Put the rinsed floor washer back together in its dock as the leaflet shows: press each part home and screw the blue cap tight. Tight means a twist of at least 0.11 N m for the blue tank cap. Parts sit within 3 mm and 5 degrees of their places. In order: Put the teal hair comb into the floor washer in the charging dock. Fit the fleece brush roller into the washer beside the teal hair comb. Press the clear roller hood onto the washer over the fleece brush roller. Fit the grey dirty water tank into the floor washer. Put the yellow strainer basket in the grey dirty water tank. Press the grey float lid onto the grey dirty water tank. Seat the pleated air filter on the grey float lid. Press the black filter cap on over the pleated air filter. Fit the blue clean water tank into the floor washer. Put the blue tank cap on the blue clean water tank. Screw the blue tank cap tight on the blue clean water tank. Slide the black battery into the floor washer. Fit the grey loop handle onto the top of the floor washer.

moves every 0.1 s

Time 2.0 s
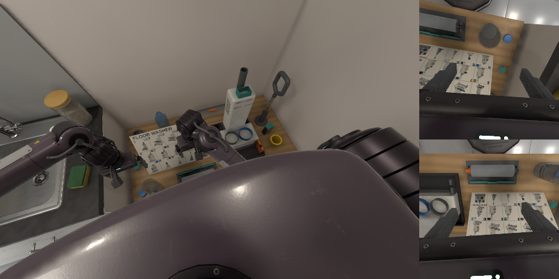C564 R487656316500600500408500462110e555623260 L421661294500600500408500462110e379569238

R501499499 L501499499
B500497498
B500489493
R503500500 L503499500 B499478486
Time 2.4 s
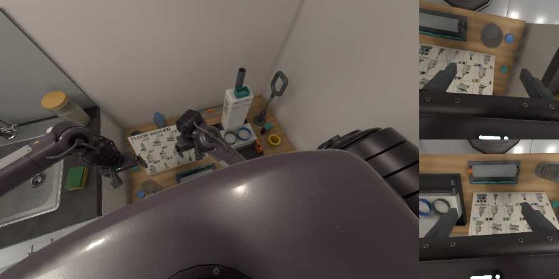C564 R488656316501600500408501462110e555623261 L422661294501600500408501461110e380569238

B499467480
B498458474
B498450469
B497444465
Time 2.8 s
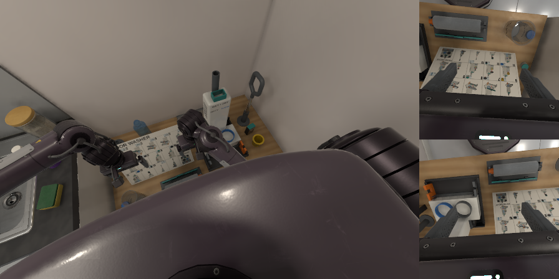C564 R488656316500600500408500462110e552623259 L422661294500600500408500462110e377569236

B497440463
B496438461
B496438461
B497440462
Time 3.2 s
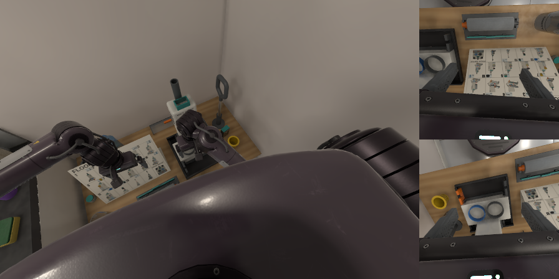C564 R487656315500600500408500462110e551623259 L421661294500600500408500462110e376569235

B497444464
B497448467
B498455472
B499464478
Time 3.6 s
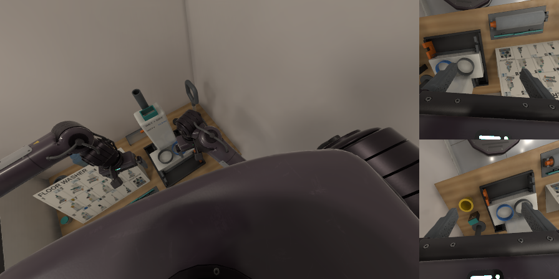C564 R486656315500600500408500462110e551623259 L420660294500600500408500461110e375569236

B499474483
B499484490
hold
hold
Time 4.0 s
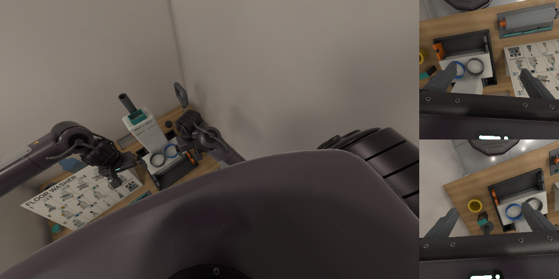C564 R486656315500600500408500462110e553623259 L420661294500600500408500461110e377569238

hold
hold
hold
hold
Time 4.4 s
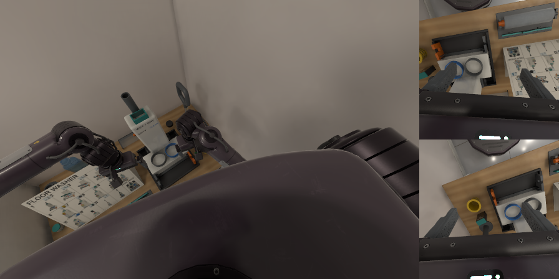C564 R487656316500600500408500462110e555623260 L421661294500600500408500461110e379569239

hold
hold
hold
hold
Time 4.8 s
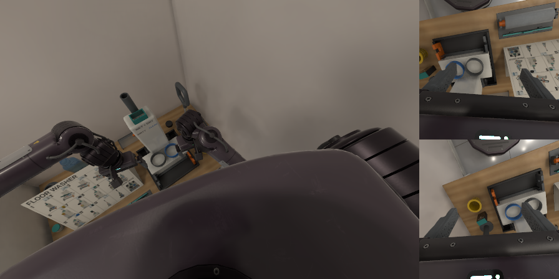C564 R487656316500600500408500462110e555623260 L421661294500600500408500462110e379569238

hold
R502503499e498503501 L502502500e501504501
R502508499e498509501 L502507500e501509501
R502513500e498515501 L502513499e500514501
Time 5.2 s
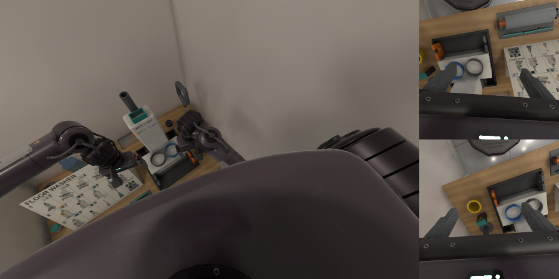C564 R487656316500600500408500462110e555623260 L421661294500600500408500461110e379568239

R501518500e498519501 L501518499e500518501
R501522499e499521501 L501522499e501522501
R501526499e500521500 L501526500e501524502
R501524500e499521500 L501524500e501523502
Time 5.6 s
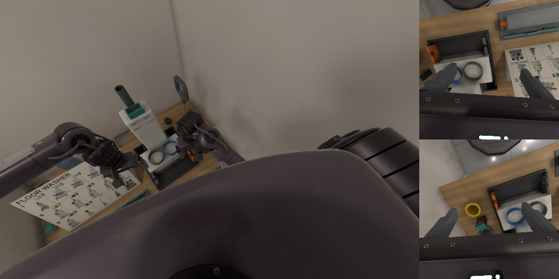C564 R487658316501600500408500462110e555622260 L421663294500600500408500461110e379568239

R501520500e498521501 L501520499e500521501
R501519499e498521501 L501518499e500520501
R501520499e499521501 L501519499e500521501
R501520499e499521501 L501520500e501521501
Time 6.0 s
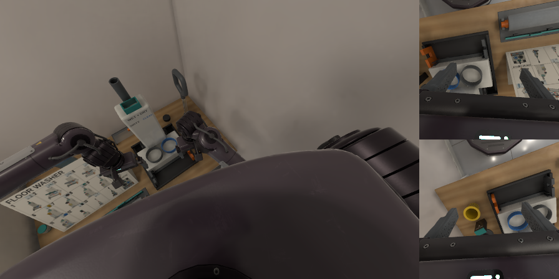C564 R487658316500600500408500462110e555622260 L421662294500600500408500461110e379568239

R501520500e499520501 L501520500e501521501
R502519500e498520501 L501519500e501520501
R502519500e498520500 L501519499e500520501
R501520499e498520500 L502519499e500520501
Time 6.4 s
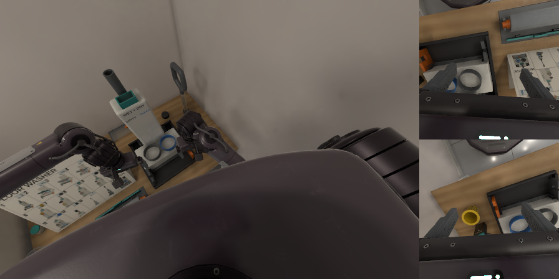C564 R487658316500600500408500462110e555622259 L421663294500600500408500461110e379569239

R501520499e499520501 L501519499e501520501
R501519499e499520501 L501518500e500520501
R501519500e498520501 L501519500e500521501
R501519500e498520501 L501519500e500520501
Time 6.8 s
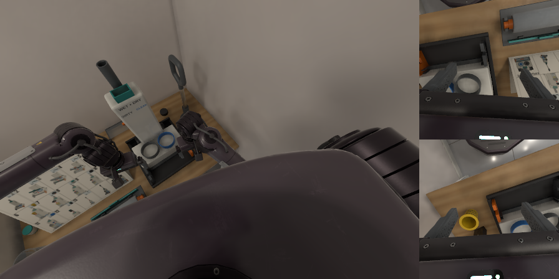C564 R487658316500600500408500462110e555622260 L421663294500600500408500461110e379569239

R501519499e499520501 L501519499e500520501
R501519499e499520501 L501518499e500520501
R501517500e498520501 L501516499e500519501
R501512500e497520502 L501512500e500517501
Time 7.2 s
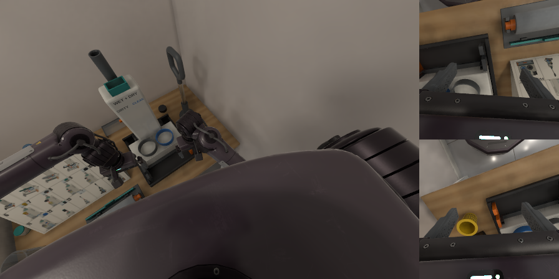C564 R487657316500600500408500462110e555622260 L421662294500600500408500461110e379568239

R501506499e498513501 L501507500e500511501
hold
hold
L502500499
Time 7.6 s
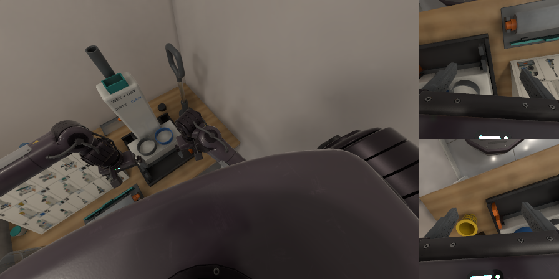C564 R487656316500600500408500462110e554623260 L421661294500600500408500461110e379569239

R502501500
hold
L499499498500499500460
L493496494500498500460
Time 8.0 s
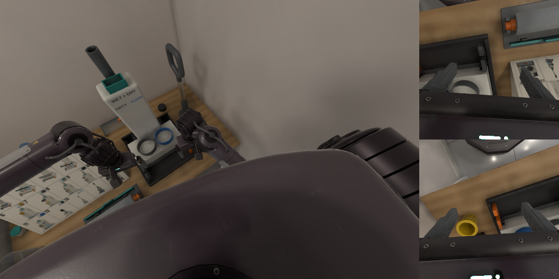C564 R487656316500600500408500462110e554623260 L420660294500600500408500461110e379569238

L485496488500497500460
L475502480500495500500
L467510474500493500463
L461516470500493500500
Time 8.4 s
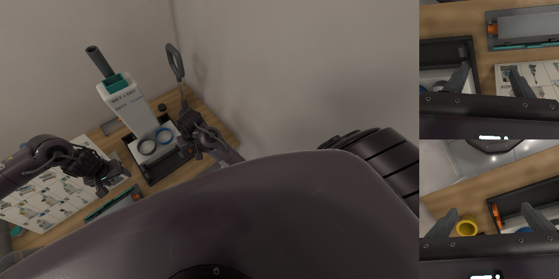C564 R487656316500600500408500462110e554623260 L408663285501600500412500453063e376566227

L458520468500492501500
L458523468501492501500
L461524470501493500500
L467525475500494500500
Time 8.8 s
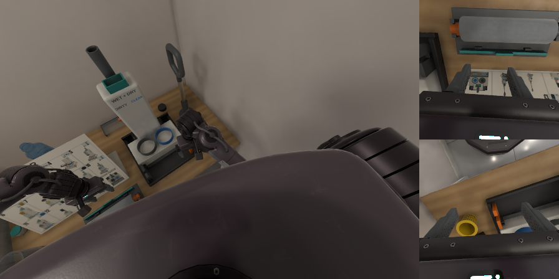C564 R487656316500600500408500462110e555623260 L390673271500600500418500443062e375563212

L475525481500495501500
L485521489500496501500
L494515494
L499507498
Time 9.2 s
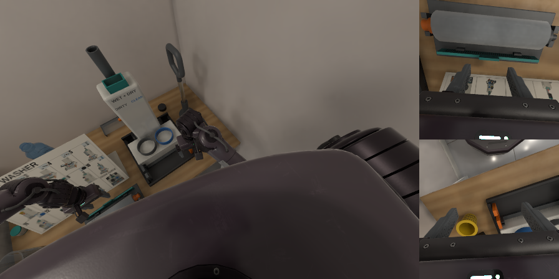C564 R487656316500600500408500462110e555623260 L384682267500600500420500440062e376564210

hold
hold
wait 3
L502498499
hold
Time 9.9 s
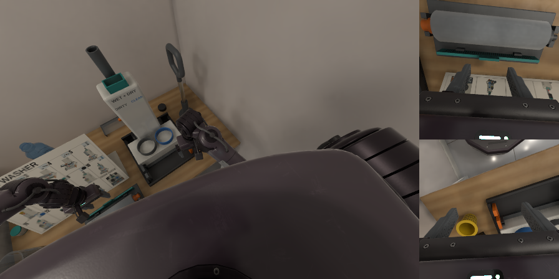C564 R487656316500600500408500462110e555623260 L384682267500600500420500440062e376564210

hold
L502499500
hold
L501502500
L500511501501499500500e500503508
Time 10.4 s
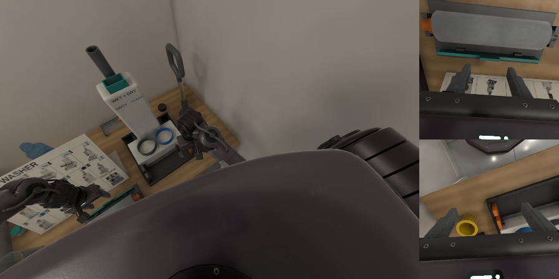C564 R487656316500600500408500462110e555623260 L384682267500600500420500440062e376565210

L500519500
L500522501
L501522499
L501519500
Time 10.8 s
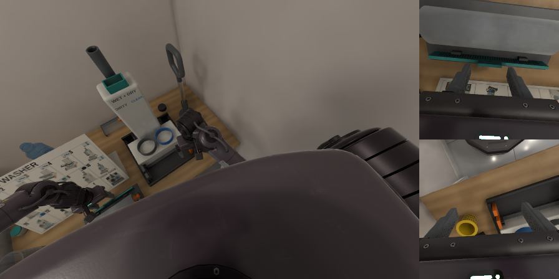C564 R487656316500600500408500462110e555623260 L384692268500600501421500439062e376569215

L501513499
L501506500
L501501499
hold
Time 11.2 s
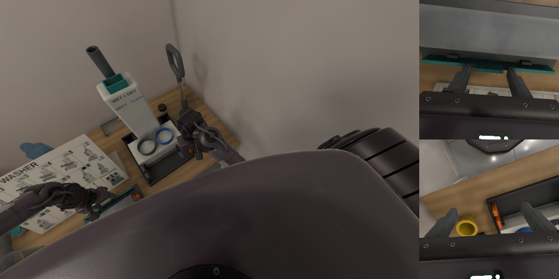C564 R487656316500600500408500462110e555623260 L384696267500600501421500439062e377571216

hold
L501499499500500500460
L501499499500500500460
L501499500500500500460
L501499500500500500460
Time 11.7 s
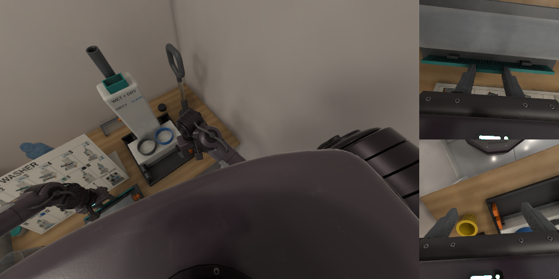C564 R487656316500600500408500462110e555623260 L384696267500600501421500439043e377571216

L501499500500500500460
L501499500500500500490
L501495500500500500490
L501484500500500500490
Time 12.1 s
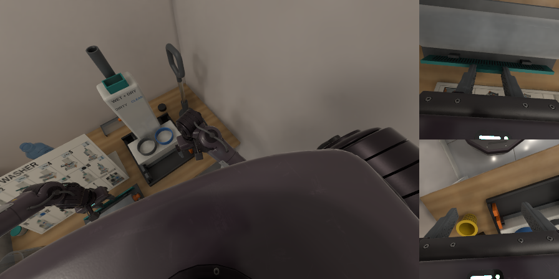C564 R487656316500600500408500462110e555623260 L384694267500600501421500439043e377571216

L501474499500501501500
L501466499500503501500
L506462500500509500500
L516461502500520500500
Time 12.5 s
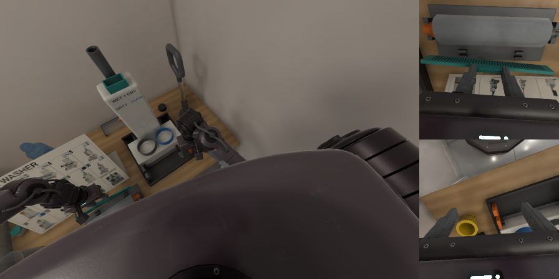C564 R487656316500600500408500462110e555623260 L386679268500600501415500448043e376564210

L526463505499529500500
L533468508499534500500
L536474511500537500500
L537480512500538500500e499502518
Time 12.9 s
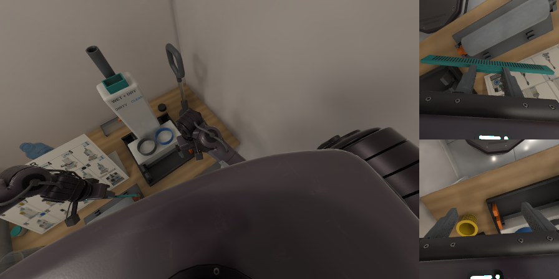C564 R487656316500600500408500462110e555623260 L400666272500600501400500499043e375561210

L536484515499537500500e498504525
L535488517499537501500e499507529
L534490519500537500500e502508532
L533492521500537500500
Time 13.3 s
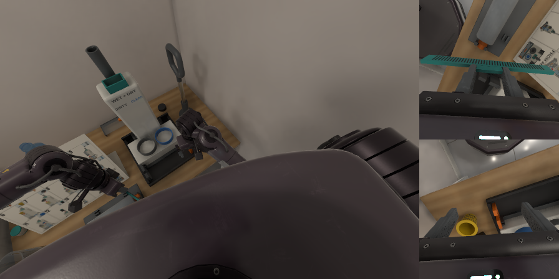C564 R487656316500600500408500462110e554623260 L415661280500600500415500553043e375563222

L531494522500537500500
L529495524500537500500
L528497526500537500500
L527499528500537500500e513501542
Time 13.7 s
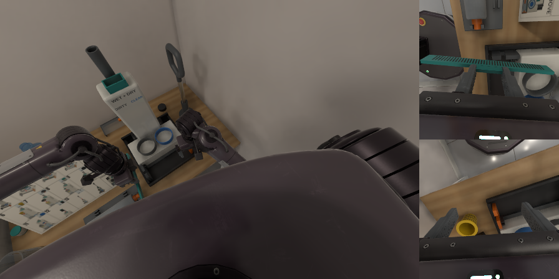C564 R487656316500600500408500462110e554623260 L427660290500600500458500591043e378567238

L525500530500537500500e515493545
L522502531500537501500e517493543
L520505533500537501500
L519507534500537500500
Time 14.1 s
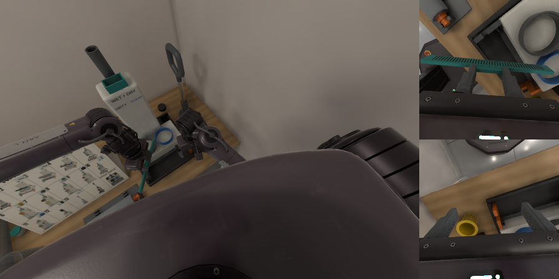C564 R487656316500600500408500462110e554623260 L436662305499600500514501599043e386565257

L517509536500537500500
L514513536501537500500
L512516534501535500500
L508519528500530500500
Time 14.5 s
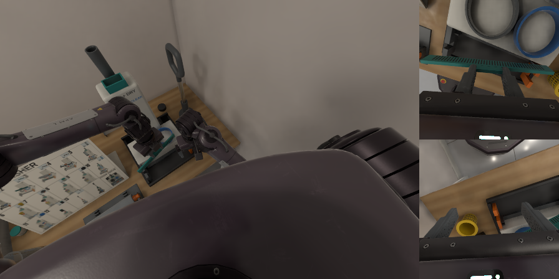C564 R487656316500600500408500462110e554623260 L442668320499600500563501578043e396566270

L505520521500525500500
L503518511501518500500
L501514505501511500500
L500507501
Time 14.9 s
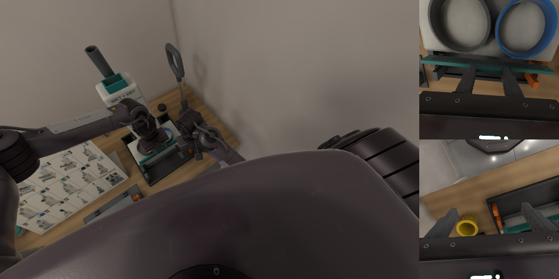C564 R487656316500600500408500462110e554623260 L443676325499600500580501561043e403569275

hold
hold
hold
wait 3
L500506498
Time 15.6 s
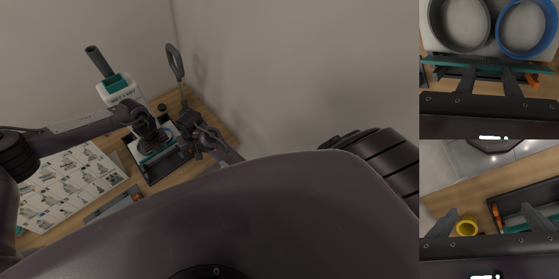C564 R487656316500600500408500462110e554623260 L443676325499600500579500561043e403569275

L501514497
L501519498
L501521499
L500521499
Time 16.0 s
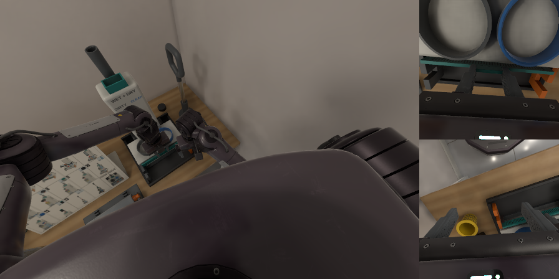C564 R487656316500600500408500462110e554623260 L443685325499600500579500561043e406573275

L500519499
L500515499
L500511498500500500500
L500506498
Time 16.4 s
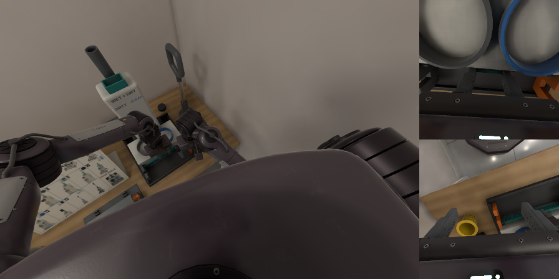C564 R487656316500600500408500462110e554623260 L443691325500600500579500561043e408577276

hold
hold
hold
R505506495499503500500 L500504498499500500520
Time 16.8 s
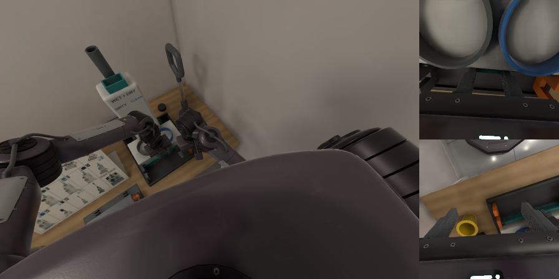C564 R487656316500600500407500462110e554623260 L442691325500600500579500561043e408577276

R512513489497506501500
R520520484495509501500
R526524480495512500500
R532527476495514499500 L503500500
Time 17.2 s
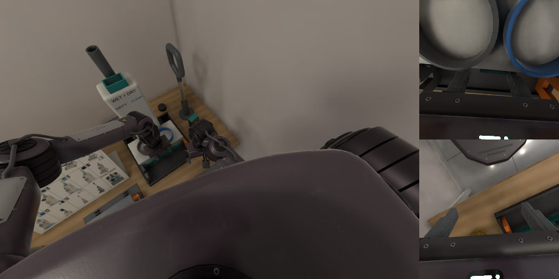C564 R497666308499600493403498477110e560622251 L442691325500600500579500561062e408577276

R536528475494515499500 L504496502
R539527474495515498500 L504487502
R541524472496514497500 L502477500
R543522471497514495500 L500470498
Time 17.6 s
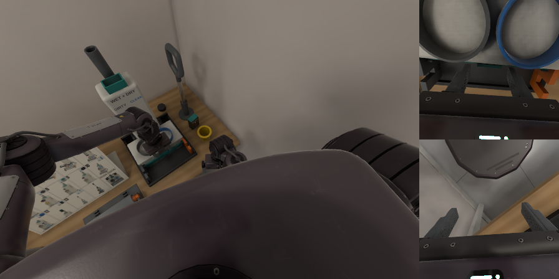C564 R514677296500599485400500500110e568616234 L443684325500600500579501561063e406575275

R543519472498513494500 L500467498501500500500
R544516473498512494500 L503473498502500498500
R544514473498512494500 L506483496503499495500
R539510476499510494500 L512498491505497491500
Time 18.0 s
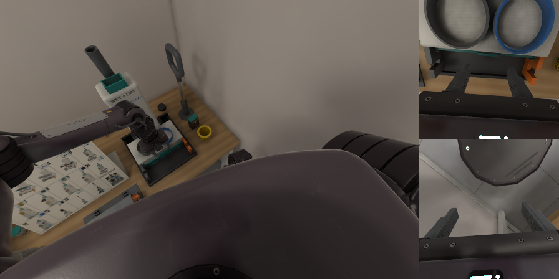C564 R533684284506598482402509518110e574607222 L444674324505600504578494562063e400569273

R533506480500507494500 L518512485508494488500
R525504485500505495500 L524523479512490483500
R517502489500504496500 L526527474515486479500
R509501494 L521524467516481479500
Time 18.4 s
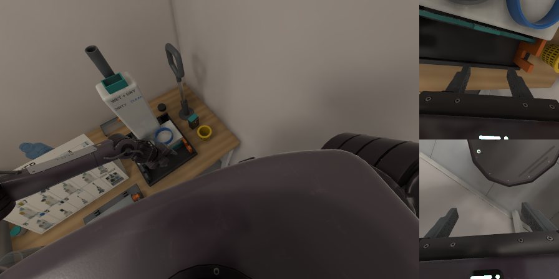C564 R543686279511598481405516525110e579601217 L455685314528593525561463570063e390578256

L513518463515476481500e481520439
L499510459514471485500e485513439
L486504457512469488500
L474499456509469492500
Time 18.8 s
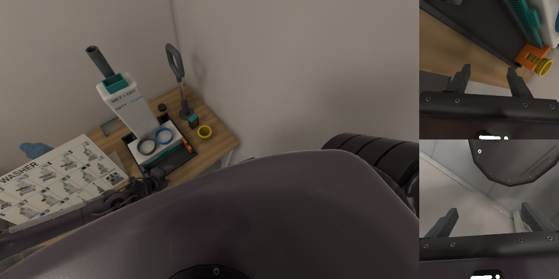C564 R543686279511598481405516525110e580601217 L453688297529579554518440578063e383585230

L465496456507469496500
L461494456505471499500
L459494456503474501500
L458493456501476502500
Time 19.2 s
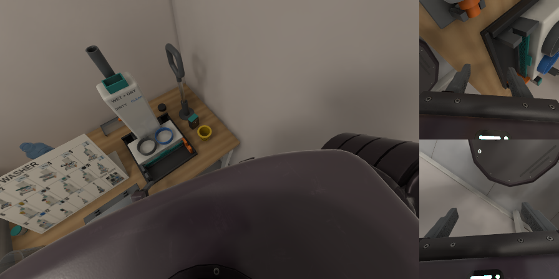C564 R543686279511598481405516525110e580601217 L435686278504575566484436575063e381582211

L458492456500477503500e498489478
L459491457500478504500
L459491457500480505500
L459491457499481506500
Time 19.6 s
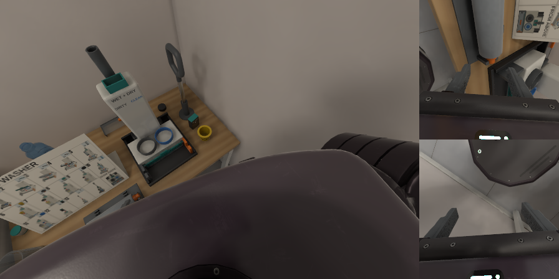C564 R543686279511598481405516525110e580601217 L416682259479575562465434567063e381577202

L461492460499482506500
L465496468499485505500
L470501477499488504500
L478506489500492503500
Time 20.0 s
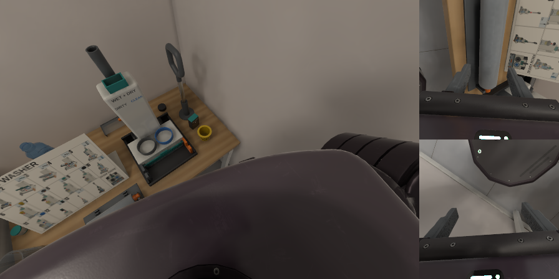C564 R543686280511598481405516525110e580601218 L401681246461574555456433559063e381573197

L487508499500496502500
L494506503
hold
hold
hold
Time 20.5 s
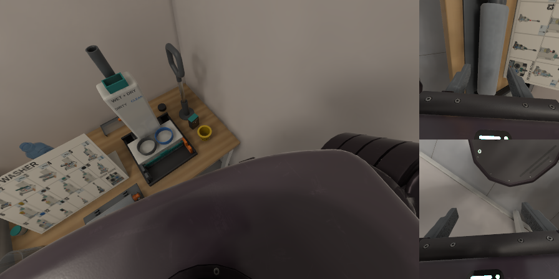C564 R543686279511598481405516525110e580601217 L399683247459574554455432559063e381574198

hold
hold
R502500500 L502499500
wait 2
L501500500
hold
L500500501
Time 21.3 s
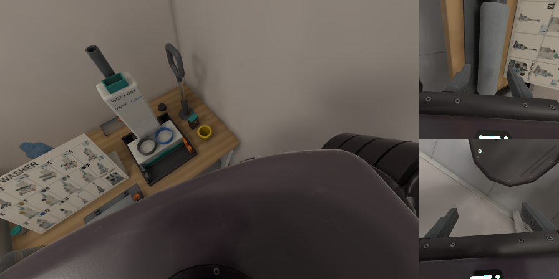C564 R543686279511598481405516525110e580601217 L399683247459574554455432559063e381575198

L497504505
L493510509501499501500
L492514512e501509510
L491515513
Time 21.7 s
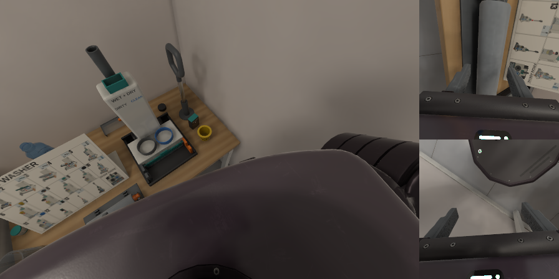C564 R543686280511598481405516525110e580601217 L396687250458573554456431558063e381577200

L491516513
L491516512
L493513510
L495509508
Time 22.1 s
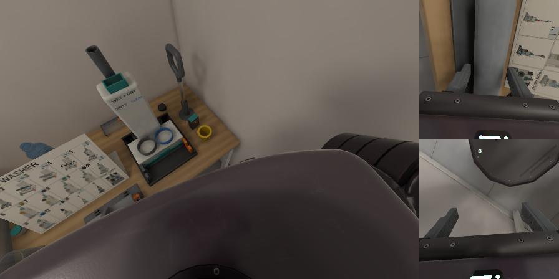C564 R543686279511598481405516525110e580601217 L392695255458573554456431558063e382581203

L498505504
L500501501
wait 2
L501499500500500500460
L500499500500500500460
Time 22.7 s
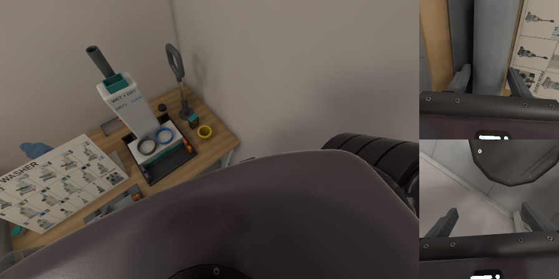C564 R543686279511598481405516525110e580601217 L392696257458573554455432558063e382581204

L500499500500500500460
L501499500500500500460
L501499500500500500490
L501499500500500500490
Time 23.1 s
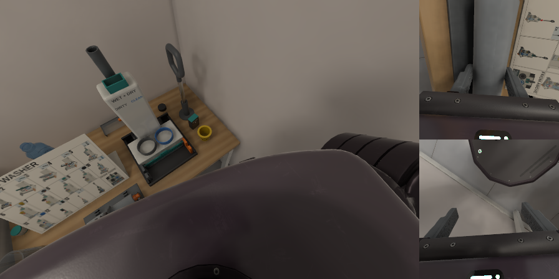C564 R543686279511598481405516525110e580601217 L392696257459573554455432558053e382581204

L501497500500500500490
L501488500
L501478500
L504470502
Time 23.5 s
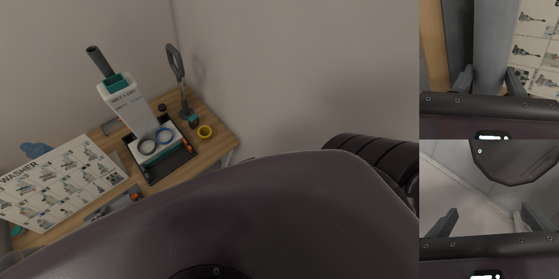C564 R543686279511598481405516525110e580601217 L392690257459573554455432558053e381577202

L508466507
L517468518
L526472529
L533478537
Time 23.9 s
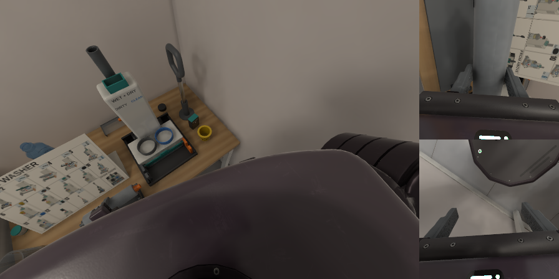C564 R543686280511598481405516525110e579601217 L400677266459573554455432558053e380573201

L537484541e504524523
L538489543e507530530
L538492543e512532532
L538495542501501500500e516533534
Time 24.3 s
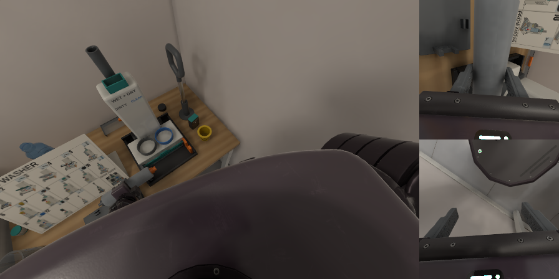C564 R543686279511598481405516525110e580601217 L416673285459573554455432558053e383585212

L539496543e519532537
L538497542e523530539
L539499542e526526539
L538502542
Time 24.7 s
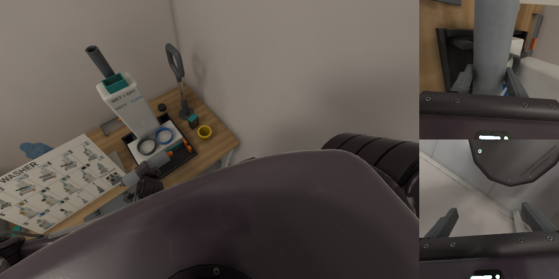C564 R543686279511598481405516525110e580601217 L433673304459573555456432558053e392598229

L537505541
L533510535500501500500
L527515527
L516516516
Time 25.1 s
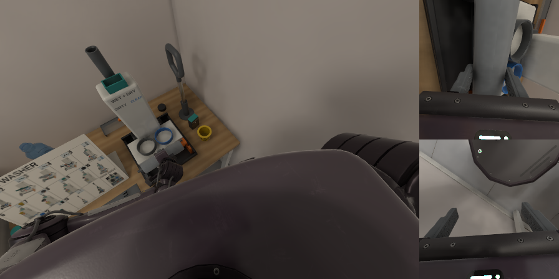C564 R543686279511598481405516525110e579601216 L446678318459573555456432558053e406607239

L507515507
L502509502
hold
hold
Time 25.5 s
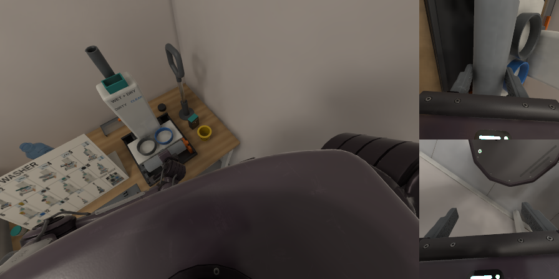C564 R543686279511598481405516525110e579601217 L447682320459573555456432558053e409610239

hold
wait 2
L499499498
hold
hold
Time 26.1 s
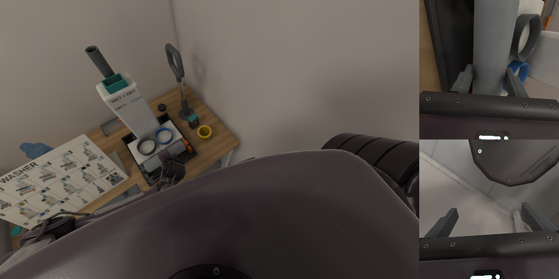C564 R543686279511598481405516525110e579601217 L447682319459573555456432558053e409610238

hold
L500505500500499500500
L500513500501498500500
L501518499
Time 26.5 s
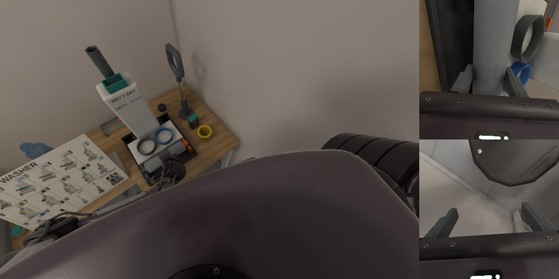C564 R543686279511598481405516525110e579601217 L446685320459573555455431557053e411611238

L501520498
L500519499
L500517499
L500514498
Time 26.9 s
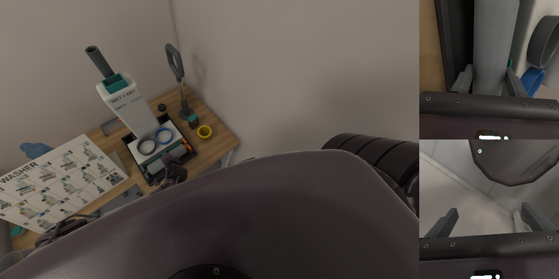C564 R543686279511598481405516525110e579601217 L446693320458573555455431557053e415614237

L500511498499500500500
L500506499
hold
hold
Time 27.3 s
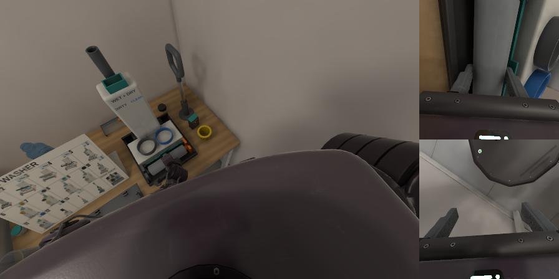C564 R543686280511598481405516525110e579601217 L446696320458573555455431557053e416614237

L500503499499500500510
L500503499499500500507
hold
hold
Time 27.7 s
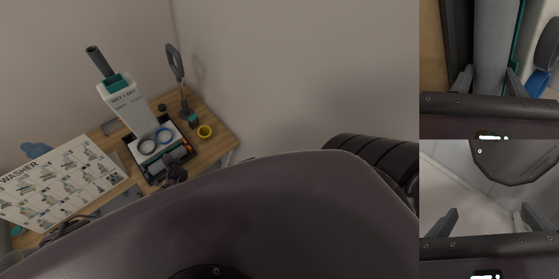C564 R543686279511598481405516525110e579601217 L446696320458573554456432558060e416614237

hold
hold
hold
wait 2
L500499500501500500500
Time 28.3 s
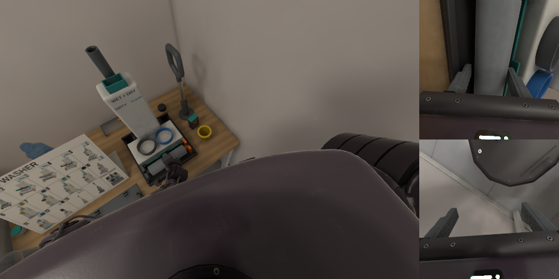C564 R543686279511598481405516525110e579601217 L446696319458573554455432558060e416614237

L501495500
L505488495
R500499499 L509482488
L513476482
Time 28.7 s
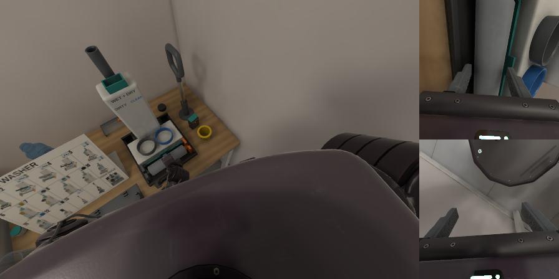C564 R543686279511598481405516525110e579601217 L449690316459573554455432558060e415613237

L514472480
L507471478500497499500
L497470478499494496500e483481522
L481468484500490493500e472475512
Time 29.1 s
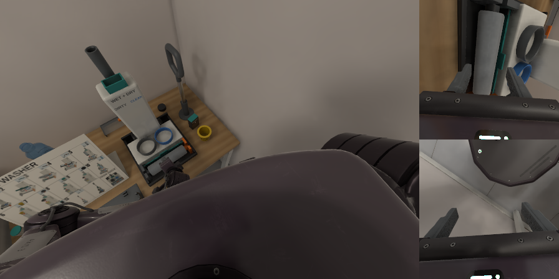C564 R543686279511598481405516525110e579601217 L451677307459575552449434555060e409607244

L466466491501485492500e465475494
L457464499504484492500e468480480
L453463506506485494500
L452463509508487496500
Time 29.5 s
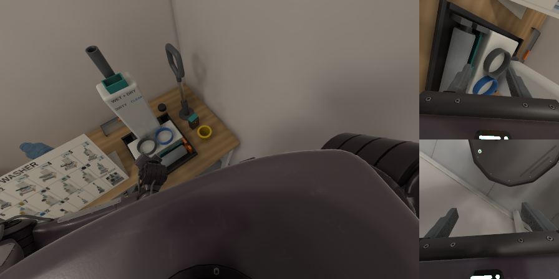C564 R543686279511598481405516525110e579601217 L432662308456577547431438537060e395599237

L452462509509488499500
L452461509509490501500
L452460509510491501500
L454459506510492503500
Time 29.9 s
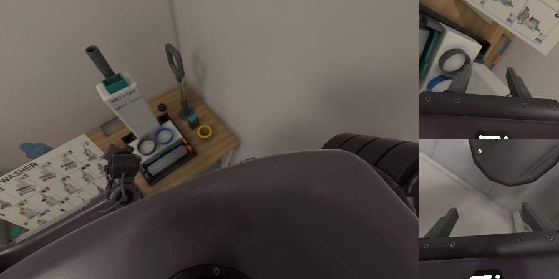C564 R543686279511598481405516525110e580601217 L411644311449570550427434518060e388594224

L456456504510493504500
L457453504510494505500
L460454501509495506500
L465455501509496506500
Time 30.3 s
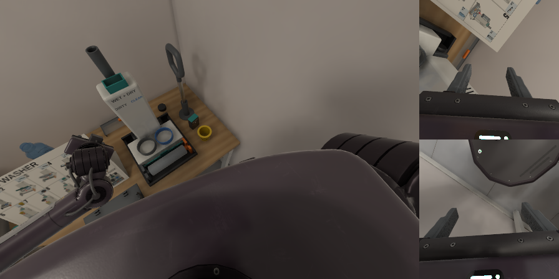C564 R543686279511598481405516525110e580601217 L393624313440558555431427501060e383586216

L471460500508497506500
L480469499506498505500
L488478499504499503500
L494489499502499502500
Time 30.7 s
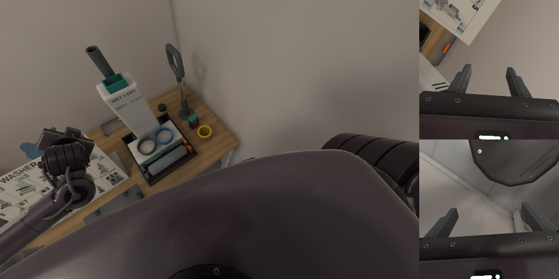C564 R543686279511598481405516525110e580601217 L385612313435550557436424494060e381582210

hold
hold
hold
hold
hold
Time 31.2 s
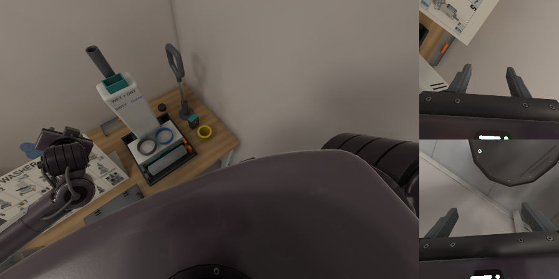C564 R543686279511598481405516525110e580601217 L384612313435549557436423493060e381581211

L502499499
hold
hold
hold
hold
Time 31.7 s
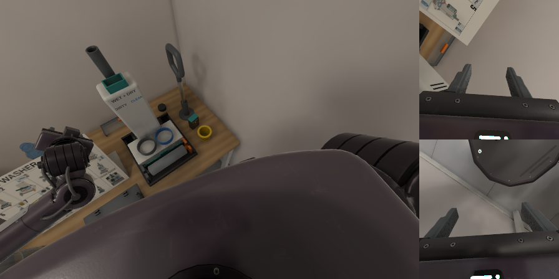C564 R543686279511598481405516525110e580601217 L384612313434549557436423493060e380580211

B505505495
B513515486
B522526477
B529534470
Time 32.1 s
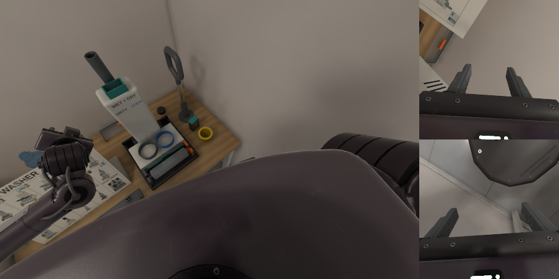C563 R542686280511598481405515525110e580601218 L384611313434549557437423493060e381580210

B535540464
B539544460
B540545459
B539543460
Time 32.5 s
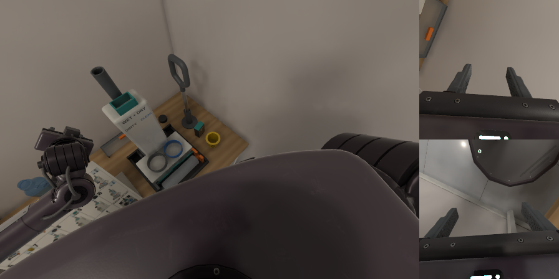C564 R543686279511598481405516525110e583601217 L385612313435550557436423493060e384580208

B536540463
B531534468
B523527475
B515517484
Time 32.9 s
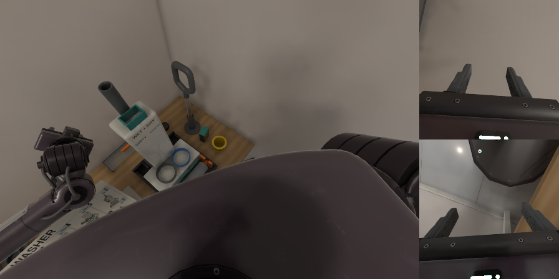C564 R544686279512598481405516525110e582601216 L385613313435550557436423494060e383580209

B506507493
hold
hold
hold
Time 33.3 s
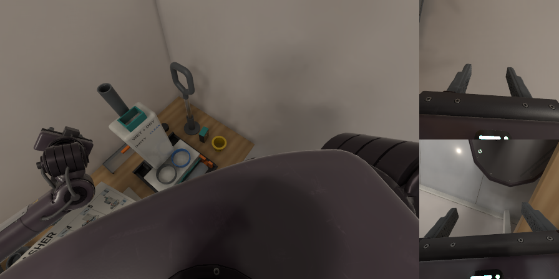C564 R543686279511598481405516525110e579601217 L384612313434549557437423493060e379580212

hold
hold
hold
hold
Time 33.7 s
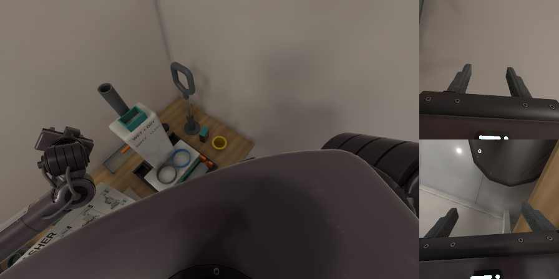C564 R543686279511598481405516525110e580601217 L385612313435550557436423494060e381580211

hold
hold
L500501507498504505518
L500503515496508510500
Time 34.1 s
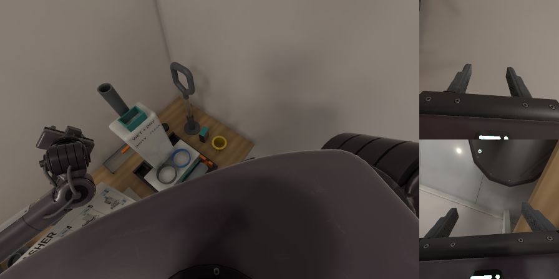C564 R543686279511598481405516525110e580601217 L384613315434547559440420498060e380580211

L501507522493513515500
L503512529490518519500
L507522532487523520500
L511531533484526520500
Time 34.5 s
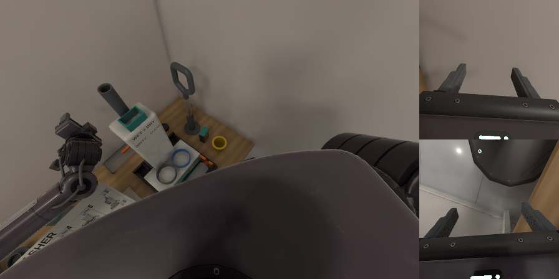C564 R543686279511598481405516525110e580601217 L385620328441541570468409526078e381583213

L513541529482528519500
L514549524479528516500
L513556515476527513500
L511559507474526511500
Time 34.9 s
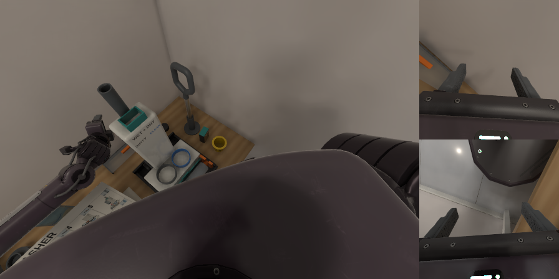C564 R543686279511598481405516525110e580601217 L390643337460553575507420560078e382585216

L507560498472525510500e500501514
L504558491470523509500
L500551486468520508500
L497542485468517508500
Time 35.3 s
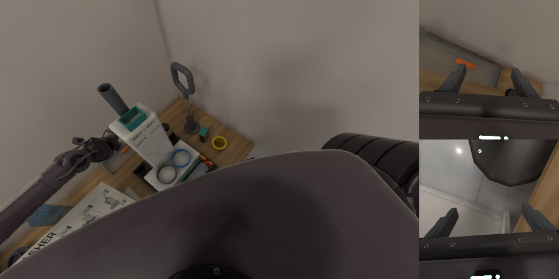C564 R543686279511598481405516525110e580601217 L391667334473579555539457581078e384587224

L495530488472514509500
L496521492476512509500
L498519500480510509500
L500520506483509509500
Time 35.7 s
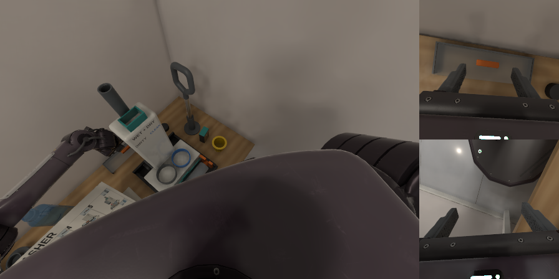C564 R543686279511598481405516525110e580601217 L389678332469590531557492582078e388590238

L500520507490506506500
L500517504496502503500
L500509501
L500502500
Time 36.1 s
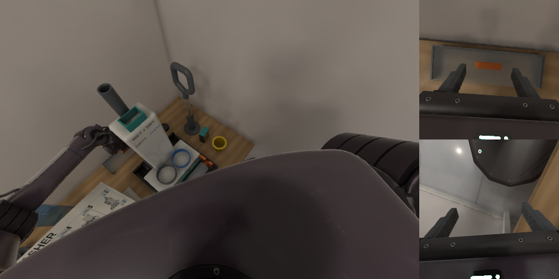C564 R543686279511598481405516525110e580601216 L389684334466590525560500580078e393592246

hold
hold
L500508500
L499517501500501499500
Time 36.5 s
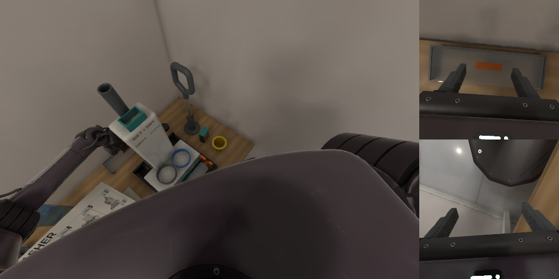C564 R543686279511598481405516525110e580601216 L389687334466591526560500580078e394592246

L498521502
L498521502
L499519502
L499515501
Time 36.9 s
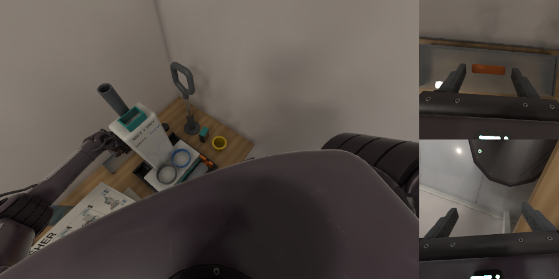C564 R543686279511598481405516525110e580601216 L388696335467591526561500579078e398595249

L499508500
hold
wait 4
L500499500
hold
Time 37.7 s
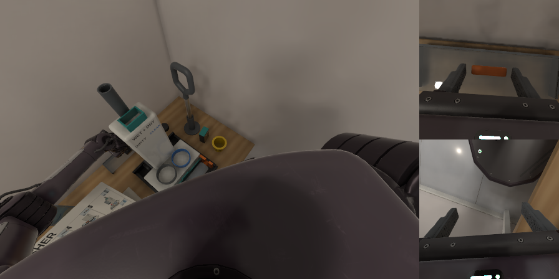C564 R543686279511598481405516525110e580601216 L387697335467591526561500579078e399596250

hold
L500498499
hold
L500499499500500500460
L501499500500500500460
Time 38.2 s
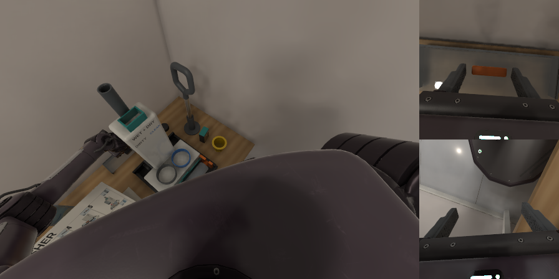C564 R543686279511598481405516525110e580601216 L387697335467591526561500579078e399595250

L501499500500500500460
hold
hold
L500499499500500500460
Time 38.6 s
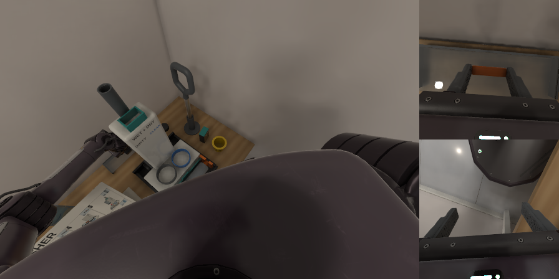C564 R543686279511598481405516525110e580601216 L387697335467591526561500579059e399595250

L501499499500500500490
L501499499500500500490
L500497499500500500490
L500488499
L500476498
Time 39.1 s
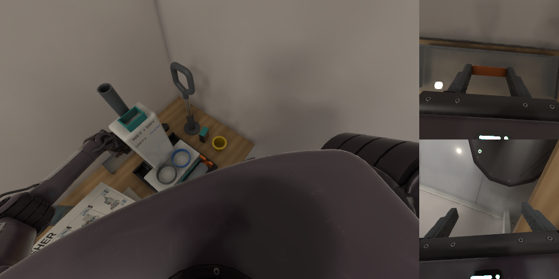C564 R543686279511598481405516525110e580601216 L387695335467591526561500579059e398595249

L498464491
L496456481
L493453471
L490455463
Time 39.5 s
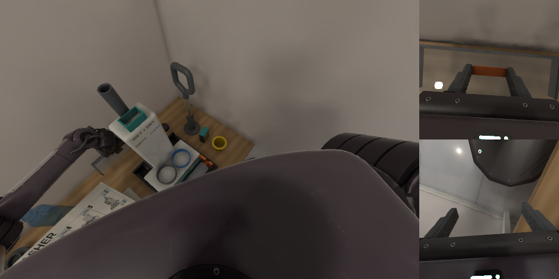C564 R543686279511598481405516525110e580601216 L385678328467591526561499579059e388589239

L488457458
L488459456
L488461455
L488463454
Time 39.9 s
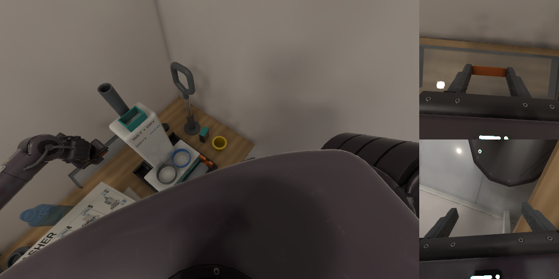C564 R543686279511598481405516525110e580601217 L380660309467591526561499579059e379578221

L488463453
L488463453500499500500
L488463453
L488464452
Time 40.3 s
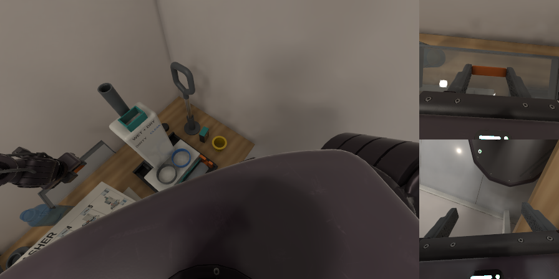C564 R543686279511598481405516525110e580601217 L374643289467590526561499580059e376559202

L488465452
L488465452
L488464452e529442456
L488465453
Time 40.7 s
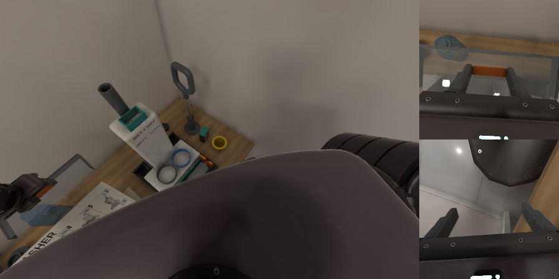C564 R543686279511598481405516525110e580601217 L368628268467591526561499580059e384533183

L489468458
L491472463
L493479472
L495486482
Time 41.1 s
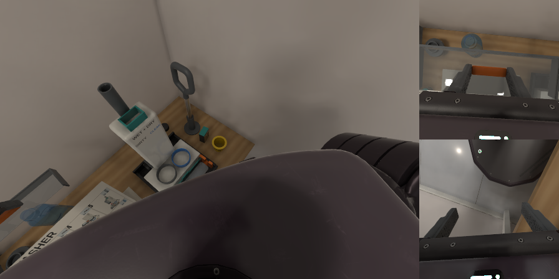C564 R543686280511598481405516525110e579601217 L364616253467591526561499580059e400518170

L498493491
hold
hold
hold
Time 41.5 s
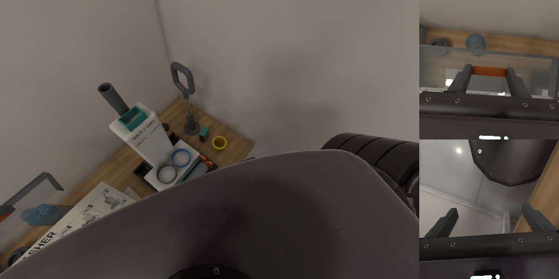C564 R543686280511598481405516525110e580601217 L363615250467591526561499580059e403516169

B499500500
B493498500
B480495500
B466491500
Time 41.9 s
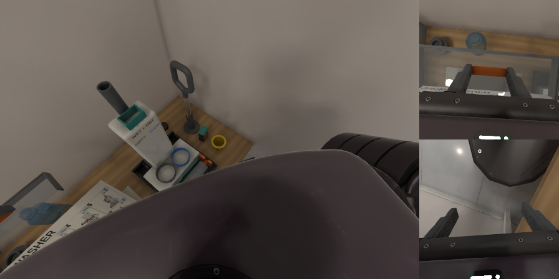C564 R544686278512597481405516525110e581601215 L364615250467591525561500580059e405516167

B455488501
L504496495 B447486501
B443485501
B443485500
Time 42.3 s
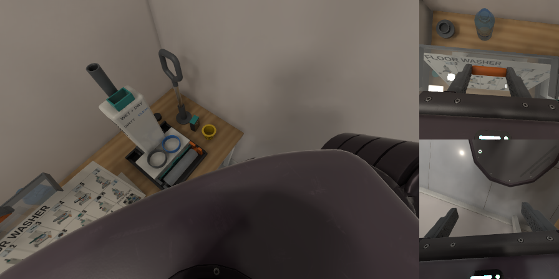C563 R543686279511598481405516525110e579601217 L363614250467591526560499580059e403516169

B447486500
B455488500
B465491501
B477494501
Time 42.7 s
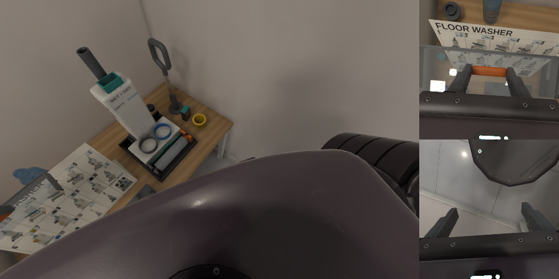C563 R542686280511598482405516525110e579601219 L363614251467590526561499580059e402516170

B490497500
hold
hold
hold
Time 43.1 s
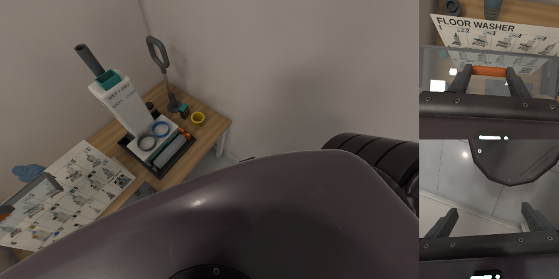C564 R543686280511598481405516525110e580601217 L363615250467591526561499580059e403516169

hold
hold
hold
hold
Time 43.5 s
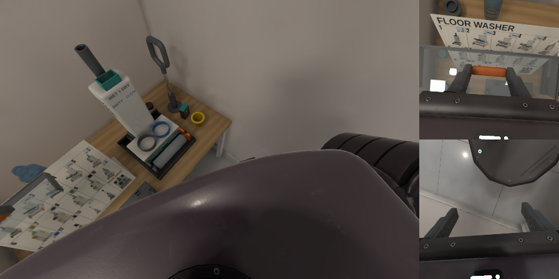C563 R543686280511598481405516525110e579601217 L363615250467591526561499580059e403516169

hold
hold
R501503500e500503500 L501502500e500503500
R501509500e500509500 L502507499e500509500
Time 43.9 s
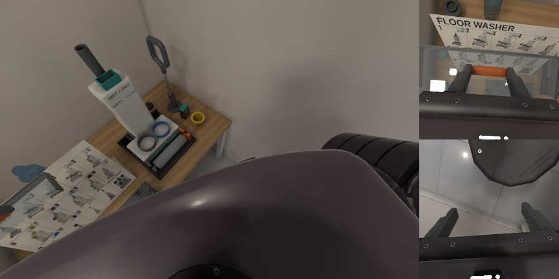C564 R543686279511598481405516525110e580601217 L363615250467591526561499580059e403516169

R501515500e501516500 L502514499e501516500
R501521500e500521500 L501520500e500520500
R501526499e499522500 L501525500e498522501
R501525500e499521501 L501524500e498522501
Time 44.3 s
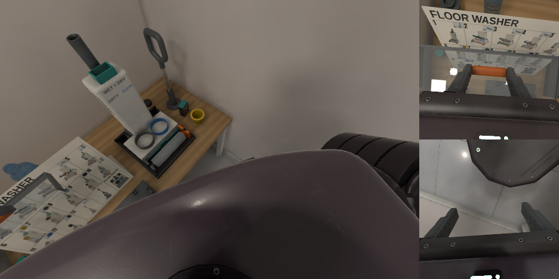C564 R543687279511598481405516525110e579601217 L363616250467591526561499580059e402516169

R501521500e500520500 L501520500e500520500
R500520500e500520500 L501519500e500520500
R501519500e501520500 L502518500e500520500
R501520500e500520500 L501519500e500520500
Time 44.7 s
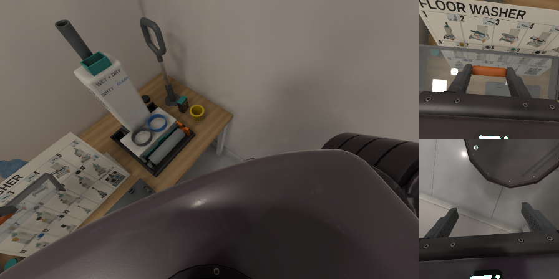C564 R543688280511598481405516525110e579602217 L363616250467591526560499580059e402517169

R501520499e500520500 L501519500e500520500
R501519500e501520500 L501518500e501520499
R500519500e501520500 L501518500e501520499
R501520500e501520501 L502519500e500520500
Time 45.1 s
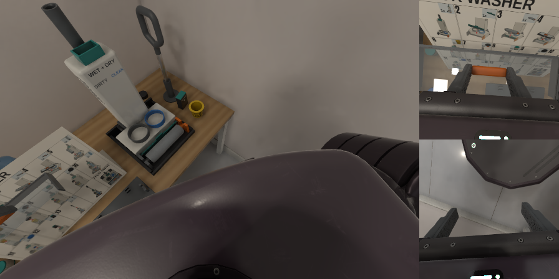C564 R543688280511598481405516525110e579602217 L363616250467591526561499580059e402517169

R501520500e500520501 L502518500e500520500
R500516500e502519500 L501515500e502518499
R501509500e503514499 L501508500e504514498
hold
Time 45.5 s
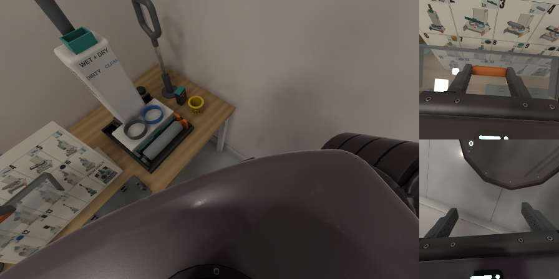C564 R543686280511598481405516525110e580601217 L363615250467591526561499580059e403516169

hold
hold
R500501500
hold
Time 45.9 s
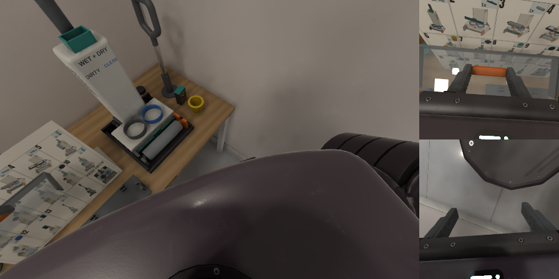C564 R543686280511598481405516525110e580601217 L363615250467591526561499580059e403516169

L502499500500502500500
L506499502500508500500
L514498505500515500500
L526498510500522501500
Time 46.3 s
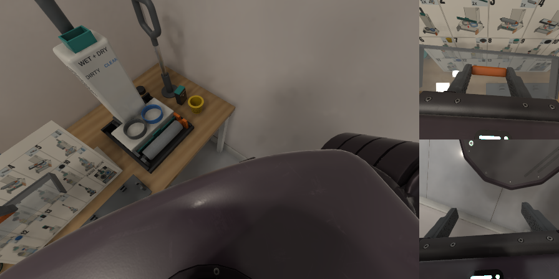C564 R543686280511598481405516525110e580601217 L366614251470591530570499572059e405515168

L537498515500528501500
L545497520501533500500
L543497520501531499500e497520491
L529499514500521500500e491546482
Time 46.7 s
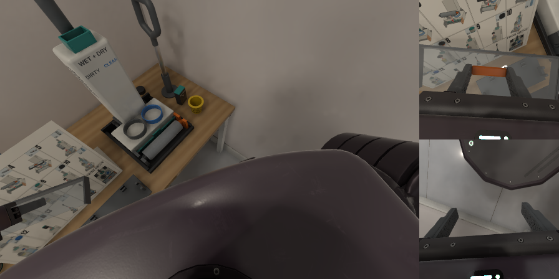C564 R543686279511598481405516525110e579601217 L383614259486590540594500534059e406518165

L516500508500512500500e490558484
L512499506500509500500e491556492
L512499507500508500500e491550498
L513499508500508500500e491545502
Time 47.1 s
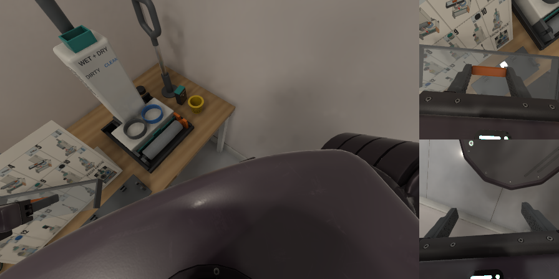C564 R543686280511598481405516525110e580601217 L389614263493590542598500518059e402542161

L512499507500508500500e492541506
L512499506500509500500e493538509
L512498507500509500500e493533510
L521499514500516500500e486524517
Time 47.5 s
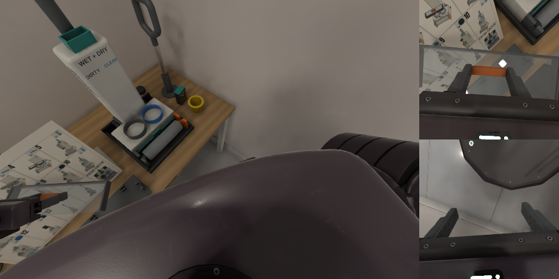C564 R543686280511598481405516525110e580601217 L394614265499591542600500504059e399558164

L535500524500527500500e474502526
L543501531500535500500e465482535
L545503533500537500500
L543503535501537500500
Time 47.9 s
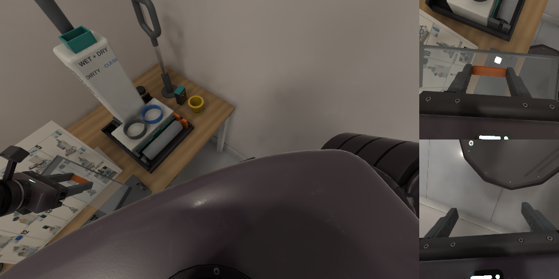C564 R543686280511598481405516525110e579601217 L411615278518591538590500457059e385554180

L541504536501537500500
L539505537501537500500
L537506539501536500500
L535508540500536499500
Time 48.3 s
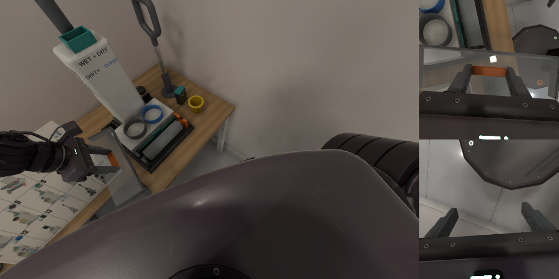C564 R543686279511598481405516525110e580601217 L428618294536591522553500415059e373544211

L533510540500537499500e504486583
L530512541501537500500e514487582
L528513542501537500500e526486582
L525517541501536500500e538488580
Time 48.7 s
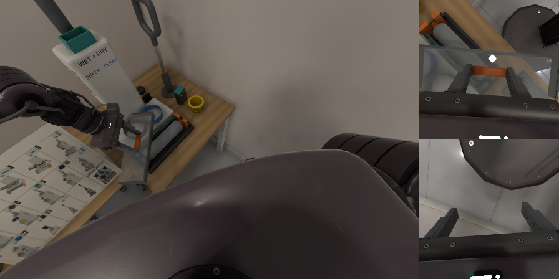C564 R543686279511598481405516525110e580601217 L441624312543590499499499400059e380538248

L521520542501536501500
L517522537501533501500
L513524530501528500500
L508522520501521500500e543500536
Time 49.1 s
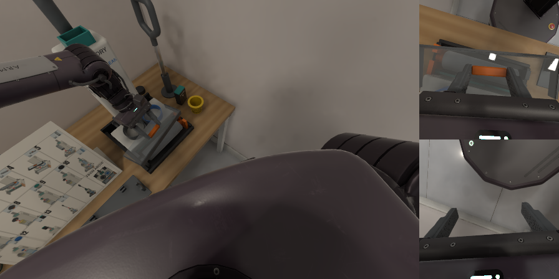C564 R543686279511598481405516525110e579601216 L448634328537590479451500413059e401537276

L503519510501514500500e534496523
L500512504501508500500e518494511
hold
hold
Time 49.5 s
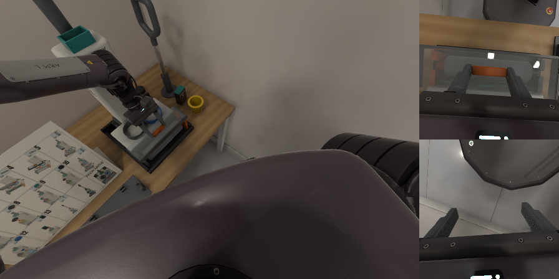C564 R543686279511598481405516525110e579601216 L449639331534590474439500421059e410535283

hold
hold
L501504498501500502500
L501508498
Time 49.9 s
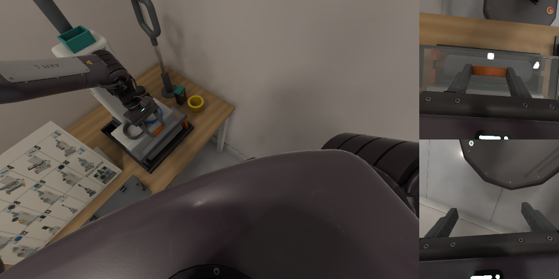C564 R543686279511598481405516525110e580601216 L449640331533591475439500421059e410535282

L501512498501501502500
L500515499
L500514499500500500500
L499512499
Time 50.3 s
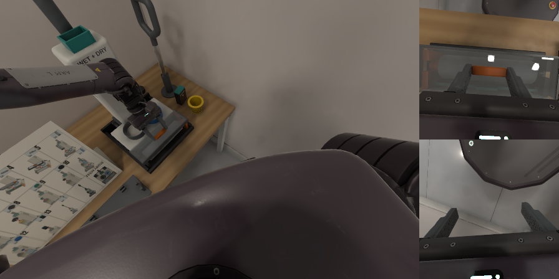C564 R543686279511598481405516525110e579601216 L449646330531592475439500421059e411539284

L499508499
L500505498
L500505499
R500500499 L500506498
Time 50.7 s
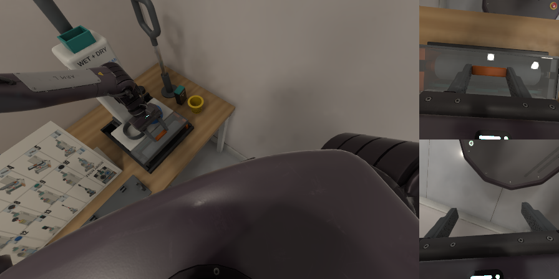C564 R543686279511598481405516525110e579601216 L449649331533591474439500421059e412541285

L500507497
L500510497
L500511496
L500513495500500502500
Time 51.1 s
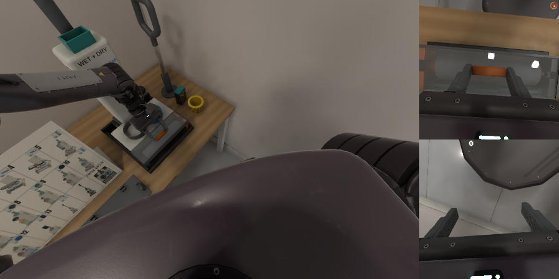C564 R543686279511598481405516525110e579601217 L449649331533591475439500421059e412541285

L500515495
L500518494
L500520494
L500521494
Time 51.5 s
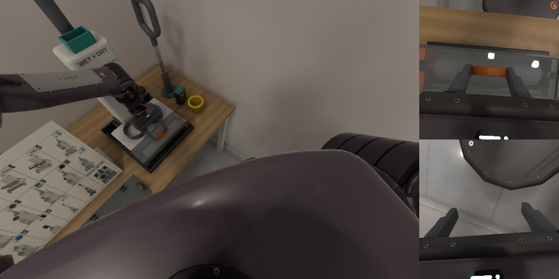C563 R543686280511598481405516525110e579601218 L449649332533591475439500421059e412542286

L500517494
L500513495
L500508496
L500504497501500501500
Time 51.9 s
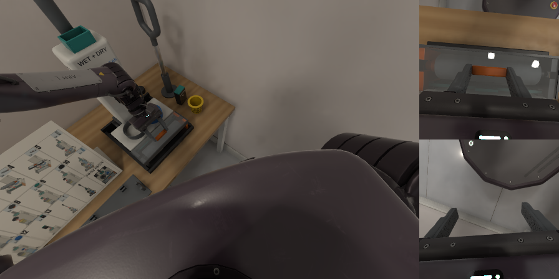C564 R543686279511598481405516525110e579601217 L449649331532591475439500421059e412541285

L500503498
hold
hold
hold
L501500498
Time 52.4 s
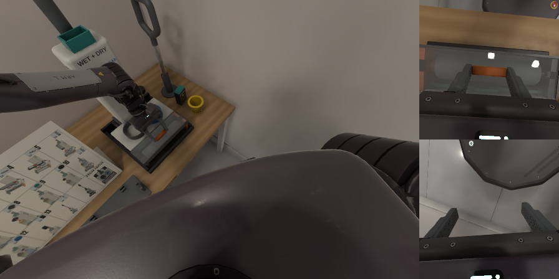C564 R543686279511598481405516525110e579601216 L449649331532591475439500421059e412541285

L501498498
hold
hold
L501498499500500501540
L501498499500500501540
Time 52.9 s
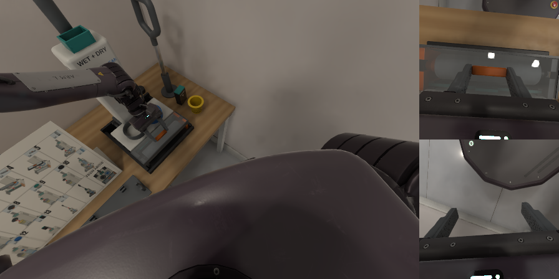C564 R543686279511598481405516525110e580601216 L449649330532591475439500421059e412540284

L501498499500500501540
L501498499500500501540
L500498499500500501530
hold
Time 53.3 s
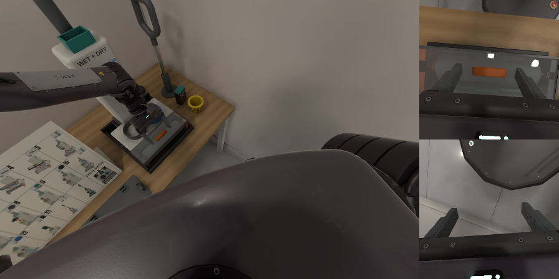C564 R543686279511598481405516525110e580601216 L450649331531592475439499421099e412540284

L499500499
hold
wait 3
L500500499
L499499500
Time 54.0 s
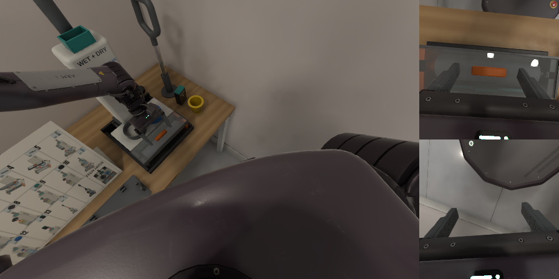C564 R543686279511598481405516525110e580601216 L449649330531592475439499421100e412540284

L498490501
L498477501
L499466500500499500500
L501460498500498502500
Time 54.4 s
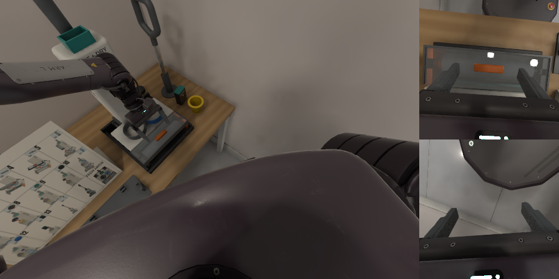C564 R543686279511598481405516525110e580601216 L449640331531592475439499421100e411535283

L503457492499494508500
L503456485499489514500
L491454481501485520500
L476453481503484524500
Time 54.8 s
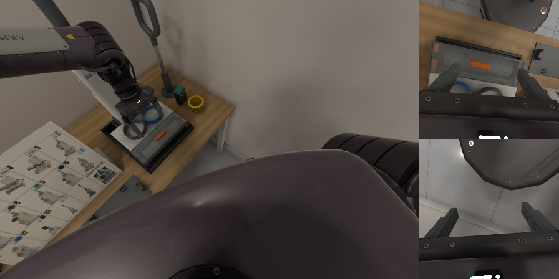C564 R543686279511598481405516525110e579601216 L448621326516597479453489412100e409519276

L466452483505484524500
L462453485507485523500
L464457487507486519500
L468463488506488516500e507470477
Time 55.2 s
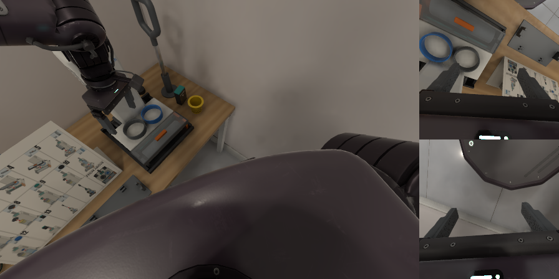C564 R543686279511598481405516525110e579601216 L432600320487599489480487403100e409504266

L477472490505492512500e509476482
L486481492503495507500
L493491496501497503500
hold
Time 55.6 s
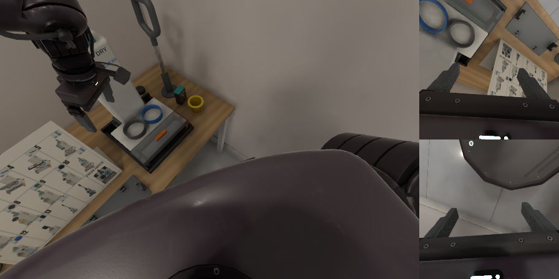C564 R543686279511598481405516525110e579601217 L425591317476597493490490401100e411497260

L500500499
hold
hold
hold
B500499503
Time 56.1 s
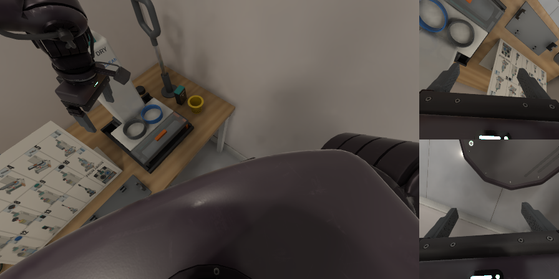C564 R543686279511598481405516525110e579601216 L425592317476597492490490401100e411497260

B498495513
B495489528
B493483542
B492479553
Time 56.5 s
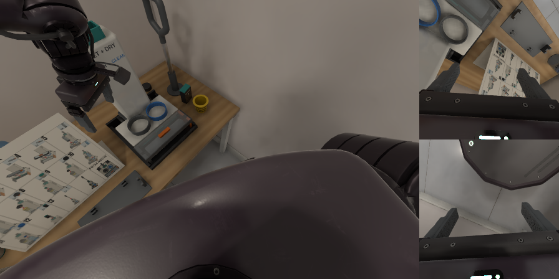C564 R543686279511598481405516525110e580601216 L425592317476597492490490401100e411497259

B491475562
B490473568
B490472571
B490472571
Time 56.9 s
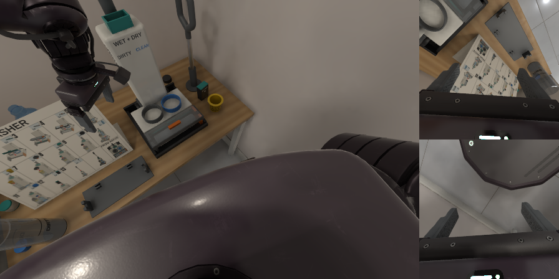C564 R543686279511598481405516525110e580601216 L425592317476597492490490401100e411497260

B491473568
B491475562
B492479553
B494484542
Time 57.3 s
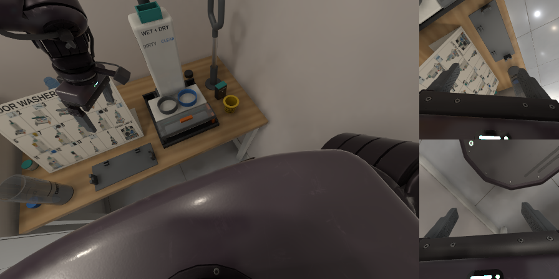C564 R543686279511598481405516525110e579601216 L425592317476597492490490401100e410497260

B496489529
B498494515
hold
hold
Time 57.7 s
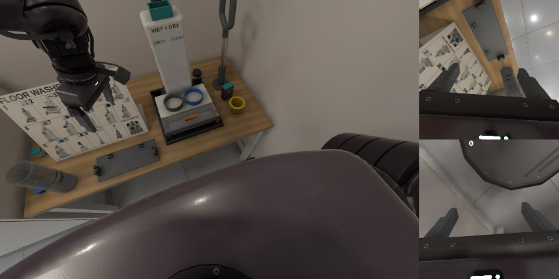C564 R543686279511598481405516525110e579601216 L425592317476597492490490401100e411497260

hold
hold
hold
hold
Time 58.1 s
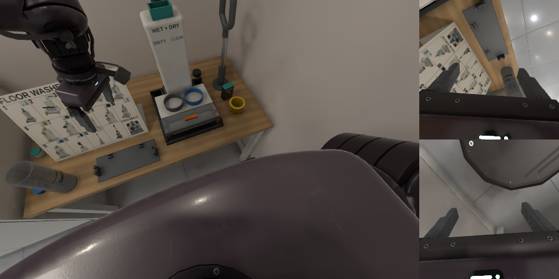C564 R543686279511598481405516525110e579601216 L425592317476597492490490401100e411497260

hold
L492501495503496498500
L483502491506491496500
L471504485508487494500
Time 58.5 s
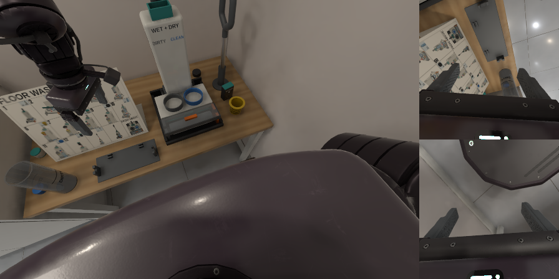C564 R543686279511598481405516525110e579601216 L420592314480598496499496400100e405498255

L461506481509486492500
L455507478510484491500
L452507476509483491500
L452507476508484491500
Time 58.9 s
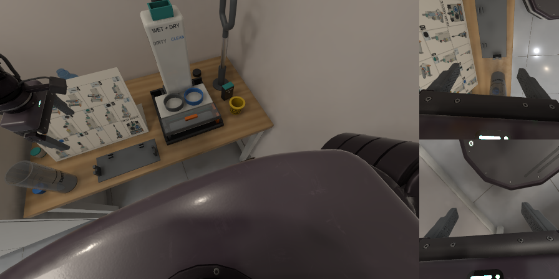C564 R543686279511598481405516525110e580601216 L400596305493600507524508403100e387507234

L452508476508484490500e471540446
L452508476507483490500e476547449
L451509476507483490500e483550455
L452510477506484489500e490547463
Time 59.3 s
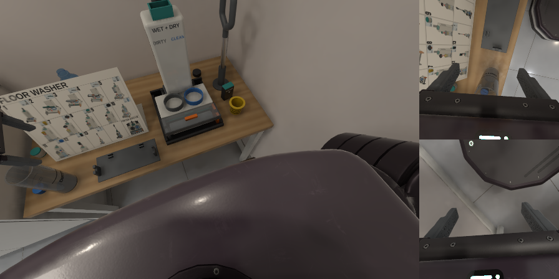C564 R543686279511598481405516525110e580601217 L378600295507598518549513414100e377527211

L452511477505484488500e495542470
L453512477505483488500e499534477
L455515478504483488500e501523484
L461518482503485488500e500514492
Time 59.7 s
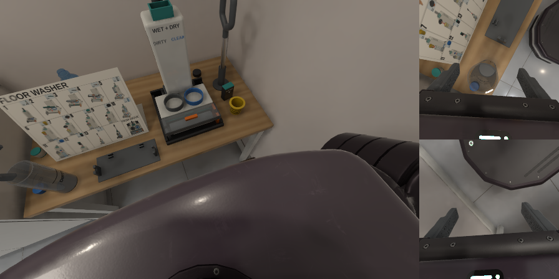C564 R543686279511598481405516525110e580601217 L358606285520594528571506430100e376542200

L470520487503488490500
L482519493502491493500
L493516497501494496500
L499508499
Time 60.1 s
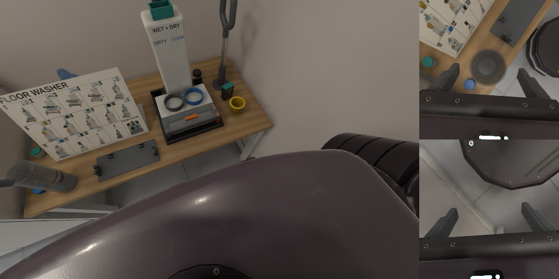C564 R543686279511598481405516525110e580601217 L351615282526591533579500439100e376544200

hold
L501499500500500500500
L501499500
hold
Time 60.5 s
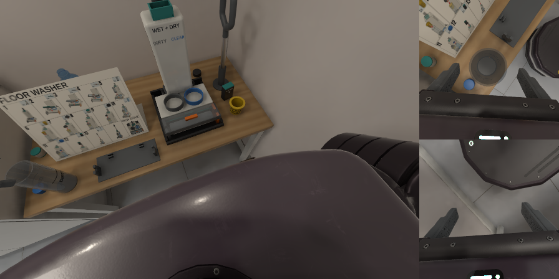C564 R543686279511598481405516525110e580601217 L350615283526591533579500439100e376544200

hold
hold
L502498500
hold
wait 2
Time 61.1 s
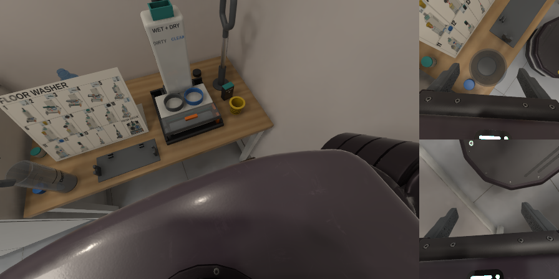C564 R543686279511598481405516525110e580601217 L351614283526591533579500439100e376544200

L502507501
L502515502
L503520502
L503521503501500500500
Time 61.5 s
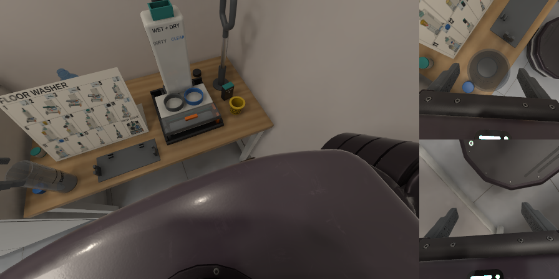C564 R543686279511598481405516525110e580601217 L351622284526591533579500438100e376545201

L504522502
L504521502e498505504
L503518502e499505505
L502514501e499503503
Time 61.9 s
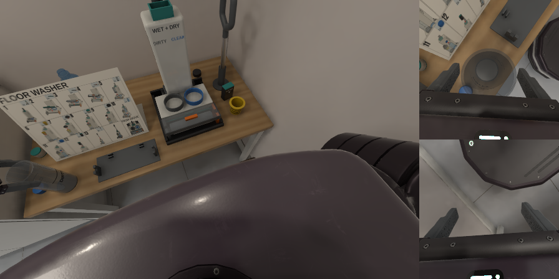C564 R543686279511598481405516525110e580601217 L352631285526591533579500438100e375547202

L501506501e499502502
hold
L501499499
hold
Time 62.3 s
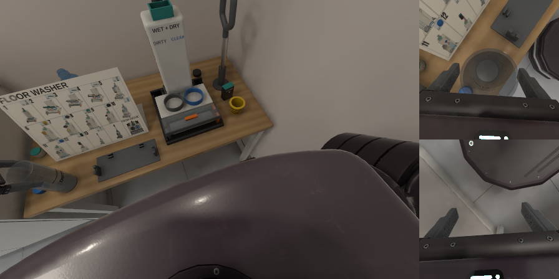C564 R543686279511598481405516525110e580601217 L352632285526590534579500439100e375547202

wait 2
L501499499500500500460
L501498499500500500460
L501498500500500500460
L501499500
L501499499500500500460
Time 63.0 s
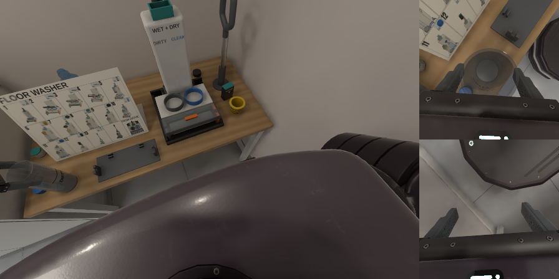C564 R543686279511598481405516525110e580601217 L352632285526590534579500439079e375547203

L501499499500500500460
L501499499500500500490
L501499500500500500490
L501494500500500500490
L501483500
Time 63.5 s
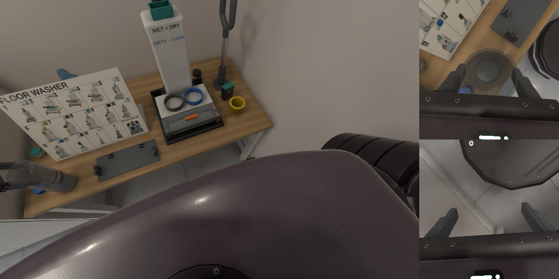C564 R543686279511598481405516525110e580601217 L352631285526590534579500439079e375547202

L506473503
L513468509500499501500
L523468518
L532471527500499500500
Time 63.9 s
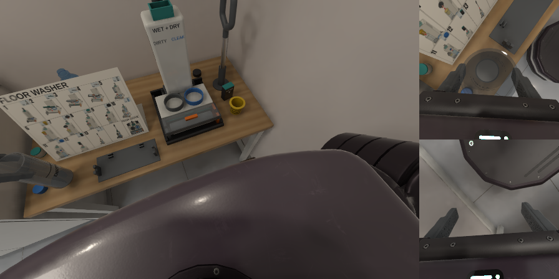C564 R543686279511598481405516525110e580601217 L357619289525591534580500439079e375546202

L539475532500498499500
L542479534500498500500
L544482535500498500500e497488519
L544483535500498500500e498486525
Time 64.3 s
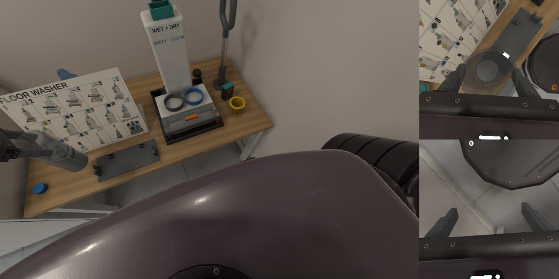C564 R543686279511598481405516525110e580601217 L375610304525591534581500442079e374542208

L544484536501498500500e499487528
L544487536e500488531
L544488535500498500500e502486535
L544488535500498500500
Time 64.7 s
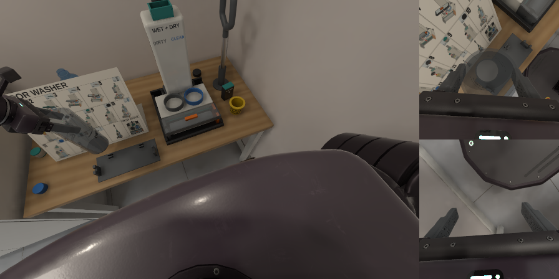C564 R543686279511598481405516525110e580601217 L394605320524591534583500444079e374536222

L545487536501498500500
L545489535
L544490535500498500500
L544490536500498500500
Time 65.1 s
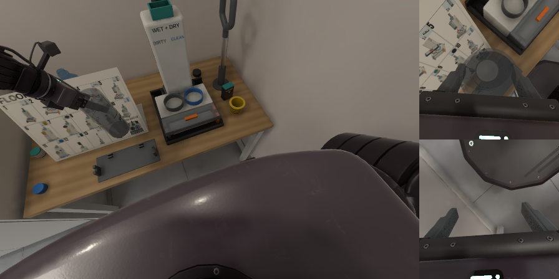C564 R543686279511598481405516525110e580601216 L413600336523591535585500447079e378531240

L545491536
L545492536501498500500e524489543
L544492536
L544492535500498500500
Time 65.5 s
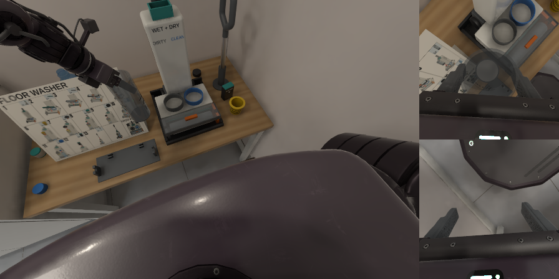C564 R543686279511598481405516525110e580601216 L433597353522591536586500449079e388527259

L544495535500498500500
L544498536501498500500
L542501533501498500500
L536505528
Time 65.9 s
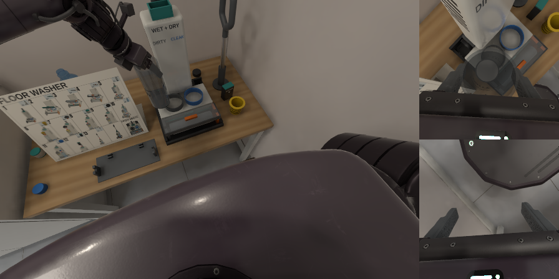C564 R543686279511598481405516525110e580601216 L452597368521591536587499452079e404527276

L526508521500499500500
L515511512500498500500
L506510504
L501504500
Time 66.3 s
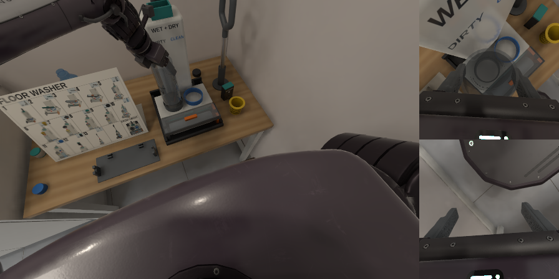C564 R543686279511598481405516525110e579601216 L460602375520591536588499453079e413530283

hold
hold
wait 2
L499499499
L498499498
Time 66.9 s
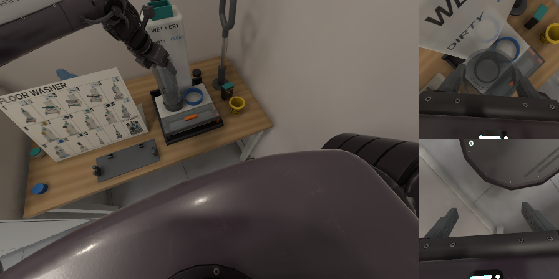C564 R543686279511598481405516525110e580601216 L460602375520591537588499453079e413530283

hold
L499499498
hold
hold
L501506498501500500500
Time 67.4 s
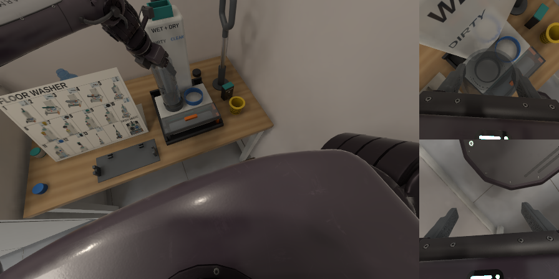C564 R543686279511598481405516525110e580601216 L459602375520591537588499453079e413530283

L502513498502500500500
L501517498
L500516499
L500512499
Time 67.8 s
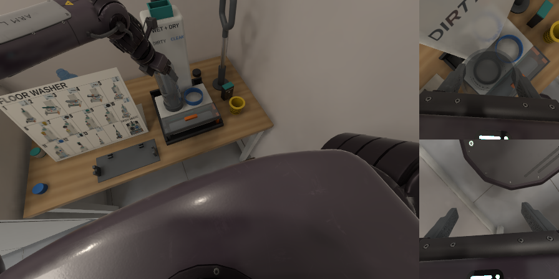C564 R543686279511598481405516525110e580601216 L460609375520590538588500453079e412534283

L500506499
L499504498
L500506498
L499509498499500500500
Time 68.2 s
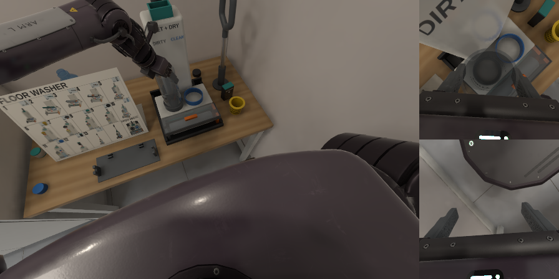C564 R543686279511598481405516525110e579601216 L460611375520590538588500453079e411535284

L499512498
L499515498
L499518498498500501500
L499520497
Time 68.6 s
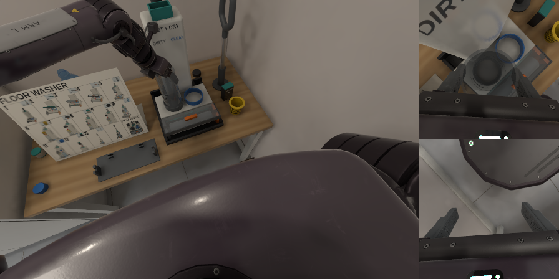C563 R543686280511598481405516525110e579601217 L460611376520590538588500453079e412535285

L499523497497500501500
L499527497
L499528497
L499523497
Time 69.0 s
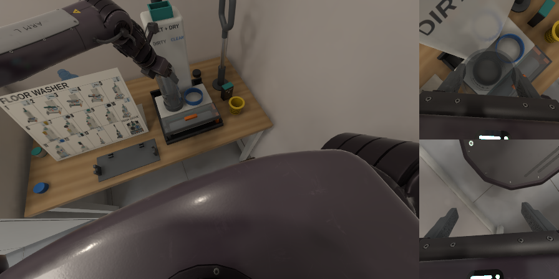C563 R543686280511598482405516525110e579601218 L460611377520590538588500453079e412536286

L499517497498500501500
L499512498
L500508498499500501500
L500507498
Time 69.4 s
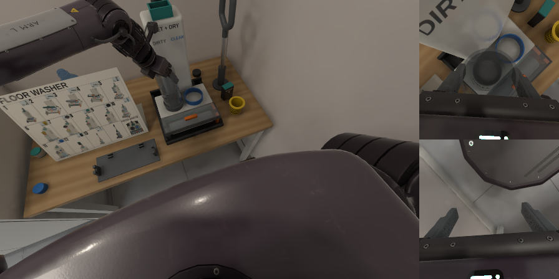C564 R543686279511598481405516525110e579601217 L460611376520590538588500453079e412535284

hold
hold
L500507498499500501521
hold
hold
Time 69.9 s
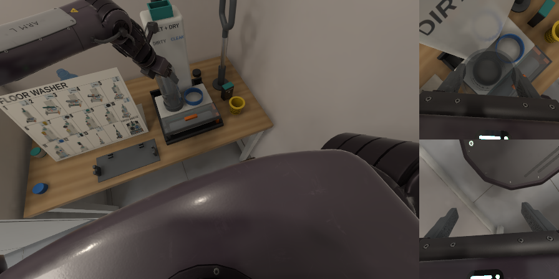C564 R543686279511598481405516525110e579601217 L460611375520590538588500453081e412535284

hold
hold
hold
hold
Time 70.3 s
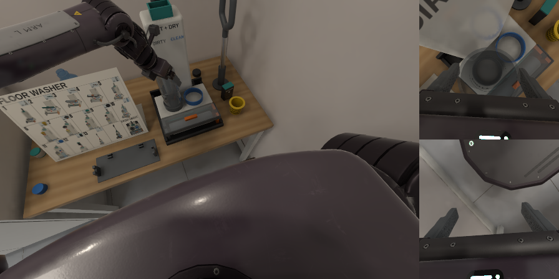C564 R543686279511598481405516525110e580601216 L460613375519591537588500453100e412536284

hold
L499498499
L499494499501500500500
L500487499
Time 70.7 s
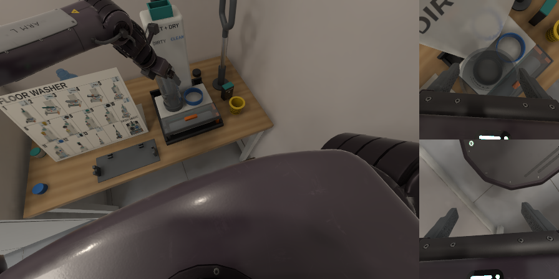C564 R543686279511598481405516525110e580601216 L460611375519590538588501453100e412535283

L499480497
L498472495
L497467494
L499468491
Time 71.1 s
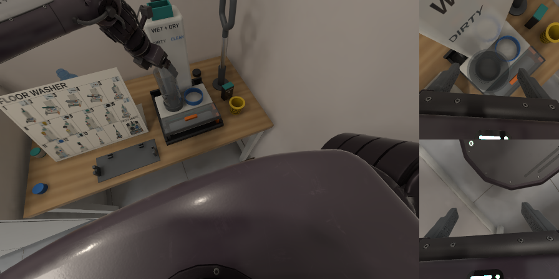C564 R543686279511598481405516525110e580601216 L459599373519590538588501453100e410530281

L502473487
L506480479e492487490
L513487466e486489486
L516493458
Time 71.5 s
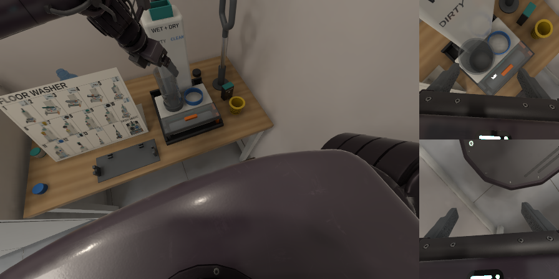C564 R543686279511598481405516525110e579601216 L463591361519590539588501453100e406524276

L517497457
L515500464
L511501474
L507500484
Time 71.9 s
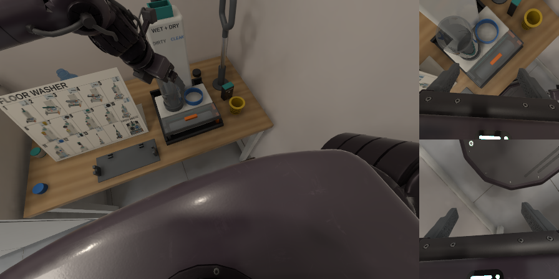C564 R543686279511598481405516525110e579601216 L469591348519590539588501453100e401523272

hold
hold
L500500499
hold
B503497495
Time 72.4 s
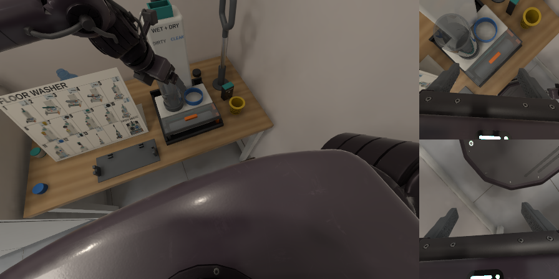C564 R543686279511598481405516525110e579601216 L469591347519590538588501453100e401523272

B510489482
B519479465
B527469450
B532463441
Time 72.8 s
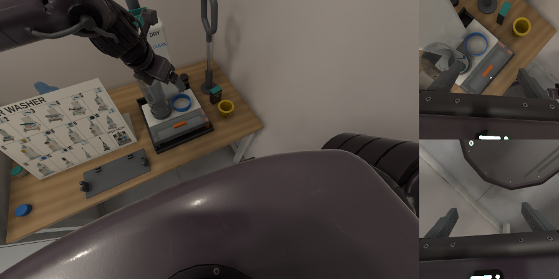C563 R544686280512598482405516525110e580601218 L469591348520590538588501453100e402523273

B532463440
B528468448
B520476461
B511487478
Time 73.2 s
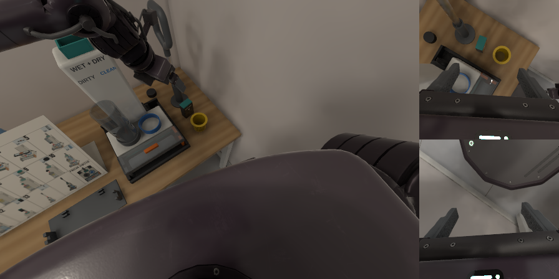C564 R543686278511598481405516525110e579600214 L469592346519591538588501453100e400523270

hold
hold
hold
hold
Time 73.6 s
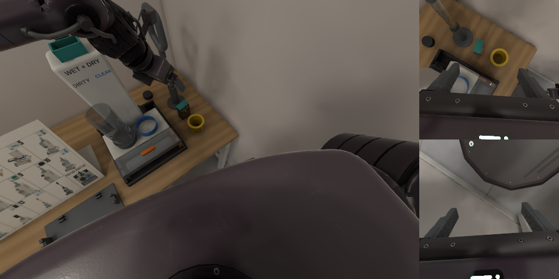C564 R543686279511598482405516525110e580601217 L469591347520590539588501453100e401523272

hold
hold
hold
hold
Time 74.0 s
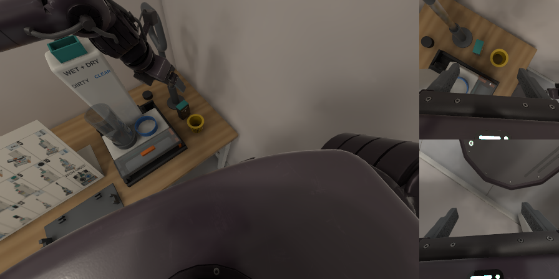C564 R543686279511598481405516525110e579601216 L469591347519590538588501453100e400523272

hold
hold
L503507500499506501500
L506516500498513502500
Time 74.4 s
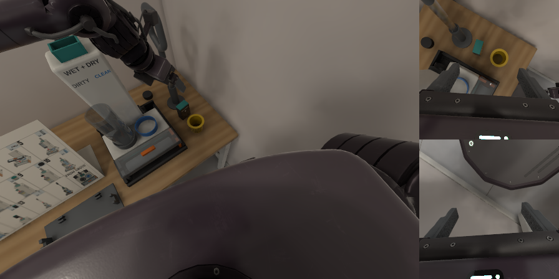C564 R543686279511598481405516525110e579601216 L470592347520591537587501450100e401524272

L509529502498520502500
L512540503498525501500
L515549504498528501500
L516553505499530500500
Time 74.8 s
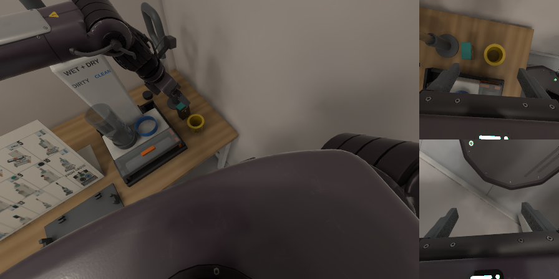C564 R543686279511598481405516525110e580601216 L475609349529592525563501423100e405531278

L516554504500530499500
L515553504500529498500
L513548503501524497500
L511541502502519497500
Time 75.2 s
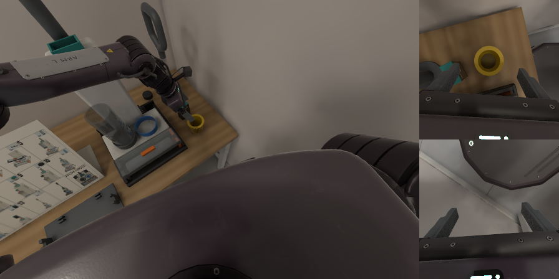C564 R543686279511598481405516525110e579601216 L481633351539592509526499403100e414542286

L507529500501512498500
L504519500501507499500
L502509499
L500502499
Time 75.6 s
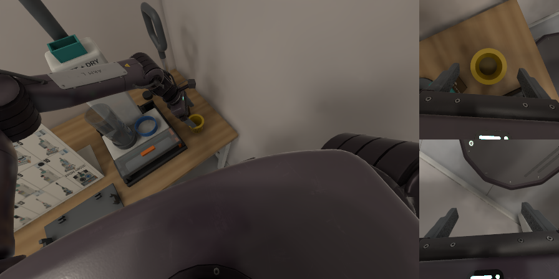C564 R543686279511598481405516525110e579601216 L484643351542591505513500401100e419547288

L499499499500500500500
hold
L500499499
L500500499
L501506499
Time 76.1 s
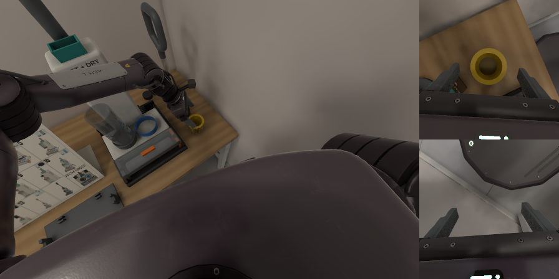C564 R543686279511598481405516525110e579601216 L484643352542591505513500401100e419548288

L502513499501500500500
L503518499
L502519499
L502516499
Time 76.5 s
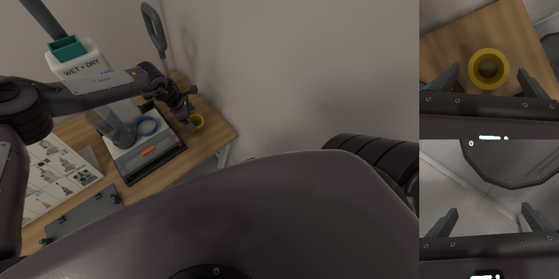C564 R543686279511598481405516525110e579601216 L485650351542591506513500401100e421552289

L502511500
L501506499
hold
hold
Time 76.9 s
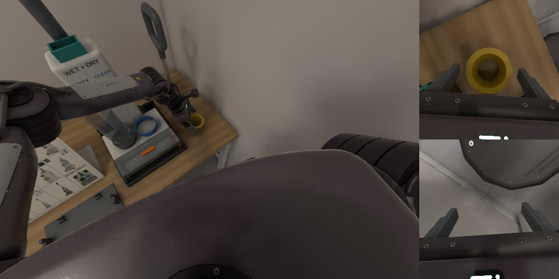C564 R543686279511598481405516525110e579601216 L485654352542591506513500401100e422554289

L500499499500500500497
hold
hold
hold
hold
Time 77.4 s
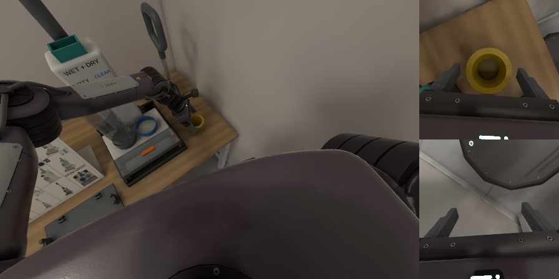C564 R543686279511598481405516525110e579601216 L485654352542591506513500401097e422554289

L500499499500500500497
hold
L499499499500500500497
hold
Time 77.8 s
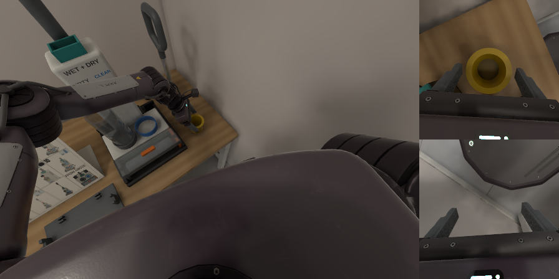C564 R543686279511598481405516525110e579601216 L485653352542591505513500401091e422554289

L499499499500500500497
hold
L500499499500500500497
hold
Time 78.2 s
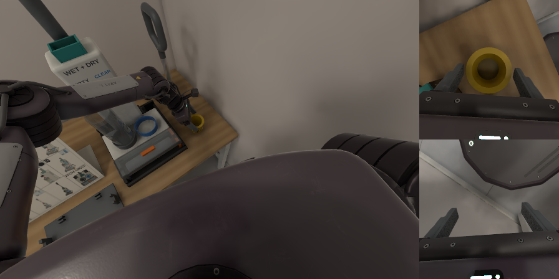C564 R543686279511598481405516525110e579601216 L485653352542591505513500401085e422554289

L500500499501500500497
hold
L500499499500500500497
hold
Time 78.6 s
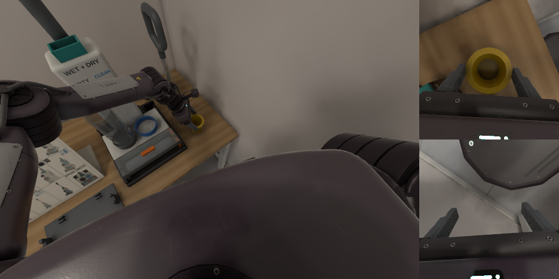C564 R543686279511598481405516525110e579601216 L485654352542591506513500401079e422554289

L500499499500500500497
hold
hold
L500497499
L499488499
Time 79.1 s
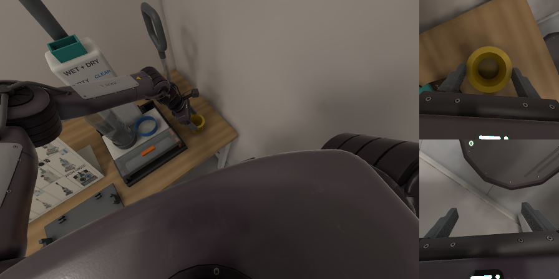C564 R543686279511598481405516525110e579601216 L486653352542591506513500401078e422554289

L499476498500499500500
L497463493500495500500
L493453487500492500500
L488449481500489500500
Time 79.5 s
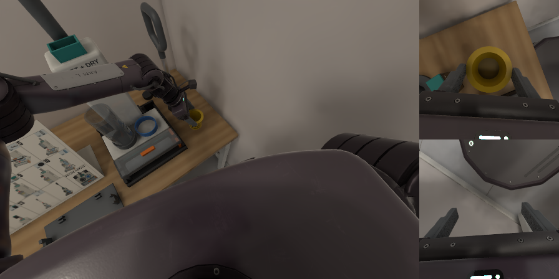C564 R543686279511598481405516525110e579601216 L484638349541591509519500402078e414545286

L484449476500486499500
L479450473500485499500e464473471
L475452473500484500500e466475468
L472454474500483500500e470478466
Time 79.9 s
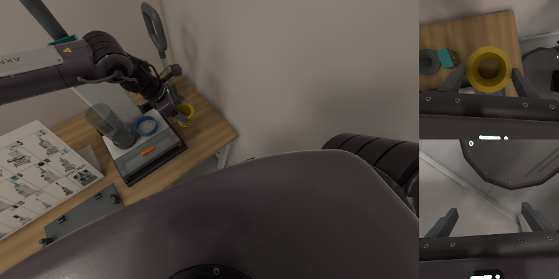C564 R543686279511598481405516525110e579601216 L475616338538591518541501409078e398534273

L469455475499483500500e471482463
L465457477499482500500e473485461
L461459479499481500500e476487459
L456461482499481500500e479489458
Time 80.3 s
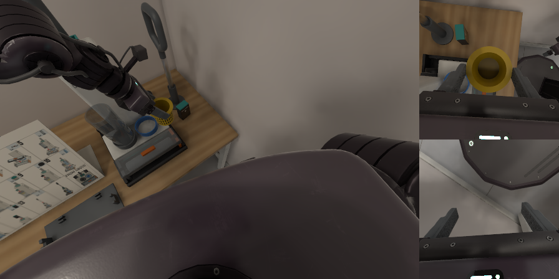C564 R543686279511598481405516525110e579601216 L460597328532590528565501424078e386527256

L454463485499481500500e482492459
L450466490500480500500e486494462
L447470493500480500500e489497465
L445475497499480500500e492499471
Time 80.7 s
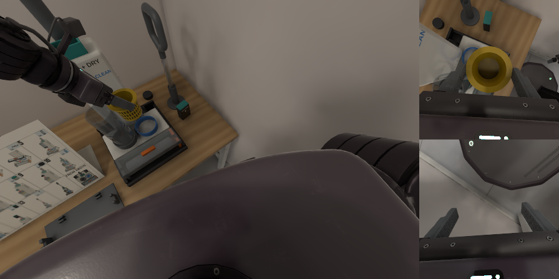C564 R543686279511598481405516525110e580601217 L438583324523590537584501446078e379524238

L444481500499480500500e495501478
L449492503499481500500e496503485
L459502505500484500500
L474510504500489501500
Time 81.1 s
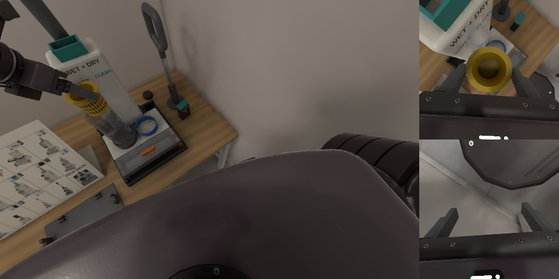C564 R543686279511598481405516525110e580601217 L416578325513590541596500472078e377526230

L488514502500493501500
L497509501
L500502500500499500500
L501499499
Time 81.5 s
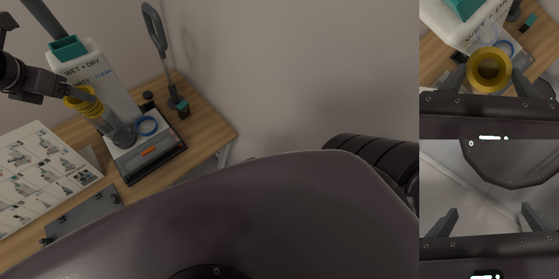C564 R543686279511598481405516525110e580601216 L413583325509591541598500478078e377527230

hold
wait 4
L502499500
hold
L502499500
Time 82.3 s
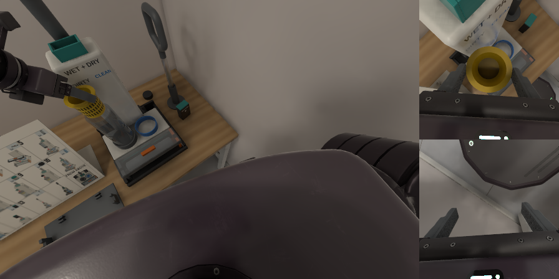C564 R543686279511598481405516525110e580601216 L413583326509591541598500478078e377527230

hold
hold
L501505498
L501511498501500501500
L501516498
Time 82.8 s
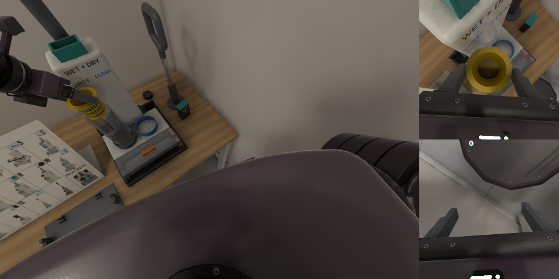C564 R543686279511598481405516525110e580601216 L413585325509590542598501478078e376528230

L501519499
L501520500
L501520499
L501519499
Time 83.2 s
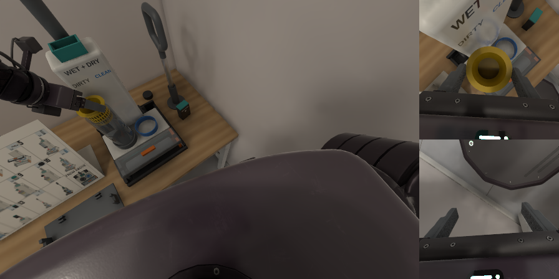C564 R543686279511598481405516525110e580601216 L413594325509590542598501478078e376532230

L501518499
L501514499
L501511499
hold
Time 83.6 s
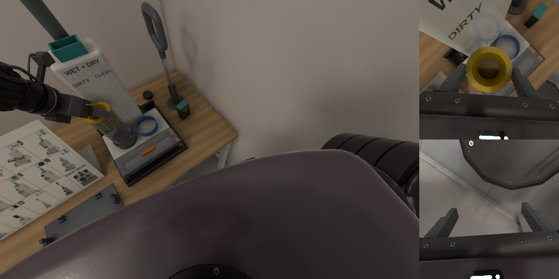C564 R543686279511598481405516525110e580601216 L413601325509590542598501478078e375534230

L501501499
hold
hold
L501500499500500500513
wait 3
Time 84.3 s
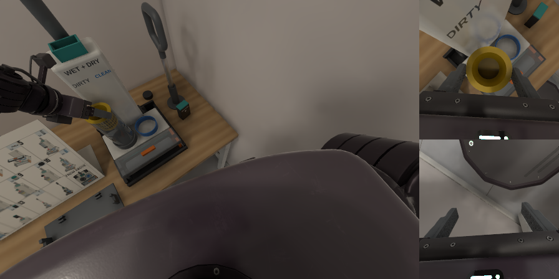C564 R543686279511598481405516525110e580601217 L413601325509590542598501478082e375535230

hold
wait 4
L501498500
L501492499e501495500
L500483497e501491496
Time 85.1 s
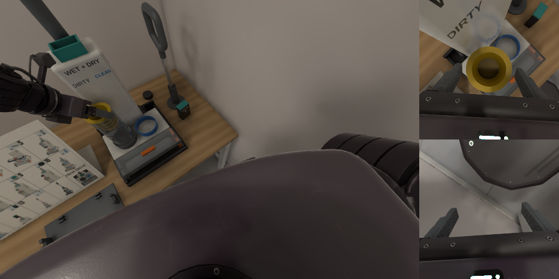C564 R543686279511598481405516525110e580601216 L413600325509590542598501478091e375534230

L499473495
L496466494500499500500
L486464496501495500500
L472467499503491499500
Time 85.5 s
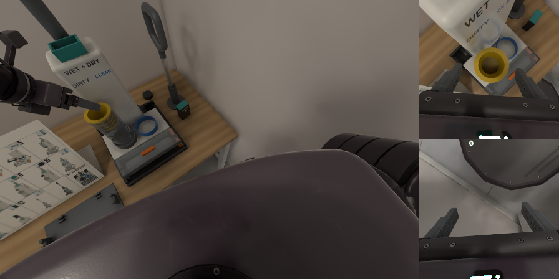C564 R543686279511598481405516525110e580601217 L410587323507590543598501481091e375530226

L459473501505487499500
L448481502506484500500
L443488500506482500500
L441493497506482500500
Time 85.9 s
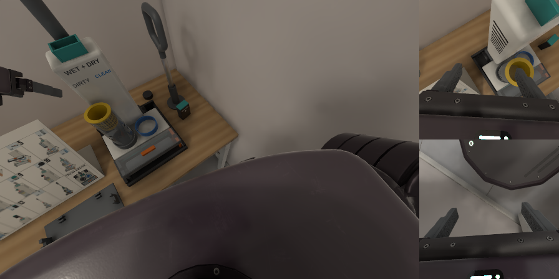C564 R543686279511598481405516525110e580601217 L388578324498586551600500504091e375533219

L444496494505483500500e499507482
L451499491504485500500e500505485
L462499491503488501500
L474500493502491501500
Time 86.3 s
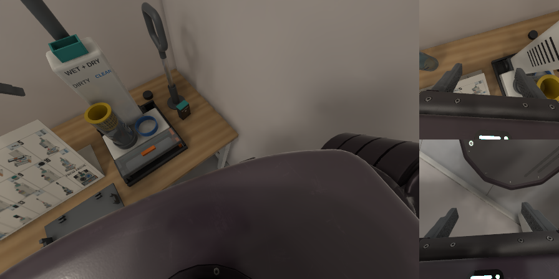C564 R543686279511598481405516525110e580601217 L366577321486583555596499527091e374536212

L486500495501495501500
L495499498
hold
hold
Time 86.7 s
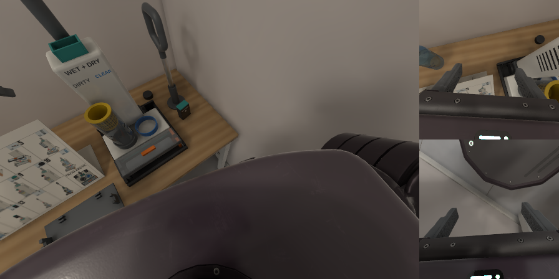C564 R543686279511598481405516525110e580601217 L362578320483582555595499531091e374537211

hold
L501499499 B500502499
B498508496
B497518492
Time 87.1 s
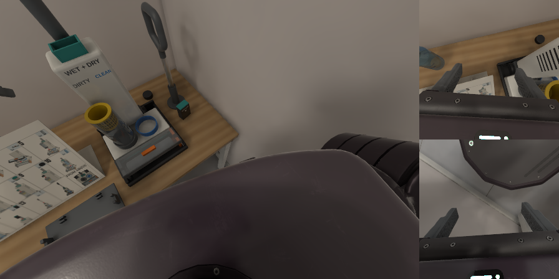C564 R543686279511598481405516525110e580601217 L362577320483582554595500531091e374537210

B495528489
B494536485
B493543482
B492549479
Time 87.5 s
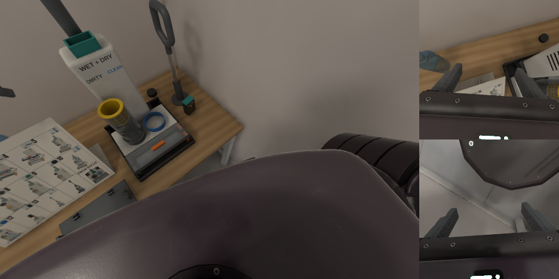C564 R543686279511598481405516525110e582601219 L362578320483582555595499531091e376537211

B491554477
B490557475
B490560474
B490562473
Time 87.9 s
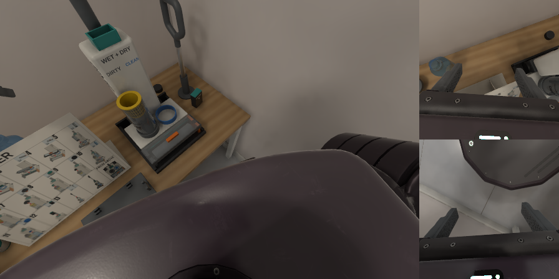C564 R543686279511598481405516525110e583601219 L362578320483582555595499531091e377537211

B490561474
B491559475
B491555476
B492551477
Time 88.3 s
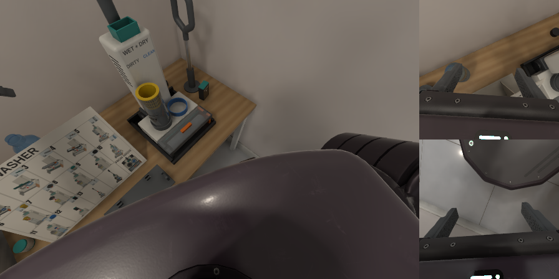C564 R544686279511598481405516525110e583601219 L362578320483582555595499531091e377537212

B492545480
B493539484
B495531487
B497522491
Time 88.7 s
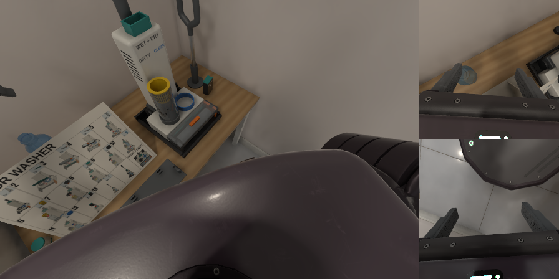C563 R544686280512598481405516525110e581601218 L362578320483582555595499531091e376537212

B498512494
hold
hold
hold
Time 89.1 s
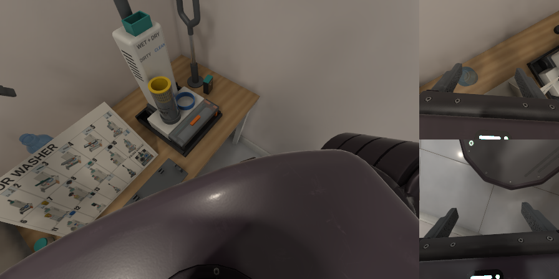C564 R543686279511598481405516525110e579601216 L362577320483582554595500531091e374537211

hold
hold
hold
hold
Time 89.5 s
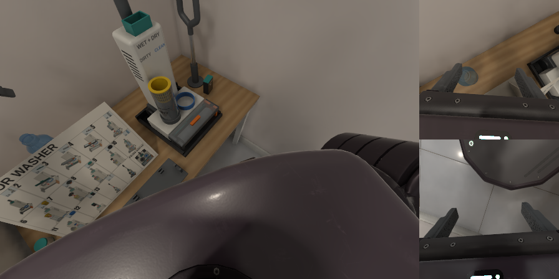C564 R543686279511598481405516525110e580601217 L362578320483582555595499531091e375537211

hold
L498503496498495498497
L493510491497488495500
L486520483495481493500
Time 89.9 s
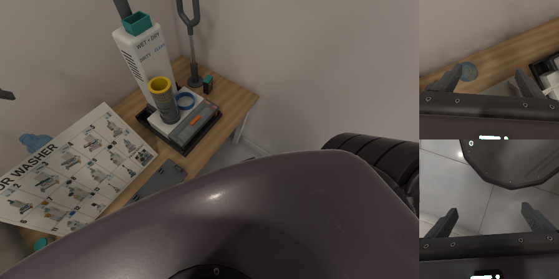C564 R543686279511598481405516525110e580601217 L359581317481585550591496542089e374537211

L479528475494476492500
L474535471494472491497
L472539468493470492500
L471539467493470494497
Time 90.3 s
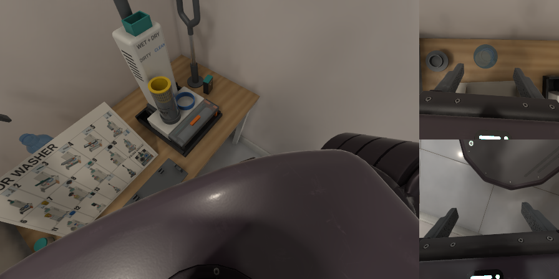C564 R543686279511598481405516525110e580601217 L347597304475592531563492577082e374539211

L471539467494469496500
L471540467495469498497
L472540467496470499500
L472540468496470501497e499504508
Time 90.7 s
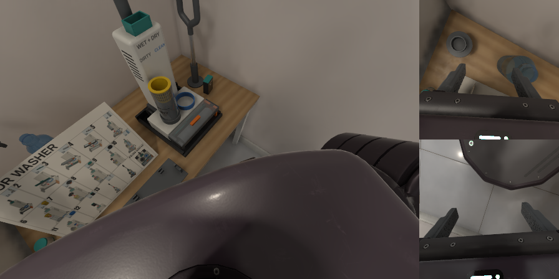C564 R543686279511598481405516525110e580601217 L334616290469594510521496598076e374543212

L472540469496470502500e499502513
L473540470497471504497
L474541471498473505500
L478539476499477505500
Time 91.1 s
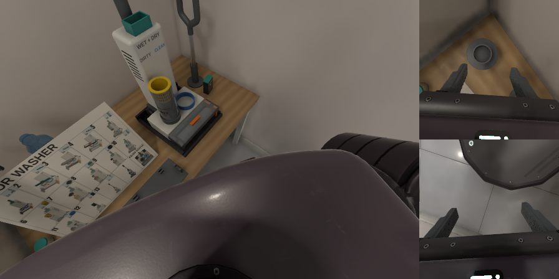C564 R543686279511598481405516525110e580601217 L322635277463593491478500598073e373545218

L484534482499481505500
L490526489499487504500
L495518494499492503500
L499508497
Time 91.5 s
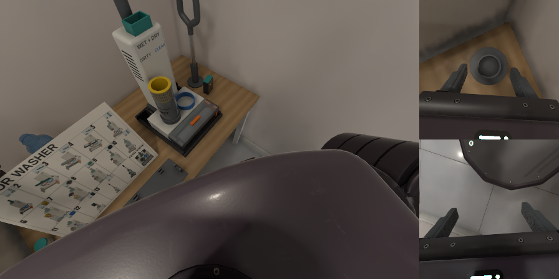C564 R543686279511598481405516525110e580601216 L317646273461590483461501592073e373549225

hold
L501499500501500500500
L501499500
L501500499
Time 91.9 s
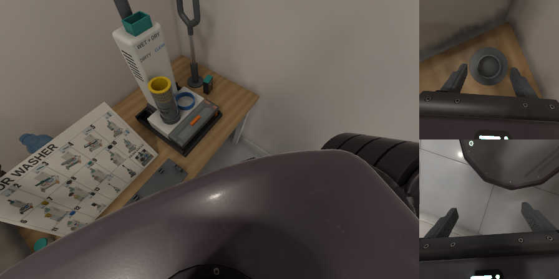C564 R543686279511598481405516525110e580601217 L317646273461591484461500592073e373550225

L500506499
L498513499
L498518500
L498520499
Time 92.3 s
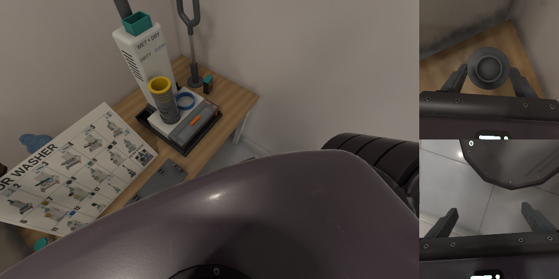C564 R543686279511598481405516525110e580601217 L316653273461591484461500592073e374552227

L498517499501501500500
L499512498
L500505499
hold
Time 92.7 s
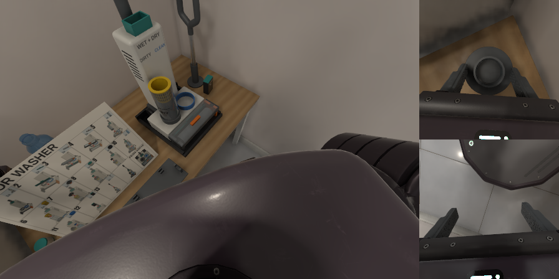C564 R543686279511598481405516525110e580601217 L315657272461591484462499592073e374554229

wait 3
L501499499500500500460
L501499499500500500460
L501499500500500500460
hold
hold
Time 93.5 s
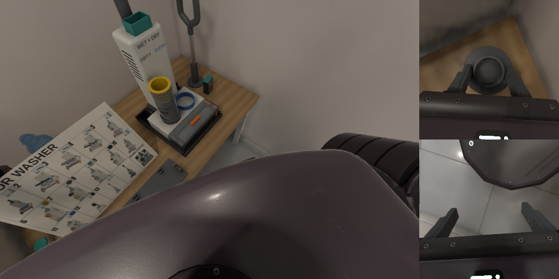C564 R543686279511598481405516525110e580601217 L315657272461591484462500592052e374554229

L501498499500500500460
L501498499500500500490
L501499499500500500490
L501497500500500500490
L501487500e499494500
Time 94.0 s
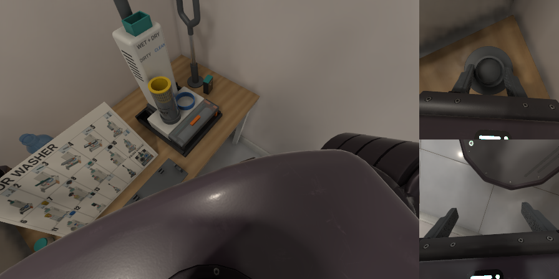C564 R543686279511598481405516525110e580601217 L315657272462591484462500592050e374554229

L502474500e498486494
L507461502
L513452506
L520448511
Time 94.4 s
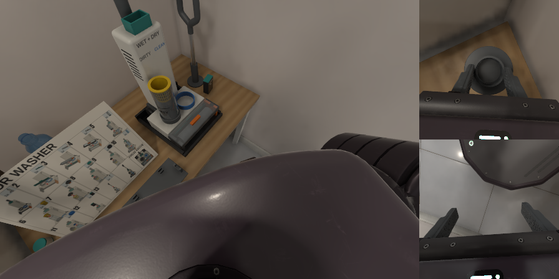C564 R543685279511598481405516525110e580601216 L318641274461591485462499592050e373547224

L525448514
L527455515
L528461516e502479509
L529463518e505465516
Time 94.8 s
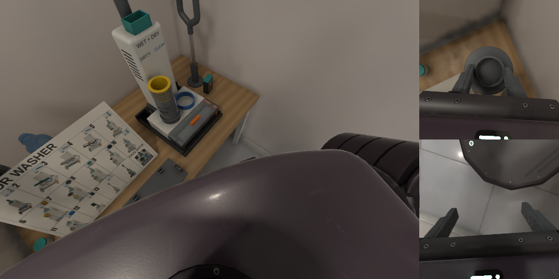C564 R543686279511598481405516525110e580601217 L329622280461591485462499592050e374540223

L533460520e510454520
L538459521e516450522
L540458522e520452523
L542460523e523457524
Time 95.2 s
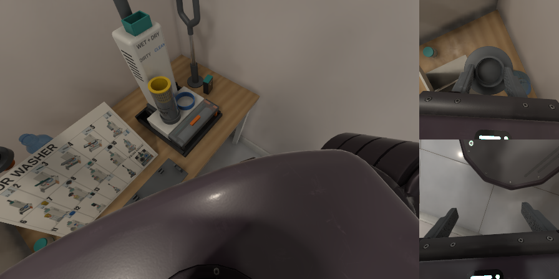C564 R543686279511598481405516525110e580601216 L345605290461591485462499592050e380520232

L543463524e526462526
L544465526e528466526
L545466526e531469526
L547468526500500500500e534472526
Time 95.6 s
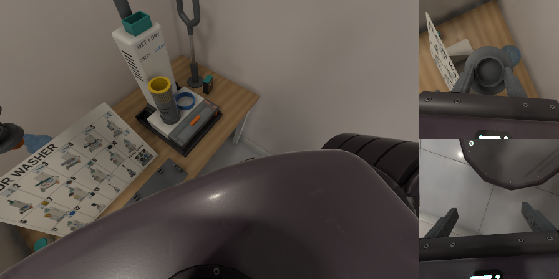C564 R543686279511598481405516525110e580601216 L364589301461591484462500592050e392504242

L548471527e535476526
L546473527e536480526
L542478525e535485524
L536483520e532489520
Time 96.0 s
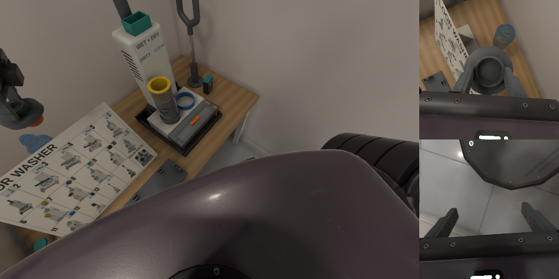C564 R543686279511598481405516525110e580601216 L383578313461591484462500592050e407495253

L527488515e527491514
L517493509e520493509
L507497503
hold
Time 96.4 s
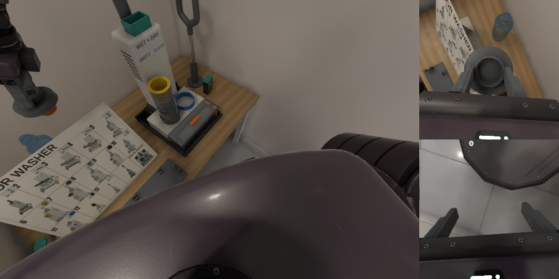C564 R543686279511598481405516525110e579601216 L391575317461591484462500592050e416492257

hold
hold
hold
hold
B500494500
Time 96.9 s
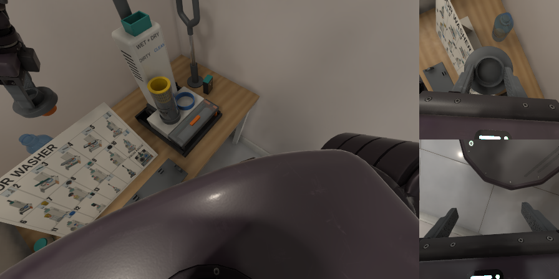C564 R543686279511598481405516525110e580601216 L391575317461591484462500592050e416492256

B501481500
B502466500
B502454499
B502447499
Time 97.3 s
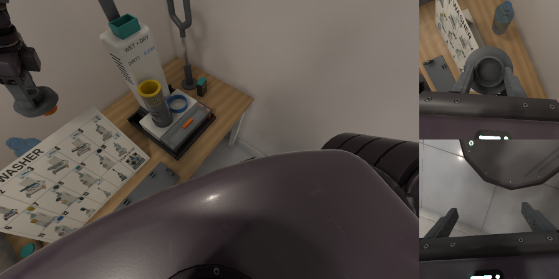C564 R544686279512598481405516525110e580601217 L392575318462591484462500592050e417492257

B502444499
B502447499
B502454499
B502464500
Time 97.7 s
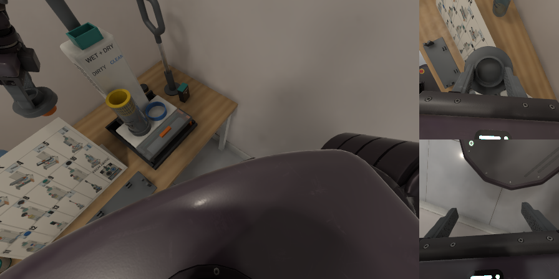C564 R542686279511598481405516525110e579601216 L391575317461591484462500592050e415492256

B501477500
hold
hold
hold
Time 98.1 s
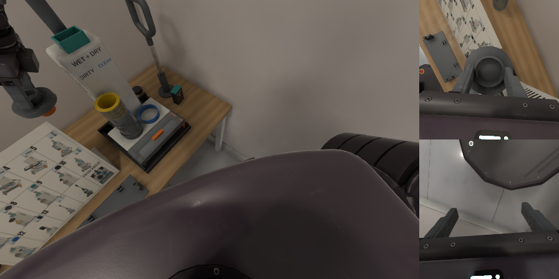C564 R542686279511598481405516525110e579601216 L390575317461591484462500592050e415492256

hold
hold
hold
hold
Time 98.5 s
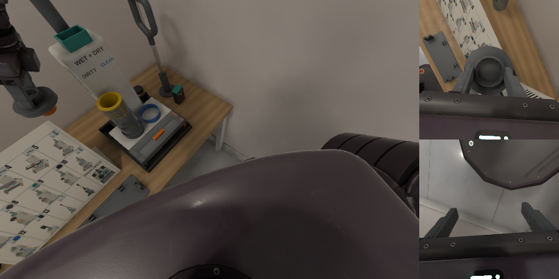C564 R543686279511598481405516525110e579601216 L391575317461591484462500592050e416492256

hold
L501499498500501500500
L508497498500505500500
L517495497500510500500
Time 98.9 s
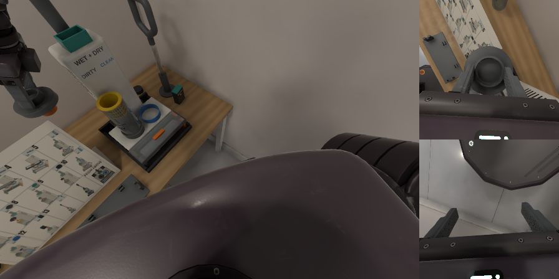C564 R543686279511598481405516525110e580601216 L393575317461591485465500594050e416491255

L528493495500515500500
L538492496500519500500
L543493502500524500500
L544496508500527500500e510491492
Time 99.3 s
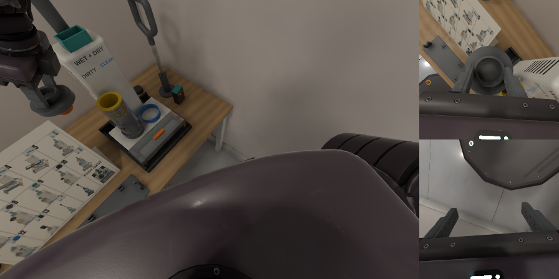C564 R543686279511598481405516525110e580601217 L408572317458591497493500600050e418487250

L536500514500527500500
L525504519500526500500
L514510527500526499500
L507516532501526499500
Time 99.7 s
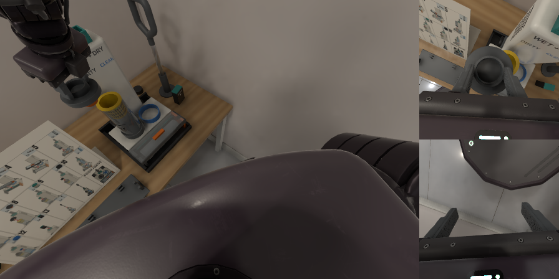C564 R543686279511598481405516525110e579601217 L419574326460591514533500594050e420486251

L499520531501522500500e483518516
L495522526501518500500e476524518
L494520517500512500500e481519513
L496515507500507500500e488513507
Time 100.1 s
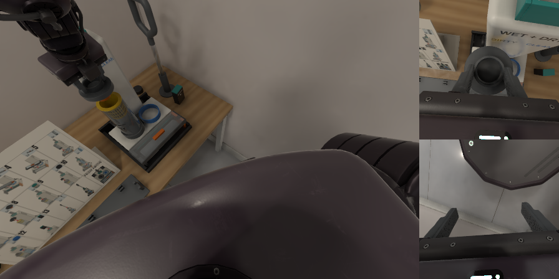C564 R543686279511598481405516525110e580601216 L419583337466591524558500581050e413494257

L499507501501503500500e492508503
hold
hold
hold
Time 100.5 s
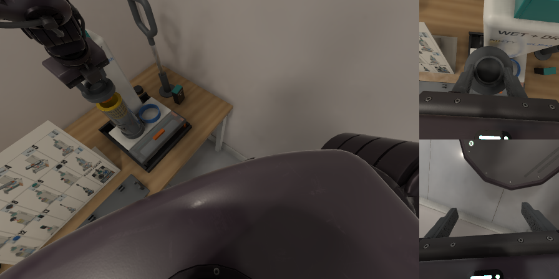C564 R543686279511598481405516525110e579601216 L418585338467591526560499580050e410496258

hold
hold
L500499499
hold
L499499499
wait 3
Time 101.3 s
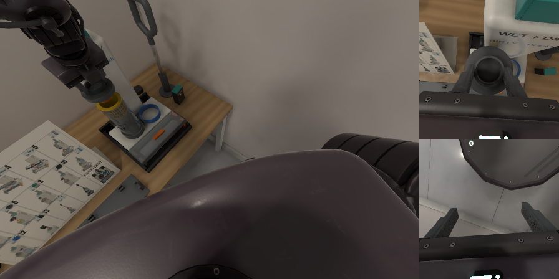C564 R543686279511598481405516525110e580601216 L418585338467591526560499580050e410496257

L502506499
L503513499499500500500
L502518499
L501519499e493512509
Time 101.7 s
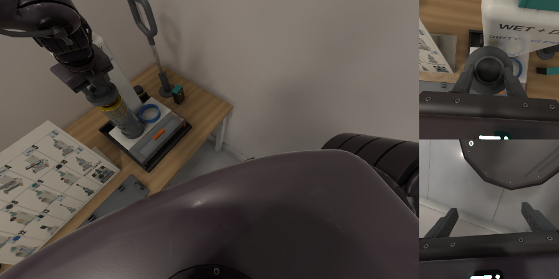C564 R543686279511598481405516525110e579601216 L418590338467591525560500580050e410498260

L500519498e489516509
L500517499
L500512499
L500506499
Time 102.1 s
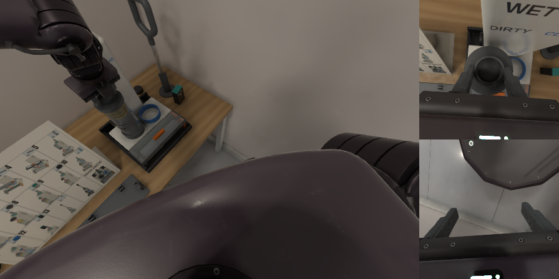C564 R543686279511598481405516525110e580601216 L418598338467591525560500580050e407503263

L501504498
L500506498499501499500
L500508498
L500511498498500499500
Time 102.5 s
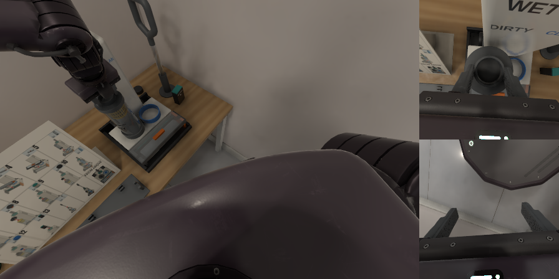C564 R543686279511598481405516525110e579601217 L418598338467591526560500580050e406504264

L499513498
L499516498497500498500
L499518498
L499520498
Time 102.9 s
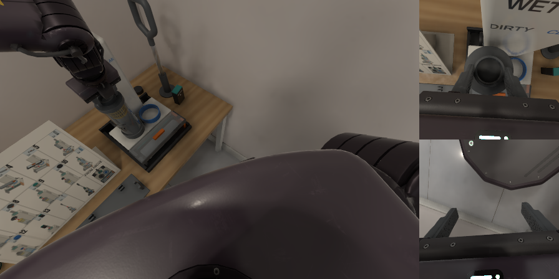C563 R543687280511598481405516525110e579601218 L418599339467591525561500579050e406504265

L499521497497499497500
L499522497
L499518498497500498500
L500513498498500498500
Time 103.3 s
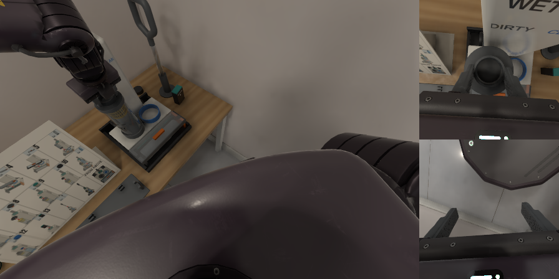C563 R542687280511598482405516525110e578601218 L417599339466591525560500580050e406505265

L500509498
L500505498499500499500
hold
L500504498
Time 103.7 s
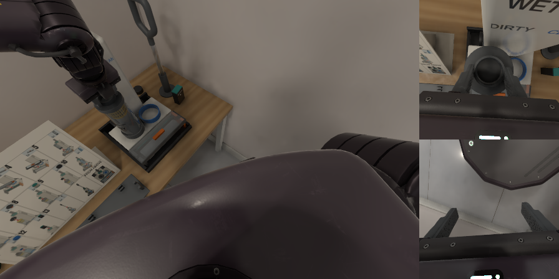C564 R543686279511598481405516525110e579601217 L418599338467591525560500580050e406504264

hold
hold
R498494507504499501460 L501504498499500499516
R495489516509497503460
R489489528515495506460
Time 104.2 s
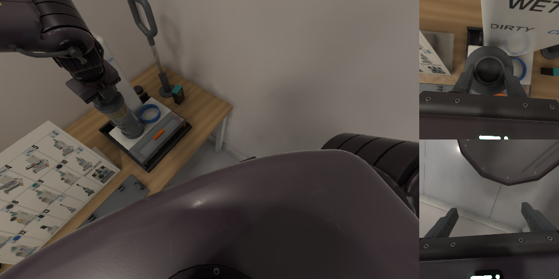C564 R542684283509599488404512524110e581600217 L418599338467591525560500580050e406504264

R484490539521494508500
R477488547527492511460 L501502500
R471484551530490513473 L502498501500500500500
R468478549531490514500 L503489500
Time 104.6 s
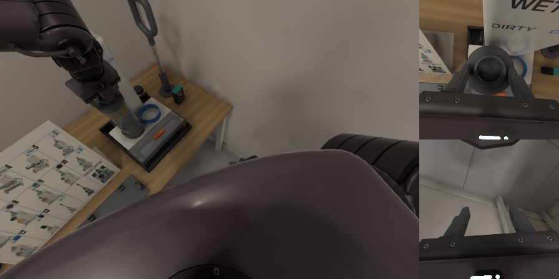C564 R532678302493597525401490513062e587599219 L418599338467591525560500580066e406504263

R467472544530490515500 L503477497
R469470533526491514500e511497505 L504467495e505485488
R474472524521492512500 L504460495e508483486
R481478516516494509500 L503451497e508482485
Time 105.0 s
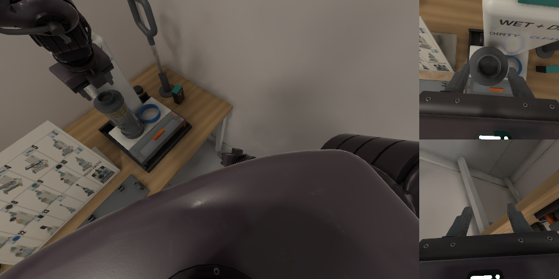C564 R519666318470577557405469491062e591597221 L420585337467591525560500580066e408498258

R488484510511497506500 L501446499e509482485
R494492504 L499449500e516480485
R498498500502499501500 L499456500e520480486
L499466500e515486491
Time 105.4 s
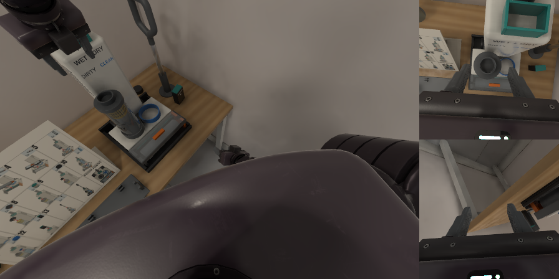C564 R516662321464569563407465485062e592597221 L420563337467591525560500580066e414489251

L499478500e508493496
L499490499
L499497499
hold
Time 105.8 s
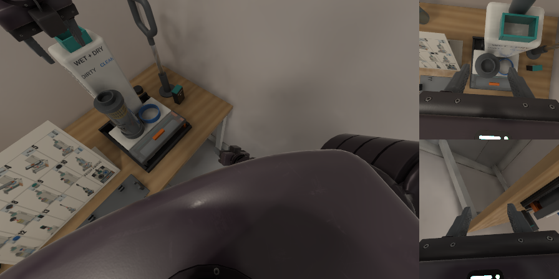C564 R516662321464569563408465485062e592597221 L419558337467591525560500580066e416487250

hold
hold
hold
R500499499
R499499499
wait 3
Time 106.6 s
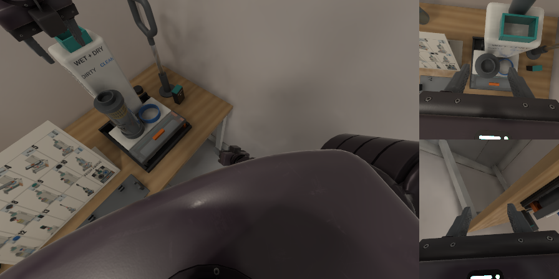C564 R515662320464569563408465485062e592597221 L419558337467591525560500580066e416487250

R500498499 L500498499
R500493499e500495501 L500493499e500494501
R500486499e499487501 L500486499e500486501
R500480499e499481501 L501480499e500480501
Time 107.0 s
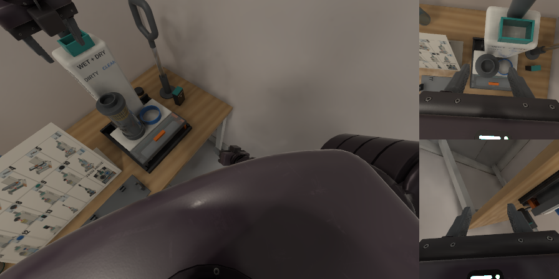C564 R515662320464569563408465485062e592598221 L419557337467591525560500580066e417488250

R500476499e500479500 L501476498e501478500
R500473499e500479500 L500473499e502478500
R500476500e500480500 L500476499e501480500
R500480500e500481501 L500479499e500481501
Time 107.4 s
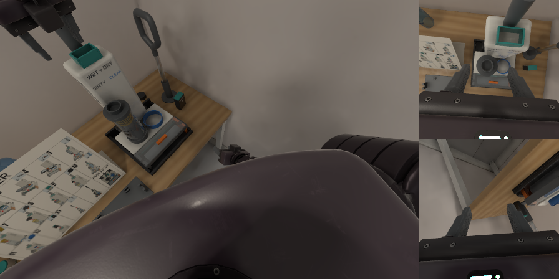C564 R515660321464569563408465485062e592597221 L420556337467591525560500580066e417488249

R500481499e499481501 L500480499e499481501
R500480499e499480500 L500480499e500480501
R500478499e500480500 L500479498e500479500
R500479499e500481501 L500479498e500480500
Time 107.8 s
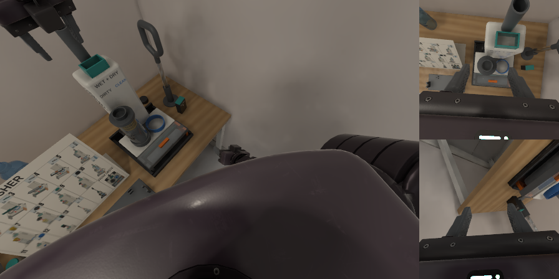C564 R515660320464569563408465485062e592597221 L420556337467591525560500580066e417488249

R500480499e500481501 L500480499e500481501
R500480499e499481501 L500480499e500481501
R500480500e499481501 L500480499e500480501
R500483499e499481501 L500482499e499481501
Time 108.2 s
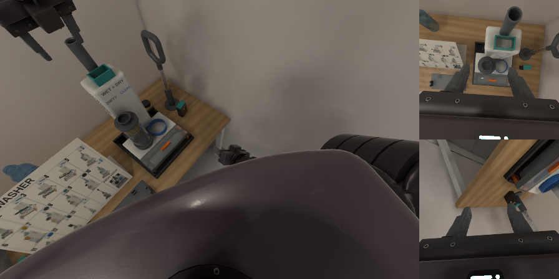C564 R515661321464569563408465485062e592597221 L420556337467591525560500580066e417488249

R500487499e498484502 L500487498e498483502
R500493499e499491501 L500494498e498491502
hold
hold
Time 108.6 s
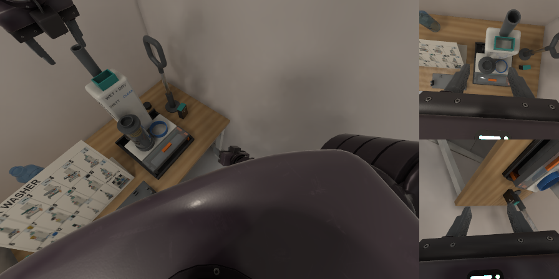C564 R515662320464569563408465485062e592597221 L419558337467591525560500580066e416487250

hold
hold
hold
B500503503
L500499499 B498508511
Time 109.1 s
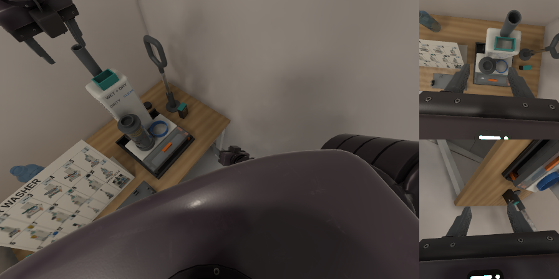C564 R515662320464569563408465485062e592597221 L419558337467591525560500580066e416487250

B497514520
B496520530
B494527538
B492532546
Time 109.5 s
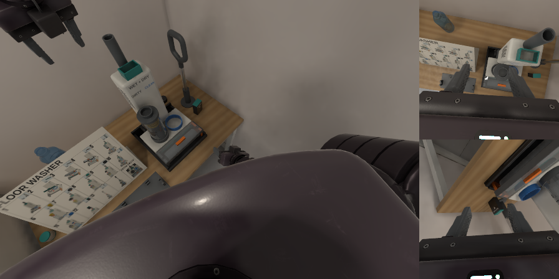C564 R515662320464569563408465485062e593597220 L419558336467591525560500580066e418487251

B491537553
B490541560
B489545565
B488548570
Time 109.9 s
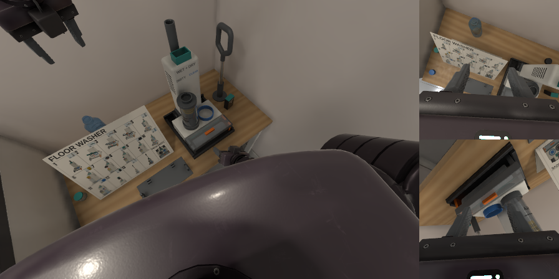C564 R515662320464569563408465485062e594597220 L419558336467591525560500580066e419487253

B487551574
B486553578
B486554579
B485555580
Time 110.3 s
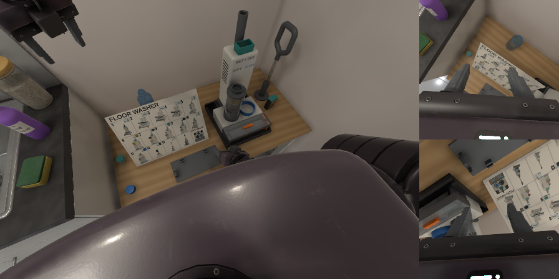C564 R516662320464569563407465485062e595596220 L420558336467591525560500580066e420487253

B485555580
B486554579
B487552576
B487549572
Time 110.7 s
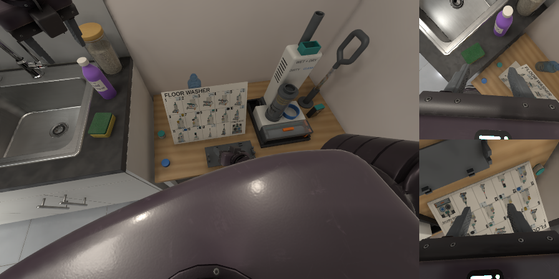C564 R516662320464569563407465485062e595596220 L420558337467591525560500580066e420487253

B488546568
B489543563
B491539557
B492534549
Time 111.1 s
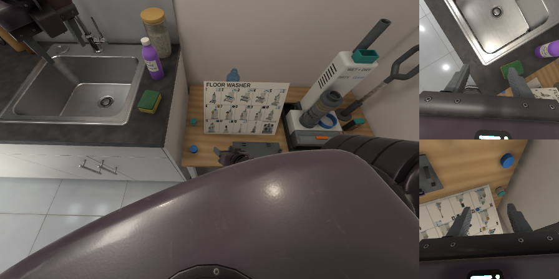C564 R516662321464569563407465485062e594597221 L420558337467591525560500580066e419487253

B493529542
B495524534
B497518525
B498511516
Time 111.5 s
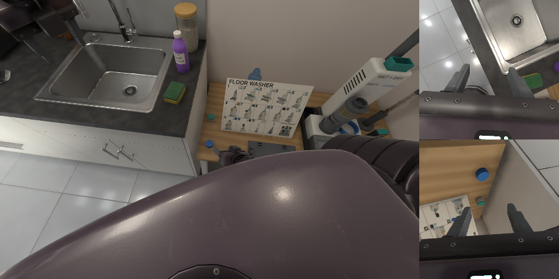C564 R516662321464569563407465485062e593597222 L420558337467591525560500580066e418487251

B499505508
hold
R502500500
hold
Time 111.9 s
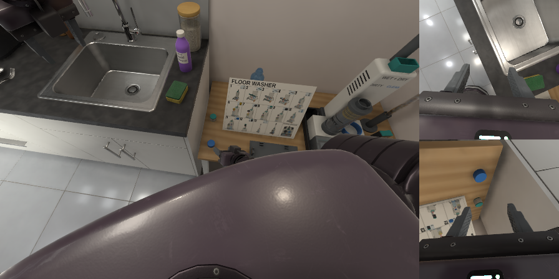C564 R515662320464569563408465485062e592597221 L420558337467591525560500580066e416487250

hold
hold
R498501509
R497503521
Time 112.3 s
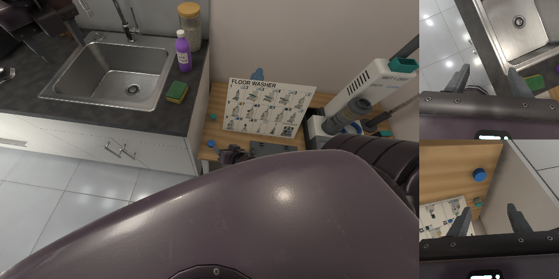C564 R515663324464568563408465485062e592598223 L420558337467591525560500580066e417487250

R495506535
R493508543501498498500
R491508546504490488500
R492508545507482478500
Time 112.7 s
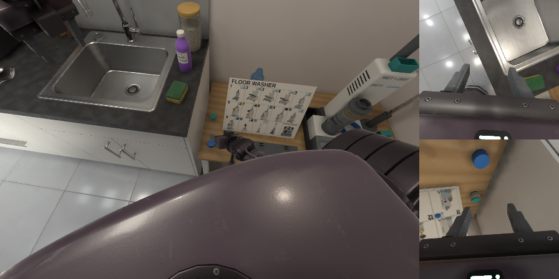C564 R511666342466570562406478474062e587609237 L420558337467591525560500580066e417487250

R493507540508478474500
R494506534507476473500
R495506530507475474500
R496506528506474474500
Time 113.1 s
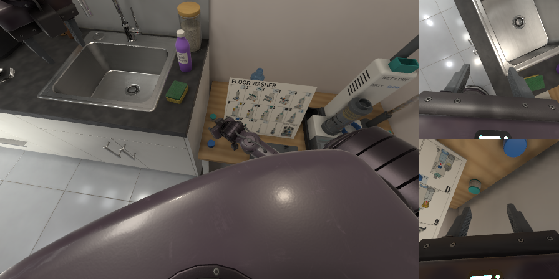C564 R509670358473576559422519441062e588614260 L420558336467591525560500580066e416487249

R496506526506474474500
R496505524505474474500
R496505522504473475500
R496505521504473475500
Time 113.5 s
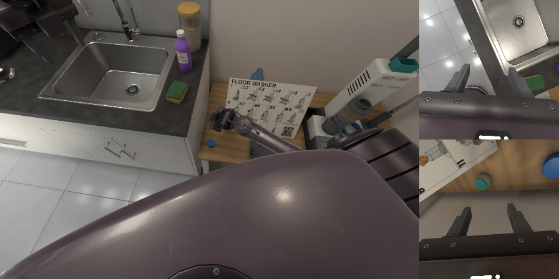C564 R507673369481581556465547419062e587612279 L420558336467591525560500580066e416487249

R497505519503472475500
R498505518502472476500
R498505516502472477500
R498505515501472477500
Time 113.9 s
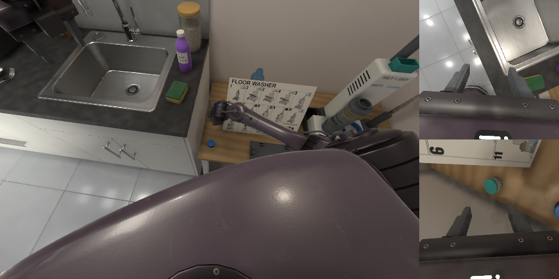C564 R507676377489585552520553418062e583608294 L420558336467591525560500580066e416487249

R498506514500471477500
R498506513500471477500
R499507511499471478500
R499507509498470478500
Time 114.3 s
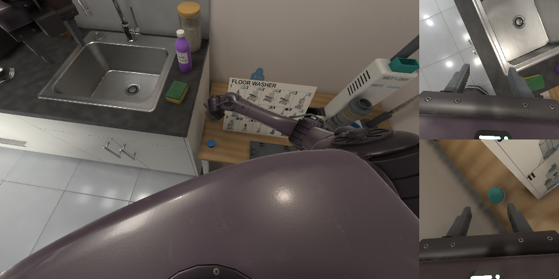C564 R506679383497588547570536438062e577604306 L420558336467591525560500580066e417487249

R500508508498470478500
R500509506497471480500
R501510504496475483500
R502510503497479485500
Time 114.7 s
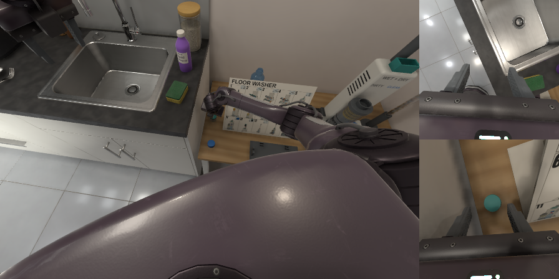C564 R507684386504590543596509472062e570599314 L420558336467591525560500580066e417487248

R501509501498484489500
R501508500499490493500
R501504500499495497500
hold
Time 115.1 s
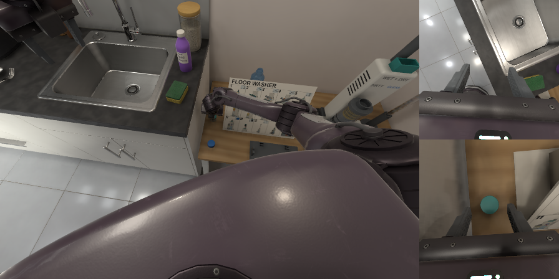C564 R507687387506591542599499486062e566597316 L420558336467591525560500580066e417487248

hold
hold
hold
R500507501
R501515503
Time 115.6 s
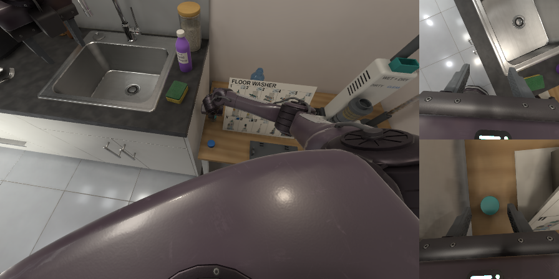C564 R507689387506591542599500486062e565598317 L420558336467591525560500580066e417487249

R501519503
R501519503
R500518502
R500513501
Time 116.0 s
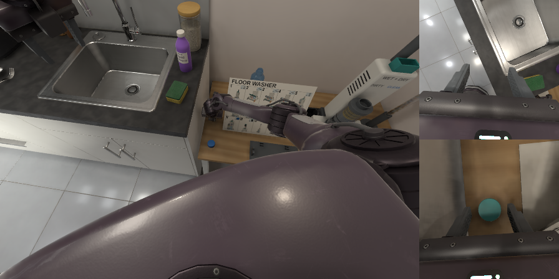C564 R507698389506591542599500486062e560599316 L420558336467591525560500580066e417487248

R501506500
R501501499
hold
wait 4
R500498498
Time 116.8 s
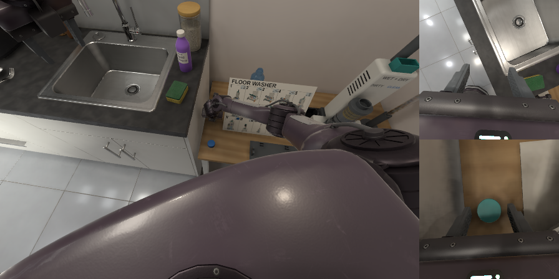C564 R507699389506591542599500486062e559599316 L420558336467591525560500580066e417487248

hold
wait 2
R500499499500500500460
R500499499500500500460
R500498499501500500460
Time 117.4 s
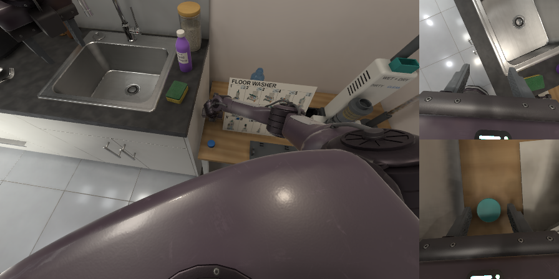C564 R507699389506591542599500486053e559599316 L420558336467591525560500580066e417487248

hold
R500499499500500500460
R500499499500500500490
R500493499500500500490
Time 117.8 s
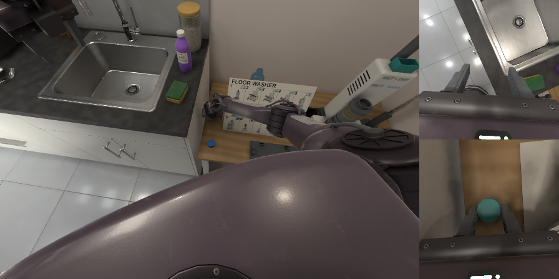C564 R507698389506590542599500486039e559599316 L420558336467591525560500580066e417487248

R501483499500500500490
R501472494500499500500
R501466483500498500500
R504462472500496500500
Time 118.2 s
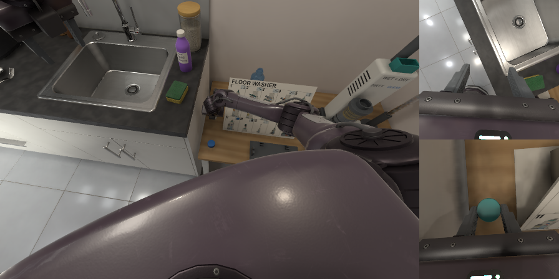C564 R508686384505590543599500488039e567598316 L420558336467591525560500580066e417487248

R508461463500495500500
R513462458500495500500
R519464456499495500500
R525465458499495500500
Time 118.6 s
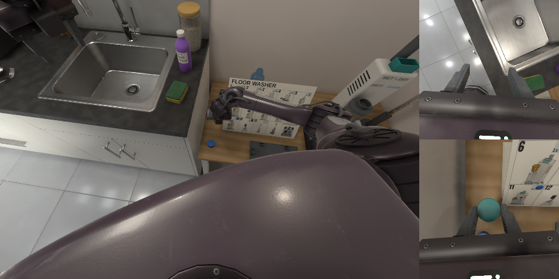C564 R514669366501590543600501496039e585594311 L420558336467591525560500580066e416487249

R530466462500495499500
R536468466500495499500
R541470470499495500500
R545471473499495500500
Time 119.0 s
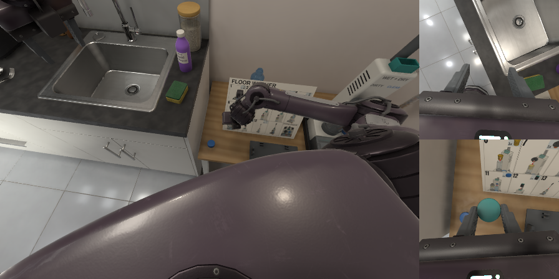C564 R530655352497590543600501504039e603582304 L420558336467591525560500580066e416487249

R548472477499495499500
R549474482500495499500
R550475486500495500500
R550476489500495501500
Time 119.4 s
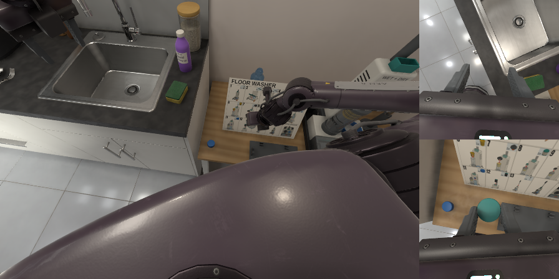C564 R552644345495590543599500512039e619551295 L419558336467591525560500580066e416487249

R552477492500495500500
R555478495500496500500
R556479498500496500500e488440468
R556479501500496500500
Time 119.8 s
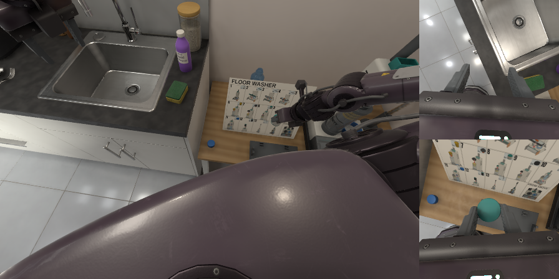C564 R576635344492591542598500518039e616516281 L419558336467591525560500580066e416487249

R557480502500497500500
R557482503500497500500
R556483504501496500500
R556484506501496500500
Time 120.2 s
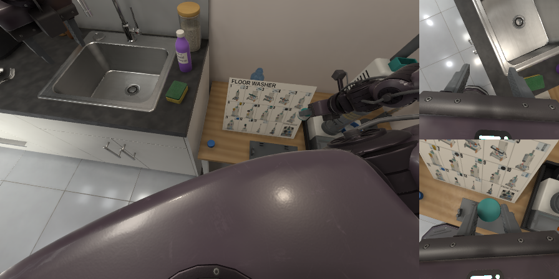C564 R601628346489590542597501524039e611504272 L419558337467591525560500580066e416487249

R556485507500497500500
R556486508500497499500
R556488509500497499500
R556489511500497500500
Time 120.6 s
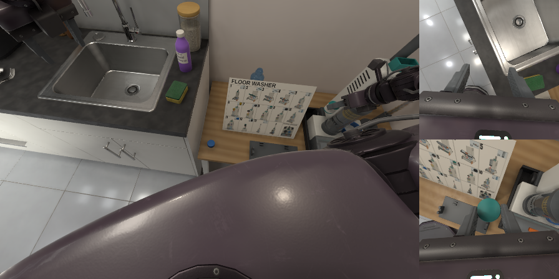C564 R626622350487590541596500529039e611504271 L419558337467591525560500580066e416487249

R556489512500497500500
R556490512500497499500
R556492513500497499500
R553494513501498500500
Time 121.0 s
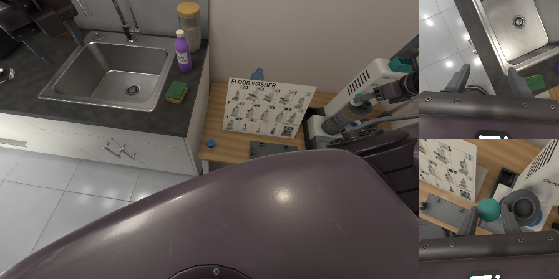C564 R651619356485591540594501533039e614511277 L419558336467591525560500580066e416487249

R547498513501498500500
R538502511501498499500
R526506507500498499500
R514505503
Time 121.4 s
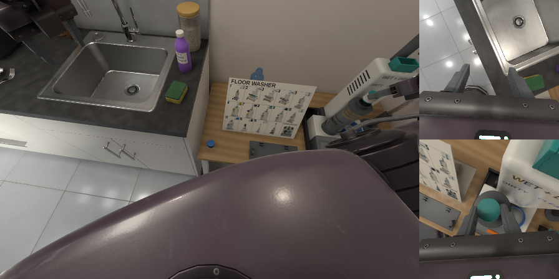C564 R665621361484591539593501536039e618523284 L419558336467591525560500580066e415487249

hold
R500499498
hold
hold
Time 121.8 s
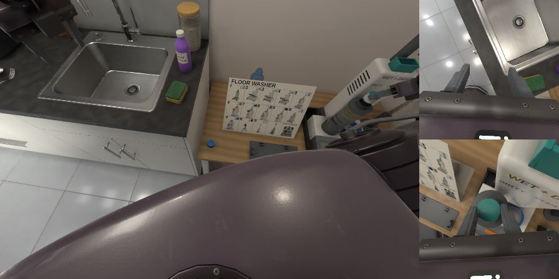C564 R666621361484591539593500536039e619525284 L419558336467591525560500580066e415487249

hold
R500506499
R500513498499499499500
R499516497
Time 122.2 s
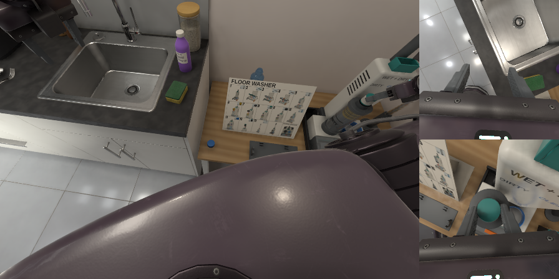C564 R666625361484591538593500537039e619527285 L419558336467591525560500580066e415487249

R499514498
R499513499500501500500
R499512499499501500500
R498515498498500500500
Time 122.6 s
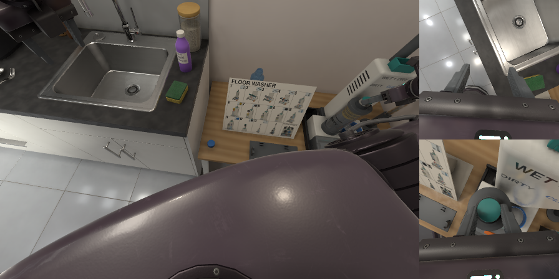C564 R667629361485591539593500537039e620530287 L419558337467591525560500580066e416487250

R498520498
R497525498497500501500
R497530498496500501500
hold
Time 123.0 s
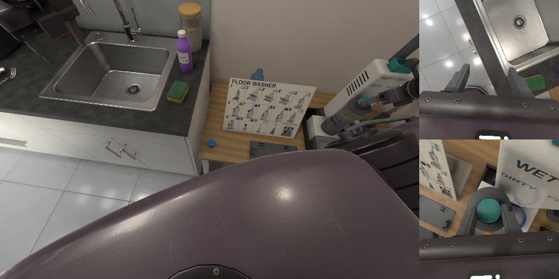C563 R668630363485591539593500537040e622533290 L420558337467591525560500580066e418488251

hold
R498519498
R498513498498500501500
R499506498
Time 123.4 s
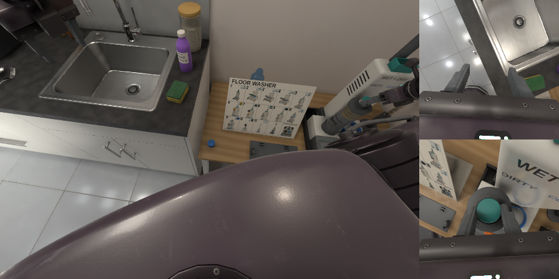C564 R667630362485591538593500537039e621532289 L420558337467591525560500580066e417487251

R499501498499500500500
R499500498
hold
hold
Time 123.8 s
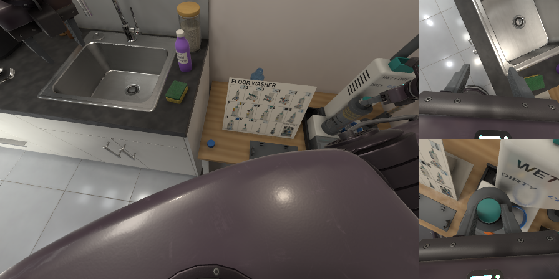C564 R666630361485591538593500537039e620530287 L419558337467591525560500580066e416487249

hold
R499500498500500500533
hold
hold
hold
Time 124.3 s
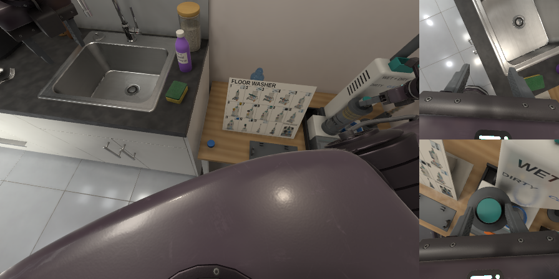C564 R666630360485591538593500537061e620530287 L419558336467591525560500580066e416487249

hold
hold
hold
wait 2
R500499499
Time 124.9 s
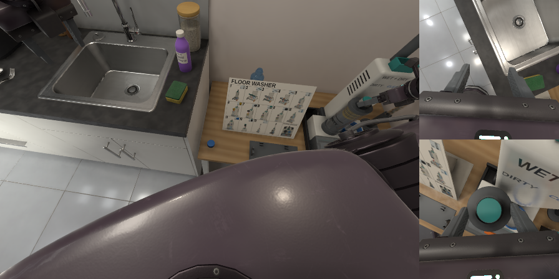C564 R666630360485591538593500537072e619530287 L419558336467591525560500580066e415487249

R500497499
R500488497501500500500
R500478496
R501468494
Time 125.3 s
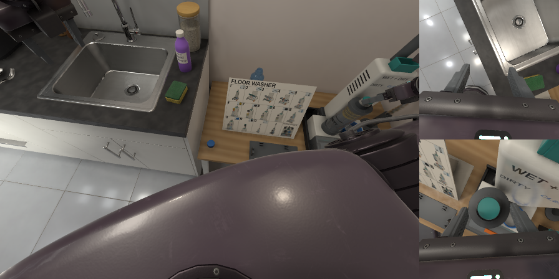C564 R666624360485591539593500537072e619527285 L419558336467591525560500580066e415487249

R501461494
R501453495
R500448496
R499444498
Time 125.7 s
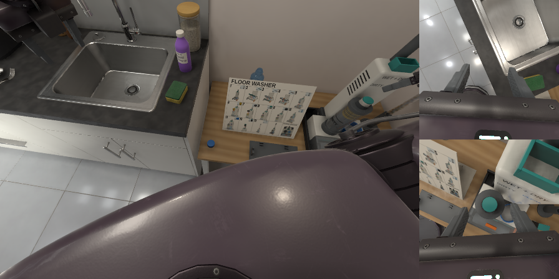C564 R667603358485591539593500537072e616515281 L419558336467591525560500580066e415487249

R499443499
R499443500
R499445500
R499450500
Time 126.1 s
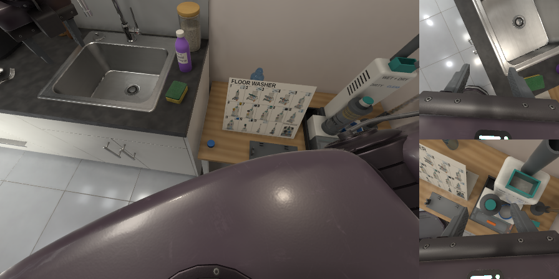C564 R667578359485591539593500537072e610506279 L419558336467591525560500580066e416487249

R498458500
R499469499
R499478499
R499489499
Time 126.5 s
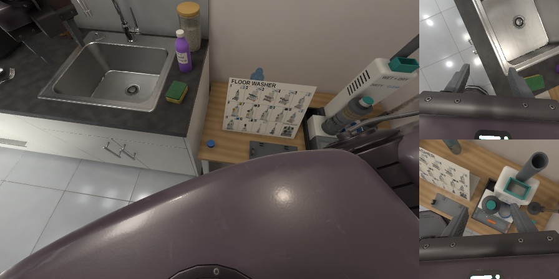C564 R667566359485591539593500537072e608502278 L419558336467591525560500580066e416487249

hold
hold
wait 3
R498499498
hold
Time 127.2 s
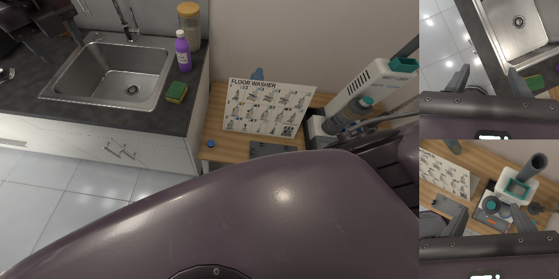C564 R667566359485591539593500537072e608502278 L419558336467591525560500580066e415487249

hold
hold
B500498500
B498494501
B496489503
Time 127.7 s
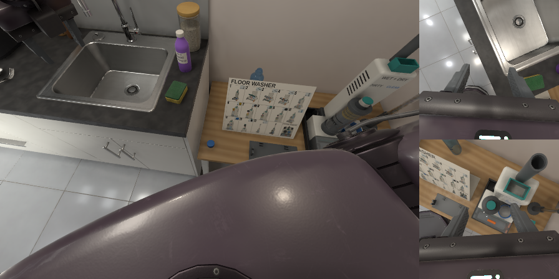C564 R667566359485591539593500537072e608502278 L419558336467591525560500580066e416487249

B494483506
R502500498 B492476507
B490471508
B488466510
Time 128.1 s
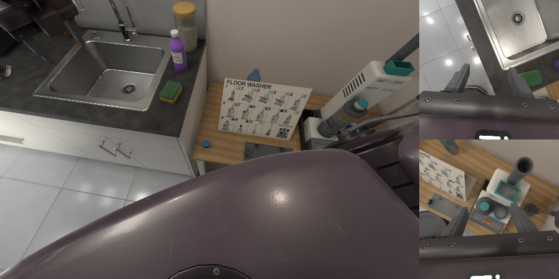C564 R667566359485591539593500537072e609502278 L420558336467591525560500580066e417487249

B487462512
B486458513
B485454513
B483450514
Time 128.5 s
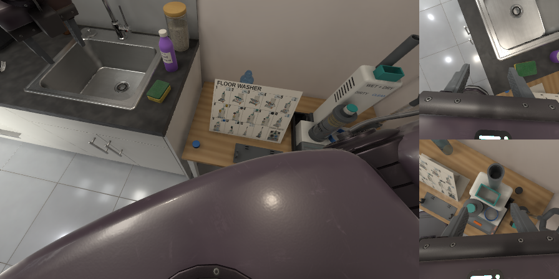C564 R667566359485591539593500537072e608502279 L419558336467591525560500580066e416487249

B482448516
B482446516
B482445516
B482444517
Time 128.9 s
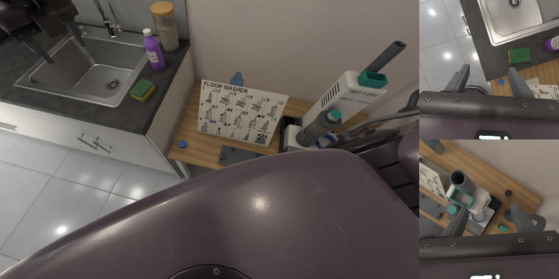C564 R667566359485591539593500537072e608502279 L419558336467591525560500580066e416487249

B481444517
B481445516
B482446516
B483448516
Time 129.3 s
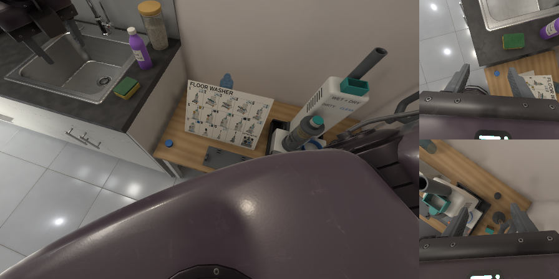C564 R666566359485591539593500537072e607502278 L419558336467591525560500580066e415487249

B483450515
B484454514
B486457513
B487461511
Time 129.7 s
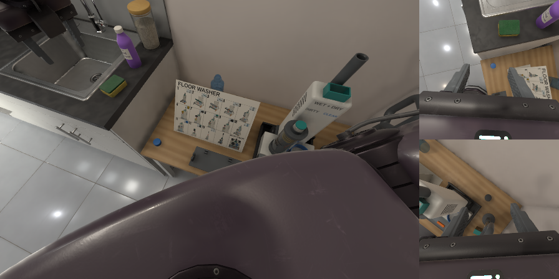C564 R666566359484591539593500537072e607501278 L419558336467591525560500580066e415487249

B488466510
B490471509
B492476507
B494482505
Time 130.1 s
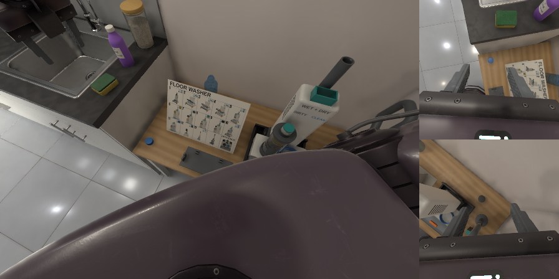C564 R666566359484591539593500537072e607501278 L419558336467591525560500580066e414487249

B496488504
B498494502
hold
hold
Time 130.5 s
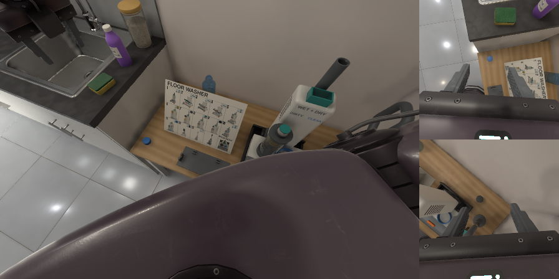C564 R666566359484591539593500537072e607501278 L418558336467591525560500580066e415487249

hold
hold
hold
hold
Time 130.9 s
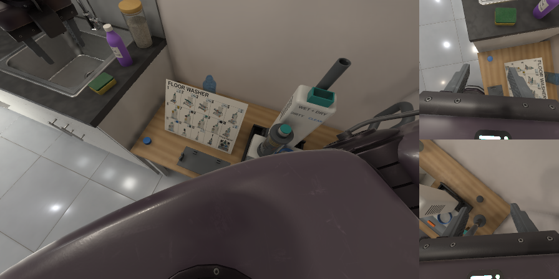C564 R667566359485591539593500537072e608502278 L419558336467591525560500580066e416487249

hold
hold
hold
R494507503500500501500
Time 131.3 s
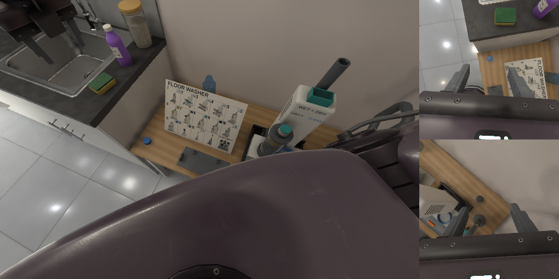C564 R666566359485591539593500537072e608502278 L419558336467591525560500580066e415487249

R488518508500501502500
R482530513499502503500
R478537516499502504500
R475543517500503505500
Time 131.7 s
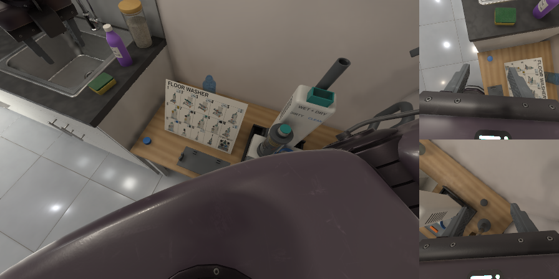C564 R659579365481591538594505535072e609504281 L419558336467591525560500580066e416487249

R473546516500505505500
R472547513500506505500
R472548511500507504500
R473549509500508504500
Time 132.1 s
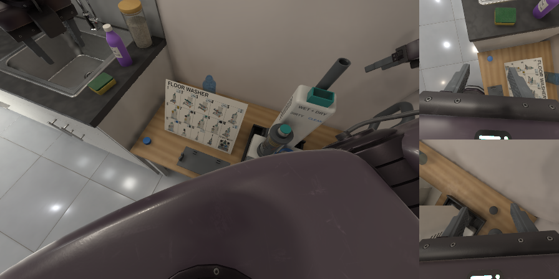C564 R648600372478589539596512527072e612510284 L419558336467591525560500580066e415487249

R474551507500510504500
R476552504501511503500
R479552501501512503500
R483554497500514502500
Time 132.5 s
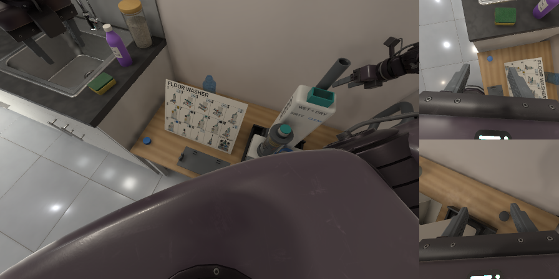C564 R637624374480588543598518511072e616520286 L419558336467591525560500580066e416487249

R487555494500515500500
R492555490499515499500
R496555487499516498500
R502555484499515496500
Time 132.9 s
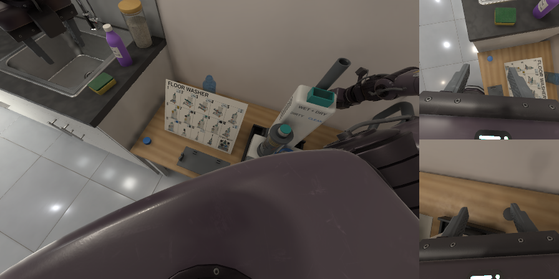C564 R634649371491589545598517487072e619532289 L419558336467591525560500580066e416487249

R507555482498514494500
R511555482497513492500
R512553482497511492500
R511548485498508493500
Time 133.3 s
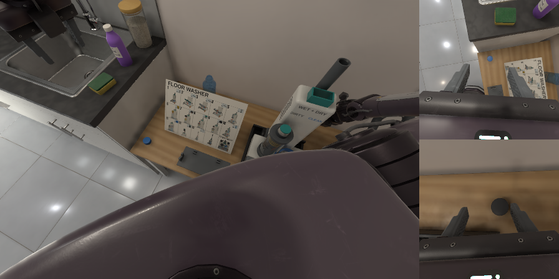C564 R638674364508590542595506468072e620548292 L419558336467591525560500580066e416487249

R509542490498506494500
R506531495499503496500
R502520498499501498500
R501509499
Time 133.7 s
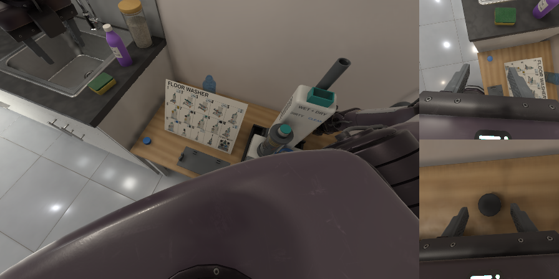C564 R641689362516591539593500463072e618562293 L419558336467591525560500580066e415487249

hold
hold
hold
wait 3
R500498500
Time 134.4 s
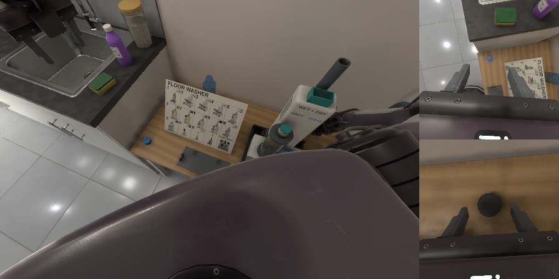C564 R641689362516591539593500463072e617563294 L419558336467591525560500580066e416487249

hold
hold
hold
R500508500
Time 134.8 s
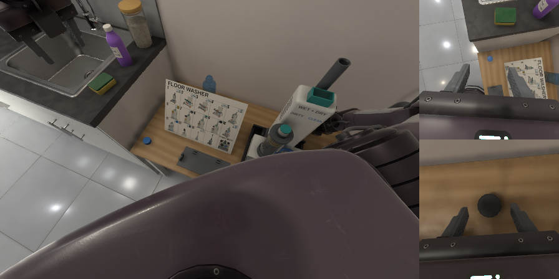C564 R641690362516591539593500463072e618563294 L419558336467591525560500580066e416487249

R500517502501501500500
R499522503
R500522503
R501520502
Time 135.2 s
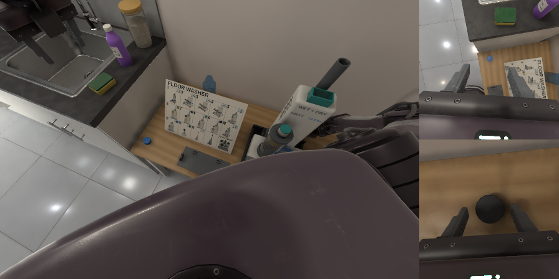C564 R641700364516590539592500462072e614574294 L419558336467591525560500580066e416487249

R501515501
R500507500
hold
hold
hold
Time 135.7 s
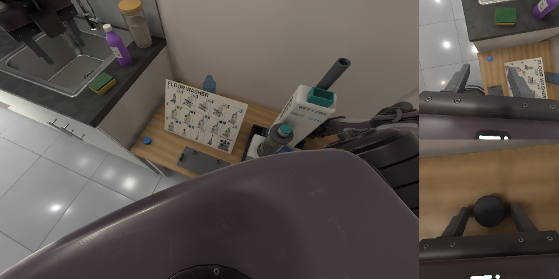C564 R642703364516590540592500462072e611579295 L419558336467591525560500580066e416487249

R500499499500500500460
R500499499500500500460
R499498499500500500460
hold
hold
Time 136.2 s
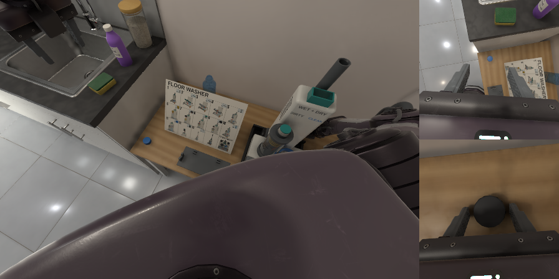C564 R642703364516590539592500462061e611579295 L419558336467591525560500580066e416487249

R500499499500500499460
R500499499500500499490
R499499498500500500490
R499493498500500500490
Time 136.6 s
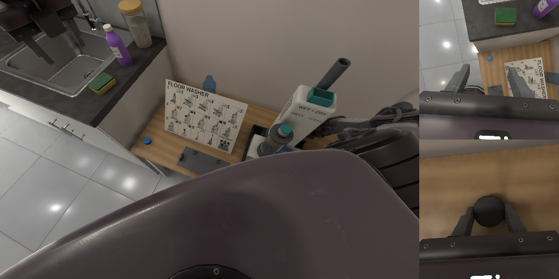C564 R642703364517590539592499462050e611579295 L419558336467591525560500580066e416487249

R499482499
R499469496
R496458488
R492452479
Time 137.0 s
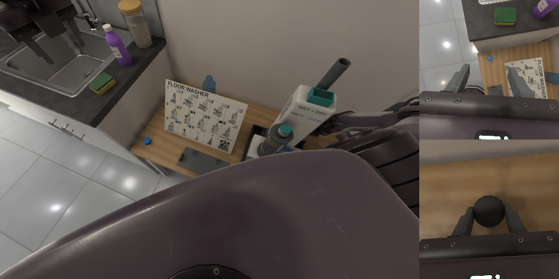C564 R641691362517590539592499462050e617565293 L419558336467591525560500580066e415487249

R487452470
R484455463
R483458459
R483460458e495448492
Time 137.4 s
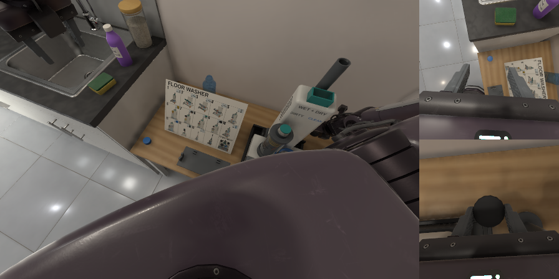C564 R635671347517590539592499462050e619537292 L419558336467591525560500580066e416487249

R482461457e493453489
R482462455
R482464454
R483466457500499500500
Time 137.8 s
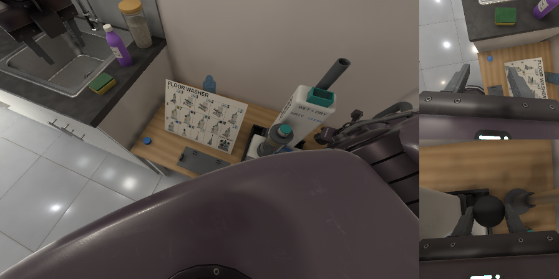C564 R627655328517590539592499462050e614517287 L419558336467591525560500580066e416487249

R484470461
R487476468
R491483478
R495490487
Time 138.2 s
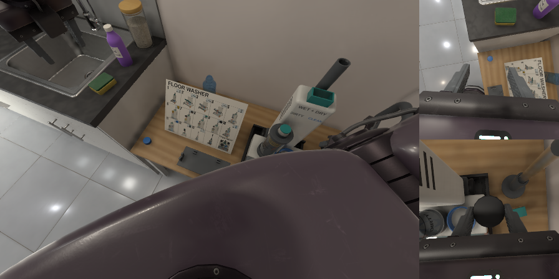C564 R622644315517590539593499463050e609505284 L419558337467591525560500580066e416487249

R498496494
hold
R500499499
hold
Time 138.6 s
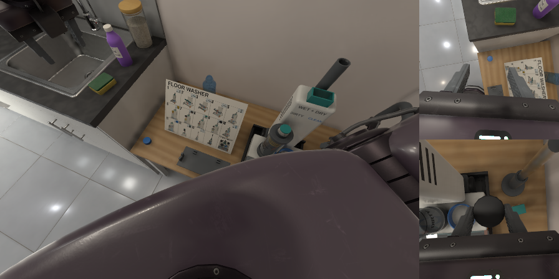C564 R621643313517590539593499463050e608504284 L419558337467591525560500580066e416487249

B501502497
B505509490
B511520480
B517530469
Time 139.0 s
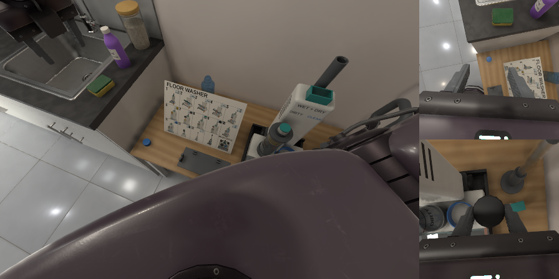C564 R620644313516591539593499463050e606504284 L419557337466591525560500580066e414487249

B523538459
B527544452
B530549447
B533553443
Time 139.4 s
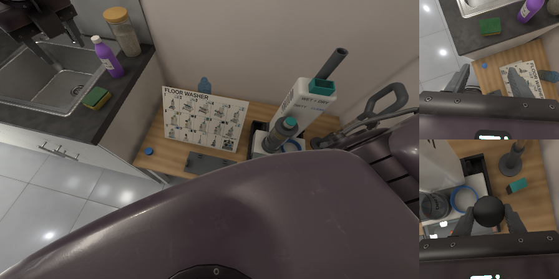C564 R621643314517590539593499463050e608504284 L419558337467591525560500580066e416488250

B534554440
B534554440
B533552442
B530548446
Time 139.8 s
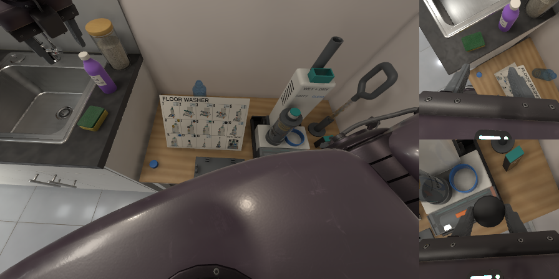C564 R621643313517590539593499463050e608504284 L419558337467591525560500580066e416487250

B526543452
B521536461
B517528470
B511519480
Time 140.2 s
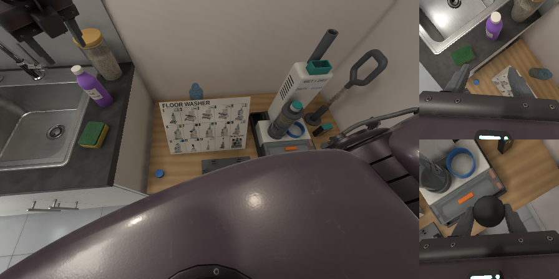C564 R622643313517590539593499463050e609504284 L420558336467591525560500580066e417487249

B505509490
hold
hold
hold
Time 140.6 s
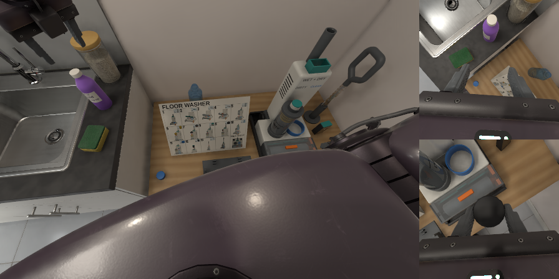C564 R621643313517590539593499463050e608504284 L420558336467591525560500580066e416487249

hold
hold
hold
hold
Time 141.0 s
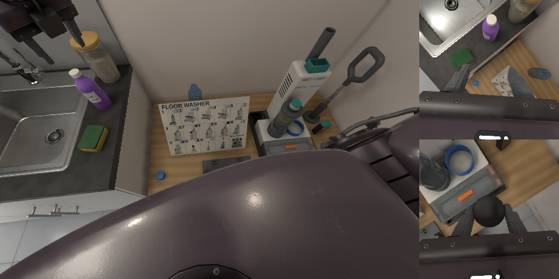C564 R621643313517590539593499463050e608504284 L419558337467591525560500580066e416487249

hold
R503494505499501500500
R504487514498502501500
R500481525498502501500 L498500499
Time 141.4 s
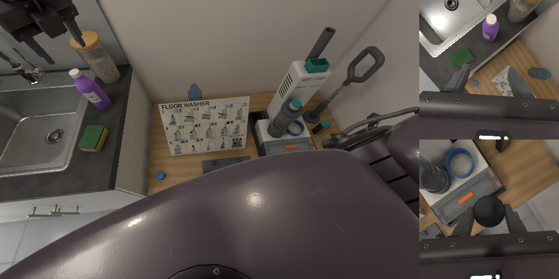C564 R622641316517591538592499461050e606501284 L419558337467591525560500580066e416487249

R492477534497502501500
R483474540497503501500
R476473542497502501500
R469473540e500497490
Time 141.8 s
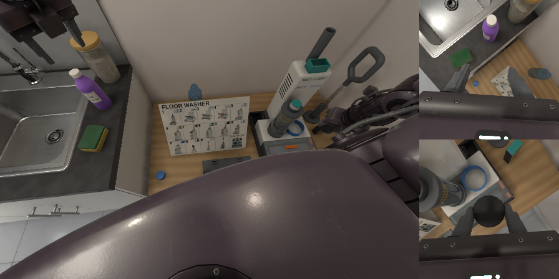C564 R616630334517593533591499458050e600495283 L419558337467591525560500580066e416487249

R465473538500500500500e517510482
R463474535502500499500e518514490
R464477532503499498500e509511506
R467486527503498499500e503509515
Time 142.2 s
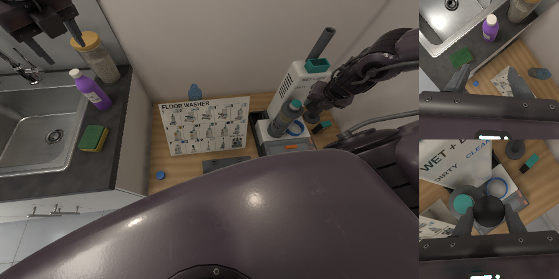C564 R600619350518592535591498459050e605498279 L419558337467591525560500580066e416487249

R472496521503499500500
R482506512503499500500
R492511505
R497508501
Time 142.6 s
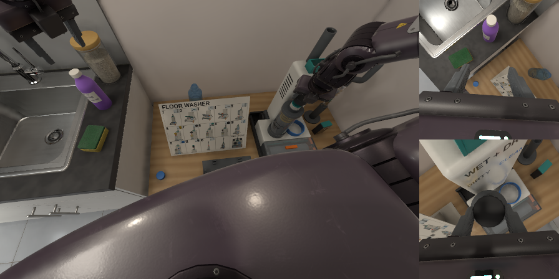C564 R592621356517591538592499460050e607503285 L419558336467591525560500580066e416487249

hold
hold
hold
hold
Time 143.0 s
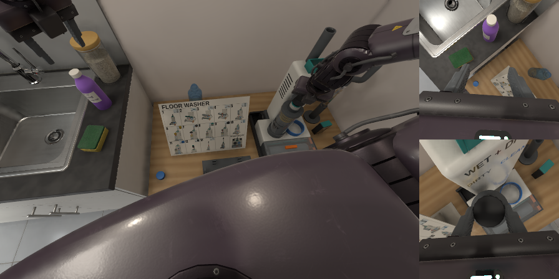C564 R591621357517591539592500460050e607503286 L419558336467591525560500580066e416487249

hold
R501505498501500500500
R500511498
R500513499501500499500
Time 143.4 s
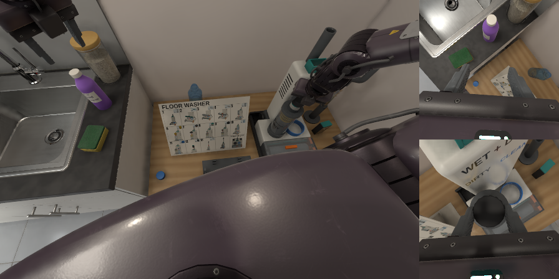C564 R592624357517590539592500460050e607505287 L419558336467591525560500580066e416487249

R499513499
R499509499
R499505499
R500503498
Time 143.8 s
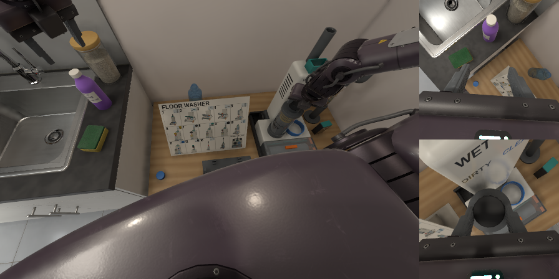C564 R592629357518590540592499460050e609508289 L419558336467591525560500580066e416487249

R500504498
R501507497499500501500
R501509497498500501500
R501511497
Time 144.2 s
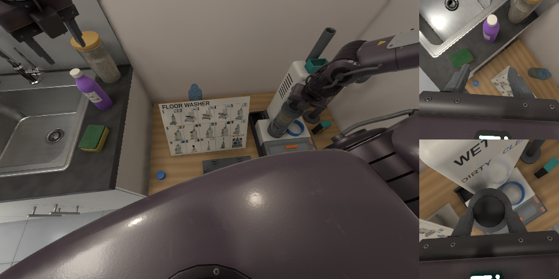C564 R592629358517590540592500460050e610509291 L419558337467591525560500580066e417487250

R502513497498500501500
R502515497497500501500
R502518496
R502520496496500501500
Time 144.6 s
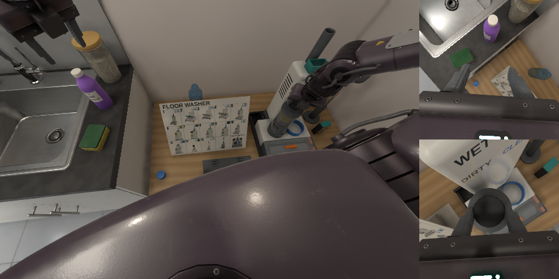C563 R592629359518590540592500460050e610510292 L419558337467591525560500580066e417488251

R502521496
R502517496
R502512496497500502500
R501508497498500501500
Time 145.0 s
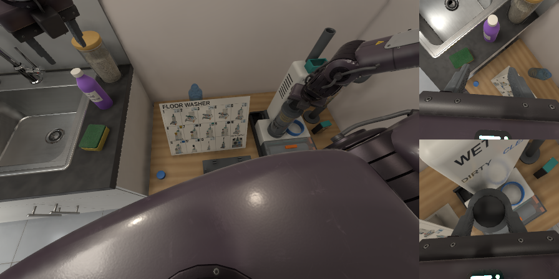C564 R592629358518590540592499460050e610510291 L419558337467591525560500580066e417488251

R501505497499500501500
R501504497
hold
hold
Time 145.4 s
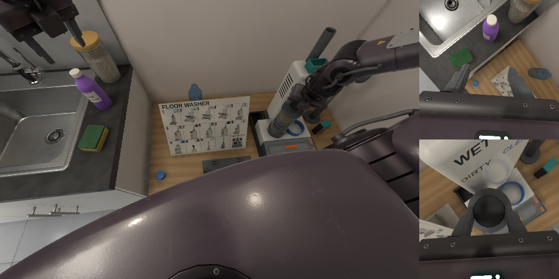C564 R592629357518590540592499460050e609509290 L419558337467591525560500580066e416487250

R501504498
R500504498499500501540
R500504498499500501540
R500504498499500501540
R500504498499500501540
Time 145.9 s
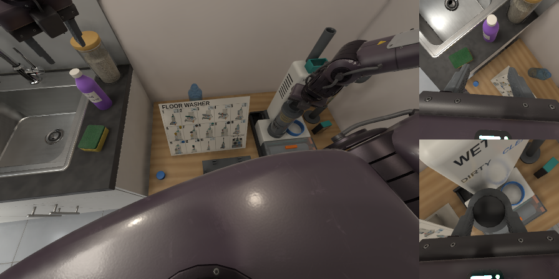C564 R592629357518590540592500460053e609509290 L419558337467591525560500580066e416487250

R501504498499500500540
R500500498500500500535
R499498498
hold
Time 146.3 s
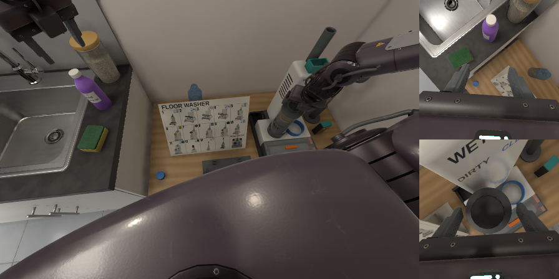C564 R592631356517590539592500460100e609510290 L419558336467591525560500580066e416487249

hold
hold
hold
hold
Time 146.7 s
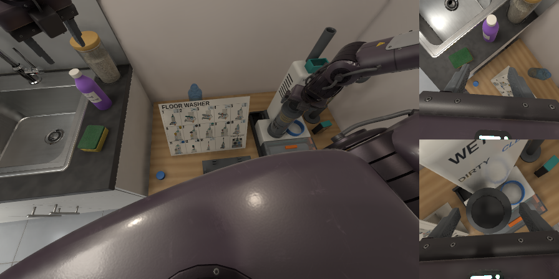C564 R592630357517590539592500460102e609510290 L419558336467591525560500580066e416487249

hold
R499496498
R499494499501500499500
hold
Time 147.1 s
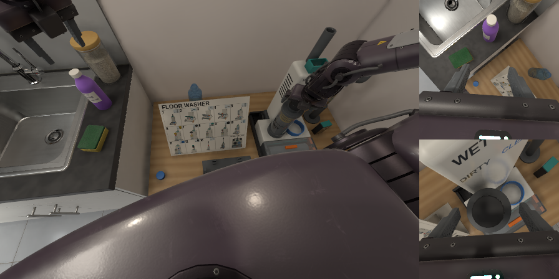C564 R592629357518590540592499460102e609509290 L419558336467591525560500580066e416487249

R499499499
R500506499
R500512500500500501500
R500515499
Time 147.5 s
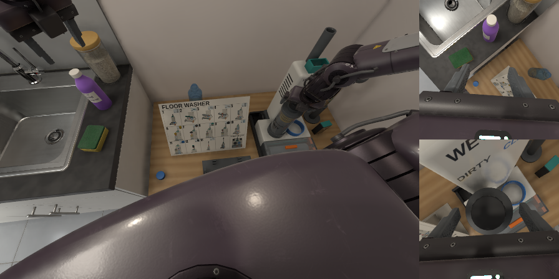C564 R592633357517590539592500460102e610511291 L419558336467591525560500580066e416487249

R500515499
R500513499500500500500
R499510499e502510507
R499505499
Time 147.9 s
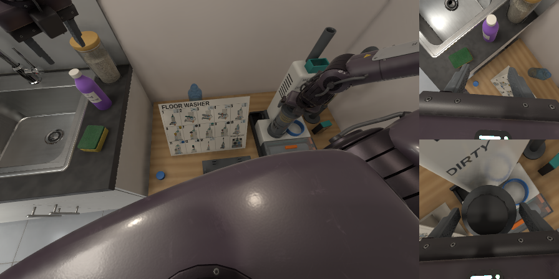C564 R592639357517590539592500460102e611516293 L419558336467591525560500580066e416487249

R500501498
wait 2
R500499499500500500460
R500499499500500500460
R500499499500500500460
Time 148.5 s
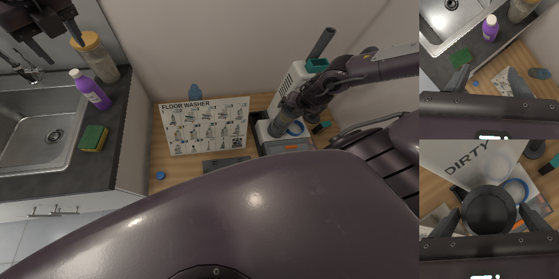C564 R592639357517590539592500460102e611516294 L419558336467591525560500580066e416487249

hold
hold
R500499498500500500460
R500499498500500500490
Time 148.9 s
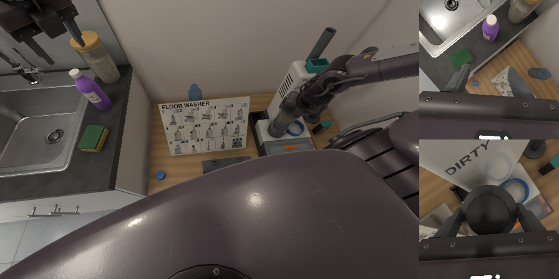C564 R592639357517591539592500460089e611516294 L419558336467591525560500580066e416487249

R500499498500500500490
R500499498500500500490
R500501498
R500504498499500500500
R501506498
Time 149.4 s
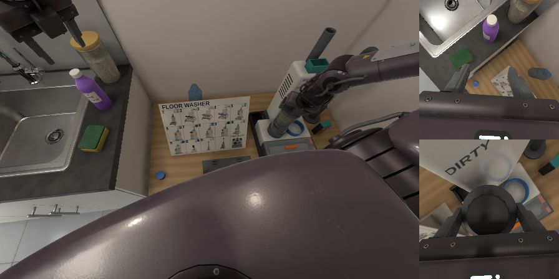C564 R592639358517591539592500460089e612517294 L419558336467591525560500580066e416487249

R501508497
R501511497498500500500
R502513496
R502516496497500501500
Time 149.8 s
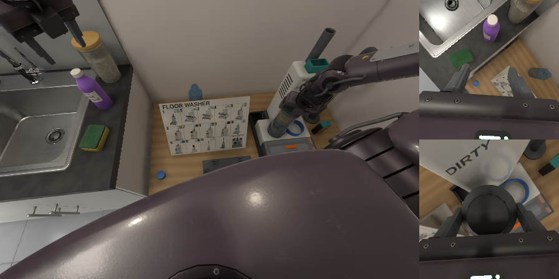C564 R592639359517590539592500460089e613518295 L420558337467591525560500580066e417488251

R502518495
R503520495
R503522495496500501500
R502518495
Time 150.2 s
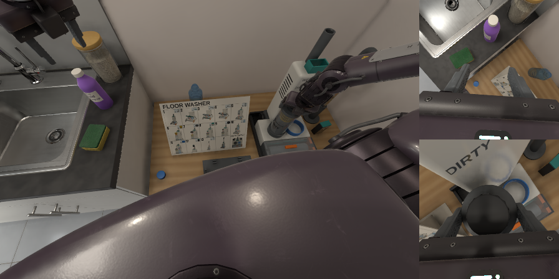C563 R593639359517590540592500460089e613518296 L419558337467591525560500580066e417488252

R502513496497500501500
R502509496498500501500
R501506497
R501505497
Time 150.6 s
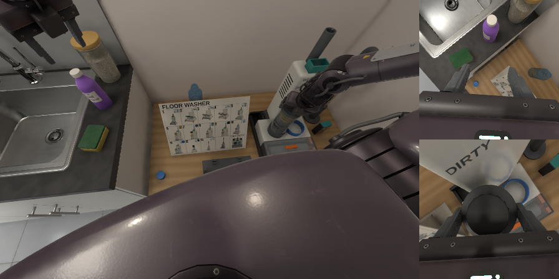C564 R592639358517590539592500460089e612517294 L419558337467591525560500580066e417487250

hold
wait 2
R501505497499500500513
hold
hold
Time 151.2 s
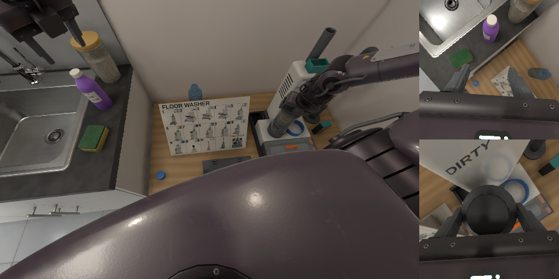C564 R592639358517590539592500460091e612517294 L419558337467591525560500580066e416487250

hold
hold
hold
hold
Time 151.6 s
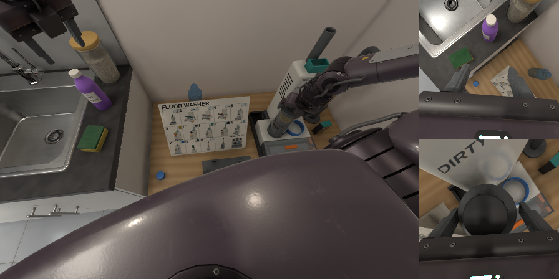C564 R592640357517591538592500460102e612518294 L419558336467591525560500580066e416487249

R499496499
R499492500501500500500
R499484498
R498475495
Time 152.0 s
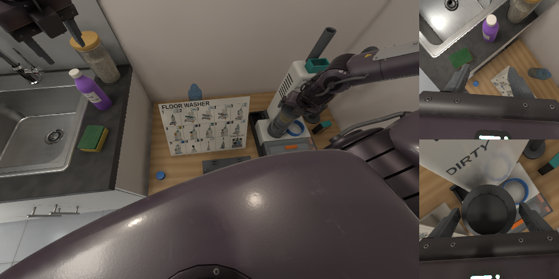C564 R592637357517590539592500460102e611515293 L419558336467591525560500580066e416487249

R497468493
R497464493
R497467492499500500500
R495475491498499500500e490481488
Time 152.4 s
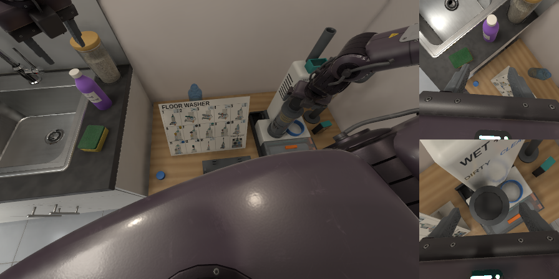C564 R591623354517591539592500460102e607503285 L419558336467591525560500580066e416487249

R488490488494496500500
R481506483489494499500
R475522476485492500500
R471532470483491501500
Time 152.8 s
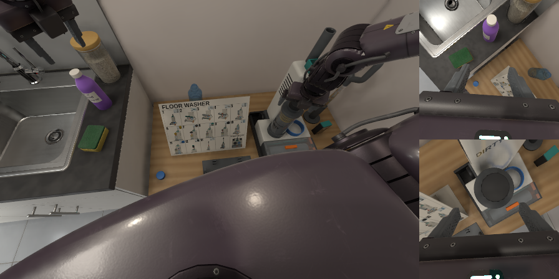C564 R583624347514596526595494469102e605503289 L419558337467591525560500580066e416487249

R473534468483492501500
R477530468485493502500e499523528
R483522473489495502500
R489513480492497501500
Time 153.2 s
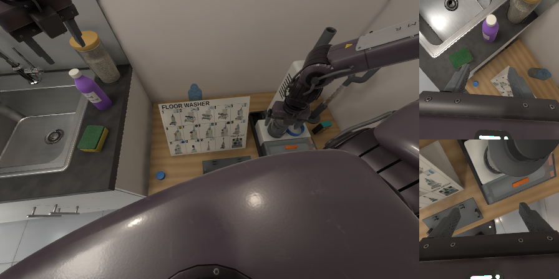C564 R573638334511599505598491481102e605512300 L419558336467591525560500580066e416487249

R494506489496499501500
hold
hold
hold
hold
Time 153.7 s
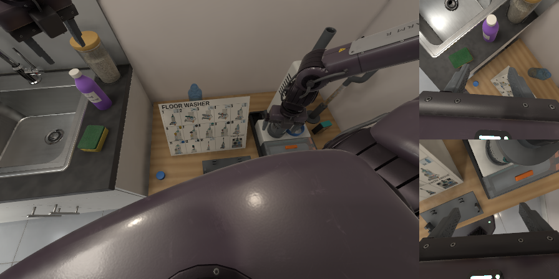C564 R572639332510600502598491482102e605514302 L419558336467591525560500580066e416487249

B500495493
B500485480
B500475465
B500466452
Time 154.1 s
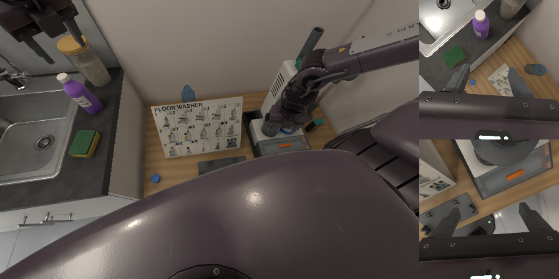C564 R573639332510599502598490482102e608514302 L420558337468591525560499580066e418487250

B499458441
B499453434
B498450430
B498450429
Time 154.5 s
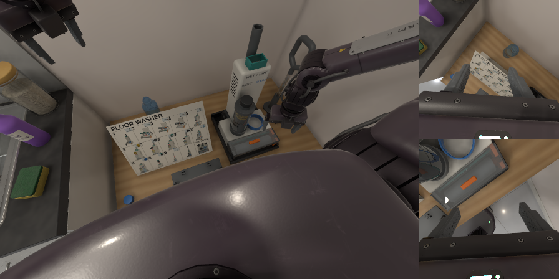C564 R572640332510600502598491482102e605514301 L420558336467591525560500580066e416487248

B498451430
B499454434
B499459442
B499467452
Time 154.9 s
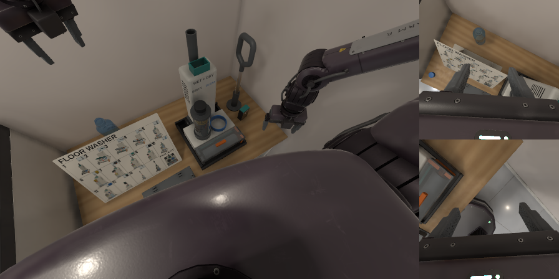C564 R571640332509600502598491482102e604514301 L419558336467591525560500580066e415487248

B499475465
B500485478
hold
hold
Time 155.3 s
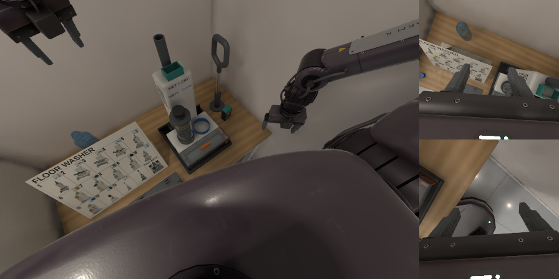C564 R570639332509600502598491482102e603514301 L418558336466591525560500580066e414487248

hold
hold
hold
hold
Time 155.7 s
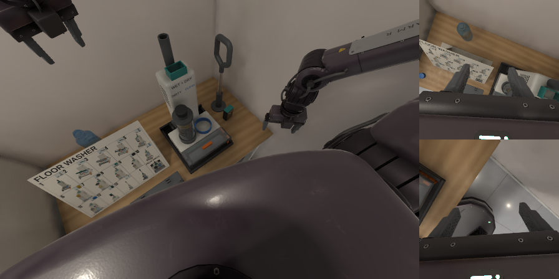C564 R572639332510600502598491482102e606514302 L420558336467591525560500580066e417487249

hold
hold
hold
hold
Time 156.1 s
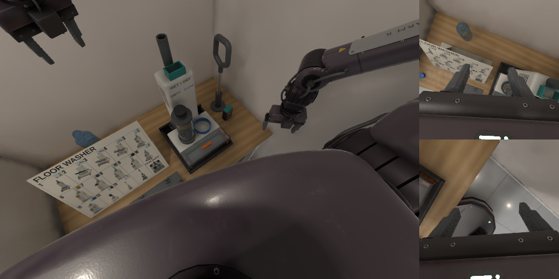C564 R571639332510600502598491482102e605514302 L419558336467591525560500580066e416487249

L498495500499503499497
L497492503498507497497
L492498508497513495500
L485508512496518493500
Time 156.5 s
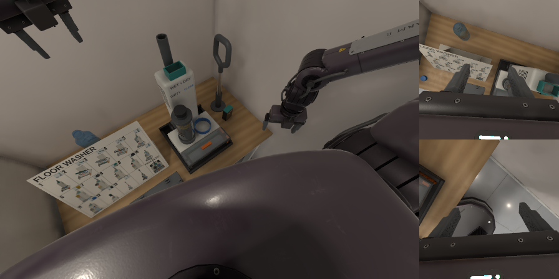C564 R572639332510600502598491482102e605514302 L418556339473593525569500573066e414488249

L477519516497524491500
L470529518498529490500e467528507
L466535516500529491500e460539510
L463538513502527493500e462542509
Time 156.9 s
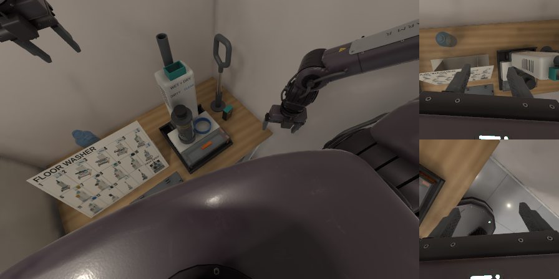C564 R572639332510600502598491482102e605514301 L406568347497596528591491540063e401499251

L462539508504524495500e468540505
L462539504505522497500e474537502
L463539500505519498500e479533499
L463540497505517499500e483532499
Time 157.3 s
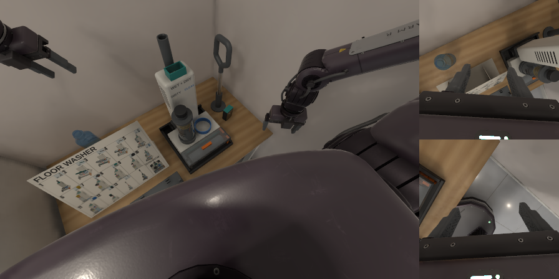C564 R572640332510600502598491482102e606514301 L389586349513594531598484507063e389516251

L462541494506515500500e484531497
L463541491506514502500e487527496
L464541488506513503500e488527495
L465541486505512503500e491526498
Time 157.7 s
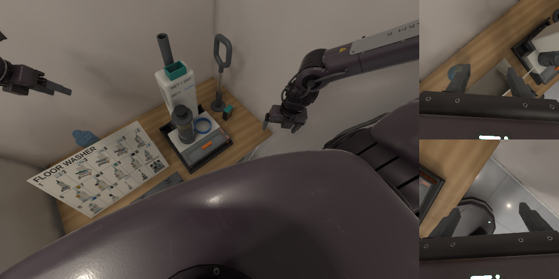C564 R572639332510600502598491482102e606514301 L373605346519592535598486484063e382528248

L465542484505511504500e492525497
L467542483505510504500e494526498
L468543481504509505500e496525499
L471543481503508505500
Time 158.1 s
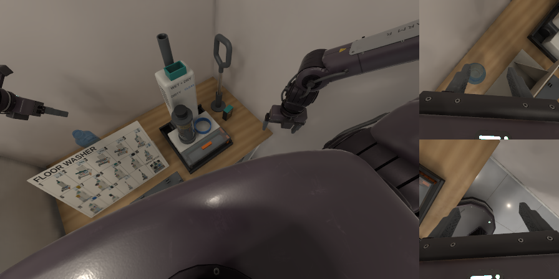C564 R572639332510600502598491482102e606514301 L358624339519590538594493468063e379539246

L477541484502506505500
L483537488502504504500e499523504
L491528493501502502500e502521506
L497520496500501501500
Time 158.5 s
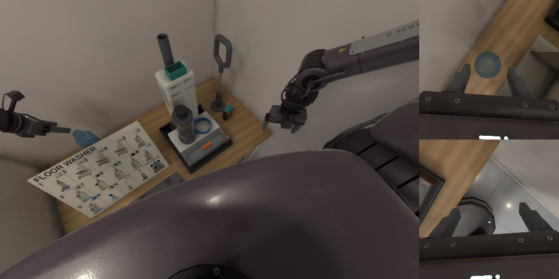C564 R572639332510600502598491482102e606514302 L350641334517590539592499461063e379548247

L500509499
L501502499
hold
hold
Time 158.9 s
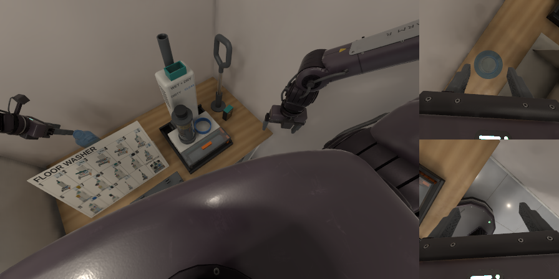C564 R572639332510600502598491482102e606514301 L350643334517591539592499461063e379549247

hold
hold
L502506501
L503513502500500501500
L503519502
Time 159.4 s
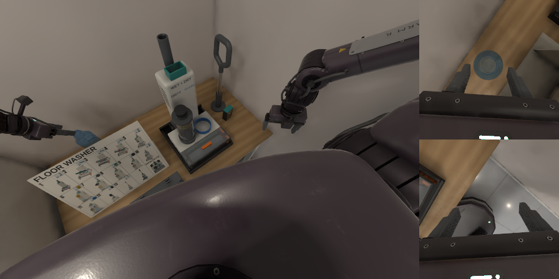C564 R572639332510600502598491482102e606514302 L350646335517591539592500461063e379551249

L503521503
L502521502
L503520502
L502517501
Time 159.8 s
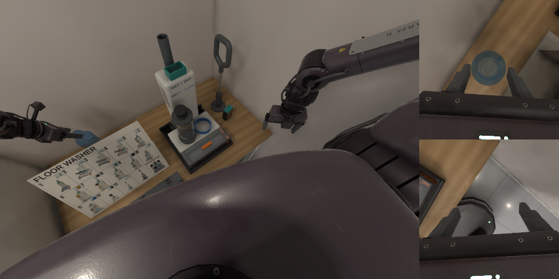C564 R572639332510600502598491482102e606514301 L351656336517591539592500461063e382557253

L502513501
L501507500
hold
hold
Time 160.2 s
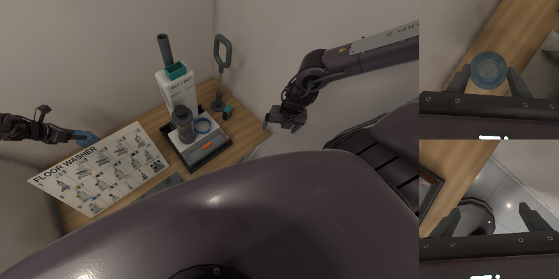C564 R572639332510600502598491482102e606514301 L351660337516591539592500461063e383560255

hold
hold
L501499499501500500460
L501499499501500500460
L500499498500500500460
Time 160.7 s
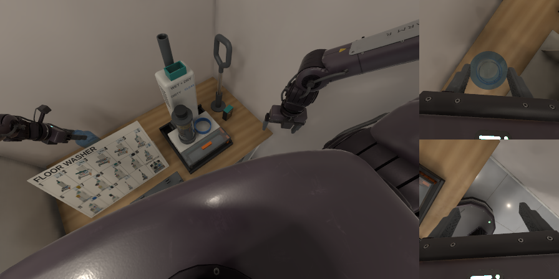C564 R572639332510600502598491482102e606514301 L351660337516590539592500461063e383560254

hold
hold
L501499499500500500460
L501499499500500500490
L501499499500500500490
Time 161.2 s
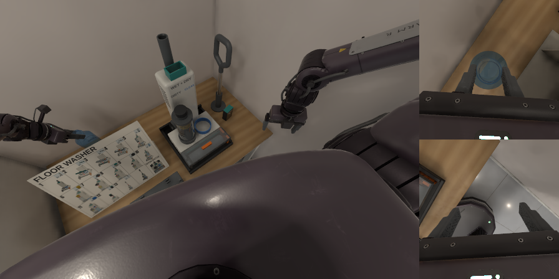C564 R572639332510600502598491482102e606514301 L351660337516591539592500461043e383560254

L501497499500500500490
L501487499
L501475498
L503461498
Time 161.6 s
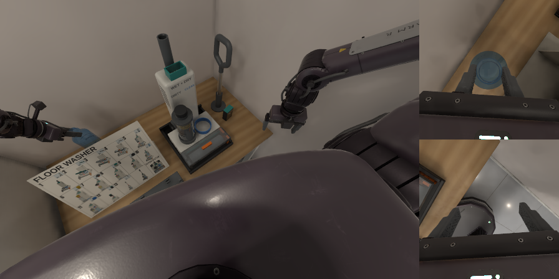C564 R572639332510600502598491482102e606514301 L351653336516591539592500461043e382556252

L506450497
L510443496
L514442494
L518442493
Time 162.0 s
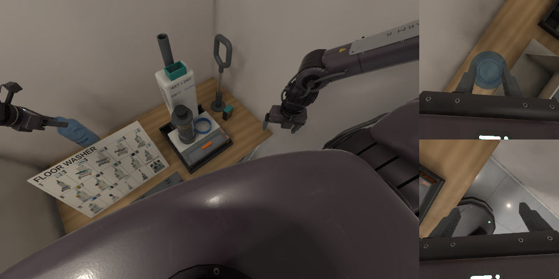C564 R572639332510600502598491482102e606514301 L356629335516591539592500461043e377543243

L521443493
L525444492
L528444492
L530446491
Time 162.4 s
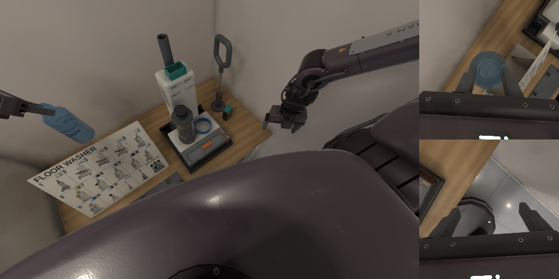C564 R572639332510600502598491482102e606514302 L367605332516591539592500461043e376533233

L532448490
L535451489
L539453488e503485489
L542456487e503486490
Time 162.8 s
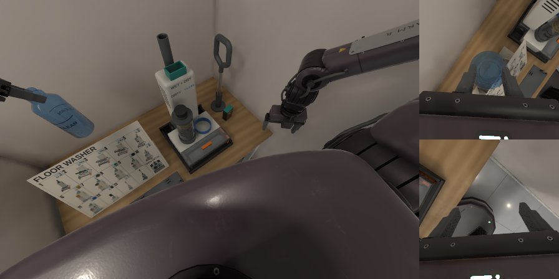C564 R572639332510600502598491482102e606514302 L382584327516591539592501461043e376527226

L545460486e503488493
L549466485e504487494
L552472484e506483494
L555479483
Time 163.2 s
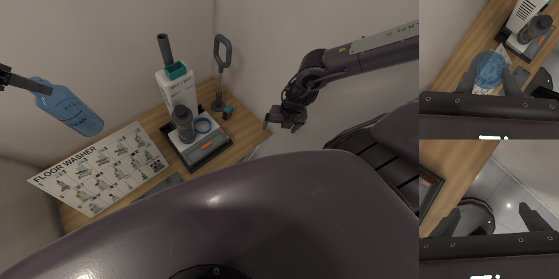C564 R572639332510600502598491482102e606514302 L404570321516591539592501461043e378521222

L557487483
L557498482
L555506483
L549514485e503494508
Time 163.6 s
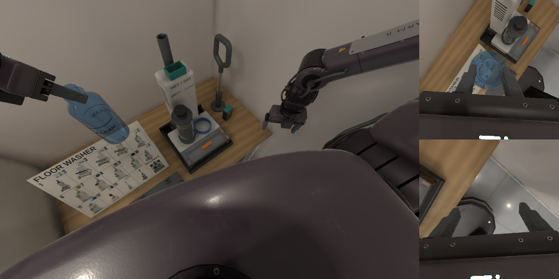C564 R572639332510600502598491482102e605514302 L428570314516591539592501461043e379519223

L542518487
L530516489
L519512493
L509506496
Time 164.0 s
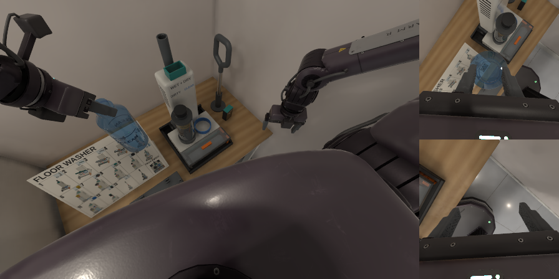C564 R572639332510600502598491482102e605514302 L439577310516591539592500461043e380517226

hold
hold
B500500499
B498504490
B496510473
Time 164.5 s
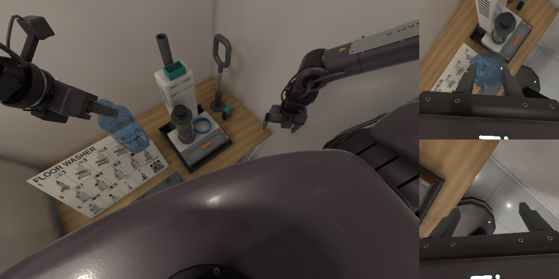C564 R572639332510600502598491482102e605514301 L440577310516591539592500461043e380517226

B493516455
B492520444
B491522440
B492522442
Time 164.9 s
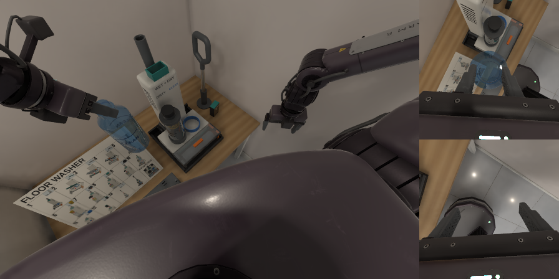C564 R572639332510600502598491482102e605514302 L440577310516591539592500461043e379517226

B493518451
B495512466
B498505484
hold
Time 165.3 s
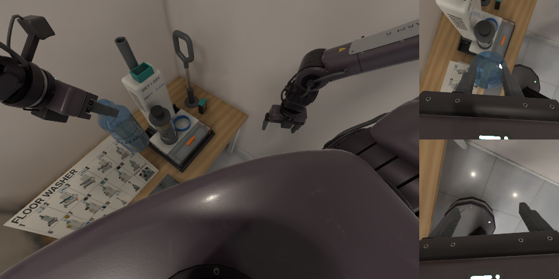C564 R572639333510600502598491482102e606514303 L440577310517591539592500461043e380517227

hold
hold
hold
hold
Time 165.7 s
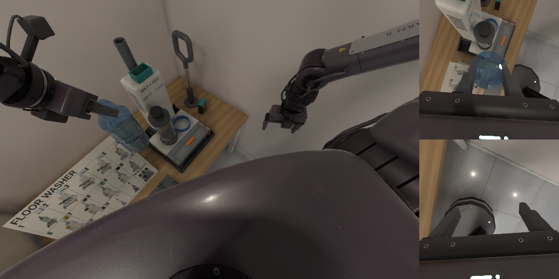C564 R572639332510600502598491482102e605514301 L440577310516591539592500461043e380517226

hold
hold
hold
hold
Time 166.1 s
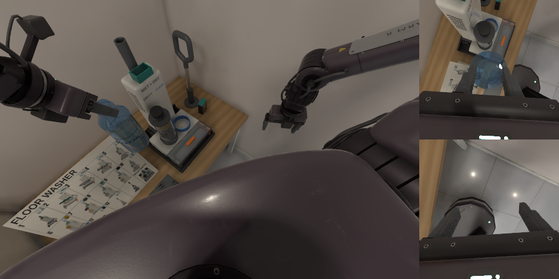C564 R572639332510600502598491482102e605514302 L440577310516591539592500461043e380517226

L510502502500501498500
L522505507500502497500
L532509514499502495500
L540512520498502493500
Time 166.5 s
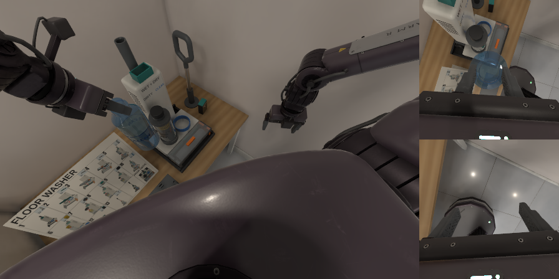C564 R572639332510600502598491482102e605514302 L448580314521590538591496459043e382516234

L544515525497500493500e517496545
L544518530497498493500e521498548
L539523534498497494500e523504549
L532526538498495495500e525509547
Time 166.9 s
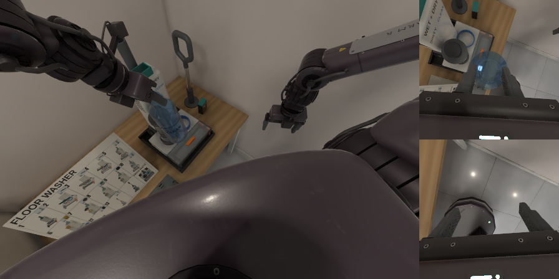C564 R572639332510600502598491482102e605514301 L467588327530589534591485461043e390516254

L522530541498493497500e527512544
L512533542499491500500
L502536543501490503500
L494538542501490506500
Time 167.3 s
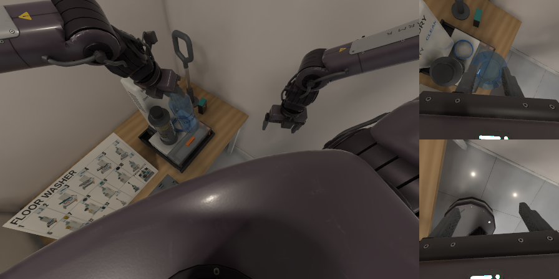C564 R572639332510600502598491482102e605514301 L473603346526590535595483473043e402522272

L485539540502491508500
L480539537503491508500
L480538529503493508500
L482534521502495507500
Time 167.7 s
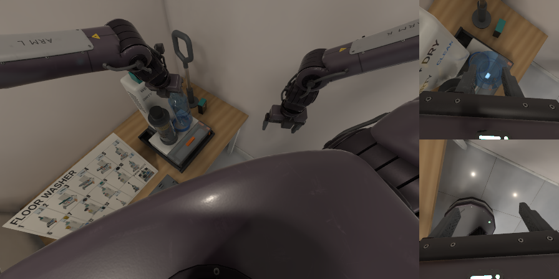C564 R572639332510600502598491482102e605514301 L467621362511591540599495485043e413530282

L487527511502497504500
L492519504501498502500
L496509500
hold
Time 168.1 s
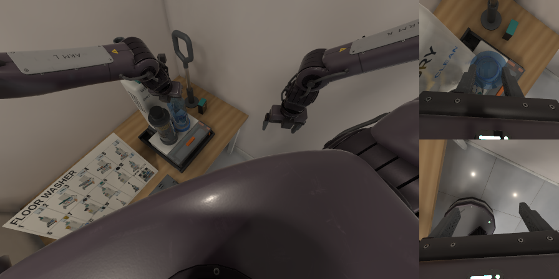C564 R572639332510600502598491482102e605514301 L464630366506591541599499488043e416535285

hold
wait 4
L498498498
hold
hold
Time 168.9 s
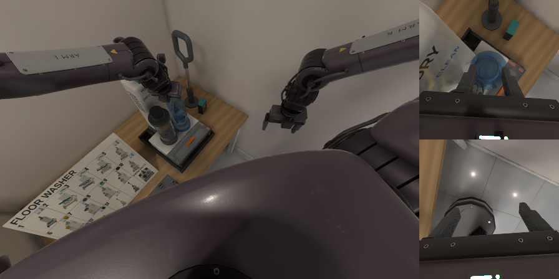C564 R572639332510600502598491482102e605514301 L463630366505591541599500488043e415535285

L500499499
L500503499e505499502
L501510498501500501500e506505504
L501515498e504509503
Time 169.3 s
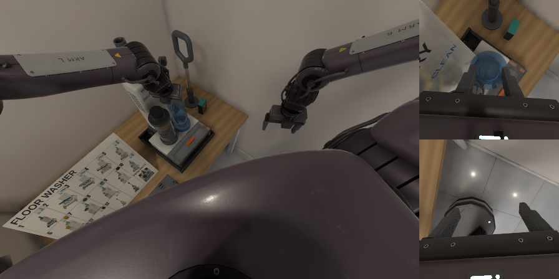C564 R572639332510600502598491482102e605514301 L464633366505591542599501488043e416536285

L501518498
L499515498
L499508498
L500504498
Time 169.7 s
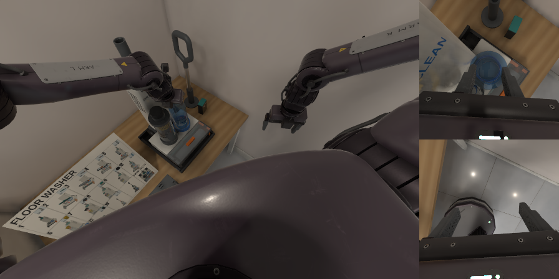C564 R572639332510600502598491482102e605514301 L464639366505590542599501488043e417539286

L499506497
L499509497498501500500
L499512497
L499515496
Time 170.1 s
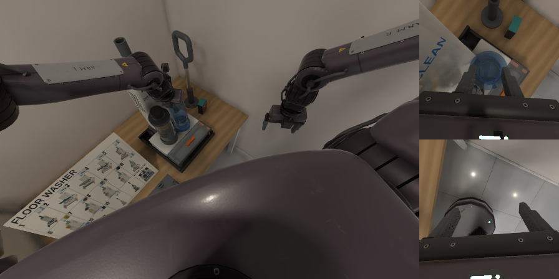C564 R571639332510600502598491482102e605514302 L464639367505590543599501487043e417540287

L499517496497500500500
L499519496
L499522495496500500500
L499525495
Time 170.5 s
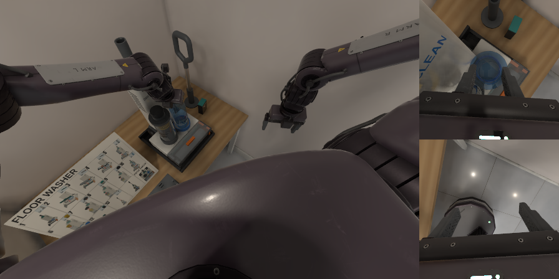C563 R571639333510600502598491482102e605514304 L463639368505590543599500488043e417541289

L499528495495500500500
L499525495
L499517495496501501500
L499511496497501500500
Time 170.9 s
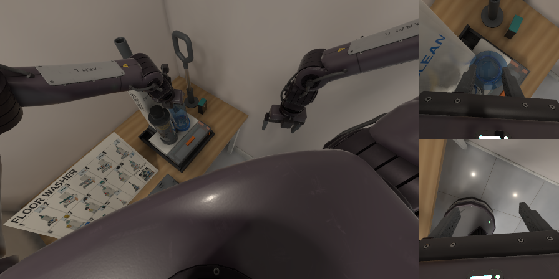C564 R571639333510600502598491482102e605514303 L463640367505590542599500488043e417541288

L500507496498501500500
L500505497499501500500
hold
hold
hold
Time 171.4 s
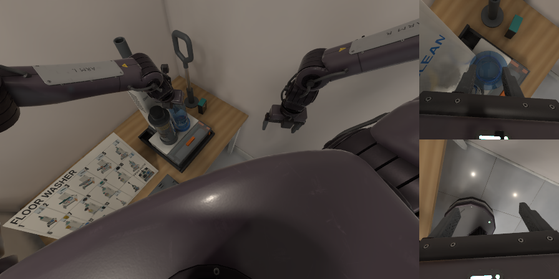C564 R572639332510600502598491482102e605514302 L463640366505591542599500488043e417541287

hold
L500505497499501500515
hold
hold
hold
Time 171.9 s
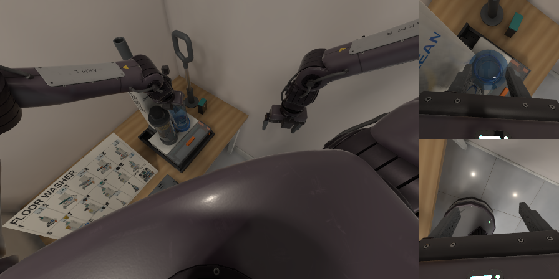C564 R572639332510600502598491482102e605514301 L464641366505591541599500488058e417541286

hold
hold
hold
hold
L499498499
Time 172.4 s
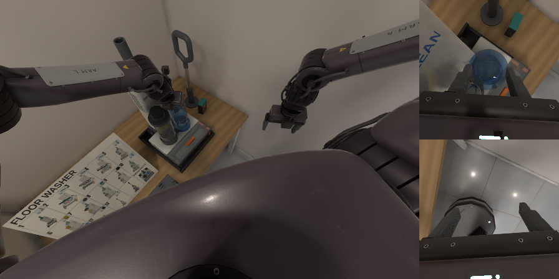C564 R572639332510600502598491482102e605514301 L464641365505591541599500487058e417541287

L500496500501500500500
L500490499
L499482496
L499475494
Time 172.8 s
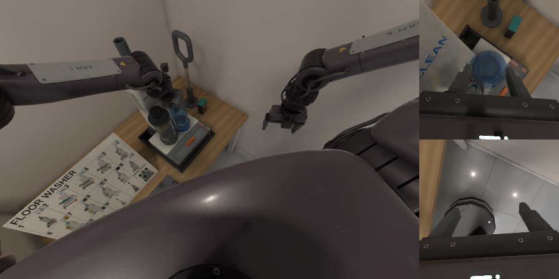C564 R572639332510600502598491482102e605514301 L464637365505591542599500488058e416539286

L499470494
L500464492
L501459488e495475491
L503456483e495472489
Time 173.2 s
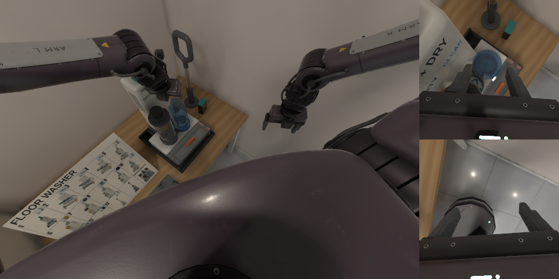C564 R572639332510600502598491482102e605514301 L464622362505591542599500487058e413529282

L506453477
L508453473
L508454471
L509455470
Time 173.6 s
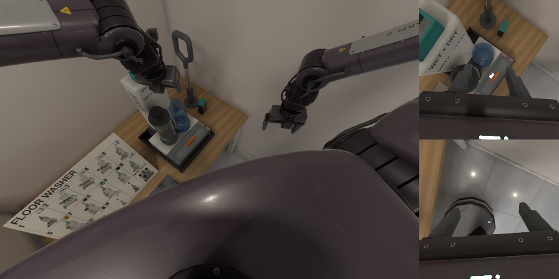C564 R572639332510600502598491482102e605514301 L467601351505590542599500487058e409517275

L509456469
L509460470
L508464474e501480486
L507472479
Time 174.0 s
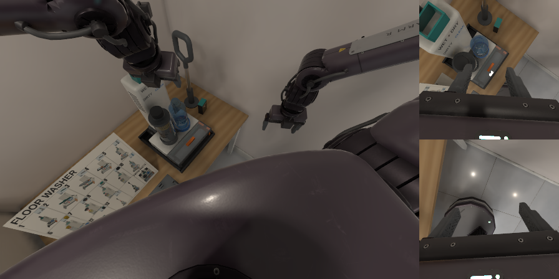C564 R572639332510600502598491482102e605514302 L471584339505590542599500487058e408508268

L505480485
L502489491
L501495496
hold
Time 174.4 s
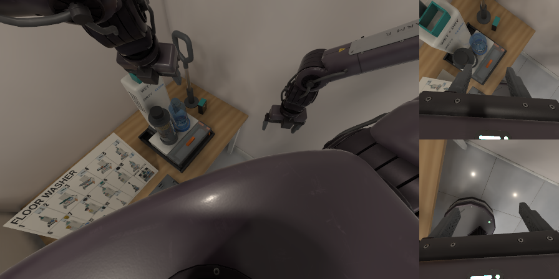C564 R571639332510600502598491482102e605514302 L473578335505591542599500487058e408505265

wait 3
L499500498
hold
L500500498
L500500498
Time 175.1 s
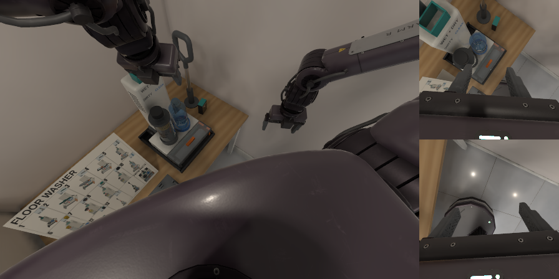C564 R572639332510600502598491482102e605514302 L473578335505591542599500487058e408505265

hold
hold
B500500502
B499502508
B498504517
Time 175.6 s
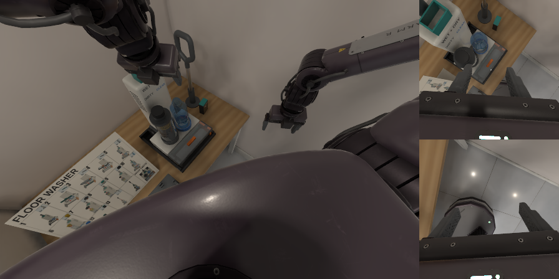C564 R571640332509600502598491482102e605514301 L473578335505591542599500487058e408505266

B497507527
B496509536
B494511544
B493512551
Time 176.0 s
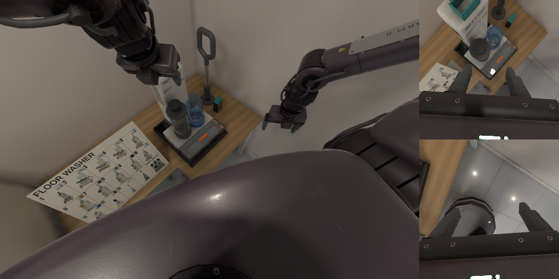C564 R571639332510600502598491482102e607514300 L472578335505591542599500487058e409505267

B493513557
B492515563
B491517569
B490517574
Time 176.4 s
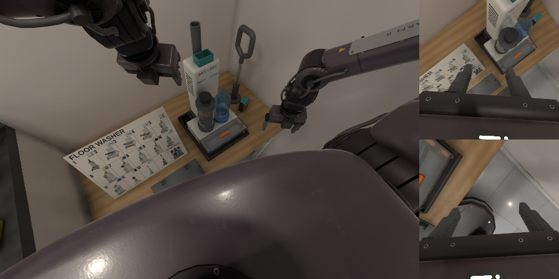C564 R571640332510600502598491482102e608514299 L473578335505591542599500487058e409505268

B490518577
B490519578
B490519579
B489518580
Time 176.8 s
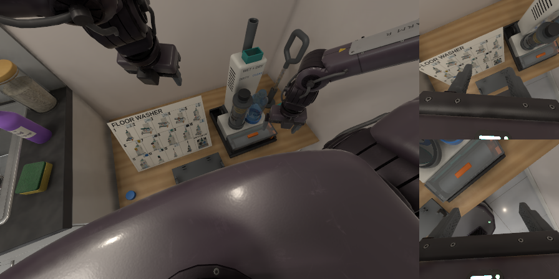C564 R572639332510600502598491482102e608514299 L473578335505591542599500487058e410505269

B489518580
B490518578
B490518574
B491517569
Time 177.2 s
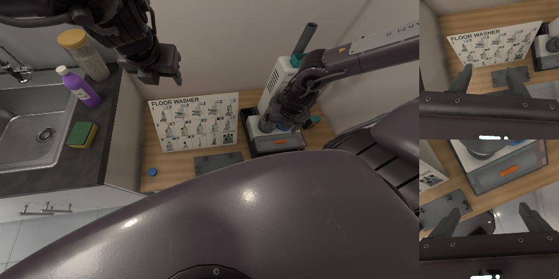C564 R572639332510600502598491482102e608514300 L473578335505591542599500487058e410505269

B492515565
B493514560
B493513553
B494511545
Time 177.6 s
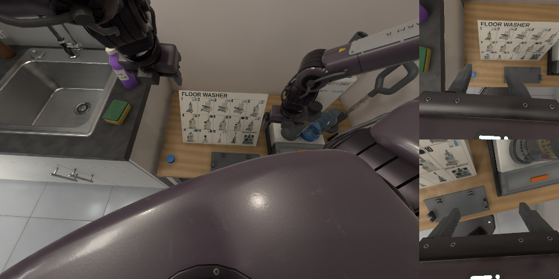C564 R572639332510600502598491482102e607514300 L473578335505591542599500487058e409505268

B495509537
B497507528
B498504520
B499502511
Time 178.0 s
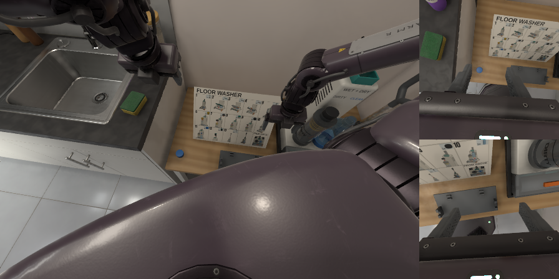C564 R572639332510600502598491482102e606514302 L473578335505591542599500487058e409505266

hold
hold
hold
hold
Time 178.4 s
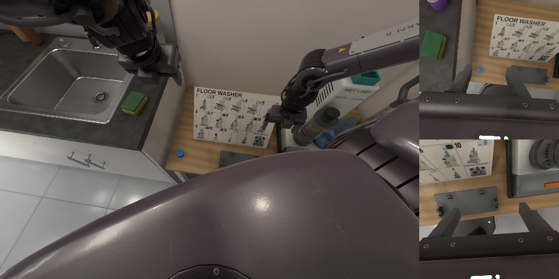C564 R571640332510600502598491482102e605514301 L473578335505591542599500487058e408505265

hold
R500495499501503501461
R501494500502506503500
R501501500503510506500
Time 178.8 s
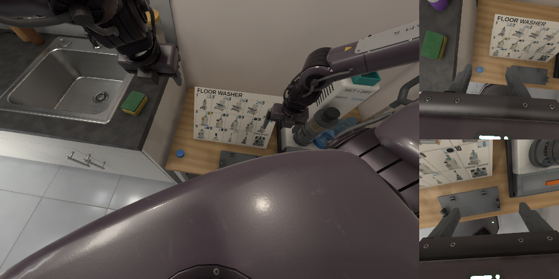C564 R572638332506600503597495476102e606513299 L473578335505591542599500487058e408505265

R497512500503514508500
R485527499502516510500
R474538497501516512500
R472534495500511510500
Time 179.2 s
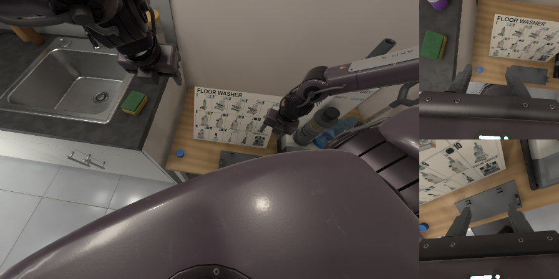C564 R564651332492600505588510454063e612525299 L473578335505591542599500487058e408505265

R474524495499505507500
R475518495499503505500
R476517494500503504500
R475517494500502504500e509577474
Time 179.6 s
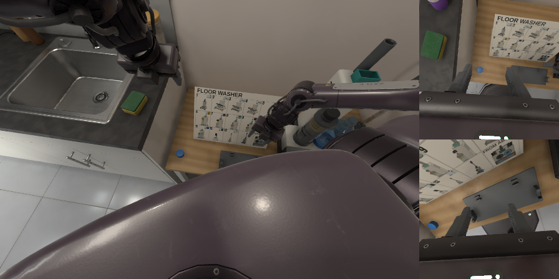C564 R554660330484599505585516449063e619549295 L473578335505591542599500487058e408505265

R471517493499500504500e499571480
R467516493499499503500e489559491
R460518491499498503500
R450520489499497504500
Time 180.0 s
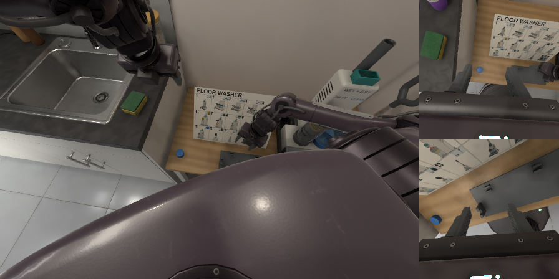C564 R537669327479598502585520451063e615577289 L473578335505591542599500487058e408505265

R444519487499495503500
R443517486500493502500
R442515486502490501500
R442513485504489500500
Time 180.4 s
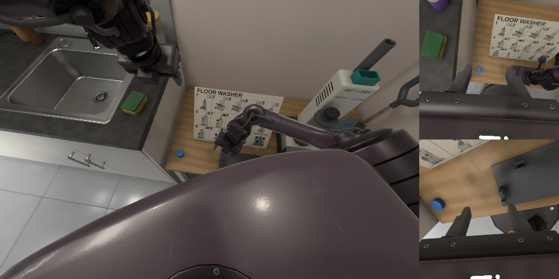C564 R512677322476597500590522462063e599598291 L473578335505591542599500487058e408505265

R443510485506487499500
R443508485508485498500
R443508488512482496500
R442507492517478494500
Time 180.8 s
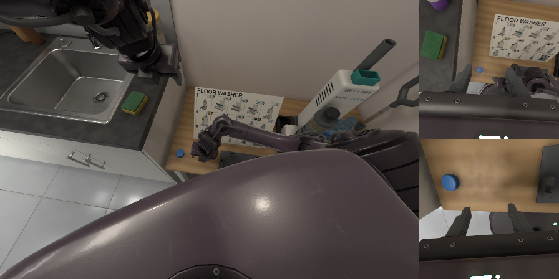C564 R487681316480598509597521490063e580610295 L473578335505591542599500487058e408505266

R445506500522477493500
R450505510526477493500
R459507518527479494500
R468510524524483495500
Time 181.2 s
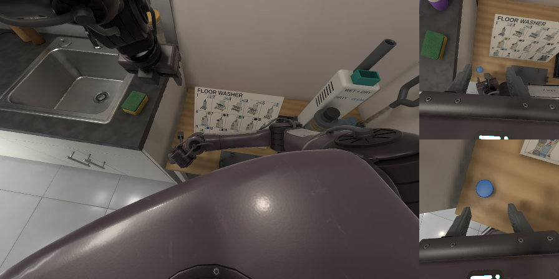C564 R467684322483590539596506528063e561607307 L473578335505591542599500487058e409505266

R480513523518488497500
R489515515510494499500
R496512507504498500500
hold
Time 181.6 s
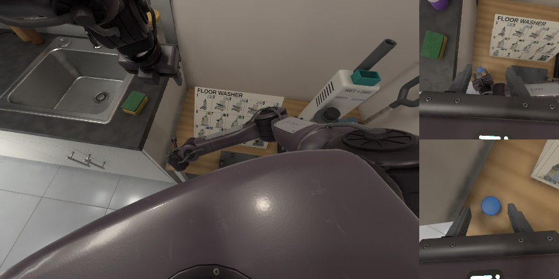C564 R462690327481585550593499537063e550602314 L473578335505591542599500487058e409505265

hold
hold
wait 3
R501500499
hold
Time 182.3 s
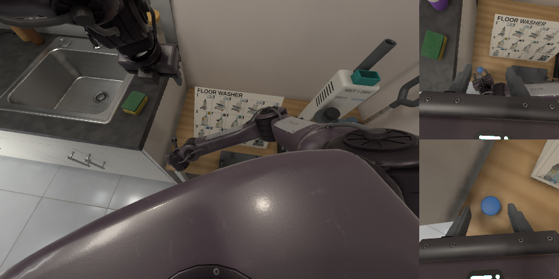C564 R462690327481585549593500536063e550602315 L473578335505591542599500487058e409505265

R501500500
hold
hold
R500507502
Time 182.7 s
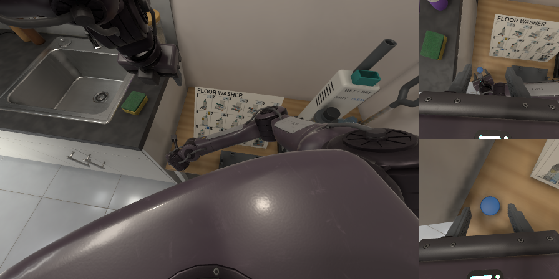C564 R462690328481585549593500536063e550602315 L473578335505591542599500487058e408505265

R500516505500500501500
R499521505
R498522505
R498521503
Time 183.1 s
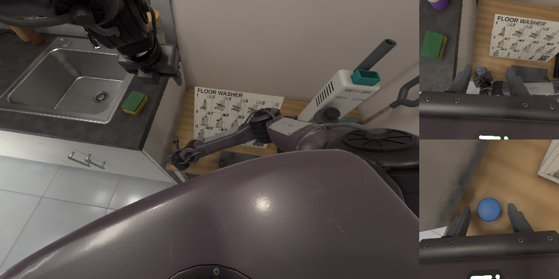C564 R461700330480585549593501536063e546602314 L473578335505591542599500487058e409505265

R499516502
R500508500
hold
hold
hold
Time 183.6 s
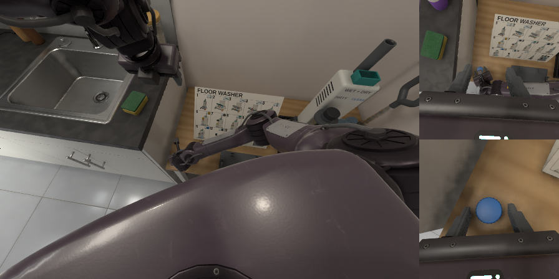C564 R461703331480585549593501536063e544603312 L473578335505591542599500487058e409505265

R501500500500499500460
R500500500500499500460
R500499500500500500460
hold
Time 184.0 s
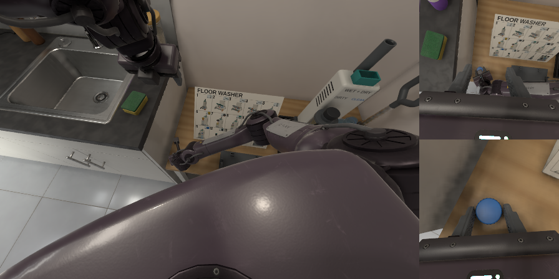C564 R461703331480585549593501537043e544603312 L473578335505591542599500487058e409505265

R501499499500500500460
R501499499500500500490
R500498499500500500490
R500488499500500500490
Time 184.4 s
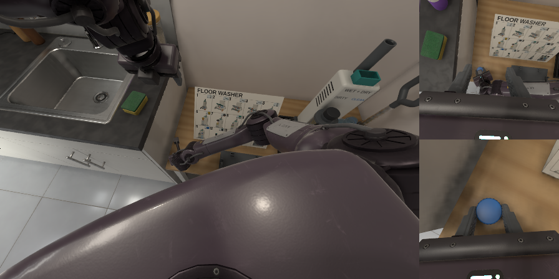C564 R461703331480585549593501537042e544603312 L473578335505591542599500487058e409505265

R502476500
R508463501500498500500
R515455500500496500500
R524451501500495500500
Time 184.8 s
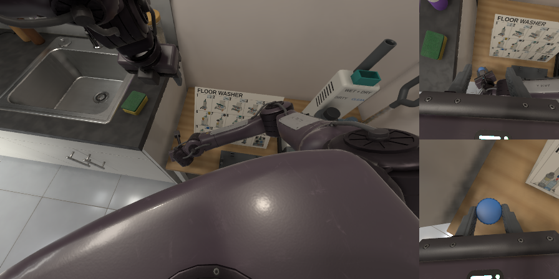C564 R466686331478585548591501541042e554599317 L473578335505591542599500487058e409505265

R533452501500495500500
R539454502501494500500
R542457503501494499500
R544459503500494499500
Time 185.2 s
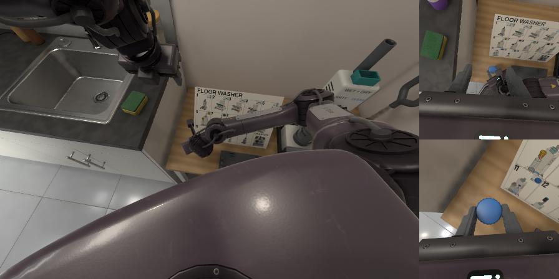C564 R483666332474585546587500549042e575589320 L473578335505591542599500487058e408505265

R546462502500494500500
R547464502500494500500
R548466502500494500500
R550467502500493499500
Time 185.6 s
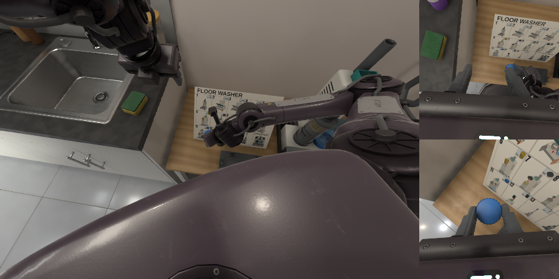C564 R504650333469585544582501557042e599573315 L473578335505591542599500487058e408505265

R550468502500493500500
R551470502500494500500
R551472502500494500500
R552473502500493500500
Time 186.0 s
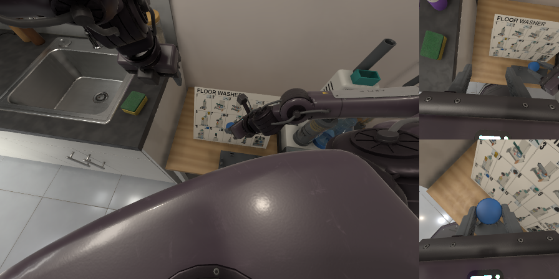C564 R526637334465585540576501565042e618552295 L473578335505591542599500487058e408505265

R553474502500493500500
R554476503500493500500
R555477503500493500500e504465441
R556478502500494500500
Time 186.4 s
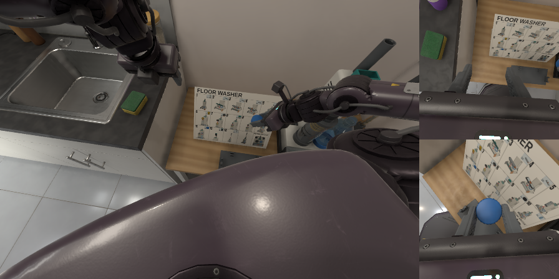C564 R550627336461585536568501573042e624532268 L473578335505591542599500487058e408505266

R556480502500494500500
R556481502500493500500
R556483502500493500500e492486477
R556485503500493500500e494490486
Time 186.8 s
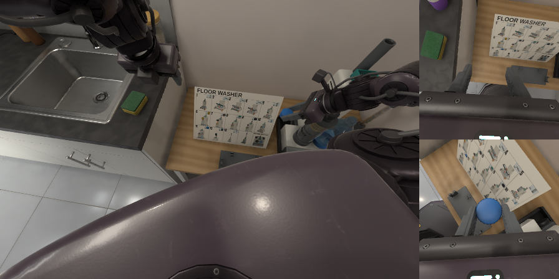C564 R575619338457584532560500580042e621522251 L473578335505591542599500487058e408505266

R556487503500492500500e496491495
R557488502500492499500e497491503
R558490502500493499500e498492510
R558493502500493500500e499493518
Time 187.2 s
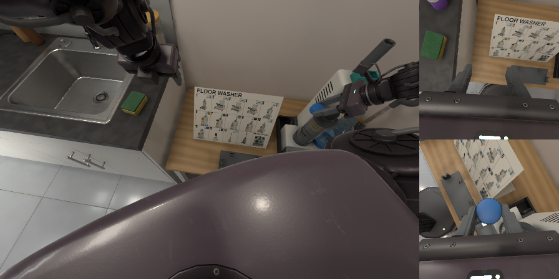C564 R601614339454585527551500586042e619518251 L473578335505591542599500487058e407505266

R558496502500492500500e501496524
R558498502500492500500e502500530
R558502502500492500500
R558507502500492499500
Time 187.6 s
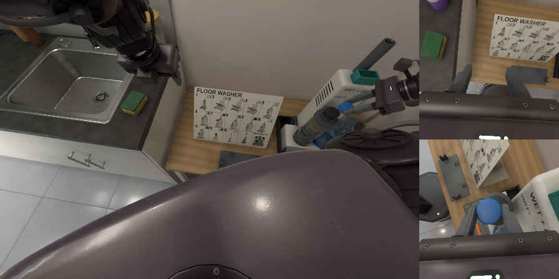C564 R627614340450584521539501592042e619517263 L472578335505591542599500487058e407505266

R555512502500493499500
R547519502500493499500
R537524501500494499500
R522524500500496500500
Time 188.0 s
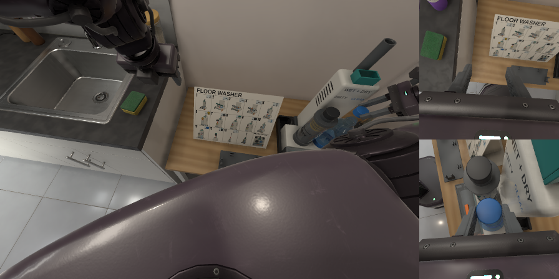C564 R646623341449585515530501595042e620526280 L472578335505591542599500487058e407505265

R509519499501497500500
R502510498501499499500
hold
hold
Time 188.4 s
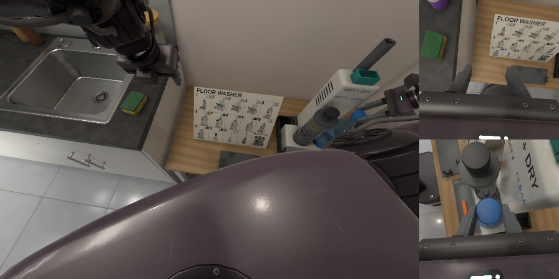C564 R648628341449585515528500596042e621531283 L472578335505591542599500487058e407505265

hold
hold
hold
hold
hold
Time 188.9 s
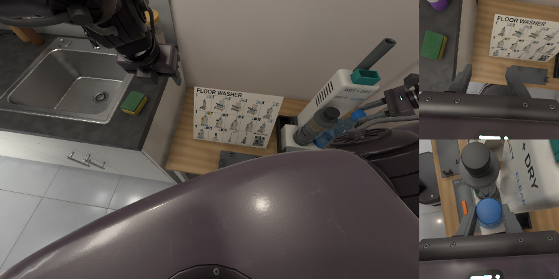C564 R648628342449585515528500596042e621531283 L472578335505591542599500487058e407505265

R498498498
hold
hold
hold
R500503497
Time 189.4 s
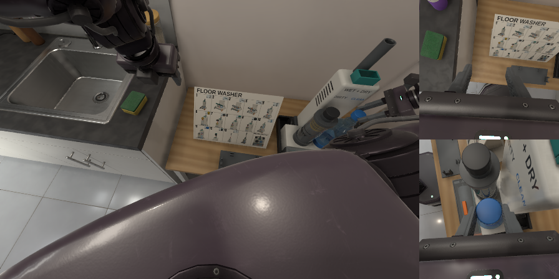C564 R647627342449585515528500596042e621531283 L472578335505591542599500487058e407505265

R499507496
R499509497
R499510498
R499509498
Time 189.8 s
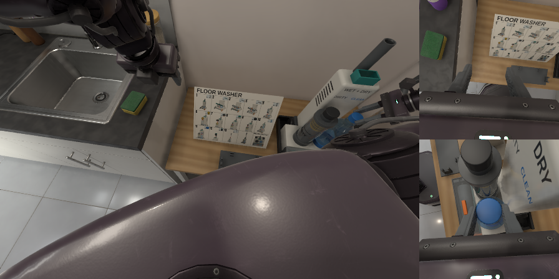C564 R647632341449585515528500596042e621533284 L472578335505591542599500487058e407505265

R499506499500501499500
R499503499500510499500e502498491
R500503499500521499500
R500503499500534499500
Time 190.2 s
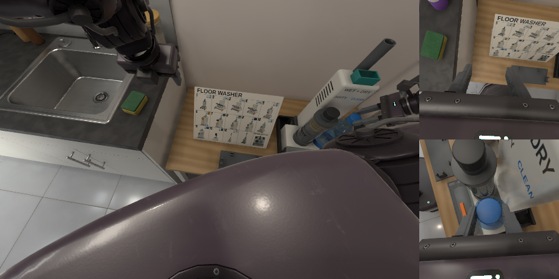C564 R648633341452585522543500590042e623532278 L472578335505591542599500487058e408505266

R500503500500545500500e505491449
R501503500500550500500
R501503499500550500500e499500449
R501504499500549500500
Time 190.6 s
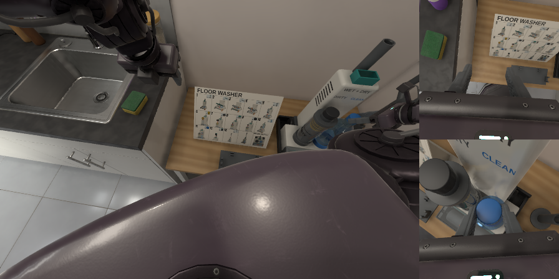C564 R648633342478585548591500541042e624529256 L473578336505591542599500487058e408505266

R501504499500549500500e497508466
R501504499500550500500e498510477
R501504498499550500500e501512492
R501504498499550500500e504513505
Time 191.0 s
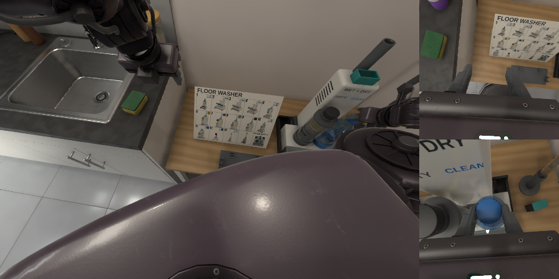C564 R649633342517585551595500468042e623533246 L473578336505591542599500487058e408505267

R501504498499550500500e507516520
R501504498499549500500e508517533
R501503498500547500500e508518545
R501503498500539500500
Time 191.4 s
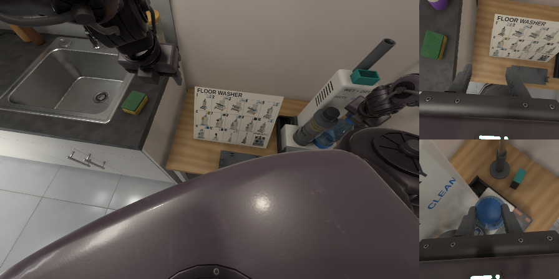C564 R649633342547584526549500413042e626540257 L473578336505591542599500487058e408505266

R501503498500529500500
R501502498500516500500
hold
hold
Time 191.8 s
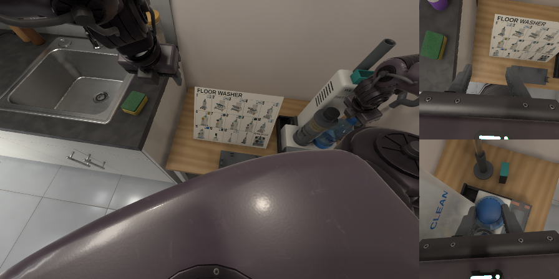C564 R649633341552584513524500403042e626543266 L473578335505591542599500487058e408505266

R501502498500500500514
hold
hold
hold
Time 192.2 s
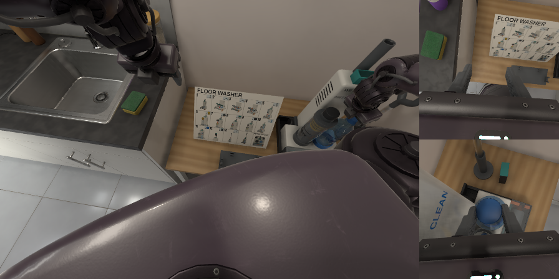C564 R649633341552584513524500403047e626543266 L473578335505591542599500487058e408505266

hold
R499499498
hold
hold
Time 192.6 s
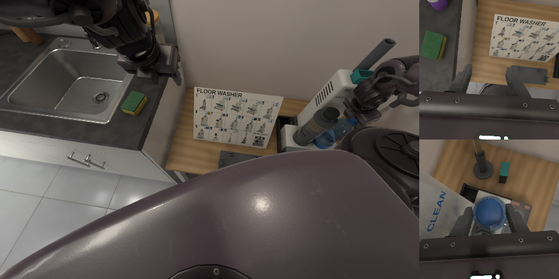C564 R649634341552584513524500403056e626542266 L472578335505591542599500487058e407505265

hold
R499498499
R499496499500499500500
R499496499500491500500
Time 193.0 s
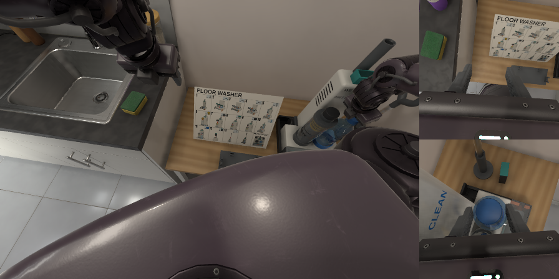C564 R649634341552584513525500403056e626542265 L472578335505591542599500487058e407505265

R498498498500479500500e500495475
R498499498500466501500
R499498499500456501500
R499498499501452500500e492484464
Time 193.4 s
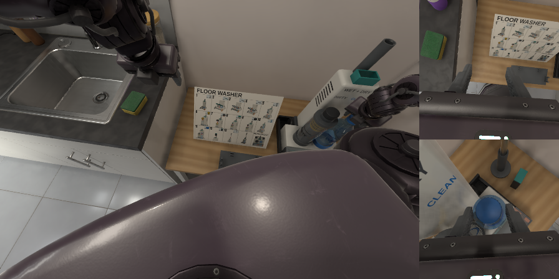C564 R649633341540585534566499425056e624537251 L472578335505591542599500487058e407505265

R499499500501451500500
R499499501501450500500e496491491
R499499500501450500500
R499498499500450500500
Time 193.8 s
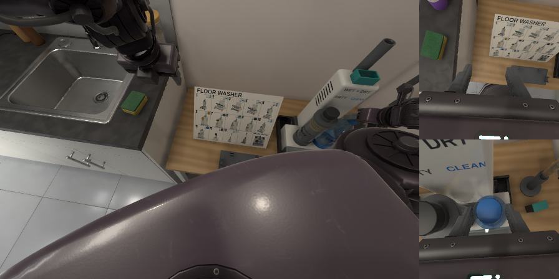C564 R648633342506585553600500490056e622532245 L472578335505591542599500487058e407505266

R499499498500451500500
R498499499500451501500e505500539
R497499499500451500500
R497498499500452500500
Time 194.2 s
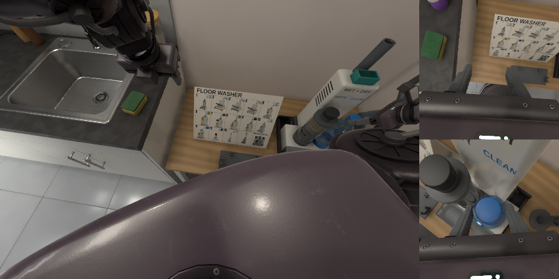C564 R648633341469585542580499561056e624530261 L472578335505591542599500487058e407505266

R498499498500454500500
R498499498500462501500
R498499497500472501500
R498499497500484500500
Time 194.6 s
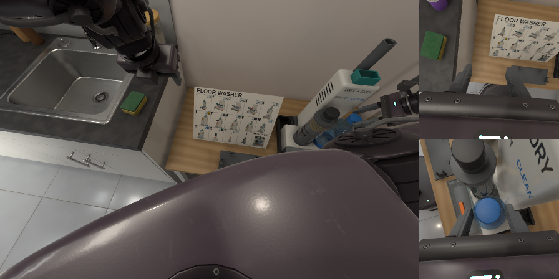C564 R648633341450585518533500594056e621532281 L472578335505591542599500487058e407505265

R499499497
hold
hold
R500499499500500500460
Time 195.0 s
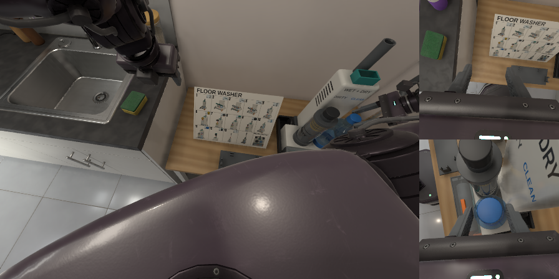C564 R648633341450585515529500596056e621533284 L472578335505591542599500487058e407505265

R499499499500500500460
R499499499500500500460
hold
hold
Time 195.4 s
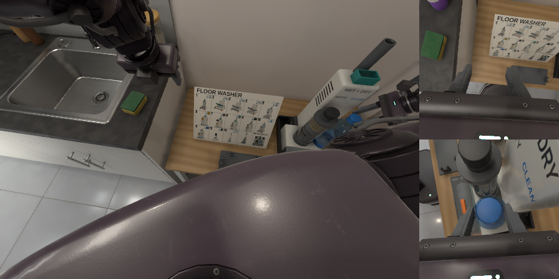C564 R648633341450585515528500596043e621533284 L472578335505591542599500487058e407505265

R499499498500500500460
R499499498500502500490
R499501499500510500490
R499503499500520500490
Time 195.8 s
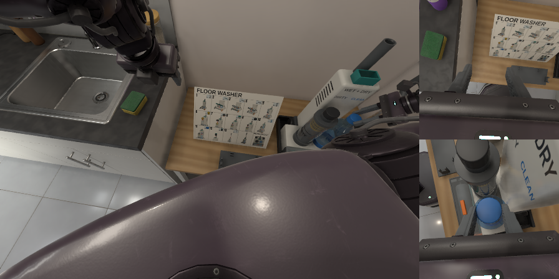C564 R648633341451585518535500594042e622532281 L472578335505591542599500487058e407505265

R499503500500533500500
R500503500500544500500
R500504500500548500500
R500504499500550500500
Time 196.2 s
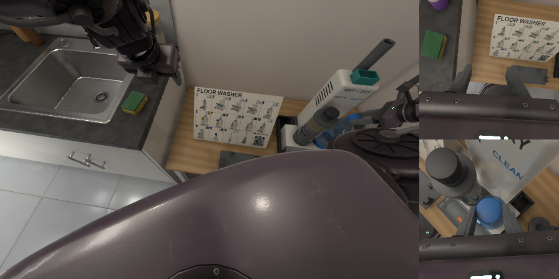C564 R648633342469585543581500558042e624530262 L473578335505591542599500487058e408505266

R500504499500550500500
R500504499500549500500
R500504499500549500500e498511478
R501504499499550500500e501514491
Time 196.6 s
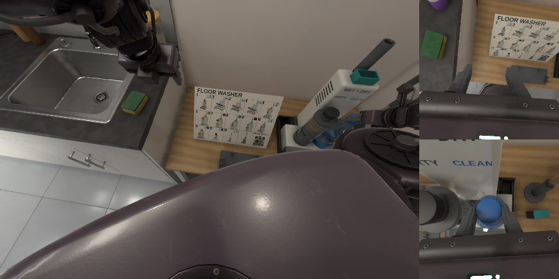C564 R649633342507585553599500487042e623532246 L473578336505591542599500487058e408505266

R501504499499550500500e504514505
R501504498499549500500e507515520
R501504498499549500500e508517532
R501504498500548501500e508518544
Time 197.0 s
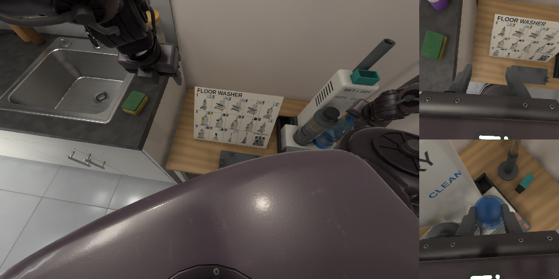C564 R649633342541585534564500423041e625539252 L473578336505591542599500487058e408505266

R501503498500540500500e505516545
R501503499500530500500
R501503499500517501500
hold
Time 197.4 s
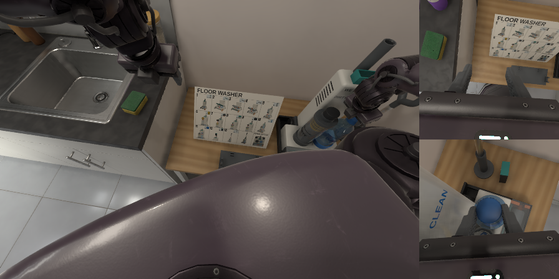C564 R649633341551585513524500403041e626543265 L473578335505591542599500487058e408505266

R501503498500501500500
hold
R500503498500500500515
hold
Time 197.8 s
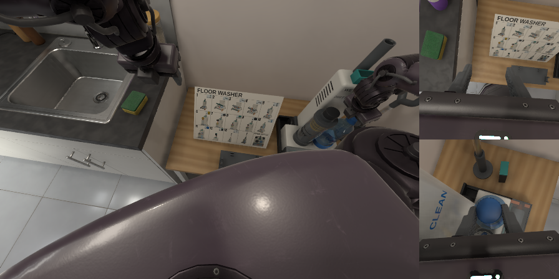C564 R649633341552585513523500403041e626543266 L473578335505591542599500487058e408505266

hold
R501502499
hold
hold
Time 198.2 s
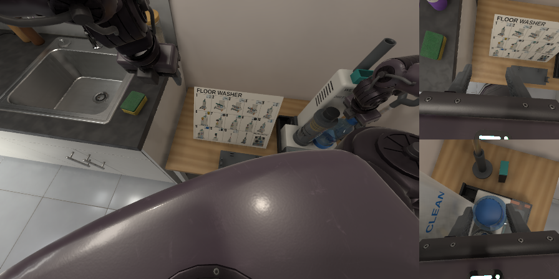C564 R649635341551585512523500403056e626543266 L472578335505591542599500487058e407505265

hold
R499497499
R499495499500499500500
R499496499500491500500
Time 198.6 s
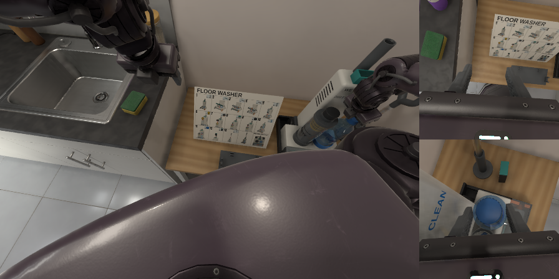C564 R649633341551585513524500403056e626543265 L472578335505591542599500487058e407505265

R499498498500480500500
R500499498500467500500e498491463
R499499499501457500500
R499499499501452500500
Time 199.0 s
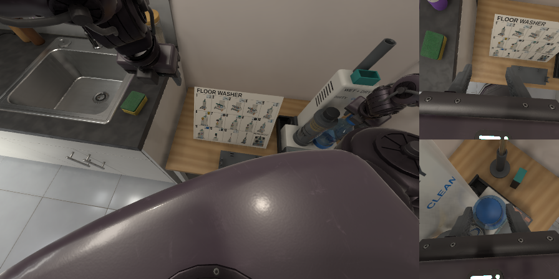C564 R649634341540585534564500423057e625539250 L472578335505591542599500487058e407505265

R499499499501450500500e493486476
R499499501501450500500
R499499500501450500500
R499499499500450500500e502494516
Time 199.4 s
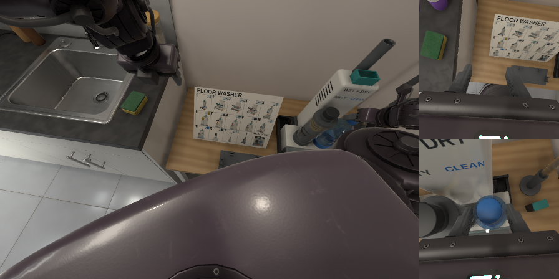C564 R648634342506585553599500488057e622532245 L472578335505591542599500487058e407505266

R499499499500451500500
R498498499501451500500
R498498498501451500500
R498499498500452500500
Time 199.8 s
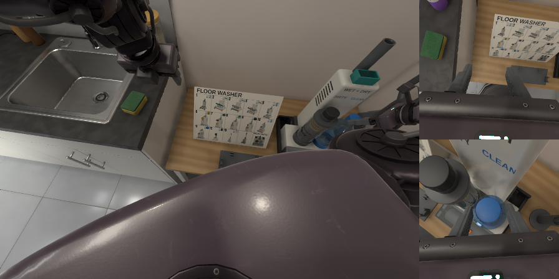C564 R648633341469585543581499559057e624530261 L472578335505591542599500487058e407505266

R497499498500454500500
R497499498500461500500
R498499497500470500500
R499499497500483500500
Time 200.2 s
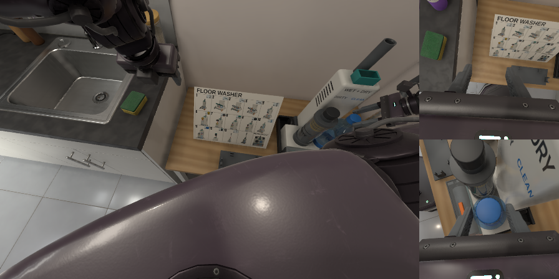C564 R648633341451585518534499594056e622532281 L472578335505591542599500487058e407505265

hold
hold
hold
R499499499500500500460
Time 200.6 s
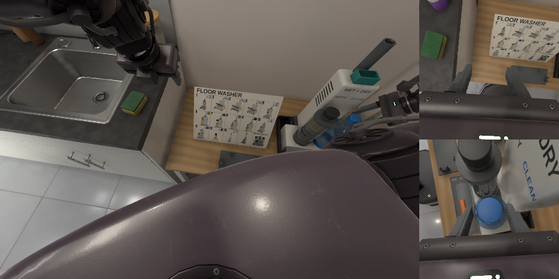C564 R648633341450585516529499596056e621533283 L472578335505591542599500487058e407505265

R499499499500500500460
R499499499500500500460
hold
hold
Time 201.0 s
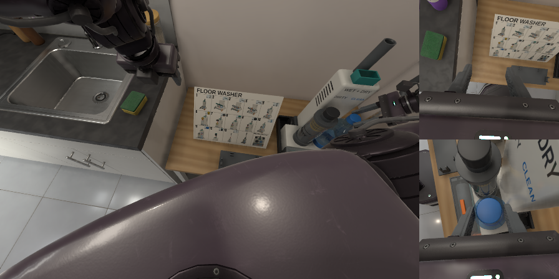C564 R648633341449585516529499596043e621533283 L472578335505591542599500487058e407505265

R499499498500500500460
R499499498500501500490
R499501498500509500490
R499503499499519500490
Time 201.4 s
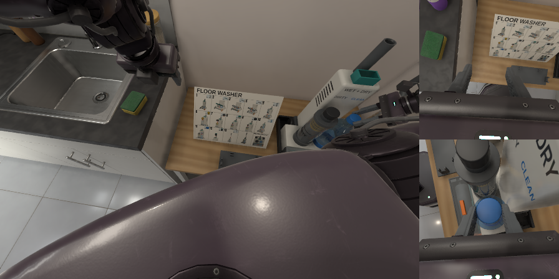C564 R648633341450585519534500594042e622532281 L472578335505591542599500487058e407505265

R499504499499531500500
R499504499499542500500
R499505499499548500500
R500505499499549500500
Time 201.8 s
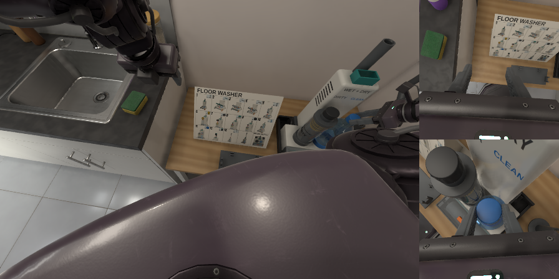C564 R648633342469585543580499559042e624530262 L473578335505591542599500487058e408505266

R500505499499550500500e498506456
R500505498499550500500e497509464
R500505498499549501500e498510477
R500505498499549501500e500511490
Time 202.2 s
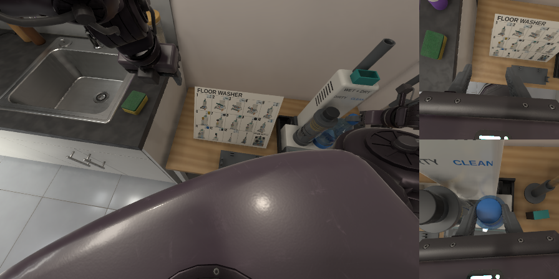C564 R649634342507585553599499488042e623533246 L473578336505591542599500487058e408505267

R500505498499549501500e503512504
R500505498499549501500e506514517
R500505498499549501500e508516532
R500505498500548501500e508519544
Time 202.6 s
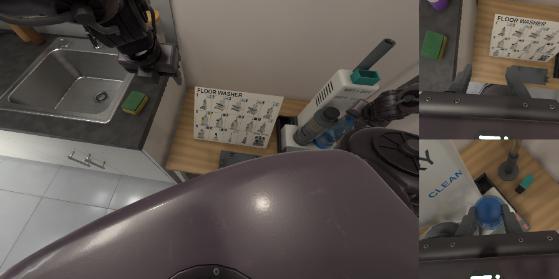C564 R649634342541585534565499424042e625538252 L473578336505591542599500487058e408505266

R500504498500541501500e505518545
R500504498500531501500e501514537
R500504498500518501500
hold
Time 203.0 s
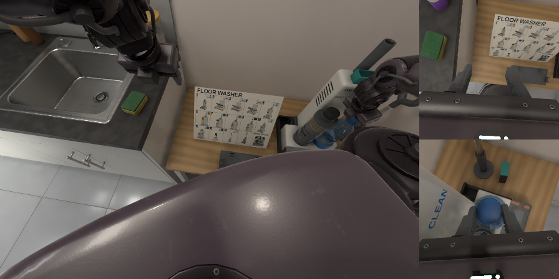C564 R649634341552585512524500403042e626544266 L473578335505591542599500487058e408505266

hold
hold
R500503498500501501514
hold
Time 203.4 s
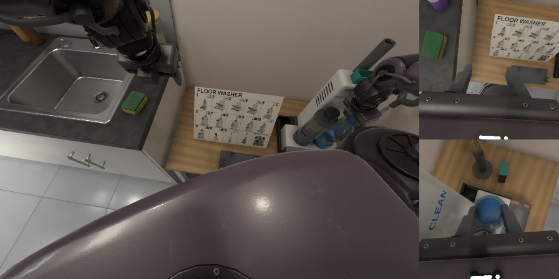C564 R649634341552585512523500403042e626544266 L473578335505591542599500487058e408505266

R500503498500500501500
hold
R500503499
hold
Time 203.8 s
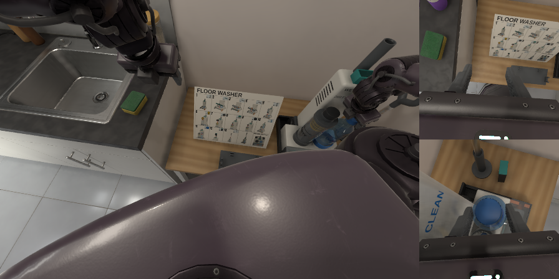C564 R649635341551585512523500403056e626544266 L473578335505591542599500487058e407505265

hold
hold
hold
R499497499
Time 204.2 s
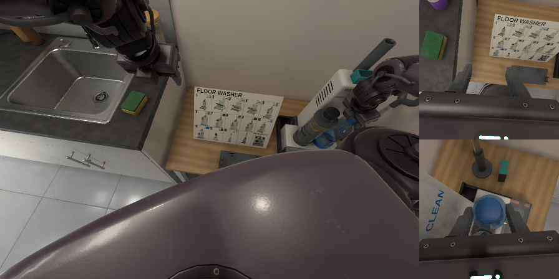C564 R649635341551585512523500403056e626544266 L472578335505591542599500487058e407505265

R499496499501499499500
R499496499501492499500
R499498498500481500500
R500499498500468500500
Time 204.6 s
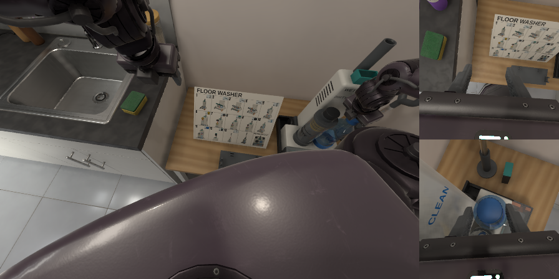C564 R649634341550585519536500407056e626542260 L472578335505591542599500487058e407505265

R499499498500457500500e495485458
R499499499500452500500
R499499500501451501500e493487474
R499499500501450500500
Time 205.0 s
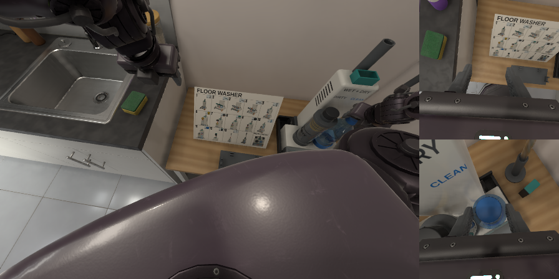C564 R648634341526585545587500450056e623536246 L472578335505591542599500487058e407505266

R499498500501450500500
R499499500501451500500e502494515
R499499499500451500500
R498499498500450500500
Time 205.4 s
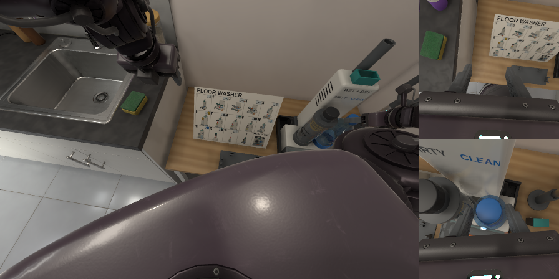C564 R648634341488585551597499523056e623531250 L472578335505591542599500487058e407505266

R498499498500451501500
R498499499500452501500
R498498498500453500500
R497498498500460500500
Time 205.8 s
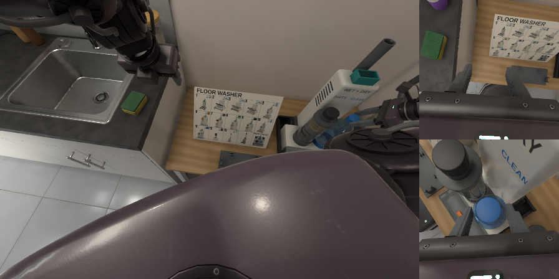C564 R648634341457585530556500583056e623531273 L472578335505591542599500487058e407505265

R497499497500470500500
R498500497500482501500
hold
R500499498501499500500
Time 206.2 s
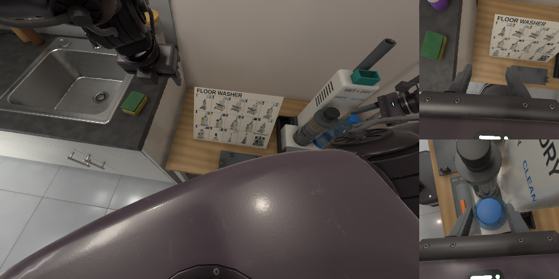C564 R648634341449585515529500596056e621534283 L472578335505591542599500487058e407505265

hold
hold
R499499499500500500460
R499499499500500500460
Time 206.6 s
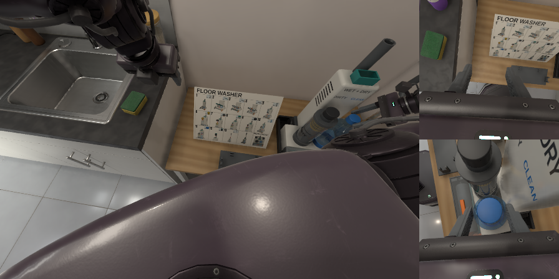C564 R648634341449585516529500596056e621534283 L472578335505591542599500487058e407505265

R499499498500500500460
hold
hold
R499499498500500500460
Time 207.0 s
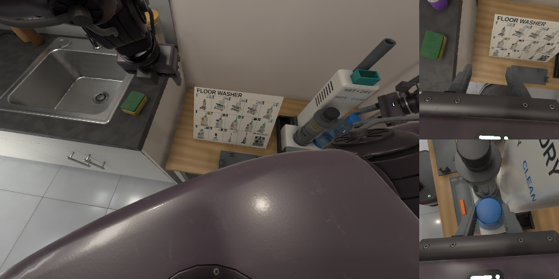C564 R648634341449585516529500596042e621534283 L472578335505591542599500487058e407505265

R499499498500501500490
R499500498499508499490
R499502499499517499490e505501482
R499503499499530499500
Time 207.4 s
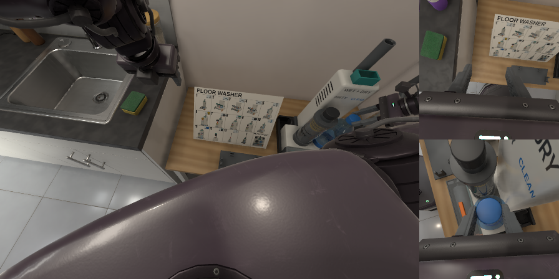C564 R648634341452585522541499591042e623533279 L472578335505591542599500487058e407505265

R499503499499542500500e506495453
R500503499500548500500
R500503499499548500500
R500503499499548500500
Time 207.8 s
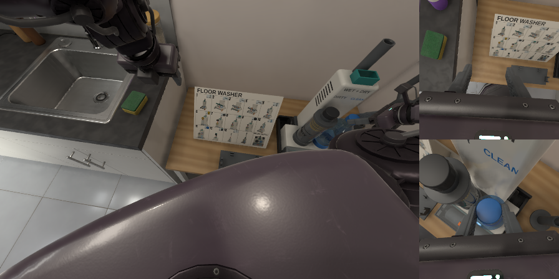C564 R648634342477585547589499545042e624531257 L473578336505591542599500487058e408505266

R500504498499549500500e497507465
R500504498499549500500e498510475
R500504498499549500500e500511488
R500504498499549500500e503512504
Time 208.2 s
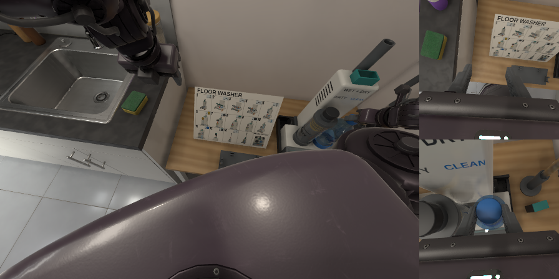C564 R649634342516585550596499472042e623534245 L473578336505591542599500487058e408505267

R500504498500549500500e506514518
R500504498500549500500e508517531
R500503497500548500500e508519543
R500503498500541501500
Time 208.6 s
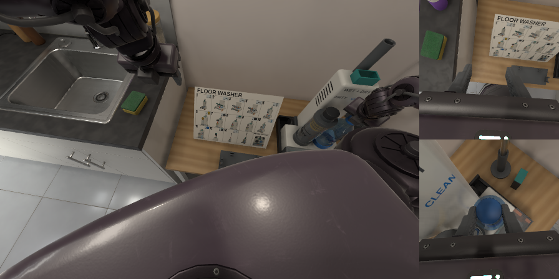C564 R649634341546585527551500414042e626541256 L473578336505591542599500487058e408505266

R500503498500531501500
R500502498500519500500
hold
hold
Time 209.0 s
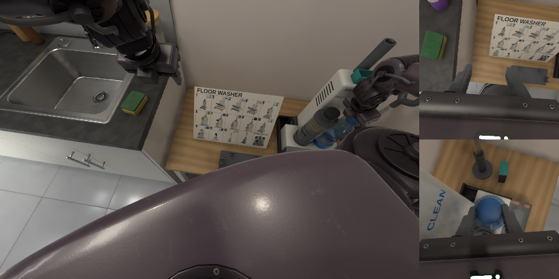C564 R649634341552584512523500403042e626544266 L473578335505591542599500487058e408505265

R500502498500500500514
hold
hold
hold
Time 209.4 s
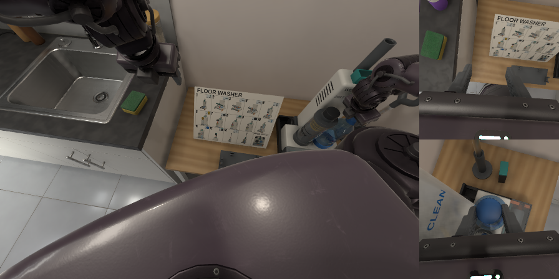C564 R649634341552584512523500403043e626544267 L473578335505591542599500487058e408505266

hold
hold
hold
hold
hold
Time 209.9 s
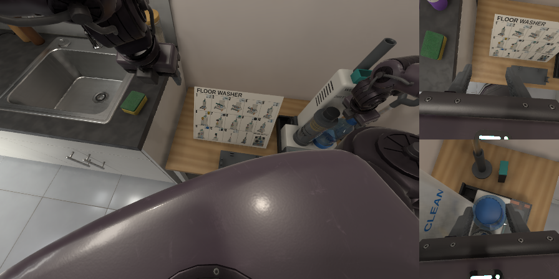C564 R649635341552585512523500403056e626544266 L472578335505591542599500487058e407505265

R499498499
R499497499
R499496499500493500500
R499497499500482500500
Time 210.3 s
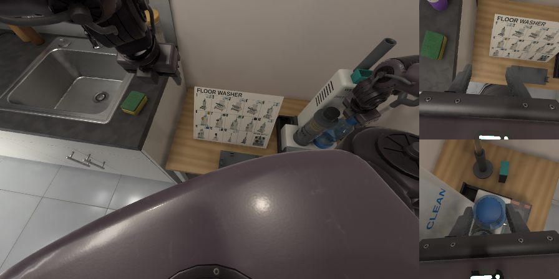C564 R649634341552585514527499404056e626543265 L472578335505591542599500487058e407505265

R499498499500470500500e498490464
R499499498500459501500
R499499499500452501500e493485460
R499499500501450500500
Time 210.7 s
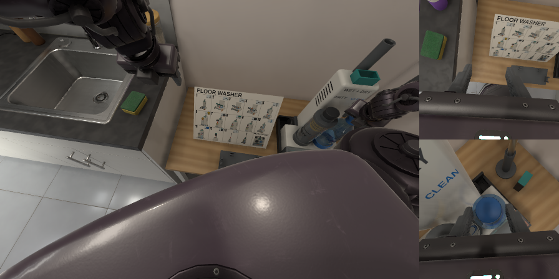C564 R648635341535585539575499434056e624538248 L472578335505591542599500487058e407505266

R499499500501450500500
R499499500501450500500e498491500
R499499499500451500500
R499499499500451500500
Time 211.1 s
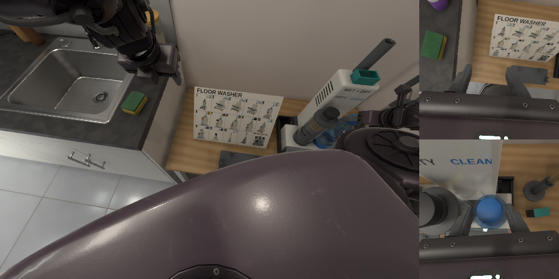C564 R648634341499585552600499503056e623532247 L472578335505591542599500487058e407505266

R499499499500451501500
R498499499500451501500
R497498498500451500500
R498499498500452500500
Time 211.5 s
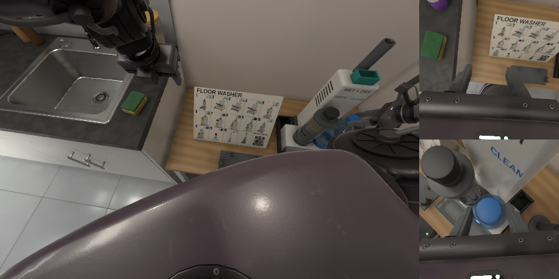C564 R648634341464585537571499570056e623530266 L472578335505591542599500487058e407505266

R498499498500460501500
R498499497500469501500
R498499497500481500500
R498499497500492500500
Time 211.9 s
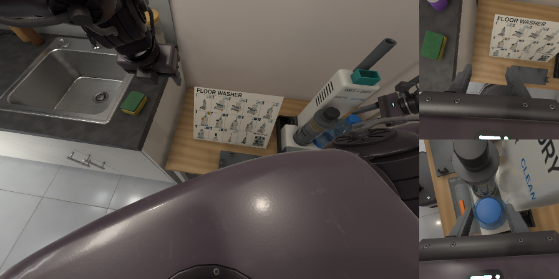C564 R647634341450585516530500595056e621533283 L472578335505591542599500487058e407505265

hold
hold
R500499499500501500460
R500499499500500500460
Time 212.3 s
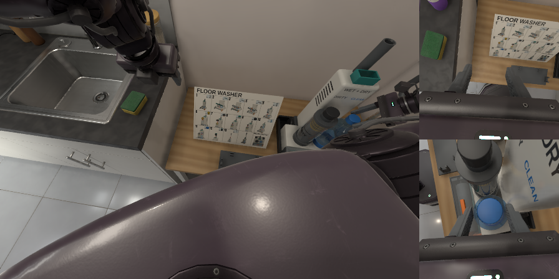C564 R647634341450585515529500596056e621533284 L472578335505591542599500487058e407505265

R499499499500500500460
hold
hold
R500499498500500500460
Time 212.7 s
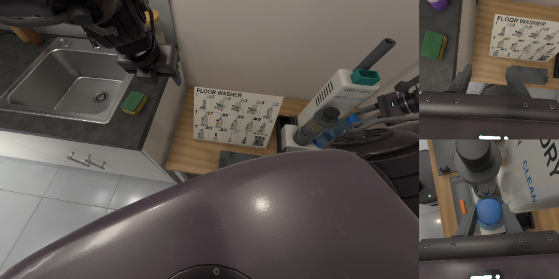C564 R647634341450585515529500596042e621533284 L472578335505591542599500487058e407505265

R500499498500500500490
R500500498500507500490
R500503499500517500490
R500504499500529499500
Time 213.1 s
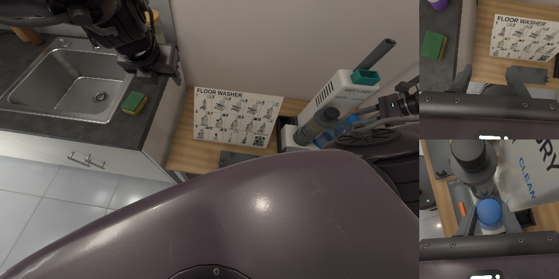C564 R648634341452585521541500591042e623533280 L472578335505591542599500487058e407505265

R501504499500540499500
R501504499500547500500
R501505499500549500500
R501506498499550500500
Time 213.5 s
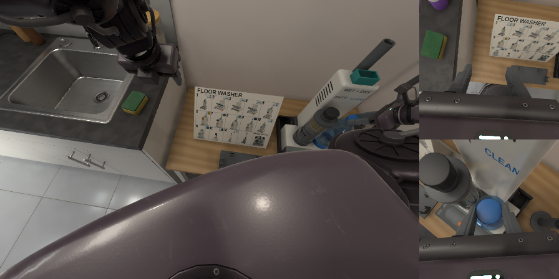C564 R649635342475585547588500547042e625531259 L473578336505591542599500487058e408505267

R501508498498550500500
R502510498498549500500
R502512497498549500500
R502513497497549501500
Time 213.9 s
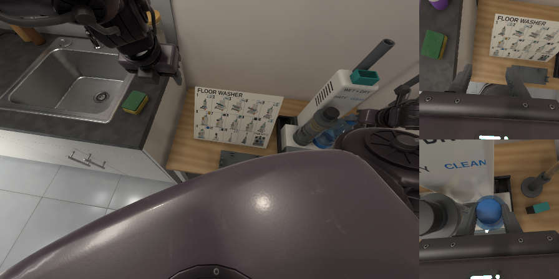C563 R650635343514585551596500473042e624532248 L473578336505591542599500487058e409505267

R502514497497549501500e506517516
R502513497498549501500e508522528
R502513497498549502500e507521541
R502512497498542502500e505520545
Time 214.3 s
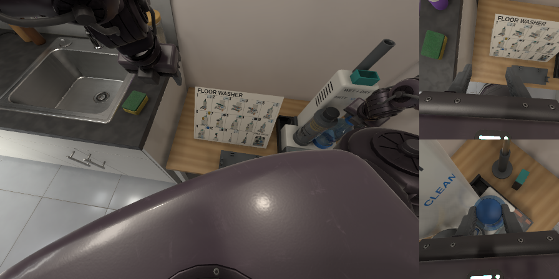C564 R650635342545585529554500416043e626539257 L473578336505591542599500487058e409505267

R502510498499534501490
R502507498499522501490
R503507498499511501490
R504507499
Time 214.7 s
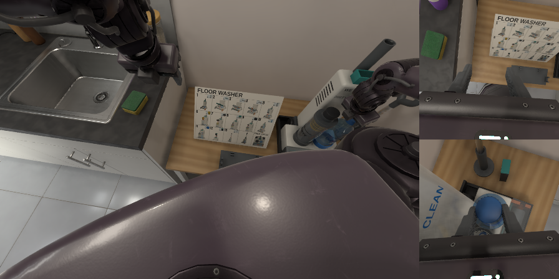C564 R649636342550585514526500403042e627543267 L473578336505591542599500487058e409505266

hold
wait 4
R504507499500503500516
hold
hold
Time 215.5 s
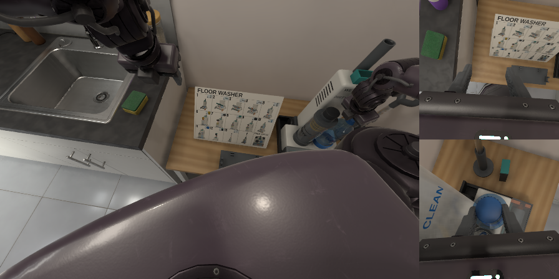C564 R649636342551585513525500403042e627543267 L473578336505591542599500487058e409505267

hold
hold
hold
R497496497500501500500
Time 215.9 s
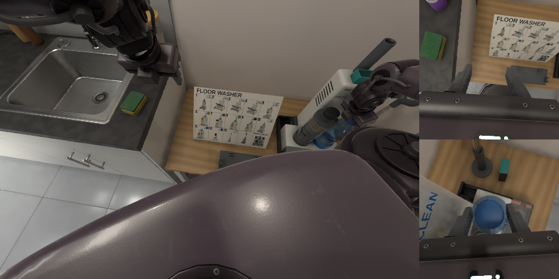C564 R649638341551585512523499403058e625543267 L472578335505591542599500487058e407505265

hold
hold
R499496499501500499500
R498494499501499499500
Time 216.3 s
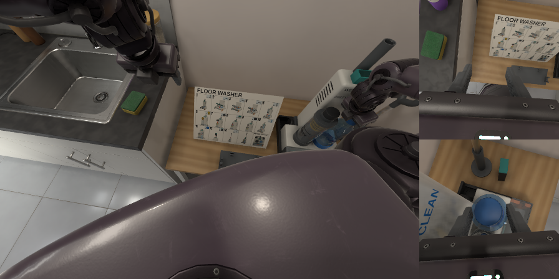C564 R649637341551585512523500403058e626543267 L472578335505591542599500487058e407505265

R498498499500495503500
R499504498498491507500
R499506498498490507500
R499506499498491506500
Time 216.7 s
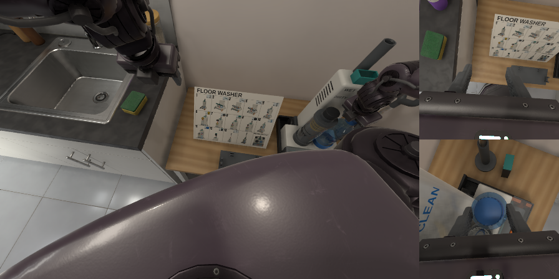C564 R649638341543589515533500406058e626542264 L472578335505591542599500487058e407505265

R499503499499495504500
hold
hold
hold
R500499499500500500460
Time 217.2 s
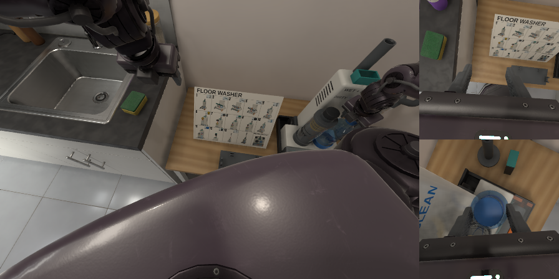C564 R649639341539591516537500407058e626542263 L472578335505591542599500487058e407505265

R500499499500500500460
R499499499500500500460
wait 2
R500499498
hold
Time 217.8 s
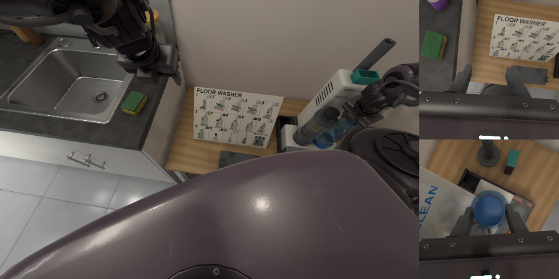C564 R649639341539591516537500407046e626542263 L472578335505591542599500487058e407505265

R500499498500500500460
R500499498500500500490
R500499498500500500490
R500499498500500500490
R500501498
R500504498
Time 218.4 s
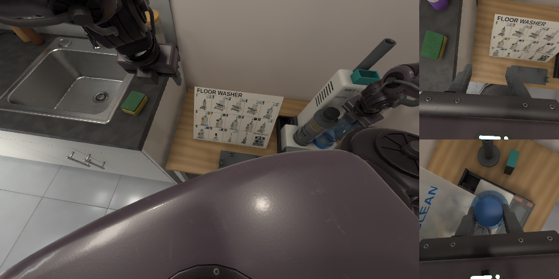C564 R649639341539591516537500407043e626542263 L472578335505591542599500487058e407505265

R501506498499500500500
R501508498
R502510498499500501500
R502512498
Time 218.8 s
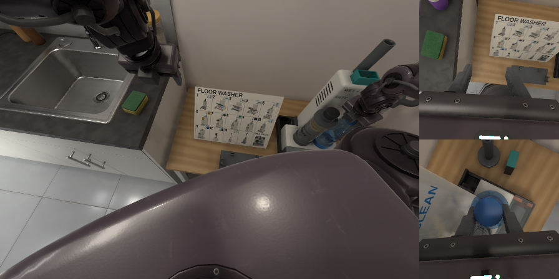C564 R650639342539590516537500407043e627542265 L473578336505591542599500487058e409505267

R502515498498500502500
R503517498
R503519498
R503520498
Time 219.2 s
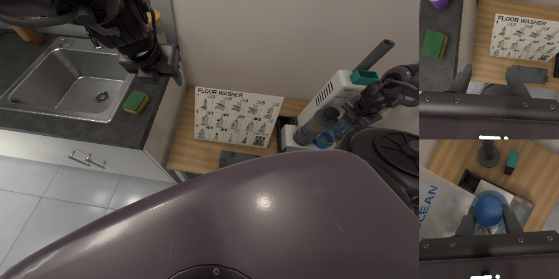C563 R651639343540590516537500407043e628542266 L473578336506590542599500487058e410505267

R503516498
R502511498498500502500e500504501
R501508498499500501500
R501505498
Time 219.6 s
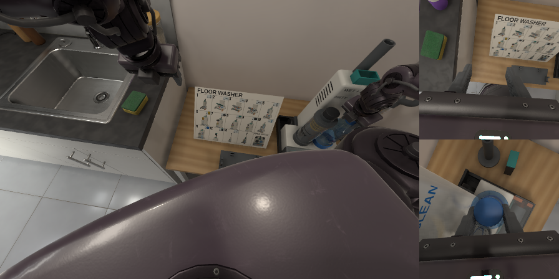C564 R649639342540590516537500407043e627543264 L473578336505591542599500487058e408505266

hold
hold
R501505498499500501533
hold
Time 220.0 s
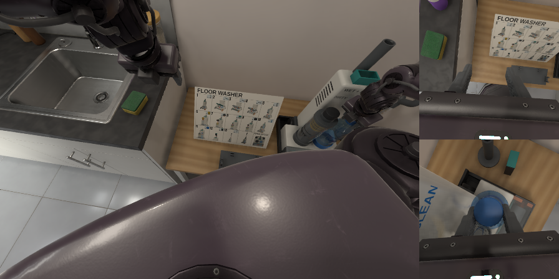C564 R649639341540590516537500407043e627543264 L473578335505591542599500487058e408505266

hold
hold
hold
hold
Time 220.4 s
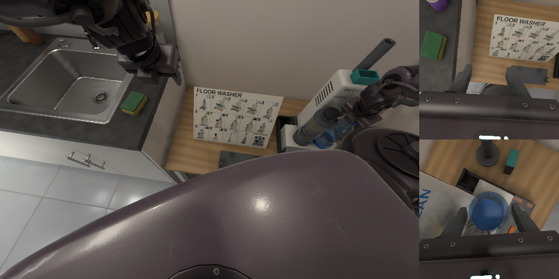C564 R649641341539591515537500407076e625543263 L472578335505591542599500487058e407505265

hold
hold
R499499499
R499497500
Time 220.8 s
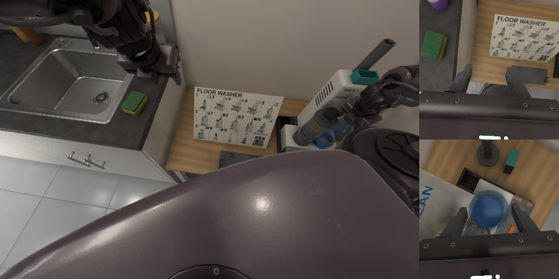C564 R649641341539591516537500407076e626543264 L472578335505591542599500487058e407505265

R499492499501500499500
R497483497
R496475497
R494469497
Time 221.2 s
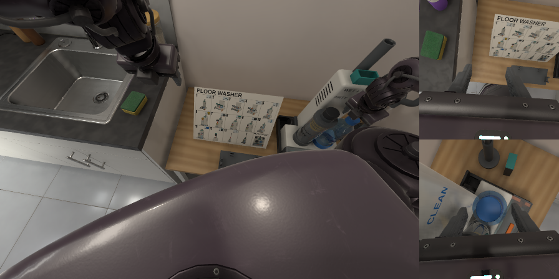C564 R648632340540590516537500407076e626542261 L472578335505591542599500487058e407505265

R492467496e500501493
R486470497499498501500e500499496
R477477499498495502500e499489501
R462489499497491504500e498481506
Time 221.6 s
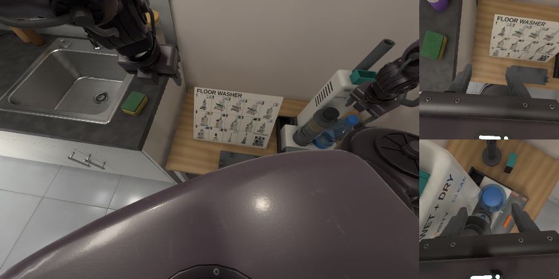C564 R639621340537591517542500409076e625539258 L472578335505591542599500487058e407505266

R450500499496487505500e497481512
R444509498495485506500e498489515
R443517496495485507500e500501515
R444521493496485508500e500507516
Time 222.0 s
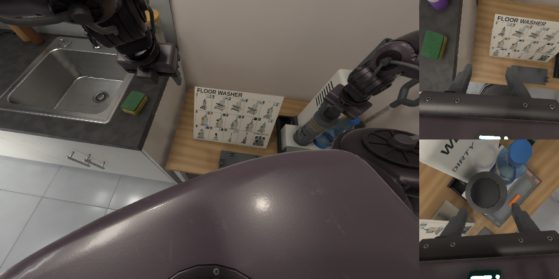C564 R615626339524596517562498421076e625534263 L473578335505591542599500487058e408505265

R445523490496486508500e500507517
R446524487496487508500e500508517
R447526484496488508500
R448527482496490509500
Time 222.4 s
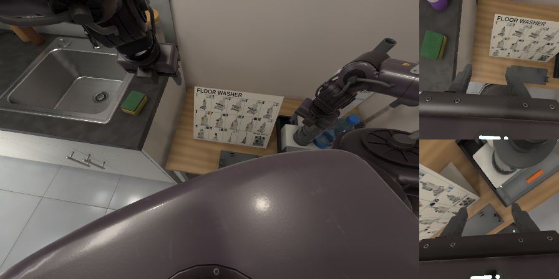C564 R591637334510599514576502435076e625537269 L473578335505591542599500487058e407505265

R452528479496492510500
R460528479497495509500
R470525480498498507500
R481520484499500505500
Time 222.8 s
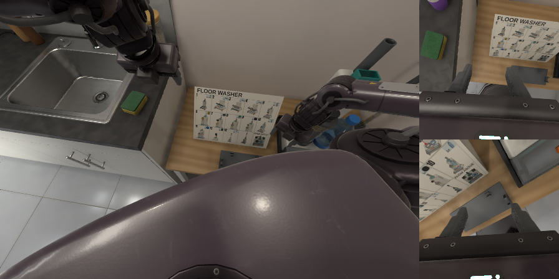C564 R576649325497600510579508439076e624540276 L473578335505591542599500487058e408505265

R489514490499501504500
R495507495
hold
hold
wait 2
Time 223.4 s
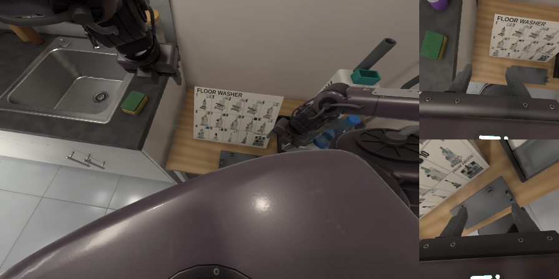C564 R574652324494599509578510438076e624540277 L473578335505591542599500487058e408505265

B500499499
B500494492
B501486479
B501477464
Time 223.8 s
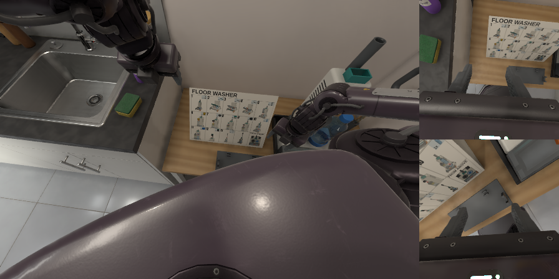C564 R575652324495599509578510438076e624540279 L473578335506590542599500487058e408505264

B501469452
B501461442
B501456435
R501500498 B501454430
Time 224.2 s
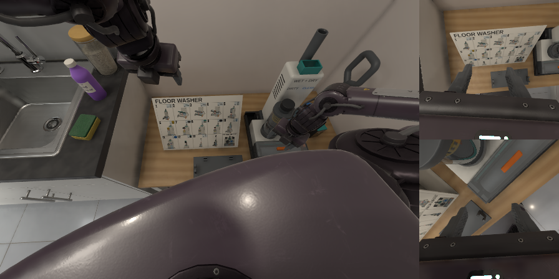C564 R574652323495599509578510438076e621540279 L473578335505591542599500487058e405505261

B501453427
B501453428
B500456433
B500460439
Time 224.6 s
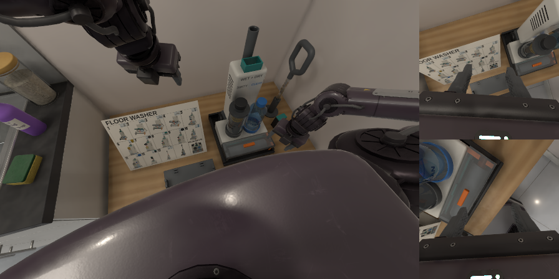C564 R574653323494599509578510438076e620540278 L472578335505591542599500487058e404505261

B501466448
B501473459
B501482472
B501491486
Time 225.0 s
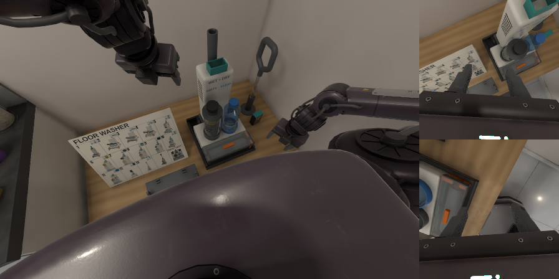C564 R573653323494599509578510438076e622540277 L472578335505591542599501487058e405505264

hold
hold
hold
hold
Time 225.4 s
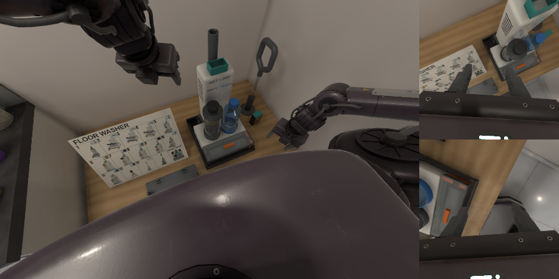C564 R574652324495599509578510439076e625540278 L473578335505591542599500487058e408505265

hold
hold
hold
hold
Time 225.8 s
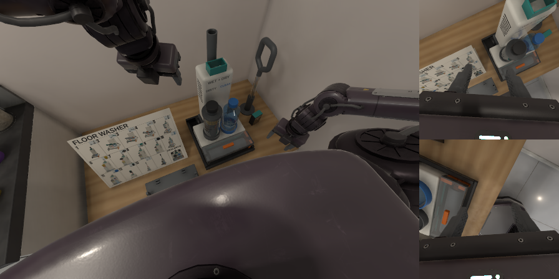C564 R574652323494599509578510438076e624540277 L473578335505591542599500487058e407505265

hold
R499499500501499500500
R500501505503495501500
R500503512506489502500
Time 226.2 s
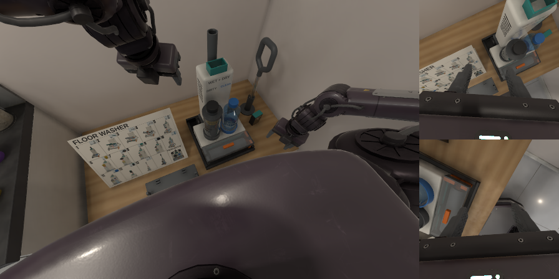C564 R574653325493599512581512443076e624540277 L473578335505591542599500487058e408505265

R499506523511482503500
R497508535515477504500
R497510545519473503500
R498512551522471502500
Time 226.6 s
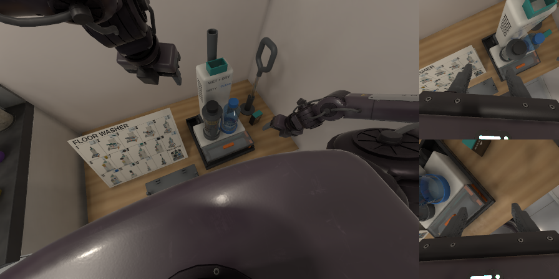C564 R573657343481593530595526481076e624541279 L473578335505591542599500487058e408505266

R499513554524471500500
R498514554525472498500
R497515554527473496500
R497516552527475495500
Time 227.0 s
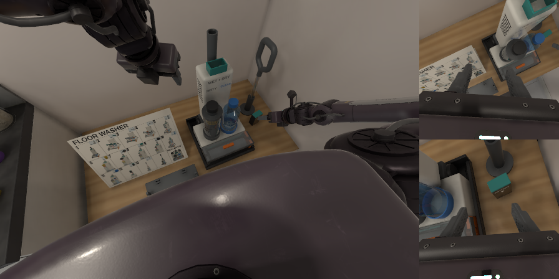C564 R572664367467579552593519531076e621548289 L473578335505591542599500487058e407505265

R497519545524479495500
R496519537521483495500
R495517524515488496500
R495514513510494497500
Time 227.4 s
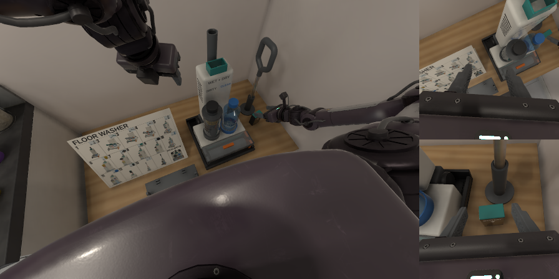C564 R571673381458566563584502554076e615561299 L473578335505591542599500487058e407505265

R497508504505498499500
R499502500
R500499499500500500500
hold
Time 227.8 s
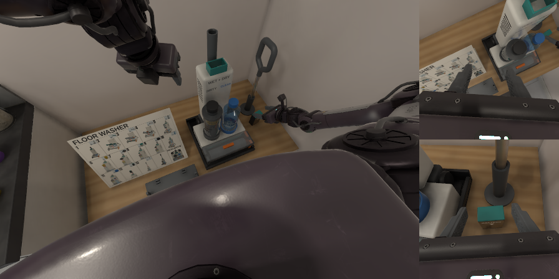C564 R570674382458564564583500556076e613564301 L473578335505591542599500487058e407505265

R500500500
R499509502e492508509
R497519504
R495524507
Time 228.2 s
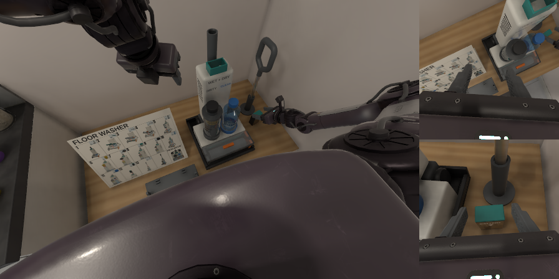C564 R570680384458564564583500555076e610567304 L473578335505591542599500487058e408505265

R495526506
R495522505
R496518504
R498509502
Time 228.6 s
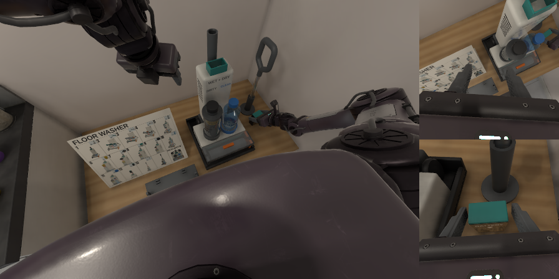C564 R568690386457564564583500556076e604576307 L473578335505591542599500487058e408505265

R499502500
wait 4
R500498499
hold
hold
R500499499
hold
hold
R500499499500500500460
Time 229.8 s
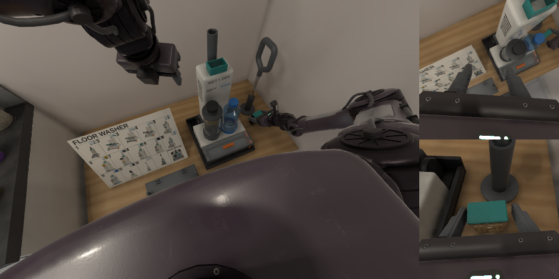C564 R568690386458564564583500555076e603577308 L473578335505591542599500487058e408505265

R500499499500500500460
R499498499500500500460
R499498499500500500460
R500498499500500500460
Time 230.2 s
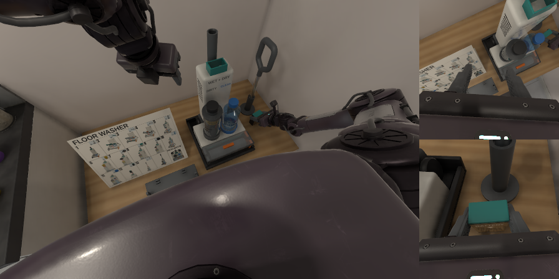C564 R568690386458564564583500555056e603577308 L473578335505591542599500487058e408505265

R500498500500500500490
R500493499501500500490
R499482499501500500490
R498468499
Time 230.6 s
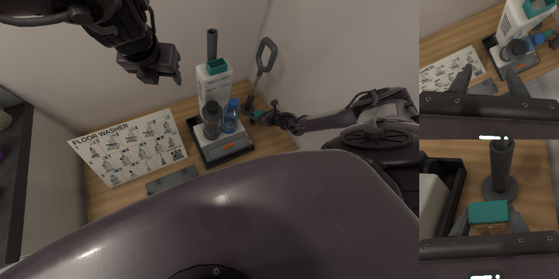C564 R568687386458564564583500555056e605575307 L473578335505591542599500487058e407505265

R497456499
R494448498500501500500
R490443498
R486441498500501500500
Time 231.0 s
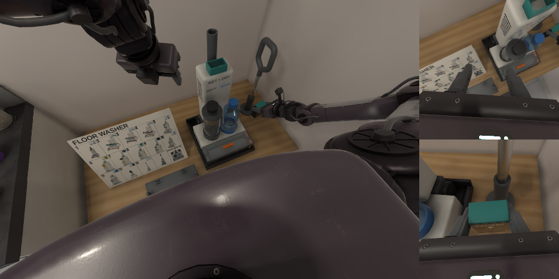C564 R566666386459565564584500554056e614559300 L473578335505591542599500487058e407505265

R484441497
R483442497500501500500
R482443497
R480444497501501501500
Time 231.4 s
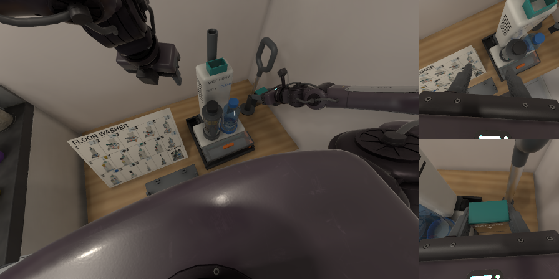C564 R559641385460565565585499553056e621549290 L473578335505591542599500487058e407505265

R479443497501502501500
R478444497500502500500
R477445497500502500500
R475445497
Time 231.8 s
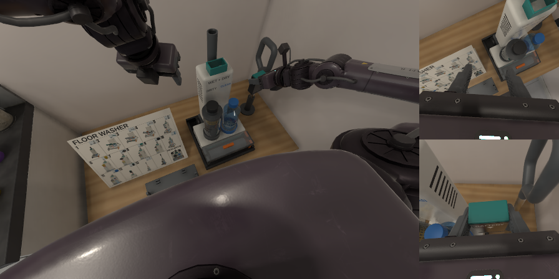C564 R549617384462565566586500550056e623545284 L473578335505591542599500487058e407505265

R474446497500502500500
R473447496500502500500
R471448496501502501500
R469449496501502501500
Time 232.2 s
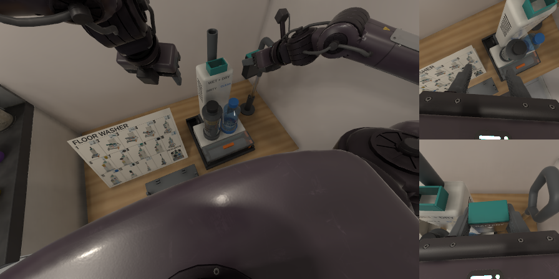C564 R538594382464564567588500548056e622546288 L473578335505591542599500487058e408505265

R466450496500503500500
R463453495500503500500e475503546
R460456495500503500500e469497549 Le501499501
R459464495500503500500e464493546
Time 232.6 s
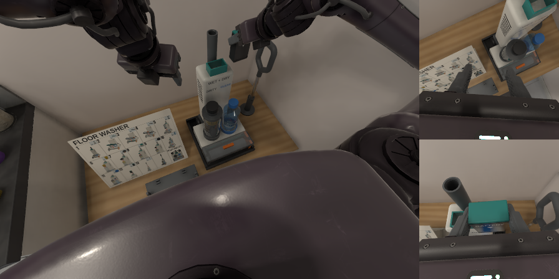C564 R523575381467565569590500544056e612547306 L473578335505591542599500487058e408505265

R461477494500503500500e463492541
R467494494500503500500e470491529
R475510495501502500500e481495517
R484518496
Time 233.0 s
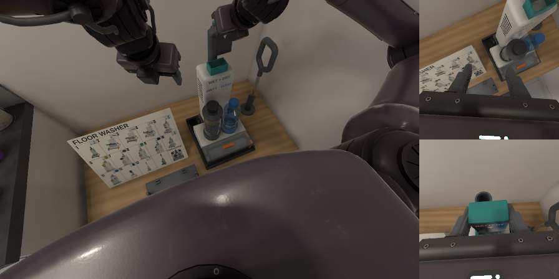C564 R509571379470564570592499540056e600543319 L473578335505591542599500487058e409505265

R493520496500501500500
R498514497
R498505498
hold
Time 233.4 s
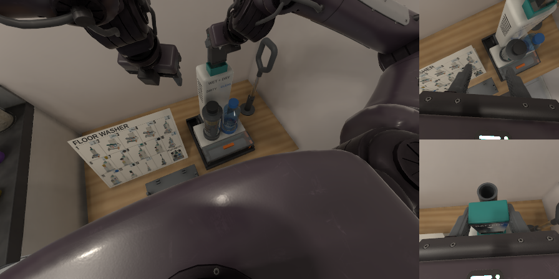C564 R507578379470564570592499539056e599545320 L473578335505591542599500487058e408505265

hold
hold
R500498498
hold
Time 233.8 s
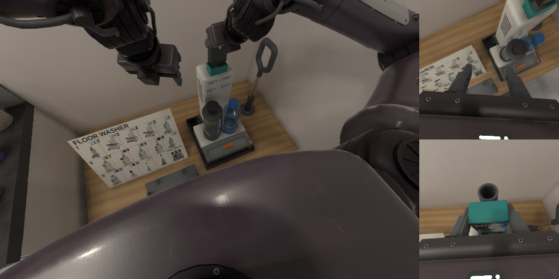C564 R507578379470565570592499539056e599545320 L473578335505591542599500487058e408505265

hold
hold
R499498497
hold
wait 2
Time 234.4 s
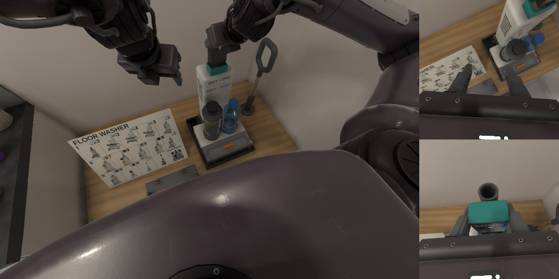C564 R507578379470565570592499539056e599545320 L473578335505591542599500487058e408505265

R500505498500500501500
R500512499
R500515499
R500515498
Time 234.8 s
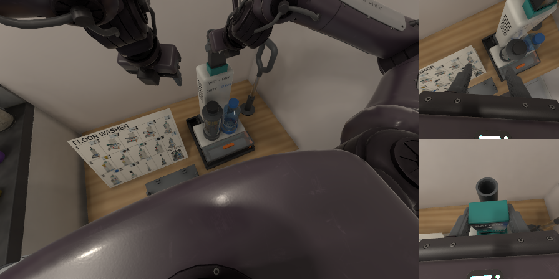C564 R507583379470564570592500539056e600547319 L473578335505591542599500487058e408505265

R499514497
R499512498
R500512498499500500500
R500516499497500499500
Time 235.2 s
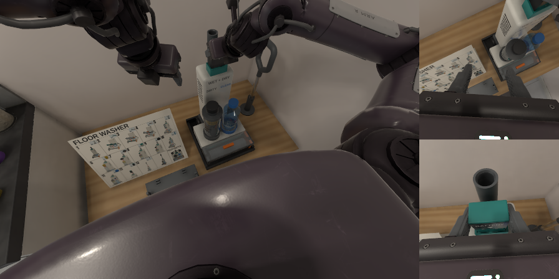C564 R507587380470563571592500539056e601549319 L473578335505591542599500487058e408505266

R500518500
R501517500497499498500
R501522500496499498500
R502526500495499498500
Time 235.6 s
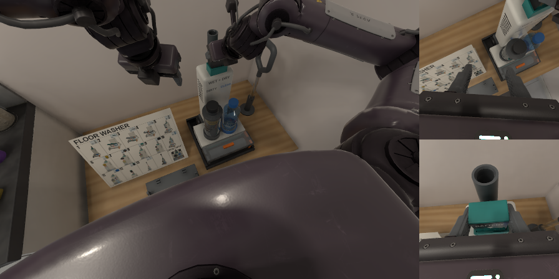C563 R507589381470564571592500539056e601550320 L473578336505590542599500487058e408505267

hold
hold
R501521500496500498500
R501515499497500499500
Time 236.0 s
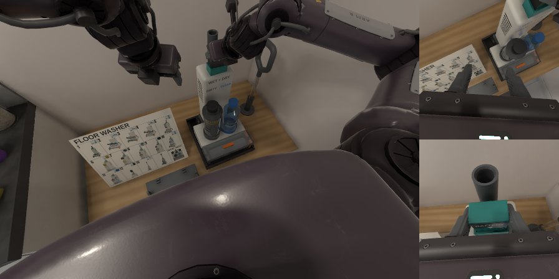C563 R507589381470564571592500539056e601550320 L473578336505590542599500487058e408505268

R500509498498500499500
R500505498498500500500
R500504498
R500504498499500500500
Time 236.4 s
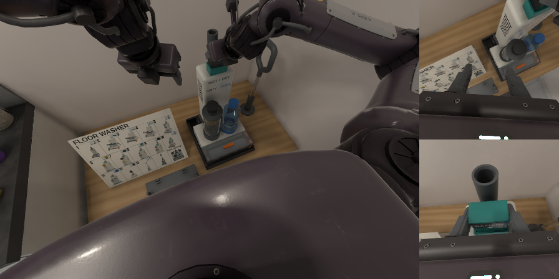C564 R507588380470564571592500539056e601550319 L473578335505591542599500487058e408505266

hold
hold
R500504498499500500512
hold
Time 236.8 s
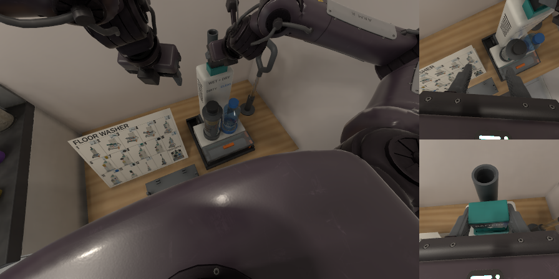C564 R507588379470564571592500539056e601550319 L473578335505591542599500487058e408505266

hold
hold
hold
hold
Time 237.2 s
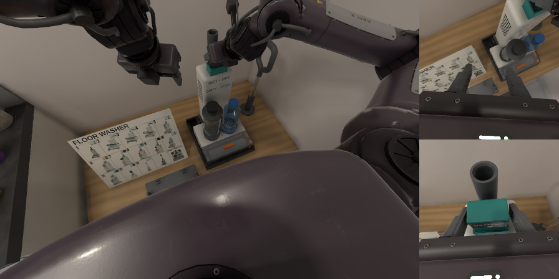C564 R507590379470565570592501539068e601550318 L473578335505591542599500487058e408505265

hold
R499497498
R499493498
R500485495
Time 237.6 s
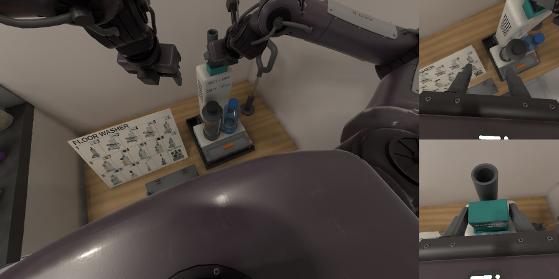C564 R507588379470565570592501539068e601549318 L473578335505591542599500487058e408505265

R502477492
R503469489
R505465488501500500500e500482499
R511468489502500501500e507482492
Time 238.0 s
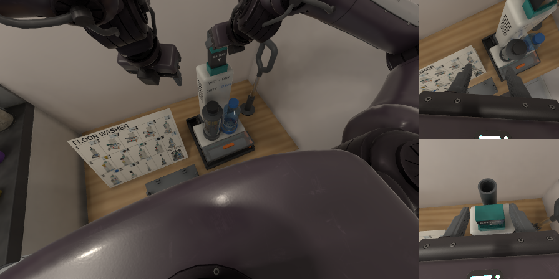C564 R509574375470564571592501539068e601544318 L473578335505591542599500487058e408505265

R518475491503500501500
R527492495504500501500
R535508500505500502500
R541523503506500503500
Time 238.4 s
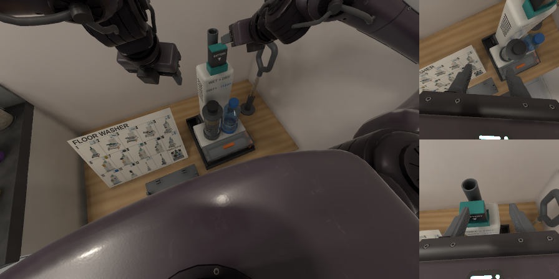C564 R522573374468558575592501539068e612545306 L473578335505591542599500487058e408505265

R543533505506500503500
R541539506506499502500
R538543506506499502500
R536545508506500503500
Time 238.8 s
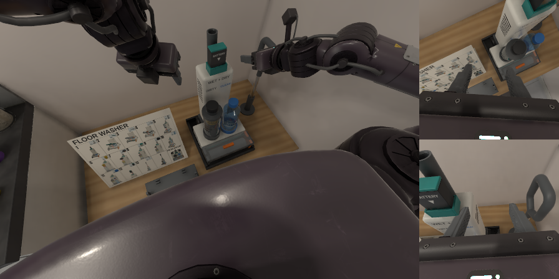C564 R540591377466551579592501539068e624547279 L473578335505591542599500487058e408505265

R535546509505500503500
R534548509505500502500
R533549509505500502500
R530549510505500502500
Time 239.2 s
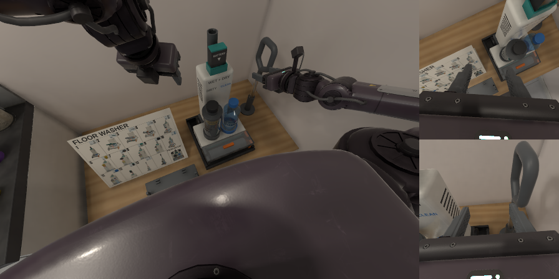C564 R555613382464544582592501539068e625544274 L473578335505591542599500487058e408505265

R528549512505500502500
R525549515505500502500
R522549517505501502500
R515544519505501501500
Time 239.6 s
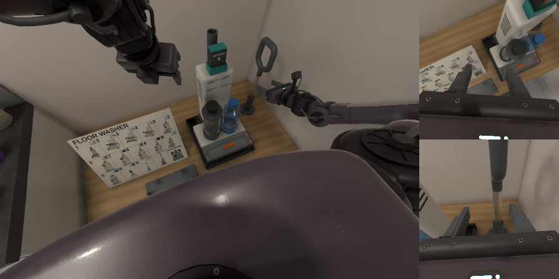C564 R566635389463537585592500539068e621550289 L473578335505591542599500487058e408505265

R509536521504500501500
R502524520
R497513515501501501500e486513521
R497504507501501500500e491505513
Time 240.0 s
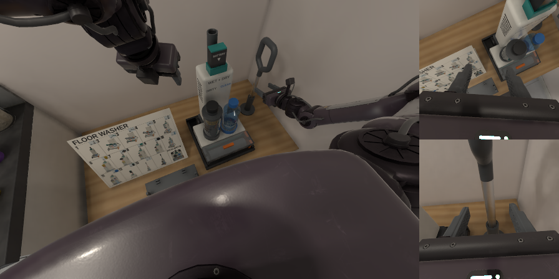C564 R567645397463534586592501539068e614558301 L473578335505591542599500487058e408505265

hold
R500499499
hold
R499499501500500500488
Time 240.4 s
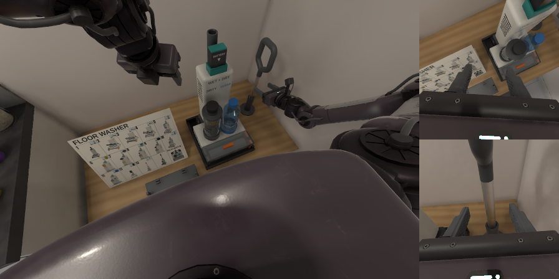C564 R567645398463534587592500539068e614558302 L473578335505591542599500487058e408505265

R497501506
R495504512
R492506517500501500500
R491507519
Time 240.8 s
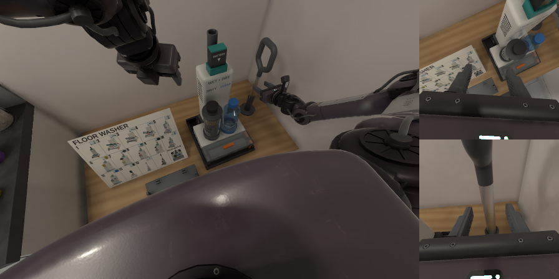C564 R564648404464534587592500539056e611561306 L473578335505591542599500487058e408505265

R491507518
R491506517
R492504515
R494503511
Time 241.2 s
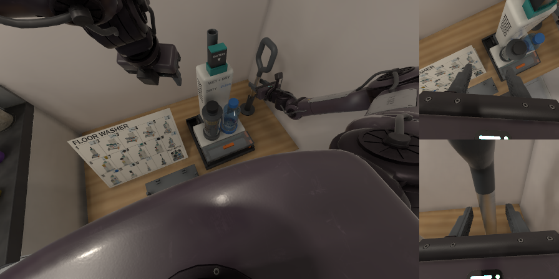C564 R561651412464534587592500539056e605565311 L473578335505591542599500487058e408505265

R497501505
hold
R500499499
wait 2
R499498499500500500460
R499498499500500500460
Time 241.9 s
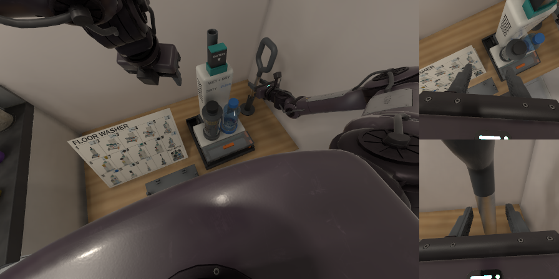C564 R561651413464534587592500538056e604566312 L473578335505591542599500487058e408505265

R499498498500500500460
hold
R500499499500500500460
R500499499500500500463
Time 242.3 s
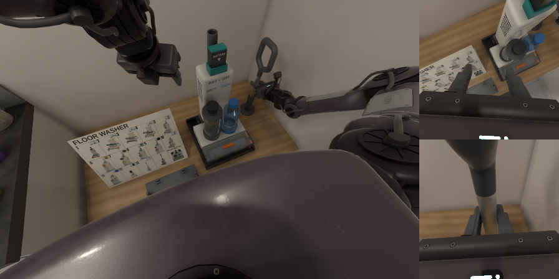C564 R561651413464534587592500538024e604566312 L473578335505591542599500487058e408505265

hold
hold
R500497499
R500488499
R500476499
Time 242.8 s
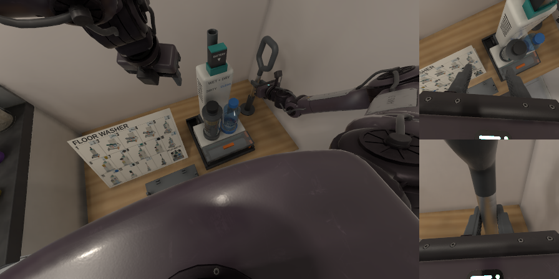C564 R561648412464535587592501538023e605565311 L473578335505591542599500487058e408505265

R500466499
R499462498
R499460498
R499461499
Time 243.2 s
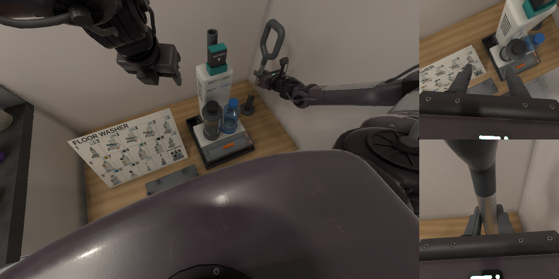C564 R561633412464534587592500538023e612557305 L473578335505591542599500487058e408505265

R500461499
R499461499
R498459499
R497457497
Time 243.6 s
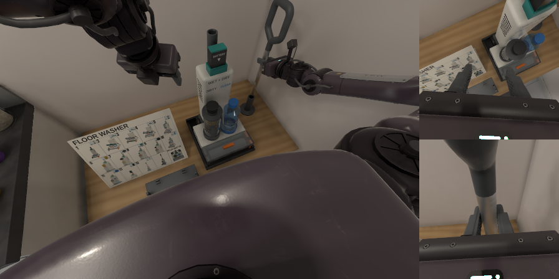C564 R560616412464535587592500538023e617552297 L473578335505591542599500487058e407505265

R492451495
R487445494
R483443493
R481444492e503500492
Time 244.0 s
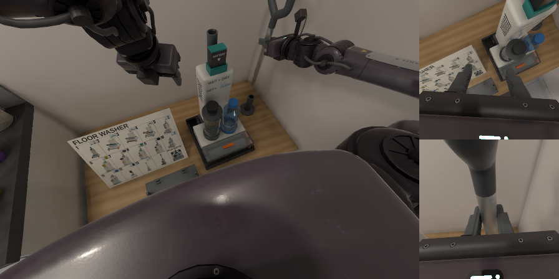C564 R554593410464535587592500538023e621549289 L473578335505591542599500487058e407505265

R479444491e501501496
R477445490e499500502
R475445490e497498508
R474447489
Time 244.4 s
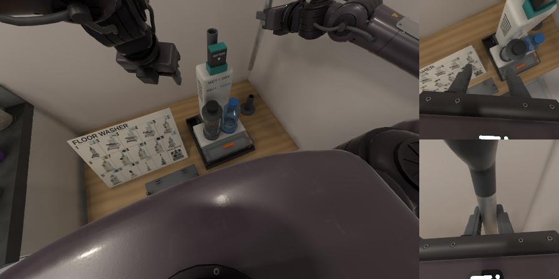C564 R544569406464534587592501538023e621548289 L473578335505591542599500487058e408505265

R473447489
R472449488500499499500
R471448488
R471449488e482485528
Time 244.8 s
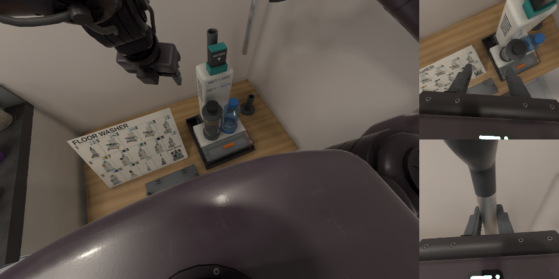C564 R532547402463535586592500539023e617546298 L473578335505591542599500487058e408505265

R469450487e480481529
R467450486e476478530
R466453485e472474529
R465454485
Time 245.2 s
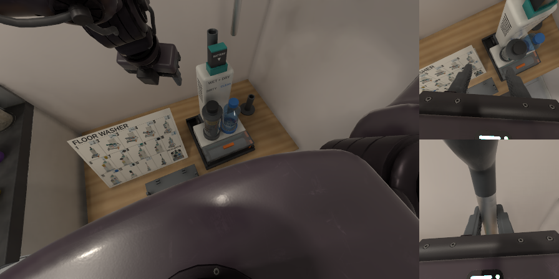C564 R518526396463535586592500539023e607536311 L473578335505591542599500487058e408505265

R464460485
R465468485
R471481487
R478494490
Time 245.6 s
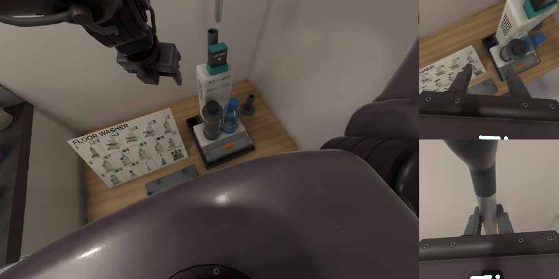C564 R505515391463535586592500539023e595525319 L473578335505591542599500487058e408505265

R486506493
R494513495
R498509497
hold
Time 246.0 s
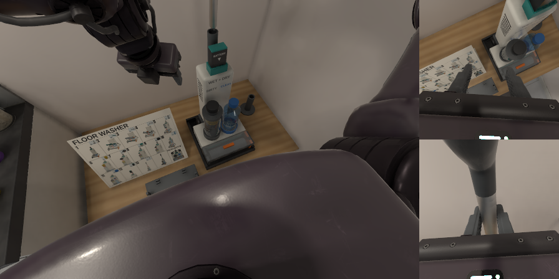C564 R502519390463535586592500539023e593525320 L473578335505591542599500487058e408505265

hold
hold
hold
R500506498
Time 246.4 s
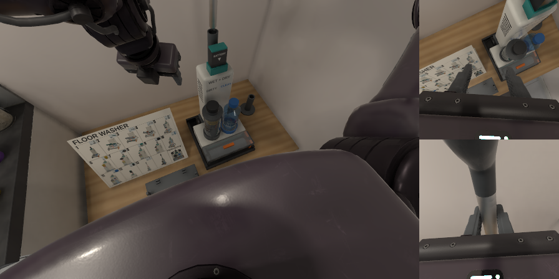C564 R502519390463535586592500539023e593525320 L473578335505591542599500487058e408505265

R500514499
R500520499
R500521498
R499520498
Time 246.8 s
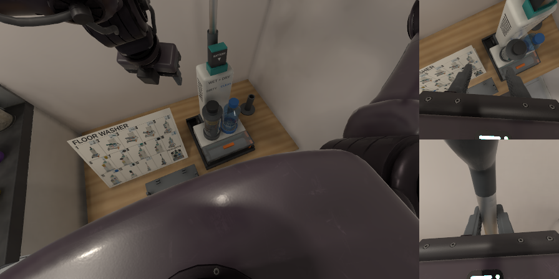C564 R502528390463535586592500539023e595529319 L473578335505591542599500487058e408505265

R499517498e505505498
R499512498
R499505498
R500504499
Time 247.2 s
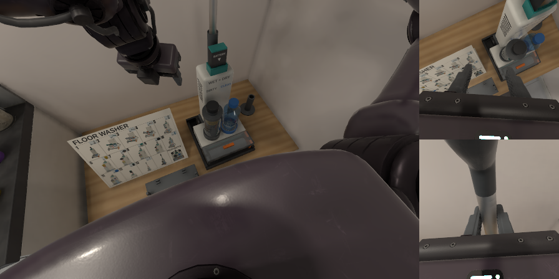C564 R502533391463535586592500539023e597531319 L473578335505591542599500487058e408505265

R500505499499500500500
R499508500499500499500
R499511501498500498500
R499514502
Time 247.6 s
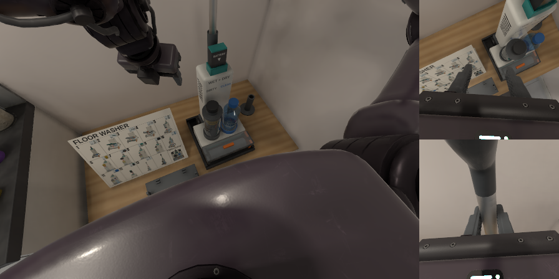C564 R502533391463534587592500539023e597532320 L473578335505591542599500487058e408505266

R499516503497500498500
R500518503
R500521503
R500522504496500497500
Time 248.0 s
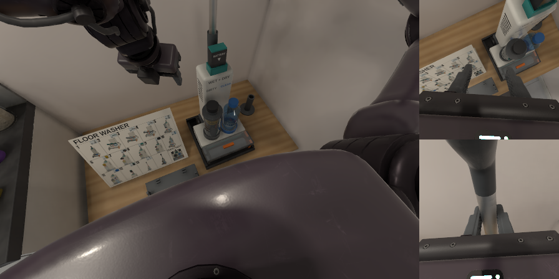C563 R502534392463534587592500539023e597532321 L473578336505590542599500487058e408505267

R499523505
R500520505
R500514503497500498500
R500513502
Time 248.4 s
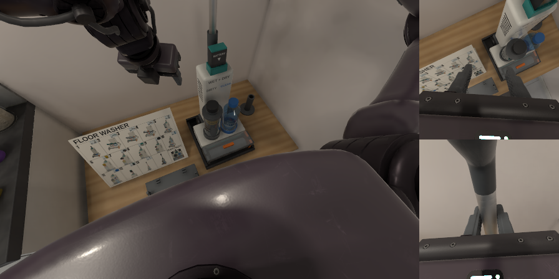C564 R502534392464535586592500539024e597532321 L473578336505591542599500487058e408505267

hold
hold
hold
R500505500499500499500
R499498498500500500500
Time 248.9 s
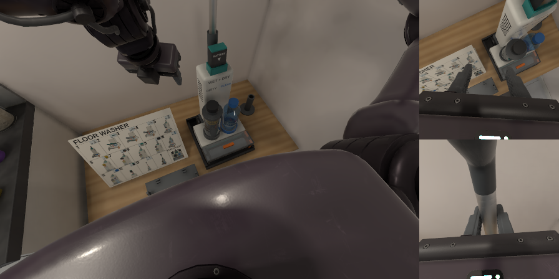C564 R502534392464535586592500539023e597532320 L473578336505591542599500487058e408505266

R499496498
hold
hold
hold
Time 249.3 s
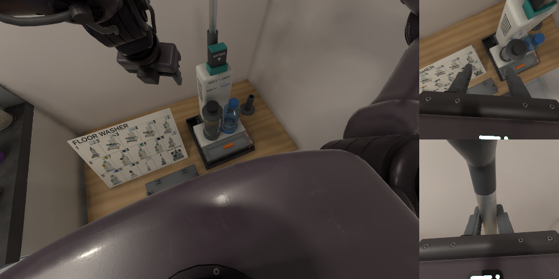C564 R502534391464535586592500539023e597532319 L473578335505591542599500487058e408505265

R499500499
R499504500500500500500
R499505500
hold
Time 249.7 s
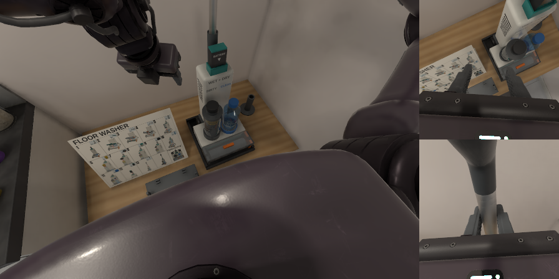C564 R502534391464535587592500539023e597532320 L473578335505591542599500487058e408505266

hold
R499506500499500499540
R499506500499500499540
R499506500499500499540
R499506500499500499540
R499505500499500499540
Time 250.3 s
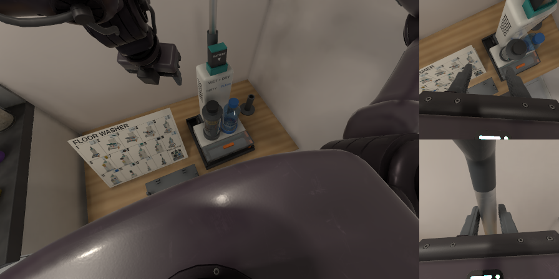C564 R502536391464536586592500539039e597532320 L473578335505591542599500487058e408505265

R500499498500500500537
hold
hold
hold
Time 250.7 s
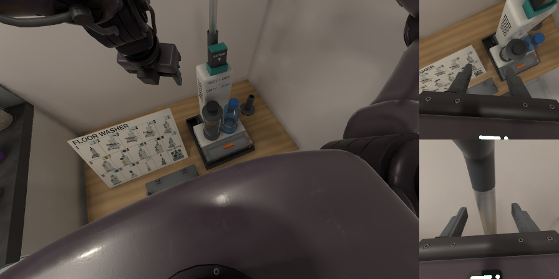C564 R502536391464536586592500539076e597532319 L473578335505591542599500487058e408505265

hold
hold
hold
R499497498
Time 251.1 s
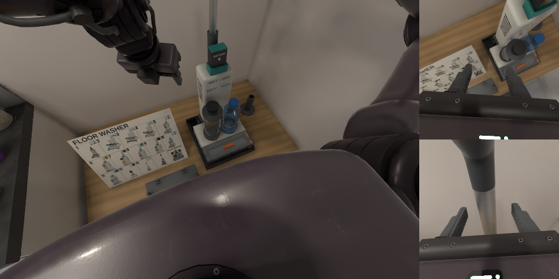C564 R502536391464536586592500539076e597532319 L473578335505591542599500487058e408505265

R499494497501500501500
R501492492
R505491484
R509490476
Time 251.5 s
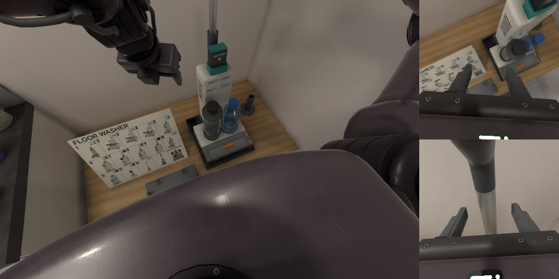C564 R503533388464535586592500539076e598532318 L473578335505591542599500487058e408505265

R511488471
R512486468e509490489
R513485466e510485485
R513484466e510486485
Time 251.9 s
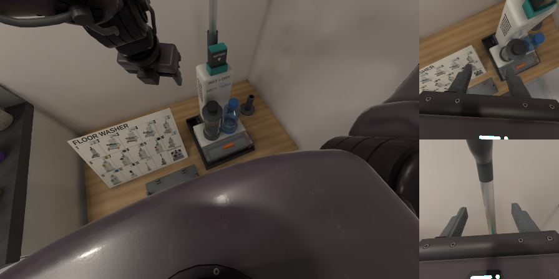C564 R509528375463534586592500539076e602528313 L473578335505591542599500487058e408505265

R513483466e509487485
R511485471e508487485
R508489478e506489486
R504494486e504492490
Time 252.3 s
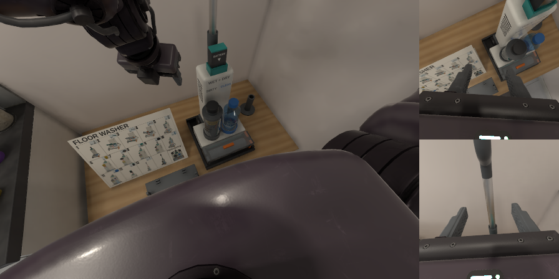C564 R514522363463534586592501539076e606523306 L473578335505591542599500487058e408505265

R501497494
hold
R499500499
hold
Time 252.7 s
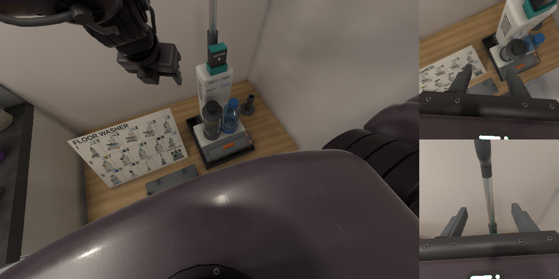C564 R514521362463535586592501539076e607522305 L473578335505591542599500487058e408505265

hold
hold
R499499497
hold
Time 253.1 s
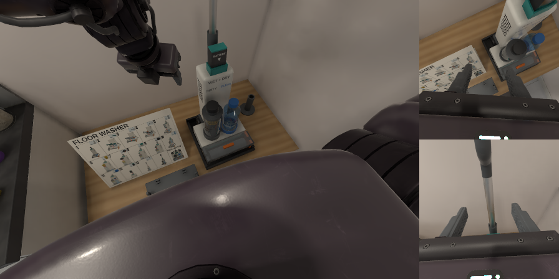C564 R514521362463535586592500539076e607522305 L473578335505591542599500487058e408505265

hold
hold
hold
hold
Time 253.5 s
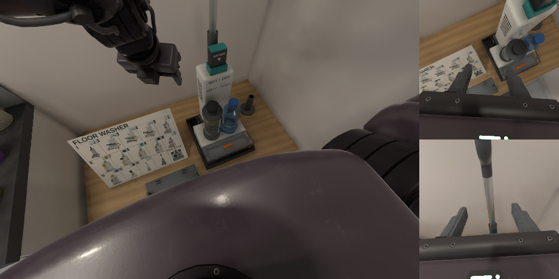C564 R514521362463535586592500539076e607522305 L473578335505591542599500487058e408505265

hold
R499499498
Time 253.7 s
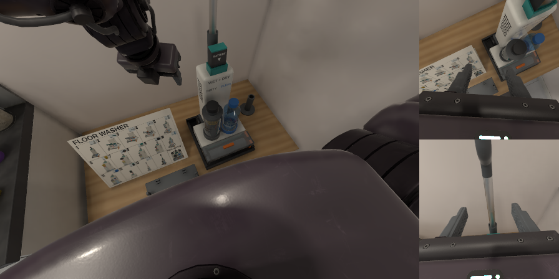C564 R514521362463535586592500539076e607522305 L473578335505591542599500487058e408505265

done
